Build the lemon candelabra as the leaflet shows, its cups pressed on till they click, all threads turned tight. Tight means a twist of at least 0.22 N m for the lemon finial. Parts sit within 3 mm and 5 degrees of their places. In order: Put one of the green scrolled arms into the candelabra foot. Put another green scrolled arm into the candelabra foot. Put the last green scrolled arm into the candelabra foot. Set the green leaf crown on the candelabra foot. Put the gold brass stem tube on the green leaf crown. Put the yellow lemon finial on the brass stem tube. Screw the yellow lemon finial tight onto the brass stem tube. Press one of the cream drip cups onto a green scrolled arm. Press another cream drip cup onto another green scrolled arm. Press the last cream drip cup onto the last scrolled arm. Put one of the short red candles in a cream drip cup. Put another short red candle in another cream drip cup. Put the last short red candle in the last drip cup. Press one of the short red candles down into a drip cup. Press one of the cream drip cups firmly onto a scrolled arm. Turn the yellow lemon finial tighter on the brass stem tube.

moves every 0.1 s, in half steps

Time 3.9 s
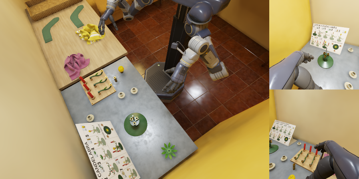C564 R440677453513582445424472441096t515488623i521606624m504606625r487607622l472604602e467708537 L526675348453587515519494598096t515512623i521394624m504394625r487393622l472396602e606689368

R502500502 L502498502
hold
Ri501500500r500489501l500498501
R500498502i502500500m501500500r500458494l502476507 L500500502
Ri502500500m502500500r502437467l506446496
Rm502500500r503449447l507439468
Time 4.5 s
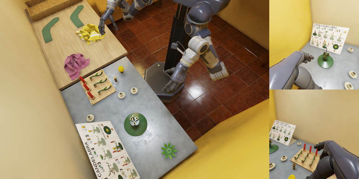C564 R440677453513583445424472441096t515488623i523605624m505606625r488563614l474577609e467708537 L526675348453587515519494598096t515512623i521394624m504394625r487393622l472396602e606689368

Rr502476456l505461455
Rl501489465
Rr500500496l500501484
Rr500500498l500501494
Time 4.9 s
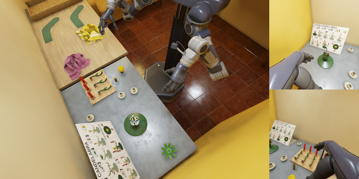C564 R440677453513582445424472441096t515488623i523606624m506606625r490539570l478539563e467708537 L526675348453587515519494598096t515512623i521394624m504394625r487393622l472396602e606689368

R502496502r500501496l501500497 L502494502
R502486502e500486500 L502484502e500486500
R502472502r500500498e502472500 L500472502e500472502
R500458502r500500499e500460500 L502460502e500462500
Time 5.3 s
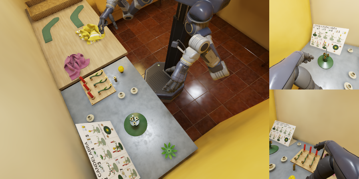C564 R440674453513583445424472441096t515488623i523606624m506606625r490540567l479539560e467705538 L526672348453587515520494598096t515512623i521394624m504394625r487393622l472396602e606686368

R501450504e492452499 L503450504e497454496
R502448502e490450500 L501446504e497450492
R502454502e496456499 L500454502e497454496
R500458502e500460500 L502458500e500460500
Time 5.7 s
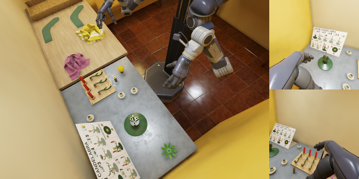C564 R440663453513583445424472441096t515488623i523606624m506606625r490540566l479539560e465694538 L526661348453587515519494598096t515512623i521394624m504394625r487393622l472396602e606675367

R500460502e502460500 L502460502e500460500
R502460502e502460500 L502458502e500460500
R502458502e500458500 L500456502e500458500
R502456502e498458500 L500456502e500458500
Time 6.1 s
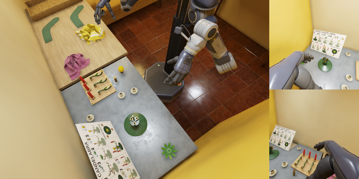C564 R440655453513583445424472441096t515488623i523606624m506606625r490540566l479539560e465685538 L526653348453587515519494598096t515512623i521394624m504394625r487393622l472396602e606666367

R500458502e500460498 L501458504e500460500
R500460502e502460498 L502460502e500462500
R502460502e502460500 L502460502e500462502
R503466504e508466499 L502466502e501466504
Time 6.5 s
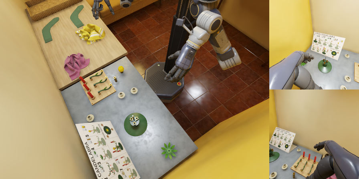C564 R440646453513583445424473441096t515488623i523606624m506606625r490540566l479539560e466676538 L526644348453587515519494598096t515512623i521394624m504394625r487393622l472396602e606657367

R503476504e512476498 L502476502e501476506
hold
hold
hold
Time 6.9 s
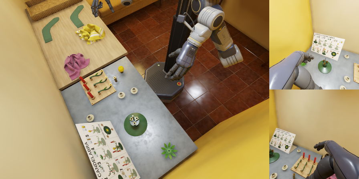C564 R440642453513582445424472441096t515488623i523606624m506606625r490540566l479539560e467673537 L526640348453587515519494598096t515512623i521394624m504394625r487393622l472396602e606654368

hold
R500498502 L501498504
Rt500505501i500492501m500495500 L500500502500500502500t500495501i500504501m500505500r500505500l500503502
Rt500512501i500485501m500488500 L496506490501498506500t500489501i500512501m500512500r500512500l500509505e510504508
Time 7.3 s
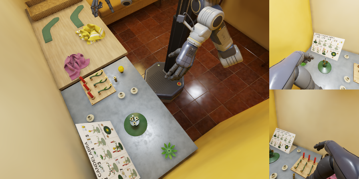C564 R440642453513583445424472441096t515489623i523603625m506605625r490540566l479539560e467673537 L526640348452587515520494598096t515511623i521395625m504395625r487394622l472396603e606655368

Ri501486501m500488500 L492512477502494512500t500489501i500513501m500512500r500512500e509518517
Rt500513500i501489500m500488500 L485522460506492521500t500487500i500511500m500512500r500512500l501509504e497544529
Rt500513500i500489500m500488500 L478536443507488531500t500488500i500511500m500512500r500512500l501510503e487566543
Rt500514500i500489500m500488500 L475558425508480537500t500488500i500511500m500512500r500512500l501510502e478584561
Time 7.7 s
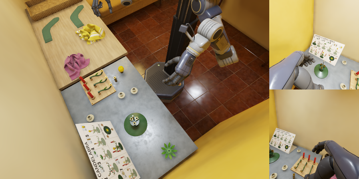C564 R440642453513582445424472441068t515505624i524586626m506589625r490540566l479539560e467673537 L522645339439578515515492599069t515495624i521411626m504411625r488411622l473408608e606663375

Rt500513500i500489500m500488500 L475578415509472541500t500487500i500511500m500512500r500512500l500512501e467592577
Rt500511500i500488500m500488500 L483598416507464539500t500499500i500502500m500504500r500506500l500506500e459592592
Rt500510500i500487500m500488500 L493614422506458535500t500489499i500505499m500503499r500505500l500505500e451584604
Rt500509500i500492500m500488500 L504626438505454532500t500498500i500504500m500504500r500504500l500503500e444576613
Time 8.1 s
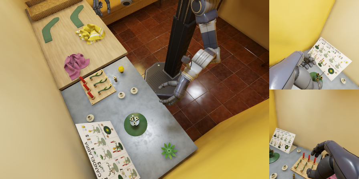C564 R440642453513583445424473441038t515520624i524571626m506574625r490540566l479539560e467673537 L517665320417556501493487599050t515486624i521420625m504420625r488421622l473419609e598682393

Rt500509500i500494500m500495500 L513634455505450528500t500497500i500505500m500505500r500504500l500504500e438564620
Rt500503500m500495500 L522638474504448526500t500501500i500501500m500501500
Rt500503500m500497500 L531640493504448524500t501483497i500508499m500503499
Rt500503499i500497499m500497499l500500499 L541640513504448522500t500498500i500501500m500501500
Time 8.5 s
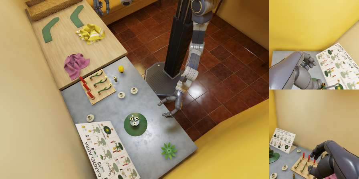C564 R440642453513583445424472441024t515527624i524565626m506566626r490540566l479539560e467673537 L521694312413540471461479590039t515479624i521426625m504424625r488425622l473423609e583693420

Rt501514496i499492497m500493497r500501498l500500498 L550636530504448522500t500490498i500506499m500504499
Rt500504499i500498499m500498499r500501500l500500499 L558628545504448524500t499507501i500497500m500500501
Rt501509498i499496499m500495499r500501498l500500498 L568620553504452524500
Rt499493502i500505502m500503502r500500501l500500501 L577614556506456521500
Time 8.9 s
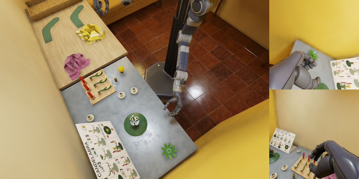C564 R439642453513582445424472441011t516535622i523560624m506561624r490541565l479539558e467673537 L533722319424527441435467569036t515478624i521427625m504426625r488425622l473423609e568692444

Rt500501500i500500501m500499500r500500499l501500500 L581608557509460517500
Rt499494502i501504501m500504501r500499501l500500501 L585604556513464514500
Rl500500501 L589602556514466512500
Rt500496501r500500501l500500501 L589600556516468509500
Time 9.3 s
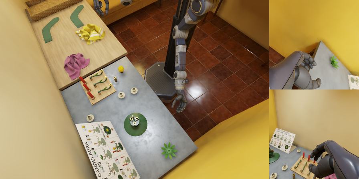C564 R439642453513582445424472441016t515532624i524563625m506563625r490540565l479539559e467673537 L549742329438524426425456549039t515480624i521426625m504425626r488425622l473423609e563689451

L585598558518470509500
L584596561519472507500
L582596563523474504500
L577596568525476506500
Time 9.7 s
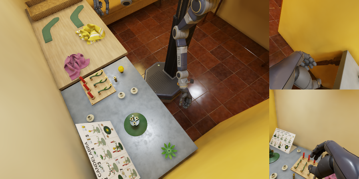C564 R439642453513582445424472441020t515529624i524564625m506565625r490540566l479539560e467673537 L570767343455533417419446522039t515480624i521426625m504425626r488425622l473423609e563689451

L571596573525476506500
L564596578528476507500
L559594583532476509500
L546592591534480508500
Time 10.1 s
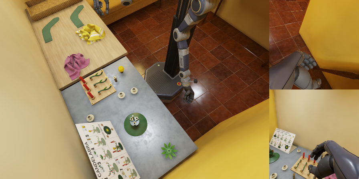C564 R439642453513582445424472441020t515529624i524564625m506565625r490540566l479539560e467673537 L585789360468548419421439495039t515480624i521426625m504425626r488425622l473423609e565690448

L536586591532482511500
L523576583530484511500
L516560570526486510500
L511542553519490507500
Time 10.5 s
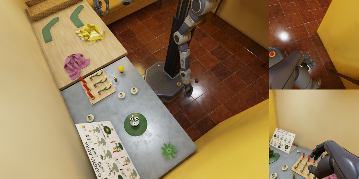C564 R439642453513582445424472441020t515529624i524564625m506565625r490540566l479539560e467673537 L590805377472562426427437475039t515480624i521426625m504425626r488425622l473423609e566691444

L507526531513494504500
L505514515
hold
hold
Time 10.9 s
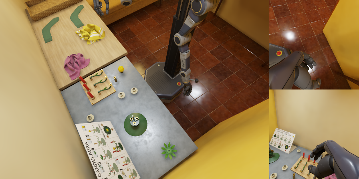C564 R439642453513582445424472441020t515529624i524564625m506565625r490540566l479539560e467673537 L591810383474567430429437467039t515480624i521426625m504425626r488425622l473423609e566692441

hold
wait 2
R504498499 L504500499
R506498501
hold
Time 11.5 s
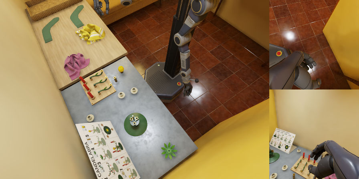C564 R440642453513582445424472441020t515529624i524564625m506565625r490540566l479539560e467673537 L591810383474567430429437467039t515480624i521426625m504425626r488425622l473423609e566692441

L502500502
hold
hold
B502502503
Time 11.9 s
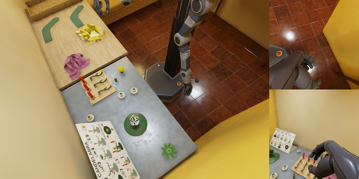C564 R440642453513582445424472441020t515529624i524564625m506565625r490540566l479539560e467673537 L591810383474567430429437467039t515480624i521426625m504425626r488425622l473423609e566692441

B508508511
B517516521
B525523531
B531530540
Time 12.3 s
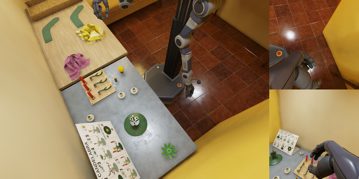C564 R441642439516582445428472437020t515529624i524564625m506565625r490540566l479539560e462673523 L596809377478566429432437463039t515480624i521426625m504425626r488425622l473423609e567692433

B536537547
B541542553
B544545558
B545546560
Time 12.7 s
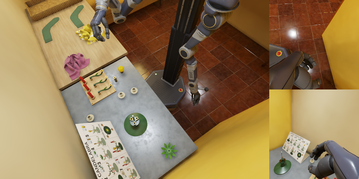C564 R446642394525582449439472426020t515529624i524564625m506565625r490540566l479539560e455673482 L610810359489567426438437452039t515480624i521426625m504425626r488425622l473423609e573692410

B545547561
B544546559
B542543556
B538538551
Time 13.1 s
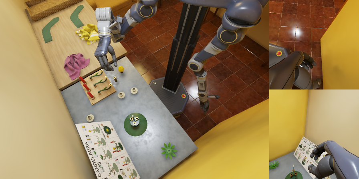C564 R462642347533583454453473416020t515529624i524564625m506565625r490540566l479539560e454673436 L629810342503567426448438442039t515480624i521426625m504425626r488425622l473423609e583692386

B533533544
B527527535
B520520526
B512512516
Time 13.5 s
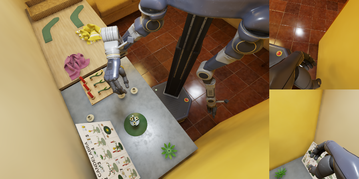C564 R476642320538583459463473411020t515529624i524564625m506565625r490540566l479539560e458673407 L642810333511567427455438436039t515480624i521426625m504425626r488425622l473423609e591692372

hold
hold
hold
hold
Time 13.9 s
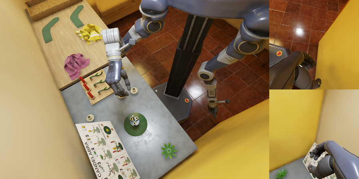C564 R477642319539582458464472411020t515529624i524564625m506565625r490540566l479539560e459673405 L643810333512567426455437436039t515480624i521426625m504425626r488425622l473423609e592692371

hold
hold
hold
hold
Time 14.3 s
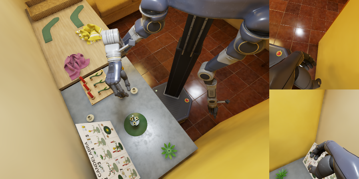C564 R477642318539583459464473411020t515529624i524564625m506565625r490540566l479539560e458673405 L643810333512567427455438436039t515480624i521426625m504425626r488425622l473423609e592692371

hold
hold
R490496514500496502500
R476492526503492504500
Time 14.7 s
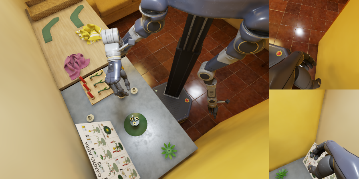C564 R476642319539583459465472411020t515529624i524564625m506565625r490540566l479539560e458673405 L643810333512567426455437436039t515480624i521426625m504425626r488425622l473423609e592692371

R457486546505488503500
R440484563507484505500
R426498576510480508500
R422520578510476510500
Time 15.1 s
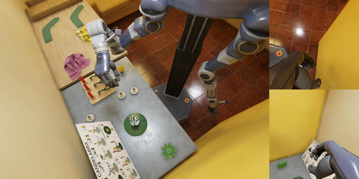C564 R463640332539586468477476406020t515529624i524564625m506565625r490540566l479539560e456670412 L643810333512567426455437436039t515480624i521426625m504425626r488425622l473423609e592692371

R429550573510476510500e517508540
R438574563508476511500e529518540
R445588558508476511500e528514546
R447592558508478513500e525510540
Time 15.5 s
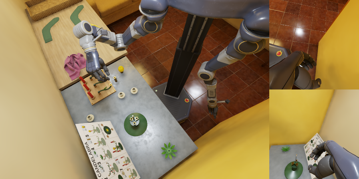C564 R448655347538591480496480402020t515529624i524564625m506565625r490540566l479539560e461672421 L643810333512567426455437436039t515480624i521426625m504425626r488425622l473423609e592692371

R445590558506478513500e523510527
R447590556506478513500e517508517
R448594554508478513500e513504514
R452596551508476513500e508502511
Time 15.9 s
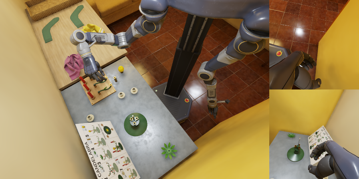C564 R436676360532594491513486402020t515529624i524564625m506565625r490540566l479539560e465674425 L643810333512567426455437436039t515480624i521426625m504425626r488425622l473423609e592692371

R457600546506476513500e508502509
R462604541504478513500e507504507
R468610536504478513500e507504503
R473612531504476513500e504504499
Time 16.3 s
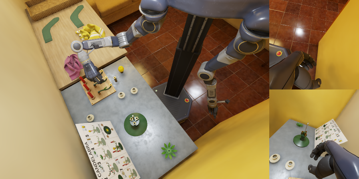C564 R426700369525597499531491405020t515529624i524564625m506565625r490540566l479539560e467675427 L643810333512567426455437436039t515480624i521426625m504425626r488425622l473423609e592692371

R476614526503476516500e501504496
R480614524503478516500e501502492
R485602521502480514500e499504484
R489586516502482512500e497506482
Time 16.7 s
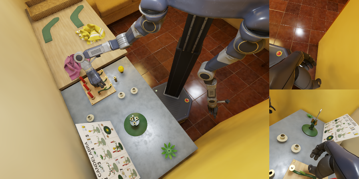C564 R421725375515599505547497412020t515529624i524564625m506565625r490540566l479539560e466675425 L643810333512567426455437436039t515480624i521426625m504425626r488425622l473423609e593692371

R492562512501488508500
R495538507501492506500
R499518504
hold
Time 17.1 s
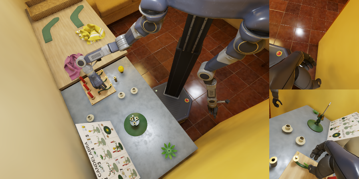C564 R419735377511599506553500415020t515529624i524564625m506565625r490540566l479539560e465676422 L643810333512567426455437436039t515480624i521426625m504425626r488425622l473423609e592692371

R502498502
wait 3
R502498500
R502496498
hold
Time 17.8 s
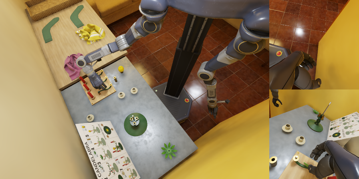C564 R419735376510599506553500415020t515529624i524564625m506565625r490540566l479539560e465676422 L643810333512567426455437436039t515480624i521426625m504425626r488425622l473423609e592692371

hold
hold
R505514503
R507528505
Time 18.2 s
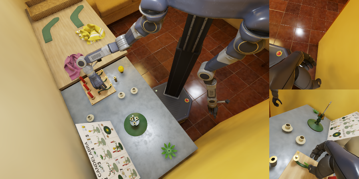C564 R419737377511599506553500415020t515529624i524564625m506565625r490540566l479539560e465676422 L643810333512567426455437436039t515480624i521426625m504425626r488425622l473423609e592692371

R507536505
R505536503
R502532502
R502526500
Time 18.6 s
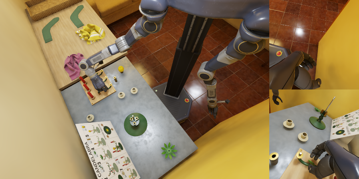C564 R420745377511599506553500415020t515529624i524564625m506565625r490540566l479539560e466676420 L643810333512567426455437436039t515480624i521426625m504425626r488425622l473423609e592692371

R502512502
R502502502
hold
Rt500504500i500496500m500497500
R502498500t500505500i500495500m500496500
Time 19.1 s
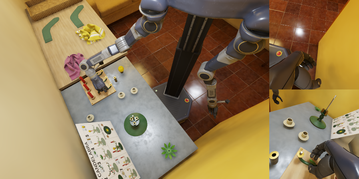C564 R420746377510599506553500415019t515530624i524563625m506564625r490540566l479539560e465677420 L643810333512567426455437436039t515480624i521426625m504425626r488425622l473423609e592692371

Ri500495500m500496500
Rt500504500i500495500m500496500
Rt500504500i500495500m500496500
Ri500495500m500496500
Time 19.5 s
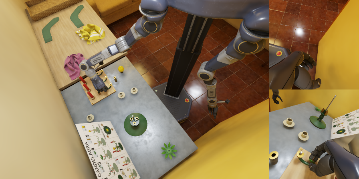C564 R420746377510599506553500415007t515536624i524557626m506559625r490540566l479539560e465677420 L643810333512567426455437436039t515480624i521426625m504425626r488425622l473423609e592692371

Rt500504500i500494500m500496500
Rt500504500i500495500m500496500
Rt500504500m500495500
Rt500499500i499499499m500495500
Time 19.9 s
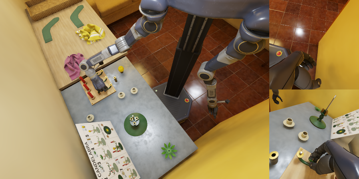C564 R420746377510599506553500415000t515538625i525553626m506554625r490540566l479539560e465677420 L643810333512567426455437436039t515480624i521426625m504425626r488425622l473423609e592692371

Rt500507498i498495498m500498499r500500499l500500499
Rt501515495i497491497m500496497r500500497l501500497
Rt502522491i497489496m500494495
Rt502520492r500500497l501501497
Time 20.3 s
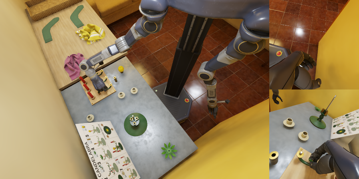C564 R420746377510599506553500415000t515540624i524552626m506552625r490540564l479539557e465677420 L643810333512567426455437436039t515480624i521426625m504425626r488425622l473423609e592692371

Rt502520492i497488495m499492496r500500497l501500497
Rl501500498
Rr500500497l500500498
R502496502
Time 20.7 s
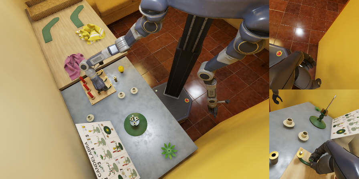C564 R420746377511599506553500415000t515540624i524552626m506552624r490540561l479539555e465677420 L643810333512567426455437436039t515480624i521426625m504425626r488425622l473423609e592692371

R502486502r500501497l500500498
R502474500
R502468500r500501498l500501498
R504464501498500500500
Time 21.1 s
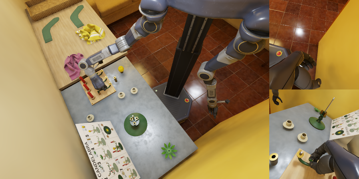C564 R420742377511599506553500415000t515540624i524551626m506552625r490541558l479540552e466677421 L643810333512567426455437436039t515480624i521426625m504425626r488425622l473423609e592692371

R513452502
R520436501r499501499l500501499e516504524
R529414501500498502500e521504527
R539394501e524506524
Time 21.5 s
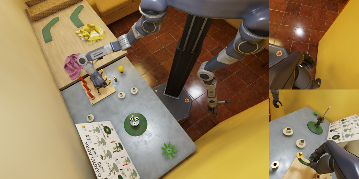C564 R423728377509599506554500416000t515540624i524551626m506552625r490542557l478541551e470678425 L643810333512567426455437436039t515480624i521426625m504425626r488425622l473423609e592692371

R550384495500500502500r500501499e523508518
R560386486500500502500e520508509
R578402468500498502500e522514496
R591424452e524518486
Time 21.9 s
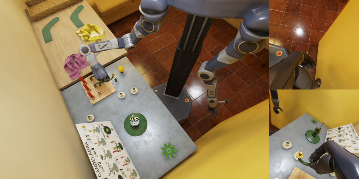C564 R436705373507600506554501416000t515540624i524551626m506552625r490543556l478541551e475680427 L643810333512567426455437436039t515480624i521426625m504425626r488425622l473423609e592692371

R601450436500498500500e528524477
R605468427e531526470
R606480423500500500500e531526466
R606484423e526522465
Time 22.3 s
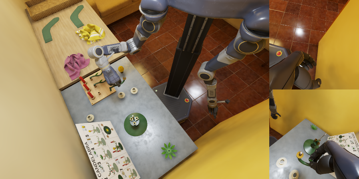C564 R458697358506600507555502416000t515540624i524551626m506552625r490543556l478541551e482686421 L643810333512567426455437436039t515480624i521426625m504425626r488425622l473423609e592692371

R606482423498500500500e521518466
R607484425498498502500e510512466
R604490423e502508463
R600500422e497504462
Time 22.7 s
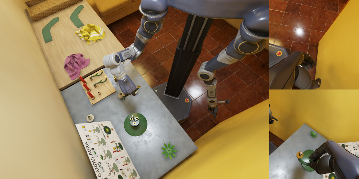C564 R481694341504600507555503417000t515540624i524551626m506552625r490543556l478541551e484688413 L643810333512567426455437436039t515480624i521426625m504425626r488425622l473423609e592692371

R582534423498500502500e509506468
R562568424499500504500
R538584437499498504500
R518584452
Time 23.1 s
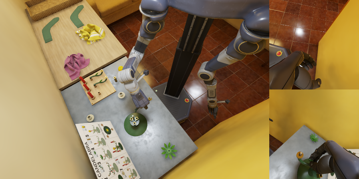C564 R495706325502600507556505417000t515540624i524551626m506552625r490543556l478541551e486690407 L643810333512567426455437436039t515480624i521426625m504425626r488425622l473423609e592692371

R507566468
R503544481498500502500
R501522492
R500506498
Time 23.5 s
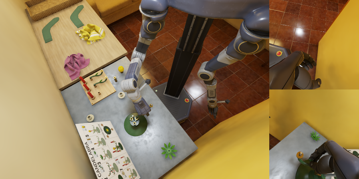C564 R497717319501600507556505417000t515540624i524551626m506552625r490543556l478541551e489691406 L643810333512567426455437436039t515480624i521426625m504425626r488425622l473423609e592692371

hold
Ri498490496r500501500
hold
hold
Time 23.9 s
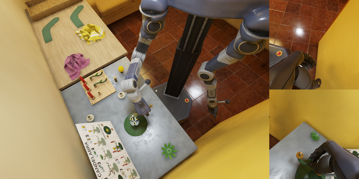C564 R496717319501600507556505417000t515540624i525551626m506553625r490543556l478541551e489691407 L643810333512567426455437436039t515480624i521426625m504425626r488425622l473423609e592692371

hold
R499500504
hold
hold
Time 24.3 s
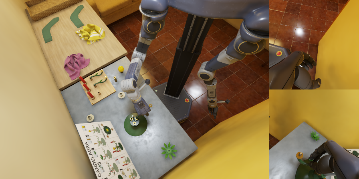C564 R496717319501600507556505417000t515540624i525551626m506553625r490543556l478541551e490691407 L643810333512567426455437436039t515480624i521426625m504425626r488425622l473423609e592692371

hold
R502500502498502502500
R502506500499506504500
R502508500501508504500
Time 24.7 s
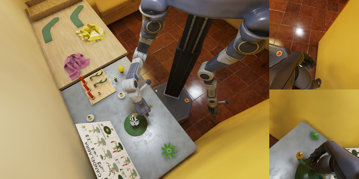C564 R496718319499600506554506416000t515540624i525551626m506553625r490543556l478541551e492691407 L643810333512567426455437436039t515480624i521426625m504425626r488425622l473423609e592692371

R500508500500508502500
R500510500
R502510502500502502500
R504508501t503520492
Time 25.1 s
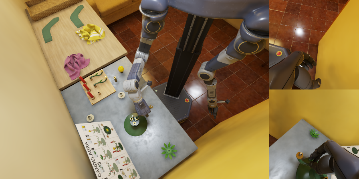C564 R496720319499600507551506414000t515540624i525551626m506553625r490543556l478541551e495692407 L643810333512567426455437436039t515480624i521426625m504425626r488425622l473423609e592692371

R506506501
R508504501
R508500501500500498500
R503498504499500492500
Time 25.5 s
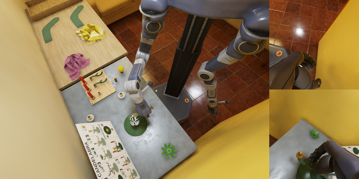C564 R497722319500600507551506414000t515540624i525551626m506552625r490543556l478541551e496692407 L643810333512567426455437436039t515480624i521426625m504425626r488425622l473423609e592692371

R495496505498500486500
R489496504497500484500
R486496502497500482500
R489498504497498484500
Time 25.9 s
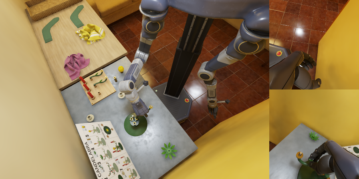C564 R495721319512599505551498414000t515540624i525551626m506553625r490543556l478541551e495692408 L643810333512567426455437436039t515480624i521426625m504425626r488425622l473423609e592692371

R492502503500498488500
R496506503
R498508502500500498500
R500510502e501500504
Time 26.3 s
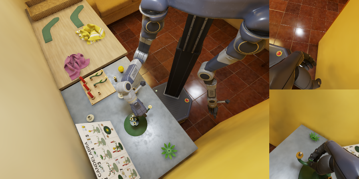C564 R495723319516599505552496415000t515540624i525551626m506553625r490543556l478541551e493692408 L643810333512567426455437436039t515480624i521426625m504425626r488425622l473423609e592692371

R502510502
R500508502
R500510502
hold
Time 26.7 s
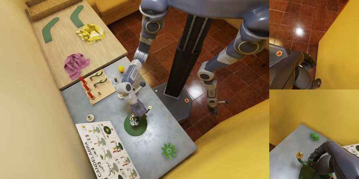C564 R495725319516599505552496414000t515540624i525551626m506553625r490543556l478541551e494692408 L643810333512567426455437436039t515480624i521426625m504425626r488425622l473423609e592692371

R500502502
hold
Rt504521491i496490496
Rt503520492m499493496
Rt502510497i498495498m500496498
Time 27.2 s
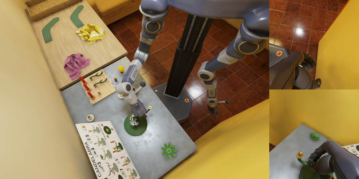C564 R495726319516599505552496415000t515540624i524551626m506553625r490543556l478541551e494692408 L643810333512567426455437436039t515480624i521426625m504425626r488425622l473423609e592692371

Rt500499500i501500500m501500500
R500496502t500498500i501501500m500501500
Rt500497500i500503500m500503500
Rt500497500i501506501m500504500
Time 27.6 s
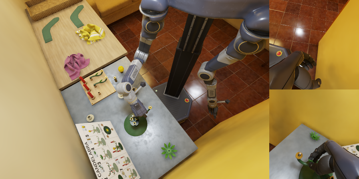C564 R495725319516599505552496414002t515537625i525553626m506555625r490543556l478541551e494692408 L643810333512567426455437436039t515480624i521426625m504425626r488425622l473423609e592692371

Rt500492500i500514501m500509500r500498502l500499501
Ri500511500m500508500r500498504l500499503
Ri498506499r500498507l501497504
Rl501499506
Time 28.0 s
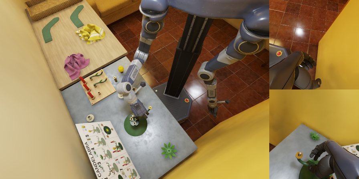C564 R495725319516599505552496414019t515530625i525565626m506563625r490541560l478540554e494692408 L643810333512567426455437436039t515480624i521426625m504425626r488425622l473423609e592692371

R502492502m500501500l500500504
R502476502r500500502l500500502
R500458502r500500502l500500502
R500446502r500500502
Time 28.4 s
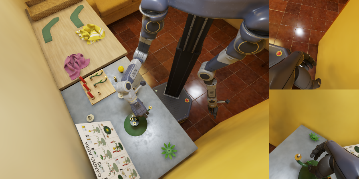C564 R495720319516599505552496414020t515529625i524564626m507564625r490541564l478539558e492691408 L643810333512567426455437436039t515480624i521426625m504425626r488425622l473423609e592692371

R489452518
R465472547l501500501
R446486574e535506524
R435492592r500499501e539506524
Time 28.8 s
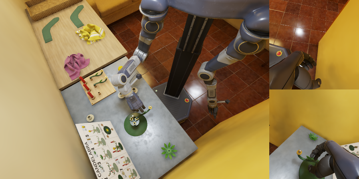C564 R488713328516599504551495414020t515529625i524564626m507564625r490541566l479539559e494692411 L643810333512567426455437436039t515480624i521426625m504425626r488425622l473423609e592692371

R428492600e530502519
R424494600502502500500e517500513
R422494599502506500500e512502500
R419496597504512501500e507502491
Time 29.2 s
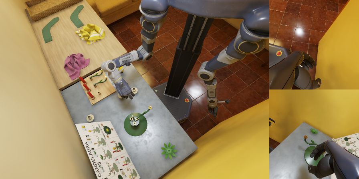C564 R471712350516599504549495413020t515529625i524564626m506564625r490540566l479539560e500692413 L644810333512567426455437436039t515480624i521426625m504425626r488425622l473423609e592692371

R420498589507520503500e496500490
R422500574507532503500e491500495
R426502555509544505500e495500493
R433504538511552506500e502502489
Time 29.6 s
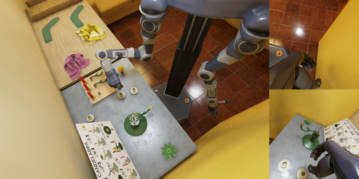C564 R454712366515599504527500404020t515529625i524564626m507564625r490540566l479539560e500693411 L643810333512567426455437436039t515480624i521426625m504425626r488425622l473423609e592692371

R439506525512556508500e508502486
R443506520512560508500e512504488
R445506520512560508500
R444506518512560508500
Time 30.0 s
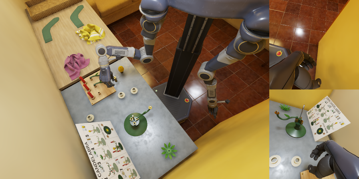C564 R440713371513599506483509402020t515529625i524564626m506564625r490540566l479539560e501693409 L643810333512567426455437436039t515480624i521426625m504425626r488425622l473423609e592692371

R442506518510560508500
R443506520510560508500
R442506518512560508500
R444506518512560508500
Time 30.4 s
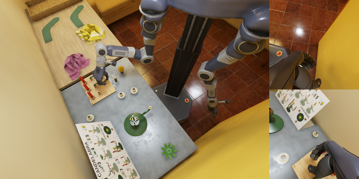C564 R427715375512599509441514420020t515529625i524564626m506564625r490540566l479539560e501693408 L643810333512567426455437436039t515480624i521426625m504425626r488425622l473423609e592692371

R444506518510560508500
R442506518510558508500
R442506518512558508500
R442506518512560508500
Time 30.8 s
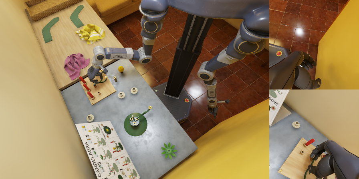C564 R415716379511599512412515455020t515529625i524564626m506564625r490540566l479539560e498693408 L643810333512567426455437436039t515480624i521426625m504425626r488425622l473423609e592692371

R442506518510560508500
R442506518510560508500e454488504
R442504518512560508500
R444504518512560508500
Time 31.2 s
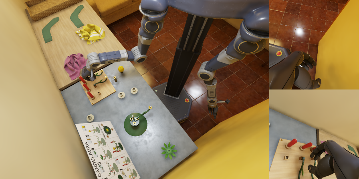C564 R401718383512598515401512501020t515529625i524564626m506564625r490540566l479539560e487690408 L643810333512567426455437436039t515480624i521426625m504425626r488425622l473423609e592692371

R444506518510560508500
R442506518510560508500
R447508521511560506500
R458514530511558506500
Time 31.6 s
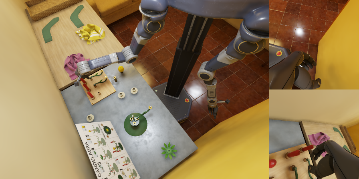C564 R389720387514598517411505545020t515529625i524564626m506564625r490540566l479539560e473684404 L643810333512567426455437436039t515480624i521426625m504425626r488425622l473423609e592692371

R482526546509556505500
R516542568506550501500e495496505
R540550578504542499500e517510517
R550550577504534499500
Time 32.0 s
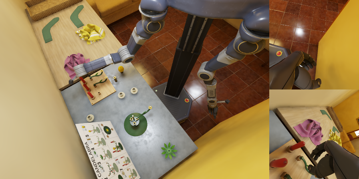C564 R390729400520597516434501575020t515529625i524564626m506564625r490540566l479539560e470682404 L643810333512567426455437436039t515480624i521426625m504425626r488425622l473423609e592692371

R543542562502526498500
R531528541502518498500
R518516523502510500500
R510506510
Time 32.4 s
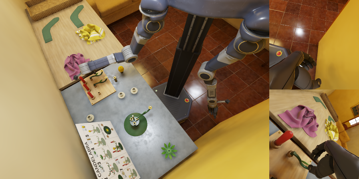C564 R397736410523596514446501584020t515529625i524564626m506564625r490540566l479539560e475685406 L643810333512567426455437436039t515480624i521426625m504425626r488425622l473423609e593692371

hold
hold
hold
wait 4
R504512501
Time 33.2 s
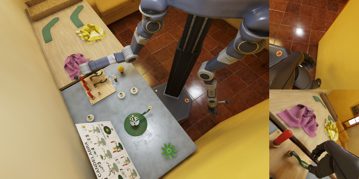C564 R397736410523596514446501584020t515529625i524564626m506564625r490540566l479539560e475685406 L643810333512567426455437436039t515480624i521426625m504425626r488425622l473423609e593692371

R505526503500502500500
R505534503
R503534504
R502532502500500500500
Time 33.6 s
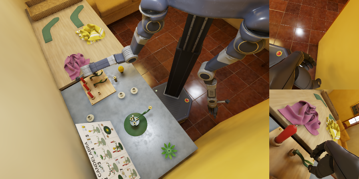C564 R398743411523596514447501585020t515529625i524564626m507564625r490540566l479539560e475685405 L643810333512567426455437436039t515480624i521426625m504425626r488425622l473423609e593692371

R502526502
R502514502
hold
hold
Rt500505500i500494500m500496500
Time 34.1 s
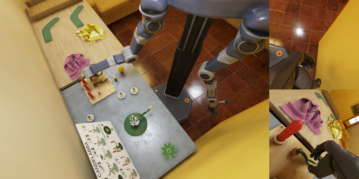C564 R398747411523596514447501585020t515529625i524564626m506564625r490540566l479539560e475685405 L643810333512567426455437436039t515480624i521426625m504425626r488425622l473423609e593692371

Rt500506500i500493500m500495500
Ri500493499m500495500
Rt500505500i500493499m500495500
Rt499505500i500494500m500495500
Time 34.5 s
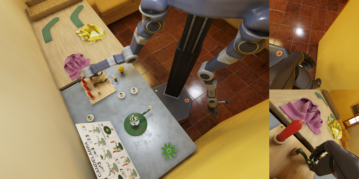C564 R398747411523596514447501585007t516535625i524556625m506559625r490540566l479539560e475685405 L643810333512567426455437436039t515480624i521426625m504425626r488425622l473423609e593692371

Rt499505500i500495500m500495500
Rt500505500i500496500m500495500
Rt500503499i499498499m500499500
Rt501508497i498495498m499497498r500500499l500500499
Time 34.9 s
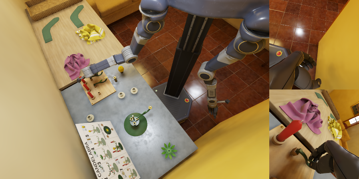C564 R398747411523596514447501585000t515539625i524553626m507554626r490540566l479539560e475685405 L643810333512567426455437436039t515480624i521426625m504425626r488425622l473423609e593692371

Rt502516493i497491496m499494496r500500497l500500497
Rt502520491i497489495m499492495
Rt502519492r500500497l501500497
Rr500500497l501501497
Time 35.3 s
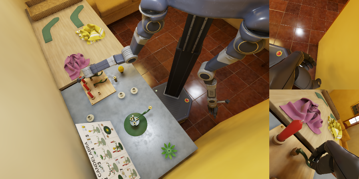C564 R398747411523596514447501585000t515541624i523553625m506553624r490540563l479539556e475685405 L643810333512567426455437436039t515480624i521426625m504425626r488425622l473423609e593692371

Ri498489496r500500497
Rr500500497l500500498
R502496500r500500497l500500498
R502486500
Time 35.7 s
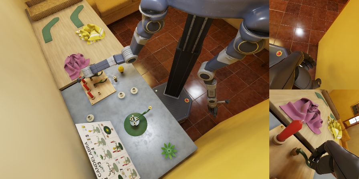C564 R398746411523596514447501585000t515541624i523553626m506553624r490540559l479540553e475685405 L643810333512567426455437436039t515480624i521426625m504425626r488425622l473423609e593692371

R502474502
R502468502m500493497r500501498l500501498
R504466499500498500500
R506466489500488500500
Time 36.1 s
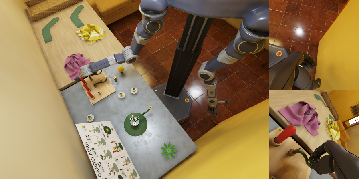C564 R398741411523596514446501584000t515541624i523553626m506553624r490540557l479541551e475685405 L643810333512567426455437436039t515480624i521426625m504425626r488425622l473423609e593692371

R508466476500478500500r499501499l500501499
R512462463500468502500
R514452453501458504500
R516444442499448504500r500502499e540516509
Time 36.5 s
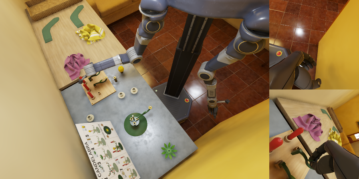C564 R400731401517597520425499566000t515541624i523552626m507553625r490541556l478542551e482688405 L643810333512567426455437436039t515480624i521426625m504425626r488425622l473423609e593692371

R517438436498442502500
R519436436500438502500
R521436433499438504500
R523440431499438504500
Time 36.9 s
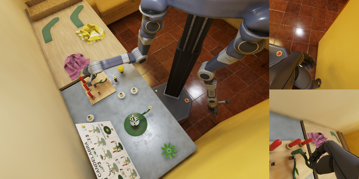C564 R403717387503597524403497525000t515541624i523552626m507553625r490543556l478542550e490691407 L643810333512567426455437436039t515480624i521426625m504425626r488425622l473423609e593692371

R525444431498438502500
R526452429498438502500
R528456428498438502500
R532464426498438500500
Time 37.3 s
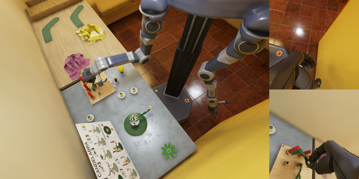C564 R408707370491597522403496477000t515541624i523552626m507553625r490543556l478542550e495692406 L643810333512567426455437436039t515480624i521426625m504425626r488425622l473423609e593692371

R533468423496438501500e501500506
R537476421496438501500e499500506
R539482422496438501500e495500505
R541488418496438501500
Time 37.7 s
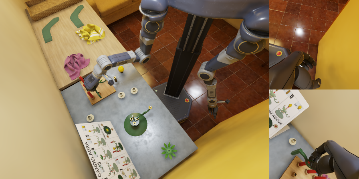C564 R416703352481597513424494435000t515541624i523552626m507553625r490543556l478542550e495692407 L643810333512567426455437436039t515480624i521426625m504425626r488425622l473423609e592692371

R543492418496438499500
R544496415496438499500t501518493
R544500415494438499500
R546502415494438499500
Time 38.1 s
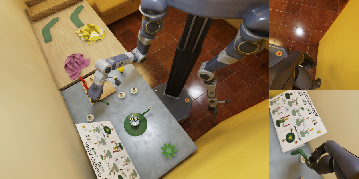C564 R425703332478598500462492408000t514541624i523552626m507553625r490543556l478542550e490691407 L643810333512567426455437436039t515480624i521426625m504425626r488425622l473423609e592692371

R546502415496438499500
R544502415496438499500
R544500415495438497500
R544500413495438497500e429466478
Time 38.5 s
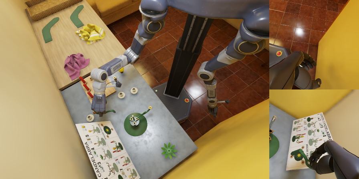C564 R435703313482598488509490401000t514541624i523552626m507553625r490543556l478542550e478687404 L643810333512567426455437436039t515480624i521426625m504425626r488425622l473423609e592692371

R544500413496438499500
R542502414496440499500
R542502414496440499500
R545502419496438499500
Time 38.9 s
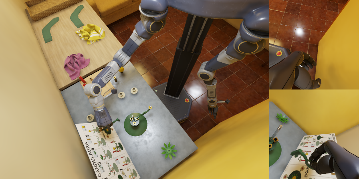C564 R443704295489597480547488413000t514541624i523552626m507553625r490543556l478542550e464677394 L643810333512567426455437436039t515480624i521426625m504425626r488425622l473423609e592692371

R549504429495438497500
R554510446495438497500
R559514463496438499500
R566520483498438498500
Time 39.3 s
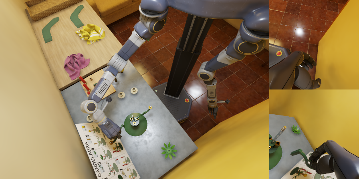C564 R457707282503597475585484449000t514541624i523552626m507553625r490543556l478542550e459668377 L643810333512567426455437436039t515480624i521426625m504425626r488425622l473423609e592692371

R571526500497438496500
R571528514499442496500
R569528523500446498500
R559526522500454498500
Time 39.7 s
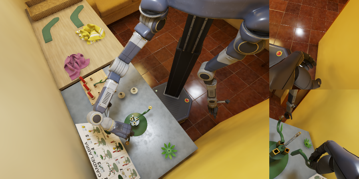C564 R472714285515596479598482490000t514541624i523552626m507553625r490543556l478542550e462665367 L643810333512567426455437436039t515480624i521426625m504425626r488425622l473423609e592692371

R548520518500464498500
R535512512502474500500e506488479
R522508508502484500500e503488483
R509502505
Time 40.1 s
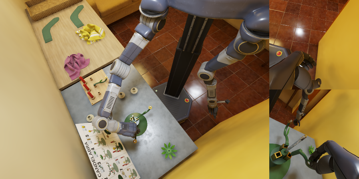C564 R479717287519596482598481506000t514541624i523552626m507553625r490543556l478542550e464663362 L643810333512567426455437436039t515480624i521426625m504425626r488425622l473423609e592692371

R505498503500498500500
hold
hold
R500498502
R500502502500502498500
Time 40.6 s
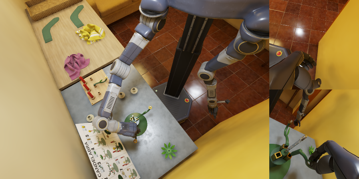C564 R479717287520596483598481507000t514541624i523552626m507553625r490543556l478542550e464663362 L643810333512567426455437436039t515480624i521426625m504425626r488425622l473423609e592692371

R501508504499502496500
R501510504499502496500
R503510504499502496500
R503510504
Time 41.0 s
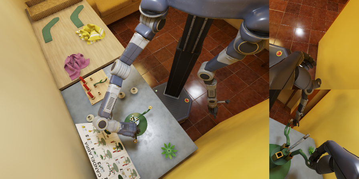C564 R479720287522596482597478505000t514541624i523552626m507553625r490543556l478542550e465664362 L643810333512567426455437436039t515480624i521426625m504425626r488425622l473423609e592692371

R500508502500502498500
R500508500
R500506500
R498504498
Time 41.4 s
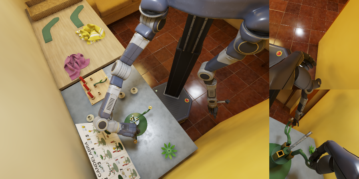C564 R479722287523596482597477504000t514541624i523552626m507553625r490543556l478542550e466664361 L643810333512567426455437436039t515480624i521426625m504425626r488425622l473423609e592692371

R495502497
R497500496498500502500
R500496502493500507500
R506494509488500510500
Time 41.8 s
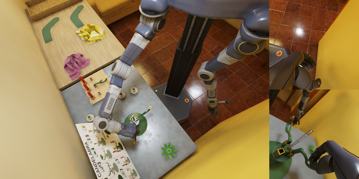C564 R478722286521596480598480505000t515541624i523552626m507553625r490543556l478542550e465664362 L643810333512567426455437436039t515480624i521426625m504425626r488425622l473423609e592692371

R510494512484500511500
R511496514486498511500
R508500511489498508500
R505504507493500505500
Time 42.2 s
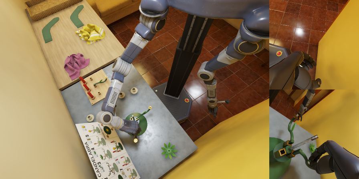C564 R480722288513594470599488507000t514541624i523552626m507553625r490543556l478542550e465670371 L643810333512567426455437436039t515480624i521426625m504425626r488425622l473423609e592692371

R505508503
R503510504498500500500
R501510504
R500510502
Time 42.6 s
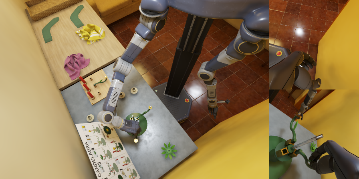C564 R480724288513594468599489507000t514541624i523552626m507553625r490543556l478542550e466671372 L643810333512567426455437436039t515480624i521426625m504425626r488425622l473423609e592692371

R502510502
R503508504
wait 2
Rt502516494i498491496
R500496502t501507497i499496498m499497498
Rt500499500i500501500m500501500
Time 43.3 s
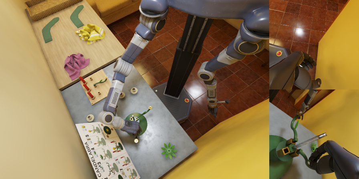C564 R480726288513594468599489507000t514540624i523552625m506553625r490543556l478542550e466672371 L643810333512567426455437436039t515480624i521426625m504425626r488425622l473423609e592692371

Rt500498500i500502500m500502500
Rt500498500i500503500m501503500
Rt500497500i500504500m500504500
Rt500491500i500511500m500509500r500499502l500499501
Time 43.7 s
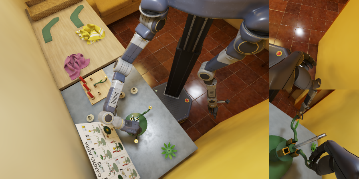C564 R480726288513594468599489507004t514537624i523555625m507557625r490543556l478542550e466671371 L643810333512567426455437436039t515480624i521426625m504425626r488425622l473423609e592692371

R500496502t501492500i500509500r500498506l500498505
R500482502r500499505l500498504
R496466501500502500500r500499503l500500505
R481456497500510500500r500500502l501500504
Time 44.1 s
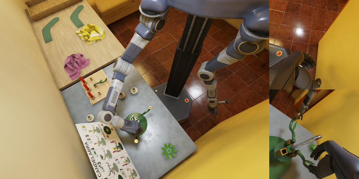C564 R479722288513594468599489507020t515530624i523564625m507564625r490541561l478540555e465671372 L643810333512567426455437436039t515480624i521426625m504425626r488425622l473423609e592692371

R460450493500520500500r500500502l501499504e477486508
R435440487500532500500r500500502
R416428482500540502500r500500502
R405422480502544502500r500500502l500500501
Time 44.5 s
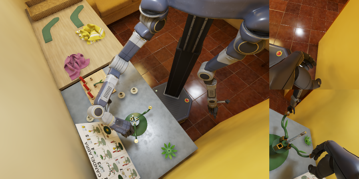C564 R466709285505594467598490485020t515530624i523564625m507564625r490541563l479539559e460668374 L643810333512567426455437436039t515480624i521426625m504425626r488425622l473423609e592692371

R403420478502548500500r500500502
R400422483500552500500
R401426489500556502500r500499501e470470513
R405436502500558502500e474478525
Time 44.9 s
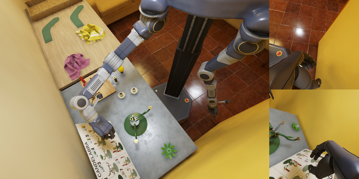C564 R443693281492595469585490448020t515530624i523564625m507564625r490541565l478539560e453661376 L643810333512567426455437436039t515480624i521426625m504425626r488425622l473423609e592692371

R414452519500562502500e480494536
R427470535502564500500
R439488549502564500500
R452506563502564500500
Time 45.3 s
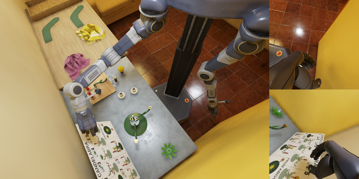C564 R425686288479595477551491414020t515530624i523564625m507564625r490540566l478539560e451662386 L643810333512567426455437436039t515480624i521426625m504425626r488425622l473423609e592692371

R462518574500564498500
R467522577500564498500
R467522577502564498500
R464522575504564497500
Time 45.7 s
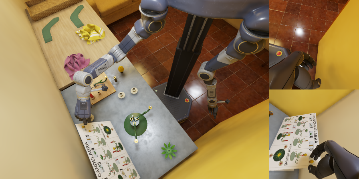C564 R416690305472596490505491401020t515530624i523564625m507564625r490540566l478539560e459673399 L643810333512567426455437436039t515480624i521426625m504425626r488425622l473423609e592692371

R464522575504562497500
R464524575504562499500
R463524577504564499500
R463522577502564498500e526520512
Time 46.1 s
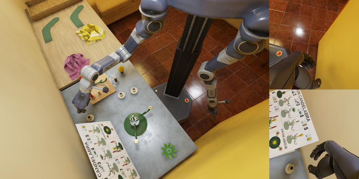C564 R407696322473596505458493410020t515530624i523564625m507564625r490540566l478539560e467680403 L643810333512567426455437436039t515480624i521426625m504425626r488425622l473423609e592692371

R463522577502564498500e522514508
R461524578504564497500e516510501
R463524577504564497500e511506496
R463524577504564497500e505502495
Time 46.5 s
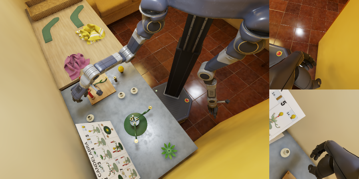C564 R400700338479596516424494435020t515530624i523564625m507564625r490540566l478539560e471683405 L643810333512567426455437436039t515480624i521426625m504425626r488425622l473423609e592692371

R462524576504564497500e497498492
R461526578504564497500
R465526577504564499500
R475530577504564499500
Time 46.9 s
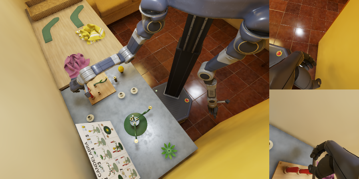C564 R391707357493596526401497485020t515530624i523564625m507564625r490540566l478539560e470683403 L643810333512567426455437436039t515480624i521426625m504425626r488425622l473423609e592692371

R489534575502564498500
R502540573500562498500
R517546572500562498500
R533554571500564498500e513508502
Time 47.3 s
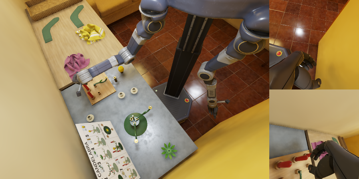C564 R391716373508596526405499532020t515530624i523564625m507564625r490540566l478539560e471683401 L643810333512567426455437436039t515480624i521426625m504425626r488425622l473423609e592692371

R546560569500564500500e519510505
R552562566500560500500e525514504
R553558562500556498500
R548550553500546498500
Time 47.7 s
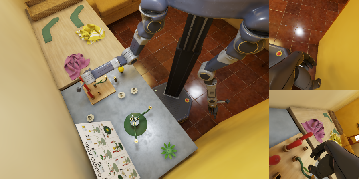C564 R402729387519596519430500571020t515530624i523564625m507564625r490540566l478539560e476686402 L643810333512567426455437436039t515480624i521426625m504425626r488425622l473423609e592692371

R537538540500536498500
R527526528500526500500
R517514517500516500500
R510506508
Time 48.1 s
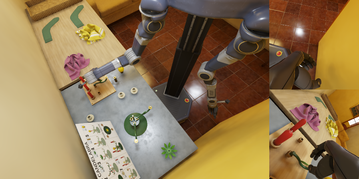C564 R408736394523596514446500584020t515530624i523564625m507564625r490540566l478539560e479687402 L643810333512567426455437436039t515480624i521426625m504425626r488425622l473423609e592692371

R505500503500502500500
hold
R500498500
hold
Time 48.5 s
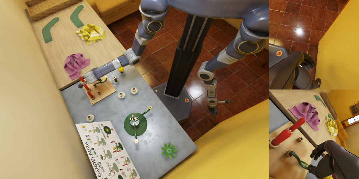C564 R408736394523596514447500585020t515530624i523564625m507564625r490540566l478539560e479687402 L643810333512567426455437436039t515480624i521426625m504425626r488425622l473423609e592692371

R502502500
R502514500
R502526500
R500532502
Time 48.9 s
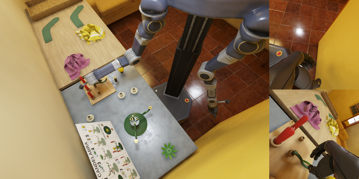C564 R408740394523596514447500585020t515530624i523564625m507564625r490540566l478539560e479687402 L643810333512567426455437436039t515480624i521426625m504425626r488425622l473423609e592692371

R500534500
R502530500
R502524502
R502512502500498500500
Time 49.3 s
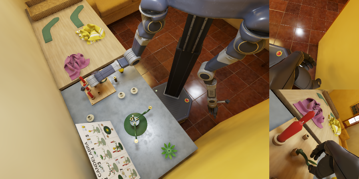C564 R408747394523596514447500585020t515530624i523564625m507564625r490540566l478539560e479687401 L643810333512567426455437436039t515480624i521426625m504425626r488425622l473423609e592692371

R502502502
R502498502500500500500
Rt500504500i500495500m500496500
hold
Rt500504500i500495500m500496500
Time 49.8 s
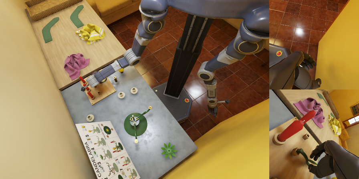C564 R408747394524596515447500585014t515532624i523561626m507561625r490540566l478539560e479687401 L643810333512567426455437436039t515480624i521426625m504425626r488425622l473423609e592692371

Rt500504500i500494500m500496500
Ri500495500m500496500
Rt500503500i500494499m500495500
Rt500504500i500494499m500495500
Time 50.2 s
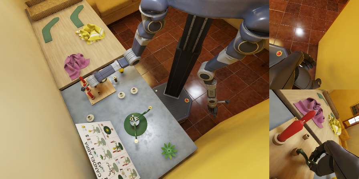C564 R408747394524596515447500585005t515536624i523555625m507557625r490540566l478539560e479687401 L643810333512567426455437436039t515480624i521426625m504425626r488425622l473423609e592692371

Rt500504500i500496500m500495500
Rt500504500i500501500m500495500
Rt500503499i499498499m500499499
Rt501510496i498494497m499496497r500501498l501501498
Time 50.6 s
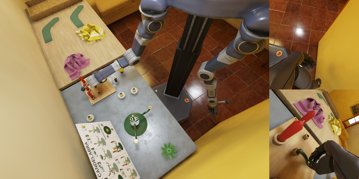C564 R408747394524596515447500585000t515538625i524553625m507553626r490540566l478539560e479687401 L643810333512567426455437436039t515480624i521426625m504425626r488425622l473423609e592692371

Rt502517493i498490496m499493495r500500497
Rt502518493i498490496m499492496r500500497l501500497
Ri498490496r500500497l500500497
Rr500500497
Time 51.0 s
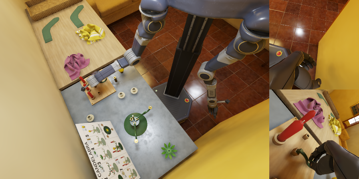C564 R408747394524596515447500585000t515540624i524552625m506552624r490540563l479539557e479687401 L643810333512567426455437436039t515480624i521426625m504425626r488425622l473423609e592692371

Rr500500497l500500498
Rr500500497l501501498
hold
Rr500501498l500501498e490496514
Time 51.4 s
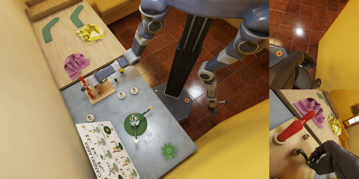C564 R408747394524596515447500585000t515540624i524552625m506552624r490540559l479540554e479687401 L643810333512567426455437436039t515480624i521426625m504425626r488425622l473423609e592692371

Re484492523
Re482490523
Rr499501498l500501498e482490523
Re480488524
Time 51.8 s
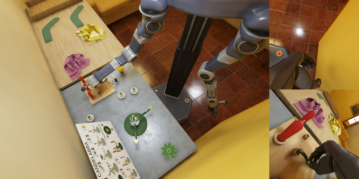C564 R408747394523596515447500585000t515540624i524552625m506552624r490541557l478541552e475685406 L643810333512567426455437436039t515480624i521426625m504425626r488425622l473423609e593692371

Re480488524
Rr500502499e479486522
hold
hold
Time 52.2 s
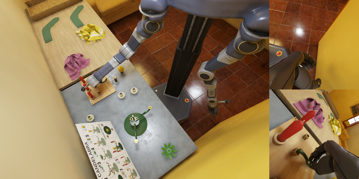C564 R408747394523596515447500585000t515540624i524552625m506552624r490543556l478542551e472683411 L643810333512567426455437436039t515480624i521426625m504425626r488425622l473423609e592692371

hold
R502486500
R502474500
R502466502
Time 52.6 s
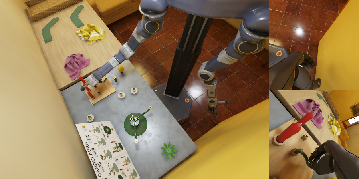C564 R408744394524596515447500585000t515540624i524552625m506552624r490543556l478542551e472683411 L643810333512567426455437436039t515480624i521426625m504425626r488425622l473423609e592692371

R504464499500498500500
R512468488500488502500e506502511
R522472474501476504500
R531466458501464504500
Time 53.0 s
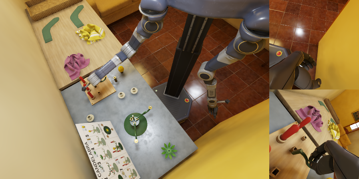C564 R410737390520596518436499577000t515540624i524552625m506552625r490543556l478542551e474684413 L643810333512567426455437436039t515480624i521426625m504425626r488425622l473423609e593692371

R539460447501456504500
R548454437501446504500
R553452430501440506500e543516513
R556454427501438506500e541514513
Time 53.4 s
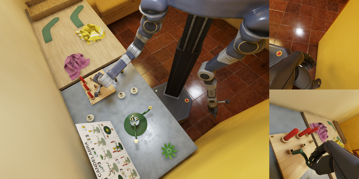C564 R420727375507597524410495544000t515540624i524552625m506552625r490543556l478542551e483687416 L643810333512567426455437436039t515480624i521426625m504425626r488425622l473423609e593692371

R558458425499438506500e541512511
R558464423497438505500e539510512
R558470423497436505500e529506513
R559474421497436505500e508498521
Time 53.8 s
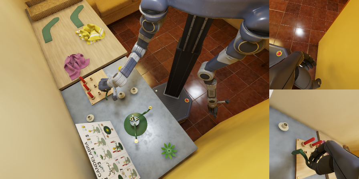C564 R431721360493597523400492503000t515540624i524552625m506552625r490543556l478542551e491690418 L643810333512567426455437436039t515480624i521426625m504425626r488425622l473423609e592692371

R561476420495438505500e463480533
R559478421495438505500e419460536
R558480423497438505500e402450523
R558480423494438503500e422458507
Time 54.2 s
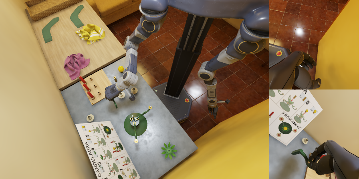C564 R445715340479597512413487452000t515540624i524552625m506552625r490543556l478542551e477682424 L643810333512567426455437436039t515480624i521426625m504425626r488425622l473423609e593692371

R558482423494438503500
R556492425494440503500
R551502430494444503500
R541510442494452501500
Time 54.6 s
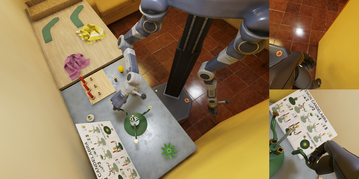C564 R455714325474597500439484423000t515540624i524552625m506552625r490543556l478542551e468678423 L643810333512567426455437436039t515480624i521426625m504425626r488425622l473423609e592692371

R531514456496462499500
R521512470496474499500
R513508482496484501500
R507502491498492500500
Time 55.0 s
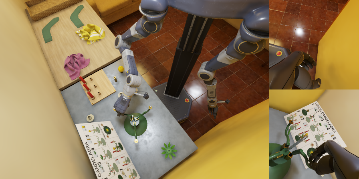C564 R460718317475596492458482411000t515540624i524552625m506552625r490543556l478542551e464675421 L643810333512567426455437436039t515480624i521426625m504425626r488425622l473423609e592692371

hold
hold
hold
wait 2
R502502502
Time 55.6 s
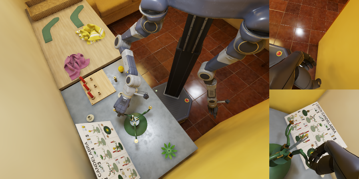C564 R460718317475596492458482411000t515540624i524552625m506552625r490543556l478542551e464675421 L643810333512567426455437436039t515480624i521426625m504425626r488425622l473423609e592692371

R502508502500502502500
R502510500502502502500
R502510500t501517493i497490496m499493497
R500508502
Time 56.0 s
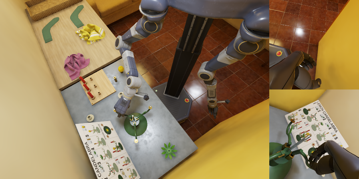C564 R460720316474596493457482411000t515540624i524551625m506552625r490543556l478542551e465676420 L643810333512567426455437436039t515480624i521426625m504425626r488425622l473423609e592692371

R501508504
R501506504
R499504506
R499502508
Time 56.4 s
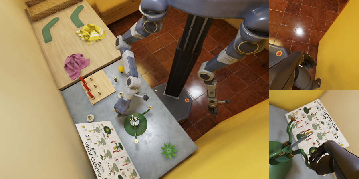C564 R460722317474596493457482411000t515540624i524551625m506552625r490543556l478542551e465676421 L643810333512567426455437436039t515480624i521426625m504425626r488425622l473423609e592692371

R499500508502500502500
R500498502507500503500
R503496495511500506500
R507496491515500507500
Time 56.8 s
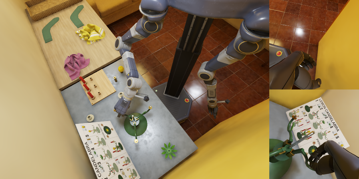C564 R460722317471596499458487410000t515540624i524552625m506552625r490543556l478542551e465676419 L643810333512567426455437436039t515480624i521426625m504425626r488425622l473423609e592692371

R508496488517498507500
R508498490515498507500
R505502495511500506500
R502508500
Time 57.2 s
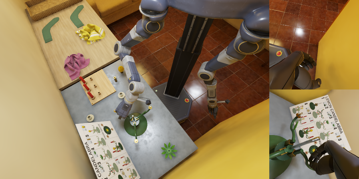C564 R460722315467594508459494409000t515540624i524551625m506552625r490543556l478542551e463677410 L643810333512567426455437436039t515480624i521426625m504425626r488425622l473423609e592692371

R502510502
R502508502
R502508502
R502510502
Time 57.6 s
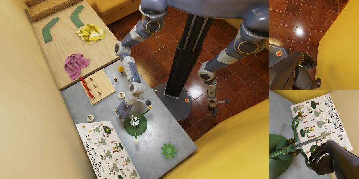C564 R460725315467594509459494409000t515540624i524551625m506552625r490543556l478542551e464678410 L643810333512567426455437436039t515480624i521426625m504425626r488425622l473423609e592692371

R502510500
R502506500
R502500502
hold
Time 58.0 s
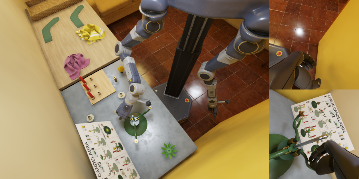C564 R461726315467594509459494409000t515540624i524551625m506552625r490543556l478542551e465678410 L643810333512567426455437436039t515480624i521426625m504425626r488425622l473423609e592692371

hold
Rt501514494i497491496m500494496
Rt500506498i499496499m500497499
R500496502t500499500i500501500m500501500
Rt500498500i501502500m500502500
Rt500498500i500503500m500503500
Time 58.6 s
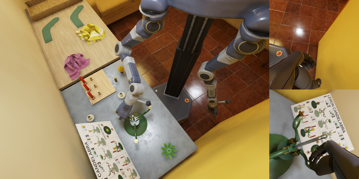C564 R460726315467594509459494409001t515538624i524553625m506553625r490543556l478542551e464678410 L643810333512567426455437436039t515480624i521426625m504425626r488425622l473423609e592692371

Rt500497500i500504500m500504500
Rt500492500i500510500m500510500r500498504l500499503
Rt500493500
R502492500i500507500r500498507l501498506e493494495
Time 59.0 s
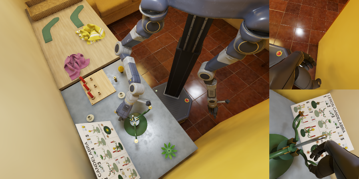C564 R460726315467594509459494409017t515531624i524562625m506563625r490541559l478541554e464678410 L643810333512567426455437436039t515480624i521426625m504425626r488425622l473423609e592692371

R502478502e489492494
R502462502500498500500r500500503l500500503
R502446502500496498500r500500502l500500502
R500426502500492498500r500500502l500500502
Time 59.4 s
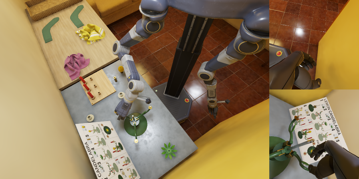C564 R461716315468594508461494408020t515530624i524564625m506564625r490541564l478540558e462676410 L643810333512567426455437436039t515480624i521426625m504425626r488425622l473423609e592692371

R501404504499488496500r500500502l501499502
R508386499497484494500r500500502e461462488
R524382486497480492500e458458467
R548398469499478492500t500494500i500506500m500506500e463464439
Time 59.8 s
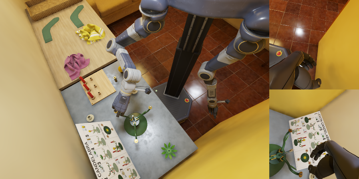C564 R463695314471596503471494405020t515529624i524564625m506564625r490541566l479539560e454668406 L643810333512567426455437436039t515480624i521426625m504425626r488425622l473423609e593692371

R576432448499480492500e479474412
R596464433499480492500e496482397
R603486425499482492500e510488395
R607496425497482492500e523490397
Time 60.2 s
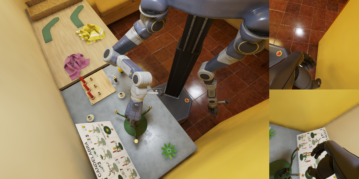C564 R485685297477597498487494401031t515524624i524570625m506570625r490541566l479539560e452664385 L643810333512567426455437436039t515480624i521426625m504425626r488425622l473423609e592692371

R607498427497482492500e532488401
R605498427497482492500e539484406
R605498425497482492500e546482411
R605504425497482492500e551484418
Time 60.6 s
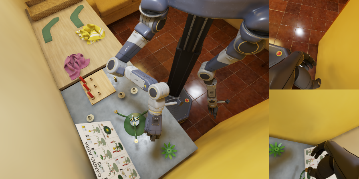C564 R508685280483598494500494400032t515524624i524570625m506570625r490541566l479539560e460660364 L643810333512567426455437436039t515480624i521426625m504425626r488425622l473423609e592692371

R603516425499480492500e554486428
R596534431499480492500e553496444
R583562439496478490500e547510468
R563590453496476490500e539522489
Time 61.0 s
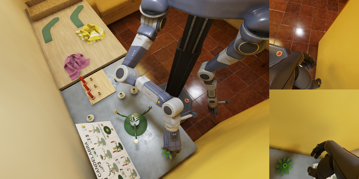C564 R529696265491599492516493402032t515524624i524570625m506570625r490541566l479539560e472659351 L644810333512567427455437436039t515480624i521426625m504425626r488425622l473423609e592692371

R538612471498478490500e528534509
R518626487498480490500e520540521
R503632495498480490500e515538526
R496628501499482492500e516532522
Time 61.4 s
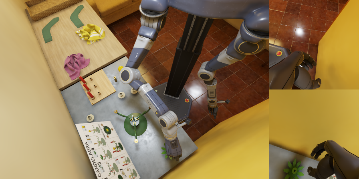C564 R533722262499600492530492405032t515524624i524570625m506570625r490541566l479539560e478666353 L643810333512567426455437436039t515480624i521426625m504425626r488425622l473423609e592692371

R494618503499484494500e518524511
R494600503499488494500e519516503
R494570503499492496500
R494540503498494498500
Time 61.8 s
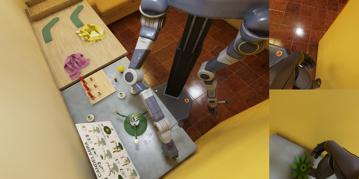C564 R533740262503600492537492408032t515524624i524570625m506570625r490541566l479539560e482669354 L643810333512567427455437436039t515480624i521426625m504425626r488425622l473423609e592692371

R496518503
hold
hold
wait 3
R499500504
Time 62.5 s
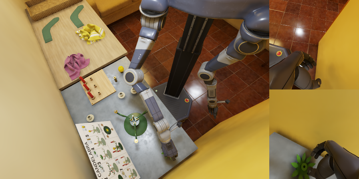C564 R532743262503600491539491408032t515524624i524570625m506570625r490541566l479539560e482670354 L643810333512567426455437436039t515480624i521426625m504425626r488425622l473423609e592692371

hold
hold
hold
R501516504502500500500
R501534504
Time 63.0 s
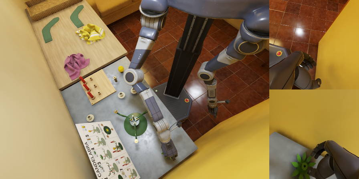C564 R532744262503600492539491408032t515524624i524570625m506570625r490541566l479539560e483670354 L643810333512567426455437436039t515480624i521426625m504425626r488425622l473423609e592692371

R501542504
R501542504
R501538504
R500532502t500503500i500496500m500496500
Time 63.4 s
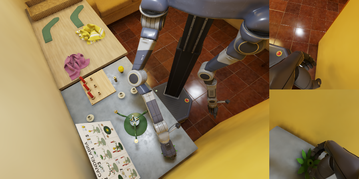C564 R533754263503600492539492408032t515524624i524570625m506570625r490541566l479539560e488671353 L643810333512567426455437436039t515480624i521426625m504425626r488425622l473423609e592692371

R500518502t500504500i500495500m500495500
R500508502i500495500
R499504504t500498501i500495500m500495500
Ri500495500m500495500
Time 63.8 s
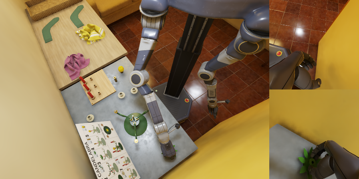C564 R533756263503600492539491408023t515527624i524565625m506565625r490541566l479539560e490671352 L643810333512567426455437436039t515480624i521426625m504425626r488425622l473423609e592692371

Ri500495500m500495500
Rt500498500i500499500m501500500
Rt501507499i499497499m500498499r500500499l500500499
Rt501515496i499494497m500495497r500500497l500500497
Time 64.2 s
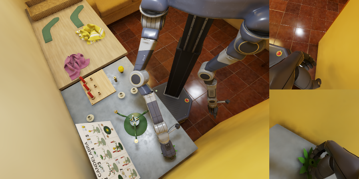C564 R533756262503600492539491408020t515527624i524561626m506562626r490541566l479539560e490671352 L644810333512567426455437436039t515480624i521426625m504425626r488425622l473423609e592692371

R499500504t502520494i499491497m499491496
R499490504r500500497
R497474505i498490497m500491496r500500497l501501497
R493450507500498498500e461492511
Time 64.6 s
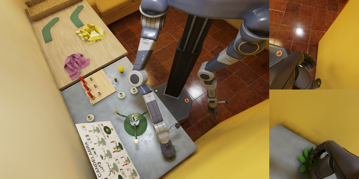C564 R532754263503600492539492408017t515530623i524561625m506562625r490541562l479539556e488672353 L644810333512567427455437436039t515480624i521426625m504425626r488425622l473423609e592692371

R486428515r500500497e446488515
R479408520502498500500r500500497l500500498
R473394523502496502500
R470384525r500501497l500500498
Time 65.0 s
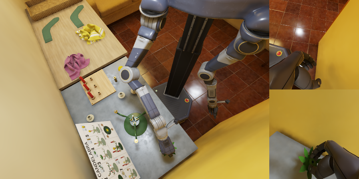C564 R528735266503600493541492409017t515529624i524561625m506562625r490540559l479540553e475669358 L643810333512567426455437436039t515480624i521426625m504425626r488425622l473423609e592692371

R467384530502496502500
R459390535502494502500e441468524
R450396541r499501499l500501499e440464529
R442406551504496499500e440470541
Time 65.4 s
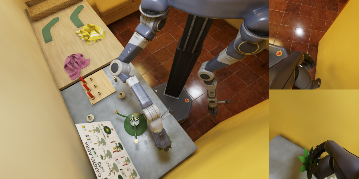C564 R519712273503600493543493410017t515529624i524561625m506562625r490541557l479540552e462663365 L643810333512567426455437436039t515480624i521426625m504425626r488425622l473423609e593692371

R433416558504494499500e444472550
R426428564e448476562
R420436569502496502500e453478569
R419442571504494501500e458478572
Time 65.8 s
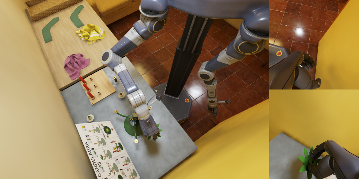C564 R503696287502600494546494411017t515529624i524561625m506562625r490542556l478541551e451659379 L643810333512567426455437436039t515480624i521426625m504425626r488425622l473423609e592692371

R419444571e464478573
R420454569502496500500e472482576
R424472564502494502500e482488572
R440508551e496504562
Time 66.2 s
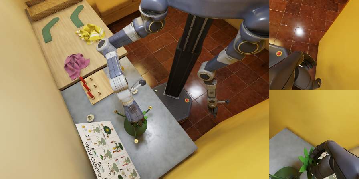C564 R485687301502600496549495413017t515529624i524561625m506562625r490542556l478541551e445655396 L643810333512567426455437436039t515480624i521426625m504425626r488425622l473423609e592692371

R460540537502496500500e508518547
R475544522
R484530513
R495514507502500502500
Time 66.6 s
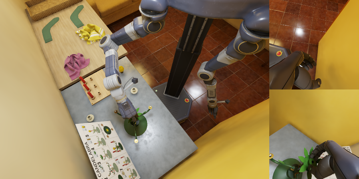C564 R478695307502600497551496414017t515529624i524561625m506562625r490542556l478541551e447659404 L643810333512567426455437436039t515480624i521426625m504425626r488425622l473423609e592692371

R501504504
hold
hold
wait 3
R504496499
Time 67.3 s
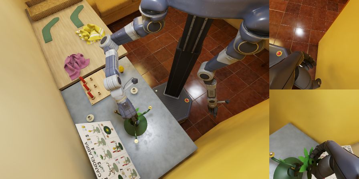C564 R478696307502600498550497414017t515529624i524561625m506562625r490542556l478541551e447659404 L643810333512567426455437436039t515480624i521426625m504425626r488425622l473423609e592692371

hold
hold
hold
R501504504498496498500
R499508506495494497500
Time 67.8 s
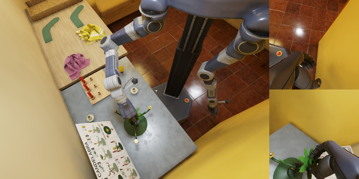C564 R478696307502600497551496414017t515529624i524561625m506562625r490542556l478541551e447660404 L643810333512567426455437436039t515480624i521426625m504425626r488425622l473423609e592692371

R501510506
R503508504498498498500
R502508502
R502508502
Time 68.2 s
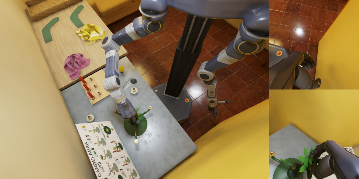C564 R478699308504600495553494416017t515529624i524561625m506562625r490542556l478541551e449662406 L643810333512567426455437436039t515480624i521426625m504425626r488425622l473423609e592692371

R502508502
R502506502
R500502502
hold
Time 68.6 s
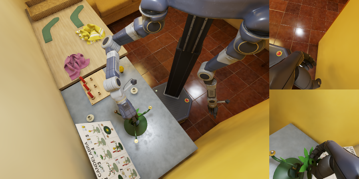C564 R478700308504600495553494416017t515529624i524561625m506562625r490542556l478541551e449663406 L643810333512567426455437436039t515480624i521426625m504425626r488425622l473423609e592692371

R502498502
hold
R502500502
R502512502
R502524502
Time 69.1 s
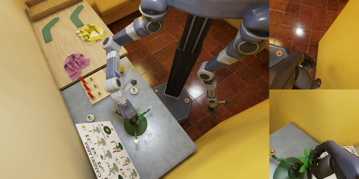C564 R478703308504600495553494416017t515529624i524561625m506562625r490542556l478541551e450663406 L643810333512567426455437436039t515480624i521426625m504425626r488425622l473423609e592692371

R502532502
R502536502
R500538502e509510503
R502538502e508508501
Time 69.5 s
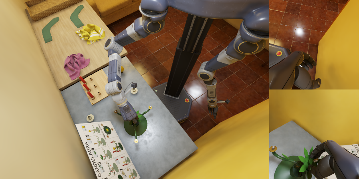C564 R478711308504600495553494416017t515529624i524561625m506562625r490542556l478541551e452666407 L643810333512567426455437436039t515480624i521426625m504425626r488425622l473423609e592692371

R502538502
R502538502
R502532500
R502524500
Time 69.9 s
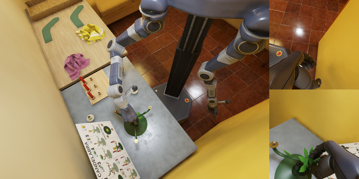C564 R478719307504600495553494415017t515529624i524561625m506562625r490542556l478541551e455669407 L643810333512567426455437436039t515480624i521426625m504425626r488425622l473423609e592692371

R502518502
R502512502
R500506502
hold
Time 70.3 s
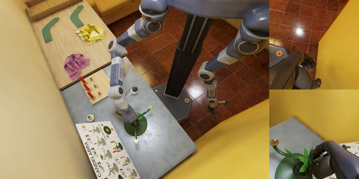C564 R478722307504600495553494416017t515529624i524561625m506562625r490542556l478541551e456670407 L643810333512567426455437436039t515480624i521426625m504425626r488425622l473423609e592692371

hold
Rt500509498i499495499m500496499
R502498502t500499500i500499500m500499500
Rt500498500i500501500m500501500
Rt500498500i500503500m500503500
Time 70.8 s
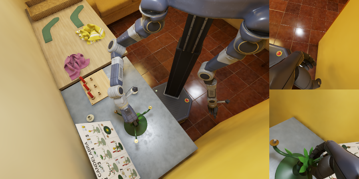C564 R478722307504600495553494416020t515527624i524562625m506563625r490542556l478541551e456670407 L643810333512567426455437436039t515480624i521426625m504425626r488425622l473423609e592692371

Rt500497500i500504500m500504500
Rt500495500i500508500m500506500r500499502l500499502
Rt500494501i500506500l501498503
R500492502t500494501r500499506l500499505
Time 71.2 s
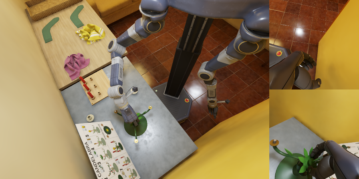C564 R478721307504600495553494416029t515525624i524568625m506569625r490541558l479539553e456670407 L643810333512567426455437436039t515480624i521426625m504425626r488425622l473423609e592692371

R500476502t500494501i499504500r500499504
R500454502i499502500l500500502
R502430502t500502500i499500500r500500502l501500502e475472496
R500416502i500499500r500500502e469464495
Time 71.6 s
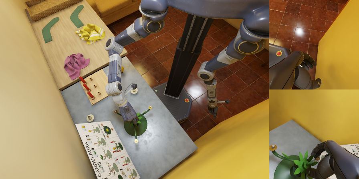C564 R478710308504600495553494416034t515521624i523570625m506569625r490540563l478539557e453667407 L643810333512567426455437436039t515480624i521426625m504425626r488425622l473423609e592692371

R501410504r500500502e473466495
R490410514495502497500t500502500r500500502l500500502e481472509
R474414535489504494500r500500502e493482544
R453438557485504493500t500498500i500502500m500503500r500500502
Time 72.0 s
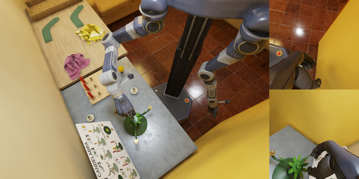C564 R474691312506599489551487415031t515524624i523570625m506570625r490540565l478539559e449661411 L643810333512567426455437436039t515480624i521426625m504425626r488425622l473423609e592692371

R439488571484504491500
R441536569484504489500i500502500
R461570545484504491500
R483576521489502494500e557542527
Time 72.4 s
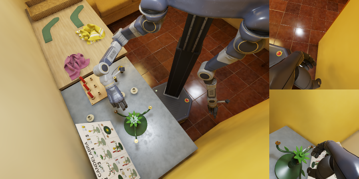C564 R463700324513596477547473416036t515521624i523572625m506572625r490540566l478539559e462670428 L643810333512567426455437436039t515480624i521426625m504425626r488425622l473423609e592692371

R495560507493502497500e535526512
R499536504496502499500
R501516504
hold
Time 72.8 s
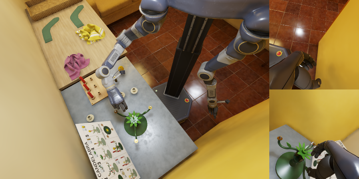C564 R463707324514595474546470416036t515521624i523572625m506572625r490540566l478539559e467674429 L643810333512567426455437436039t515480624i521426625m504425626r488425622l473423609e592692371

hold
hold
B500500498
B500500490
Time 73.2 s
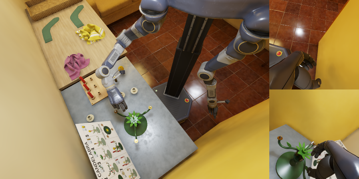C564 R462707325514596474546470416036t515521624i523572625m506572625r490540566l478539559e467674430 L643810333511567426455437436039t515480624i521426625m504425626r488425622l473423609e592692371

B500500478
B500500465
B500500453
B500499443
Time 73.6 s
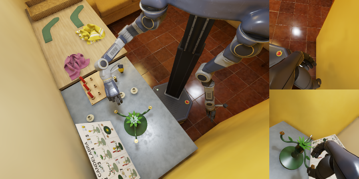C564 R454707338511596473535471411036t515521624i523572625m506572625r490540566l478539559e471674439 L634810324503567426448437442039t515480624i521426625m504425626r488425622l473423609e589692369

B501499435
B501500429
B500500426
B500499426
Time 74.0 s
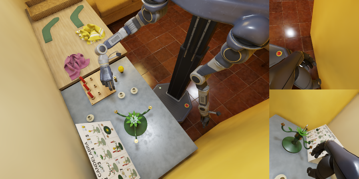C564 R443707364504596471515471406036t515521624i523572625m506572625r490540566l478539559e481674459 L616810311486567427436438455039t515480624i521426625m504425626r488425622l473423609e581692364

B500499428
B500500432
B500500439
B500500448
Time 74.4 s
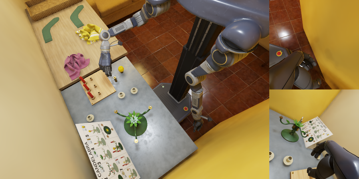C564 R438707389499596470496470405036t515521624i523572625m506572625r490540566l478539559e494674475 L597810303472567431429437468039t515480624i521426625m504425626r488425622l473423609e573692362

B500500459
B500500471
B500500484
hold
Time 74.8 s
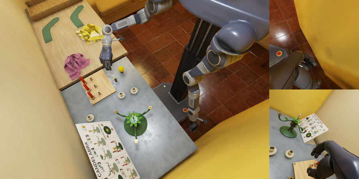C564 R437707399496595471489470405036t515521624i523572625m506572625r490540566l478539559e502674481 L589810301467567433426437474039t515480624i521426625m504425626r488425622l473423609e570692362

hold
hold
hold
hold
R502516502
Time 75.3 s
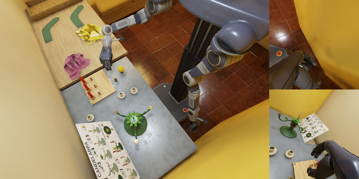C564 R437707399496596471489470405036t515521624i523572625m506572625r490540566l478539559e502674481 L590810301467567433427437474039t515480624i521426625m504425626r488425622l473423609e570692362

R502538502
R502566502
R504588501
R504596501e514522475
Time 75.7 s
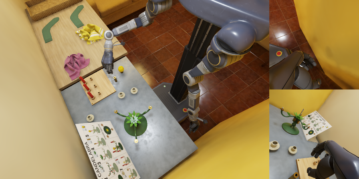C564 R437721399496596471489470405036t515521624i523572625m506572625r490540566l478539559e505679477 L590810301467567433427437474039t515480624i521426625m504425626r488425622l473423609e570692362

R502590502502502500500e508516478
R503568504e505514481
R502542502e502510487
R502518502
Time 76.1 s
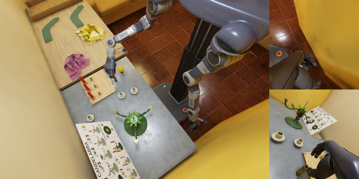C564 R437736399497596471488471405036t515521624i523572625m506572625r490540566l478539559e506682473 L590810301467567433427437474039t515480624i521426625m504425626r488425622l473423609e570692362

R502504502
hold
hold
R502514500
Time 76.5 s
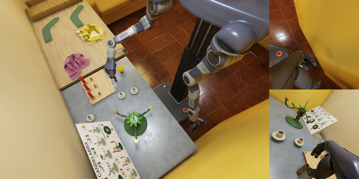C564 R437737399496596471488471405036t515521624i523572625m506572625r490540566l478539559e506682473 L590810301467567433427437474039t515480624i521426625m504425626r488425622l473423609e570692362

R502532498
R502540498498500500500
R502538498
R502536500
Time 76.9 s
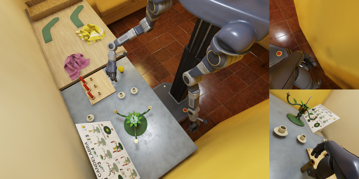C564 R437746399497596471488470405036t515521624i523572625m506572625r490540566l478539559e506684469 L590810301467567433427437474039t515480624i521426625m504425626r488425622l473423609e570692362

R502530500
R502516502
hold
R502498500
Rt500505500i500496500m500496500
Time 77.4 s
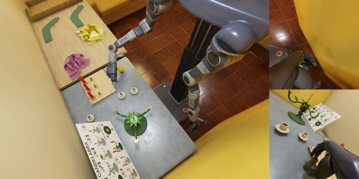C564 R437749399496596471488470405036t515521624i523572625m506572625r490540566l478539559e506685468 L590810301467567433427437474039t515480624i521426625m504425626r488425622l473423609e570692362

Rt500506500i500495500m500495500
Ri500495500m500495500
Rt500505500i500495500m500495500
Rt500504500i500495500m500495500
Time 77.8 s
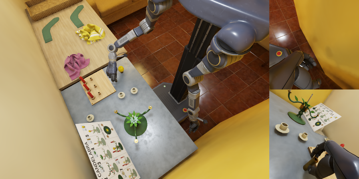C564 R437749399496596471488470405024t515527624i523566625m506567625r490540566l478539559e506685468 L590810301467567433427437474039t515480624i521426625m504425626r488425622l473423609e570692362

Rt500504500i500495500m500495500
Rt500504500i500495500m500495500
Rt500504500i500495500m500495500
Rt499500500i500495500m500495500
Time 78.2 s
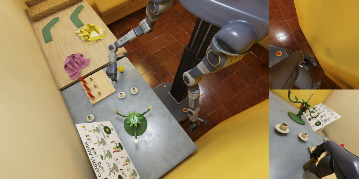C564 R437749399496596471488470405016t515530625i524561626m506562626r490540566l478539559e506685468 L590810301467567433427437474039t515480624i521426625m504425626r488425622l473423609e570692362

Rt500503499i500499499m500499499
Rt500509498i500498499m500498499r500500499l501500499
Rt501515495i499496498m500496497r500500497l501500497
Rt501517495i499494498m500494497
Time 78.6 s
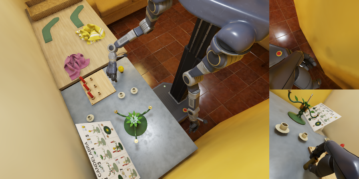C564 R437749399496596471488471405013t515532624i524560625m506560625r490540565l479539558e506685468 L590810301467567433427437474039t515480624i521426625m504425626r488425622l473423609e570692362

Rt501514496i499493498m499493497r500500497
Rt501514496i499492498r500500497l501500498
Rl501500498
Rr500500497l500500498
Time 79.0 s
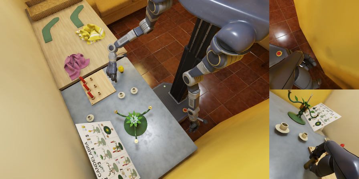C564 R437749399496596471488470405011t515533624i524559625m505559625r490540561l479539555e505685468 L590810301467567433427437474039t515480624i521426625m504425626r488425622l473423609e570692362

R502496500t502514496r500500497l500500498
R504486497
R507472491r500501498l500501498e502494512
R516456473
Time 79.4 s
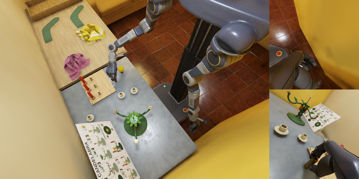C564 R438747398496596471488470405011t515533624i525559626m505559625r490540559l479540553e506684469 L589810301467567433427437474039t515480624i521426625m504425626r488425622l473423609e570692362

R522442454502500500500
R532426436i498493497r500501498l500501499
R536414425502500500500
R539410418502500500500
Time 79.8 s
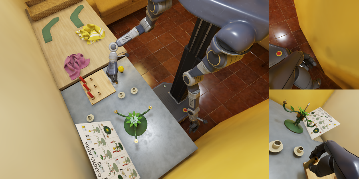C564 R444731385497596472488472405011t515533624i524559625m505559625r490541557l478541552e506683470 L590810301467567433427437474039t515480624i521426625m504425626r488425622l473423609e570692362

R540414416502500500500r499502499l500501499
R540418412
R541420410502500500500
R545426405
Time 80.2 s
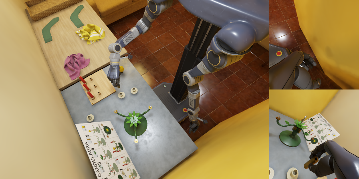C564 R451716368497596474488474404011t515533624i524559625m505559625r490543556l478542551e498683466 L590810301467567433427437474039t515480624i521426625m504425626r488425622l473423609e570692362

R546432403e436496448
R546434403500500500500e431490439
R546434403502500500500e426484425
R548436400e425476416
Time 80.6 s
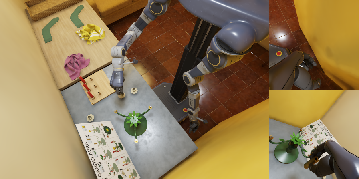C564 R462699344497597476489476404011t515533624i524559625m505559625r490543556l478542551e482681452 L589810301467567433427437474039t515480624i521426625m504425626r488425622l473423609e570692362

R548438400500502500500e427466407
R547444398500502500500
R549454398500500500500
R547482407500500500500
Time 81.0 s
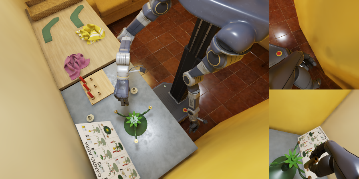C564 R472687322498597477488477403011t515533624i524559625m505559625r490543556l478542551e468673430 L589810301467567433427437474039t515480624i521426625m504425626r488425622l473423609e570692362

R539506420
R527514443500500500500
R516512465
R507508485
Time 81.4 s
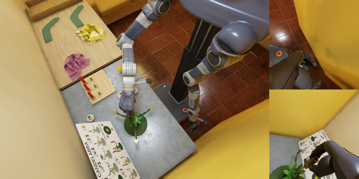C564 R478689308498598478488478403011t515533624i524559625m505559625r490543556l478542551e468670417 L590810301467567433427437474039t515480624i521426625m504425626r488425622l473423609e570692362

hold
hold
hold
hold
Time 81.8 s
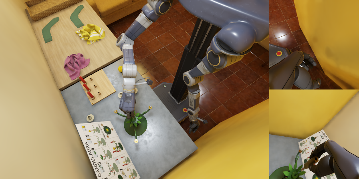C564 R478689307498597478488478403011t515533624i524559625m505559625r490543556l478542551e468670417 L590810301467567433427437474039t515480624i521426625m504425626r488425622l473423609e570692362

R501500504
hold
R501500504
Ri498492497m501495498
hold
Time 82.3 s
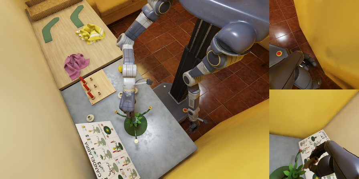C564 R478690307498597478488478403011t515533624i524559625m506559625r490543556l478542551e469670417 L590810301467567433427437474039t515480624i521426625m504425626r488425622l473423609e570692362

hold
R501502504504500501500e494492499
R501508506e494492499
R503508506502500500500
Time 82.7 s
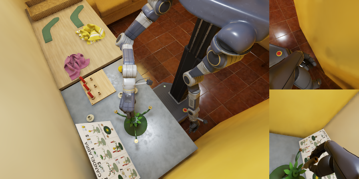C564 R478691308497598480488480403011t515533625i524558625m507559625r490543556l478542551e468669417 L590810301467567433427437474039t515480624i521426625m504425626r488425622l473423609e570692362

R503508504
R502506502
R500506502
R500506502
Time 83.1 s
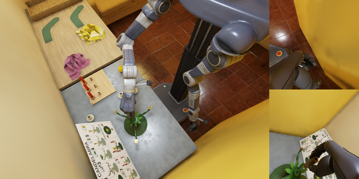C564 R478693308497598480488480403011t515533625i524558625m507559625r490543556l478542551e468670418 L590810301467567433427437474039t515480624i521426625m504425626r488425622l473423609e570692362

R500506502
hold
hold
hold
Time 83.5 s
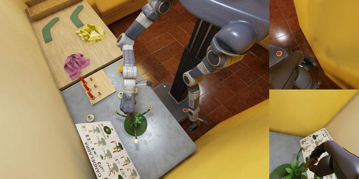C564 R478694308497598480488480403011t515533625i524558625m507559625r490543556l478542551e469671418 L590810301467567433427437474039t515480624i521426625m504425626r488425622l473423609e570692362

R502512502
R502528502
R501536504
R501538504
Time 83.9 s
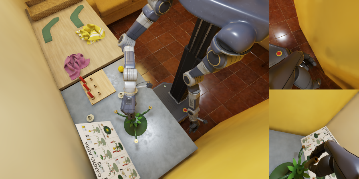C564 R478700308497598480488480403011t515533625i524558625m507559625r490543556l478542551e471673419 L590810301467567433427437474039t515480624i521426625m504425626r488425622l473423609e570692362

R502538502
R502538502
R502532502
R503528504
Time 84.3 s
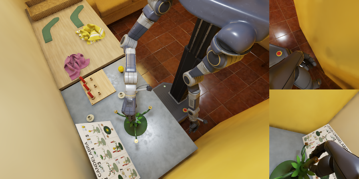C564 R478708308497598480488480403011t515533625i524558625m507559625r490543556l478542551e474676421 L590810301467567433427437474039t515480624i521426625m504425626r488425622l473423609e570692362

R503520504
R501514504
R500506502
hold
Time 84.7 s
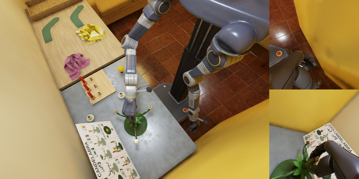C564 R478711308497598480488480403011t515533624i524559625m507559625r490543556l478542551e475677421 L590810301467567433427437474039t515480624i521426625m504425626r488425622l473423609e570692362

hold
hold
Rt503515495m500495498
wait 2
R502496502
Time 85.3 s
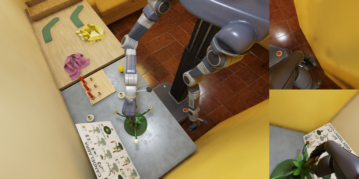C564 R478711308497598480488480403011t516533624i524559625m507559625r490543556l478542551e475677421 L590810301467567433427437474039t515480624i521426625m504425626r488425622l473423609e570692362

hold
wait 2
Rt501507498i499496499m500498499
R500496502t500499500i500499500m500499500
Rt500499500i500502500m500502500
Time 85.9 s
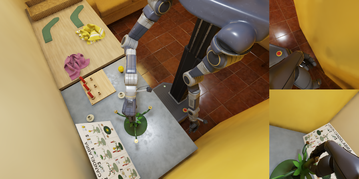C564 R478711308497598480488480403012t516533625i524559625m507560625r490543556l478542551e475677421 L590810301467567433427437474039t515480624i521426625m504425626r488425622l473423609e570692362

Rt500498500i500503500m500503500
Rt500497500i500504500m500504500
Rt500493500i500508500m500508500r500499502l500499501
Rt500491500i500510500m500510500r501497503l501497503
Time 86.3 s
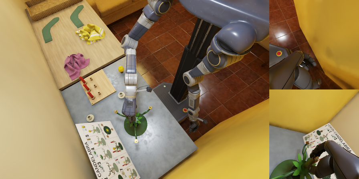C564 R478711308497598480488480403022t516528625i524564625m507565625r490543556l478542551e475677421 L590810301467567433427437474039t515480624i521426625m504425626r488425622l473423609e570692362

Rt499493500r500498506l500499504
R502492502r500499504l501499506e491492497
R502474502l501499505
R501456504r500500502
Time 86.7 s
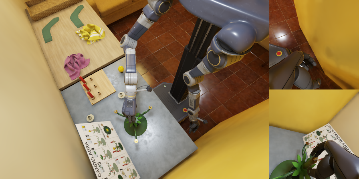C564 R478709308497598480488480403036t515522625i524572625m507573625r490540561l478540556e473675421 L590810301467567433427437474039t515480624i521426625m504425626r488425622l473423609e570692362

R501446506r500500502l500500502
R496450525r500500502
R485466564502496500500r500500502l500500501
R475478600502494500500r500500502e500514585
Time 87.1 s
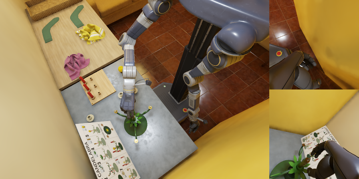C564 R476698314498598480489480403037t515521625i524572625m507573625r490540564l478539559e471675425 L590810301467567433427437474039t515480624i521426625m504425626r488425622l473423609e570692362

R470484621500492500500r500500502e514518605
R467488627502492500500e529518611
R469496629502492500500e541514609
R469506629502492500500t500493500i499507500m500507500e553510607
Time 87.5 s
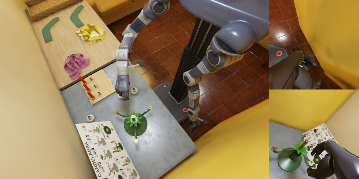C564 R469696341498598480494480402037t515521625i524572625m507573625r490540566l478539559e478679449 L589810301467567433427437474039t515480624i521426625m504425626r488425622l473423609e570692362

R469516627502492500500t500485500i499515500m500515500e562506599
R469524625504492499500e566498590
R469528625504492499500i500508500e567492582
R469530625502490498500e564486576
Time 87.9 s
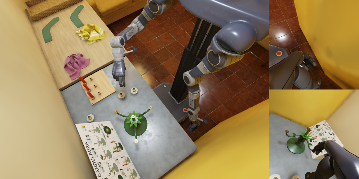C564 R462700369499598481500481402065t515507625i523587625m507587625r490540566l478539559e493679469 L590810301467567433427437474039t515480624i521426625m504425626r488425622l473423609e570692362

R469532627502490498500e558482567
R469534625502492500500e554478556
R470540623502492500500
R471552617504492499500
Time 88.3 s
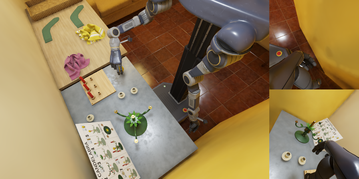C564 R455708396500598481506481402067t515506625i524587626m507588625r490540566l478539559e506675482 L590810301467567433427437474039t515480624i521426625m504425626r488425622l473423609e570692362

R474570606504492499500
R478580593502492500500
R481582576502494500500
R486570557502494500500
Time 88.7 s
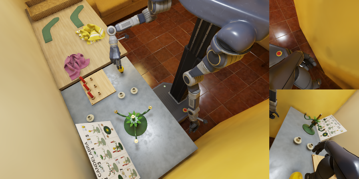C564 R450724416502598482511482402067t515506625i524587626m507588625r490540566l478539559e511675483 L590810301467567433427437474039t515480624i521426625m504425626r488425622l473423609e570692362

R492550538
R496528521
R499510508
hold
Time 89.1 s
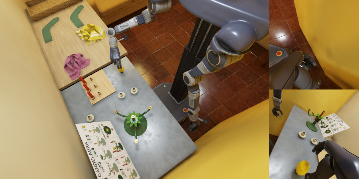C564 R448732422502598482513482403067t515506625i524587626m507588625r490540566l478539559e510675483 L590810301467567433427437474039t515480624i521426625m504425626r488425622l473423609e570692362

hold
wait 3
R504500497
hold
hold
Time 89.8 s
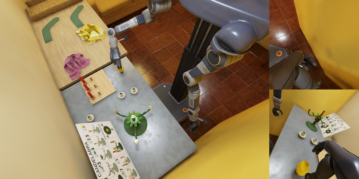C564 R449732422502598482513482402067t515506625i524587626m507588625r490540566l478539559e511675483 L590810301467567433427437474039t515480624i521426625m504425626r488425622l473423609e570692362

hold
R502512500500498500500
R502528498e493502497
R502538498
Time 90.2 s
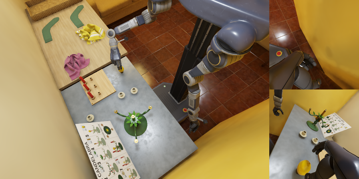C564 R449735421502598482514482403067t515506625i524587626m507588625r490540566l478539559e510676482 L590810301467567433427437474039t515480624i521426625m504425626r488425622l473423609e570692362

R502540500498500500500
R502540500
R502536500
R502530500
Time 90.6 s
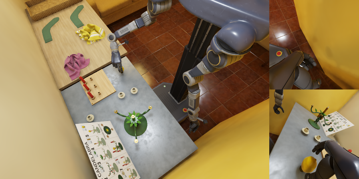C564 R449744421503598481514481403067t515506625i524587626m507588625r490540566l478539559e509678479 L590810301467567433427437474039t515480624i521426625m504425626r488425622l473423609e570692362

R502524500
R502514500
hold
hold
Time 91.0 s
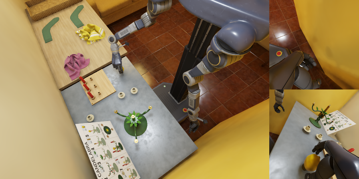C564 R449748421503598481514481403067t515506625i524587626m507588625r490540566l478539559e509679478 L590810301467567433427437474039t515480624i521426625m504425626r488425622l473423609e570692362

Rt500503500i500496500m500496500
Rt500504500m500495500
Ri500496500m500495500
Rt500503500i500496500m500495500
Rt500503500i500495500m500495500
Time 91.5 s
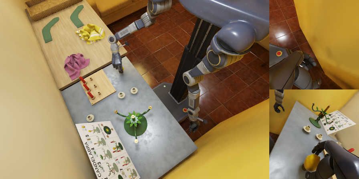C564 R449748421502598481514481403058t515510625i523582626m507582625r490540566l478539559e509679478 L590810301467567433427437474039t515480624i521426625m504425626r488425622l473423609e570692362

Rt500503500i500495500m500495500
Rt500504500i500495500m500495500
Rt500504500i500495500m500495500
Rt500504500i500495500m500495500
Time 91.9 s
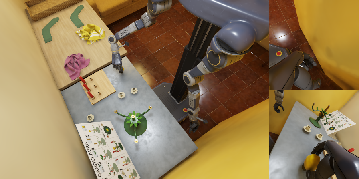C564 R449748421502598481514481403047t515514625i523576626m507575625r490540566l478539559e509679478 L590810301467567433427437474039t515480624i521426625m504425626r488425622l473423609e570692362

Rt500505500i500494500m500495500
Rt500500499i500497500m499500500
Rt500506499m500498499
Rt501512498i500496498m500495498r500500497l501500498
Rt501516498i499493498m500493498
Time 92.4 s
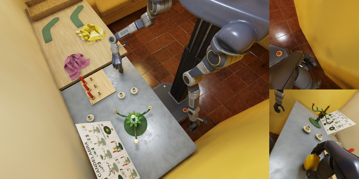C564 R449748421502598481514481403043t515515624i524573626m506574625r490540565l479539559e509679478 L590810301467567433427437474039t515480624i521426625m504425626r488425622l473423609e570692362

Rr500500497l501501497
Rt501515498i499492499m500492498r500500497
Rl501500498
Rr500500497l500500498
hold
R502496498r500501497l500500498
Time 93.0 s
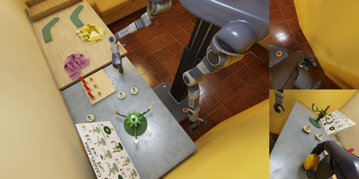C564 R449748421502598481514481403042t515516624i524573625m507573625r490540560l479540555e509679478 L590810301467567433427437474039t515480624i521426625m504425626r488425622l473423609e570692362

R503486495
R506474487r500501498l500501498
R511458468500502500500e508494509
R517444446500504500500
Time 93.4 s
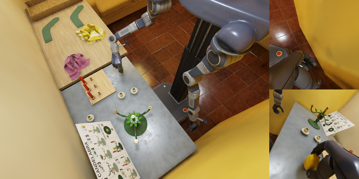C564 R449742418502598481513481403042t515516624i524573625m507573625r490541558l478541552e510678479 L589810301467567433427437474039t515480624i521426625m504425626r488425622l473423609e570692362

R522430429500506500500r500501499l500501499
R526422414500506500500
R527418408500506500500
R528418404500508500500r499501499
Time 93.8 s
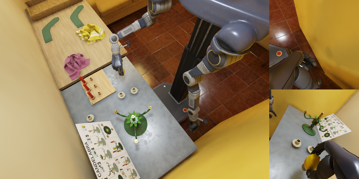C564 R454726400501598482509482402042t515516624i524573625m507573625r490542557l478542552e510679478 L590810301467567433427437474039t515480624i521426625m504425626r488425622l473423609e570692362

R528422402498508500500
R527426400498508500500
R529432398500506500500e447508464
R531436395498506500500e438508456
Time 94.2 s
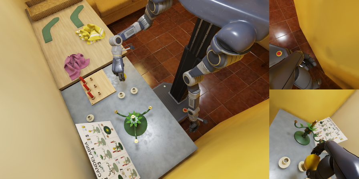C564 R459712381500598482504482402042t515516624i524573625m507573625r490543556l478542551e501681472 L590810301467567433427437474039t515480624i521426625m504425626r488425622l473423609e570692362

R530438393498508500500e433508443
R532440393498508500500e427502431
R532442391498508500500e422490424
R530444391500508500500e418480415
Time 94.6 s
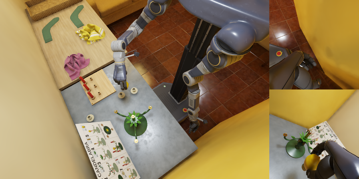C564 R466697354499598482499482402042t515516624i524573625m507573625r490543556l478542551e485681458 L589810301467567433427437474039t515480624i521426625m504425626r488425622l473423609e570692362

R530444393500508500500e419472406
R532444391498508500500e426464399
R531454387498508500500e441460391
R531468387498508500500e461462389
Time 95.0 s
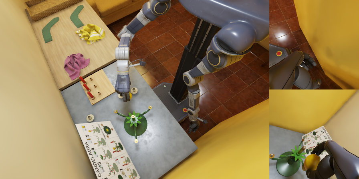C564 R472687333499598482494482402042t515516624i524573625m507573625r490543556l478542551e468673435 L589810301467567433427437474039t515480624i521426625m504425626r488425622l473423609e570692362

R529490398498508500500e481472404
R524508413498506502500
R515514436498504502500
R508512462
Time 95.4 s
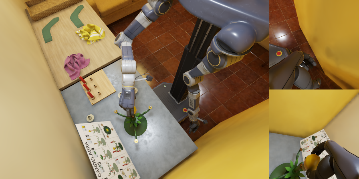C564 R479686310498598482489482402042t515516624i524573625m507573625r490543556l478542551e466668417 L590810301467567433427437474039t515480624i521426625m504425626r488425622l473423609e570692362

R502506486498502500500
R498502498
R498500502
hold
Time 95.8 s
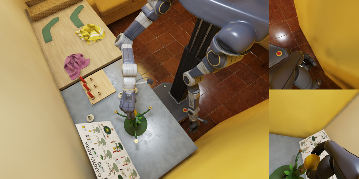C564 R479687307498598481489481402042t515516624i524573625m507573625r490543556l478542551e467668415 L590810301467567433427437474039t515480624i521426625m504425626r488425622l473423609e570692362

hold
hold
R501498504
R499498506
hold
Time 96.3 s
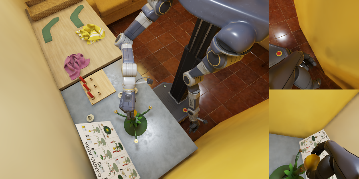C564 R478687308498598481488481403042t515516624i524573625m507573625r490543556l478542551e467668415 L590810301467567433427437474039t515480624i521426625m504425626r488425622l473423609e570692362

hold
hold
R500506500
R498514498500502502500
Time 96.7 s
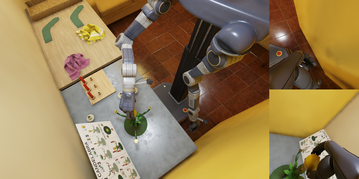C564 R478688308498598481488481403042t515516624i524573625m507573625r490543556l478542551e467668416 L590810301467567433427437474039t515480624i521426625m504425626r488425622l473423609e570692362

R500516498
R502512500
R502510502
R501510504
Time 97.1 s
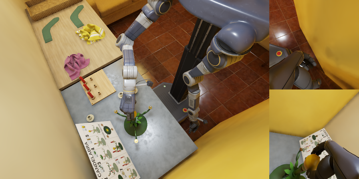C564 R478692307497598481488481403042t515516624i524573625m507573625r490543556l478542551e468669416 L590810301467567433427437474039t515480624i521426625m504425626r488425622l473423609e570692362

hold
hold
hold
R502502502
R502506502
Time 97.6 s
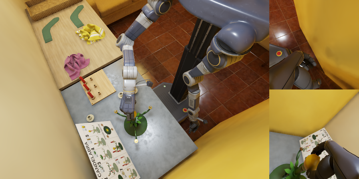C564 R478693307497598481488481403042t515516624i524573625m507573625r490543556l478542551e469670416 L590810301467567433427437474039t515480624i521426625m504425626r488425622l473423609e570692362

R502506502
hold
hold
R502500502500528500500
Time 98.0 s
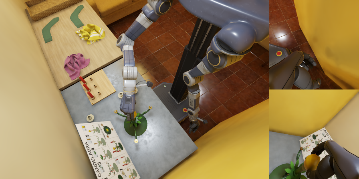C564 R478693307496598482485481403042t515516624i524573625m507573625r490543556l478542551e469670416 L590810301467567433427437474039t515480624i521426625m504425626r488425622l473423609e570692362

R504500501500560498500e527516471
R504502501500588498500
R504502499500606500500
R504502499500616502500e554480391
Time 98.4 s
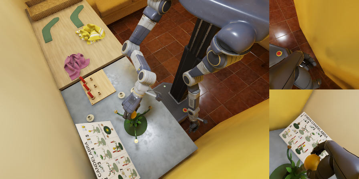C564 R478693307487598488427482434042t514516624i524573625m507573625r489543556l478542551e477673405 L590810301467567433427437474039t515480624i521426625m504425626r488425622l473423609e570692362

R504500499500614502500t503515498l500500499
R504500499500598502500
R504500499500576500500t503512499i499494499m500495499
R502500502500546500500t501504500i500498500m500498500l500500501
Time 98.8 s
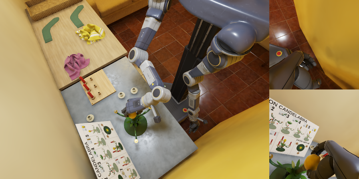C564 R478693307481598498402481489042t514516624i524573625m507573625r489543556l478542551e489665384 L590810301467567433427437474039t515480624i521426625m504425626r488425622l473423609e570692362

R502500502500522500500t500499500i500501500m500501500
Rt500498500i500502500m500502500
R503500504500502500500t500496500i500503500m500503500
R503500504t500495500i500504500m500504500
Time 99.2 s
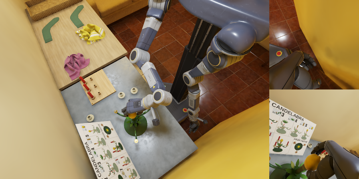C564 R478694307481598500402481498048t514513624i524576626m507577625r489543556l477542552e491664381 L590810301467567433427437474039t515480624i521426625m504425626r488425622l473423609e570692362

Rt501496500i500508500m500507500r501498503l501498502
Rt501499500i500506500m500505500r501497504l501499503
Rr500498506l501498505
R500498502500492498500t501498500i500504500m500504500l501500504
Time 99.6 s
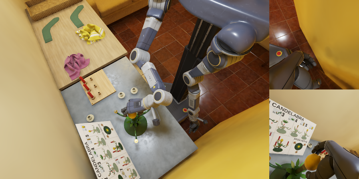C564 R478694307481598500402481498056t514511624i524582626m507582625r490540560l478540555e492664381 L590810301467567433427437474039t515480624i521426625m504425626r488425622l473423609e570692362

R498498502501470494500l500500503
R497498505502444487500r500500502l500500502e454522553
R495498505505420483500t500499500r500500502
R494500503511404480500r500500502
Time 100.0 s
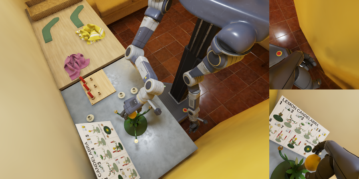C564 R478694307493600497413492451062t515509624i524585626m507585625r490540564l478540558e483668391 L590810301467567433427437474039t515480624i521426625m504425626r488425622l473423609e570692362

R498500500513398482500r500500502l501500501e449506559
R500498498515396483500
R500496498518398487500
R501496496521398490500
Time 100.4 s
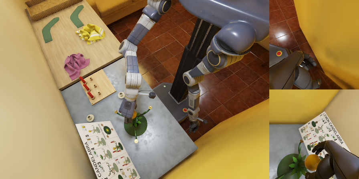C564 R478694307502599510472510405062t515508624i524585626m507585625r490540566l479540559e474667401 L590810301467567433427437474039t515480624i521426625m504425626r488425622l473423609e570692362

R503498495522398496500
R506498497522398500500
R508498499523398504500
R508498501522396508500
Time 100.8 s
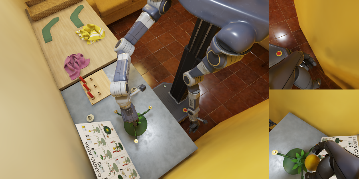C564 R478694307486596524546528415062t515508624i524585626m507585625r490540566l479540559e471656392 L590810301467567433427437474039t515480624i521426625m504425626r488425622l473423609e570692362

R509498503518396511500
R509498505515398514500
R507500507508398513500
R506500509504398510500e516470473
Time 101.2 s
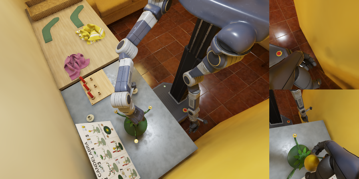C564 R479694307462592512588540474062t515508624i524585626m507585625r490540566l479540559e475645380 L590810301467567433427437474039t515480624i521426625m504425626r488425622l473423609e570692362

R502498512501398504500e509476482
R498498513500398500500e508482486
R496498513500398500500e505486491
R498500511500396500500e503486493
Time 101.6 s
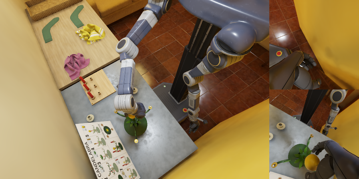C564 R479694308464591481581541543062t515508624i524585626m507585625r490540566l479540559e477641378 L590810301467567433427437474039t515480624i521426625m504425626r488425622l473423609e570692362

R497498509500396500500
R495498507500404500500t500505500i500495500m499495500
R495498507500420500500
R495500507500440500500t500505500m500495500
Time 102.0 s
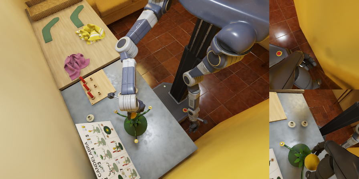C564 R478694308483591463537541583054t515512624i524581626m506581625r490540566l479540559e476640377 L590810301467567433427437474039t515480624i521426625m504425626r488425622l473423609e570692362

R499500504500468500500t500504500i500495500m500495500
Rt500504500i500495500m500495500
Rt500504500i500495500m500495500
Rt500504500i500494500m500495500
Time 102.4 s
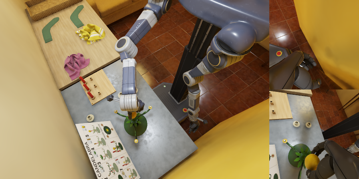C564 R478694308486591462529541586046t515516625i524577626m506576626r490540566l479540559e476640378 L590810301467567433427437474039t515480624i521426625m504425626r488425622l473423609e570692362

R502498502500510500500t500499500i500499500m500498500
R502498502500534500500t500504499i499497499m500498499
R506498499500562500500t501510499i499496499m500496499r500501498l500500498
R508498497498590500500t501514498i499493499m500494498r500500497
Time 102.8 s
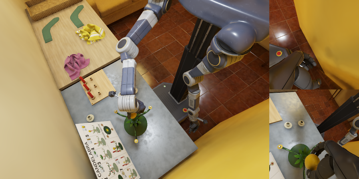C564 R478694308474591469557540572044t515517624i524576625m506576625r490541565l479540558e477640377 L590810301467567433427437474039t515480624i521426625m504425626r488425622l473423609e570692362

R507498495498606500500r500500497l501500497e500506502
R507498495498612500500t501513498i499492499m500492498r500500497e497508505
R505498493498612500500r500500497l501501498e493510509
R503498493498612500500l500500498
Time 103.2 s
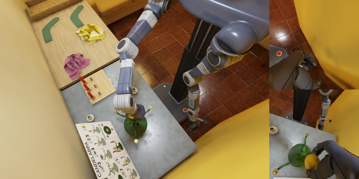C564 R479694307459591498591541505043t515517624i524575625m507575625r490540561l479540555e477642378 L590810301467567433427437474039t515480624i521426625m504425626r488425622l473423609e570692362

R501498494498614500500r500500497l500500498
R499498494498614500500
R497498494500612500500r500501497l500501498
R495498495500612500500e487512520
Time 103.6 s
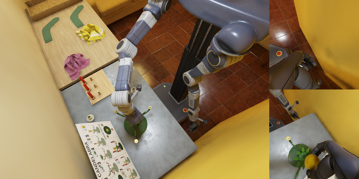C564 R478694307472591530563541435043t515517624i524575625m507575625r490541558l479541553e475646381 L590810301467567433427437474039t515480624i521426625m504425626r488425622l473423609e570692362

R495498497498614500500
R494498499498614500500r500501499l500501498
R494498499500612500500
R492498501500612500500
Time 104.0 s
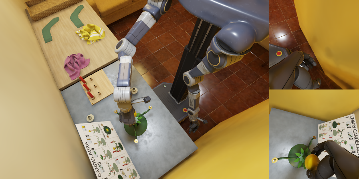C564 R478694307504591541492541409043t514516624i524574625m507574625r490542557l478542551e473650385 L590810301467567433427437474039t515480624i521426625m504425626r488425622l473423609e570692362

R492498503500614502500t503514498i499494499r499501499e501510506
R495498505500614502500e502506502
R495498507500614500500
R495498509500614500500
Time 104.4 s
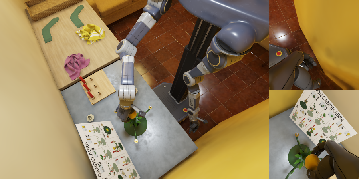C564 R477694307533591523426541447043t515516624i524574625m506574625r489542556l478542551e474653387 L590810301467567433427437474039t515480624i521426625m504425626r488425622l473423609e570692362

R499498508502612500500
R500498510502612500500
R502498510502608500500e521498482
R504498510502592502500e517496483
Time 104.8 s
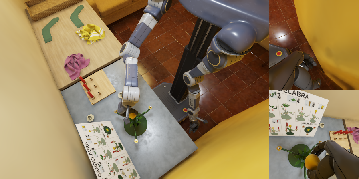C564 R477694308540591492410541517043t514517624i524574625m506575625r489542556l478542551e478655384 L590810301467567433427437474039t515480624i521426625m504425626r488425622l473423609e570692362

R503498508502568502500t502509499i499496499m500496499
R503498504502538500500t500502500i500499500m500499500
R502498502502516500500t500499500i500501500m500501500
Rt501497500i500502500m500502500
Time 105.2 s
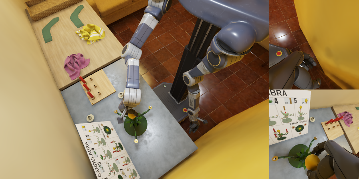C564 R477694308536592482417540540045t513515624i524575625m506576626r489542556l478542551e480655382 L590810301467567433427437474039t515480624i521426625m504425626r488425622l473423609e570692362

Rt501496500i500503500m500503500
R503498504500500498500t501495500i500506500m500506500r500500501l500500501
Rt501497500r500500503l500499504
R501500504500500500500r500499503l501497504
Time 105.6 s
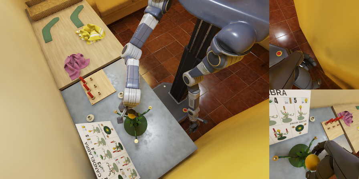C564 R477694308537591482418541540056t515511624i524581625m506582625r490542558l478541553e480655382 L590810301467567433427437474039t515480624i521426625m504425626r488425622l473423609e570692362

R500500502500492500500r500498507l500499504
R500500500500466500500l500500502
R500498498500436500500t500501500r500500504l500500502
R499498496500408500500r500500502l501500502
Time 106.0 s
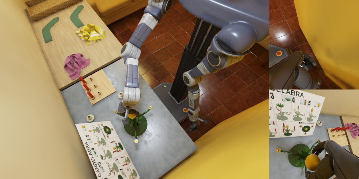C564 R477694307541591496409541510056t515511624i524582625m506582625r490541564l478540556e479655383 L590810301467567433427437474039t515480624i521426625m504425626r488425622l473423609e570692362

R501498494500392500500r500500502e474490517
R503498493500386500500l501500502
R505498495500386500500
R508498497498386500500
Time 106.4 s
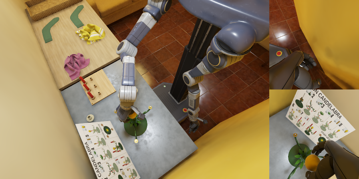C564 R477694307533591525427541446056t515511624i524582625m506582625r490540566l479540558e474653386 L590810301467567433427437474039t515480624i521426625m504425626r488425622l473423609e570692362

R510498496498386500500l500499501e487488504
R510498498500384500500e490482500
R509500503500384500500e497486494
R511500504500386500500e501486492
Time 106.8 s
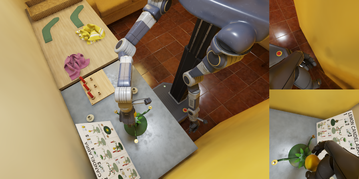C564 R478694307498591541505541409056t515511624i524582625m506582625r490540566l478539559e473650385 L590810301467567433427437474039t515480624i521426625m504425626r488425622l473423609e570692362

R511498504498386500500
R509498507500384500500
R508498509500384500500
R506498509500386498500
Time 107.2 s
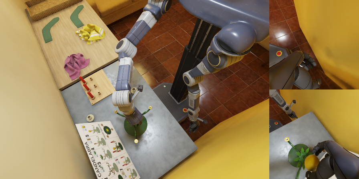C564 R479694307467591525573541445056t515511624i524582625m506582625r490540566l478539559e474646382 L590810301467567433427437474039t515480624i521426625m504425626r488425622l473423609e570692362

R504498511500386498500
R504498511500384500500e511478482
R502500514500384500500e507478485
R498498513500386500500e506480487
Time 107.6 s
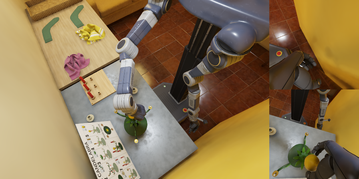C564 R479694308460591491589541521056t515511624i524582625m506582625r490540566l478539559e476642378 L590810301467567433427437474039t515480624i521426625m504425626r488425622l473423609e570692362

R496498511500386500500
R496498511500384500500
R495500509500390500500t500505500i500495500m500495500
R493500507500408500500
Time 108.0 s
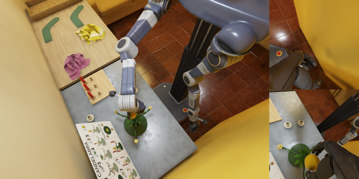C564 R479694308480591464544541580051t515514624i524579626m506580625r490540566l478539559e476640377 L590810301467567433427437474039t515480624i521426625m504425626r488425622l473423609e570692362

R495498505500434500500t500505500i500495500m500495500
R499498504500466500500t500504500i500495500m500495500
Rt500504500i500495500m500495500
Rt500499500i499500500m500495500
Rt500504499i499498499m500499499
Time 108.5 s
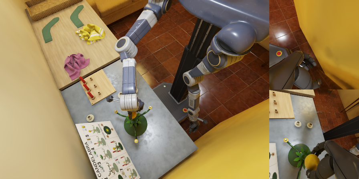C564 R478694308489591461525541588045t515515625i524576626m506575626r490540566l478539559e476640378 L590810301467567433427437474039t515480624i521426625m504425626r488425622l473423609e570692362

R500498502500508500500t500510498i499496499m500497498r500500498l501501498
R504498499500534500500t500515498i500493499m500495498r500500497
R506498499500564500500t501513498l501501497e505498495
R508498499500592500500t502513498i499493499m500493498r500500497
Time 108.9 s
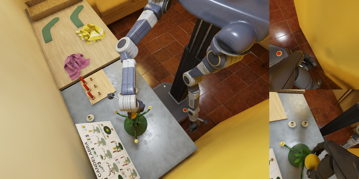C564 R478694308479591465547540579043t514517624i524575625m507576625r490540563l479540557e476640377 L590810301467567433427437474039t515480624i521426625m504425626r488425622l473423609e570692362

R508498497498608500500r500500497l501500498
R507498495498614500500l500500498
R505498493498614500500i499493499m499493499r500500497l500500498e495510509
R503498493500614500500
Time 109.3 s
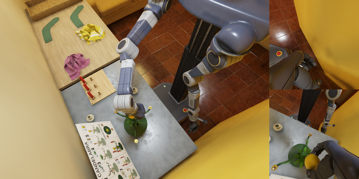C564 R479694307460591493589541518043t515517624i524575625m506575625r490540560l479540554e477642378 L589810301467567433427437474039t515480624i521426625m504425626r488425622l473423609e570692362

R503498493500616500500r500501497l500501498
R499498494498616500500
R497498494498614500500e483516521
R495498495498614502500r500501498l500501498
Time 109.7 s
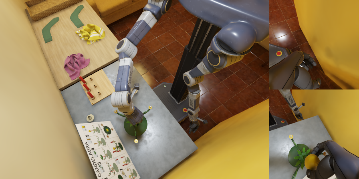C564 R479694307466591522577541451043t515517624i524575625m506574625r490541558l478541552e474646382 L590810301467567433427437474039t515480624i521426625m504425626r488425622l473423609e570692362

R495498497500616502500
R494498499500616500500
R494498499498616500500m500495498r500502499e493514515
R492498501500616502500
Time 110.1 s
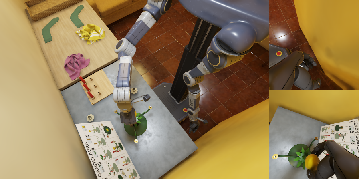C564 R478694307499591541502541409043t515516624i524574625m506574625r490542556l478542551e472650386 L590810301467567433427437474039t515480624i521426625m504425626r488425622l473423609e570692362

R492498503500614500500
R495498505500614500500
R495498507500616500500e508508497
R495498509502616502500
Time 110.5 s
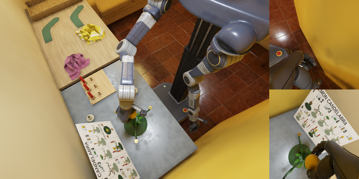C564 R477694307528591530438541433043t514517624i524574625m506575625r490543556l478542551e473653387 L590810301467567433427437474039t515480624i521426625m504425626r488425622l473423609e570692362

R498498511502614502500
R500498510502616500500
R502498510500610500500
R504498510500592500500e519498482
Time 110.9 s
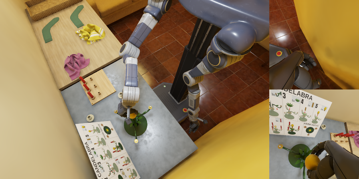C564 R477694307540591494409541512043t513517624i524575625m506575625r490543556l478542551e478655384 L590810301467567433427437474039t515480624i521426625m504425626r488425622l473423609e570692362

R503498508502568500500t503509499i500496499m500496499e514494485
R503498506502540500500t501502500i500499500m500499500e510496488
R503498504502518500500t500499500i500501500m500501500
Rt500497500i500502500m500502500
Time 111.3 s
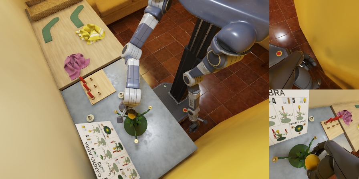C564 R477694308535592481419540543045t513516624i524576625m506576625r490543556l478542551e480655382 L590810301467567433427437474039t515480624i521426625m504425626r488425622l473423609e570692362

Rt500496500i500503500m500503500
Rt501495500i500505500m500505500r500499501l500500501
Rt501497500i500505500r500498504l500498504
Rr500499503l500499503
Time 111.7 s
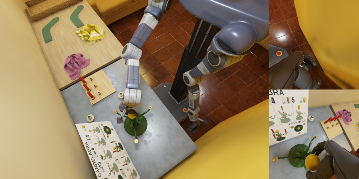C564 R477694308536591481419540543055t514511624i524581625m506581625r490542557l478541552e481655382 L590810301467567433427437474039t515480624i521426625m504425626r488425622l473423609e570692362

Rt501500500r500498506l501498505
R500500502500480500500m500501500r500499504l501500503
R498500498500450500500r500500504l500500503
R497498496500420500500r500500502l500500502
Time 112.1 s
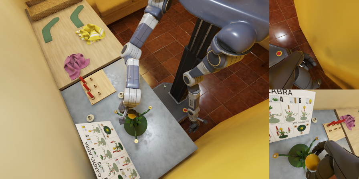C564 R477695307539591488413540528056t514511624i524582625m506582625r490541563l478540557e479655382 L590810301467567433427437474039t515480624i521426625m504425626r488425622l473423609e570692362

R499498494500400500500r500500502
R503498493500390500500r500500502l501500501e472488517
R505498495500386500500r500500502l501500501
R505498495500384500500
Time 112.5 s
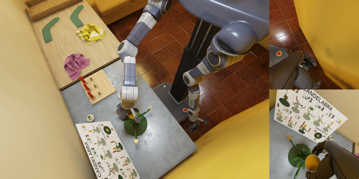C564 R477694307535591520420541457056t515511624i524582625m506582625r490541565l479540558e474653385 L590810301467567433427437474039t515480624i521426625m504425626r488425622l473423609e570692362

R508498497498384498500r500499501l500499501
R508498499498386500500
R510500500500386500500
R510498500500384500500e496480490
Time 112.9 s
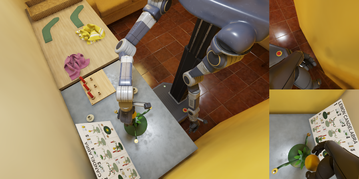C564 R478694307508591541482541411056t515511624i524582625m506582625r490540566l479539559e473651386 L590810301467567433427437474039t515480624i521426625m504425626r488425622l473423609e570692362

R511498502500384500500e498480490
R509498507500386500500e504482487
R510500508500386498500e507484485
R508498509500386498500e511482482
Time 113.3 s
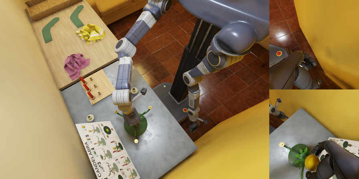C564 R479694307474591532557541429056t515511624i524582625m506582625r490540566l479539559e473647383 L590810301467567433427437474039t515480624i521426625m504425626r488425622l473423609e570692362

R506498511500384500500e513482482
R504498511498384500500e509480482
R502500512500386500500
R498498513500386500500
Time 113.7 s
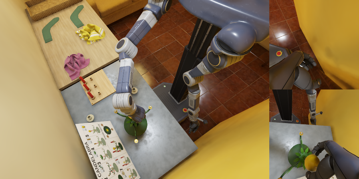C564 R479695307459591501591541498056t515511624i524582625m506582625r490540566l479539559e476643379 L590810301467567433427437474039t515480624i521426625m504425626r488425622l473423609e570692362

R498498513500384500500
R496500511500384500500
R495498509500386500500t500502500i500498500m500499500
R495498509500400500500t500505500i500495500m500495500e495486497
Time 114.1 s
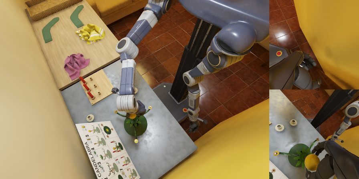C564 R479694308473591469560541568056t515511624i524582625m506582625r490540566l479539559e477641377 L590810301467567433427437474039t515480624i521426625m504425626r488425622l473423609e570692362

R495498507502418500500t500505500i500495500
R497498505502450500500t500505500i500495500m500495500
R500500502500480500500t500504500i500495500m500495500
Rt500499500i500495500
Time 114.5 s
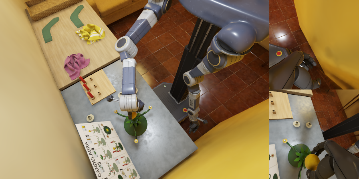C564 R478694308487591462528540587046t515516624i524577625m506576625r490540566l479539559e476639377 L590810301467567433427437474039t515480624i521426625m504425626r488425622l473423609e570692362

Rt501500500i500499500m501500500
R501498504500502500500t500506500i499498500m500499500r500500499
R502498502500522500500t500512499i499496499m500497499r500500497l501500498
R504500499500550500500t500514498i499494499m500495499
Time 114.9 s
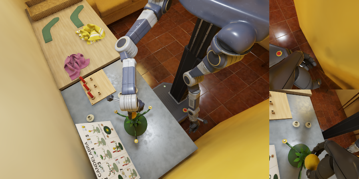C564 R478694308485591463534540585045t514517624i524576625m506576625r490540565l479539559e476639377 L590810301467567433427437474039t515480624i521426625m504425626r488425622l473423609e570692362

R508500499498578500500t502512498m500494498r500500497l501501497
R508500497498600500500t502513498i499492499m500493498r500500497
R507500495500612500500r500500497l501500497e501506504
R505500495500616500500m500494499r500500497l500500498e493506507
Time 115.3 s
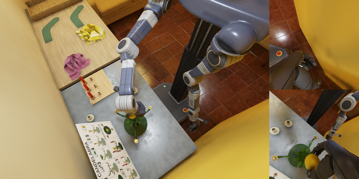C564 R479694308464591482581541543043t515517624i524575625m506575625r490540561l479540556e477641377 L590810301467567433427437474039t515480624i521426625m504425626r488425622l473423609e570692362

R503498493498616500500r500500497l500500498
R501498494498614500500
R499500494498614500500t502514498r500501497l500501498
R499500494498616500500
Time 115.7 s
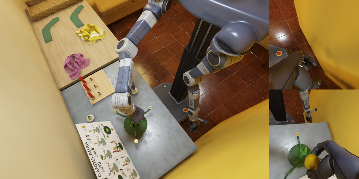C564 R479695307462591516585541466043t514517624i524575625m506575625r491540558l479540553e475645380 L590810301467567433427437474039t515480624i521426625m504425626r488425622l473423609e570692362

R497498494500616500500e487514518
R495498497500614500500i499494499r499501499l500501499
R493500497500614502500
R494500499500616502500
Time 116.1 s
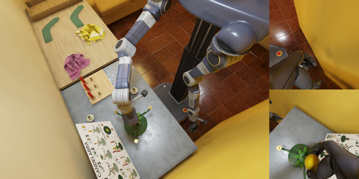C564 R478695307488591539528541413043t514516624i524575625m506574625r490541557l478541552e473648384 L589810301467567433427437474039t515480624i521426625m504425626r488425622l473423609e570692362

R492498501500616502500r500502499l500501499
R492498503500616500500e497510509
R493500505500614500500e499508506
R495500507500614502500e506508499
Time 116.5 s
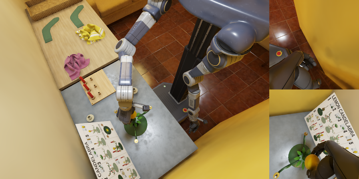C564 R477695307522591534452541423043t514516624i524575625m506574625r490543556l478542551e472652387 L590810301467567433427437474039t515480624i521426625m504425626r488425622l473423609e570692362

R495498509500616502500
R497498509500616500500
R500500510502616500500t504515498
R502500510502614500500
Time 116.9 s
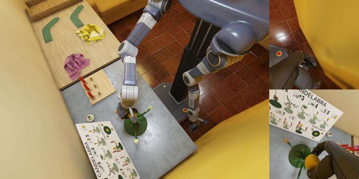C564 R477695307541591505410541487043t513517624i523575625m506575625r490543556l478542551e476654385 L590810301467567433427437474039t515480624i521426625m504425626r488425622l473423609e570692362

R504500510502600502500e523498480
R503500508502582502500t504513498m499495499e517494483
R503500506502554500500t502506500i500497500m500498500
R503500504502528500500t500499500i500501500m501500500
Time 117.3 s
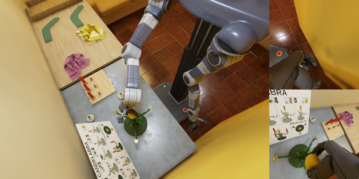C564 R477695308536591481419540542044t514517624i524575625m506575625r490543556l478542551e480655382 L590810301467567433427437474039t515480624i521426625m504425626r488425622l473423609e570692362

Rt500498500i500502500m501502500
Rt500497500i500503500m500503500
Rt500496500i500504500m500504500
R503498504500500500500t500496500i500505500m500505500r500499502l500499501
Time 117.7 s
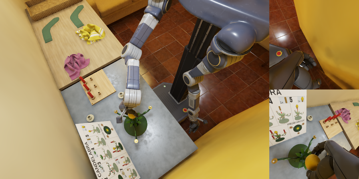C564 R477695308535592480421540546050t514513625i524578625m506578625r490543556l478542551e480654382 L590810301467567433427437474039t515480624i521426625m504425626r488425622l473423609e570692362

Rt501497500r500498506l501497503
R501498504t501499500r500499505l501498506
R498498502500480500500t501500500r500499503l500499504
R498498498500454500500r500498504l500500502
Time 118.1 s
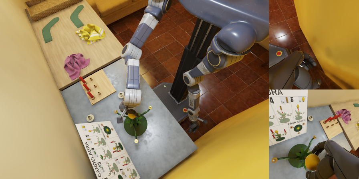C564 R477695308536592482418540541056t514511624i524582625m507582625r490541561l479540556e480654382 L590810301467567433427437474039t515480624i521426625m504425626r488425622l473423609e570692362

R499498496500426498500l500500502
R499498494500406498500r500499503
R501500494500396500500r500500502e476492516
R503498495500394500500l500500502
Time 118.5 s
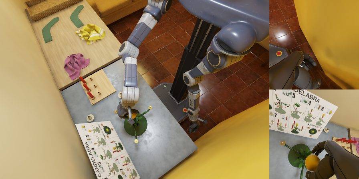C564 R477695307540591509410541482056t514511624i524582625m507582625r490539565l478540558e476653385 L590810301467567433427437474039t515480624i521426625m504425626r488425622l473423609e570692362

R505498495500392500500r500501501
R507498495498392500500
R508498497498394500500e485488507
R508498501500394500500l501499501e488484502
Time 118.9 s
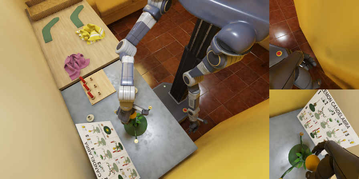C564 R478695306521591535451541423056t515511624i524582625m507582625r490540566l478540559e473651386 L590810301467567433427437474039t515480624i521426625m504425626r488425622l473423609e570692362

R508498501500392500500e495486497
R511500502500392500500e501488492
R511500504500392500500e502486489
R509498507500392498500
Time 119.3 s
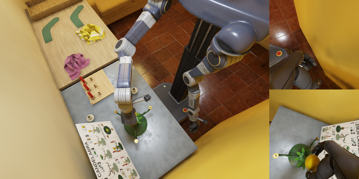C564 R479695307489591540523542412056t515511624i524582625m507582625r490540566l479539560e473648384 L590810301467567433427437474039t515480624i521426625m504425626r488425622l473423609e570692362

R507498507498394498500
R508498509498394500500
R506498511500392500500
R504498511500392500500
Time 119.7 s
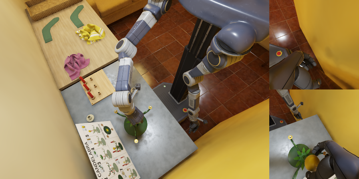C564 R479695307464591520580541456056t515511624i524582625m507582625r490540566l479539560e475645381 L590810301467567433427437474039t515480624i521426625m504425626r488425622l473423609e570692362

R504500510500392500500
R500500512500392500500e507478485
R500498512500392500500
R496498511500394500500
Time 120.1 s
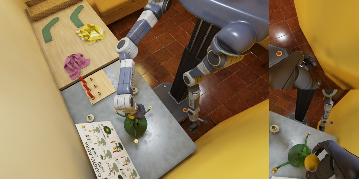C564 R479695308460591491589541520056t515511624i524582625m507582625r490540566l479539560e476642378 L590810301467567433427437474039t515480624i521426625m504425626r488425622l473423609e570692362

R496500511500394500500
R493498509500394500500t500502500i500498500m500498500
R493498507500406500500t500505500i500495500m500495500
R495498507502424500500e494486499
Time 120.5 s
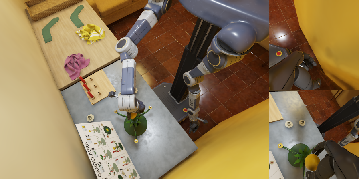C564 R478695308481591464542541581052t515513625i524580625m507580625r490540566l479539560e476640378 L590810301467567433427437474039t515480624i521426625m504425626r488425622l473423609e570692362

R499498504500452500500t500505500i500495500m500495500
R500498502500482500500t500504500i500495500m500495500
Rt500499500i500498500m500495500
Rt500502500m500499500
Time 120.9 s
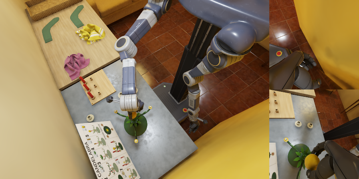C564 R478695308489592461524540588046t515515625i524576626m507575626r490540566l479539560e475639378 L590810301467567433427437474039t515480624i521426625m504425626r488425622l473423609e570692362

Rt501508499i500497499m500498499r500500498l500501498
R502500502500518500500t501514498i499495499m500496498r500500497l501500497
R504500501500546500500i499494499m500495498
R506500501500574500500t502514498i499493499m499493498r500500497l501500497
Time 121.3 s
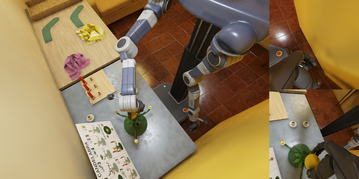C564 R478695308480592465544540580043t514517624i524576625m507575625r490540563l479539557e476639377 L590810301467567433427437474039t515480624i521426625m504425626r488425622l473423609e570692362

R508498499498594500500t502513498r500500497
R508498497498604500500l500500497
R507500495500608500500m500494499r500500497l500500498e499506504
R505498495500608500500
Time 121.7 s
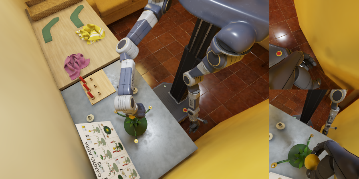C564 R479695308461591489588541526043t515517624i524575625m506574625r491540560l479539554e477641377 L590810301467567433427437474039t515480624i521426625m504425626r488425622l473423609e570692362

R503498495498608500500r500501497l500501498
R501500494498608500500
R501498494500606500500
R499498494500606500500t501514498r499501499l500501499e487512518
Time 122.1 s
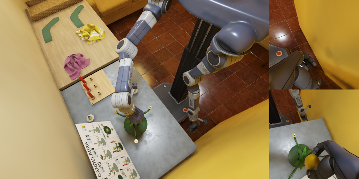C564 R479695307465591521579541454043t514516624i524575625m506574625r491541557l479540552e475645380 L590810301467567433427437474039t515480624i521426625m504425626r488425622l473423609e570692362

R497500496498608502500
R495498497498608502500
R495498497500608500500r500501499l500501499
R494500499500608500500
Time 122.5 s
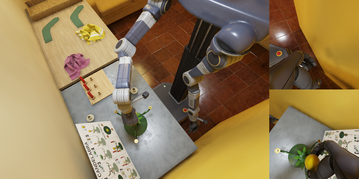C564 R478695307491591540520541411043t513516624i524574625m506574625r490542556l478542551e473648384 L590810301467567433427437474039t515480624i521426625m504425626r488425622l473423609e570692362

R494500501500608500500e494510513
R494500503500606502500
R495500505500606502500
R495498507500608500500
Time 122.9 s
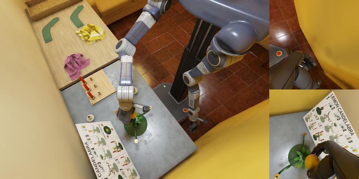C564 R477695307523591534449541424043t513517624i524574625m506574625r490542556l478542551e472651387 L589810301467567433427437474039t515480624i521426625m504425626r488425622l473423609e570692362

R495500507500608500500t504514498r500501500
R497500509502608502500e514504489
R500500510502608502500e514500487
R500500510502608500500
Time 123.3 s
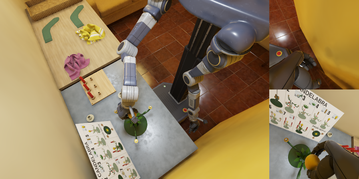C564 R477695307540591506410541485043t514517624i523574625m506574625r490543556l478542551e475653386 L590810301467567433427437474039t515480624i521426625m504425626r488425622l473423609e570692362

R502500510500606500500
R504500510500594500500
R503500508502576500500t504513498
R503500506502552500500t502506500i500498500m500497500
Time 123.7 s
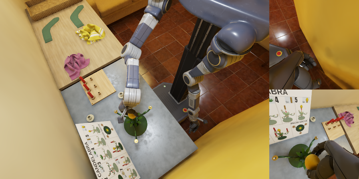C564 R477695308536591481419541542043t514517624i523575625m506575625r490543556l478542551e480655383 L590810301467567433427437474039t515480624i521426625m504425626r488425622l473423609e570692362

R503500504502526500500t500499500i500501500m500501500
R502500502502510500500t500498500i500502500m500502500
Rt500497500i500503500m500503500
Rt500496500i500504500m500504500
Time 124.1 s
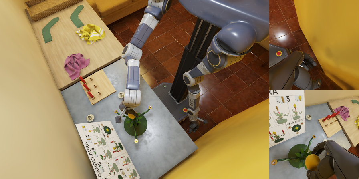C564 R477695308534592479423540549048t514514624i524577625m506577625r490543556l478542551e481655381 L590810301467567433427437474039t515480624i521426625m504425626r488425622l473423609e570692362

Rt500496500i500505500m500506500r500499502l500499501
Rt501498500m500504500r500500504l500499503
Rr500499504l500499504
R501498504r500497504l501497504
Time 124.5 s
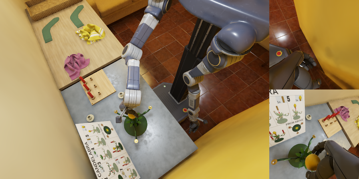C564 R477695308534592479423540549056t514511624i524582625m506582625r490542560l478541554e481655381 L590810301467567433427437474039t515480624i521426625m504425626r488425622l473423609e570692362

Rt501500500r500498504l501499505
R501498504r500498504l501499504
Rr500500502
Rr500500502l500500502
Rl500500501
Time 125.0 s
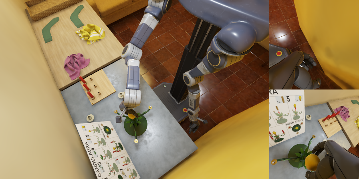C564 R477695308534592479423540549056t515511624i524582625m506582625r490540564l479539559e481655381 L590810301467567433427437474039t515480624i521426625m504425626r488425622l473423609e570692362

R500498502500492500500r500500502
R500498500500468500500
R498498498498440500500e480494512
R497498496500414500500
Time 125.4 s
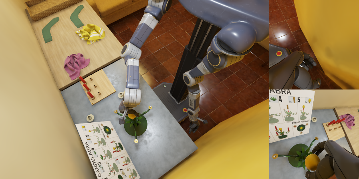C564 R477695308538591488413540529056t515511624i524582625m506582625r490540566l479539560e479654383 L590810301467567433427437474039t515480624i521426625m504425626r488425622l473423609e570692362

R499498494500400500500
R503500493500394500500
R505498495500392500500e478492514
R506498497500392500500
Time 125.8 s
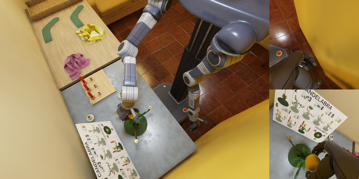C564 R477695307536591519418541459056t515511624i524582625m506582625r490540566l479539560e474653386 L590810301467567433427437474039t515480624i521426625m504425626r488425622l473423609e570692362

R508498497500394498500
R508498497500394500500
R508498499498392500500e490486500
R510500500498392500500e491484497
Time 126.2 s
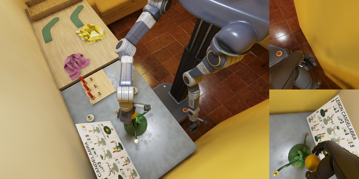C564 R478695307511591540474541413056t515511624i524582625m506582625r490540566l479539560e472650386 L590810301467567433427437474039t515480624i521426625m504425626r488425622l473423609e570692362

R509498503500394500500
R509498507500394500500
R509498507500392498500
R507498507500392498500
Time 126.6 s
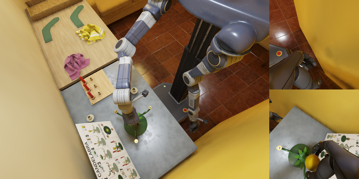C564 R479695307479591536546541421056t515511624i524582625m506582625r490540566l479539560e473647384 L590810301467567433427437474039t515480624i521426625m504425626r488425622l473423609e570692362

R508498509500392500500
R506500511498392500500
R504500511500392500500e508478486
R502498512500394500500
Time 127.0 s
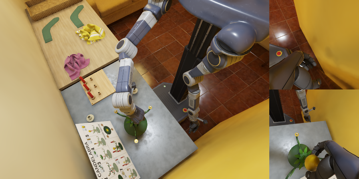C564 R479695307460591509589541480056t515511624i524582625m506582625r490540566l479539560e475644380 L590810301467567433427437474039t515480624i521426625m504425626r488425622l473423609e570692362

R500498512500394500500
R498500513500392500500
R496500511500392500500
R495498509500394500500
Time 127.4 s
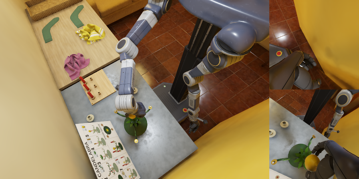C564 R479695308464591481581541543056t515511624i524582625m506582625r490540566l479539560e476642378 L590810301467567433427437474039t515480624i521426625m504425626r488425622l473423609e570692362

R495498509500398500500t500505500i500495500m500495500e495484497
R495498507500414500500
R495498505502438500500t500505500i500495500m500495500
R499500504502468500500t500499500i500495500m500495500
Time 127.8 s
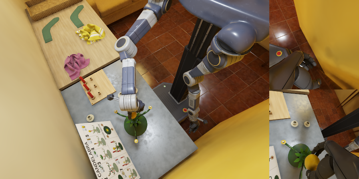C564 R478695308486591462531541586048t515515625i524577625m506577625r490540566l479539560e475639378 L590810301467567433427437474039t515480624i521426625m504425626r488425622l473423609e570692362

R501500504500490500500t500499500m500495500
Ri500501500m500495500
R500498502t500504500i500499500m500499500
R502498500500510500500t500509499i500497500m500498499r500501498l500500498
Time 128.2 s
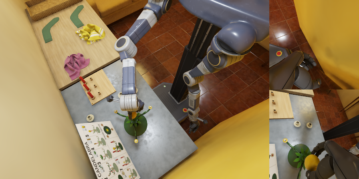C564 R478695309488592461527540588047t515513625i524576625m506574626r490540566l479539560e475639378 L590810301467567433427437474039t515480624i521426625m504425626r488425622l473423609e570692362

R504498499500534500500t501514498i499494499m500495498r500500497
R506498499498560500500t501513498i499494499m500494498l501500497
R508500499498584500500t502513498i499492499m500492498r500500497
R508498499500600500500m500492498r500500497l501501497
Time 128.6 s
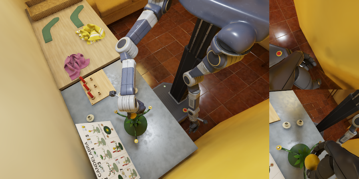C564 R479695308473591469560541569043t515516624i524575625m506574625r490540563l479539557e477641377 L590810301467567433427437474039t515480624i521426625m504425626r488425622l473423609e570692362

R508498497500606500500r500500497e498506502
R505498495498608500500t502514498r500500497l500500498e491508508
R503498495498608500500r500500497l500500498
R501498496500608500500
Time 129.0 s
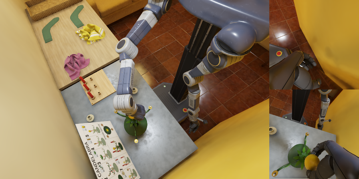C564 R479695307460591495590541513043t515515624i524574625m506573625r491540560l479540554e476643379 L590810301467567433427437474039t515480624i521426625m504425626r488425622l473423609e570692362

R499498494500608500500r499501498l500501498
R497498494498606502500e485514519
R497498496498606502500
R496498499500608500500r500501499l500501499
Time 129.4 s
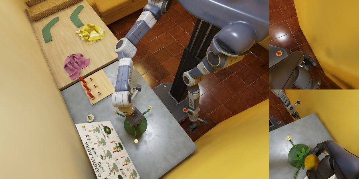C564 R479695307468591526572541444043t515515624i524574625m506573625r490541558l479541552e473646382 L590810301467567433427437474039t515480624i521426625m504425626r488425622l473423609e570692362

R494498499500608500500
R494500501500608502500e493512515
R494498503500608502500t503514498r500501499
R493498505500608500500
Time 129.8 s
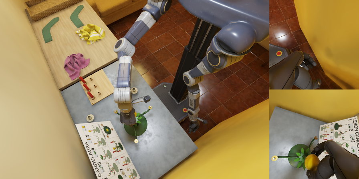C564 R478695307501591541498541409043t514516624i524574625m506573625r490542557l478541551e472649386 L589810301467567433427437474039t515480624i521426625m504425626r488425622l473423609e570692362

R493500505500608500500
R495500507500608502500e504508501
R497500509502606502500
R498500511502606500500
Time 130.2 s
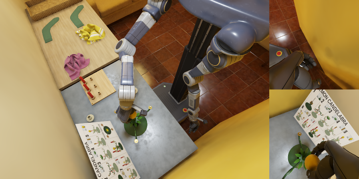C564 R477695307530591527432540438043t514516624i524574625m506573625r490542556l478541551e473652387 L589810301467567433427437474039t515480624i521426625m504425626r488425622l473423609e570692362

R500500510502608500500t504514498r500501499
R502500512502608500500e518504485
R502500512502608500500e519500482
R504500511502602500500
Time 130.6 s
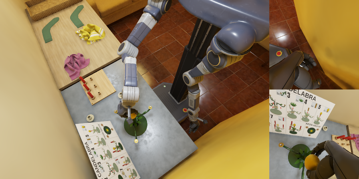C564 R477695308541591500409541498043t515515624i524574625m506573625r490543556l478541551e476654385 L590810301467567433427437474039t515480624i521426625m504425626r488425622l473423609e570692362

R506500509502586500500
R505500507502564500500t502509499i499496499m500496499
R505500503502538500500t500502500i500499500m500499500
R503500504502516500500t500499500i500501500m500501500
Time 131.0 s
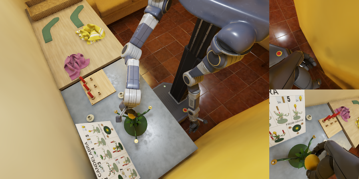C564 R477695308534591478422541548044t515515624i524574625m506574625r490543556l478541551e480655382 L590810301467567433427437474039t515480624i521426625m504425626r488425622l473423609e570692362

Rt501497500i500502500m500502500
R502500502t501497500i500504500m500503500
R502498502500500500500t501495500i500507500m500507500r500500501l500500501
Rt500498500r500498504
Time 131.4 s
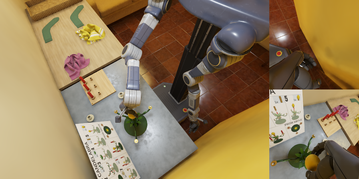C564 R477696308533592478424540551052t515511624i524579625m506578625r490543556l478541551e481655381 L590810301467567433427437474039t515480624i521426625m504425626r488425622l473423609e570692362

Rr500499504l500498505
R501500504500490500500t500501500r500498506l500499503
R500500500500464500500r500499505l501497504
R497498496500436500500r500500504l501498503
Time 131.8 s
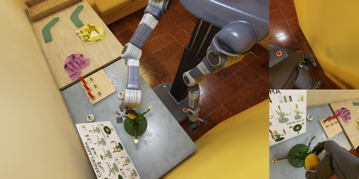C564 R477696308536592482418540542056t515511624i524582625m506582625r490540562l478540555e480655382 L590810301467567433427437474039t515480624i521426625m504425626r488425622l473423609e570692362

R499498496500410500500r500500502e474492517
R501498496500396498500r500500502
R501498494500390500500l500501501
R503498493500388500500
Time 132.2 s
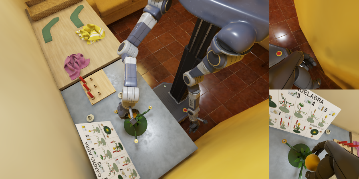C564 R477695307540591507410541485056t515511624i524582625m506582625r490540565l479538558e475653385 L590810301467567433427437474039t515480624i521426625m504425626r488425622l473423609e570692362

R505498495500390500500r500500501l500501501e482490511
R508498497500390500500l500500501
R508498499498390500500
R510500500498390498500
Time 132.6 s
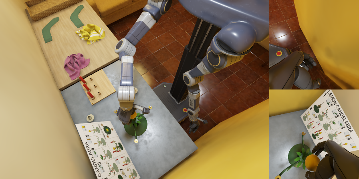C564 R478695307517591537460541418056t515511624i524582625m506582625r490540566l478539559e472651386 L590810301467567433427437474039t515480624i521426625m504425626r488425622l473423609e570692362

R511500502500390500500e495484495
R511498502500388500500
R509498505500388500500
R509498507500390500500
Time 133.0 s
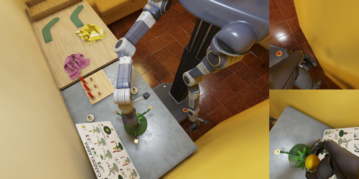C564 R479696307484591538535542416056t515511624i524582625m506582625r490540566l478539559e473648384 L590810301467567433427437474039t515480624i521426625m504425626r488425622l473423609e570692362

R508498509500390500500
R506498509500388500500
R504498511500388498500e509478482
R504498511500390498500e507478485
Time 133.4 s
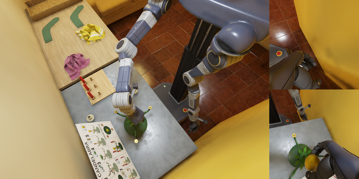C564 R479695307461591514586541470056t515511624i524582625m506582625r490540566l478539559e475644380 L590810301467567433427437474039t515480624i521426625m504425626r488425622l473423609e570692362

R500500512500390500500e509482484
R500498512500388500500e510486486
R498498511500388500500e508486488
R495498509500396500500t500505500i500495500m500495500e505488493
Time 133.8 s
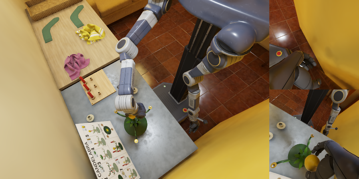C564 R479695308462591484584541536056t515511624i524582625m506582625r490540566l478539559e476641378 L590810301467567433427437474039t515480624i521426625m504425626r488425622l473423609e570692362

R495498509500414500500e499490496
R497500507500440500500t500505500i500495500m500495500
R499500504500470500500t500499500i500495500m500495500
Rt500499500i500495500m500495500
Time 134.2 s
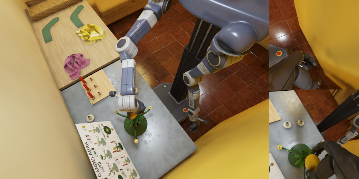C564 R478696308477591466551541576047t515514624i524576626m506576625r490540566l478539559e476640378 L590810301467567433427437474039t515480624i521426625m504425626r488425622l473423609e570692362

Ri500495500m500495500
Rt500512499i499494499m500495499r500500499
R500498502500506500500t502529494i498487497m500488496r500500497l501501498
R502498500500516500500t503542487i498480495m499482493
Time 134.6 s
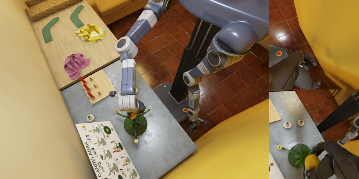C564 R479696308476591467552541575043t515516624i524573625m506573625r490540565l479539559e476640378 L590810301467567433427437474039t515480624i521426625m504425626r488425622l473423609e570692362

R504498501500530500500t504542486i498480494m499481492r500500497l501501497
R504498501500540500500t505543485i497477493m499478492r500500497
R506498499498548500500l500500498
R506498499498550500500r500500497l500500498
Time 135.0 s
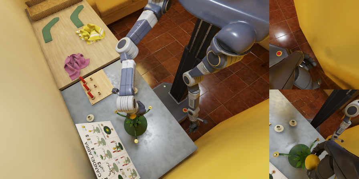C564 R479696308468591475571541557041t514517624i524573625m505573625r491540561l479540556e477641377 L590810301467567433427437474039t515480624i521426625m504425626r488425622l473423609e570692362

R504498499498550500500m500479492l500500498
R504498499498550500500r500500497l500501498
R504498499498550500500
R504498497500550500500t507543485r499501498l500501498e495498507
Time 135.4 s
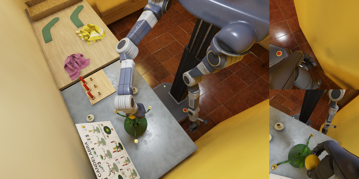C564 R479696308461591489587541527041t513517624i524572625m506573625r491540558l479541553e476643378 L590810301467567433427437474039t515480624i521426625m504425626r488425622l473423609e570692362

R504498497500550500500
R502498498498550500500
R502498498498550500500r500501499l500501499
R502498498498550500500
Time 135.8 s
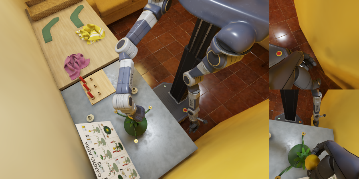C564 R479696308460591504591541493041t513517624i524572625m506573625r490541557l478541552e475643379 L590810301467567433427437474039t515480624i521426625m504425626r488425622l473423609e570692362

R502498498500552500500
R500498498500552502500t508543484r500501499
R500498498498550502500
R500498500498550500500
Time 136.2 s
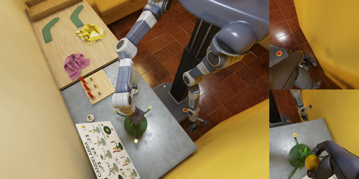C564 R479696307463591519582541459041t514517624i524572625m506573625r490542556l478542551e475645381 L590810301467567433427437474039t515480624i521426625m504425626r488425622l473423609e570692362

R500498500500550500500
R500498500500550502500
R500498500498552502500e490502510
R498498500498552500500
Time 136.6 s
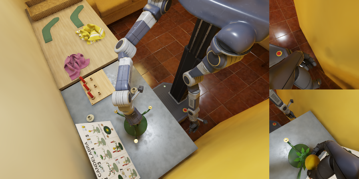C564 R479696307473591531560541432041t513517624i524572625m506573625r490543556l478542551e473647383 L590810301467567433427437474039t515480624i521426625m504425626r488425622l473423609e570692362

R498498500500550500500t510543484
R498498500500550502500
R498498500500552502500
R498498500500552500500
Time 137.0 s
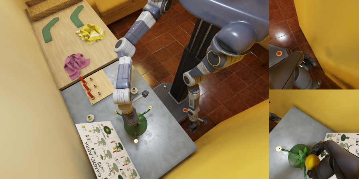C564 R478696307484591538535541416041t512517624i524572625m506573625r490543556l478542551e472648385 L590810301467567433427437474039t515480624i521426625m504425626r488425622l473423609e570692362

R498498500500552500500
R496498503500552502500t513543484m499478492
R496498503500548502500
R498498502500534502500t516543484
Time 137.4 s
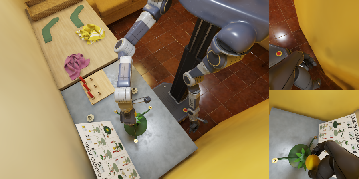C564 R478696307501591541499541409041t509517624i525572625m507574625r490543556l478542551e472650386 L590810301467567433427437474039t515480624i521426625m504425626r488425622l473423609e570692362

R498498502500524502500
R498498502500520502500
R498498502500520502500t518543484
R498498502500520502500
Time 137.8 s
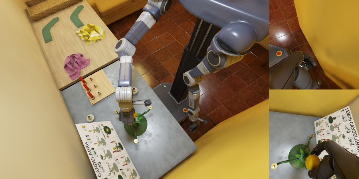C564 R478696307507592540486540410040t509517624i525572625m507574625r490543556l478542551e472651387 L590810301467567433427437474039t515480624i521426625m504425626r488425622l473423609e570692362

R498498502502520502500t519544483
R498498502502520502500e498494498
R500498502500498500500t520544483i496478493m498477491
hold
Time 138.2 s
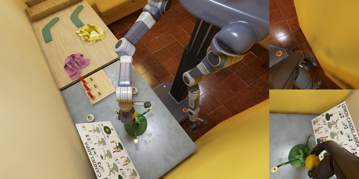C564 R478696307509591539481540411041t511517624i525572625m507573625r490543556l478542551e472650387 L590810301467567433427437474039t515480624i521426625m504425626r488425622l473423609e570692362

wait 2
Rt518544482m498478492
hold
R503496504501510504500
R505494503501516504500
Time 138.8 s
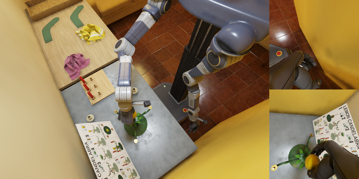C564 R478696307509591539483540410041t512517624i525572625m506573625r490543556l478542551e471651387 L589810301467567433427437474039t515480624i521426625m504425626r488425622l473423609e570692362

R503494504501524504500
R503494504500528502500
R503494504500530502500
R503494504500532502500
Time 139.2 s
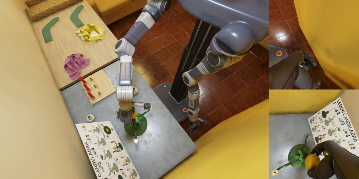C564 R478696307515592537467540414040t512518624i526572625m505573625r490543556l478542551e472651387 L589810301467567433427437474039t515480624i521426625m504425626r488425622l473423609e570692362

R502494502502532502500t519543483i495476492
R502496502502532502500
R503494504500532502500
R503494504500532502500
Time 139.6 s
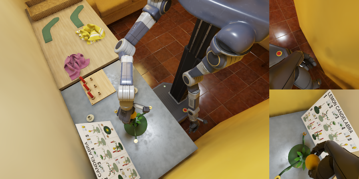C564 R478696307522592533451540422040t509519624i526572625m505574625r490543556l478542551e472652388 L589810301467567433427437474039t515480624i521426625m504425626r488425622l473423609e570692362

R502496502502524502500
R503498504500492500500
Ri494475492
hold
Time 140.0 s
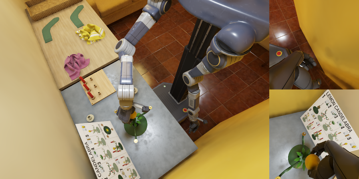C564 R478696307522592532452539422040t511518624i526573625m505573625r490543556l478542551e472653388 L589810301467567433427437474039t515480624i521426625m504425626r488425622l473423609e570692362

R504498501502504502500
hold
Rt512525494i497486496m500488496
R503496504t501502500i500499500m500499500
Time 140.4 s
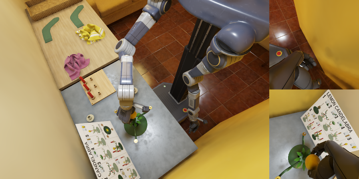C564 R478696307522592533452539422041t510518624i525573625m504574625r490543556l478542551e472653388 L589810301467567433427437474039t515480624i521426625m504425626r488425622l473423609e570692362

Rt500499500i500501500m500501500
Rt501497500i500502500m500502500
Rt501497500i500503500m500503500
Rt502493500i499506500m500506500r500499502l500499501
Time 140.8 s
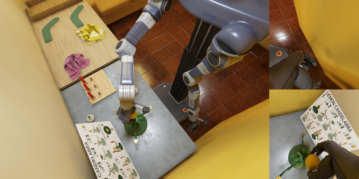C564 R478695307522592533450540423048t511514624i526577626m504578626r490542556l478542551e472653388 L590810301467567433427437474039t515480624i521426625m504425626r488425622l473423609e570692362

R500498502t503488500i499515500m501515500r500499504l500498503
Rt503491500i499511500m502512500l501498506
Rt503496500i499505499m502504499r500499506l500499504
Rl500500502
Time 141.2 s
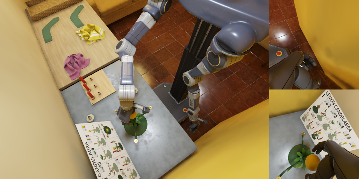C564 R478695307522592533450540423069t514505624i524588626m506590625r490541561l478540556e472652387 L590810301467567433427437474039t515480624i521426625m504425626r488425622l473423609e570692362

R501484504t501501500m500498500r500499505l500500502
R501466504r500500502
R501448504r500500502
R503440506l501500501
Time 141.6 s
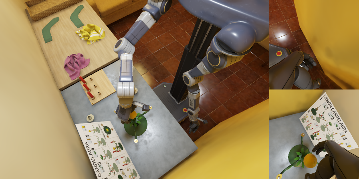C564 R478687307522592533450539423067t515506624i524587625m506588625r490540565l478540558e471650387 L590810301467567433427437474039t515480624i521426625m504425626r488425622l473423609e570692362

R502434526496494503500
R499436555491488506500l500500501e464500541
R497452590487482506500l500499501e456522573
R497474614485476507500t500504500i500496500m500497500e460546598
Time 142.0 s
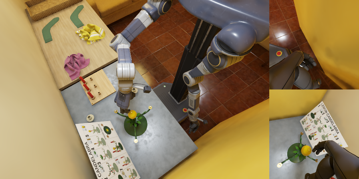C564 R478676317516595528455532417067t515506624i524587625m506588625r490540566l478539559e465650395 L590810301467567433427437474039t515480624i521426625m504425626r488425622l473423609e570692362

R497508624485474507500t500512500i500488500m500489500e476568618
R499538624485476505500t500513500i500487500m500488500e498582632
R501556622485476505500t500506500i500497500m500492500e523588644
R500562618485476505500t501508499i499496500m500497499r500500499l500500499e552588649
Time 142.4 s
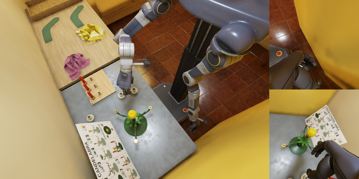C564 R476684347506599516472517405044t515517624i524577625m506576625r490540566l479539559e464667424 L589810301467567433427437474039t515480624i521426625m504425626r488425622l473423609e570692362

R501564601484476503500t500499500i500499500m500498500r499500500l501500500e579582639
R502566583484478503500t500502500i500496500m500497500r500500501
R502568569486482502500t500510499i500495500m500494499r500500499e629568587
R501566551488484502500t500501500i500500501m500499500r501500500e629554555
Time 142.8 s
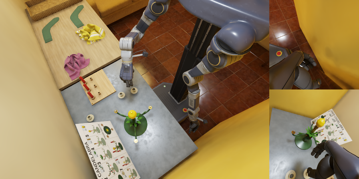C564 R476699364502600505487505401033t515524624i524572625m506572625r490540566l479539559e487685450 L590810301467567433427437474039t515480624i521426625m504425626r488425622l473423609e570692362

R500562535490486502500t501515497i499493499m500493498r500500498l500501499e610534536
R499562529490486504500t500496501i500501500m500502501r500500501l499500500e571508545
R499574527488484502500e531482574
R499596529488482500500l500500501e512468583
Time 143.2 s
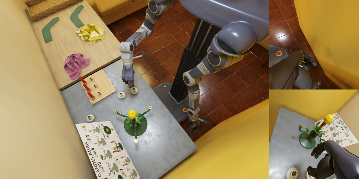C564 R476715369501600496499496400035t515523624i523572625m506572625r490540566l478539559e504687462 L590810301467567433427437474039t515480624i521426625m504425626r488425622l473423609e569692362

R500608526486480500500e500464573
R502606522486482500500e484464558
R499590518488484500500
R498564513490488500500
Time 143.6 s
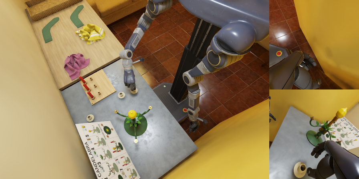C564 R476736373502599486512486402037t515521624i523573625m506573626r490540566l479539560e502680473 L590810301467567433427437474039t515480624i521426625m504425626r488425622l473423609e570692362

R501538506
R503516504498498500500
R502502502
hold
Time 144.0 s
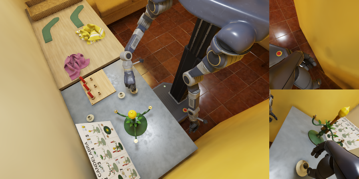C564 R476739373502599485513484402037t515521624i523573625m506573626r490540566l479539560e502680474 L590810301467567433427437474039t515480624i521426625m504425626r488425622l473423609e570692362

hold
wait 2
R504500497
R503500495
hold
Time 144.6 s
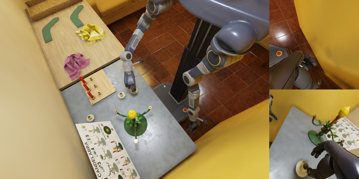C564 R476739373502599485514485402037t515521624i523573625m506573626r490540566l479539560e502680474 L590810301467567433427437474039t515480624i521426625m504425626r488425622l473423609e570692362

R502498500
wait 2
R502510502
R503526504
R503534504
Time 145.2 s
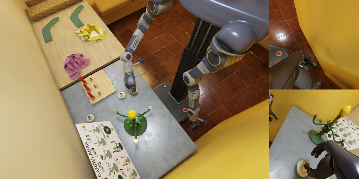C564 R476742373502599485514485402037t515521624i523573625m506573626r490540566l479539560e502681473 L590810301467567433427437474039t515480624i521426625m504425626r488425622l473423609e570692362

R502538502
R502536502
R502530500t500503500i500499500m500498500
R502520500t500506500i500495500m500495500
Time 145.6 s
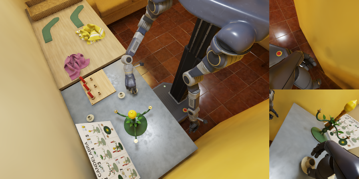C564 R476749373502599485513485402037t515521624i523573625m506573626r490540566l479539560e503682471 L590810301467567433427437474039t515480624i521426625m504425626r488425622l473423609e570692362

R502510500m500495500
Rt500505500i500495500m500495500
Rt500505500i500495500m500495500
Ri500495500m500495500
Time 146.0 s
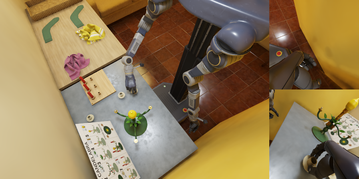C564 R476751373502599485514485402024t515527625i524567625m506567626r490540566l479539560e503682471 L590810301467567433427437474039t515480624i521426625m504425626r488425622l473423609e570692362

Rt499500500i500495500m500494500
Rt500505499i500498500m500498499r500500499
Rt501513496i499496498m500496497r500500497l500500498
Rt502521493i499494497m500494496l501500497
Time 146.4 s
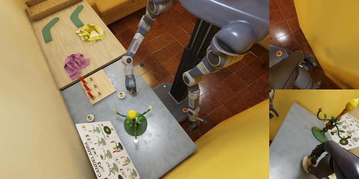C564 R476751373502599485514485402023t515527625i524564626m506564626r490540566l479539560e503682471 L590810301467567433427437474039t515480624i521426625m504425626r488425622l473423609e570692362

R502490500500498500500i499492498m500492497r500500497
R506478497i499491498m500491497r500500497l501501497
R512460486500496500500t501517495r500500497
R520442472500494500500i498490497r500500497l500500498
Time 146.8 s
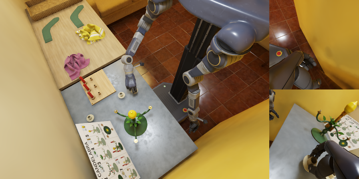C564 R477747371503599485515484402020t516530624i524565626m506565625r490540561l479540555e502682471 L590810301467567433427437474039t515480624i521426625m504425626r488425622l473423609e570692362

R527422459502492502500r500500497l500500498e489506484
R534408448502490502500e488514468
R538404439502488500500r500501497l500501498
R543406434502488500500
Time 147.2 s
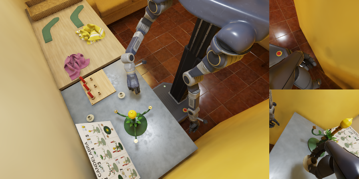C564 R484728361503599486523486404020t516530624i524564625m506564625r491540558l479540553e498684464 L590810301467567433427437474039t515480624i521426625m504425626r488425622l473423609e570692362

R545416431500490502500e487524423
R543428434500490502500i499491497r499501499l500501498e482518422
R544436436502490500500e445496428
R545434433502490500500e403468430
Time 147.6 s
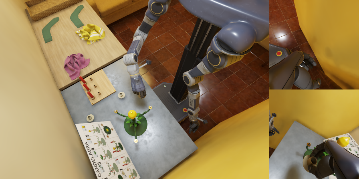C564 R493711346504599489530488405020t515529624i524564625m506564625r490542557l478542551e491687448 L590810301467567433427437474039t515480624i521426625m504425626r488425622l473423609e570692362

R546434427500490500500r500502499e403458419
R548458427498490500500
R546488435498490500500
R535508453500492500500
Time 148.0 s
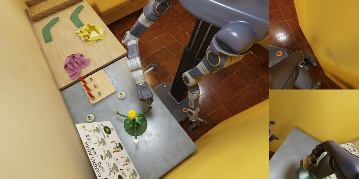C564 R502703330504599490537489408020t515529624i524564625m506564625r490543556l478542551e476679431 L589810301467567433427437474039t515480624i521426625m504425626r488425622l473423609e570692362

R524514472
R512510488
hold
hold
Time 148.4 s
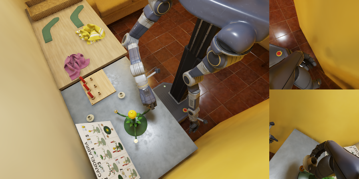C564 R505704326505599490539489408020t515529624i524564625m506564625r490543556l478542551e476679427 L590810301467567433427437474039t515480624i521426625m504425626r488425622l473423609e570692362

hold
hold
R502500502
hold
R501502504
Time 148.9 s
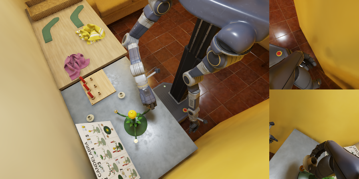C564 R505705326505599490539489408020t515529624i524564625m506564625r490543556l478542551e476679427 L590810301467567433427437474039t515480624i521426625m504425626r488425622l473423609e570692362

hold
hold
hold
R500510502
R498522502
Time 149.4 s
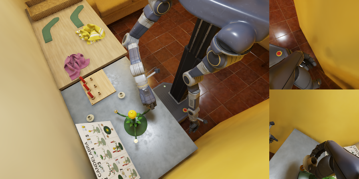C564 R505706326505599490539489408020t515529624i524564625m506564625r490543556l478542551e476679427 L590810301467567433427437474039t515480624i521426625m504425626r488425622l473423609e570692362

R499524504500498498500
R501520504
R500516502
R500514502
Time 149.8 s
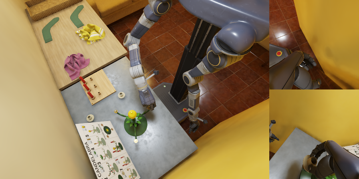C564 R505711327506599490539488409020t515529624i524564625m506564625r490543556l478542551e478681429 L590810301467567433427437474039t515480624i521426625m504425626r488425622l473423609e570692362

R500512502
R500510502
hold
hold
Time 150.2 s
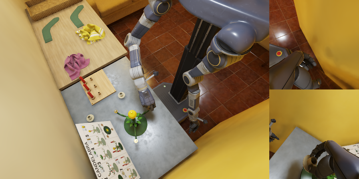C564 R504713327506599490539488409020t515529624i524564625m506564625r490543556l478542551e479681430 L590810301467567433427437474039t515480624i521426625m504425626r488425622l473423609e570692362

hold
hold
R502506502
R502512502
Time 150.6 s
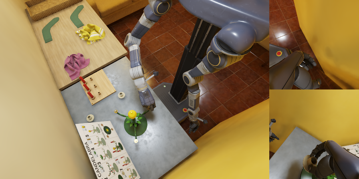C564 R505714327506599490539488409020t515529624i524564625m506564625r490543556l478542551e479682430 L590810301467567433427437474039t515480624i521426625m504425626r488425622l473423609e570692362

R502514502
R502512502
R500516502
R500520502502500500500
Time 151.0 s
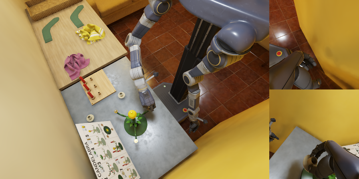C564 R505715327506599489539487409020t515529624i524564625m506564625r490543556l478542551e480682430 L590810301467567433427437474039t515480624i521426625m504425626r488425622l473423609e570692362

R502526502
R502530500
hold
R502528500
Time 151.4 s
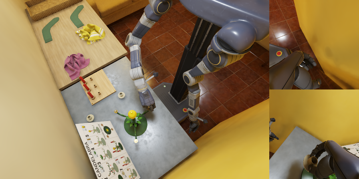C564 R504716327506599489539488409019t515530624i524564625m506564625r490543556l478542551e480682430 L590810301467567433427437474039t515480624i521426625m504425626r488425622l473423609e570692362

hold
hold
R502518500
R502510502e496498501
R502502502
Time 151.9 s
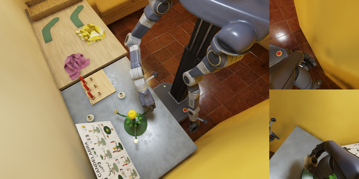C564 R504716327506599490539488409020t515530624i524564625m506564625r490543556l478542551e479682430 L590810301467567433427437474039t515480624i521426625m504425626r488425622l473423609e570692362

R502496502
R502492502
R502490502
R502490502
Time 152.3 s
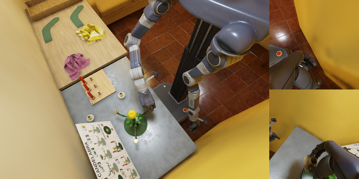C564 R504715327506599491539489409020t515530624i524564625m506565625r490543556l478542551e479682430 L590810301467567433427437474039t515480624i521426625m504425626r488425622l473423609e569692362

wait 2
R502490502t501509498i499496499m500495498
Rt500501500i500501500m500499500
Rt500499500i500502500m500502500
R500494502t500498500i500503500m500503500
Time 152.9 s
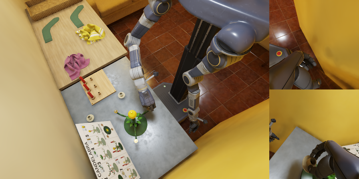C564 R505714327506599490539488409023t515527625i524566625m506565626r490543556l478542551e479681430 L590810301467567433427437474039t515480624i521426625m504425626r488425622l473423609e570692362

Rt500497500i500504500m500504500
Rt500494500i500506500m500506500r500499502l500499501
Rr500496504l500498505
Rr500499505l500499504
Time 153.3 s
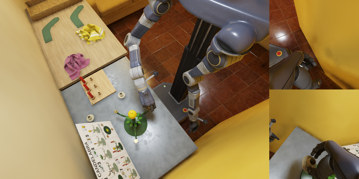C564 R504713327506599490539488409034t515522625i524571625m506571626r490542558l478541552e479681430 L590810301467567433427437474039t515480624i521426625m504425626r488425622l473423609e570692362

Rr500499503l501498504
R501490504r500501504l501499504
R501476504l501499504
R484470515500504500500r500501503
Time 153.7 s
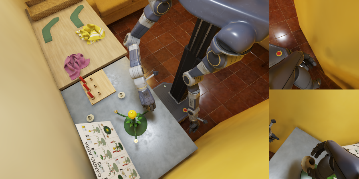C564 R504711327506599490539489409036t515521625i524572625m506572626r490541563l479539558e478681429 L590810301467567433427437474039t515480624i521426625m504425626r488425622l473423609e570692362

R459474531498510500500r500500502
R430480551498518500500l500500501
R410486566498522500500r500499501e518508568
R401502574498522500500r500499501
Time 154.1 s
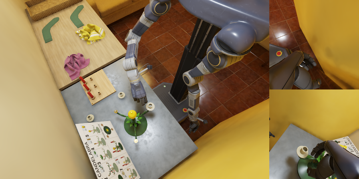C564 R490707337504599488528487405037t515521625i524572625m506572626r490541565l479539559e481682441 L590810301467567433427437474039t515480624i521426625m504425626r488425622l473423609e570692362

R401522572500522500500
R402538570500524500500
R402544570498524502500
R412556564498524502500e545510535
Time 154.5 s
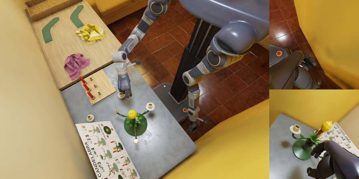C564 R468714352502599485510485402037t515521625i524572625m506572626r490540566l479539559e492686453 L590810301467567433427437474039t515480624i521426625m504425626r488425622l473423609e570692362

R420574556500524500500
R437586547500522500500
R455586534498520502500
R471572521498516502500
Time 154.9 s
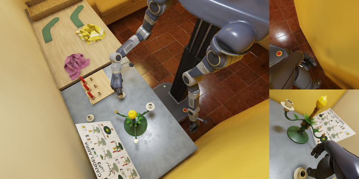C564 R453731362499599484494484401037t515521625i524572625m506572626r490540566l479539559e501689456 L590810301467567433427437474039t515480624i521426625m504425626r488425622l473423609e569692362

R482550513500512502500
R491526508
hold
R500500502
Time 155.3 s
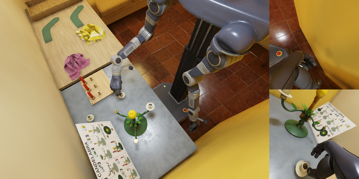C564 R450739364498599484489484402037t515521625i524572625m506572626r490540566l479539559e504690454 L590810301467567433427437474039t515480624i521426625m504425626r488425622l473423609e569692362

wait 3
R502498500
R502496500
hold
R502498500
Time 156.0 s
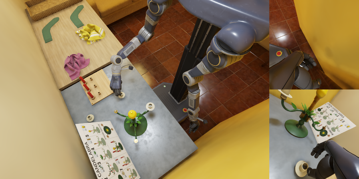C564 R450738364498599484489484402037t515521625i524572625m506572626r490540566l479539559e504690455 L590810301467567433427437474039t515480624i521426625m504425626r488425622l473423609e569692362

hold
hold
R502516502500502500500
R504534501
R504540501
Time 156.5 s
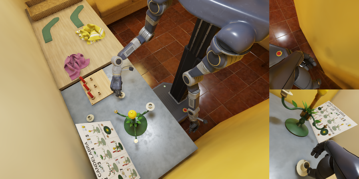C564 R450742364498599484488484402037t515521625i524572625m506572626r490540566l479539559e505690454 L590810301467567433427437474039t515480624i521426625m504425626r488425622l473423609e569692362

R502540502500500498500e496500499
R500536502e494498499
R502530500t500505500i499496500m500495500e497500496
R504518499t500506500m500494500e502500498
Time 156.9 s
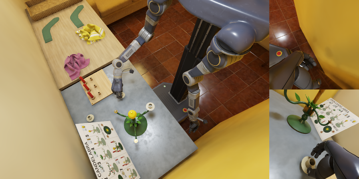C564 R451749364499599484488484402036t515521625i524572625m506572626r490540566l479539559e504690453 L590810301467567433427437474039t515480624i521426625m504425626r488425622l473423609e569692362

R502508500i500496500m500494500
Rt500505500i500496501m500494500
Rt500505500i500496501m500494500
Rt500500499i500495500m500499500
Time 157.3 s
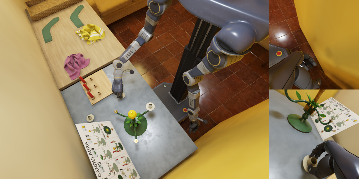C564 R451751364498599484488484402024t515527625i524566626m506565626r490540566l479539559e504690453 L590810301467567433427437474039t515480624i521426625m504425626r488425622l473423609e570692362

Rt500500499i500492499m500500499
Rt500502499i500497499m500497498
Rt501511498i499496499m500494498l500500499
Rt501515497i499496499m500493498r500500497l501500497
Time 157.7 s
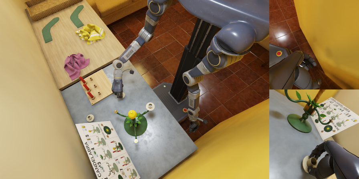C564 R451751364498599484488484402022t515526624i524563626m506563625r490540566l479539559e504690453 L590810301467567433427437474039t515480624i521426625m504425626r488425622l473423609e570692362

Rt501516496i499495498
Ri499493498m500493497r500500497l501501497
Rm500492497r500500497l501501497
hold
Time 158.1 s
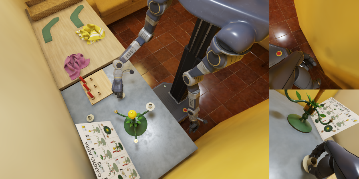C564 R451751364498599484488484402021t515528624i524563626m506564625r490540562l479539556e504690453 L590810301467567433427437474039t515480624i521426625m504425626r488425622l473423609e570692362

Rr500500497l500500498
Rr500500497l500500498
R502496502
R502486498t502516496r500501498l500501498
R501470492500502500500m499491497
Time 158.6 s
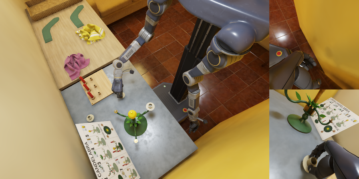C564 R451750364499599484488484402021t515528624i524563626m507563625r491540558l479540552e504690453 L590810301467567433427437474039t515480624i521426625m504425626r488425622l473423609e570692362

R499446480500506500500r499501498
R500426465500510500500i499492498r499501499l500501499
R500406451502512500500
R498394440504512499500
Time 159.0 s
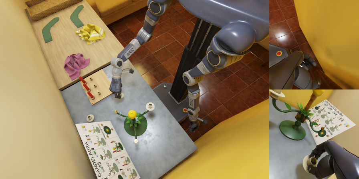C564 R450735357498599485481485403020t516528625i524563626m506563625r490542557l478541551e500689452 L590810301467567433427437474039t515480624i521426625m504425626r488425622l473423609e570692362

R496392430504514499500t501517495r500502499
R497396421502514500500
R497400413500514500500e407460445
R498408409500514500500e413452430
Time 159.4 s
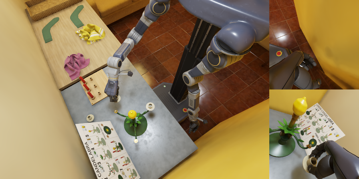C564 R449712340497599488472488405020t516528625i524563626m506563625r490543556l478541551e481683442 L590810301467567433427437474039t515480624i521426625m504425626r488425622l473423609e569692362

R500434415500514500500e434456426
R501462425500512500500
R501492445500508500500t501518495i498492497m500491496
R500512464500506500500t501520494i498491497m500490496
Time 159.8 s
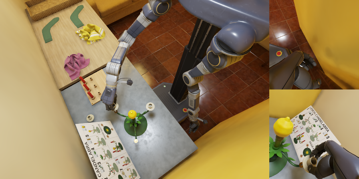C564 R448703323496599490464489408020t516528625i524563626m506563625r490543556l478541551e471675428 L590810301467567433427437474039t515480624i521426625m504425626r488425622l473423609e570692362

R499514484
hold
hold
R503498504
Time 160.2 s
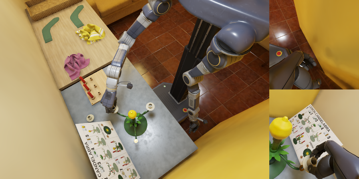C564 R448705321496599490462489408020t516528625i524563626m506563625r490543556l478541551e471675426 L590810301467567433427437474039t515480624i521426625m504425626r488425622l473423609e570692362

R502500502
R502510502
R505520503
R505524503
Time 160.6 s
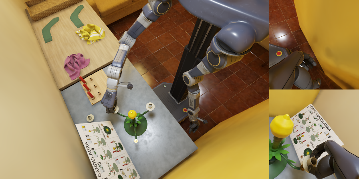C564 R448707321496599490462489408020t516528625i524563626m506563625r490543556l478541551e472675426 L590810301467567433427437474039t515480624i521426625m504425626r488425622l473423609e570692362

R503522504498498502500
R503516504
R500512502500500500500
R500510502
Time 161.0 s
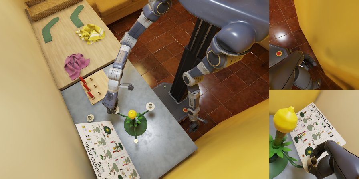C564 R448712321495599489463488408020t516528625i524563626m506563625r490543556l478541551e473677427 L590810301467567433427437474039t515480624i521426625m504425626r488425622l473423609e570692362

R502510502
R502506502
hold
hold
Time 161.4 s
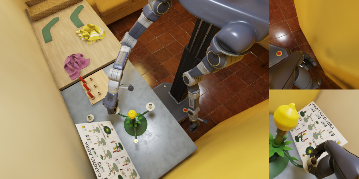C564 R449713321496599489463488408020t515528625i524563626m506563625r490543556l478541551e474677427 L590810301467567433427437474039t515480624i521426625m504425626r488425622l473423609e570692362

hold
R500504502
R500510502
R502514502
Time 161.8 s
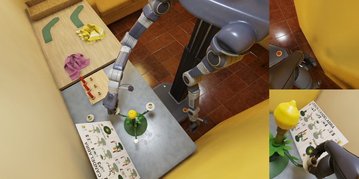C564 R448715321496599489463488408020t515528624i524563626m506563625r490543556l478541551e474678427 L590810301467567433427437474039t515480624i521426625m504425626r488425622l473423609e570692362

R502514502
R502516502
R502522502
R502526502
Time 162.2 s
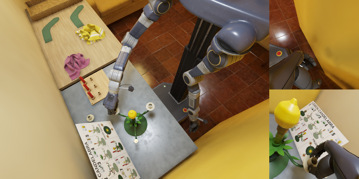C564 R448715321495599488463487408020t515528624i524562625m506563625r490543556l478541551e475678427 L590810301467567433427437474039t515480624i521426625m504425626r488425622l473423609e570692362

R502530502
R502530502
hold
hold
R502518502
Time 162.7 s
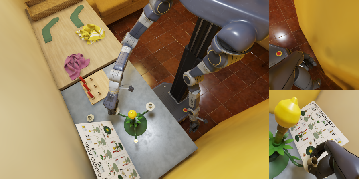C564 R448716321495599488463487408020t515528624i524563625m506563625r490543556l478541551e475678427 L590810301467567433427437474039t515480624i521426625m504425626r488425622l473423609e570692362

R502510500
R502502500
R502496500
R502492500
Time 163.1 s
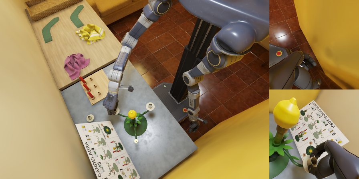C564 R448715321496599489463488408020t515528624i524563625m506563625r490543556l478541551e474678427 L590810301467567433427437474039t515480624i521426625m504425626r488425622l473423609e570692362

R502488500
hold
R502490502
R502490502
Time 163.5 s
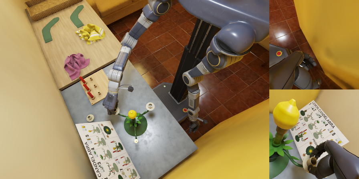C564 R448715321496599489463489408020t515528624i524563626m506563626r490543556l478541551e474678427 L589810301467567433427437474039t515480624i521426625m504425626r488425622l473423609e570692362

hold
Rt501515496i499493498m500493497
Rt500505499i500498499m500497499
R502490502t500499500i500501500m500501500
Rt500498500i500502500m500502500
Rt500498500i500504500m500504500
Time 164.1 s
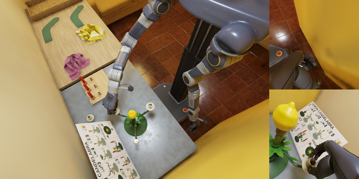C564 R448713321495599489463488408024t515526625i524564626m506564626r490543556l478541551e474678427 L590810301467567433427437474039t515480624i521426625m504425626r488425622l473423609e570692362

Rt500497500i500505500m500504500
Rt500494500i500508500m500508500r500498503l500500503
Rt500496500r500499503l500499503
Rr500498506l501498506
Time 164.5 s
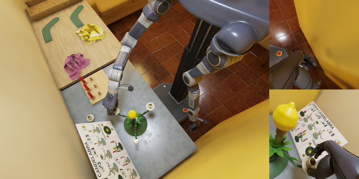C564 R448714321495599489463488408036t515521625i524572626m506572626r490542558l478541553e474678427 L590810301467567433427437474039t515480624i521426625m504425626r488425622l473423609e570692362

Rr500499504l500499503
R503502504
Rr500500502l500500502
Rr500500502
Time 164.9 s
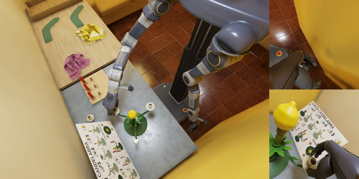C564 R448714321496599489463488408038t515520625i524573626m506573626r490541562l478540556e474678427 L590810301467567433427437474039t515480624i521426625m504425626r488425622l473423609e570692362

Rr500500502
Rr500500502l500500502
R500490502e490492500
R500476502
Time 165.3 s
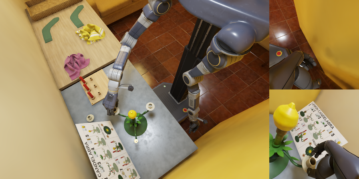C564 R448713321495599489463488408038t515520625i524573626m506573626r490541565l478540559e474677427 L590810301467567433427437474039t515480624i521426625m504425626r488425622l473423609e570692362

R488468510500506500500r500499501
R468466526500514500500
R443470544498522500500
R421478558496530501500l501499500
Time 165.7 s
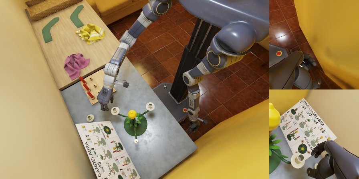C564 R439706328494599489452487413038t515520625i524573626m506573626r490540566l478540559e472677430 L590810301467567433427437474039t515480624i521426625m504425626r488425622l473423609e570692362

R414488564498532502500
R421498558498530502500e500500524
R437506547498524500500
R457510532498516502500
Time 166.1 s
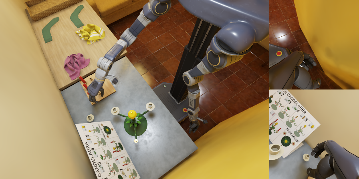C564 R424706339491599489436486424038t515520625i524573626m506573626r490540566l479539559e473677435 L589810301467567433427437474039t515480624i521426625m504425626r488425622l473423609e570692362

R479510518500510502500
R495504507
R500500502
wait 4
R502496500
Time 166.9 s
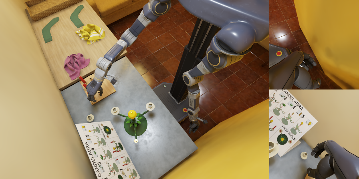C564 R420708341490599489433485427038t515520625i524573626m506573626r490540566l479539559e474678436 L590810301467567433427437474039t515480624i521426625m504425626r488425622l473423609e570692362

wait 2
R502498500
hold
B501500501
B505499511
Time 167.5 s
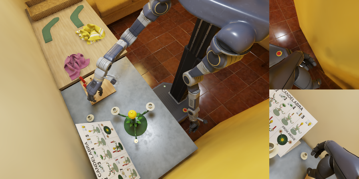C564 R420707340490599489433485427038t515520625i524573626m506573626r490540566l479539559e473678435 L590810301467567433427437474039t515480624i521426625m504425626r488425622l473423609e570692362

B512499528
B519499544
B523499553
B522498552
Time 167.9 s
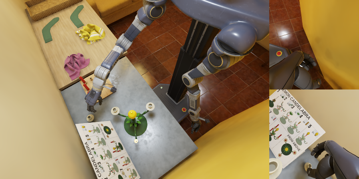C564 R422707320491599488442485420038t515520625i524573626m506573626r490540566l479539559e464678421 L595810301475567430430437465039t515480624i521426625m504425626r488425622l473423609e568692359

B518498541
B510499524
hold
hold
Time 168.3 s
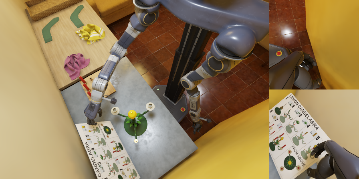C564 R425707305492599488449486415038t515520625i524573626m506573626r490540566l479539559e458678410 L598810301481567428433438459039t515480624i521426625m504425626r488425622l473423609e567692357

hold
hold
hold
hold
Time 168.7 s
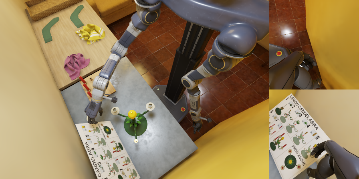C564 R425707307492599487449485415038t515520625i524573626m506573626r490540566l479539559e458678410 L599810301481567428433437460039t515480624i521426625m504425626r488425622l473423609e567692357

hold
hold
hold
hold
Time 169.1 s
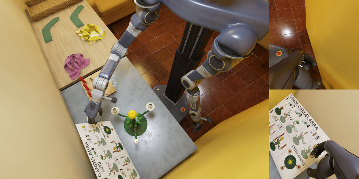C564 R425707306492599487449485415038t515520625i524573626m506573626r490540566l479539559e458678410 L599810301481567428433437460039t515480624i521426625m504425626r488425622l473423609e567692357

R487492506500504500500
R468484514500508500500
R448486525498512500500
R433498534498516500500
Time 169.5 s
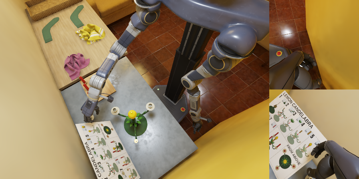C564 R418705309492599487444485418038t515520625i524573626m506573626r490540566l479539559e457677411 L598810301481567428433437460039t515480624i521426625m504425626r488425622l473423609e567692357

R421530538498520502500
R417564539498522502500
R427590535498522502500e509508505
R442600528498524502500e509508494
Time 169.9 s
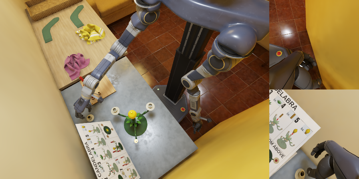C564 R401717317489599488432484428038t515520625i524573626m506573626r490540566l479539559e458678413 L598810301481567428433437460039t515480624i521426625m504425626r488425622l473423609e567692357

R463598519498522502500
R480588512498518502500
R491566506500512502500
R494542503500508502500
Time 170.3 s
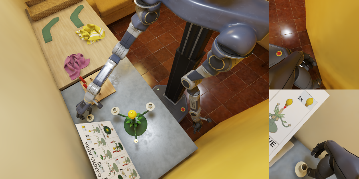C564 R394736320487599489423483438038t515520625i524573626m506573626r490540566l479539559e461680409 L598810301481567428433437460039t515480624i521426625m504425626r488425622l473423609e567692357

R498518502
hold
R502498502
hold
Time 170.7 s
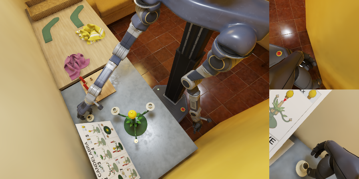C564 R394739320486598489422483439038t515520625i524573626m506573626r490540566l479539559e461680408 L598810301481567428433437460039t515480624i521426625m504425626r488425622l473423609e567692357

R502502500
R500514500
R500528500498500500500
R502536500
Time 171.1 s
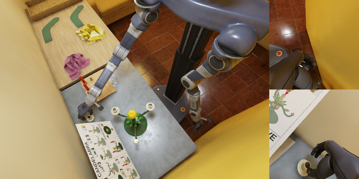C564 R394744320486598489422482440038t515520625i524573626m506573626r490540566l479539559e461680407 L598810301481567428433437460039t515480624i521426625m504425626r488425622l473423609e567692357

R502538500
R500534500
R502528502t500506500i500495500m500494500
R502516502i500494500
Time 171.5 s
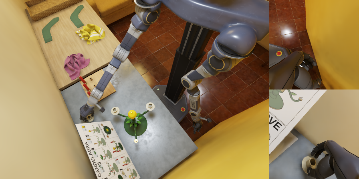C564 R394751320486598489422482439033t515523625i524571626m506570626r490540566l479539559e462679404 L598810301481567428433437460039t515480624i521426625m504425626r488425622l473423609e567692357

R502506502t500506500i500494500m500494500
Rt500506499i499494499m500493499
R502500502t500506500i500494500m500493500
Rt500501500i500495500m500497500
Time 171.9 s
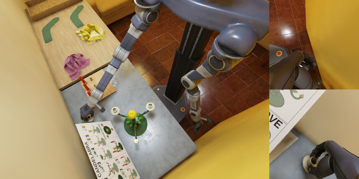C564 R394751320486598488422482440023t515527625i524564626m506564626r490540566l479539559e462679403 L598810301481567428433437460039t515480624i521426625m504425626r488425622l473423609e567692357

Rt500505499i500499500m500498499
Rt501513496i499496498m500495497r500501498l500501498
Rt502520494i498493497m500492496r500500497l501500497
R502496500i498492497m500491496r500500497l501500497
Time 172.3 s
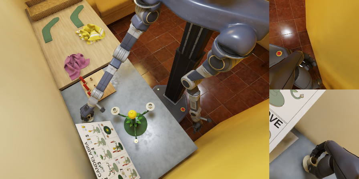C564 R394751320486598489422482440020t515529624i524564625m506564626r490540564l479539557e462679403 L598810301481567428433437460039t515480624i521426625m504425626r488425622l473423609e567692357

R502484500500498500500t501519494i498490497m500489496r500500497l501500497
R504468499500496500500r500500497
R508444499500490500500r500500497l500500498
R511422496500484500500m499490496r500500497l500500498e482494536
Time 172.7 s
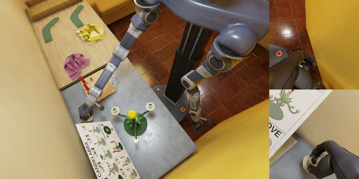C564 R395743319487598488426482435020t515529624i524564625m507564625r490540560l479539554e461680407 L598810301481567428433437460039t515480624i521426625m504425626r488425622l473423609e567692357

R515398495500478500500e474486539
R519382493502472500500r500501497l500501498
R525374490502468500500
R532374484502466498500
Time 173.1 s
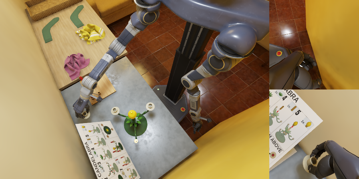C564 R399717317489598486441483421020t515529624i524564625m506564625r491541557l479540552e456676414 L598810301481567428433437460039t515480624i521426625m504425626r488425622l473423609e567692357

R545382478502466498500r499501499l500501499e461464507
R560392471502464500500e461462499
R579408462502464500500e469468487
R595426451502464498500r500502499l500501499e477472473
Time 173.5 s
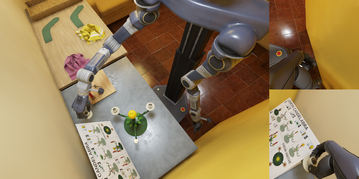C564 R414696310493599485464484408020t515529624i524564625m506564625r490541557l478541551e448669415 L598810301481567428433437460039t515480624i521426625m504425626r488425622l473423609e567692357

R606450445502464498500e488480464
R610468444500468500500e493484461
R614478442500470500500
R614482442502470500500
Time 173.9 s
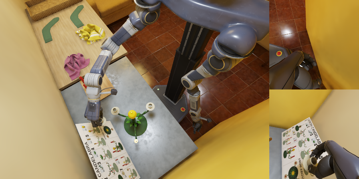C564 R435690299497599485485485402020t515529624i524564625m506564625r490543556l478542551e447665406 L598810301481567428433437460039t515480624i521426625m504425626r488425622l473423609e567692357

R614484444502470500500
R614484444500470498500
R612484444500470498500e507476436
R610488444500470500500e511474433
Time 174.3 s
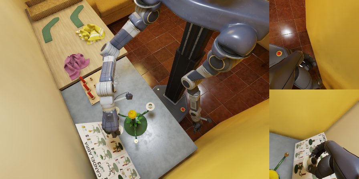C564 R463686284501599486510486401020t515529624i524564625m506564625r490543556l478542551e448662393 L598810301481567428433437460039t515480624i521426625m504425626r488425622l473423609e567692357

R603510450500468500500e522484437
R588538456500468500500e530498448
R560564471500472500500e529510467
R534580486500476500500
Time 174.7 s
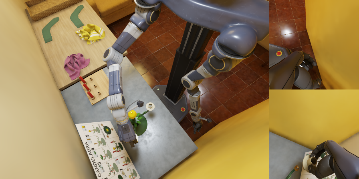C564 R479697276504599488532487406020t515529624i524564625m506564625r490543556l478542551e453660381 L599810301481567428433437460039t515480624i521426625m504425626r488425622l473423609e567692357

R515568495500484500500
R508544499500490498500
R502518500
hold
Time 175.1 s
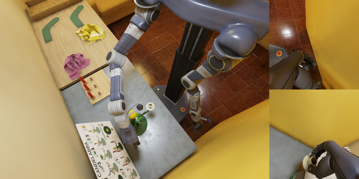C564 R481705275505599488538487409020t515529624i524564625m506564625r490543556l478542551e457663380 L599810301481567428433437460039t515480624i521426625m504425626r488425622l473423609e567692357

R501498504
hold
R500502502
R501510504
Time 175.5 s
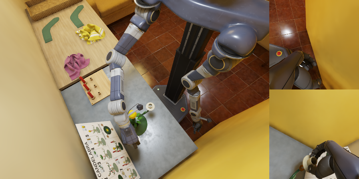C564 R481706275505599488538487409020t515529624i524564625m506564625r490543556l478542551e457663380 L599810301481567428433437460039t515480624i521426625m504425626r488425622l473423609e567692357

R501520506498498500500
R501524506
R501520504
R501516504
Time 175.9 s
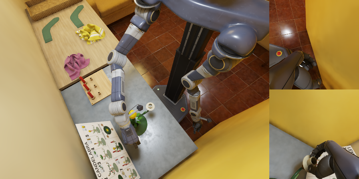C564 R481711275505599488539486409020t515529624i524564625m506564625r490543556l478542551e458666381 L599810301481567428433437460039t515480624i521426625m504425626r488425622l473423609e567692357

R500512502
R500510502
R500508502
R500506502
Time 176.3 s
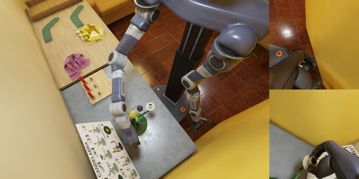C564 R481713275505599488539486409020t515529624i524564625m506564625r490543556l478542551e459666382 L599810301481567428433437460039t515480624i521426625m504425626r488425622l473423609e567692357

hold
hold
hold
hold
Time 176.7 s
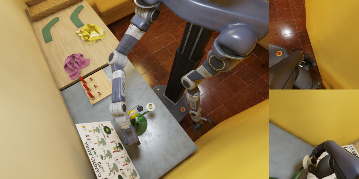C564 R481713275505599488539486409020t515529624i524564625m506564625r490543556l478542551e459667382 L599810301481567428433437460039t515480624i521426625m504425626r488425622l473423609e567692357

R503504504
R501510504
R500512502
R500512502
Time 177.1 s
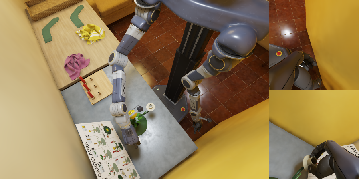C564 R481715275505599487539486409020t515529624i524564625m506564625r490543556l478542551e460667382 L599810301481567428433437460039t515480624i521426625m504425626r488425622l473423609e567692357

R501516504
R501520504
R501526504
R501528504
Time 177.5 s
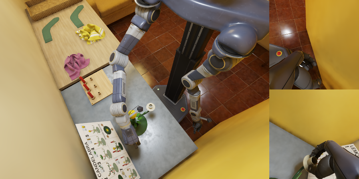C564 R481716275505599486539485409020t515530624i524564625m506564625r490543556l478542551e460668382 L599810301481567428433437460039t515480624i521426625m504425626r488425622l473423609e567692357

R501526504502500502500
hold
R501522504
hold
hold
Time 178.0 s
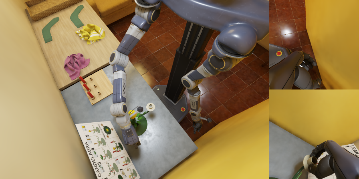C564 R481716275505599486539486409019t515530624i524564625m506564625r490543556l478542551e460668381 L599810301481567428433437460039t515480624i521426625m504425626r488425622l473423609e567692357

R503514504
R503504506
R503498506e492496503
R503492506
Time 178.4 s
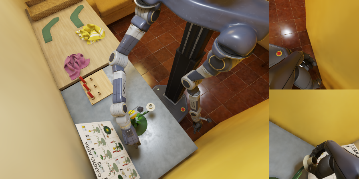C564 R481716275505599487539486409020t515530624i524564625m506564625r490543556l478542551e460667382 L599810301481567428433437459039t515480624i521426625m504425626r488425622l473423609e567692357

R503488506
R503486504
R503486504
hold
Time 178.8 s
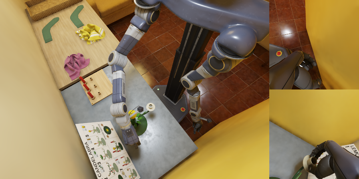C564 R481715275505599488539487409020t515530624i524564625m506564626r490543556l478542551e459667382 L599810301481567428433437460039t515480624i521426625m504425626r488425622l473423609e567692357

hold
R503486504
R503486504
hold
hold
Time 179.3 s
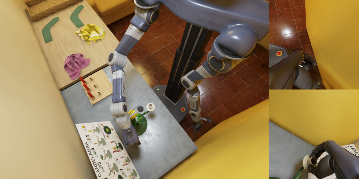C564 R481715275505599488539487409020t515529624i524564625m506564626r490543556l478542551e459667382 L598810301481567428433437459039t515480624i521426625m504425626r488425622l473423609e567692357

R502486502t501510498i499495499m500495498
Rt500501500i500501500m500501500
Rt500499500i500502500m500502500
R501494504t500499499i500504500m500503500
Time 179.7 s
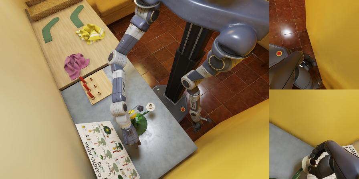C564 R481713275505599487539486409024t515527625i524565625m506566626r490543556l478542551e459666382 L598810301481567428433437460039t515480624i521426625m504425626r488425622l473423609e567692357

Rt500498499i500504500m500504500
Rt500494500i500507500m500507500r500499502l500499501
Rr500497503l501497503
Rr500498506l500499504
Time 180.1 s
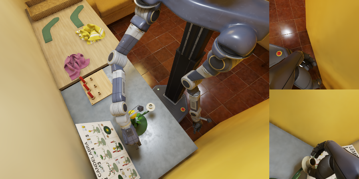C564 R481713275505599487539486409035t514522624i524572625m506572626r490542558l478541552e459666382 L599810301481567428433437460039t515480624i521426625m504425626r488425622l473423609e567692357

R499500504r500499504l500499503
R499502506m501500499l501499506
Rr500500502
Rr500500502
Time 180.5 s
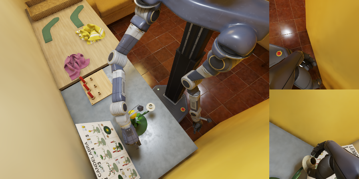C564 R481714276505599487539486409037t514521625i524573625m506573625r490540562l479539558e459667382 L599810301481567428433437460039t515480624i521426625m504425626r488425622l473423609e567692357

Rr500500502
Rr500500502
R500490502r500500502
R500476502r500500502
R493458509500502500500
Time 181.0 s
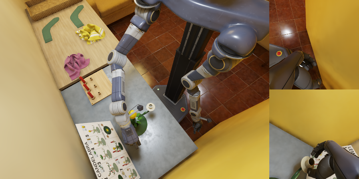C564 R481711276505599487539487409037t514521625i524573625m507573625r490540565l479539559e458666382 L599810301481567428433437460039t515480624i521426625m504425626r488425622l473423609e567692357

R483442521498506498500
R469428534496512499500
R454418549498516498500e463492547
R436426566498518498500e464496561
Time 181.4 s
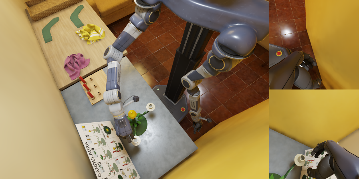C564 R474696282504599485531484406037t514521625i524573625m507573625r490540566l479539559e452665389 L599810301481567428433437460039t515480624i521426625m504425626r488425622l473423609e567692357

R423452580496520499500e475512579
R414478590496520499500e489524591
R408494593496518499500e502528591
R408502593498518500500e511526587
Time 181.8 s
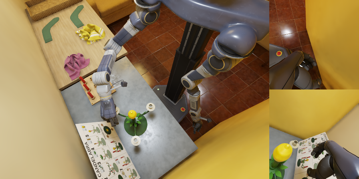C564 R453690303502598480515480403037t514521625i524573625m507573625r490540566l479539559e450670409 L598810301481567428433437460039t515480624i521426625m504425626r488425622l473423609e567692357

R408504593498518500500e516524582
R408504593498518498500e520522578
R408504593496518499500e524518569
R408502593496518501500e525514561
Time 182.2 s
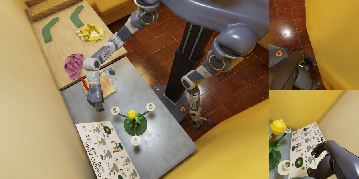C564 R435690321500597477503477403037t514521625i524573625m507573625r490540566l479539559e454675426 L598810301481567428433437460039t515480624i521426625m504425626r488425622l473423609e567692357

R410504593498518500500e521508553
R410504591498518500500e518504546
R408502591496518501500e517502540
R410508591496520499500e516502534
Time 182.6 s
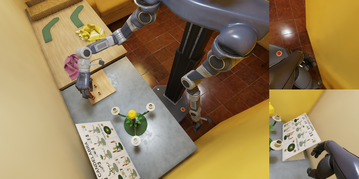C564 R412691343496596474488474404037t514521625i524573625m507573625r490540566l479539559e459676436 L598810301481567428433437460039t515480624i521426625m504425626r488425622l473423609e567692357

R412520588496522499500e517502529
R426548576496522501500
R443582559496520503500
R464602541496520501500
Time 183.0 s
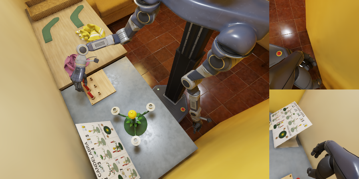C564 R396705358492595471473470409037t514521625i524573625m507573625r490540566l479539559e465679440 L598810301481567428433437460039t515480624i521426625m504425626r488425622l473423609e567692357

R480602524496518501500
R490584512498512502500
R495558507500508502500e517512495
R499532506500506502500e508506501
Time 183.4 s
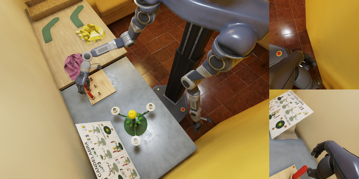C564 R394721361489595471465469412037t514521625i524573625m507573625r490540566l479539559e472684438 L599810301481567428433437460039t515480624i521426625m504425626r488425622l473423609e567692357

hold
R502500502
hold
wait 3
R504496497
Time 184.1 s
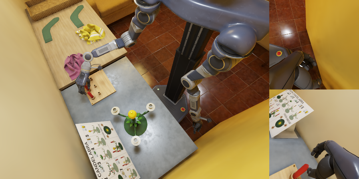C564 R394722361488595471464469412037t514521625i524573625m507573625r490540566l479539559e473684438 L598810301481567428433437460039t515480624i521426625m504425626r488425622l473423609e567692357

R504494497
hold
hold
hold
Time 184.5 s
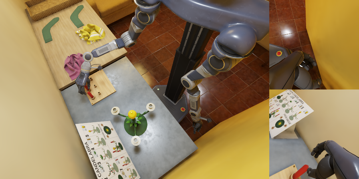C564 R394722361488595471464469412037t514521625i524573625m507573625r490540566l479539559e473684438 L598810301481567428433437460039t515480624i521426625m504425626r488425622l473423609e567692357

R502512502
R502526502
R502536500
R500538500498500500500
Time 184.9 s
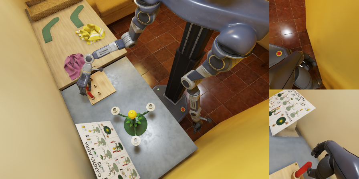C564 R394728361489595471464469412037t514521625i524573625m507573625r490540566l479539559e473685437 L598810301481567428433437460039t515480624i521426625m504425626r488425622l473423609e567692357

R502538500
R502536500
R504532499
R502524502
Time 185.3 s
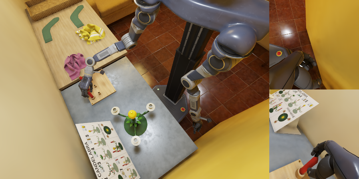C564 R394736361489595470464468412037t514521625i524573625m507573625r490540566l479539559e474686435 L598810301481567428433437460039t515480624i521426625m504425626r488425622l473423609e567692357

R502512502
hold
hold
Rt501505500i500496500m500497500
Rt501506500i500495500m500496500
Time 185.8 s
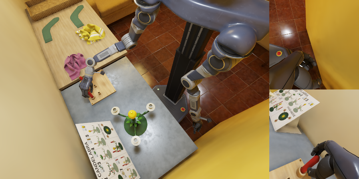C564 R394737361489595470464468412033t515523625i524571625m507571625r490540566l479539559e474686434 L598810301481567428433437460039t515480624i521426625m504425626r488425622l473423609e567692357

Ri500495500m500496500
Rt500505500i500495500m500496500
Rt500504500i500495500m500496500
Rt500504500i500495500m500496500
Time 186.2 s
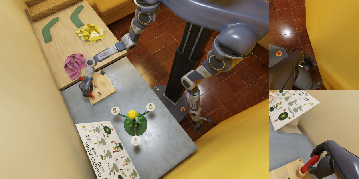C564 R394737361489595470464468412022t515529625i524564625m507566625r490540566l479539559e474686434 L598810301481567428433437460039t515480624i521426625m504425626r488425622l473423609e567692357

Rt500504500i500495500m500496500
Rt500504500i500495500m500496500
Rt500499500i500499500m500496501
Rt500503499i500498499m499500500
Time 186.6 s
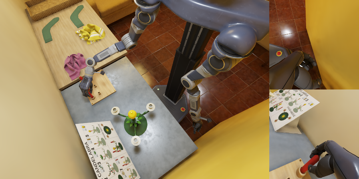C564 R394737361489595470464468412019t515529625i524562626m507563626r490540566l479539559e474686434 L598810301481567428433437460039t515480624i521426625m504425626r488425622l473423609e567692357

Rt500509498i499496499m500498499r500500499l500501499
Rt501515496i499494498m500497498r500500497l500500498
Rt502516495i499493498m500494497l501500497
Ri499492497r500500497l501500497
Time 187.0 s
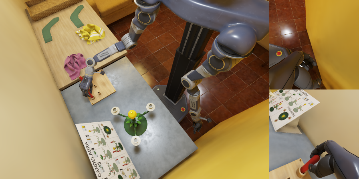C564 R394737361489595470464468412015t515532624i524561625m506563625r490540563l479539557e474686434 L598810301481567428433437460039t515480624i521426625m504425626r488425622l473423609e567692357

Rm499493497r500500497
Rr500500497l500500498
Rr500500497l500500498
hold
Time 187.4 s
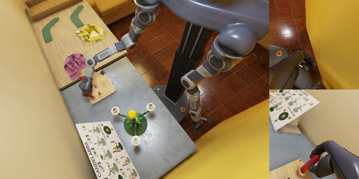C564 R394737361489595470464468412015t515532624i524560625m506563625r490540560l479539554e474686434 L598810301481567428433437460039t515480624i521426625m504425626r488425622l473423609e567692357

R502486500r500501497l500501498
R502474500
R502468500
R506466497r499501498l500501499
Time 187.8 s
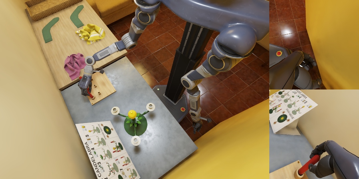C564 R394732361488595470464468412014t515532624i524560625m505562625r490541557l479540553e474686435 L598810301481567428433437460039t515480624i521426625m504425626r488425622l473423609e567692357

R516456487500496502500e500496510
R527442477502494500500
R537422467502492500500t501514496r500502499l500501499
R547408457502488500500
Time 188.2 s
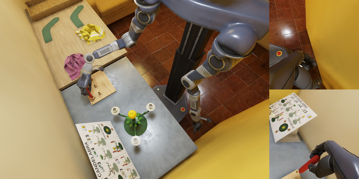C564 R400718355490595471469469410014t515532624i524560625m505562625r490543556l478541551e474685437 L598810301481567428433437460039t515480624i521426625m504425626r488425622l473423609e567692357

R554402450502486500500
R558402445502486498500e468484501
R564412438502486498500e463482496
R573424431502486500500e463482486
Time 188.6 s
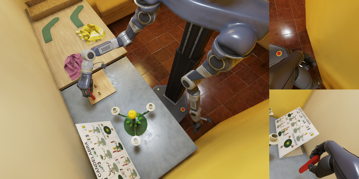C564 R413698342494596472478471407014t515532624i524560625m505562625r490543556l478542551e468682437 L598810301481567428433437460039t515480624i521426625m504425626r488425622l473423609e567692357

R580440423502486500500e465486476
R583452419500486500500e466486467
R587462416500488500500e469486459
R589468416502488500500e467484451
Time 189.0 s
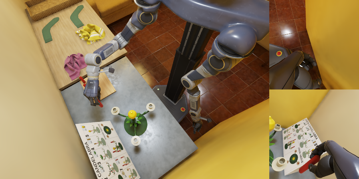C564 R431688324496596473488472405014t515532624i524560625m505562625r490543556l478542551e460679430 L598810301481567428433437460039t515480624i521426625m504425626r488425622l473423609e567692357

R591472415502488500500e466482443
R589474416500488500500e468478434
R589472416500486500500
R589472416500486500500
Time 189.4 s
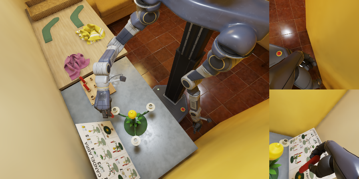C564 R448683307499597474496474404014t515532624i524560625m505562625r490543556l478542551e453674416 L598810301481567428433437460039t515480624i521426625m504425626r488425622l473423609e567692357

R589472416500488500500
R589474416502488500500
R589486416502488500500e495464412
R584502421500488500500e506470420
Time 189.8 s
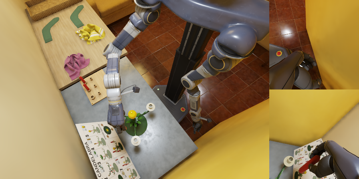C564 R470679286502597476506476403014t515532624i524560625m505562625r490543556l478542551e451666396 L599810301481567428433437460039t515480624i521426625m504425626r488425622l473423609e567692357

R570526435500488500500e518486440
R554546450500490500500
R535544468500492500500
R521532482
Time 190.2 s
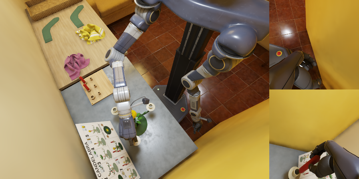C564 R481687275503597477513477404014t515532624i524560625m505562625r490543556l478542551e455665385 L599810301481567428433437460039t515480624i521426625m504425626r488425622l473423609e567692357

R509516494
hold
R499500504498500500500
hold
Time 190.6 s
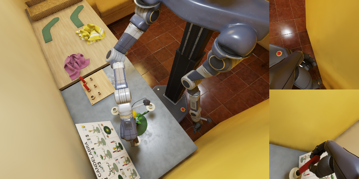C564 R482688275504597477513476404014t515532624i524560625m505562625r490543556l478542551e456665384 L599810301481567428433437460039t515480624i521426625m504425626r488425622l473423609e567692357

R500500502
R500502502
R501506504498500500500
R501510504
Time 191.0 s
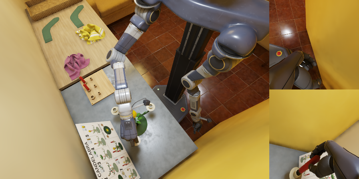C564 R481689275503597476513476404014t515532624i524560625m505562625r490543556l478542551e456666385 L599810301481567428433437460039t515480624i521426625m504425626r488425622l473423609e567692357

R501510504496500501500
R499510506
R501508506498500500500
R501508504
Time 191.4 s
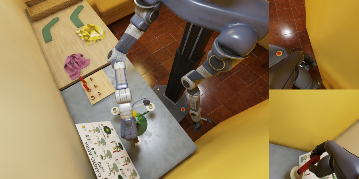C564 R482692275503597474513474404014t515532624i524560625m505562625r490543556l478542551e457668387 L599810301481567428433437460039t515480624i521426625m504425626r488425622l473423609e567692357

R501508504498500500500
R499510504
R500508502
R500508502
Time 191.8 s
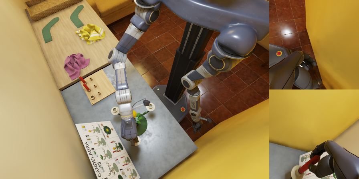C564 R481694276503596473513473405014t515532624i524560625m505562625r490543556l478542551e457669388 L599810301481567428433437460039t515480624i521426625m504425626r488425622l473423609e567692357

R500508502
R500510502
R500510502
R502508502
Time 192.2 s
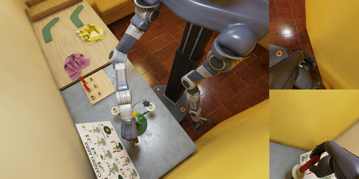C564 R481697276503596474513473405014t515532624i524560625m505562625r490543556l478542551e458670388 L599810301481567428433437460039t515480624i521426625m504425626r488425622l473423609e567692357

R502508502
R503508504
R501510504
R500510502
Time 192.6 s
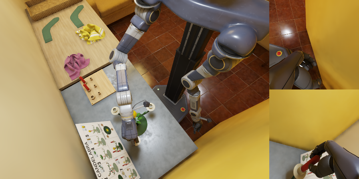C564 R481699276503596473513473405014t515532624i524560625m505562625r490543556l478542551e459671389 L599810301481567428433437460039t515480624i521426625m504425626r488425622l473423609e567692357

R500508502
hold
R500500502
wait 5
R501500504
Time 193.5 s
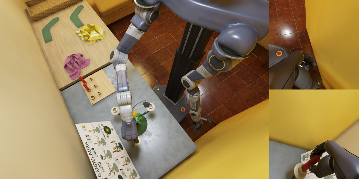C564 R481700276503596473513473405014t515532624i524560625m505562625r490543556l478542551e459671389 L599810301481567428433437460039t515480624i521426625m504425626r488425622l473423609e567692357

hold
hold
hold
Rt500507498i499496499m501497499
R500498502t500499500i500499500m500499500
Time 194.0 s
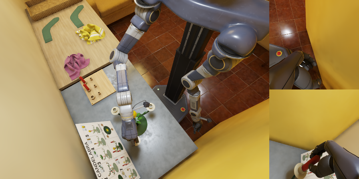C564 R481700276503596473513473405014t515532624i524560625m506562625r490543556l478542551e459672389 L599810301481567428433437460039t515480624i521426625m504425626r488425622l473423609e567692357

Rt500498500i500502500m500501500
Rt500498500i500503500m499503500
Rt500497500i500504500m500504500
Rt500492500i500509500m500509500r500499502l500499501
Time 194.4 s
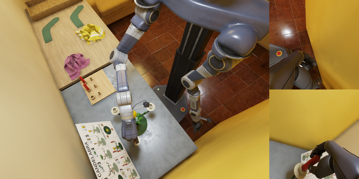C564 R481700276503596474513473405020t515529624i524563625m505565625r490543556l478542551e459671389 L599810301481567428433437460039t515480624i521426625m504425626r488425622l473423609e567692357

Rt500491500i500509500r500496504l501497503
Ri500507500r500499505l500499504
Ri500504500m501502500r500499503l500499503
R500490502r500501505l500501504
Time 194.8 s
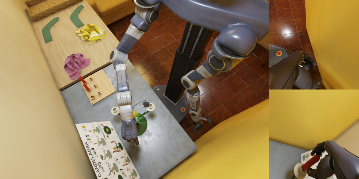C564 R481700276503596474513473405037t515521624i524572625m506573625r490541560l478540555e459671389 L599810301481567428433437460039t515480624i521426625m504425626r488425622l473423609e567692357

R500474502l501499504
R501458504l501499504e485482493
R501446504r500500502
R487450518498502502500
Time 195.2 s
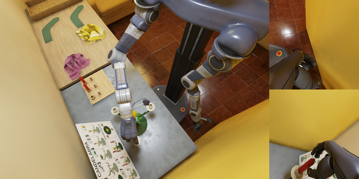C564 R481692276503596473513473405038t515520624i524573625m506573625r490541565l479539559e456668388 L599810301481567428433437460039t515480624i521426625m504425626r488425622l473423609e567692357

R461466545498508500500r500499501
R435480570500514500500r500499501
R422486587500518500500e491524579
R415488594498518500500e497524588
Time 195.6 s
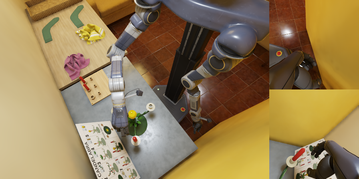C564 R468686289500596472504472404038t515520624i524573625m506573625r490540566l479539560e454672400 L598810301481567428433437460039t515480624i521426625m504425626r488425622l473423609e567692357

R413492594498518500500e507526586
R414498592500518500500e514524581
R414504592500518500500e521524577
R415510594500518500500e531522572
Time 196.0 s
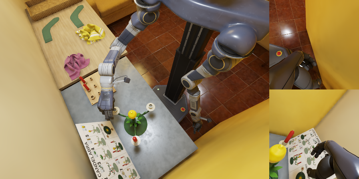C564 R449685309496596471491471405038t515520624i524573625m506573625r490540566l479539560e458678419 L599810301481567428433437460039t515480624i521426625m504425626r488425622l473423609e567692357

R415516594500520500500e538522567
R414522592500520500500
R416524590500518500500
R416524590500518500500
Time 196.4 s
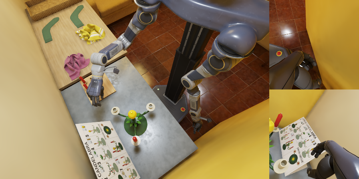C564 R432689327492595471479470407038t515520624i524573625m506573625r490540566l479539560e467683432 L598810301481567428433437460039t515480624i521426625m504425626r488425622l473423609e567692357

R416526590500518500500
R416524590500518500500e524502532
R416524592500520500500e516498532
R416530590500520500500
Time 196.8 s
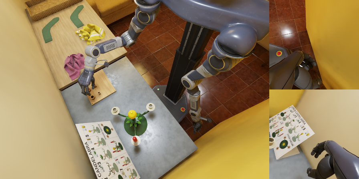C564 R411695349488595471464469412038t515520624i524573625m506573625r490540566l479539560e473684439 L598810301481567428433437460039t515480624i521426625m504425626r488425622l473423609e567692357

R418540587500518500500
R423552582500518502500
R430566575498520502500
R440576565498520500500e511504504
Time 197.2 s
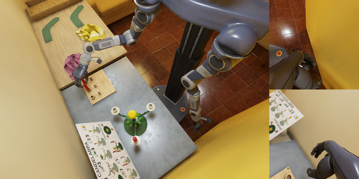C564 R393707367484595472452468418038t515520624i524573625m506573625r490540566l479539560e476685441 L598810301481567428433437460039t515480624i521426625m504425626r488425622l473423609e567692357

R451574555500518500500
R461562543500514502500
R475542529500508502500
R487524517500504502500
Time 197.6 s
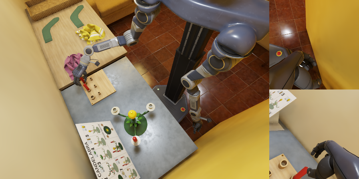C564 R384721377481595474444468424038t515520624i524573625m506573625r490540566l479539560e477685441 L598810301481567428433437460039t515480624i521426625m504425626r488425622l473423609e567692357

hold
R502500502500502500500
hold
hold
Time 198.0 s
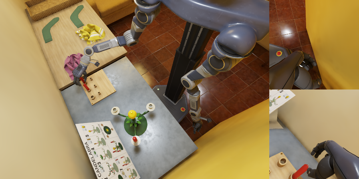C564 R383722378481595474443468425038t515520624i524573625m506573625r490540566l479539560e477685441 L598810301481567428433437460039t515480624i521426625m504425626r488425622l473423609e567692357

hold
hold
R504496497
hold
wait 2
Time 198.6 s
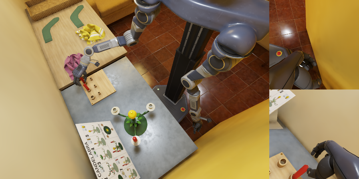C564 R383722378481595474443468424038t515520624i524573625m506573625r490540566l479539560e477685441 L598810301481567428433437460039t515480624i521426625m504425626r488425622l473423609e567692357

R504512501
R504526501
R504534501
R502538502
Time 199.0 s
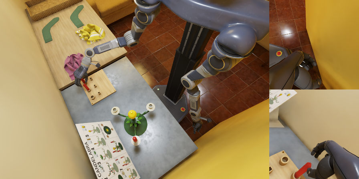C564 R383727378481595474443468425038t515520624i524573625m506573625r490540566l479539560e478686440 L598810301481567428433437460039t515480624i521426625m504425626r488425622l473423609e567692357

R502538500502500500500
R502534500
R502530502
R502524502
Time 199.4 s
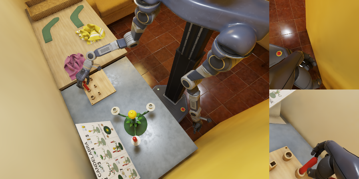C564 R383735378481595475443468424038t515520624i524573625m506573625r490540566l479539560e477686438 L598810301481567428433437460039t515480624i521426625m504425626r488425622l473423609e567692357

R502514500
hold
hold
Rt500504500i499497500m500497500
Rt500505500i499496500m500496500
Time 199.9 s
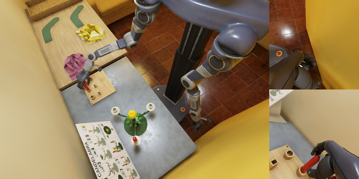C564 R383737378481595475443468424037t515521624i524573625m506572625r490540566l479539560e477686438 L598810301481567428433437460039t515480624i521426625m504425626r488425622l473423609e567692357

Rt500505500i500496500
Rt500504500i500496500m500496500
Rt500504500i500496500m500496500
Rt500504500i500496500m500496500
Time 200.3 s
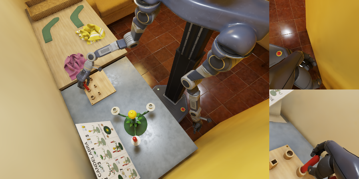C564 R383737378481595475443468424027t515526624i524568625m506568625r490540566l479539560e477686438 L598810301481567428433437460039t515480624i521426625m504425626r488425622l473423609e567692357

Rt500504500i500496500m500496500
Rt500504500i500496500m500496500
Rt500504500i500496500m500496500
Rt500499500i500496500m500496500
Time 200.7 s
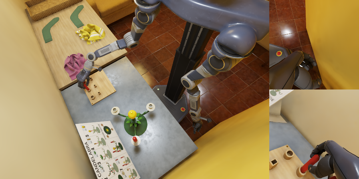C564 R383737378481595475443468424019t515530625i524564625m506563625r490540566l479539560e477686438 L598810301481567428433437460039t515480624i521426625m504425626r488425622l473423609e567692357

Rt500503499i500499500m500499500
Rt501509497i499498499m500498499r500500498l500501499
Rt501516495i499496498m500496498r500500497l501500497
Rt501515495i499494498m499495497
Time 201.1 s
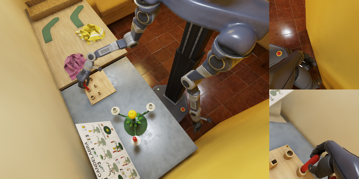C564 R383737378481595475443468424016t515532624i523563625m507562625r490540564l479539558e477686438 L598810301481567428433437460039t515480624i521426625m504425626r488425622l473423609e567692357

Rt501514496m499494497r500500497l501500497
Rr500500497
Rt501512497l500500498
Rr500500497l500500498
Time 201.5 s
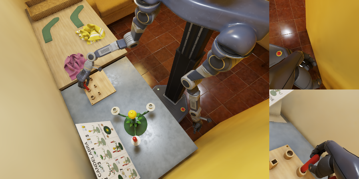C564 R383737378481595475443469424015t515532624i524562625m506562625r490540560l479539555e477686438 L598810301481567428433437460039t515480624i521426625m504425626r488425622l473423609e567692357

hold
R502496500r500501497l500501498
R502486500
R504474501e500496510
R504470499r499501498l500501498
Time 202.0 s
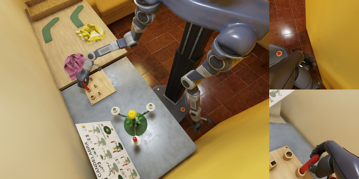C564 R383735378481595475443469424015t515532624i524562625m506562625r490541558l479540553e477686439 L598810301481567428433437460039t515480624i521426625m504425626r488425622l473423609e567692357

R508468497500496500500
R527466489500488500500
R548462482500478500500t500513496i499493498r500502499l500501500
R569452474500468500500
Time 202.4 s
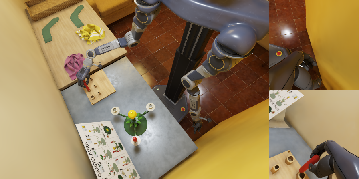C564 R388727376483595473450469419015t515532624i524562625m506562624r490542556l478541551e479686440 L598810301481567428433437460039t515480624i521426625m504425626r488425622l473423609e567692357

R586442467502460500500
R593436462502456500500e508498513
R598436459502454500500e498496514
R600440458504454497500e494496511
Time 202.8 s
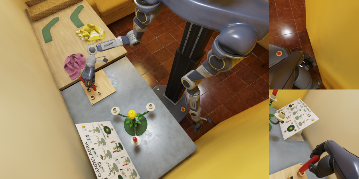C564 R408714367491595471478470407015t515532624i524562625m506562624r490543556l478542551e482687442 L599810301481567428433437460039t515480624i521426625m504425626r488425622l473423609e567692357

R602444458504454497500e489494506
R604446456502452500500e484492503
R608452455502452500500e480492501
R610456455502452498500e475492498
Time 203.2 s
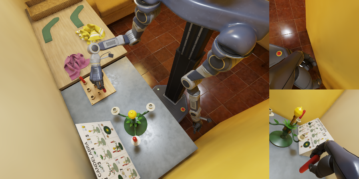C564 R431703358502596472511472405015t515532624i524562625m506562624r490543556l478542551e479685443 L598810301481567428433437460039t515480624i521426625m504425626r488425622l473423609e567692357

R610458455502454500500e470490493
R610462453502454500500e463488488
R610462453502454500500e456486479
R610462453502454500500e448482470
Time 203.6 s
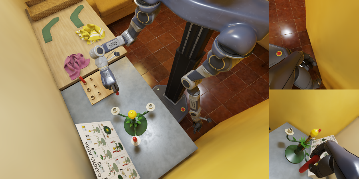C564 R455695348510597476543474414015t515532624i524562625m506562624r490543556l478542551e471683440 L598810301481567428433437460039t515480624i521426625m504425626r488425622l473423609e567692357

R610462455502454500500e445480461
R610464455500454500500e441476449
R612466452500454500500
R612478452502454502500
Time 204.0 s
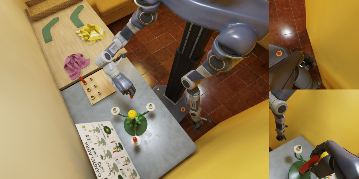C564 R476688339516597482568476431015t515532624i524562625m506562624r490543556l478542551e458677429 L599810301481567428433437460039t515480624i521426625m504425626r488425622l473423609e567692357

R610494455500456502500
R598508459500462500500
R581514466500468500500e488486433
R557514478500476500500e493488450
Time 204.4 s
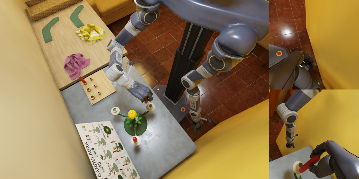C564 R500688329520598490588478458015t515532624i524562625m506562624r490543556l478542551e453673411 L599810301481567428433437460039t515480624i521426625m504425626r488425622l473423609e567692357

R536510488498486500500e501494469
R517504495498494500500
hold
hold
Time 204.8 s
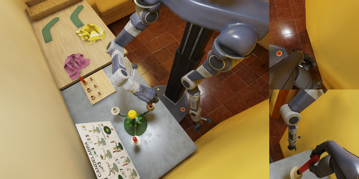C564 R505689327520598491591478464015t515532624i524562625m506562624r490543556l478542551e453672407 L598810301481567428433437460039t515480624i521426625m504425626r488425622l473423609e567692357

hold
hold
hold
R500500502
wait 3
R500502502500500498500
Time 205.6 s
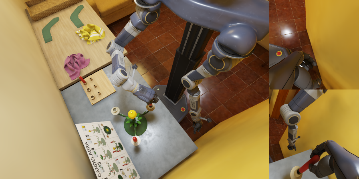C564 R505689327520597491590478464015t515532624i524562625m506562624r490543556l478542551e453672407 L599810301481567428433437460039t515480624i521426625m504425626r488425622l473423609e567692357

R500506502
R500508500501500496500
R498510500501500496500
R498510500499500496500
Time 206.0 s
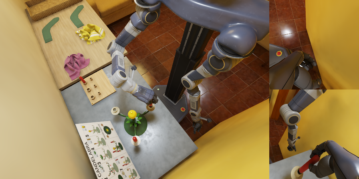C564 R505691326523597491590476464015t515532624i524562625m506562624r490543556l478542551e454673408 L599810301481567428433437460039t515480624i521426625m504425626r488425622l473423609e567692357

R500510500499500496500
R500510500
R500508502
R502508502
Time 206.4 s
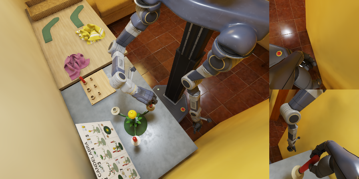C564 R504693326525596491589474464015t515532624i524562625m506562624r490543556l478542551e455675409 L599810301481567428433437460039t515480624i521426625m504425626r488425622l473423609e567692357

R502510502
R502510502
R500510502
R500510502
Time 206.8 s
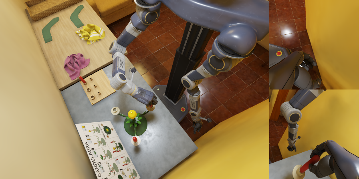C564 R504696326525596491589474464015t515532624i524562625m506562624r490543556l478542551e456676409 L599810301481567428433437460039t515480624i521426625m504425626r488425622l473423609e567692357

R500510502
R500510502
R502510502
R502508502
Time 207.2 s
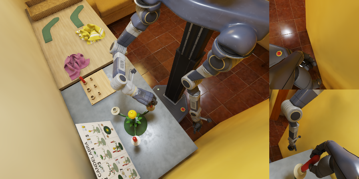C564 R504698326525596491589474464015t515532624i524561625m506562624r490543556l478542551e457676410 L599810301481567428433437460039t515480624i521426625m504425626r488425622l473423609e567692357

R502508502i498493498m501495499
R500506502
R500502502
hold
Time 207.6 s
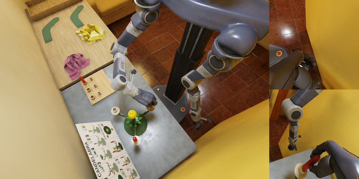C564 R504700326525596491589474464015t515532624i523562625m507562625r490543556l478542551e457677410 L599810301481567428433437460039t515480624i521426625m504425626r488425622l473423609e567692357

hold
Rt501506498i500496499m500497499
Rt501500500i500499500m500499500
R502498502t500499500i500502500m500502500
Rt500498500i499503500m500503500
Rt500497500i500504500m500504500
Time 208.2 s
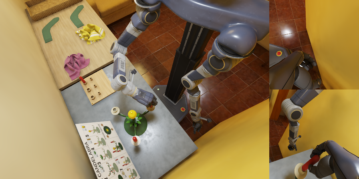C564 R504700326525596491589474464019t515530624i523564625m507564625r490543556l478542551e457677410 L599810301481567428433437460039t515480624i521426625m504425626r488425622l473423609e567692357

Rt500492500i500508500m500508500r500499502l500499501
Rt500491500i500508500m500508500r500496503l500500503
R500496502i500506500r500499505l500499504
R500480502r500499503
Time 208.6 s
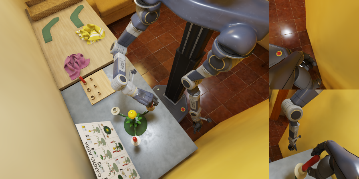C564 R504699326525596491589474464036t515522624i523572625m507572625r490540559l478541554e457677410 L599810301481567428433437460039t515480624i521426625m504425626r488425622l473423609e567692357

R500462502r500501505l501498505
R502450502r500499505l501498503e478480488
R493448505500504500500l501499503
R467464520500514498500r500500502
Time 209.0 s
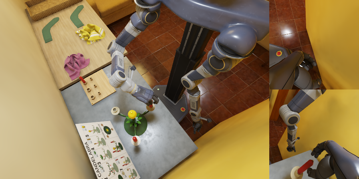C564 R504690326525597491589474463038t515520624i523573625m507573625r490540565l479539558e453673408 L599810301481567428433437460039t515480624i521426625m504425626r488425622l473423609e567692357

R435480538500526498500r500500501l500500501
R412486552500538498500r500500501
R398486558500544500500e528518595
R395490561500546500500e533514588
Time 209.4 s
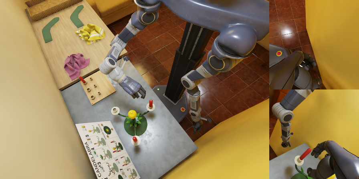C564 R488686334523596485578472444038t515520624i523573625m507573625r490540566l478539559e458677425 L598810301481567428433437460039t515480624i521426625m504425626r488425622l473423609e567692357

R393494561500546500500e540514576
R392498559500548500500e543516564
R392502559500548500500e543512551
R394510559500546500500e544510541
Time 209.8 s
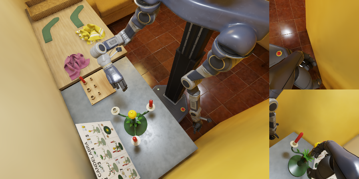C564 R461685349516596476549471418038t515520624i523573625m507573625r490540566l478539559e468681440 L599810301481567428433437460039t515480624i521426625m504425626r488425622l473423609e567692357

R394516559500546500500e540510532
R394520559500546502500e537510524
R394522557500546502500e531508517
R396522556500546502500e524504512
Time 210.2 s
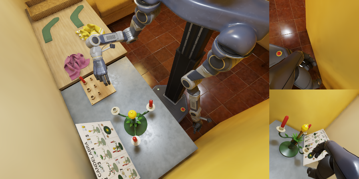C564 R437690361507596471518471406038t515520624i523573625m507573625r490540566l478539559e476683446 L598810301481567428433437460039t515480624i521426625m504425626r488425622l473423609e567692357

R396522556500546502500e518502511
R396522556498548502500e512502508
R398522556498548500500e507500507
R398524556500546500500e501498504
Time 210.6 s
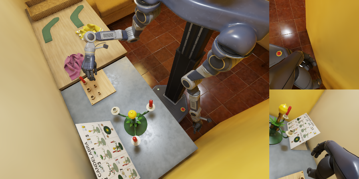C564 R413695374496595470484470406038t515520624i523573625m507573625r490540566l478539559e479683448 L598810301481567428433437460039t515480624i521426625m504425626r488425622l473423609e567692357

R398528556500548502500e498498500
R402538553498548502500e499502496
R407550551498548502500e503506491
R414566543501548504500e506510485
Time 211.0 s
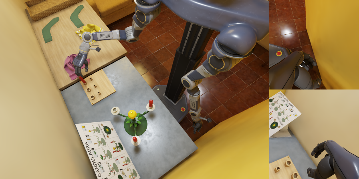C564 R391704386486595473451469418038t515520624i523573625m507573625r490540566l478539559e478683447 L598810301481567428433437460039t515480624i521426625m504425626r488425622l473423609e567692357

R423574538501546504500e505510481
R436570531500540502500e503508481
R451560525500534502500e499506484
R468542516501524504500
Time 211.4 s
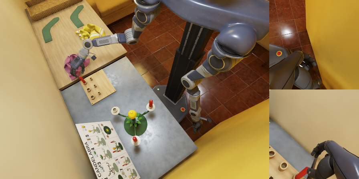C564 R375719394478595478429469437038t515520624i523573625m507573625r490540566l478539559e478685444 L598810301481567428433437460039t515480624i521426625m504425626r488425622l473423609e567692357

R481524509501516504500
R492510503
hold
R502498498500500500500
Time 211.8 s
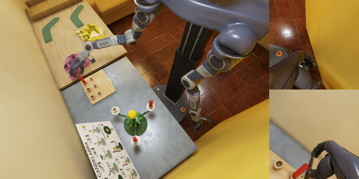C564 R372723396475595480425468442038t515520624i523573625m507573625r490540566l478539559e478685442 L598810301481567428433437460039t515480624i521426625m504425626r488425622l473423609e567692357

hold
R504498499
R504502499
R504512499
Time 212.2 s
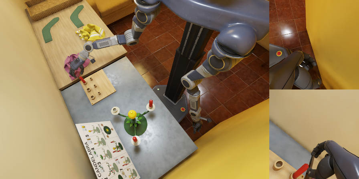C564 R372723395475595480425468442038t515520624i523573625m507573625r490540566l478539559e478685442 L598810301481567428433437460039t515480624i521426625m504425626r488425622l473423609e567692357

R504524497
R504532497
R504536497
R504536499
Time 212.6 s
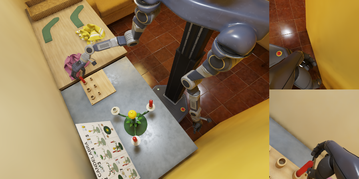C564 R373730395475595480425468442038t515520624i523573625m507573625r490540566l478539559e478686441 L598810301481567428433437460039t515480624i521426625m504425626r488425622l473423609e567692357

R502534502
R502528502
R502522500500500502500
R502510500
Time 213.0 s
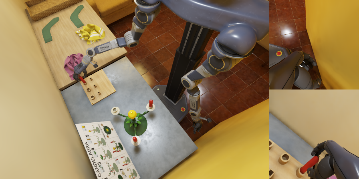C564 R373737395475595480425468442038t515520624i523573625m507573625r490540566l478539559e478686440 L598810301481567428433437460039t515480624i521426625m504425626r488425622l473423609e567692357

hold
hold
Rt500505500i501496500m500495500
hold
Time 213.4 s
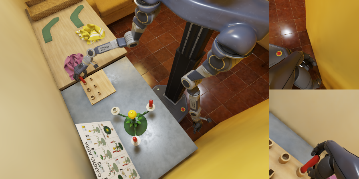C564 R373737395474595480425468442033t515523624i524571625m507571625r490540566l478539559e478686439 L598810301481567428433437460039t515480624i521426625m504425626r488425622l473423609e567692357

Ri500495500
Rt500504500i500495500m500495500
Ri500495500
Rt500504500i500495500m500495500
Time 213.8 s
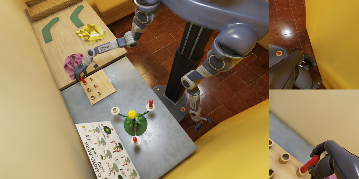C564 R373737395475595480425468442023t515527624i524565625m507565625r490540566l478539559e478686439 L598810301481567428433437460039t515480624i521426625m504425626r488425622l473423609e567692357

Rt500504500i500495500m500495500
Rt500504500i500495500m500495500
Rt500499500i500495500m500495500
Ri500495500m500501500
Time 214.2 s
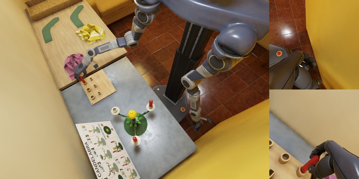C564 R373737395474595480425468442018t515528625i524560626m507561626r490540566l478539559e478686439 L598810301481567428433437460039t515480624i521426625m504425626r488425622l473423609e567692357

Rt501506499i499499499m499498499
Rt501513497i499498499m499497498r500500497l501500498
Rt501513497m499495498
Rt501510497i499496498m500495498r500500497l501501497
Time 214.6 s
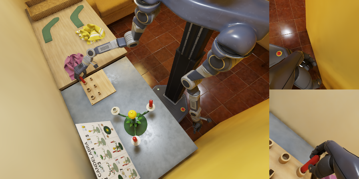C564 R373737395475595480425468442015t515531624i524561626m506561625r490540563l479539557e478686439 L598810301481567428433437460039t515480624i521426625m504425626r488425622l473423609e567692357

Ri499494498r500500497
Rt500509498m500494498r500500497l501500498
Rr500500497l500500498
hold
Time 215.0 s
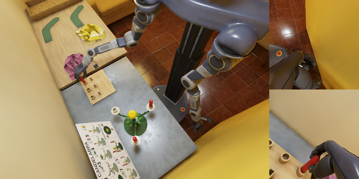C564 R373737395475595480425468442015t515530624i524559625m506560625r490540560l479540554e478686439 L598810301481567428433437460039t515480624i521426625m504425626r488425622l473423609e567692357

Rt501511497i499496499m500496498r500501497l500500498
hold
Rr500501498l500501498
R504496499
Rt500510497m500495498r499501498
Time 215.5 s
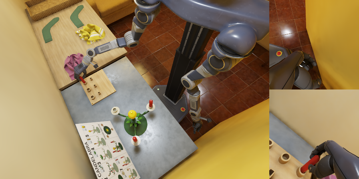C564 R373737395475595481425468442015t515530624i524560625m506561625r490541558l478541552e478686439 L598810301481567428433437460039t515480624i521426625m504425626r488425622l473423609e567692357

hold
R502498500r500501499l500501499
hold
R502496500
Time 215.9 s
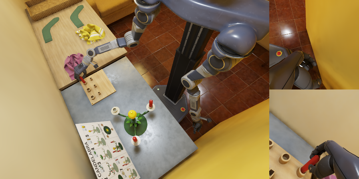C564 R373737395475595480425468442015t515530624i523560625m506561625r490542556l478542551e478686439 L598810301481567428433437460039t515480624i521426625m504425626r488425622l473423609e567692357

R502484500
R502474500t500511497i499494498m500494498r499501499
R504470499
R509466494500496500500t501511497
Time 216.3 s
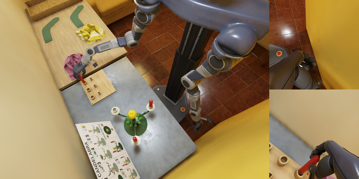C564 R373732394475595480426468441015t514530624i523559625m506561625r490543556l478542551e478686440 L598810301481567428433437460039t515480624i521426625m504425626r488425622l473423609e567692357

R523460480500490500500t501512497e508500509
R539454465500484500500e512502508
R554440450502476498500
R566430438502472498500
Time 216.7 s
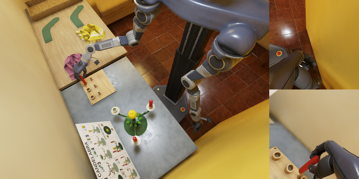C564 R382720385478595478435469431015t514530624i524559625m506561625r490543556l478542551e481687441 L598810301481567428433437460039t515480624i521426625m504425626r488425622l473423609e567692357

R574426433502470498500t501514496i499494498m499493497
R575428430502468498500
R577432428502466498500e487494506
R580436423502466498500e481492507
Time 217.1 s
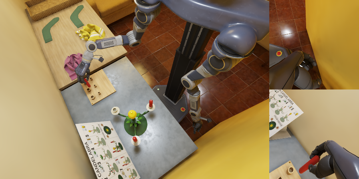C564 R399705370485596475453471417014t514531624i524559625m506560625r490543556l478542551e481687441 L599810301481567428433437460039t515480624i521426625m504425626r488425622l473423609e567692357

R584444421502468500500e478492500
R584448421502468500500
R586452420502468498500
R586452420502468498500
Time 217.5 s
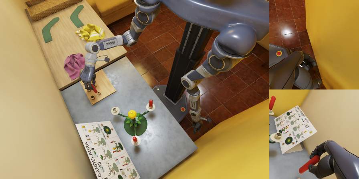C564 R415696354491596474471473408014t514531624i524559625m506560625r490543556l478542551e475685440 L599810301481567428433437460039t515480624i521426625m504425626r488425622l473423609e567692357

R586454420502468500500
R585454418502468500500e442472480
R585462418502468500500e438470472
R584474421502468500500e447474461
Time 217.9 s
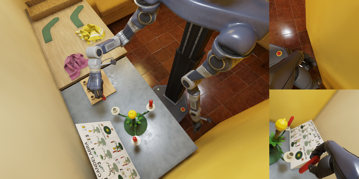C564 R436686334498597475497475403014t514531624i524559625m506560625r490543556l478542551e463679435 L598810301481567428433437460039t515480624i521426625m504425626r488425622l473423609e567692357

R579496428502472500500e464484455
R564512438500476500500
R547514457500484500500
R530510475500490500500
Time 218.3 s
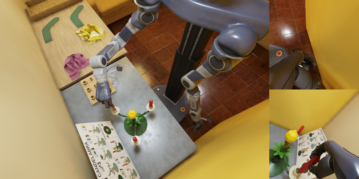C564 R448688322502597477512477403014t514531624i524559625m506560625r490543556l478542551e457677427 L599810301481567428433437460039t515480624i521426625m504425626r488425622l473423609e567692357

R514504489
hold
hold
hold
hold
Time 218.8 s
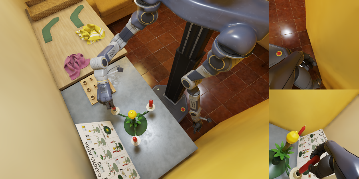C564 R449688321503597477513476404014t514531624i524559625m506560625r490543556l478542551e457677426 L598810301481567428433437460039t515480624i521426625m504425626r488425622l473423609e567692357

hold
R503500504
hold
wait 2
R500502502
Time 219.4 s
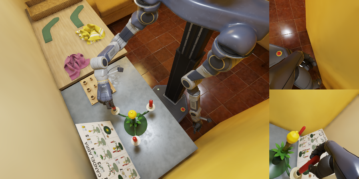C564 R449689321503597477513476404014t514531624i524559625m506560625r490543556l478542551e458677426 L598810301481567428433437460039t515480624i521426625m504425626r488425622l473423609e567692357

R500506502498498500500
R500510502496500501500
R500510502496500501500
R501508504496500499500
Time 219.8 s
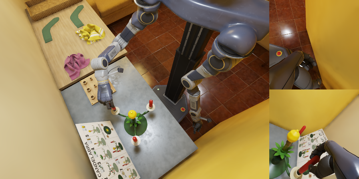C564 R449691321502597475514475404014t514531624i524559625m506560625r490543556l478542551e460679427 L598810301481567428433437460039t515480624i521426625m504425626r488425622l473423609e567692357

R501510504
R500510502498500500500
R500510502
R502510502498500500500
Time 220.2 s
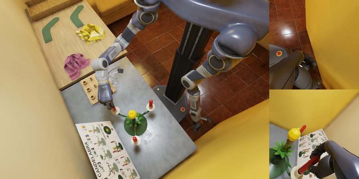C564 R449693322503596473514473405014t514531624i524559625m506560625r490543556l478542551e462680428 L598810301481567428433437460039t515480624i521426625m504425626r488425622l473423609e567692357

R502510502
R502510502
R502510502
R502508502
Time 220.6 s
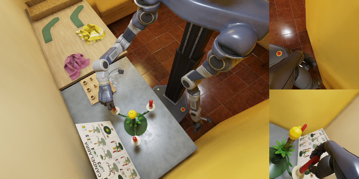C564 R449696322503596472514472405014t514531624i524559625m506560625r490543556l478542551e464682428 L598810301481567428433437460039t515480624i521426625m504425626r488425622l473423609e567692357

R502508502
R502510500
R500510500
R502510502
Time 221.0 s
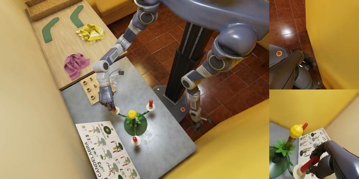C564 R449698322503596472514472405014t514531624i524559625m506560625r490543556l478542551e465682428 L598810301481567428433437460039t515480624i521426625m504425626r488425622l473423609e567692357

R502510502
R502506502
hold
hold
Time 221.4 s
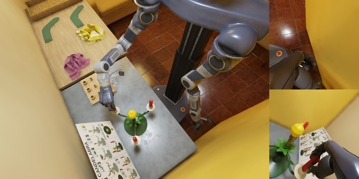C564 R449699322503596472514472405014t514531624i524559625m506560625r490543556l478542551e466683428 L598810301481567428433437460039t515480624i521426625m504425626r488425622l473423609e567692357

Rt500510497i499495498m500495498
Rt500503500i500499500m500499500
Rt500499500i500501500m500501500
Rt500498500i500503500m500502500
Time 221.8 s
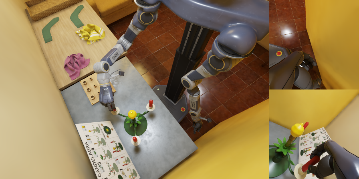C564 R449699322503596472514472405017t514529625i524560625m506562625r490543556l478542551e466683428 L598810301481567428433437460039t515480624i521426625m504425626r488425622l473423609e567692357

Rt500497500i500504500m500503500
Rt500496500i500506500m500505500r500500501
Rt501492500i500511500m500510500r500499502l500500503
Rm500509500r500498506l501498505
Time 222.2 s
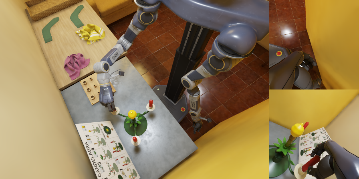C564 R449699322503596472514472405032t515523625i524569625m506569625r490542557l478542553e466683428 L598810301481567428433437460039t515480624i521426625m504425626r488425622l473423609e567692357

Rr500499504l500499503
R502488502r500499506l501498505
R502472502r500499505
R500458500m501500500e471482499
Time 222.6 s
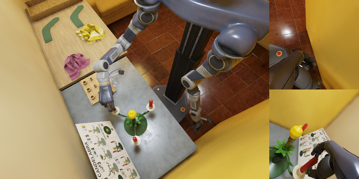C564 R449695322503596472514472405038t515520624i524573625m506573625r490540564l479539558e465682428 L599810301481567428433437460039t515480624i521426625m504425626r488425622l473423609e567692357

R502448500l500500502
R514450502500492500500r500500501
R533460504500482500500
R554464505500470500500
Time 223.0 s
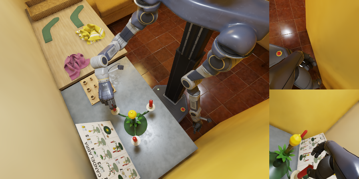C564 R453686322505596473522472407038t515520624i524573625m507573625r490540566l478539560e459678427 L598810301481567428433437460039t515480624i521426625m504425626r488425622l473423609e567692357

R570464506500460500500
R587466507500452498500
R601474507500446498500
R609486508500444498500e480482467
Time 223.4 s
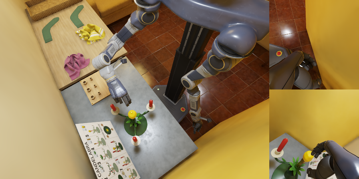C564 R473679323515596476555472421038t515520624i524573625m507573625r490540566l478539560e454674422 L598810301481567428433437460039t515480624i521426625m504425626r488425622l473423609e567692357

R611494507500444498500
R607502508500446498500
R599506507500450498500
R580512506500456498500
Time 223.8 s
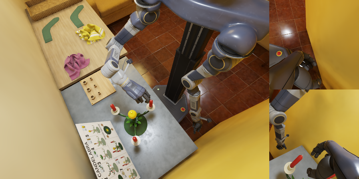C564 R496680325524596484581471449038t515520624i524573625m507573625r490540566l478539560e452672413 L599810301481567428433437460039t515480624i521426625m504425626r488425622l473423609e567692357

R562520506500466500500
R545520504500476500500
R531514503500484498500
R516508501500490498500
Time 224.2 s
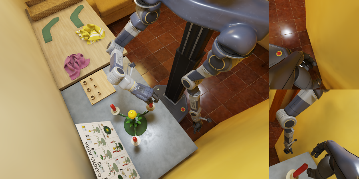C564 R504684326527596488588471463038t515520624i524573625m507573625r490540566l478539560e453672407 L599810301481567428433437460039t515480624i521426625m504425626r488425622l473423609e567692357

R507504503500496500500
hold
hold
R500500502
R500512502
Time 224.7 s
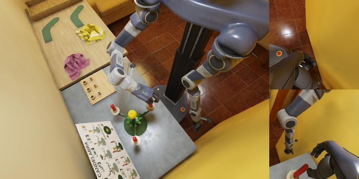C564 R505685326527596489589471464038t515520624i524573625m507573625r490540566l478539560e453672407 L599810301481567428433437460039t515480624i521426625m504425626r488425622l473423609e567692357

R500526502e504506510
R500536502
R500538502
R503538504
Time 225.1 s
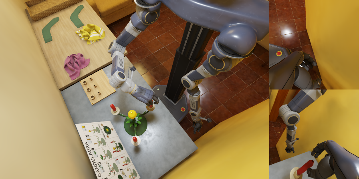C564 R505693326527596489589471464038t515520624i524573625m507573625r490540566l478539560e455675409 L599810301481567428433437460039t515480624i521426625m504425626r488425622l473423609e567692357

R502536502
R502530502
R500524502
R500514502
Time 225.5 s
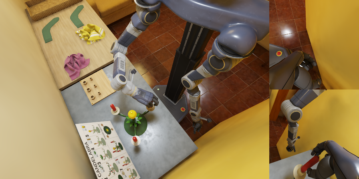C564 R505699326527596489589471464038t515520624i524573625m507573625r490540566l478539560e458677411 L599810301481567428433437460039t515480624i521426625m504425626r488425622l473423609e567692357

hold
hold
Rt500505500i500496500m500496500
Rm500495500
Rt500505500i500496500m500495500
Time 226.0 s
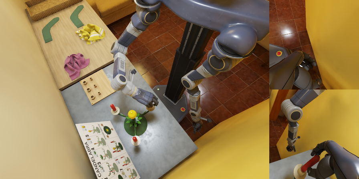C564 R505699326527596489589471464032t515523624i524570625m507570625r490540566l478539560e458677411 L599810301481567428433437460039t515480624i521426625m504425626r488425622l473423609e567692357

Rt500504500i500496500m500495500
Rt500504500i500496500m500495500
Rt500504500i500496500m500495500
Rt500504500i500496500m500495500
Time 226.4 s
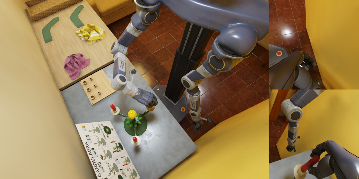C564 R505699326527596489589471464022t515528624i524565625m507564625r490540566l478539560e458677411 L599810301481567428433437460039t515480624i521426625m504425626r488425622l473423609e567692357

Rt500504500i500496500m500495500
Rt500502500i500495500m500495500
Rt500499500i500495500m500500499
Ri500495500
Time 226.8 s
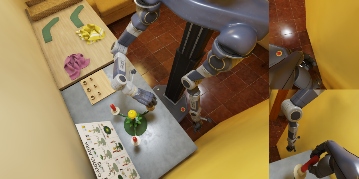C564 R505699326527596489589471464018t515528625i524561626m507561626r490540566l478539560e458677411 L599810301481567428433437460039t515480624i521426625m504425626r488425622l473423609e567692357

Rt500506499i500499500m499497499
Rt501513497i499498499m499494499r500500498l501500498
Rt501512497i499499499r500500497
Rt501511497i499496498m500494498l501501497
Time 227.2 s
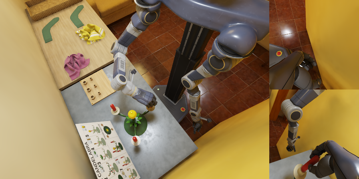C564 R505699326527596489589471464015t515531624i524561626m506561626r490540564l479539558e458677411 L599810301481567428433437460039t515480624i521426625m504425626r488425622l473423609e567692357

Ri499495498m500493497r500500497
Rt500510497r500500497l501500498
Rl500500498
Rr500500497l500500498
hold
R499500504r500501497l500501498
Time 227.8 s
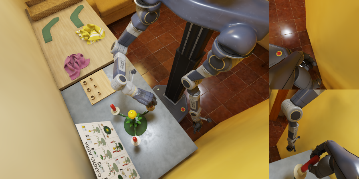C564 R505699326527596489589471464015t515530624i523560625m506560625r490540559l479540554e458677411 L599810301481567428433437460039t515480624i521426625m504425626r488425622l473423609e567692357

R497498507
R497498509
R497500509r500501498l500501498
hold
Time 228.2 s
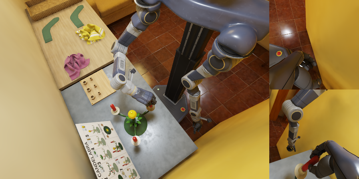C564 R504699327527596489589471464015t515531624i523560625m506560625r490541557l478541552e458678412 L599810301481567428433437460039t515480624i521426625m504425626r488425622l473423609e567692357

Rt500512497r500501499
Rt500513496i499495498m500493497r500502499
Rt501514496i499494498m500492497
Rt501514496
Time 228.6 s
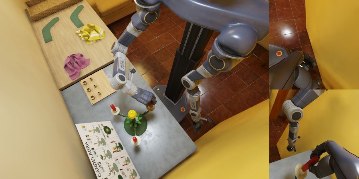C564 R504699327527596489589471464014t515531624i523560625m506560625r490543556l478542551e458678412 L599810301481567428433437460039t515480624i521426625m504425626r488425622l473423609e567692357

hold
hold
hold
R499500506
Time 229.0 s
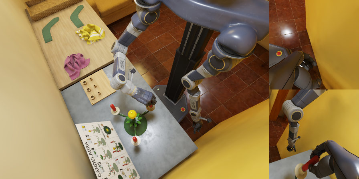C564 R504699327527596489589471464014t515531624i523560625m506560625r490543556l478542551e458678412 L599810301481567428433437460039t515480624i521426625m504425626r488425622l473423609e567692357

R497500507
hold
Rm499490496
hold
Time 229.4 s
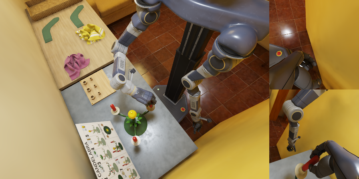C564 R504699327527596489589471464014t514531624i523560625m506561625r490543556l478542551e458678413 L599810301481567428433437460039t515480624i521426625m504425626r488425622l473423609e567692357

hold
hold
hold
hold
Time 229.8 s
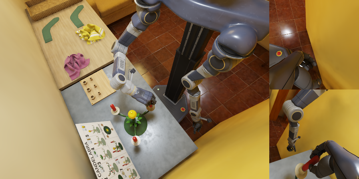C564 R504699327527596489589471464014t514531624i523560625m506561625r490543556l478542551e458678413 L599810301481567428433437460039t515480624i521426625m504425626r488425622l473423609e567692357

hold
hold
hold
hold
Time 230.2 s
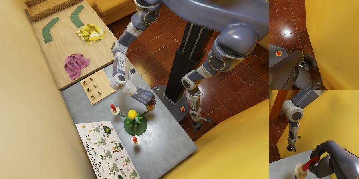C564 R504699327527596489589471464014t514531624i523560625m506561625r490543556l478542551e458678413 L599810301481567428433437460039t515480624i521426625m504425626r488425622l473423609e567692357

hold
hold
hold
R499498506t503512497
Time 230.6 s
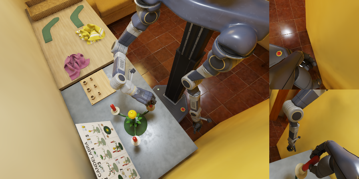C564 R504699327527596489589471464014t514531624i523560625m506561625r490543556l478542551e458678413 L599810301481567428433437460039t515480624i521426625m504425626r488425622l473423609e567692357

Rt501505499i500498499m500496498
R499498504t500499500i500501500m500501500
Rt500498500i500502500m500502500
Rt500497500i500503500m500502500
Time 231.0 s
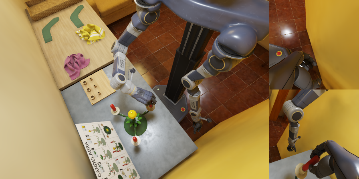C564 R504699328527596489589471464017t514530624i524562625m506563626r490543556l478542551e458678413 L599810301481567428433437460039t515480624i521426625m504425626r488425622l473423609e567692357

Rt500496500i500504500m500503500
Rt501491500i500510500m500510499r500499502l500499501
Ri500510500m500511499r500498506l500500503
Ri500507500m501508499r500499504l500499504
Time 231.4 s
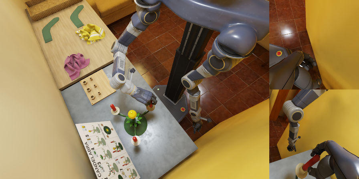C564 R503699328527596489589471464034t514522624i524571625m506572625r490542558l478541552e458678413 L598810301481567428433437460039t515480624i521426625m504425626r488425622l473423609e567692357

Rm501502500r500497504l501497504
Rr500498504l501498505
Rm500498500
Rm500499500
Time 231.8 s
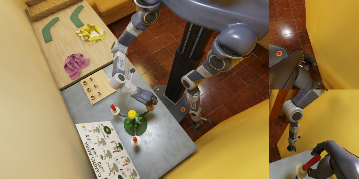C564 R503699328527596489589471464039t515521624i524573625m507574625r490539563l479539557e458678413 L599810301481567428433437460039t515480624i521426625m504425626r488425622l473423609e567692357

Rr500500502l500500502
hold
Rr500501501
Rr500501501
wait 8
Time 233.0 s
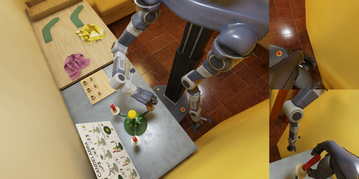C564 R503699328527596489589471464038t515520624i524573625m507573625r490540566l478539560e458678413 L599810301481567428433437460039t515480624i521426625m504425626r488425622l473423609e567692357

R507498495502502500500t500495500i500505500m500505500
R512496488502504498500
R508498490505512495500
R504500497511520492500e504506510
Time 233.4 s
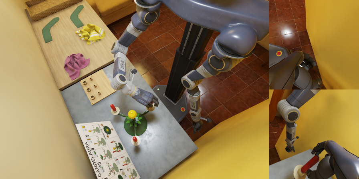C564 R505699326529595491585470457048t514516624i524578625m507578625r490540566l478539560e459678412 L599810301481567428433437460039t515480624i521426625m504425626r488425622l473423609e567692357

R500502502514526489500
R498502502516530487500
R498502500516530485500
R500502500516530487500
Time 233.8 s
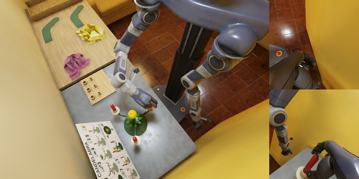C564 R505699326537593495570468436048t514516624i524578625m507578625r490540566l478539560e462681416 L599810301481567428433437460039t515480624i521426625m504425626r488425622l473423609e567692357

R500504500518530487500
R498504502518530487500
R498502502516530487500
R500502500516530487500e521510519
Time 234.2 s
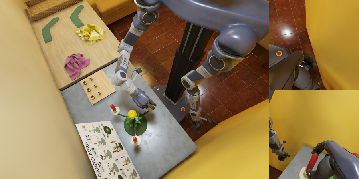C564 R505700326546589497550472418048t514516624i524578625m507578625r490540566l478539560e467684420 L599810301481567428433437460039t515480624i521426625m504425626r488425622l473423609e567692357

R500504500516530487500
R498504502516530487500
R498502502518530487500
R500502502518530487500
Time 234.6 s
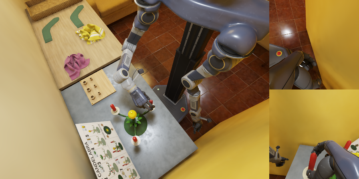C564 R504701326554584497527480406048t514516624i524578625m507578625r490540566l478539560e473687424 L599810301481567428433437460039t515480624i521426625m504425626r488425622l473423609e567692357

R500502502516530487500
R498504502516530487500
R500514502513522492500
R500522502509514494500
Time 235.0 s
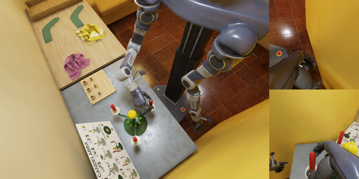C564 R504703326560580495507489401048t514516624i524578625m507578625r490540566l478539560e482690426 L599810301481567428433437460039t515480624i521426625m504425626r488425622l473423609e567692357

R500528502e519506507
R502534502e517504507
R500536502e519504505
R500534502e521506503
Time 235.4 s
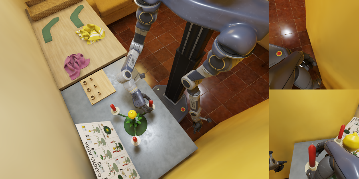C564 R504710326561579495505490401048t514516624i524578625m507578625r490540566l478539560e486691427 L599810301481567428433437460039t515480624i521426625m504425626r488425622l473423609e567692357

R502530502e519506503
R502526502e514504502
R502516502e509500503
Re502500502
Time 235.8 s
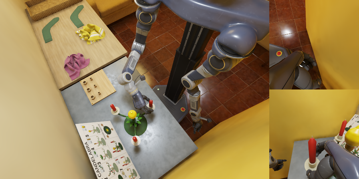C564 R504715326561579495505490401048t514516624i524578625m507578625r490540566l478539560e489692427 L599810301481567428433437460039t515480624i521426625m504425626r488425622l473423609e567692357

hold
hold
Rt501506500i500496500m500496500
Ri500495500m500495500
R500498502500502500500t500506500m500495500
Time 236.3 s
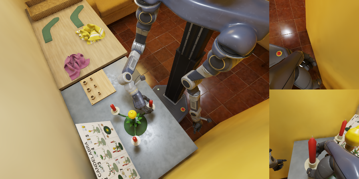C564 R504715326561579495505490401039t515521624i524574625m507574625r490540566l478539560e489692427 L599810301481567428433437460039t515480624i521426625m504425626r488425622l473423609e567692357

Rt500504500i500496500m500495500
Rt500504500i500496500m500495500
Ri500496500m500495500
Rt500504500i500496500m500495500
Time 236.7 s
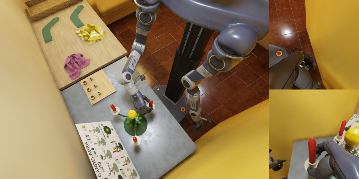C564 R504715326561579495505490401030t515525624i524570625m507569625r490540566l478539560e490692428 L599810301481567428433437460039t515480624i521426625m504425626r488425622l473423609e567692357

Rt500504500i500496500m500495500
Rt500504500i500496500m500495500
Rt500499500i500496500m500495500
Ri500496500m499500500
R502500502t500505499i500499500m500497499
Rt501516496i499494498m500493497r500500498l501500498
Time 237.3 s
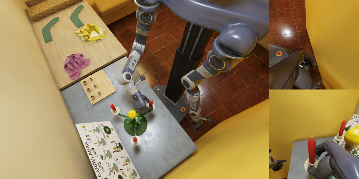C564 R504715326561579495504490401025t515526624i524565626m506565626r490540566l478539560e490692427 L599810301481567428433437460039t515480624i521426625m504425626r488425622l473423609e567692357

Rt502525492i498490496m500489495r500500497l501500497
Rt502526491i498488496m499487494
Rr500500497l501500497
Rt502524492m499487495r500500497
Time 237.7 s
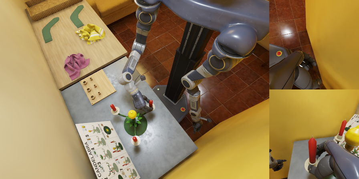C564 R504715326561579495505490401021t516529624i523564625m506564625r491540562l479539556e490692427 L599810301481567428433437460039t515480624i521426625m504425626r488425622l473423609e567692357

R498498502l500500498
R499498504r500500497l500500498
R497498505
R497498507r499500497l500501498
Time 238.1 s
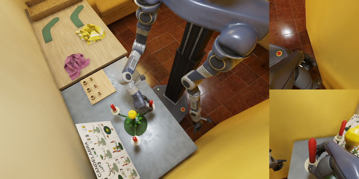C564 R504715326561579495505490401021t516529624i523565625m506564625r491540559l479539554e490692428 L599810301481567428433437460039t515480624i521426625m504425626r488425622l473423609e567692357

R495500507
hold
R495498507t501523492r500501499l500501498
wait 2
Ri498487496r500501499l500501499
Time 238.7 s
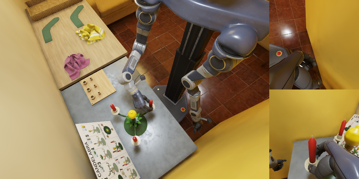C564 R504715326561579494505490401021t516530624i524565625m506565626r490541557l478541551e491692428 L599810301481567428433437459039t515480624i521426625m504425626r488425622l473423609e567692357

hold
hold
Rr500502499
hold
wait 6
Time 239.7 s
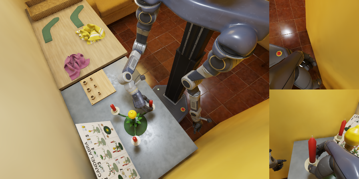C564 R504715326561579494505490401021t516530624i523565625m506565626r490543556l478542551e491692428 L599810301481567428433437460039t515480624i521426625m504425626r488425622l473423609e567692357

hold
hold
hold
Rt500522492
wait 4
R495500507
R493500509
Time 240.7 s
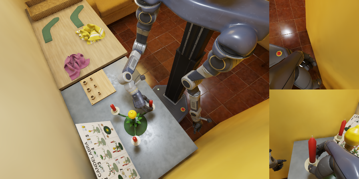C564 R504715326561579494504490401021t516530624i523566625m506565626r490543556l478542551e491692428 L599810301481567428433437460039t515480624i521426625m504425626r488425622l473423609e567692357

hold
R493500509t499521492m499485493
hold
hold
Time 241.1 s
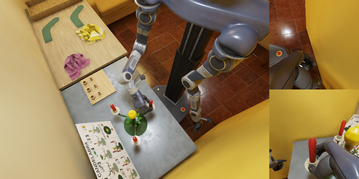C564 R504715326561579494504489401021t515530624i523566625m505566625r490543556l478542551e492692428 L599810301481567428433437459039t515480624i521426625m504425626r488425622l473423609e567692357

hold
hold
hold
hold
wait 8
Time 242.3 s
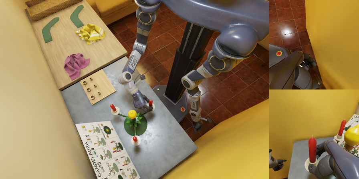C564 R504715327561579494505489401021t515530624i523566625m505565625r490543556l478542551e492692428 L599810301481567428433437460039t515480624i521426625m504425626r488425622l473423609e567692357

hold
hold
hold
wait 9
R493502507
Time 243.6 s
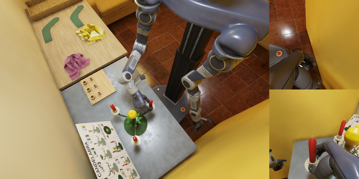C564 R504715327561579494505489401021t515530624i523566625m505565625r490543556l478542551e492692428 L599810301481567428433437460039t515480624i521426625m504425626r488425622l473423609e567692357

R493504507
R493508507t499521493
R493510505
hold
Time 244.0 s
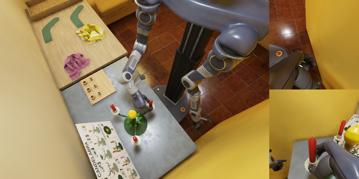C564 R504715327561579494504489401020t515530624i523566625m505565625r490543556l478542551e492693428 L599810301481567428433437460039t515480624i521426625m504425626r488425622l473423609e567692357

hold
R495512505
R495516505
R495518505
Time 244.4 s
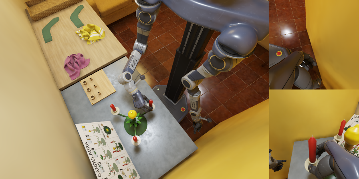C564 R504715327561579494504489401020t516530624i524566625m505565625r490543556l478542551e492693428 L599810301481567428433437460039t515480624i521426625m504425626r488425622l473423609e567692357

R495520505
R495520505t502523491i498488496m500487495
hold
R495520505
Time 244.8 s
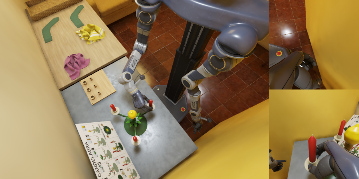C564 R504716327561579493504488401020t517531623i524566625m506566624r490543556l478542551e493693428 L599810301481567428433437460039t515480624i521426625m504425626r488425622l473423609e567692357

hold
hold
hold
hold
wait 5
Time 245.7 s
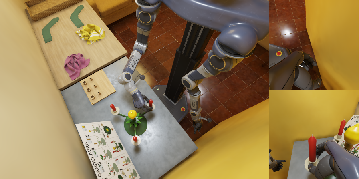C564 R504716327561579493504488401020t518531623i524566625m507566624r490543556l478542551e493693428 L599810301481567428433437460039t515480624i521426625m504425626r488425622l473423609e567692357

hold
hold
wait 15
R495516505
R495514507
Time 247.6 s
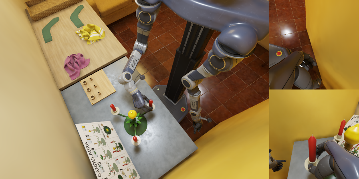C564 R504716327561579493504488401020t518531623i524566625m507566624r490543556l478542551e493693428 L599810301481567428433437460039t515480624i521426625m504425626r488425622l473423609e567692357

R493512507
R493512507
R493510509
R492508510
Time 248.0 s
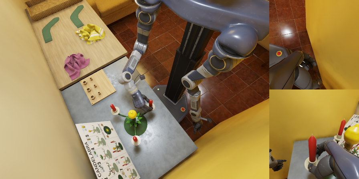C564 R504716327561579493504488401020t517532623i524567625m506567625r490543556l478542551e493693428 L599810301481567428433437460039t515480624i521426625m504425626r488425622l473423609e567692357

hold
hold
R492508510
R490508510
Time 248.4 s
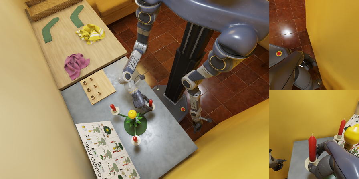C564 R504716327561579494505488401020t517532623i524568625m506567625r490543556l478542551e493693428 L599810301481567428433437459039t515480624i521426625m504425626r488425622l473423609e567692357

hold
Rt500520493i498485496m499484495
hold
hold
R490508512
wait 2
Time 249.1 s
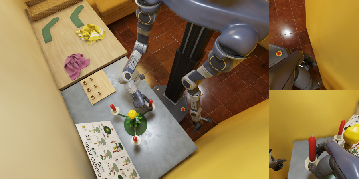C564 R504715327561579494505488401020t517533623i524569626m506568626r490543556l478542551e493693429 L599810301481567428433437459039t515480624i521426625m504425626r488425622l473423609e567692357

R490510512
R488510512
hold
hold
hold
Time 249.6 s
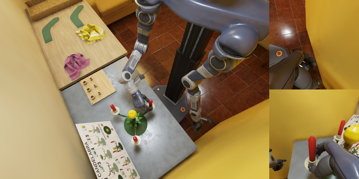C564 R504715327561579493505488401020t518533623i524569626m507568626r490543556l478542551e494693429 L599810301481567428433437460039t515480624i521426625m504425626r488425622l473423609e567692357

R491506508
R495504505
R496502503i498483495m499483493
R498500500
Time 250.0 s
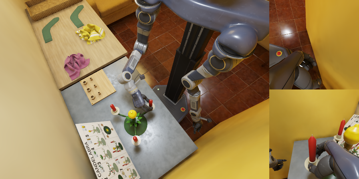C564 R504715327561579494505489401020t517532623i524568626m506567625r490543556l478542551e493693428 L599810301481567428433437460039t515480624i521426625m504425626r488425622l473423609e567692357

R500498498
R501496496t501522492i497486496
hold
Ri498489496m500487495
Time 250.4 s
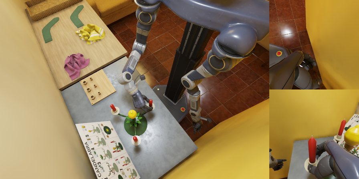C564 R504715326561579495505490401020t517529624i523565625m506564625r490543556l478542551e491692428 L599810301481567428433437460039t515480624i521426625m504425626r488425622l473423609e567692357

Rt502525491m500488495
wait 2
R498496502
R499496504
R499496504
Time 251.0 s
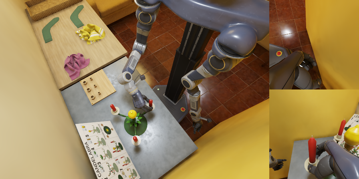C564 R504715327561579495505490401021t517529624i524565625m507565625r490543556l478542551e491692428 L599810301481567428433437460039t515480624i521426625m504425626r488425622l473423609e567692357

R497494507
R497494509
R497492509
Rt503523491m499485494
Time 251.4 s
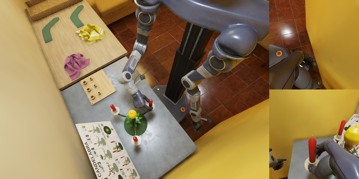C564 R504715327560580495505490401021t516531624i524566625m507566625r490543556l478542551e493693428 L599810301481567428433437459039t515480624i521426625m504425626r488425622l473423609e567692357

hold
hold
R497492507
R495492509
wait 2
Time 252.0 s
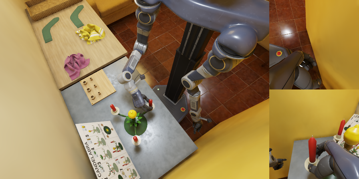C564 R504715327560580495505490401021t517531624i524567625m507566626r490543556l478542551e493693428 L599810301481567428433437459039t515480624i521426625m504425626r488425622l473423609e567692357

hold
R495492507
Rt504522492m499484493
hold
R495492507
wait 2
R499494504
R500496502
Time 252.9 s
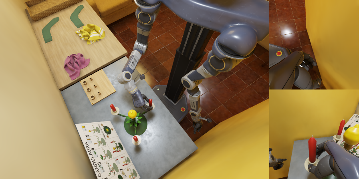C564 R504715328560580495505490401021t517531624i524566625m507566625r490543556l478542551e493693428 L599810301481567428433437460039t515480624i521426625m504425626r488425622l473423609e567692357

R500496502
R502498500
hold
hold
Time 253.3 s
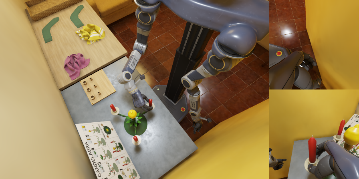C564 R504715327561579495505490401020t517530624i524565625m507565625r490543556l478542551e493693428 L598810301481567428433437460039t515480624i521426625m504425626r488425622l473423609e567692357

Rt504524491
hold
hold
hold
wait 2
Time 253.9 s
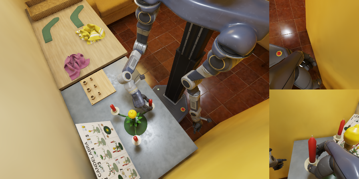C564 R504715327561579495505490401020t517530624i524565625m507565625r490543556l478542551e493693428 L599810301481567428433437460039t515480624i521426625m504425626r488425622l473423609e567692357

hold
hold
hold
hold
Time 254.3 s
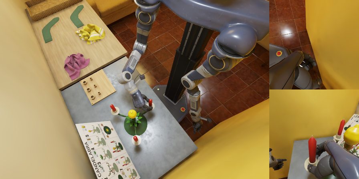C564 R504715327561579495505490401020t518530624i524565625m507565625r490543556l478542551e493693428 L599810301481567428433437460039t515480624i521426625m504425626r488425622l473423609e567692357

hold
hold
hold
hold
hold
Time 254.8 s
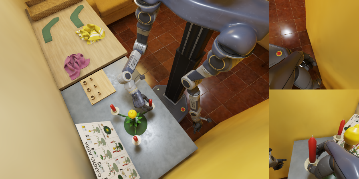C564 R504715327561579495505490401020t518530624i524565625m507565625r490543556l478542551e493693428 L599810301481567428433437460039t515480624i521426625m504425626r488425622l473423609e567692357

hold
Ri498489497
hold
hold
hold
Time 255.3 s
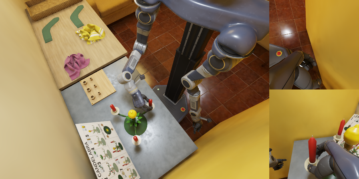C564 R504715327561579495505490401020t518530624i524565625m507565625r490543556l478542551e493693428 L599810301481567428433437460039t515480624i521426625m504425626r488425622l473423609e567692357

hold
hold
hold
hold
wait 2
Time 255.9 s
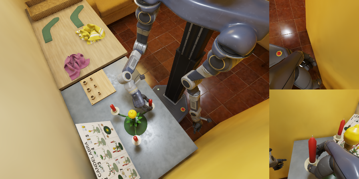C564 R504715327561579495505490401020t518530624i523565625m507565625r490543556l478542551e493693428 L599810301481567428433437460039t515480624i521426625m504425626r488425622l473423609e567692357

hold
hold
hold
hold
hold
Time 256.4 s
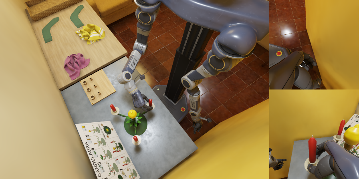C564 R504715327561579495505490401020t518530624i523565625m507565625r490543556l478542551e493693428 L599810301481567428433437460039t515480624i521426625m504425626r488425622l473423609e567692357

hold
hold
hold
hold
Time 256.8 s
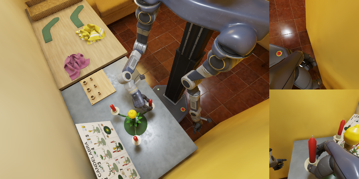C564 R504715327561579495505490401020t518530624i523565625m507565625r490543556l478542551e493693428 L599810301481567428433437460039t515480624i521426625m504425626r488425622l473423609e567692357

hold
hold
hold
hold
hold
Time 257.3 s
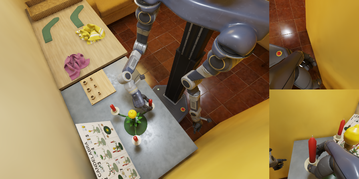C564 R504715327561579495505490401020t518530624i523565625m507565625r490543556l478542551e493693428 L599810301481567428433437460039t515480624i521426625m504425626r488425622l473423609e567692357

hold
hold
hold
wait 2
Rt503525490i499490497
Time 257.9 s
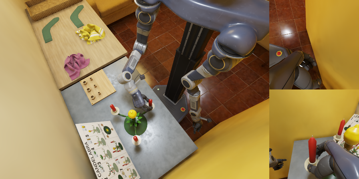C564 R504715327561579495505490401020t518530624i523565625m507565625r490543556l478542551e493693428 L599810301481567428433437460039t515480624i521426625m504425626r488425622l473423609e567692357

hold
hold
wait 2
Rt502514496i499495499m499492497
Rt500501500i500499500m500499500
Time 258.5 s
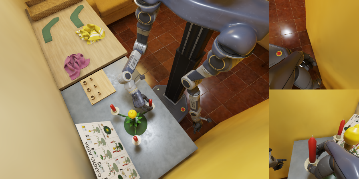C564 R504715327561579495505490401021t518530624i524565625m506565625r490543556l478542551e493693428 L599810301481567428433437460039t515480624i521426625m504425626r488425622l473423609e567692357

Rt500499500i500501500m500501500
Rt500498500i500503500m500503500
Rt500497500i500504500m500504500
Rt500493500i500507500m500507500r500499502l500499501
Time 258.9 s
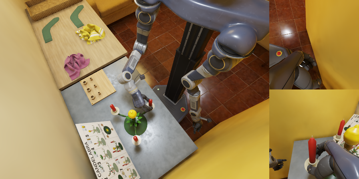C564 R504715327561579494504490401027t517527624i524568626m506568625r490543556l478542551e493693428 L599810301481567428433437460039t515480624i521426625m504425626r488425622l473423609e567692357

Rt499487500i500511500m500511500r500498504l500499503
Rt498489500r500497505l501498506
Rm500506500r500499506l500500504
Rt499498500l500500502
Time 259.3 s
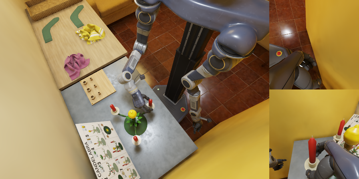C564 R504715327561579495504490401049t516515624i524579626m506578625r490540561l478540556e493693428 L599810301481567428433437460039t515480624i521426625m504425626r488425622l473423609e567692357

Rr500500504l500500502
hold
R500492502
R500476502r500500502l500500502
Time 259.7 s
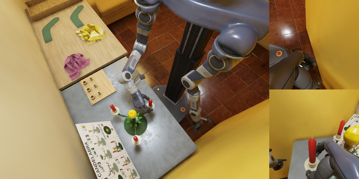C564 R504714327561579495504490401050t515514624i524579626m506579625r490540565l478540557e492693428 L599810301481567428433437460039t515480624i521426625m504425626r488425622l473423609e567692357

R502454502
R502430502e449490497
R502412502l501499501e432484492
R500402502e428478484
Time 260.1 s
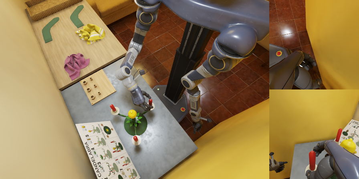C564 R504700327560580495505490401050t515514624i524579626m506579625r490540566l478540559e482691427 L599810301481567428433437460039t515480624i521426625m504425626r488425622l473423609e567692357

R489408494500502500500
R468428479503506504500
R445450465507510507500
R427470454512516512500
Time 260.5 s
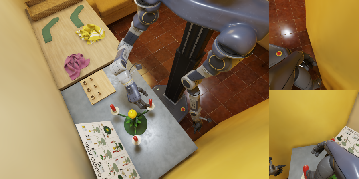C564 R496684323558582495501493400050t515514624i524579626m506579625r490540566l479539560e464683420 L599810301481567428433437460039t515480624i521426625m504425626r488425622l473423609e567692357

R429482455519526515500t500493500i500507500m500508500
R454486471525534518500t500492500i500508500
R477486486532538519500e451448450
R488486492534540521500
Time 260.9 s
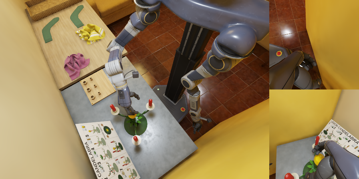C564 R485681316546589499478511403064t515507624i524587626m506587625r490540566l479539560e451672408 L598810301481567428433437460039t515480624i521426625m504425626r488425622l473423609e567692357

R489490494536542522500
R489490494536542520500
R488492490534540519500
R487496484533536517500
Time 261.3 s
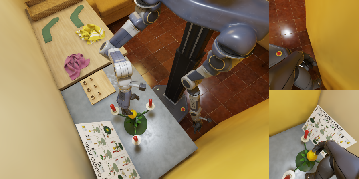C564 R481679314534593512447529421066t515506624i524587626m506587625r490540566l479539560e447659392 L599810301481567428433437460039t515480624i521426625m504425626r488425622l473423609e567692357

R488500480530532511500
R487506474523526506500
R488510476519520505500
R491506481513514502500
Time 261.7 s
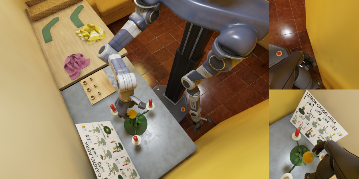C564 R478681309532592523430539440066t515506624i524587626m506587625r490540566l479539560e449652379 L599810301481567428433437460039t515480624i521426625m504425626r488425622l473423609e567692357

R494502491506508501500
R498502498
hold
hold
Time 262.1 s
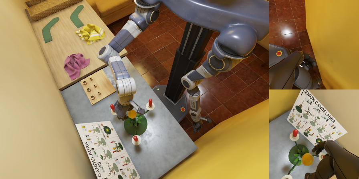C564 R477681308532591525428541444066t515506624i524587626m506587625r490540566l479539560e450651377 L599810301481567428433437460039t515480624i521426625m504425626r488425622l473423609e567692357

R502498502500500500500
hold
hold
R500512502
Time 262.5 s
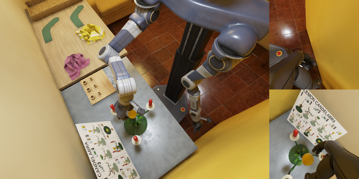C564 R478681307532591525428541444066t515506624i524587626m506587625r490540566l479539560e450651377 L599810301481567428433437460039t515480624i521426625m504425626r488425622l473423609e567692357

R500524502e497506509
R499530504
R498532502
R500536502
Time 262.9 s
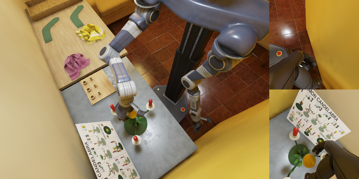C564 R477689307532591525428541444066t515506624i524587626m506587625r490540566l479539560e450653379 L598810301481567428433437460039t515480624i521426625m504425626r488425622l473423609e567692357

R502534502
R500528502
R500524502
R500514502
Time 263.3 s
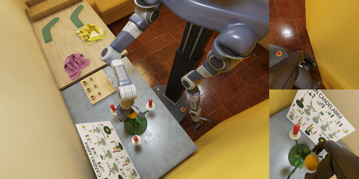C564 R477695307532591525428541444066t515506624i524587626m506587625r490540566l479539560e451657380 L599810301481567428433437460039t515480624i521426625m504425626r488425622l473423609e567692357

hold
hold
Rt500506500i500497500m500496500
Ri500496500m500495500
R502498502500498500500t500506500i500496500m500495500
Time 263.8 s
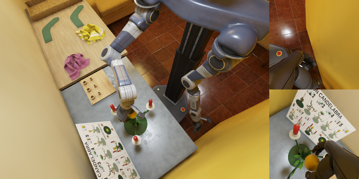C564 R477695307532591525428541444058t515511624i524584626m506583625r490540566l479539560e451657381 L599810301481567428433437460039t515480624i521426625m504425626r488425622l473423609e567692357

Rt500505500i500496500m500495500
Ri500495500m500495500
Rt499504500i500495500m500495500
Rt499504500i500495500m500495500
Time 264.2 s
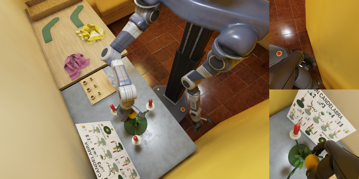C564 R477695307532591525428541444049t515515624i524579626m506578625r490540566l479539560e451657380 L599810301481567428433437460039t515480624i521426625m504425626r488425622l473423609e567692357

Rt500499500i500495500m500495500
Ri500494500m500495500
Ri500494500m500501500
Rt500508499i499496499m500497499r500500499
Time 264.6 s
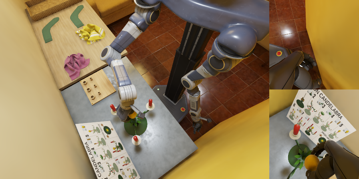C564 R477695307532591525428541444046t515513624i524574626m506575626r490540566l479539560e451657380 L598810301481567428433437460039t515480624i521426625m504425626r488425622l473423609e567692357

Rt501525495i498489497m500489496r500500497l500501498
Rt503539489i498482495m499482494l501500497
Rt504541486i498479494m499480493r500500497
Rt504542486i498477494m499479493r500500497l501500498
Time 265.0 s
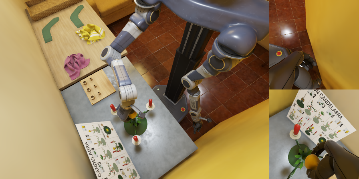C564 R477695307532591525428541443041t515518624i524573625m506574625r491540563l479539557e451657380 L599810301481567428433437460039t515480624i521426625m504425626r488425622l473423609e567692357

Rm500478492l500500498
Rt503538487i497479494m500480493r500500497l500500498
R501500504500500500500t502531491i498483496m500484495l500500498
Rt503534490i497482496m499483495r499500497l500501498
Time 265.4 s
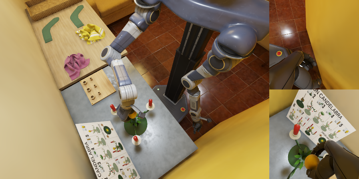C564 R477695307532592525428540443041t515517624i524573625m506574625r491540560l479539554e451657381 L599810301481567428433437460039t515480624i521426625m504425626r488425622l473423609e567692357

Rt503538487i497480494m499481493l500501498
Rt503537488r500501497l500501498
Rt503538487i498479494r500501498l500501498
Rt504542485i498477493m500479492
Rr500501499l500501499
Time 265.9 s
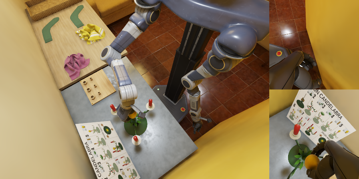C564 R477695307532591525428540443041t515517624i524573625m505574625r490541557l478541551e451657381 L599810301481567428433437460039t515480624i521426625m504425626r488425622l473423609e567692357

R500498502500490500500
R500498502500480500500r500501499
R502500500500470500500
R504498499500462500500
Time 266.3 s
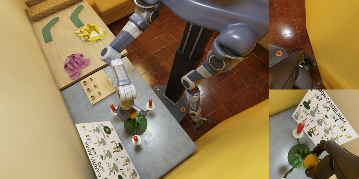C564 R477695307527591530438540432041t520517624i524573625m505572625r490542556l478542551e451656381 L599810301481567428433437460039t515480624i521426625m504425626r488425622l473423609e567692357

R506498499500460498500e490488502
R506498499500458498500t496542485m501481493r499501500
R508498499498458500500t493542485
R508500501498458500500t490542485
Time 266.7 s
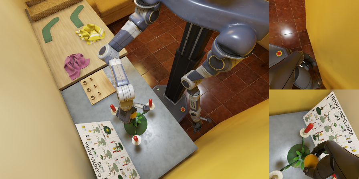C564 R477695307516592537460540417039t526518624i523573625m504571625r490543556l478542551e449654381 L598810301481567428433437460039t515480624i521426625m504425626r488425622l473423609e567692357

R508500501500458498500t488541485
R506500501502460498500t485541485
R507500503500470498500
R505500503499482496500t483541485
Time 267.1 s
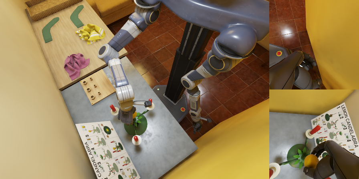C564 R477695307507592539480540410039t525518624i523573625m505572625r489543556l478542551e449653381 L598810301481567428433437460039t515480624i521426625m504425626r488425622l473423609e567692357

R503500504499486496500
R503500504502488498500t484541484i499478494
R501500504502490498500
R500502502502490498500
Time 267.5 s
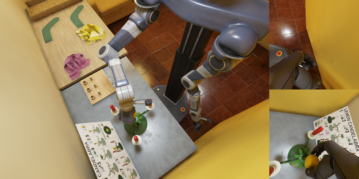C564 R478695307505592540486540409040t518518624i524572625m505573625r489543556l478542551e449653381 L599810301481567428433437460039t515480624i521426625m504425626r488425622l473423609e567692357

Rt488541484i498479494m501479492
hold
R494500503t491542484i497482495
hold
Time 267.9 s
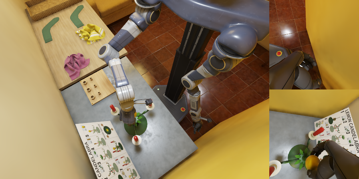C564 R479695307504592540488540409040t513517624i525570625m506574625r489543556l478542551e449653381 L599810301481567428433437460039t515480624i521426625m504425626r488425622l473423609e567692357

R492500503502494498500
R494500503502476500500e494490501
R494500503502454500500t496542485m500479493
R496500503502432500500
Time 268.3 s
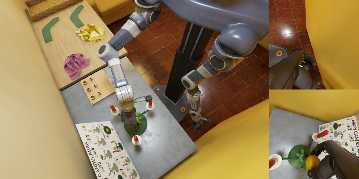C564 R479695307495592539510540409040t511517624i525570625m507574624r489543556l478542551e448652381 L599810301481567428433437460039t515480624i521426625m504425626r488425622l473423609e567692357

R497500505502418500500
R497500505502412500500t499542485e498482488
R496498503502410500500
R496500503502410502500t502542485
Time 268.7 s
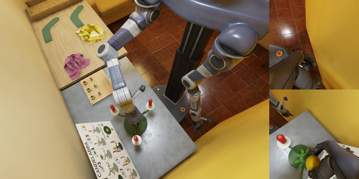C564 R480695308472592528564540435040t509517624i525570625m508574624r489543556l478542551e448650379 L599810301481567428433437460039t515480624i521426625m504425626r488425622l473423609e567692357

R496500503500410502500
R496498501500410502500t503542485e503480481
R496498501502410502500
R496500501502412502500t504542485m498479493
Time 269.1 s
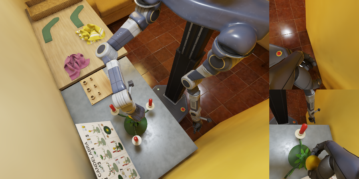C564 R479695309460592505591540489040t511517624i525570625m508574624r489543556l478542551e449647376 L599810301481567428433437460039t515480624i521426625m504425626r488425622l473423609e567692357

R496500501500414502500
R496498499498426502500e502480486
R498500498500442502500
R499500496500466502500t504542485
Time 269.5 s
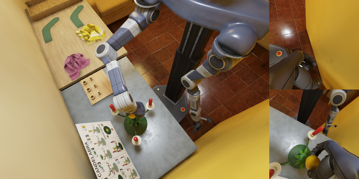C564 R479695309463592485585539534040t512517624i525570625m508574624r489543556l478542551e449644374 L598810301481567428433437460039t515480624i521426625m504425626r488425622l473423609e567692357

hold
hold
R502500500500500500500
Rt505542485i496482494m498479493
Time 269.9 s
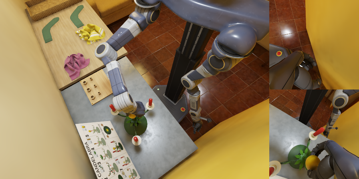C564 R479695309465592485585539536040t512517624i525570625m508574624r489543556l478542551e449644374 L598810301481567428433437460039t515480624i521426625m504425626r488425622l473423609e567692357

hold
hold
R502498502500500500500
hold
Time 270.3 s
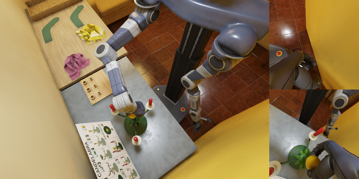C564 R478695310465592485585538537040t512517624i524570625m506574624r489543556l478542551e449644374 L598810301481567428433437460039t515480624i521426625m504425626r488425622l473423609e567692357

hold
Rt506542485
R502498502500500500500
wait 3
Rt507542485
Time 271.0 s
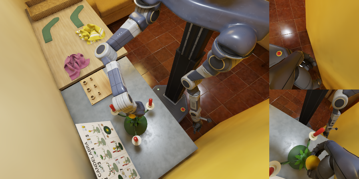C564 R478695310465593485585538537040t513517624i524570625m506574624r489543556l478542551e449644374 L598810301481567428433437460039t515480624i521426625m504425626r488425622l473423609e567692357

Rt504525494i499489497m500488497
Rt500502500i500499500m500499500
Rt499499500i500501500m500501500
Rt499498500i499503500m500503500
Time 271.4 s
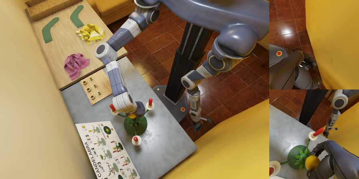C564 R479695310465593485585538537044t513515624i524572625m506575625r489543556l478542551e449644374 L599810301481567428433437460039t515480624i521426625m504425626r488425622l473423609e567692357

Rt500498500i499504500m500504500
Rt500494499i500508500m500507500r500499502l500499501
Rt501493499i500509500m500508500l500499504
Rt502496500i500507500m500504500r500498506l500499503
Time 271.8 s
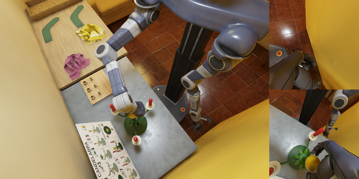C564 R479695310465593485585538537056t513509624i524579625m506582625r490542558l478541552e449644374 L599810301481567428433437460039t515480624i521426625m504425626r488425622l473423609e567692357

Rt502500501r500499504l501499505
hold
Rt500502500i500501500r500500502l500500503
Rt500501500r500500502l500500502
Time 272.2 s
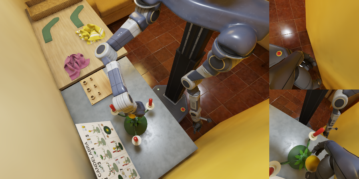C564 R479695310465593485585538537058t515510624i524583625m506583625r490541563l478540557e449644374 L599810301481567428433437460039t515480624i521426625m504425626r488425622l473423609e567692357

Rt500501500
Rr500500502
Rr500500502l501500501
R502500500498500502500t500505500i500495500m500496501r500500502l501499501
R503502491495502509500
R502502487496502511500t500505500i500495500m500495500
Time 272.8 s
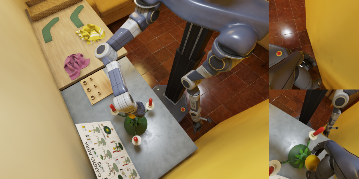C564 R479695309462591484584541536052t515513624i524580625m506580626r490541566l479539559e449644373 L599810301481567428433437460039t515480624i521426625m504425626r488425622l473423609e567692357

R503500493497502505500t500504500i500495500m500495500
Rt500504500i500498500m500495500
Rt500504500i499500500m500495500
Rt500499500i500499500m500499500
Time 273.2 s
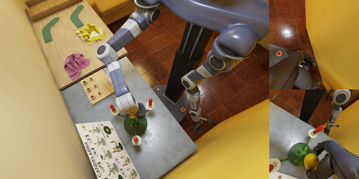C564 R479695307460590483583543535046t515516625i524578626m506576626r490541566l479539559e450644373 L599810301481567428433437460039t515480624i521426625m504425626r488425622l473423609e567692357

Rt501514498i499492499m500493498r500500499l500500499
Rt502529492i499483497m499486495r500500497l500500497
Rt504542485i498477494m499479492l501500497
Rr500500497l501501497
Rt505541485i497476494m500479493r500500497l501501497
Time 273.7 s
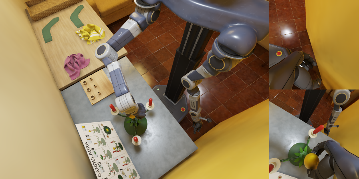C564 R479695307461590483583543535041t514519624i524576625m506574625r490540563l479539556e450644373 L599810301481567428433437460039t515480624i521426625m504425626r488425622l473423609e567692357

R499500504500500502500
Rr500500497l500500498
Rr500501497l500500498
hold
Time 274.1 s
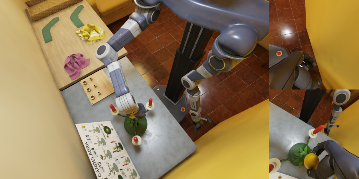C564 R479695307460590483583543535041t515519624i524576625m506574625r490541559l479540553e450644373 L599810301481567428433437460039t515480624i521426625m504425626r488425622l473423609e567692357

R498500502498502500500t505541484r500501498l500501498
R500500502498524500500
R500500500498550500500
R499500496498576500500r500501499l500501499
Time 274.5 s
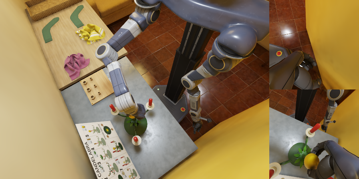C564 R479695307459590488587543524041t514519624i524576625m506574625r490541557l478541552e450645374 L599810301481567428433437460039t515480624i521426625m504425626r488425622l473423609e567692357

R501500494498594500500e494510513
R501500494498588500500
R501500496496570501500t505534489i498482496m499483494r500501499
R502500498496544501500t502514498i499493499m500493498r499500500
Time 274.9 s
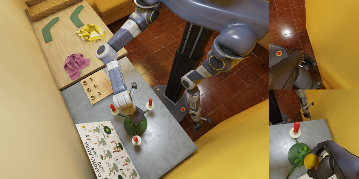C564 R478695307461591516583542463041t512519624i525575625m507573625r490542556l478542551e449647376 L598810301481567428433437460039t515480624i521426625m504425626r488425622l473423609e567692357

R502498498498522500500t501500500i500501500m500501500r500499500
Rt502499500i499503500m500502500
Rt502498500i499504500m500504500
Rt502498500i500505500m500505500
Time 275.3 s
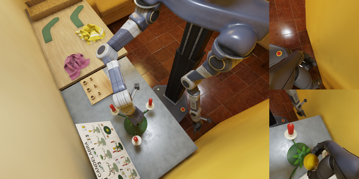C564 R478695306462591519579542455047t512515624i524578625m507576625r490542556l478542551e449648377 L599810301481567428433437460039t515480624i521426625m504425626r488425622l473423609e567692357

Rt502492500i500507500m500507500r500499504l501498502
Rt503493500i500504500l501498505
R501500504t502496500i499501500r500499507l500499504
Rt501500500l500499503
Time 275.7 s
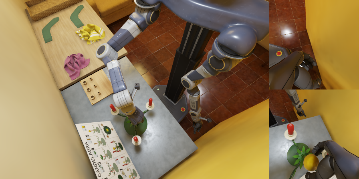C564 R479695307462591519579542455060t515509624i524583625m507582625r490540561l479540555e449648377 L599810301481567428433437460039t515480624i521426625m504425626r488425622l473423609e567692357

R501500504500486500500t500499500i500502500m500503500r500500504l500500502
R503498506502462500500t500499500r500500502
R503498508502438502500r500500502l500500502e502484487
R501498508502420502500i500501500e504482485
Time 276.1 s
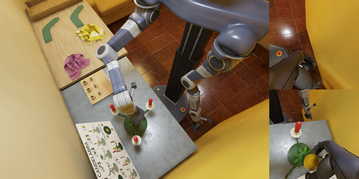C564 R479695307459591512586542471062t515508624i524585625m507585625r490540565l478540557e449647375 L598810301481567428433437460039t515480624i521426625m504425626r488425622l473423609e567692357

R500498510502410502500l500500502e504484485
R502500510502408502500t500501500i500499500m500499500l501500502e504484487
R499500508502416502500t500505500i500495500m500495500e504484487
R497498507502432500500e503488491
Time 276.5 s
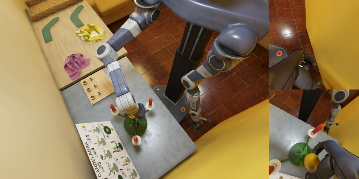C564 R479695307459590485584544531062t515508624i524585625m507585625r490540566l479539559e450643373 L598810301481567428433437460039t515480624i521426625m504425626r488425622l473423609e567692357

R499500506502456500500t500505500i500495500m500495500
Rt500504500i500495500m500495500
Rt500504500i500495500m500495500
R500498502500500500500t500504500i500499500m500495500
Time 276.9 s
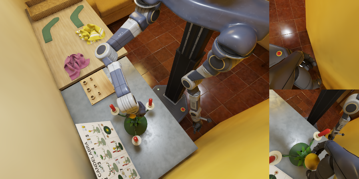C564 R479695308464590475573543553048t515515624i524578625m507577625r490540566l479539560e450642372 L599810301481567428433437460039t515480624i521426625m504425626r488425622l473423609e567692357

Rt500504500m499500500
Rt500504500i500501500m500501500
R500498500498508500500t501508499i499495500m500495499
R502498500498520500500t502523495i498486498m500486496r500500497l500500498
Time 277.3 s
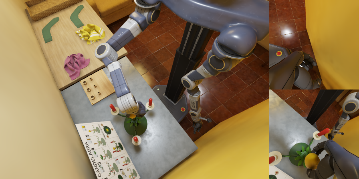C564 R478695308463590476575543549044t515519624i524579626m507577625r490540566l479539560e450643372 L599810301481567428433437460039t515480624i521426625m504425626r488425622l473423609e567692357

R502498500500532500500t503536488i498478495m499478493
R502498500498542500500t505539486i498477494m499478492r500500497l501500497
R504498497498548498500t507540485i497476494m499477492r500500497l501500497
R504498497498550498500r500500497e495504507
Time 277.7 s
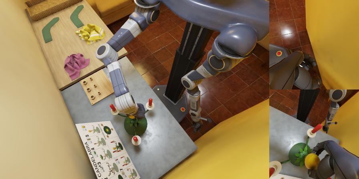C564 R478695308459590489587543523041t512520624i525576625m507575625r490540562l479539556e450645373 L598810301481567428433437460039t515480624i521426625m504425626r488425622l473423609e567692357

R504498497496550501500t509540485r500500497l500500498
R503498495496550501500r500500497l500500498
R503498495498548500500
R503498495498548500500t510541484r500501497l500501498
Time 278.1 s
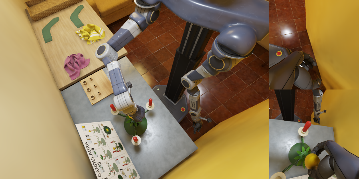C564 R478695308457590504590543490041t512519624i525576625m507575625r491540559l479539554e449646374 L598810301481567428433437460039t515480624i521426625m504425626r488425622l473423609e567692357

R501498496496542499500
R502498498496528499500
R504498497498520500500t511541484r499501499l500501499
R504498497498518500500
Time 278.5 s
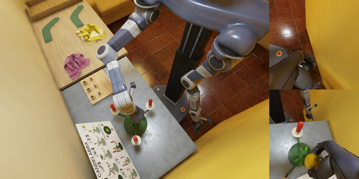C564 R478695307459590512586543472041t511519624i525575625m507575625r490541557l479541552e449647376 L598810301481567428433437460039t515480624i521426625m504425626r488425622l473423609e567692357

R504498497498518500500e496496503
R504496497498518500500t512542484r500502499l500501499
R501496496498526500500
R501498496496540501500
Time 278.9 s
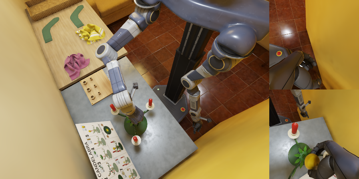C564 R478695307462590519580543458041t511519624i525575625m507574625r490543556l478542551e449647376 L598810301481567428433437460039t515480624i521426625m504425626r488425622l473423609e567692357

R501498494496548501500t513542484
R501496494496550501500
R501496496496542501500
R501498496498530500500t516543483m499480493
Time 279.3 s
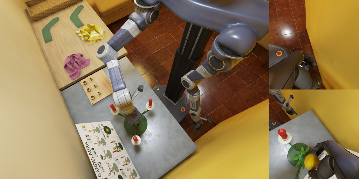C564 R478695307468591528565542436040t509519624i526574625m506574625r490543556l478542551e448649378 L598810301481567428433437460039t515480624i521426625m504425626r488425622l473423609e567692357

R504498497498522500500
R506498499498518500500e496496503
R506498501498518502500
R506498501498520502500t518543483
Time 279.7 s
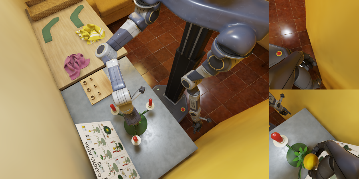C564 R478695307473591531554541427039t509519624i525574625m506572625r490543556l478542551e448649379 L598810301481567428433437460039t515480624i521426625m504425626r488425622l473423609e567692357

R506500501500528500500
R506500499500540500500
R509500503500538502500t519542483i496478494m499486495
R513500504500528502500
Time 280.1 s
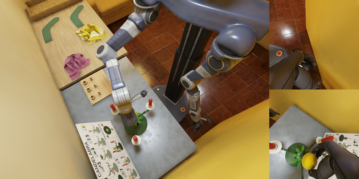C564 R476695306481592535537540416034t510521624i524574625m505566623r490543556l478542551e448650380 L598810301481567428433438460039t515480624i521426625m504425626r488425622l473423609e567692357

R517500505500520500500t519541482m500491497
R517500505500516500500
R516502501500516500500t519540483i497478494m501495498
R516502499502516500500
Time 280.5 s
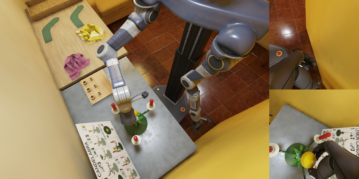C564 R476695306486592537523539411028t513524623i522573625m506562622r490543556l478542551e448651380 L598810301481567428433437460039t515480624i521426625m504425626r488425622l473423609e567692357

R518504501502524500500
R516504499500538498500e502504500
R516504499500546498500t505535486i500482495m500494497
R516506499500548498500t505533487
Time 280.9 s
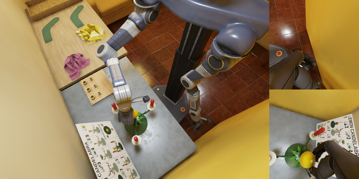C564 R475694307498592539497539408021t509529622i522571625m506557620r490543556l478542551e448651381 L598809301481567428433437460039t515480624i521426625m504425626r488425622l473423609e567692357

R516508497500548498500m500497499
R516506497500548498500t511537485i499476494m500490498
R518504501500548498500
R519504503500548498500i498477493m499489496e508508497
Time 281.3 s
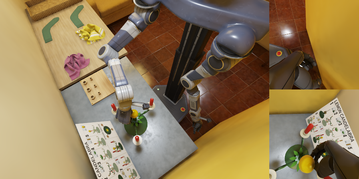C564 R475695306513592536463538415000t506548616i523561624m506557622r490543556l478542551e449654381 L598810301481567428433438460039t515480624i521426625m504425626r488425622l473423609e567692357

R515502506500542500500t513521490i497481493m499488495
R515502507500532500500i497483494m499485494
R516500509500520498500i497483494
R518502509502508498500t513519490i497483493m499483492
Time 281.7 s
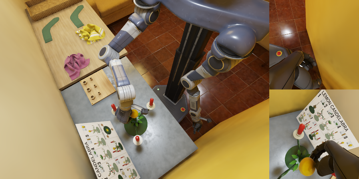C564 R475695306521593531445537425000t505551616i523558624m507558623r490543556l478542551e450655381 L598810301481567428433438460039t515480624i521426625m504425626r488425622l473423609e567692357

Ri497482493m498482492
R517502505t513520490
Ri498482493m495481491
Rt511517491m495480490
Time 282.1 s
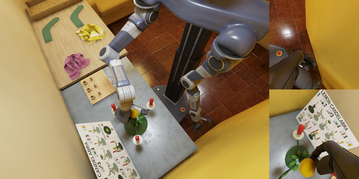C564 R475695305521593531445538426000t508554616i523555624m508558625r490543556l478542551e450655381 L598810301481567428433438459039t515480624i521426625m504425626r488425622l473423609e567692357

Rt510507497i498490495m496486493r500500501l501499501
R516498509t505481507i501511501m500508499r500499504l501498504
Rt507459508i501528502m500526500r500499506l500499505
Rt506453508i502527503m500523500r500498508l501498507
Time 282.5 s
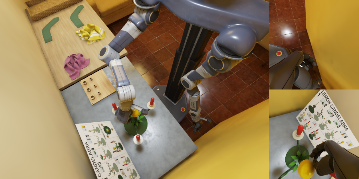C564 R476695305521593531445538426013t510544619i524572626m507574626r490542561l478540555e450655381 L598810301481567428433438460039t515480624i521426625m504425626r488425622l473423609e567692357

Rt507448505i500523500m499520500l500499505
Rt508450500r500498503l501499503
Rt508455497r500500502l500500501
R503496504500500500500t504463494r500500501
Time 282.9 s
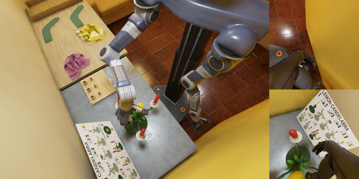C564 R476695306521592531445538425063t515509624i524587625m506587625r490540565l479539559e450655380 L598810301481567428433438459039t515480624i521426625m504425626r488425622l473423609e567692357

Rt506471493
R505496505t502479494
Rt508490497
Rt500513504
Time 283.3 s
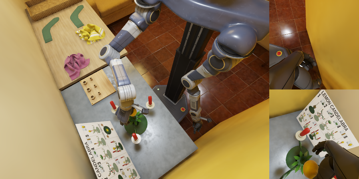C564 R476694306521593531445538425090t519482619i524588625m506587625r490540566l479539559e450655380 L599810301481567428433437460039t515480624i521426625m504425626r488425622l473423609e567692357

Rt498521506
Rt496521504
Rt498513502
Rt498501500i500504500m500505500
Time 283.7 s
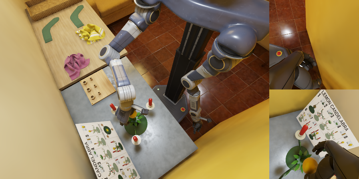C564 R476694305521592531445538425068t516504624i524588625m506587625r490540566l479539559e450655380 L598810301481567428433437460039t515480624i521426625m504425626r488425622l473423609e567692357

hold
hold
Rt500499500
hold
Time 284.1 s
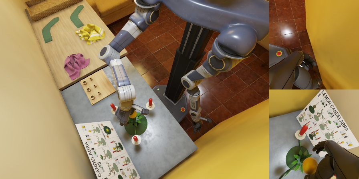C564 R476694305521592531445538425075t515502624i524591625m506592625r490540566l479539559e450655380 L599810301481567428433437460039t515480624i521426625m504425626r488425622l473423609e567692357

hold
hold
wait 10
R512504512502500498500t500502500i500498500m500499500
R520508523503494495500t500511501i499494501m500495500r500500499l500500499
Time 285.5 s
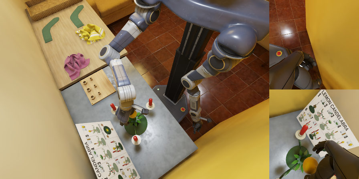C564 R477695306522592532446539426075t515502624i524591625m506592625r490540566l479539559e450655381 L599810301481567428433437460039t515480624i521426625m504425626r488425622l473423609e567692357

R517506517503472495500t500505500i500495500m500497500r499500500l500500501
R511500506502444498500t500505500i500494500m500495500r500500501l500500501
R508498501500416500500i500499500m500498500r500500501e490484500
R508500499500398500500t501518499i499492500m500490499r500500498l500500498e489478496
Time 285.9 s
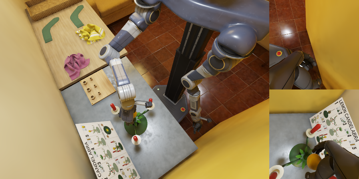C564 R479695309509591540479541411062t515509624i524585625m506586625r490540566l478539560e449655382 L599810301481567428433437460039t515480624i521426625m504425626r488425622l473423609e567692357

R508500501500392500500t500501500i500499500m500497500r500500499l500500499e493480493
R511498504500390500500t500511499i500493500m500494500r500500499e496484490
R509498507498390500500t499492500i501503500m500502501r500500501e498484488
R508498509500390500500e500484488
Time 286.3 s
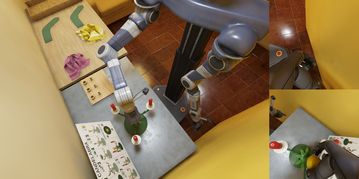C564 R480696309477591534551541425050t516516624i524580625m506581625r490540565l478539559e448651380 L599810301481567428433437460039t515480624i521426625m504425626r488425622l473423609e567692357

R507498507500388498500t499493500e503484483
R506500509500388498500i500501500e505486483
R502500512500390500500t500499500e505484483
R502500512500392500500t500501500e505482483
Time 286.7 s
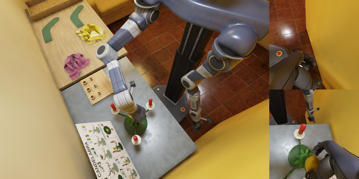C564 R480696309459591506591541489059t515509624i524583625m506583626r490540566l478539559e449647376 L598810301481567428433437460039t515480624i521426625m504425626r488425622l473423609e567692357

R500498510500408500500e504484485
R499498506500430500500e502488489
R501500504500460500500
hold
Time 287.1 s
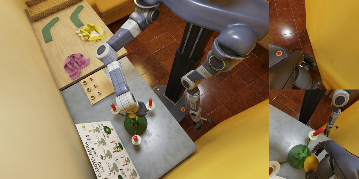C564 R480696310462591484584541536059t515509624i524583625m506583626r490540566l478539559e449645374 L599810301481567428433437460039t515480624i521426625m504425626r488425622l473423609e567692357

Rt499502500
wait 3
R502498502t499503500
hold
hold
R498496500
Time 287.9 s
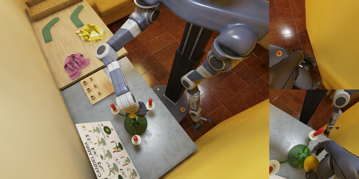C564 R480696310462591484584541536059t515510624i524583625m506583626r490540566l478539559e449645374 L598810301481567428433437460039t515480624i521426625m504425626r488425622l473423609e567692357

R491494497500502500500
hold
Rt500499500
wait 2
Rt501505500i500495500m500495500
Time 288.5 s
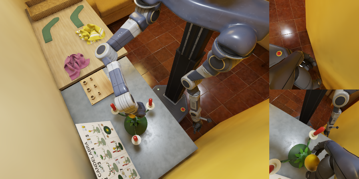C564 R479695309462591484584541536057t514511624i524583625m506583626r490540566l478539559e449644373 L599810301481567428433437460039t515480624i521426625m504425626r488425622l473423609e567692357

hold
Ri500495500m500495500
Rt500504500i500495500m500494500
Rt500499500i500495500m500494500
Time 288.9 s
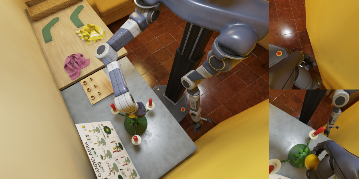C564 R479695309462591484584541536046t515515624i524576625m506576626r490540566l478539559e449644374 L599810301481567428433437460039t515480624i521426625m504425626r488425622l473423609e567692357

Ri500495500m500494500
Rt500507499m500496498
Rt502525495i499490498m500490496r500500498l501500498
Rt503539488i498483495m499483493r500500497
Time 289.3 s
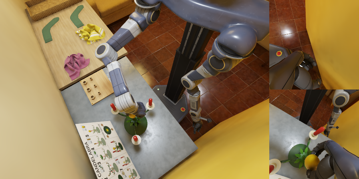C564 R479695309462591485584541536043t515516624i524574626m506574625r490540565l478539559e449644374 L599810301481567428433437460039t515480624i521426625m504425626r488425622l473423609e567692357

Rt504542486i498480495m499480493l501501497
Rt504542485i497479494m499479492r500500497
Rr500500497l501500498
Rl500500498
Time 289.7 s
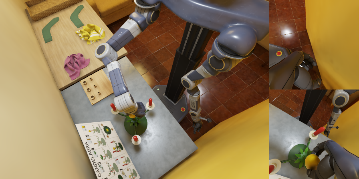C564 R479695309463591485584540536041t515518624i523574625m505574625r490540561l479540555e449644374 L598810301481567428433437460039t515480624i521426625m504425626r488425622l473423609e567692357

Rr500500497l500500498
hold
Ri498478494r500501497l500501498
R502498502498500500500
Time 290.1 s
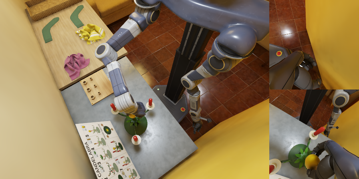C564 R479695309463591485584540536041t515518624i523574625m505574625r490541558l479541553e449644374 L598810301481567428433437460039t515480624i521426625m504425626r488425622l473423609e567692357

hold
Rr500501499l500501498
R502498502500506500500
R502498500500516500500
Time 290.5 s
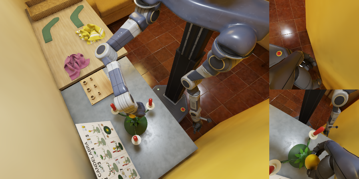C564 R479695309462592486585540533041t514518624i524574625m505574625r490542557l478542551e449644374 L598810301481567428433437460039t515480624i521426625m504425626r488425622l473423609e567692357

R502498500498528500500r499501499
R504498497498540502500
R503498495498544502500
R503498495498546500500
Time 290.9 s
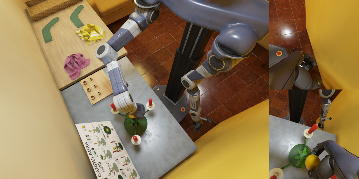C564 R479695309460591495591541512041t510518624i524573625m506575625r490542556l478542551e449646375 L598810301481567428433437460039t515480624i521426625m504425626r488425622l473423609e567692357

R501498496498548500500t510542485i497480494m500478492r500501500e495502507
R501498494498548500500
R501498494498540502500t513542485
R501498496498528502500
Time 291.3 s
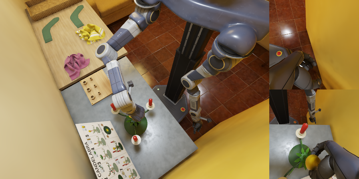C564 R479695309460591508590540483040t508519624i525572625m507575625r490543556l478542551e449647376 L598810301481567428433437460039t515480624i521426625m504425626r488425622l473423609e567692357

R499498496498520500500t515542485m498477492
R499498496498518500500
R499498496498518502500t516542484i496480494
R499498496498520502500
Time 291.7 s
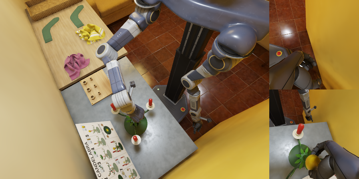C564 R479695309462591514587540471041t509518624i524573625m507575625r490543556l478542551e449648377 L599810301481567428433437460039t515480624i521426625m504425626r488425622l473423609e567692357

R499498496498520502500t517542484
R500498498498518502500
R500498498496518503500
R500498498496520503500t518543484
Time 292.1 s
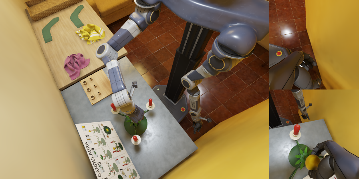C564 R479695309463591518583541462041t509518624i524573625m506575625r490543556l478542551e449648377 L599810301481567428433437460039t515480624i521426625m504425626r488425622l473423609e567692357

R500498498498520500500
R499498496498520500500
R500498498498520502500t519543483i497479494
R500498498498520502500
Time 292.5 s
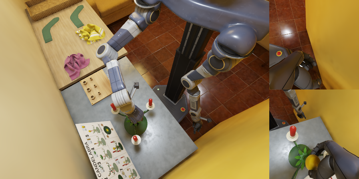C564 R479695309466591522578540453041t509518624i525572625m506575625r490543556l478542551e449649378 L599810301481567428433437460039t515480624i521426625m504425626r488425622l473423609e567692357

R502500502500496500500
Rt521543483
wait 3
R503498504t513530492i497486497m499486496
R503496504t503507499i499497499m500496499
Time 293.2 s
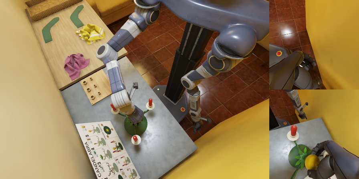C564 R479695308466592521581540457041t512518624i525573625m506574625r490543556l478542551e449649377 L598810301481567428433437460039t515480624i521426625m504425626r488425622l473423609e567692357

Rt500499500i500501500m500501500
Rt501498500i500502500m500502500
Rt501497500i500503500m500503500
Rt502495500i500505500m500505500r500500501l500500501
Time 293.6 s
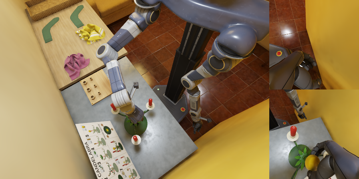C564 R479695308466592521580540456046t511515624i525575625m506577625r490543556l478542551e449649378 L599810301481567428433437460039t515480624i521426625m504425626r488425622l473423609e567692357

Rt503488500i499513500m500513500r500498503l500498504
Ri499513500m500512500r500499503l500499503
Rt502493500m500507500r500498506l501498505
Rt501499500i499503500l501500503
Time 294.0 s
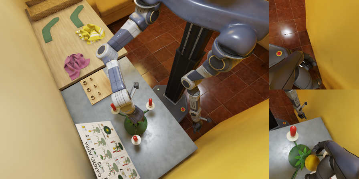C564 R479695308465592521580540455071t514503624i525589625m506589625r490541560l478540554e449649378 L599810301481567428433437460039t515480624i521426625m504425626r488425622l473423609e567692357

R500494502r500500504l500500503
R500480502r500500502l500500502
R502464502r500500502
R503450504l501500501
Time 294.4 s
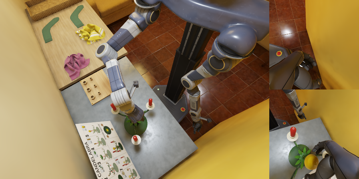C564 R479692308465591521580540455070t515504624i524589625m506589625r490541564l478540558e448647377 L599810301481567428433437460039t515480624i521426625m504425626r488425622l473423609e567692357

R495444505498502498500r500500502l501500501
R473446511494504491500
R445450522491508483500e469492542
R418450530486512478500l500499501e461502568
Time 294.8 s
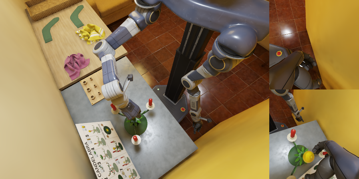C564 R474679310472594518581533451070t515504624i524589625m506589625r490541566l479540559e444644381 L599810301481567428433437460039t515480624i521426625m504425626r488425622l473423609e567692357

R399454536481516473500e465512579
R389464539479516471500e474520582
R387476542477516472500t500506500i500495500m500495500e483524576
R387486542477516472500e492526568
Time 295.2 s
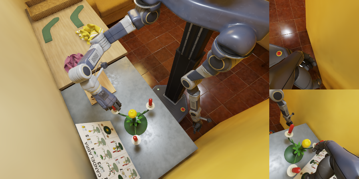C564 R451671318494600504578507438068t515505624i524588625m506588625r490541566l479539560e438648399 L598810301481567428433437460039t515480624i521426625m504425626r488425622l473423609e567692357

R387494540477516473500i500495500m500495500e495518556
R387498540477516473500t500505500i500495500m500495500
R391504539478516475500t500505500i500495500m500495500
R406516534478514479500t500506500i500497500m500497500r500500499
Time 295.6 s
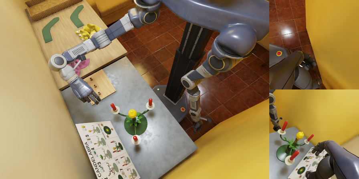C564 R426671326515598485569479430054t515512624i524581625m506581625r490541566l479539560e437652409 L598810301481567428433437460039t515480624i521426625m504425626r488425622l473423609e567692357

R429522526481512485500t499500500r500499500
R452520518488508490500t500507499i500496499m500496499r500500499
R471514511493504495500t500499500i500499500m500499500r500499500
R490504504498502498500t500499500r500501500
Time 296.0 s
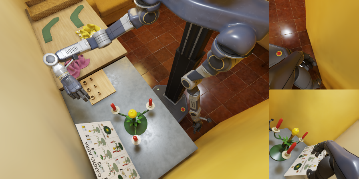C564 R414675330522594474562466429046t515517624i524578625m506578625r490540566l479539560e438653410 L598810301481567428433437460039t515480624i521426625m504425626r488425622l473423609e567692357

Rr500500501
Rt500499500
hold
R502500502
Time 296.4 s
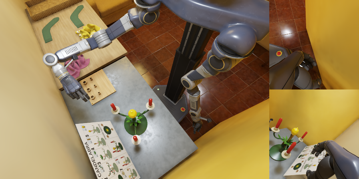C564 R414675330522594474561466429050t515514624i524579625m506579625r490540567l479539560e438653410 L598810301481567428433437460039t515480624i521426625m504425626r488425622l473423609e567692357

hold
Rr500500499
hold
hold
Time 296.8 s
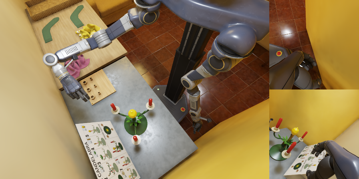C564 R414676330522594474561466429050t515514624i524579625m506579625r490540566l479539560e438653410 L598810301481567428433437460039t515480624i521426625m504425626r488425622l473423609e567692357

hold
hold
hold
hold
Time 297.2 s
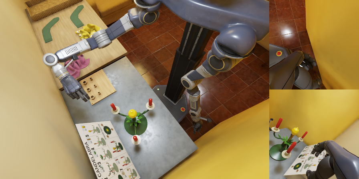C564 R414676330522594474561466429050t515514624i524579625m506579625r490540566l479539560e438653410 L598810301481567428433437460039t515480624i521426625m504425626r488425622l473423609e567692357

done
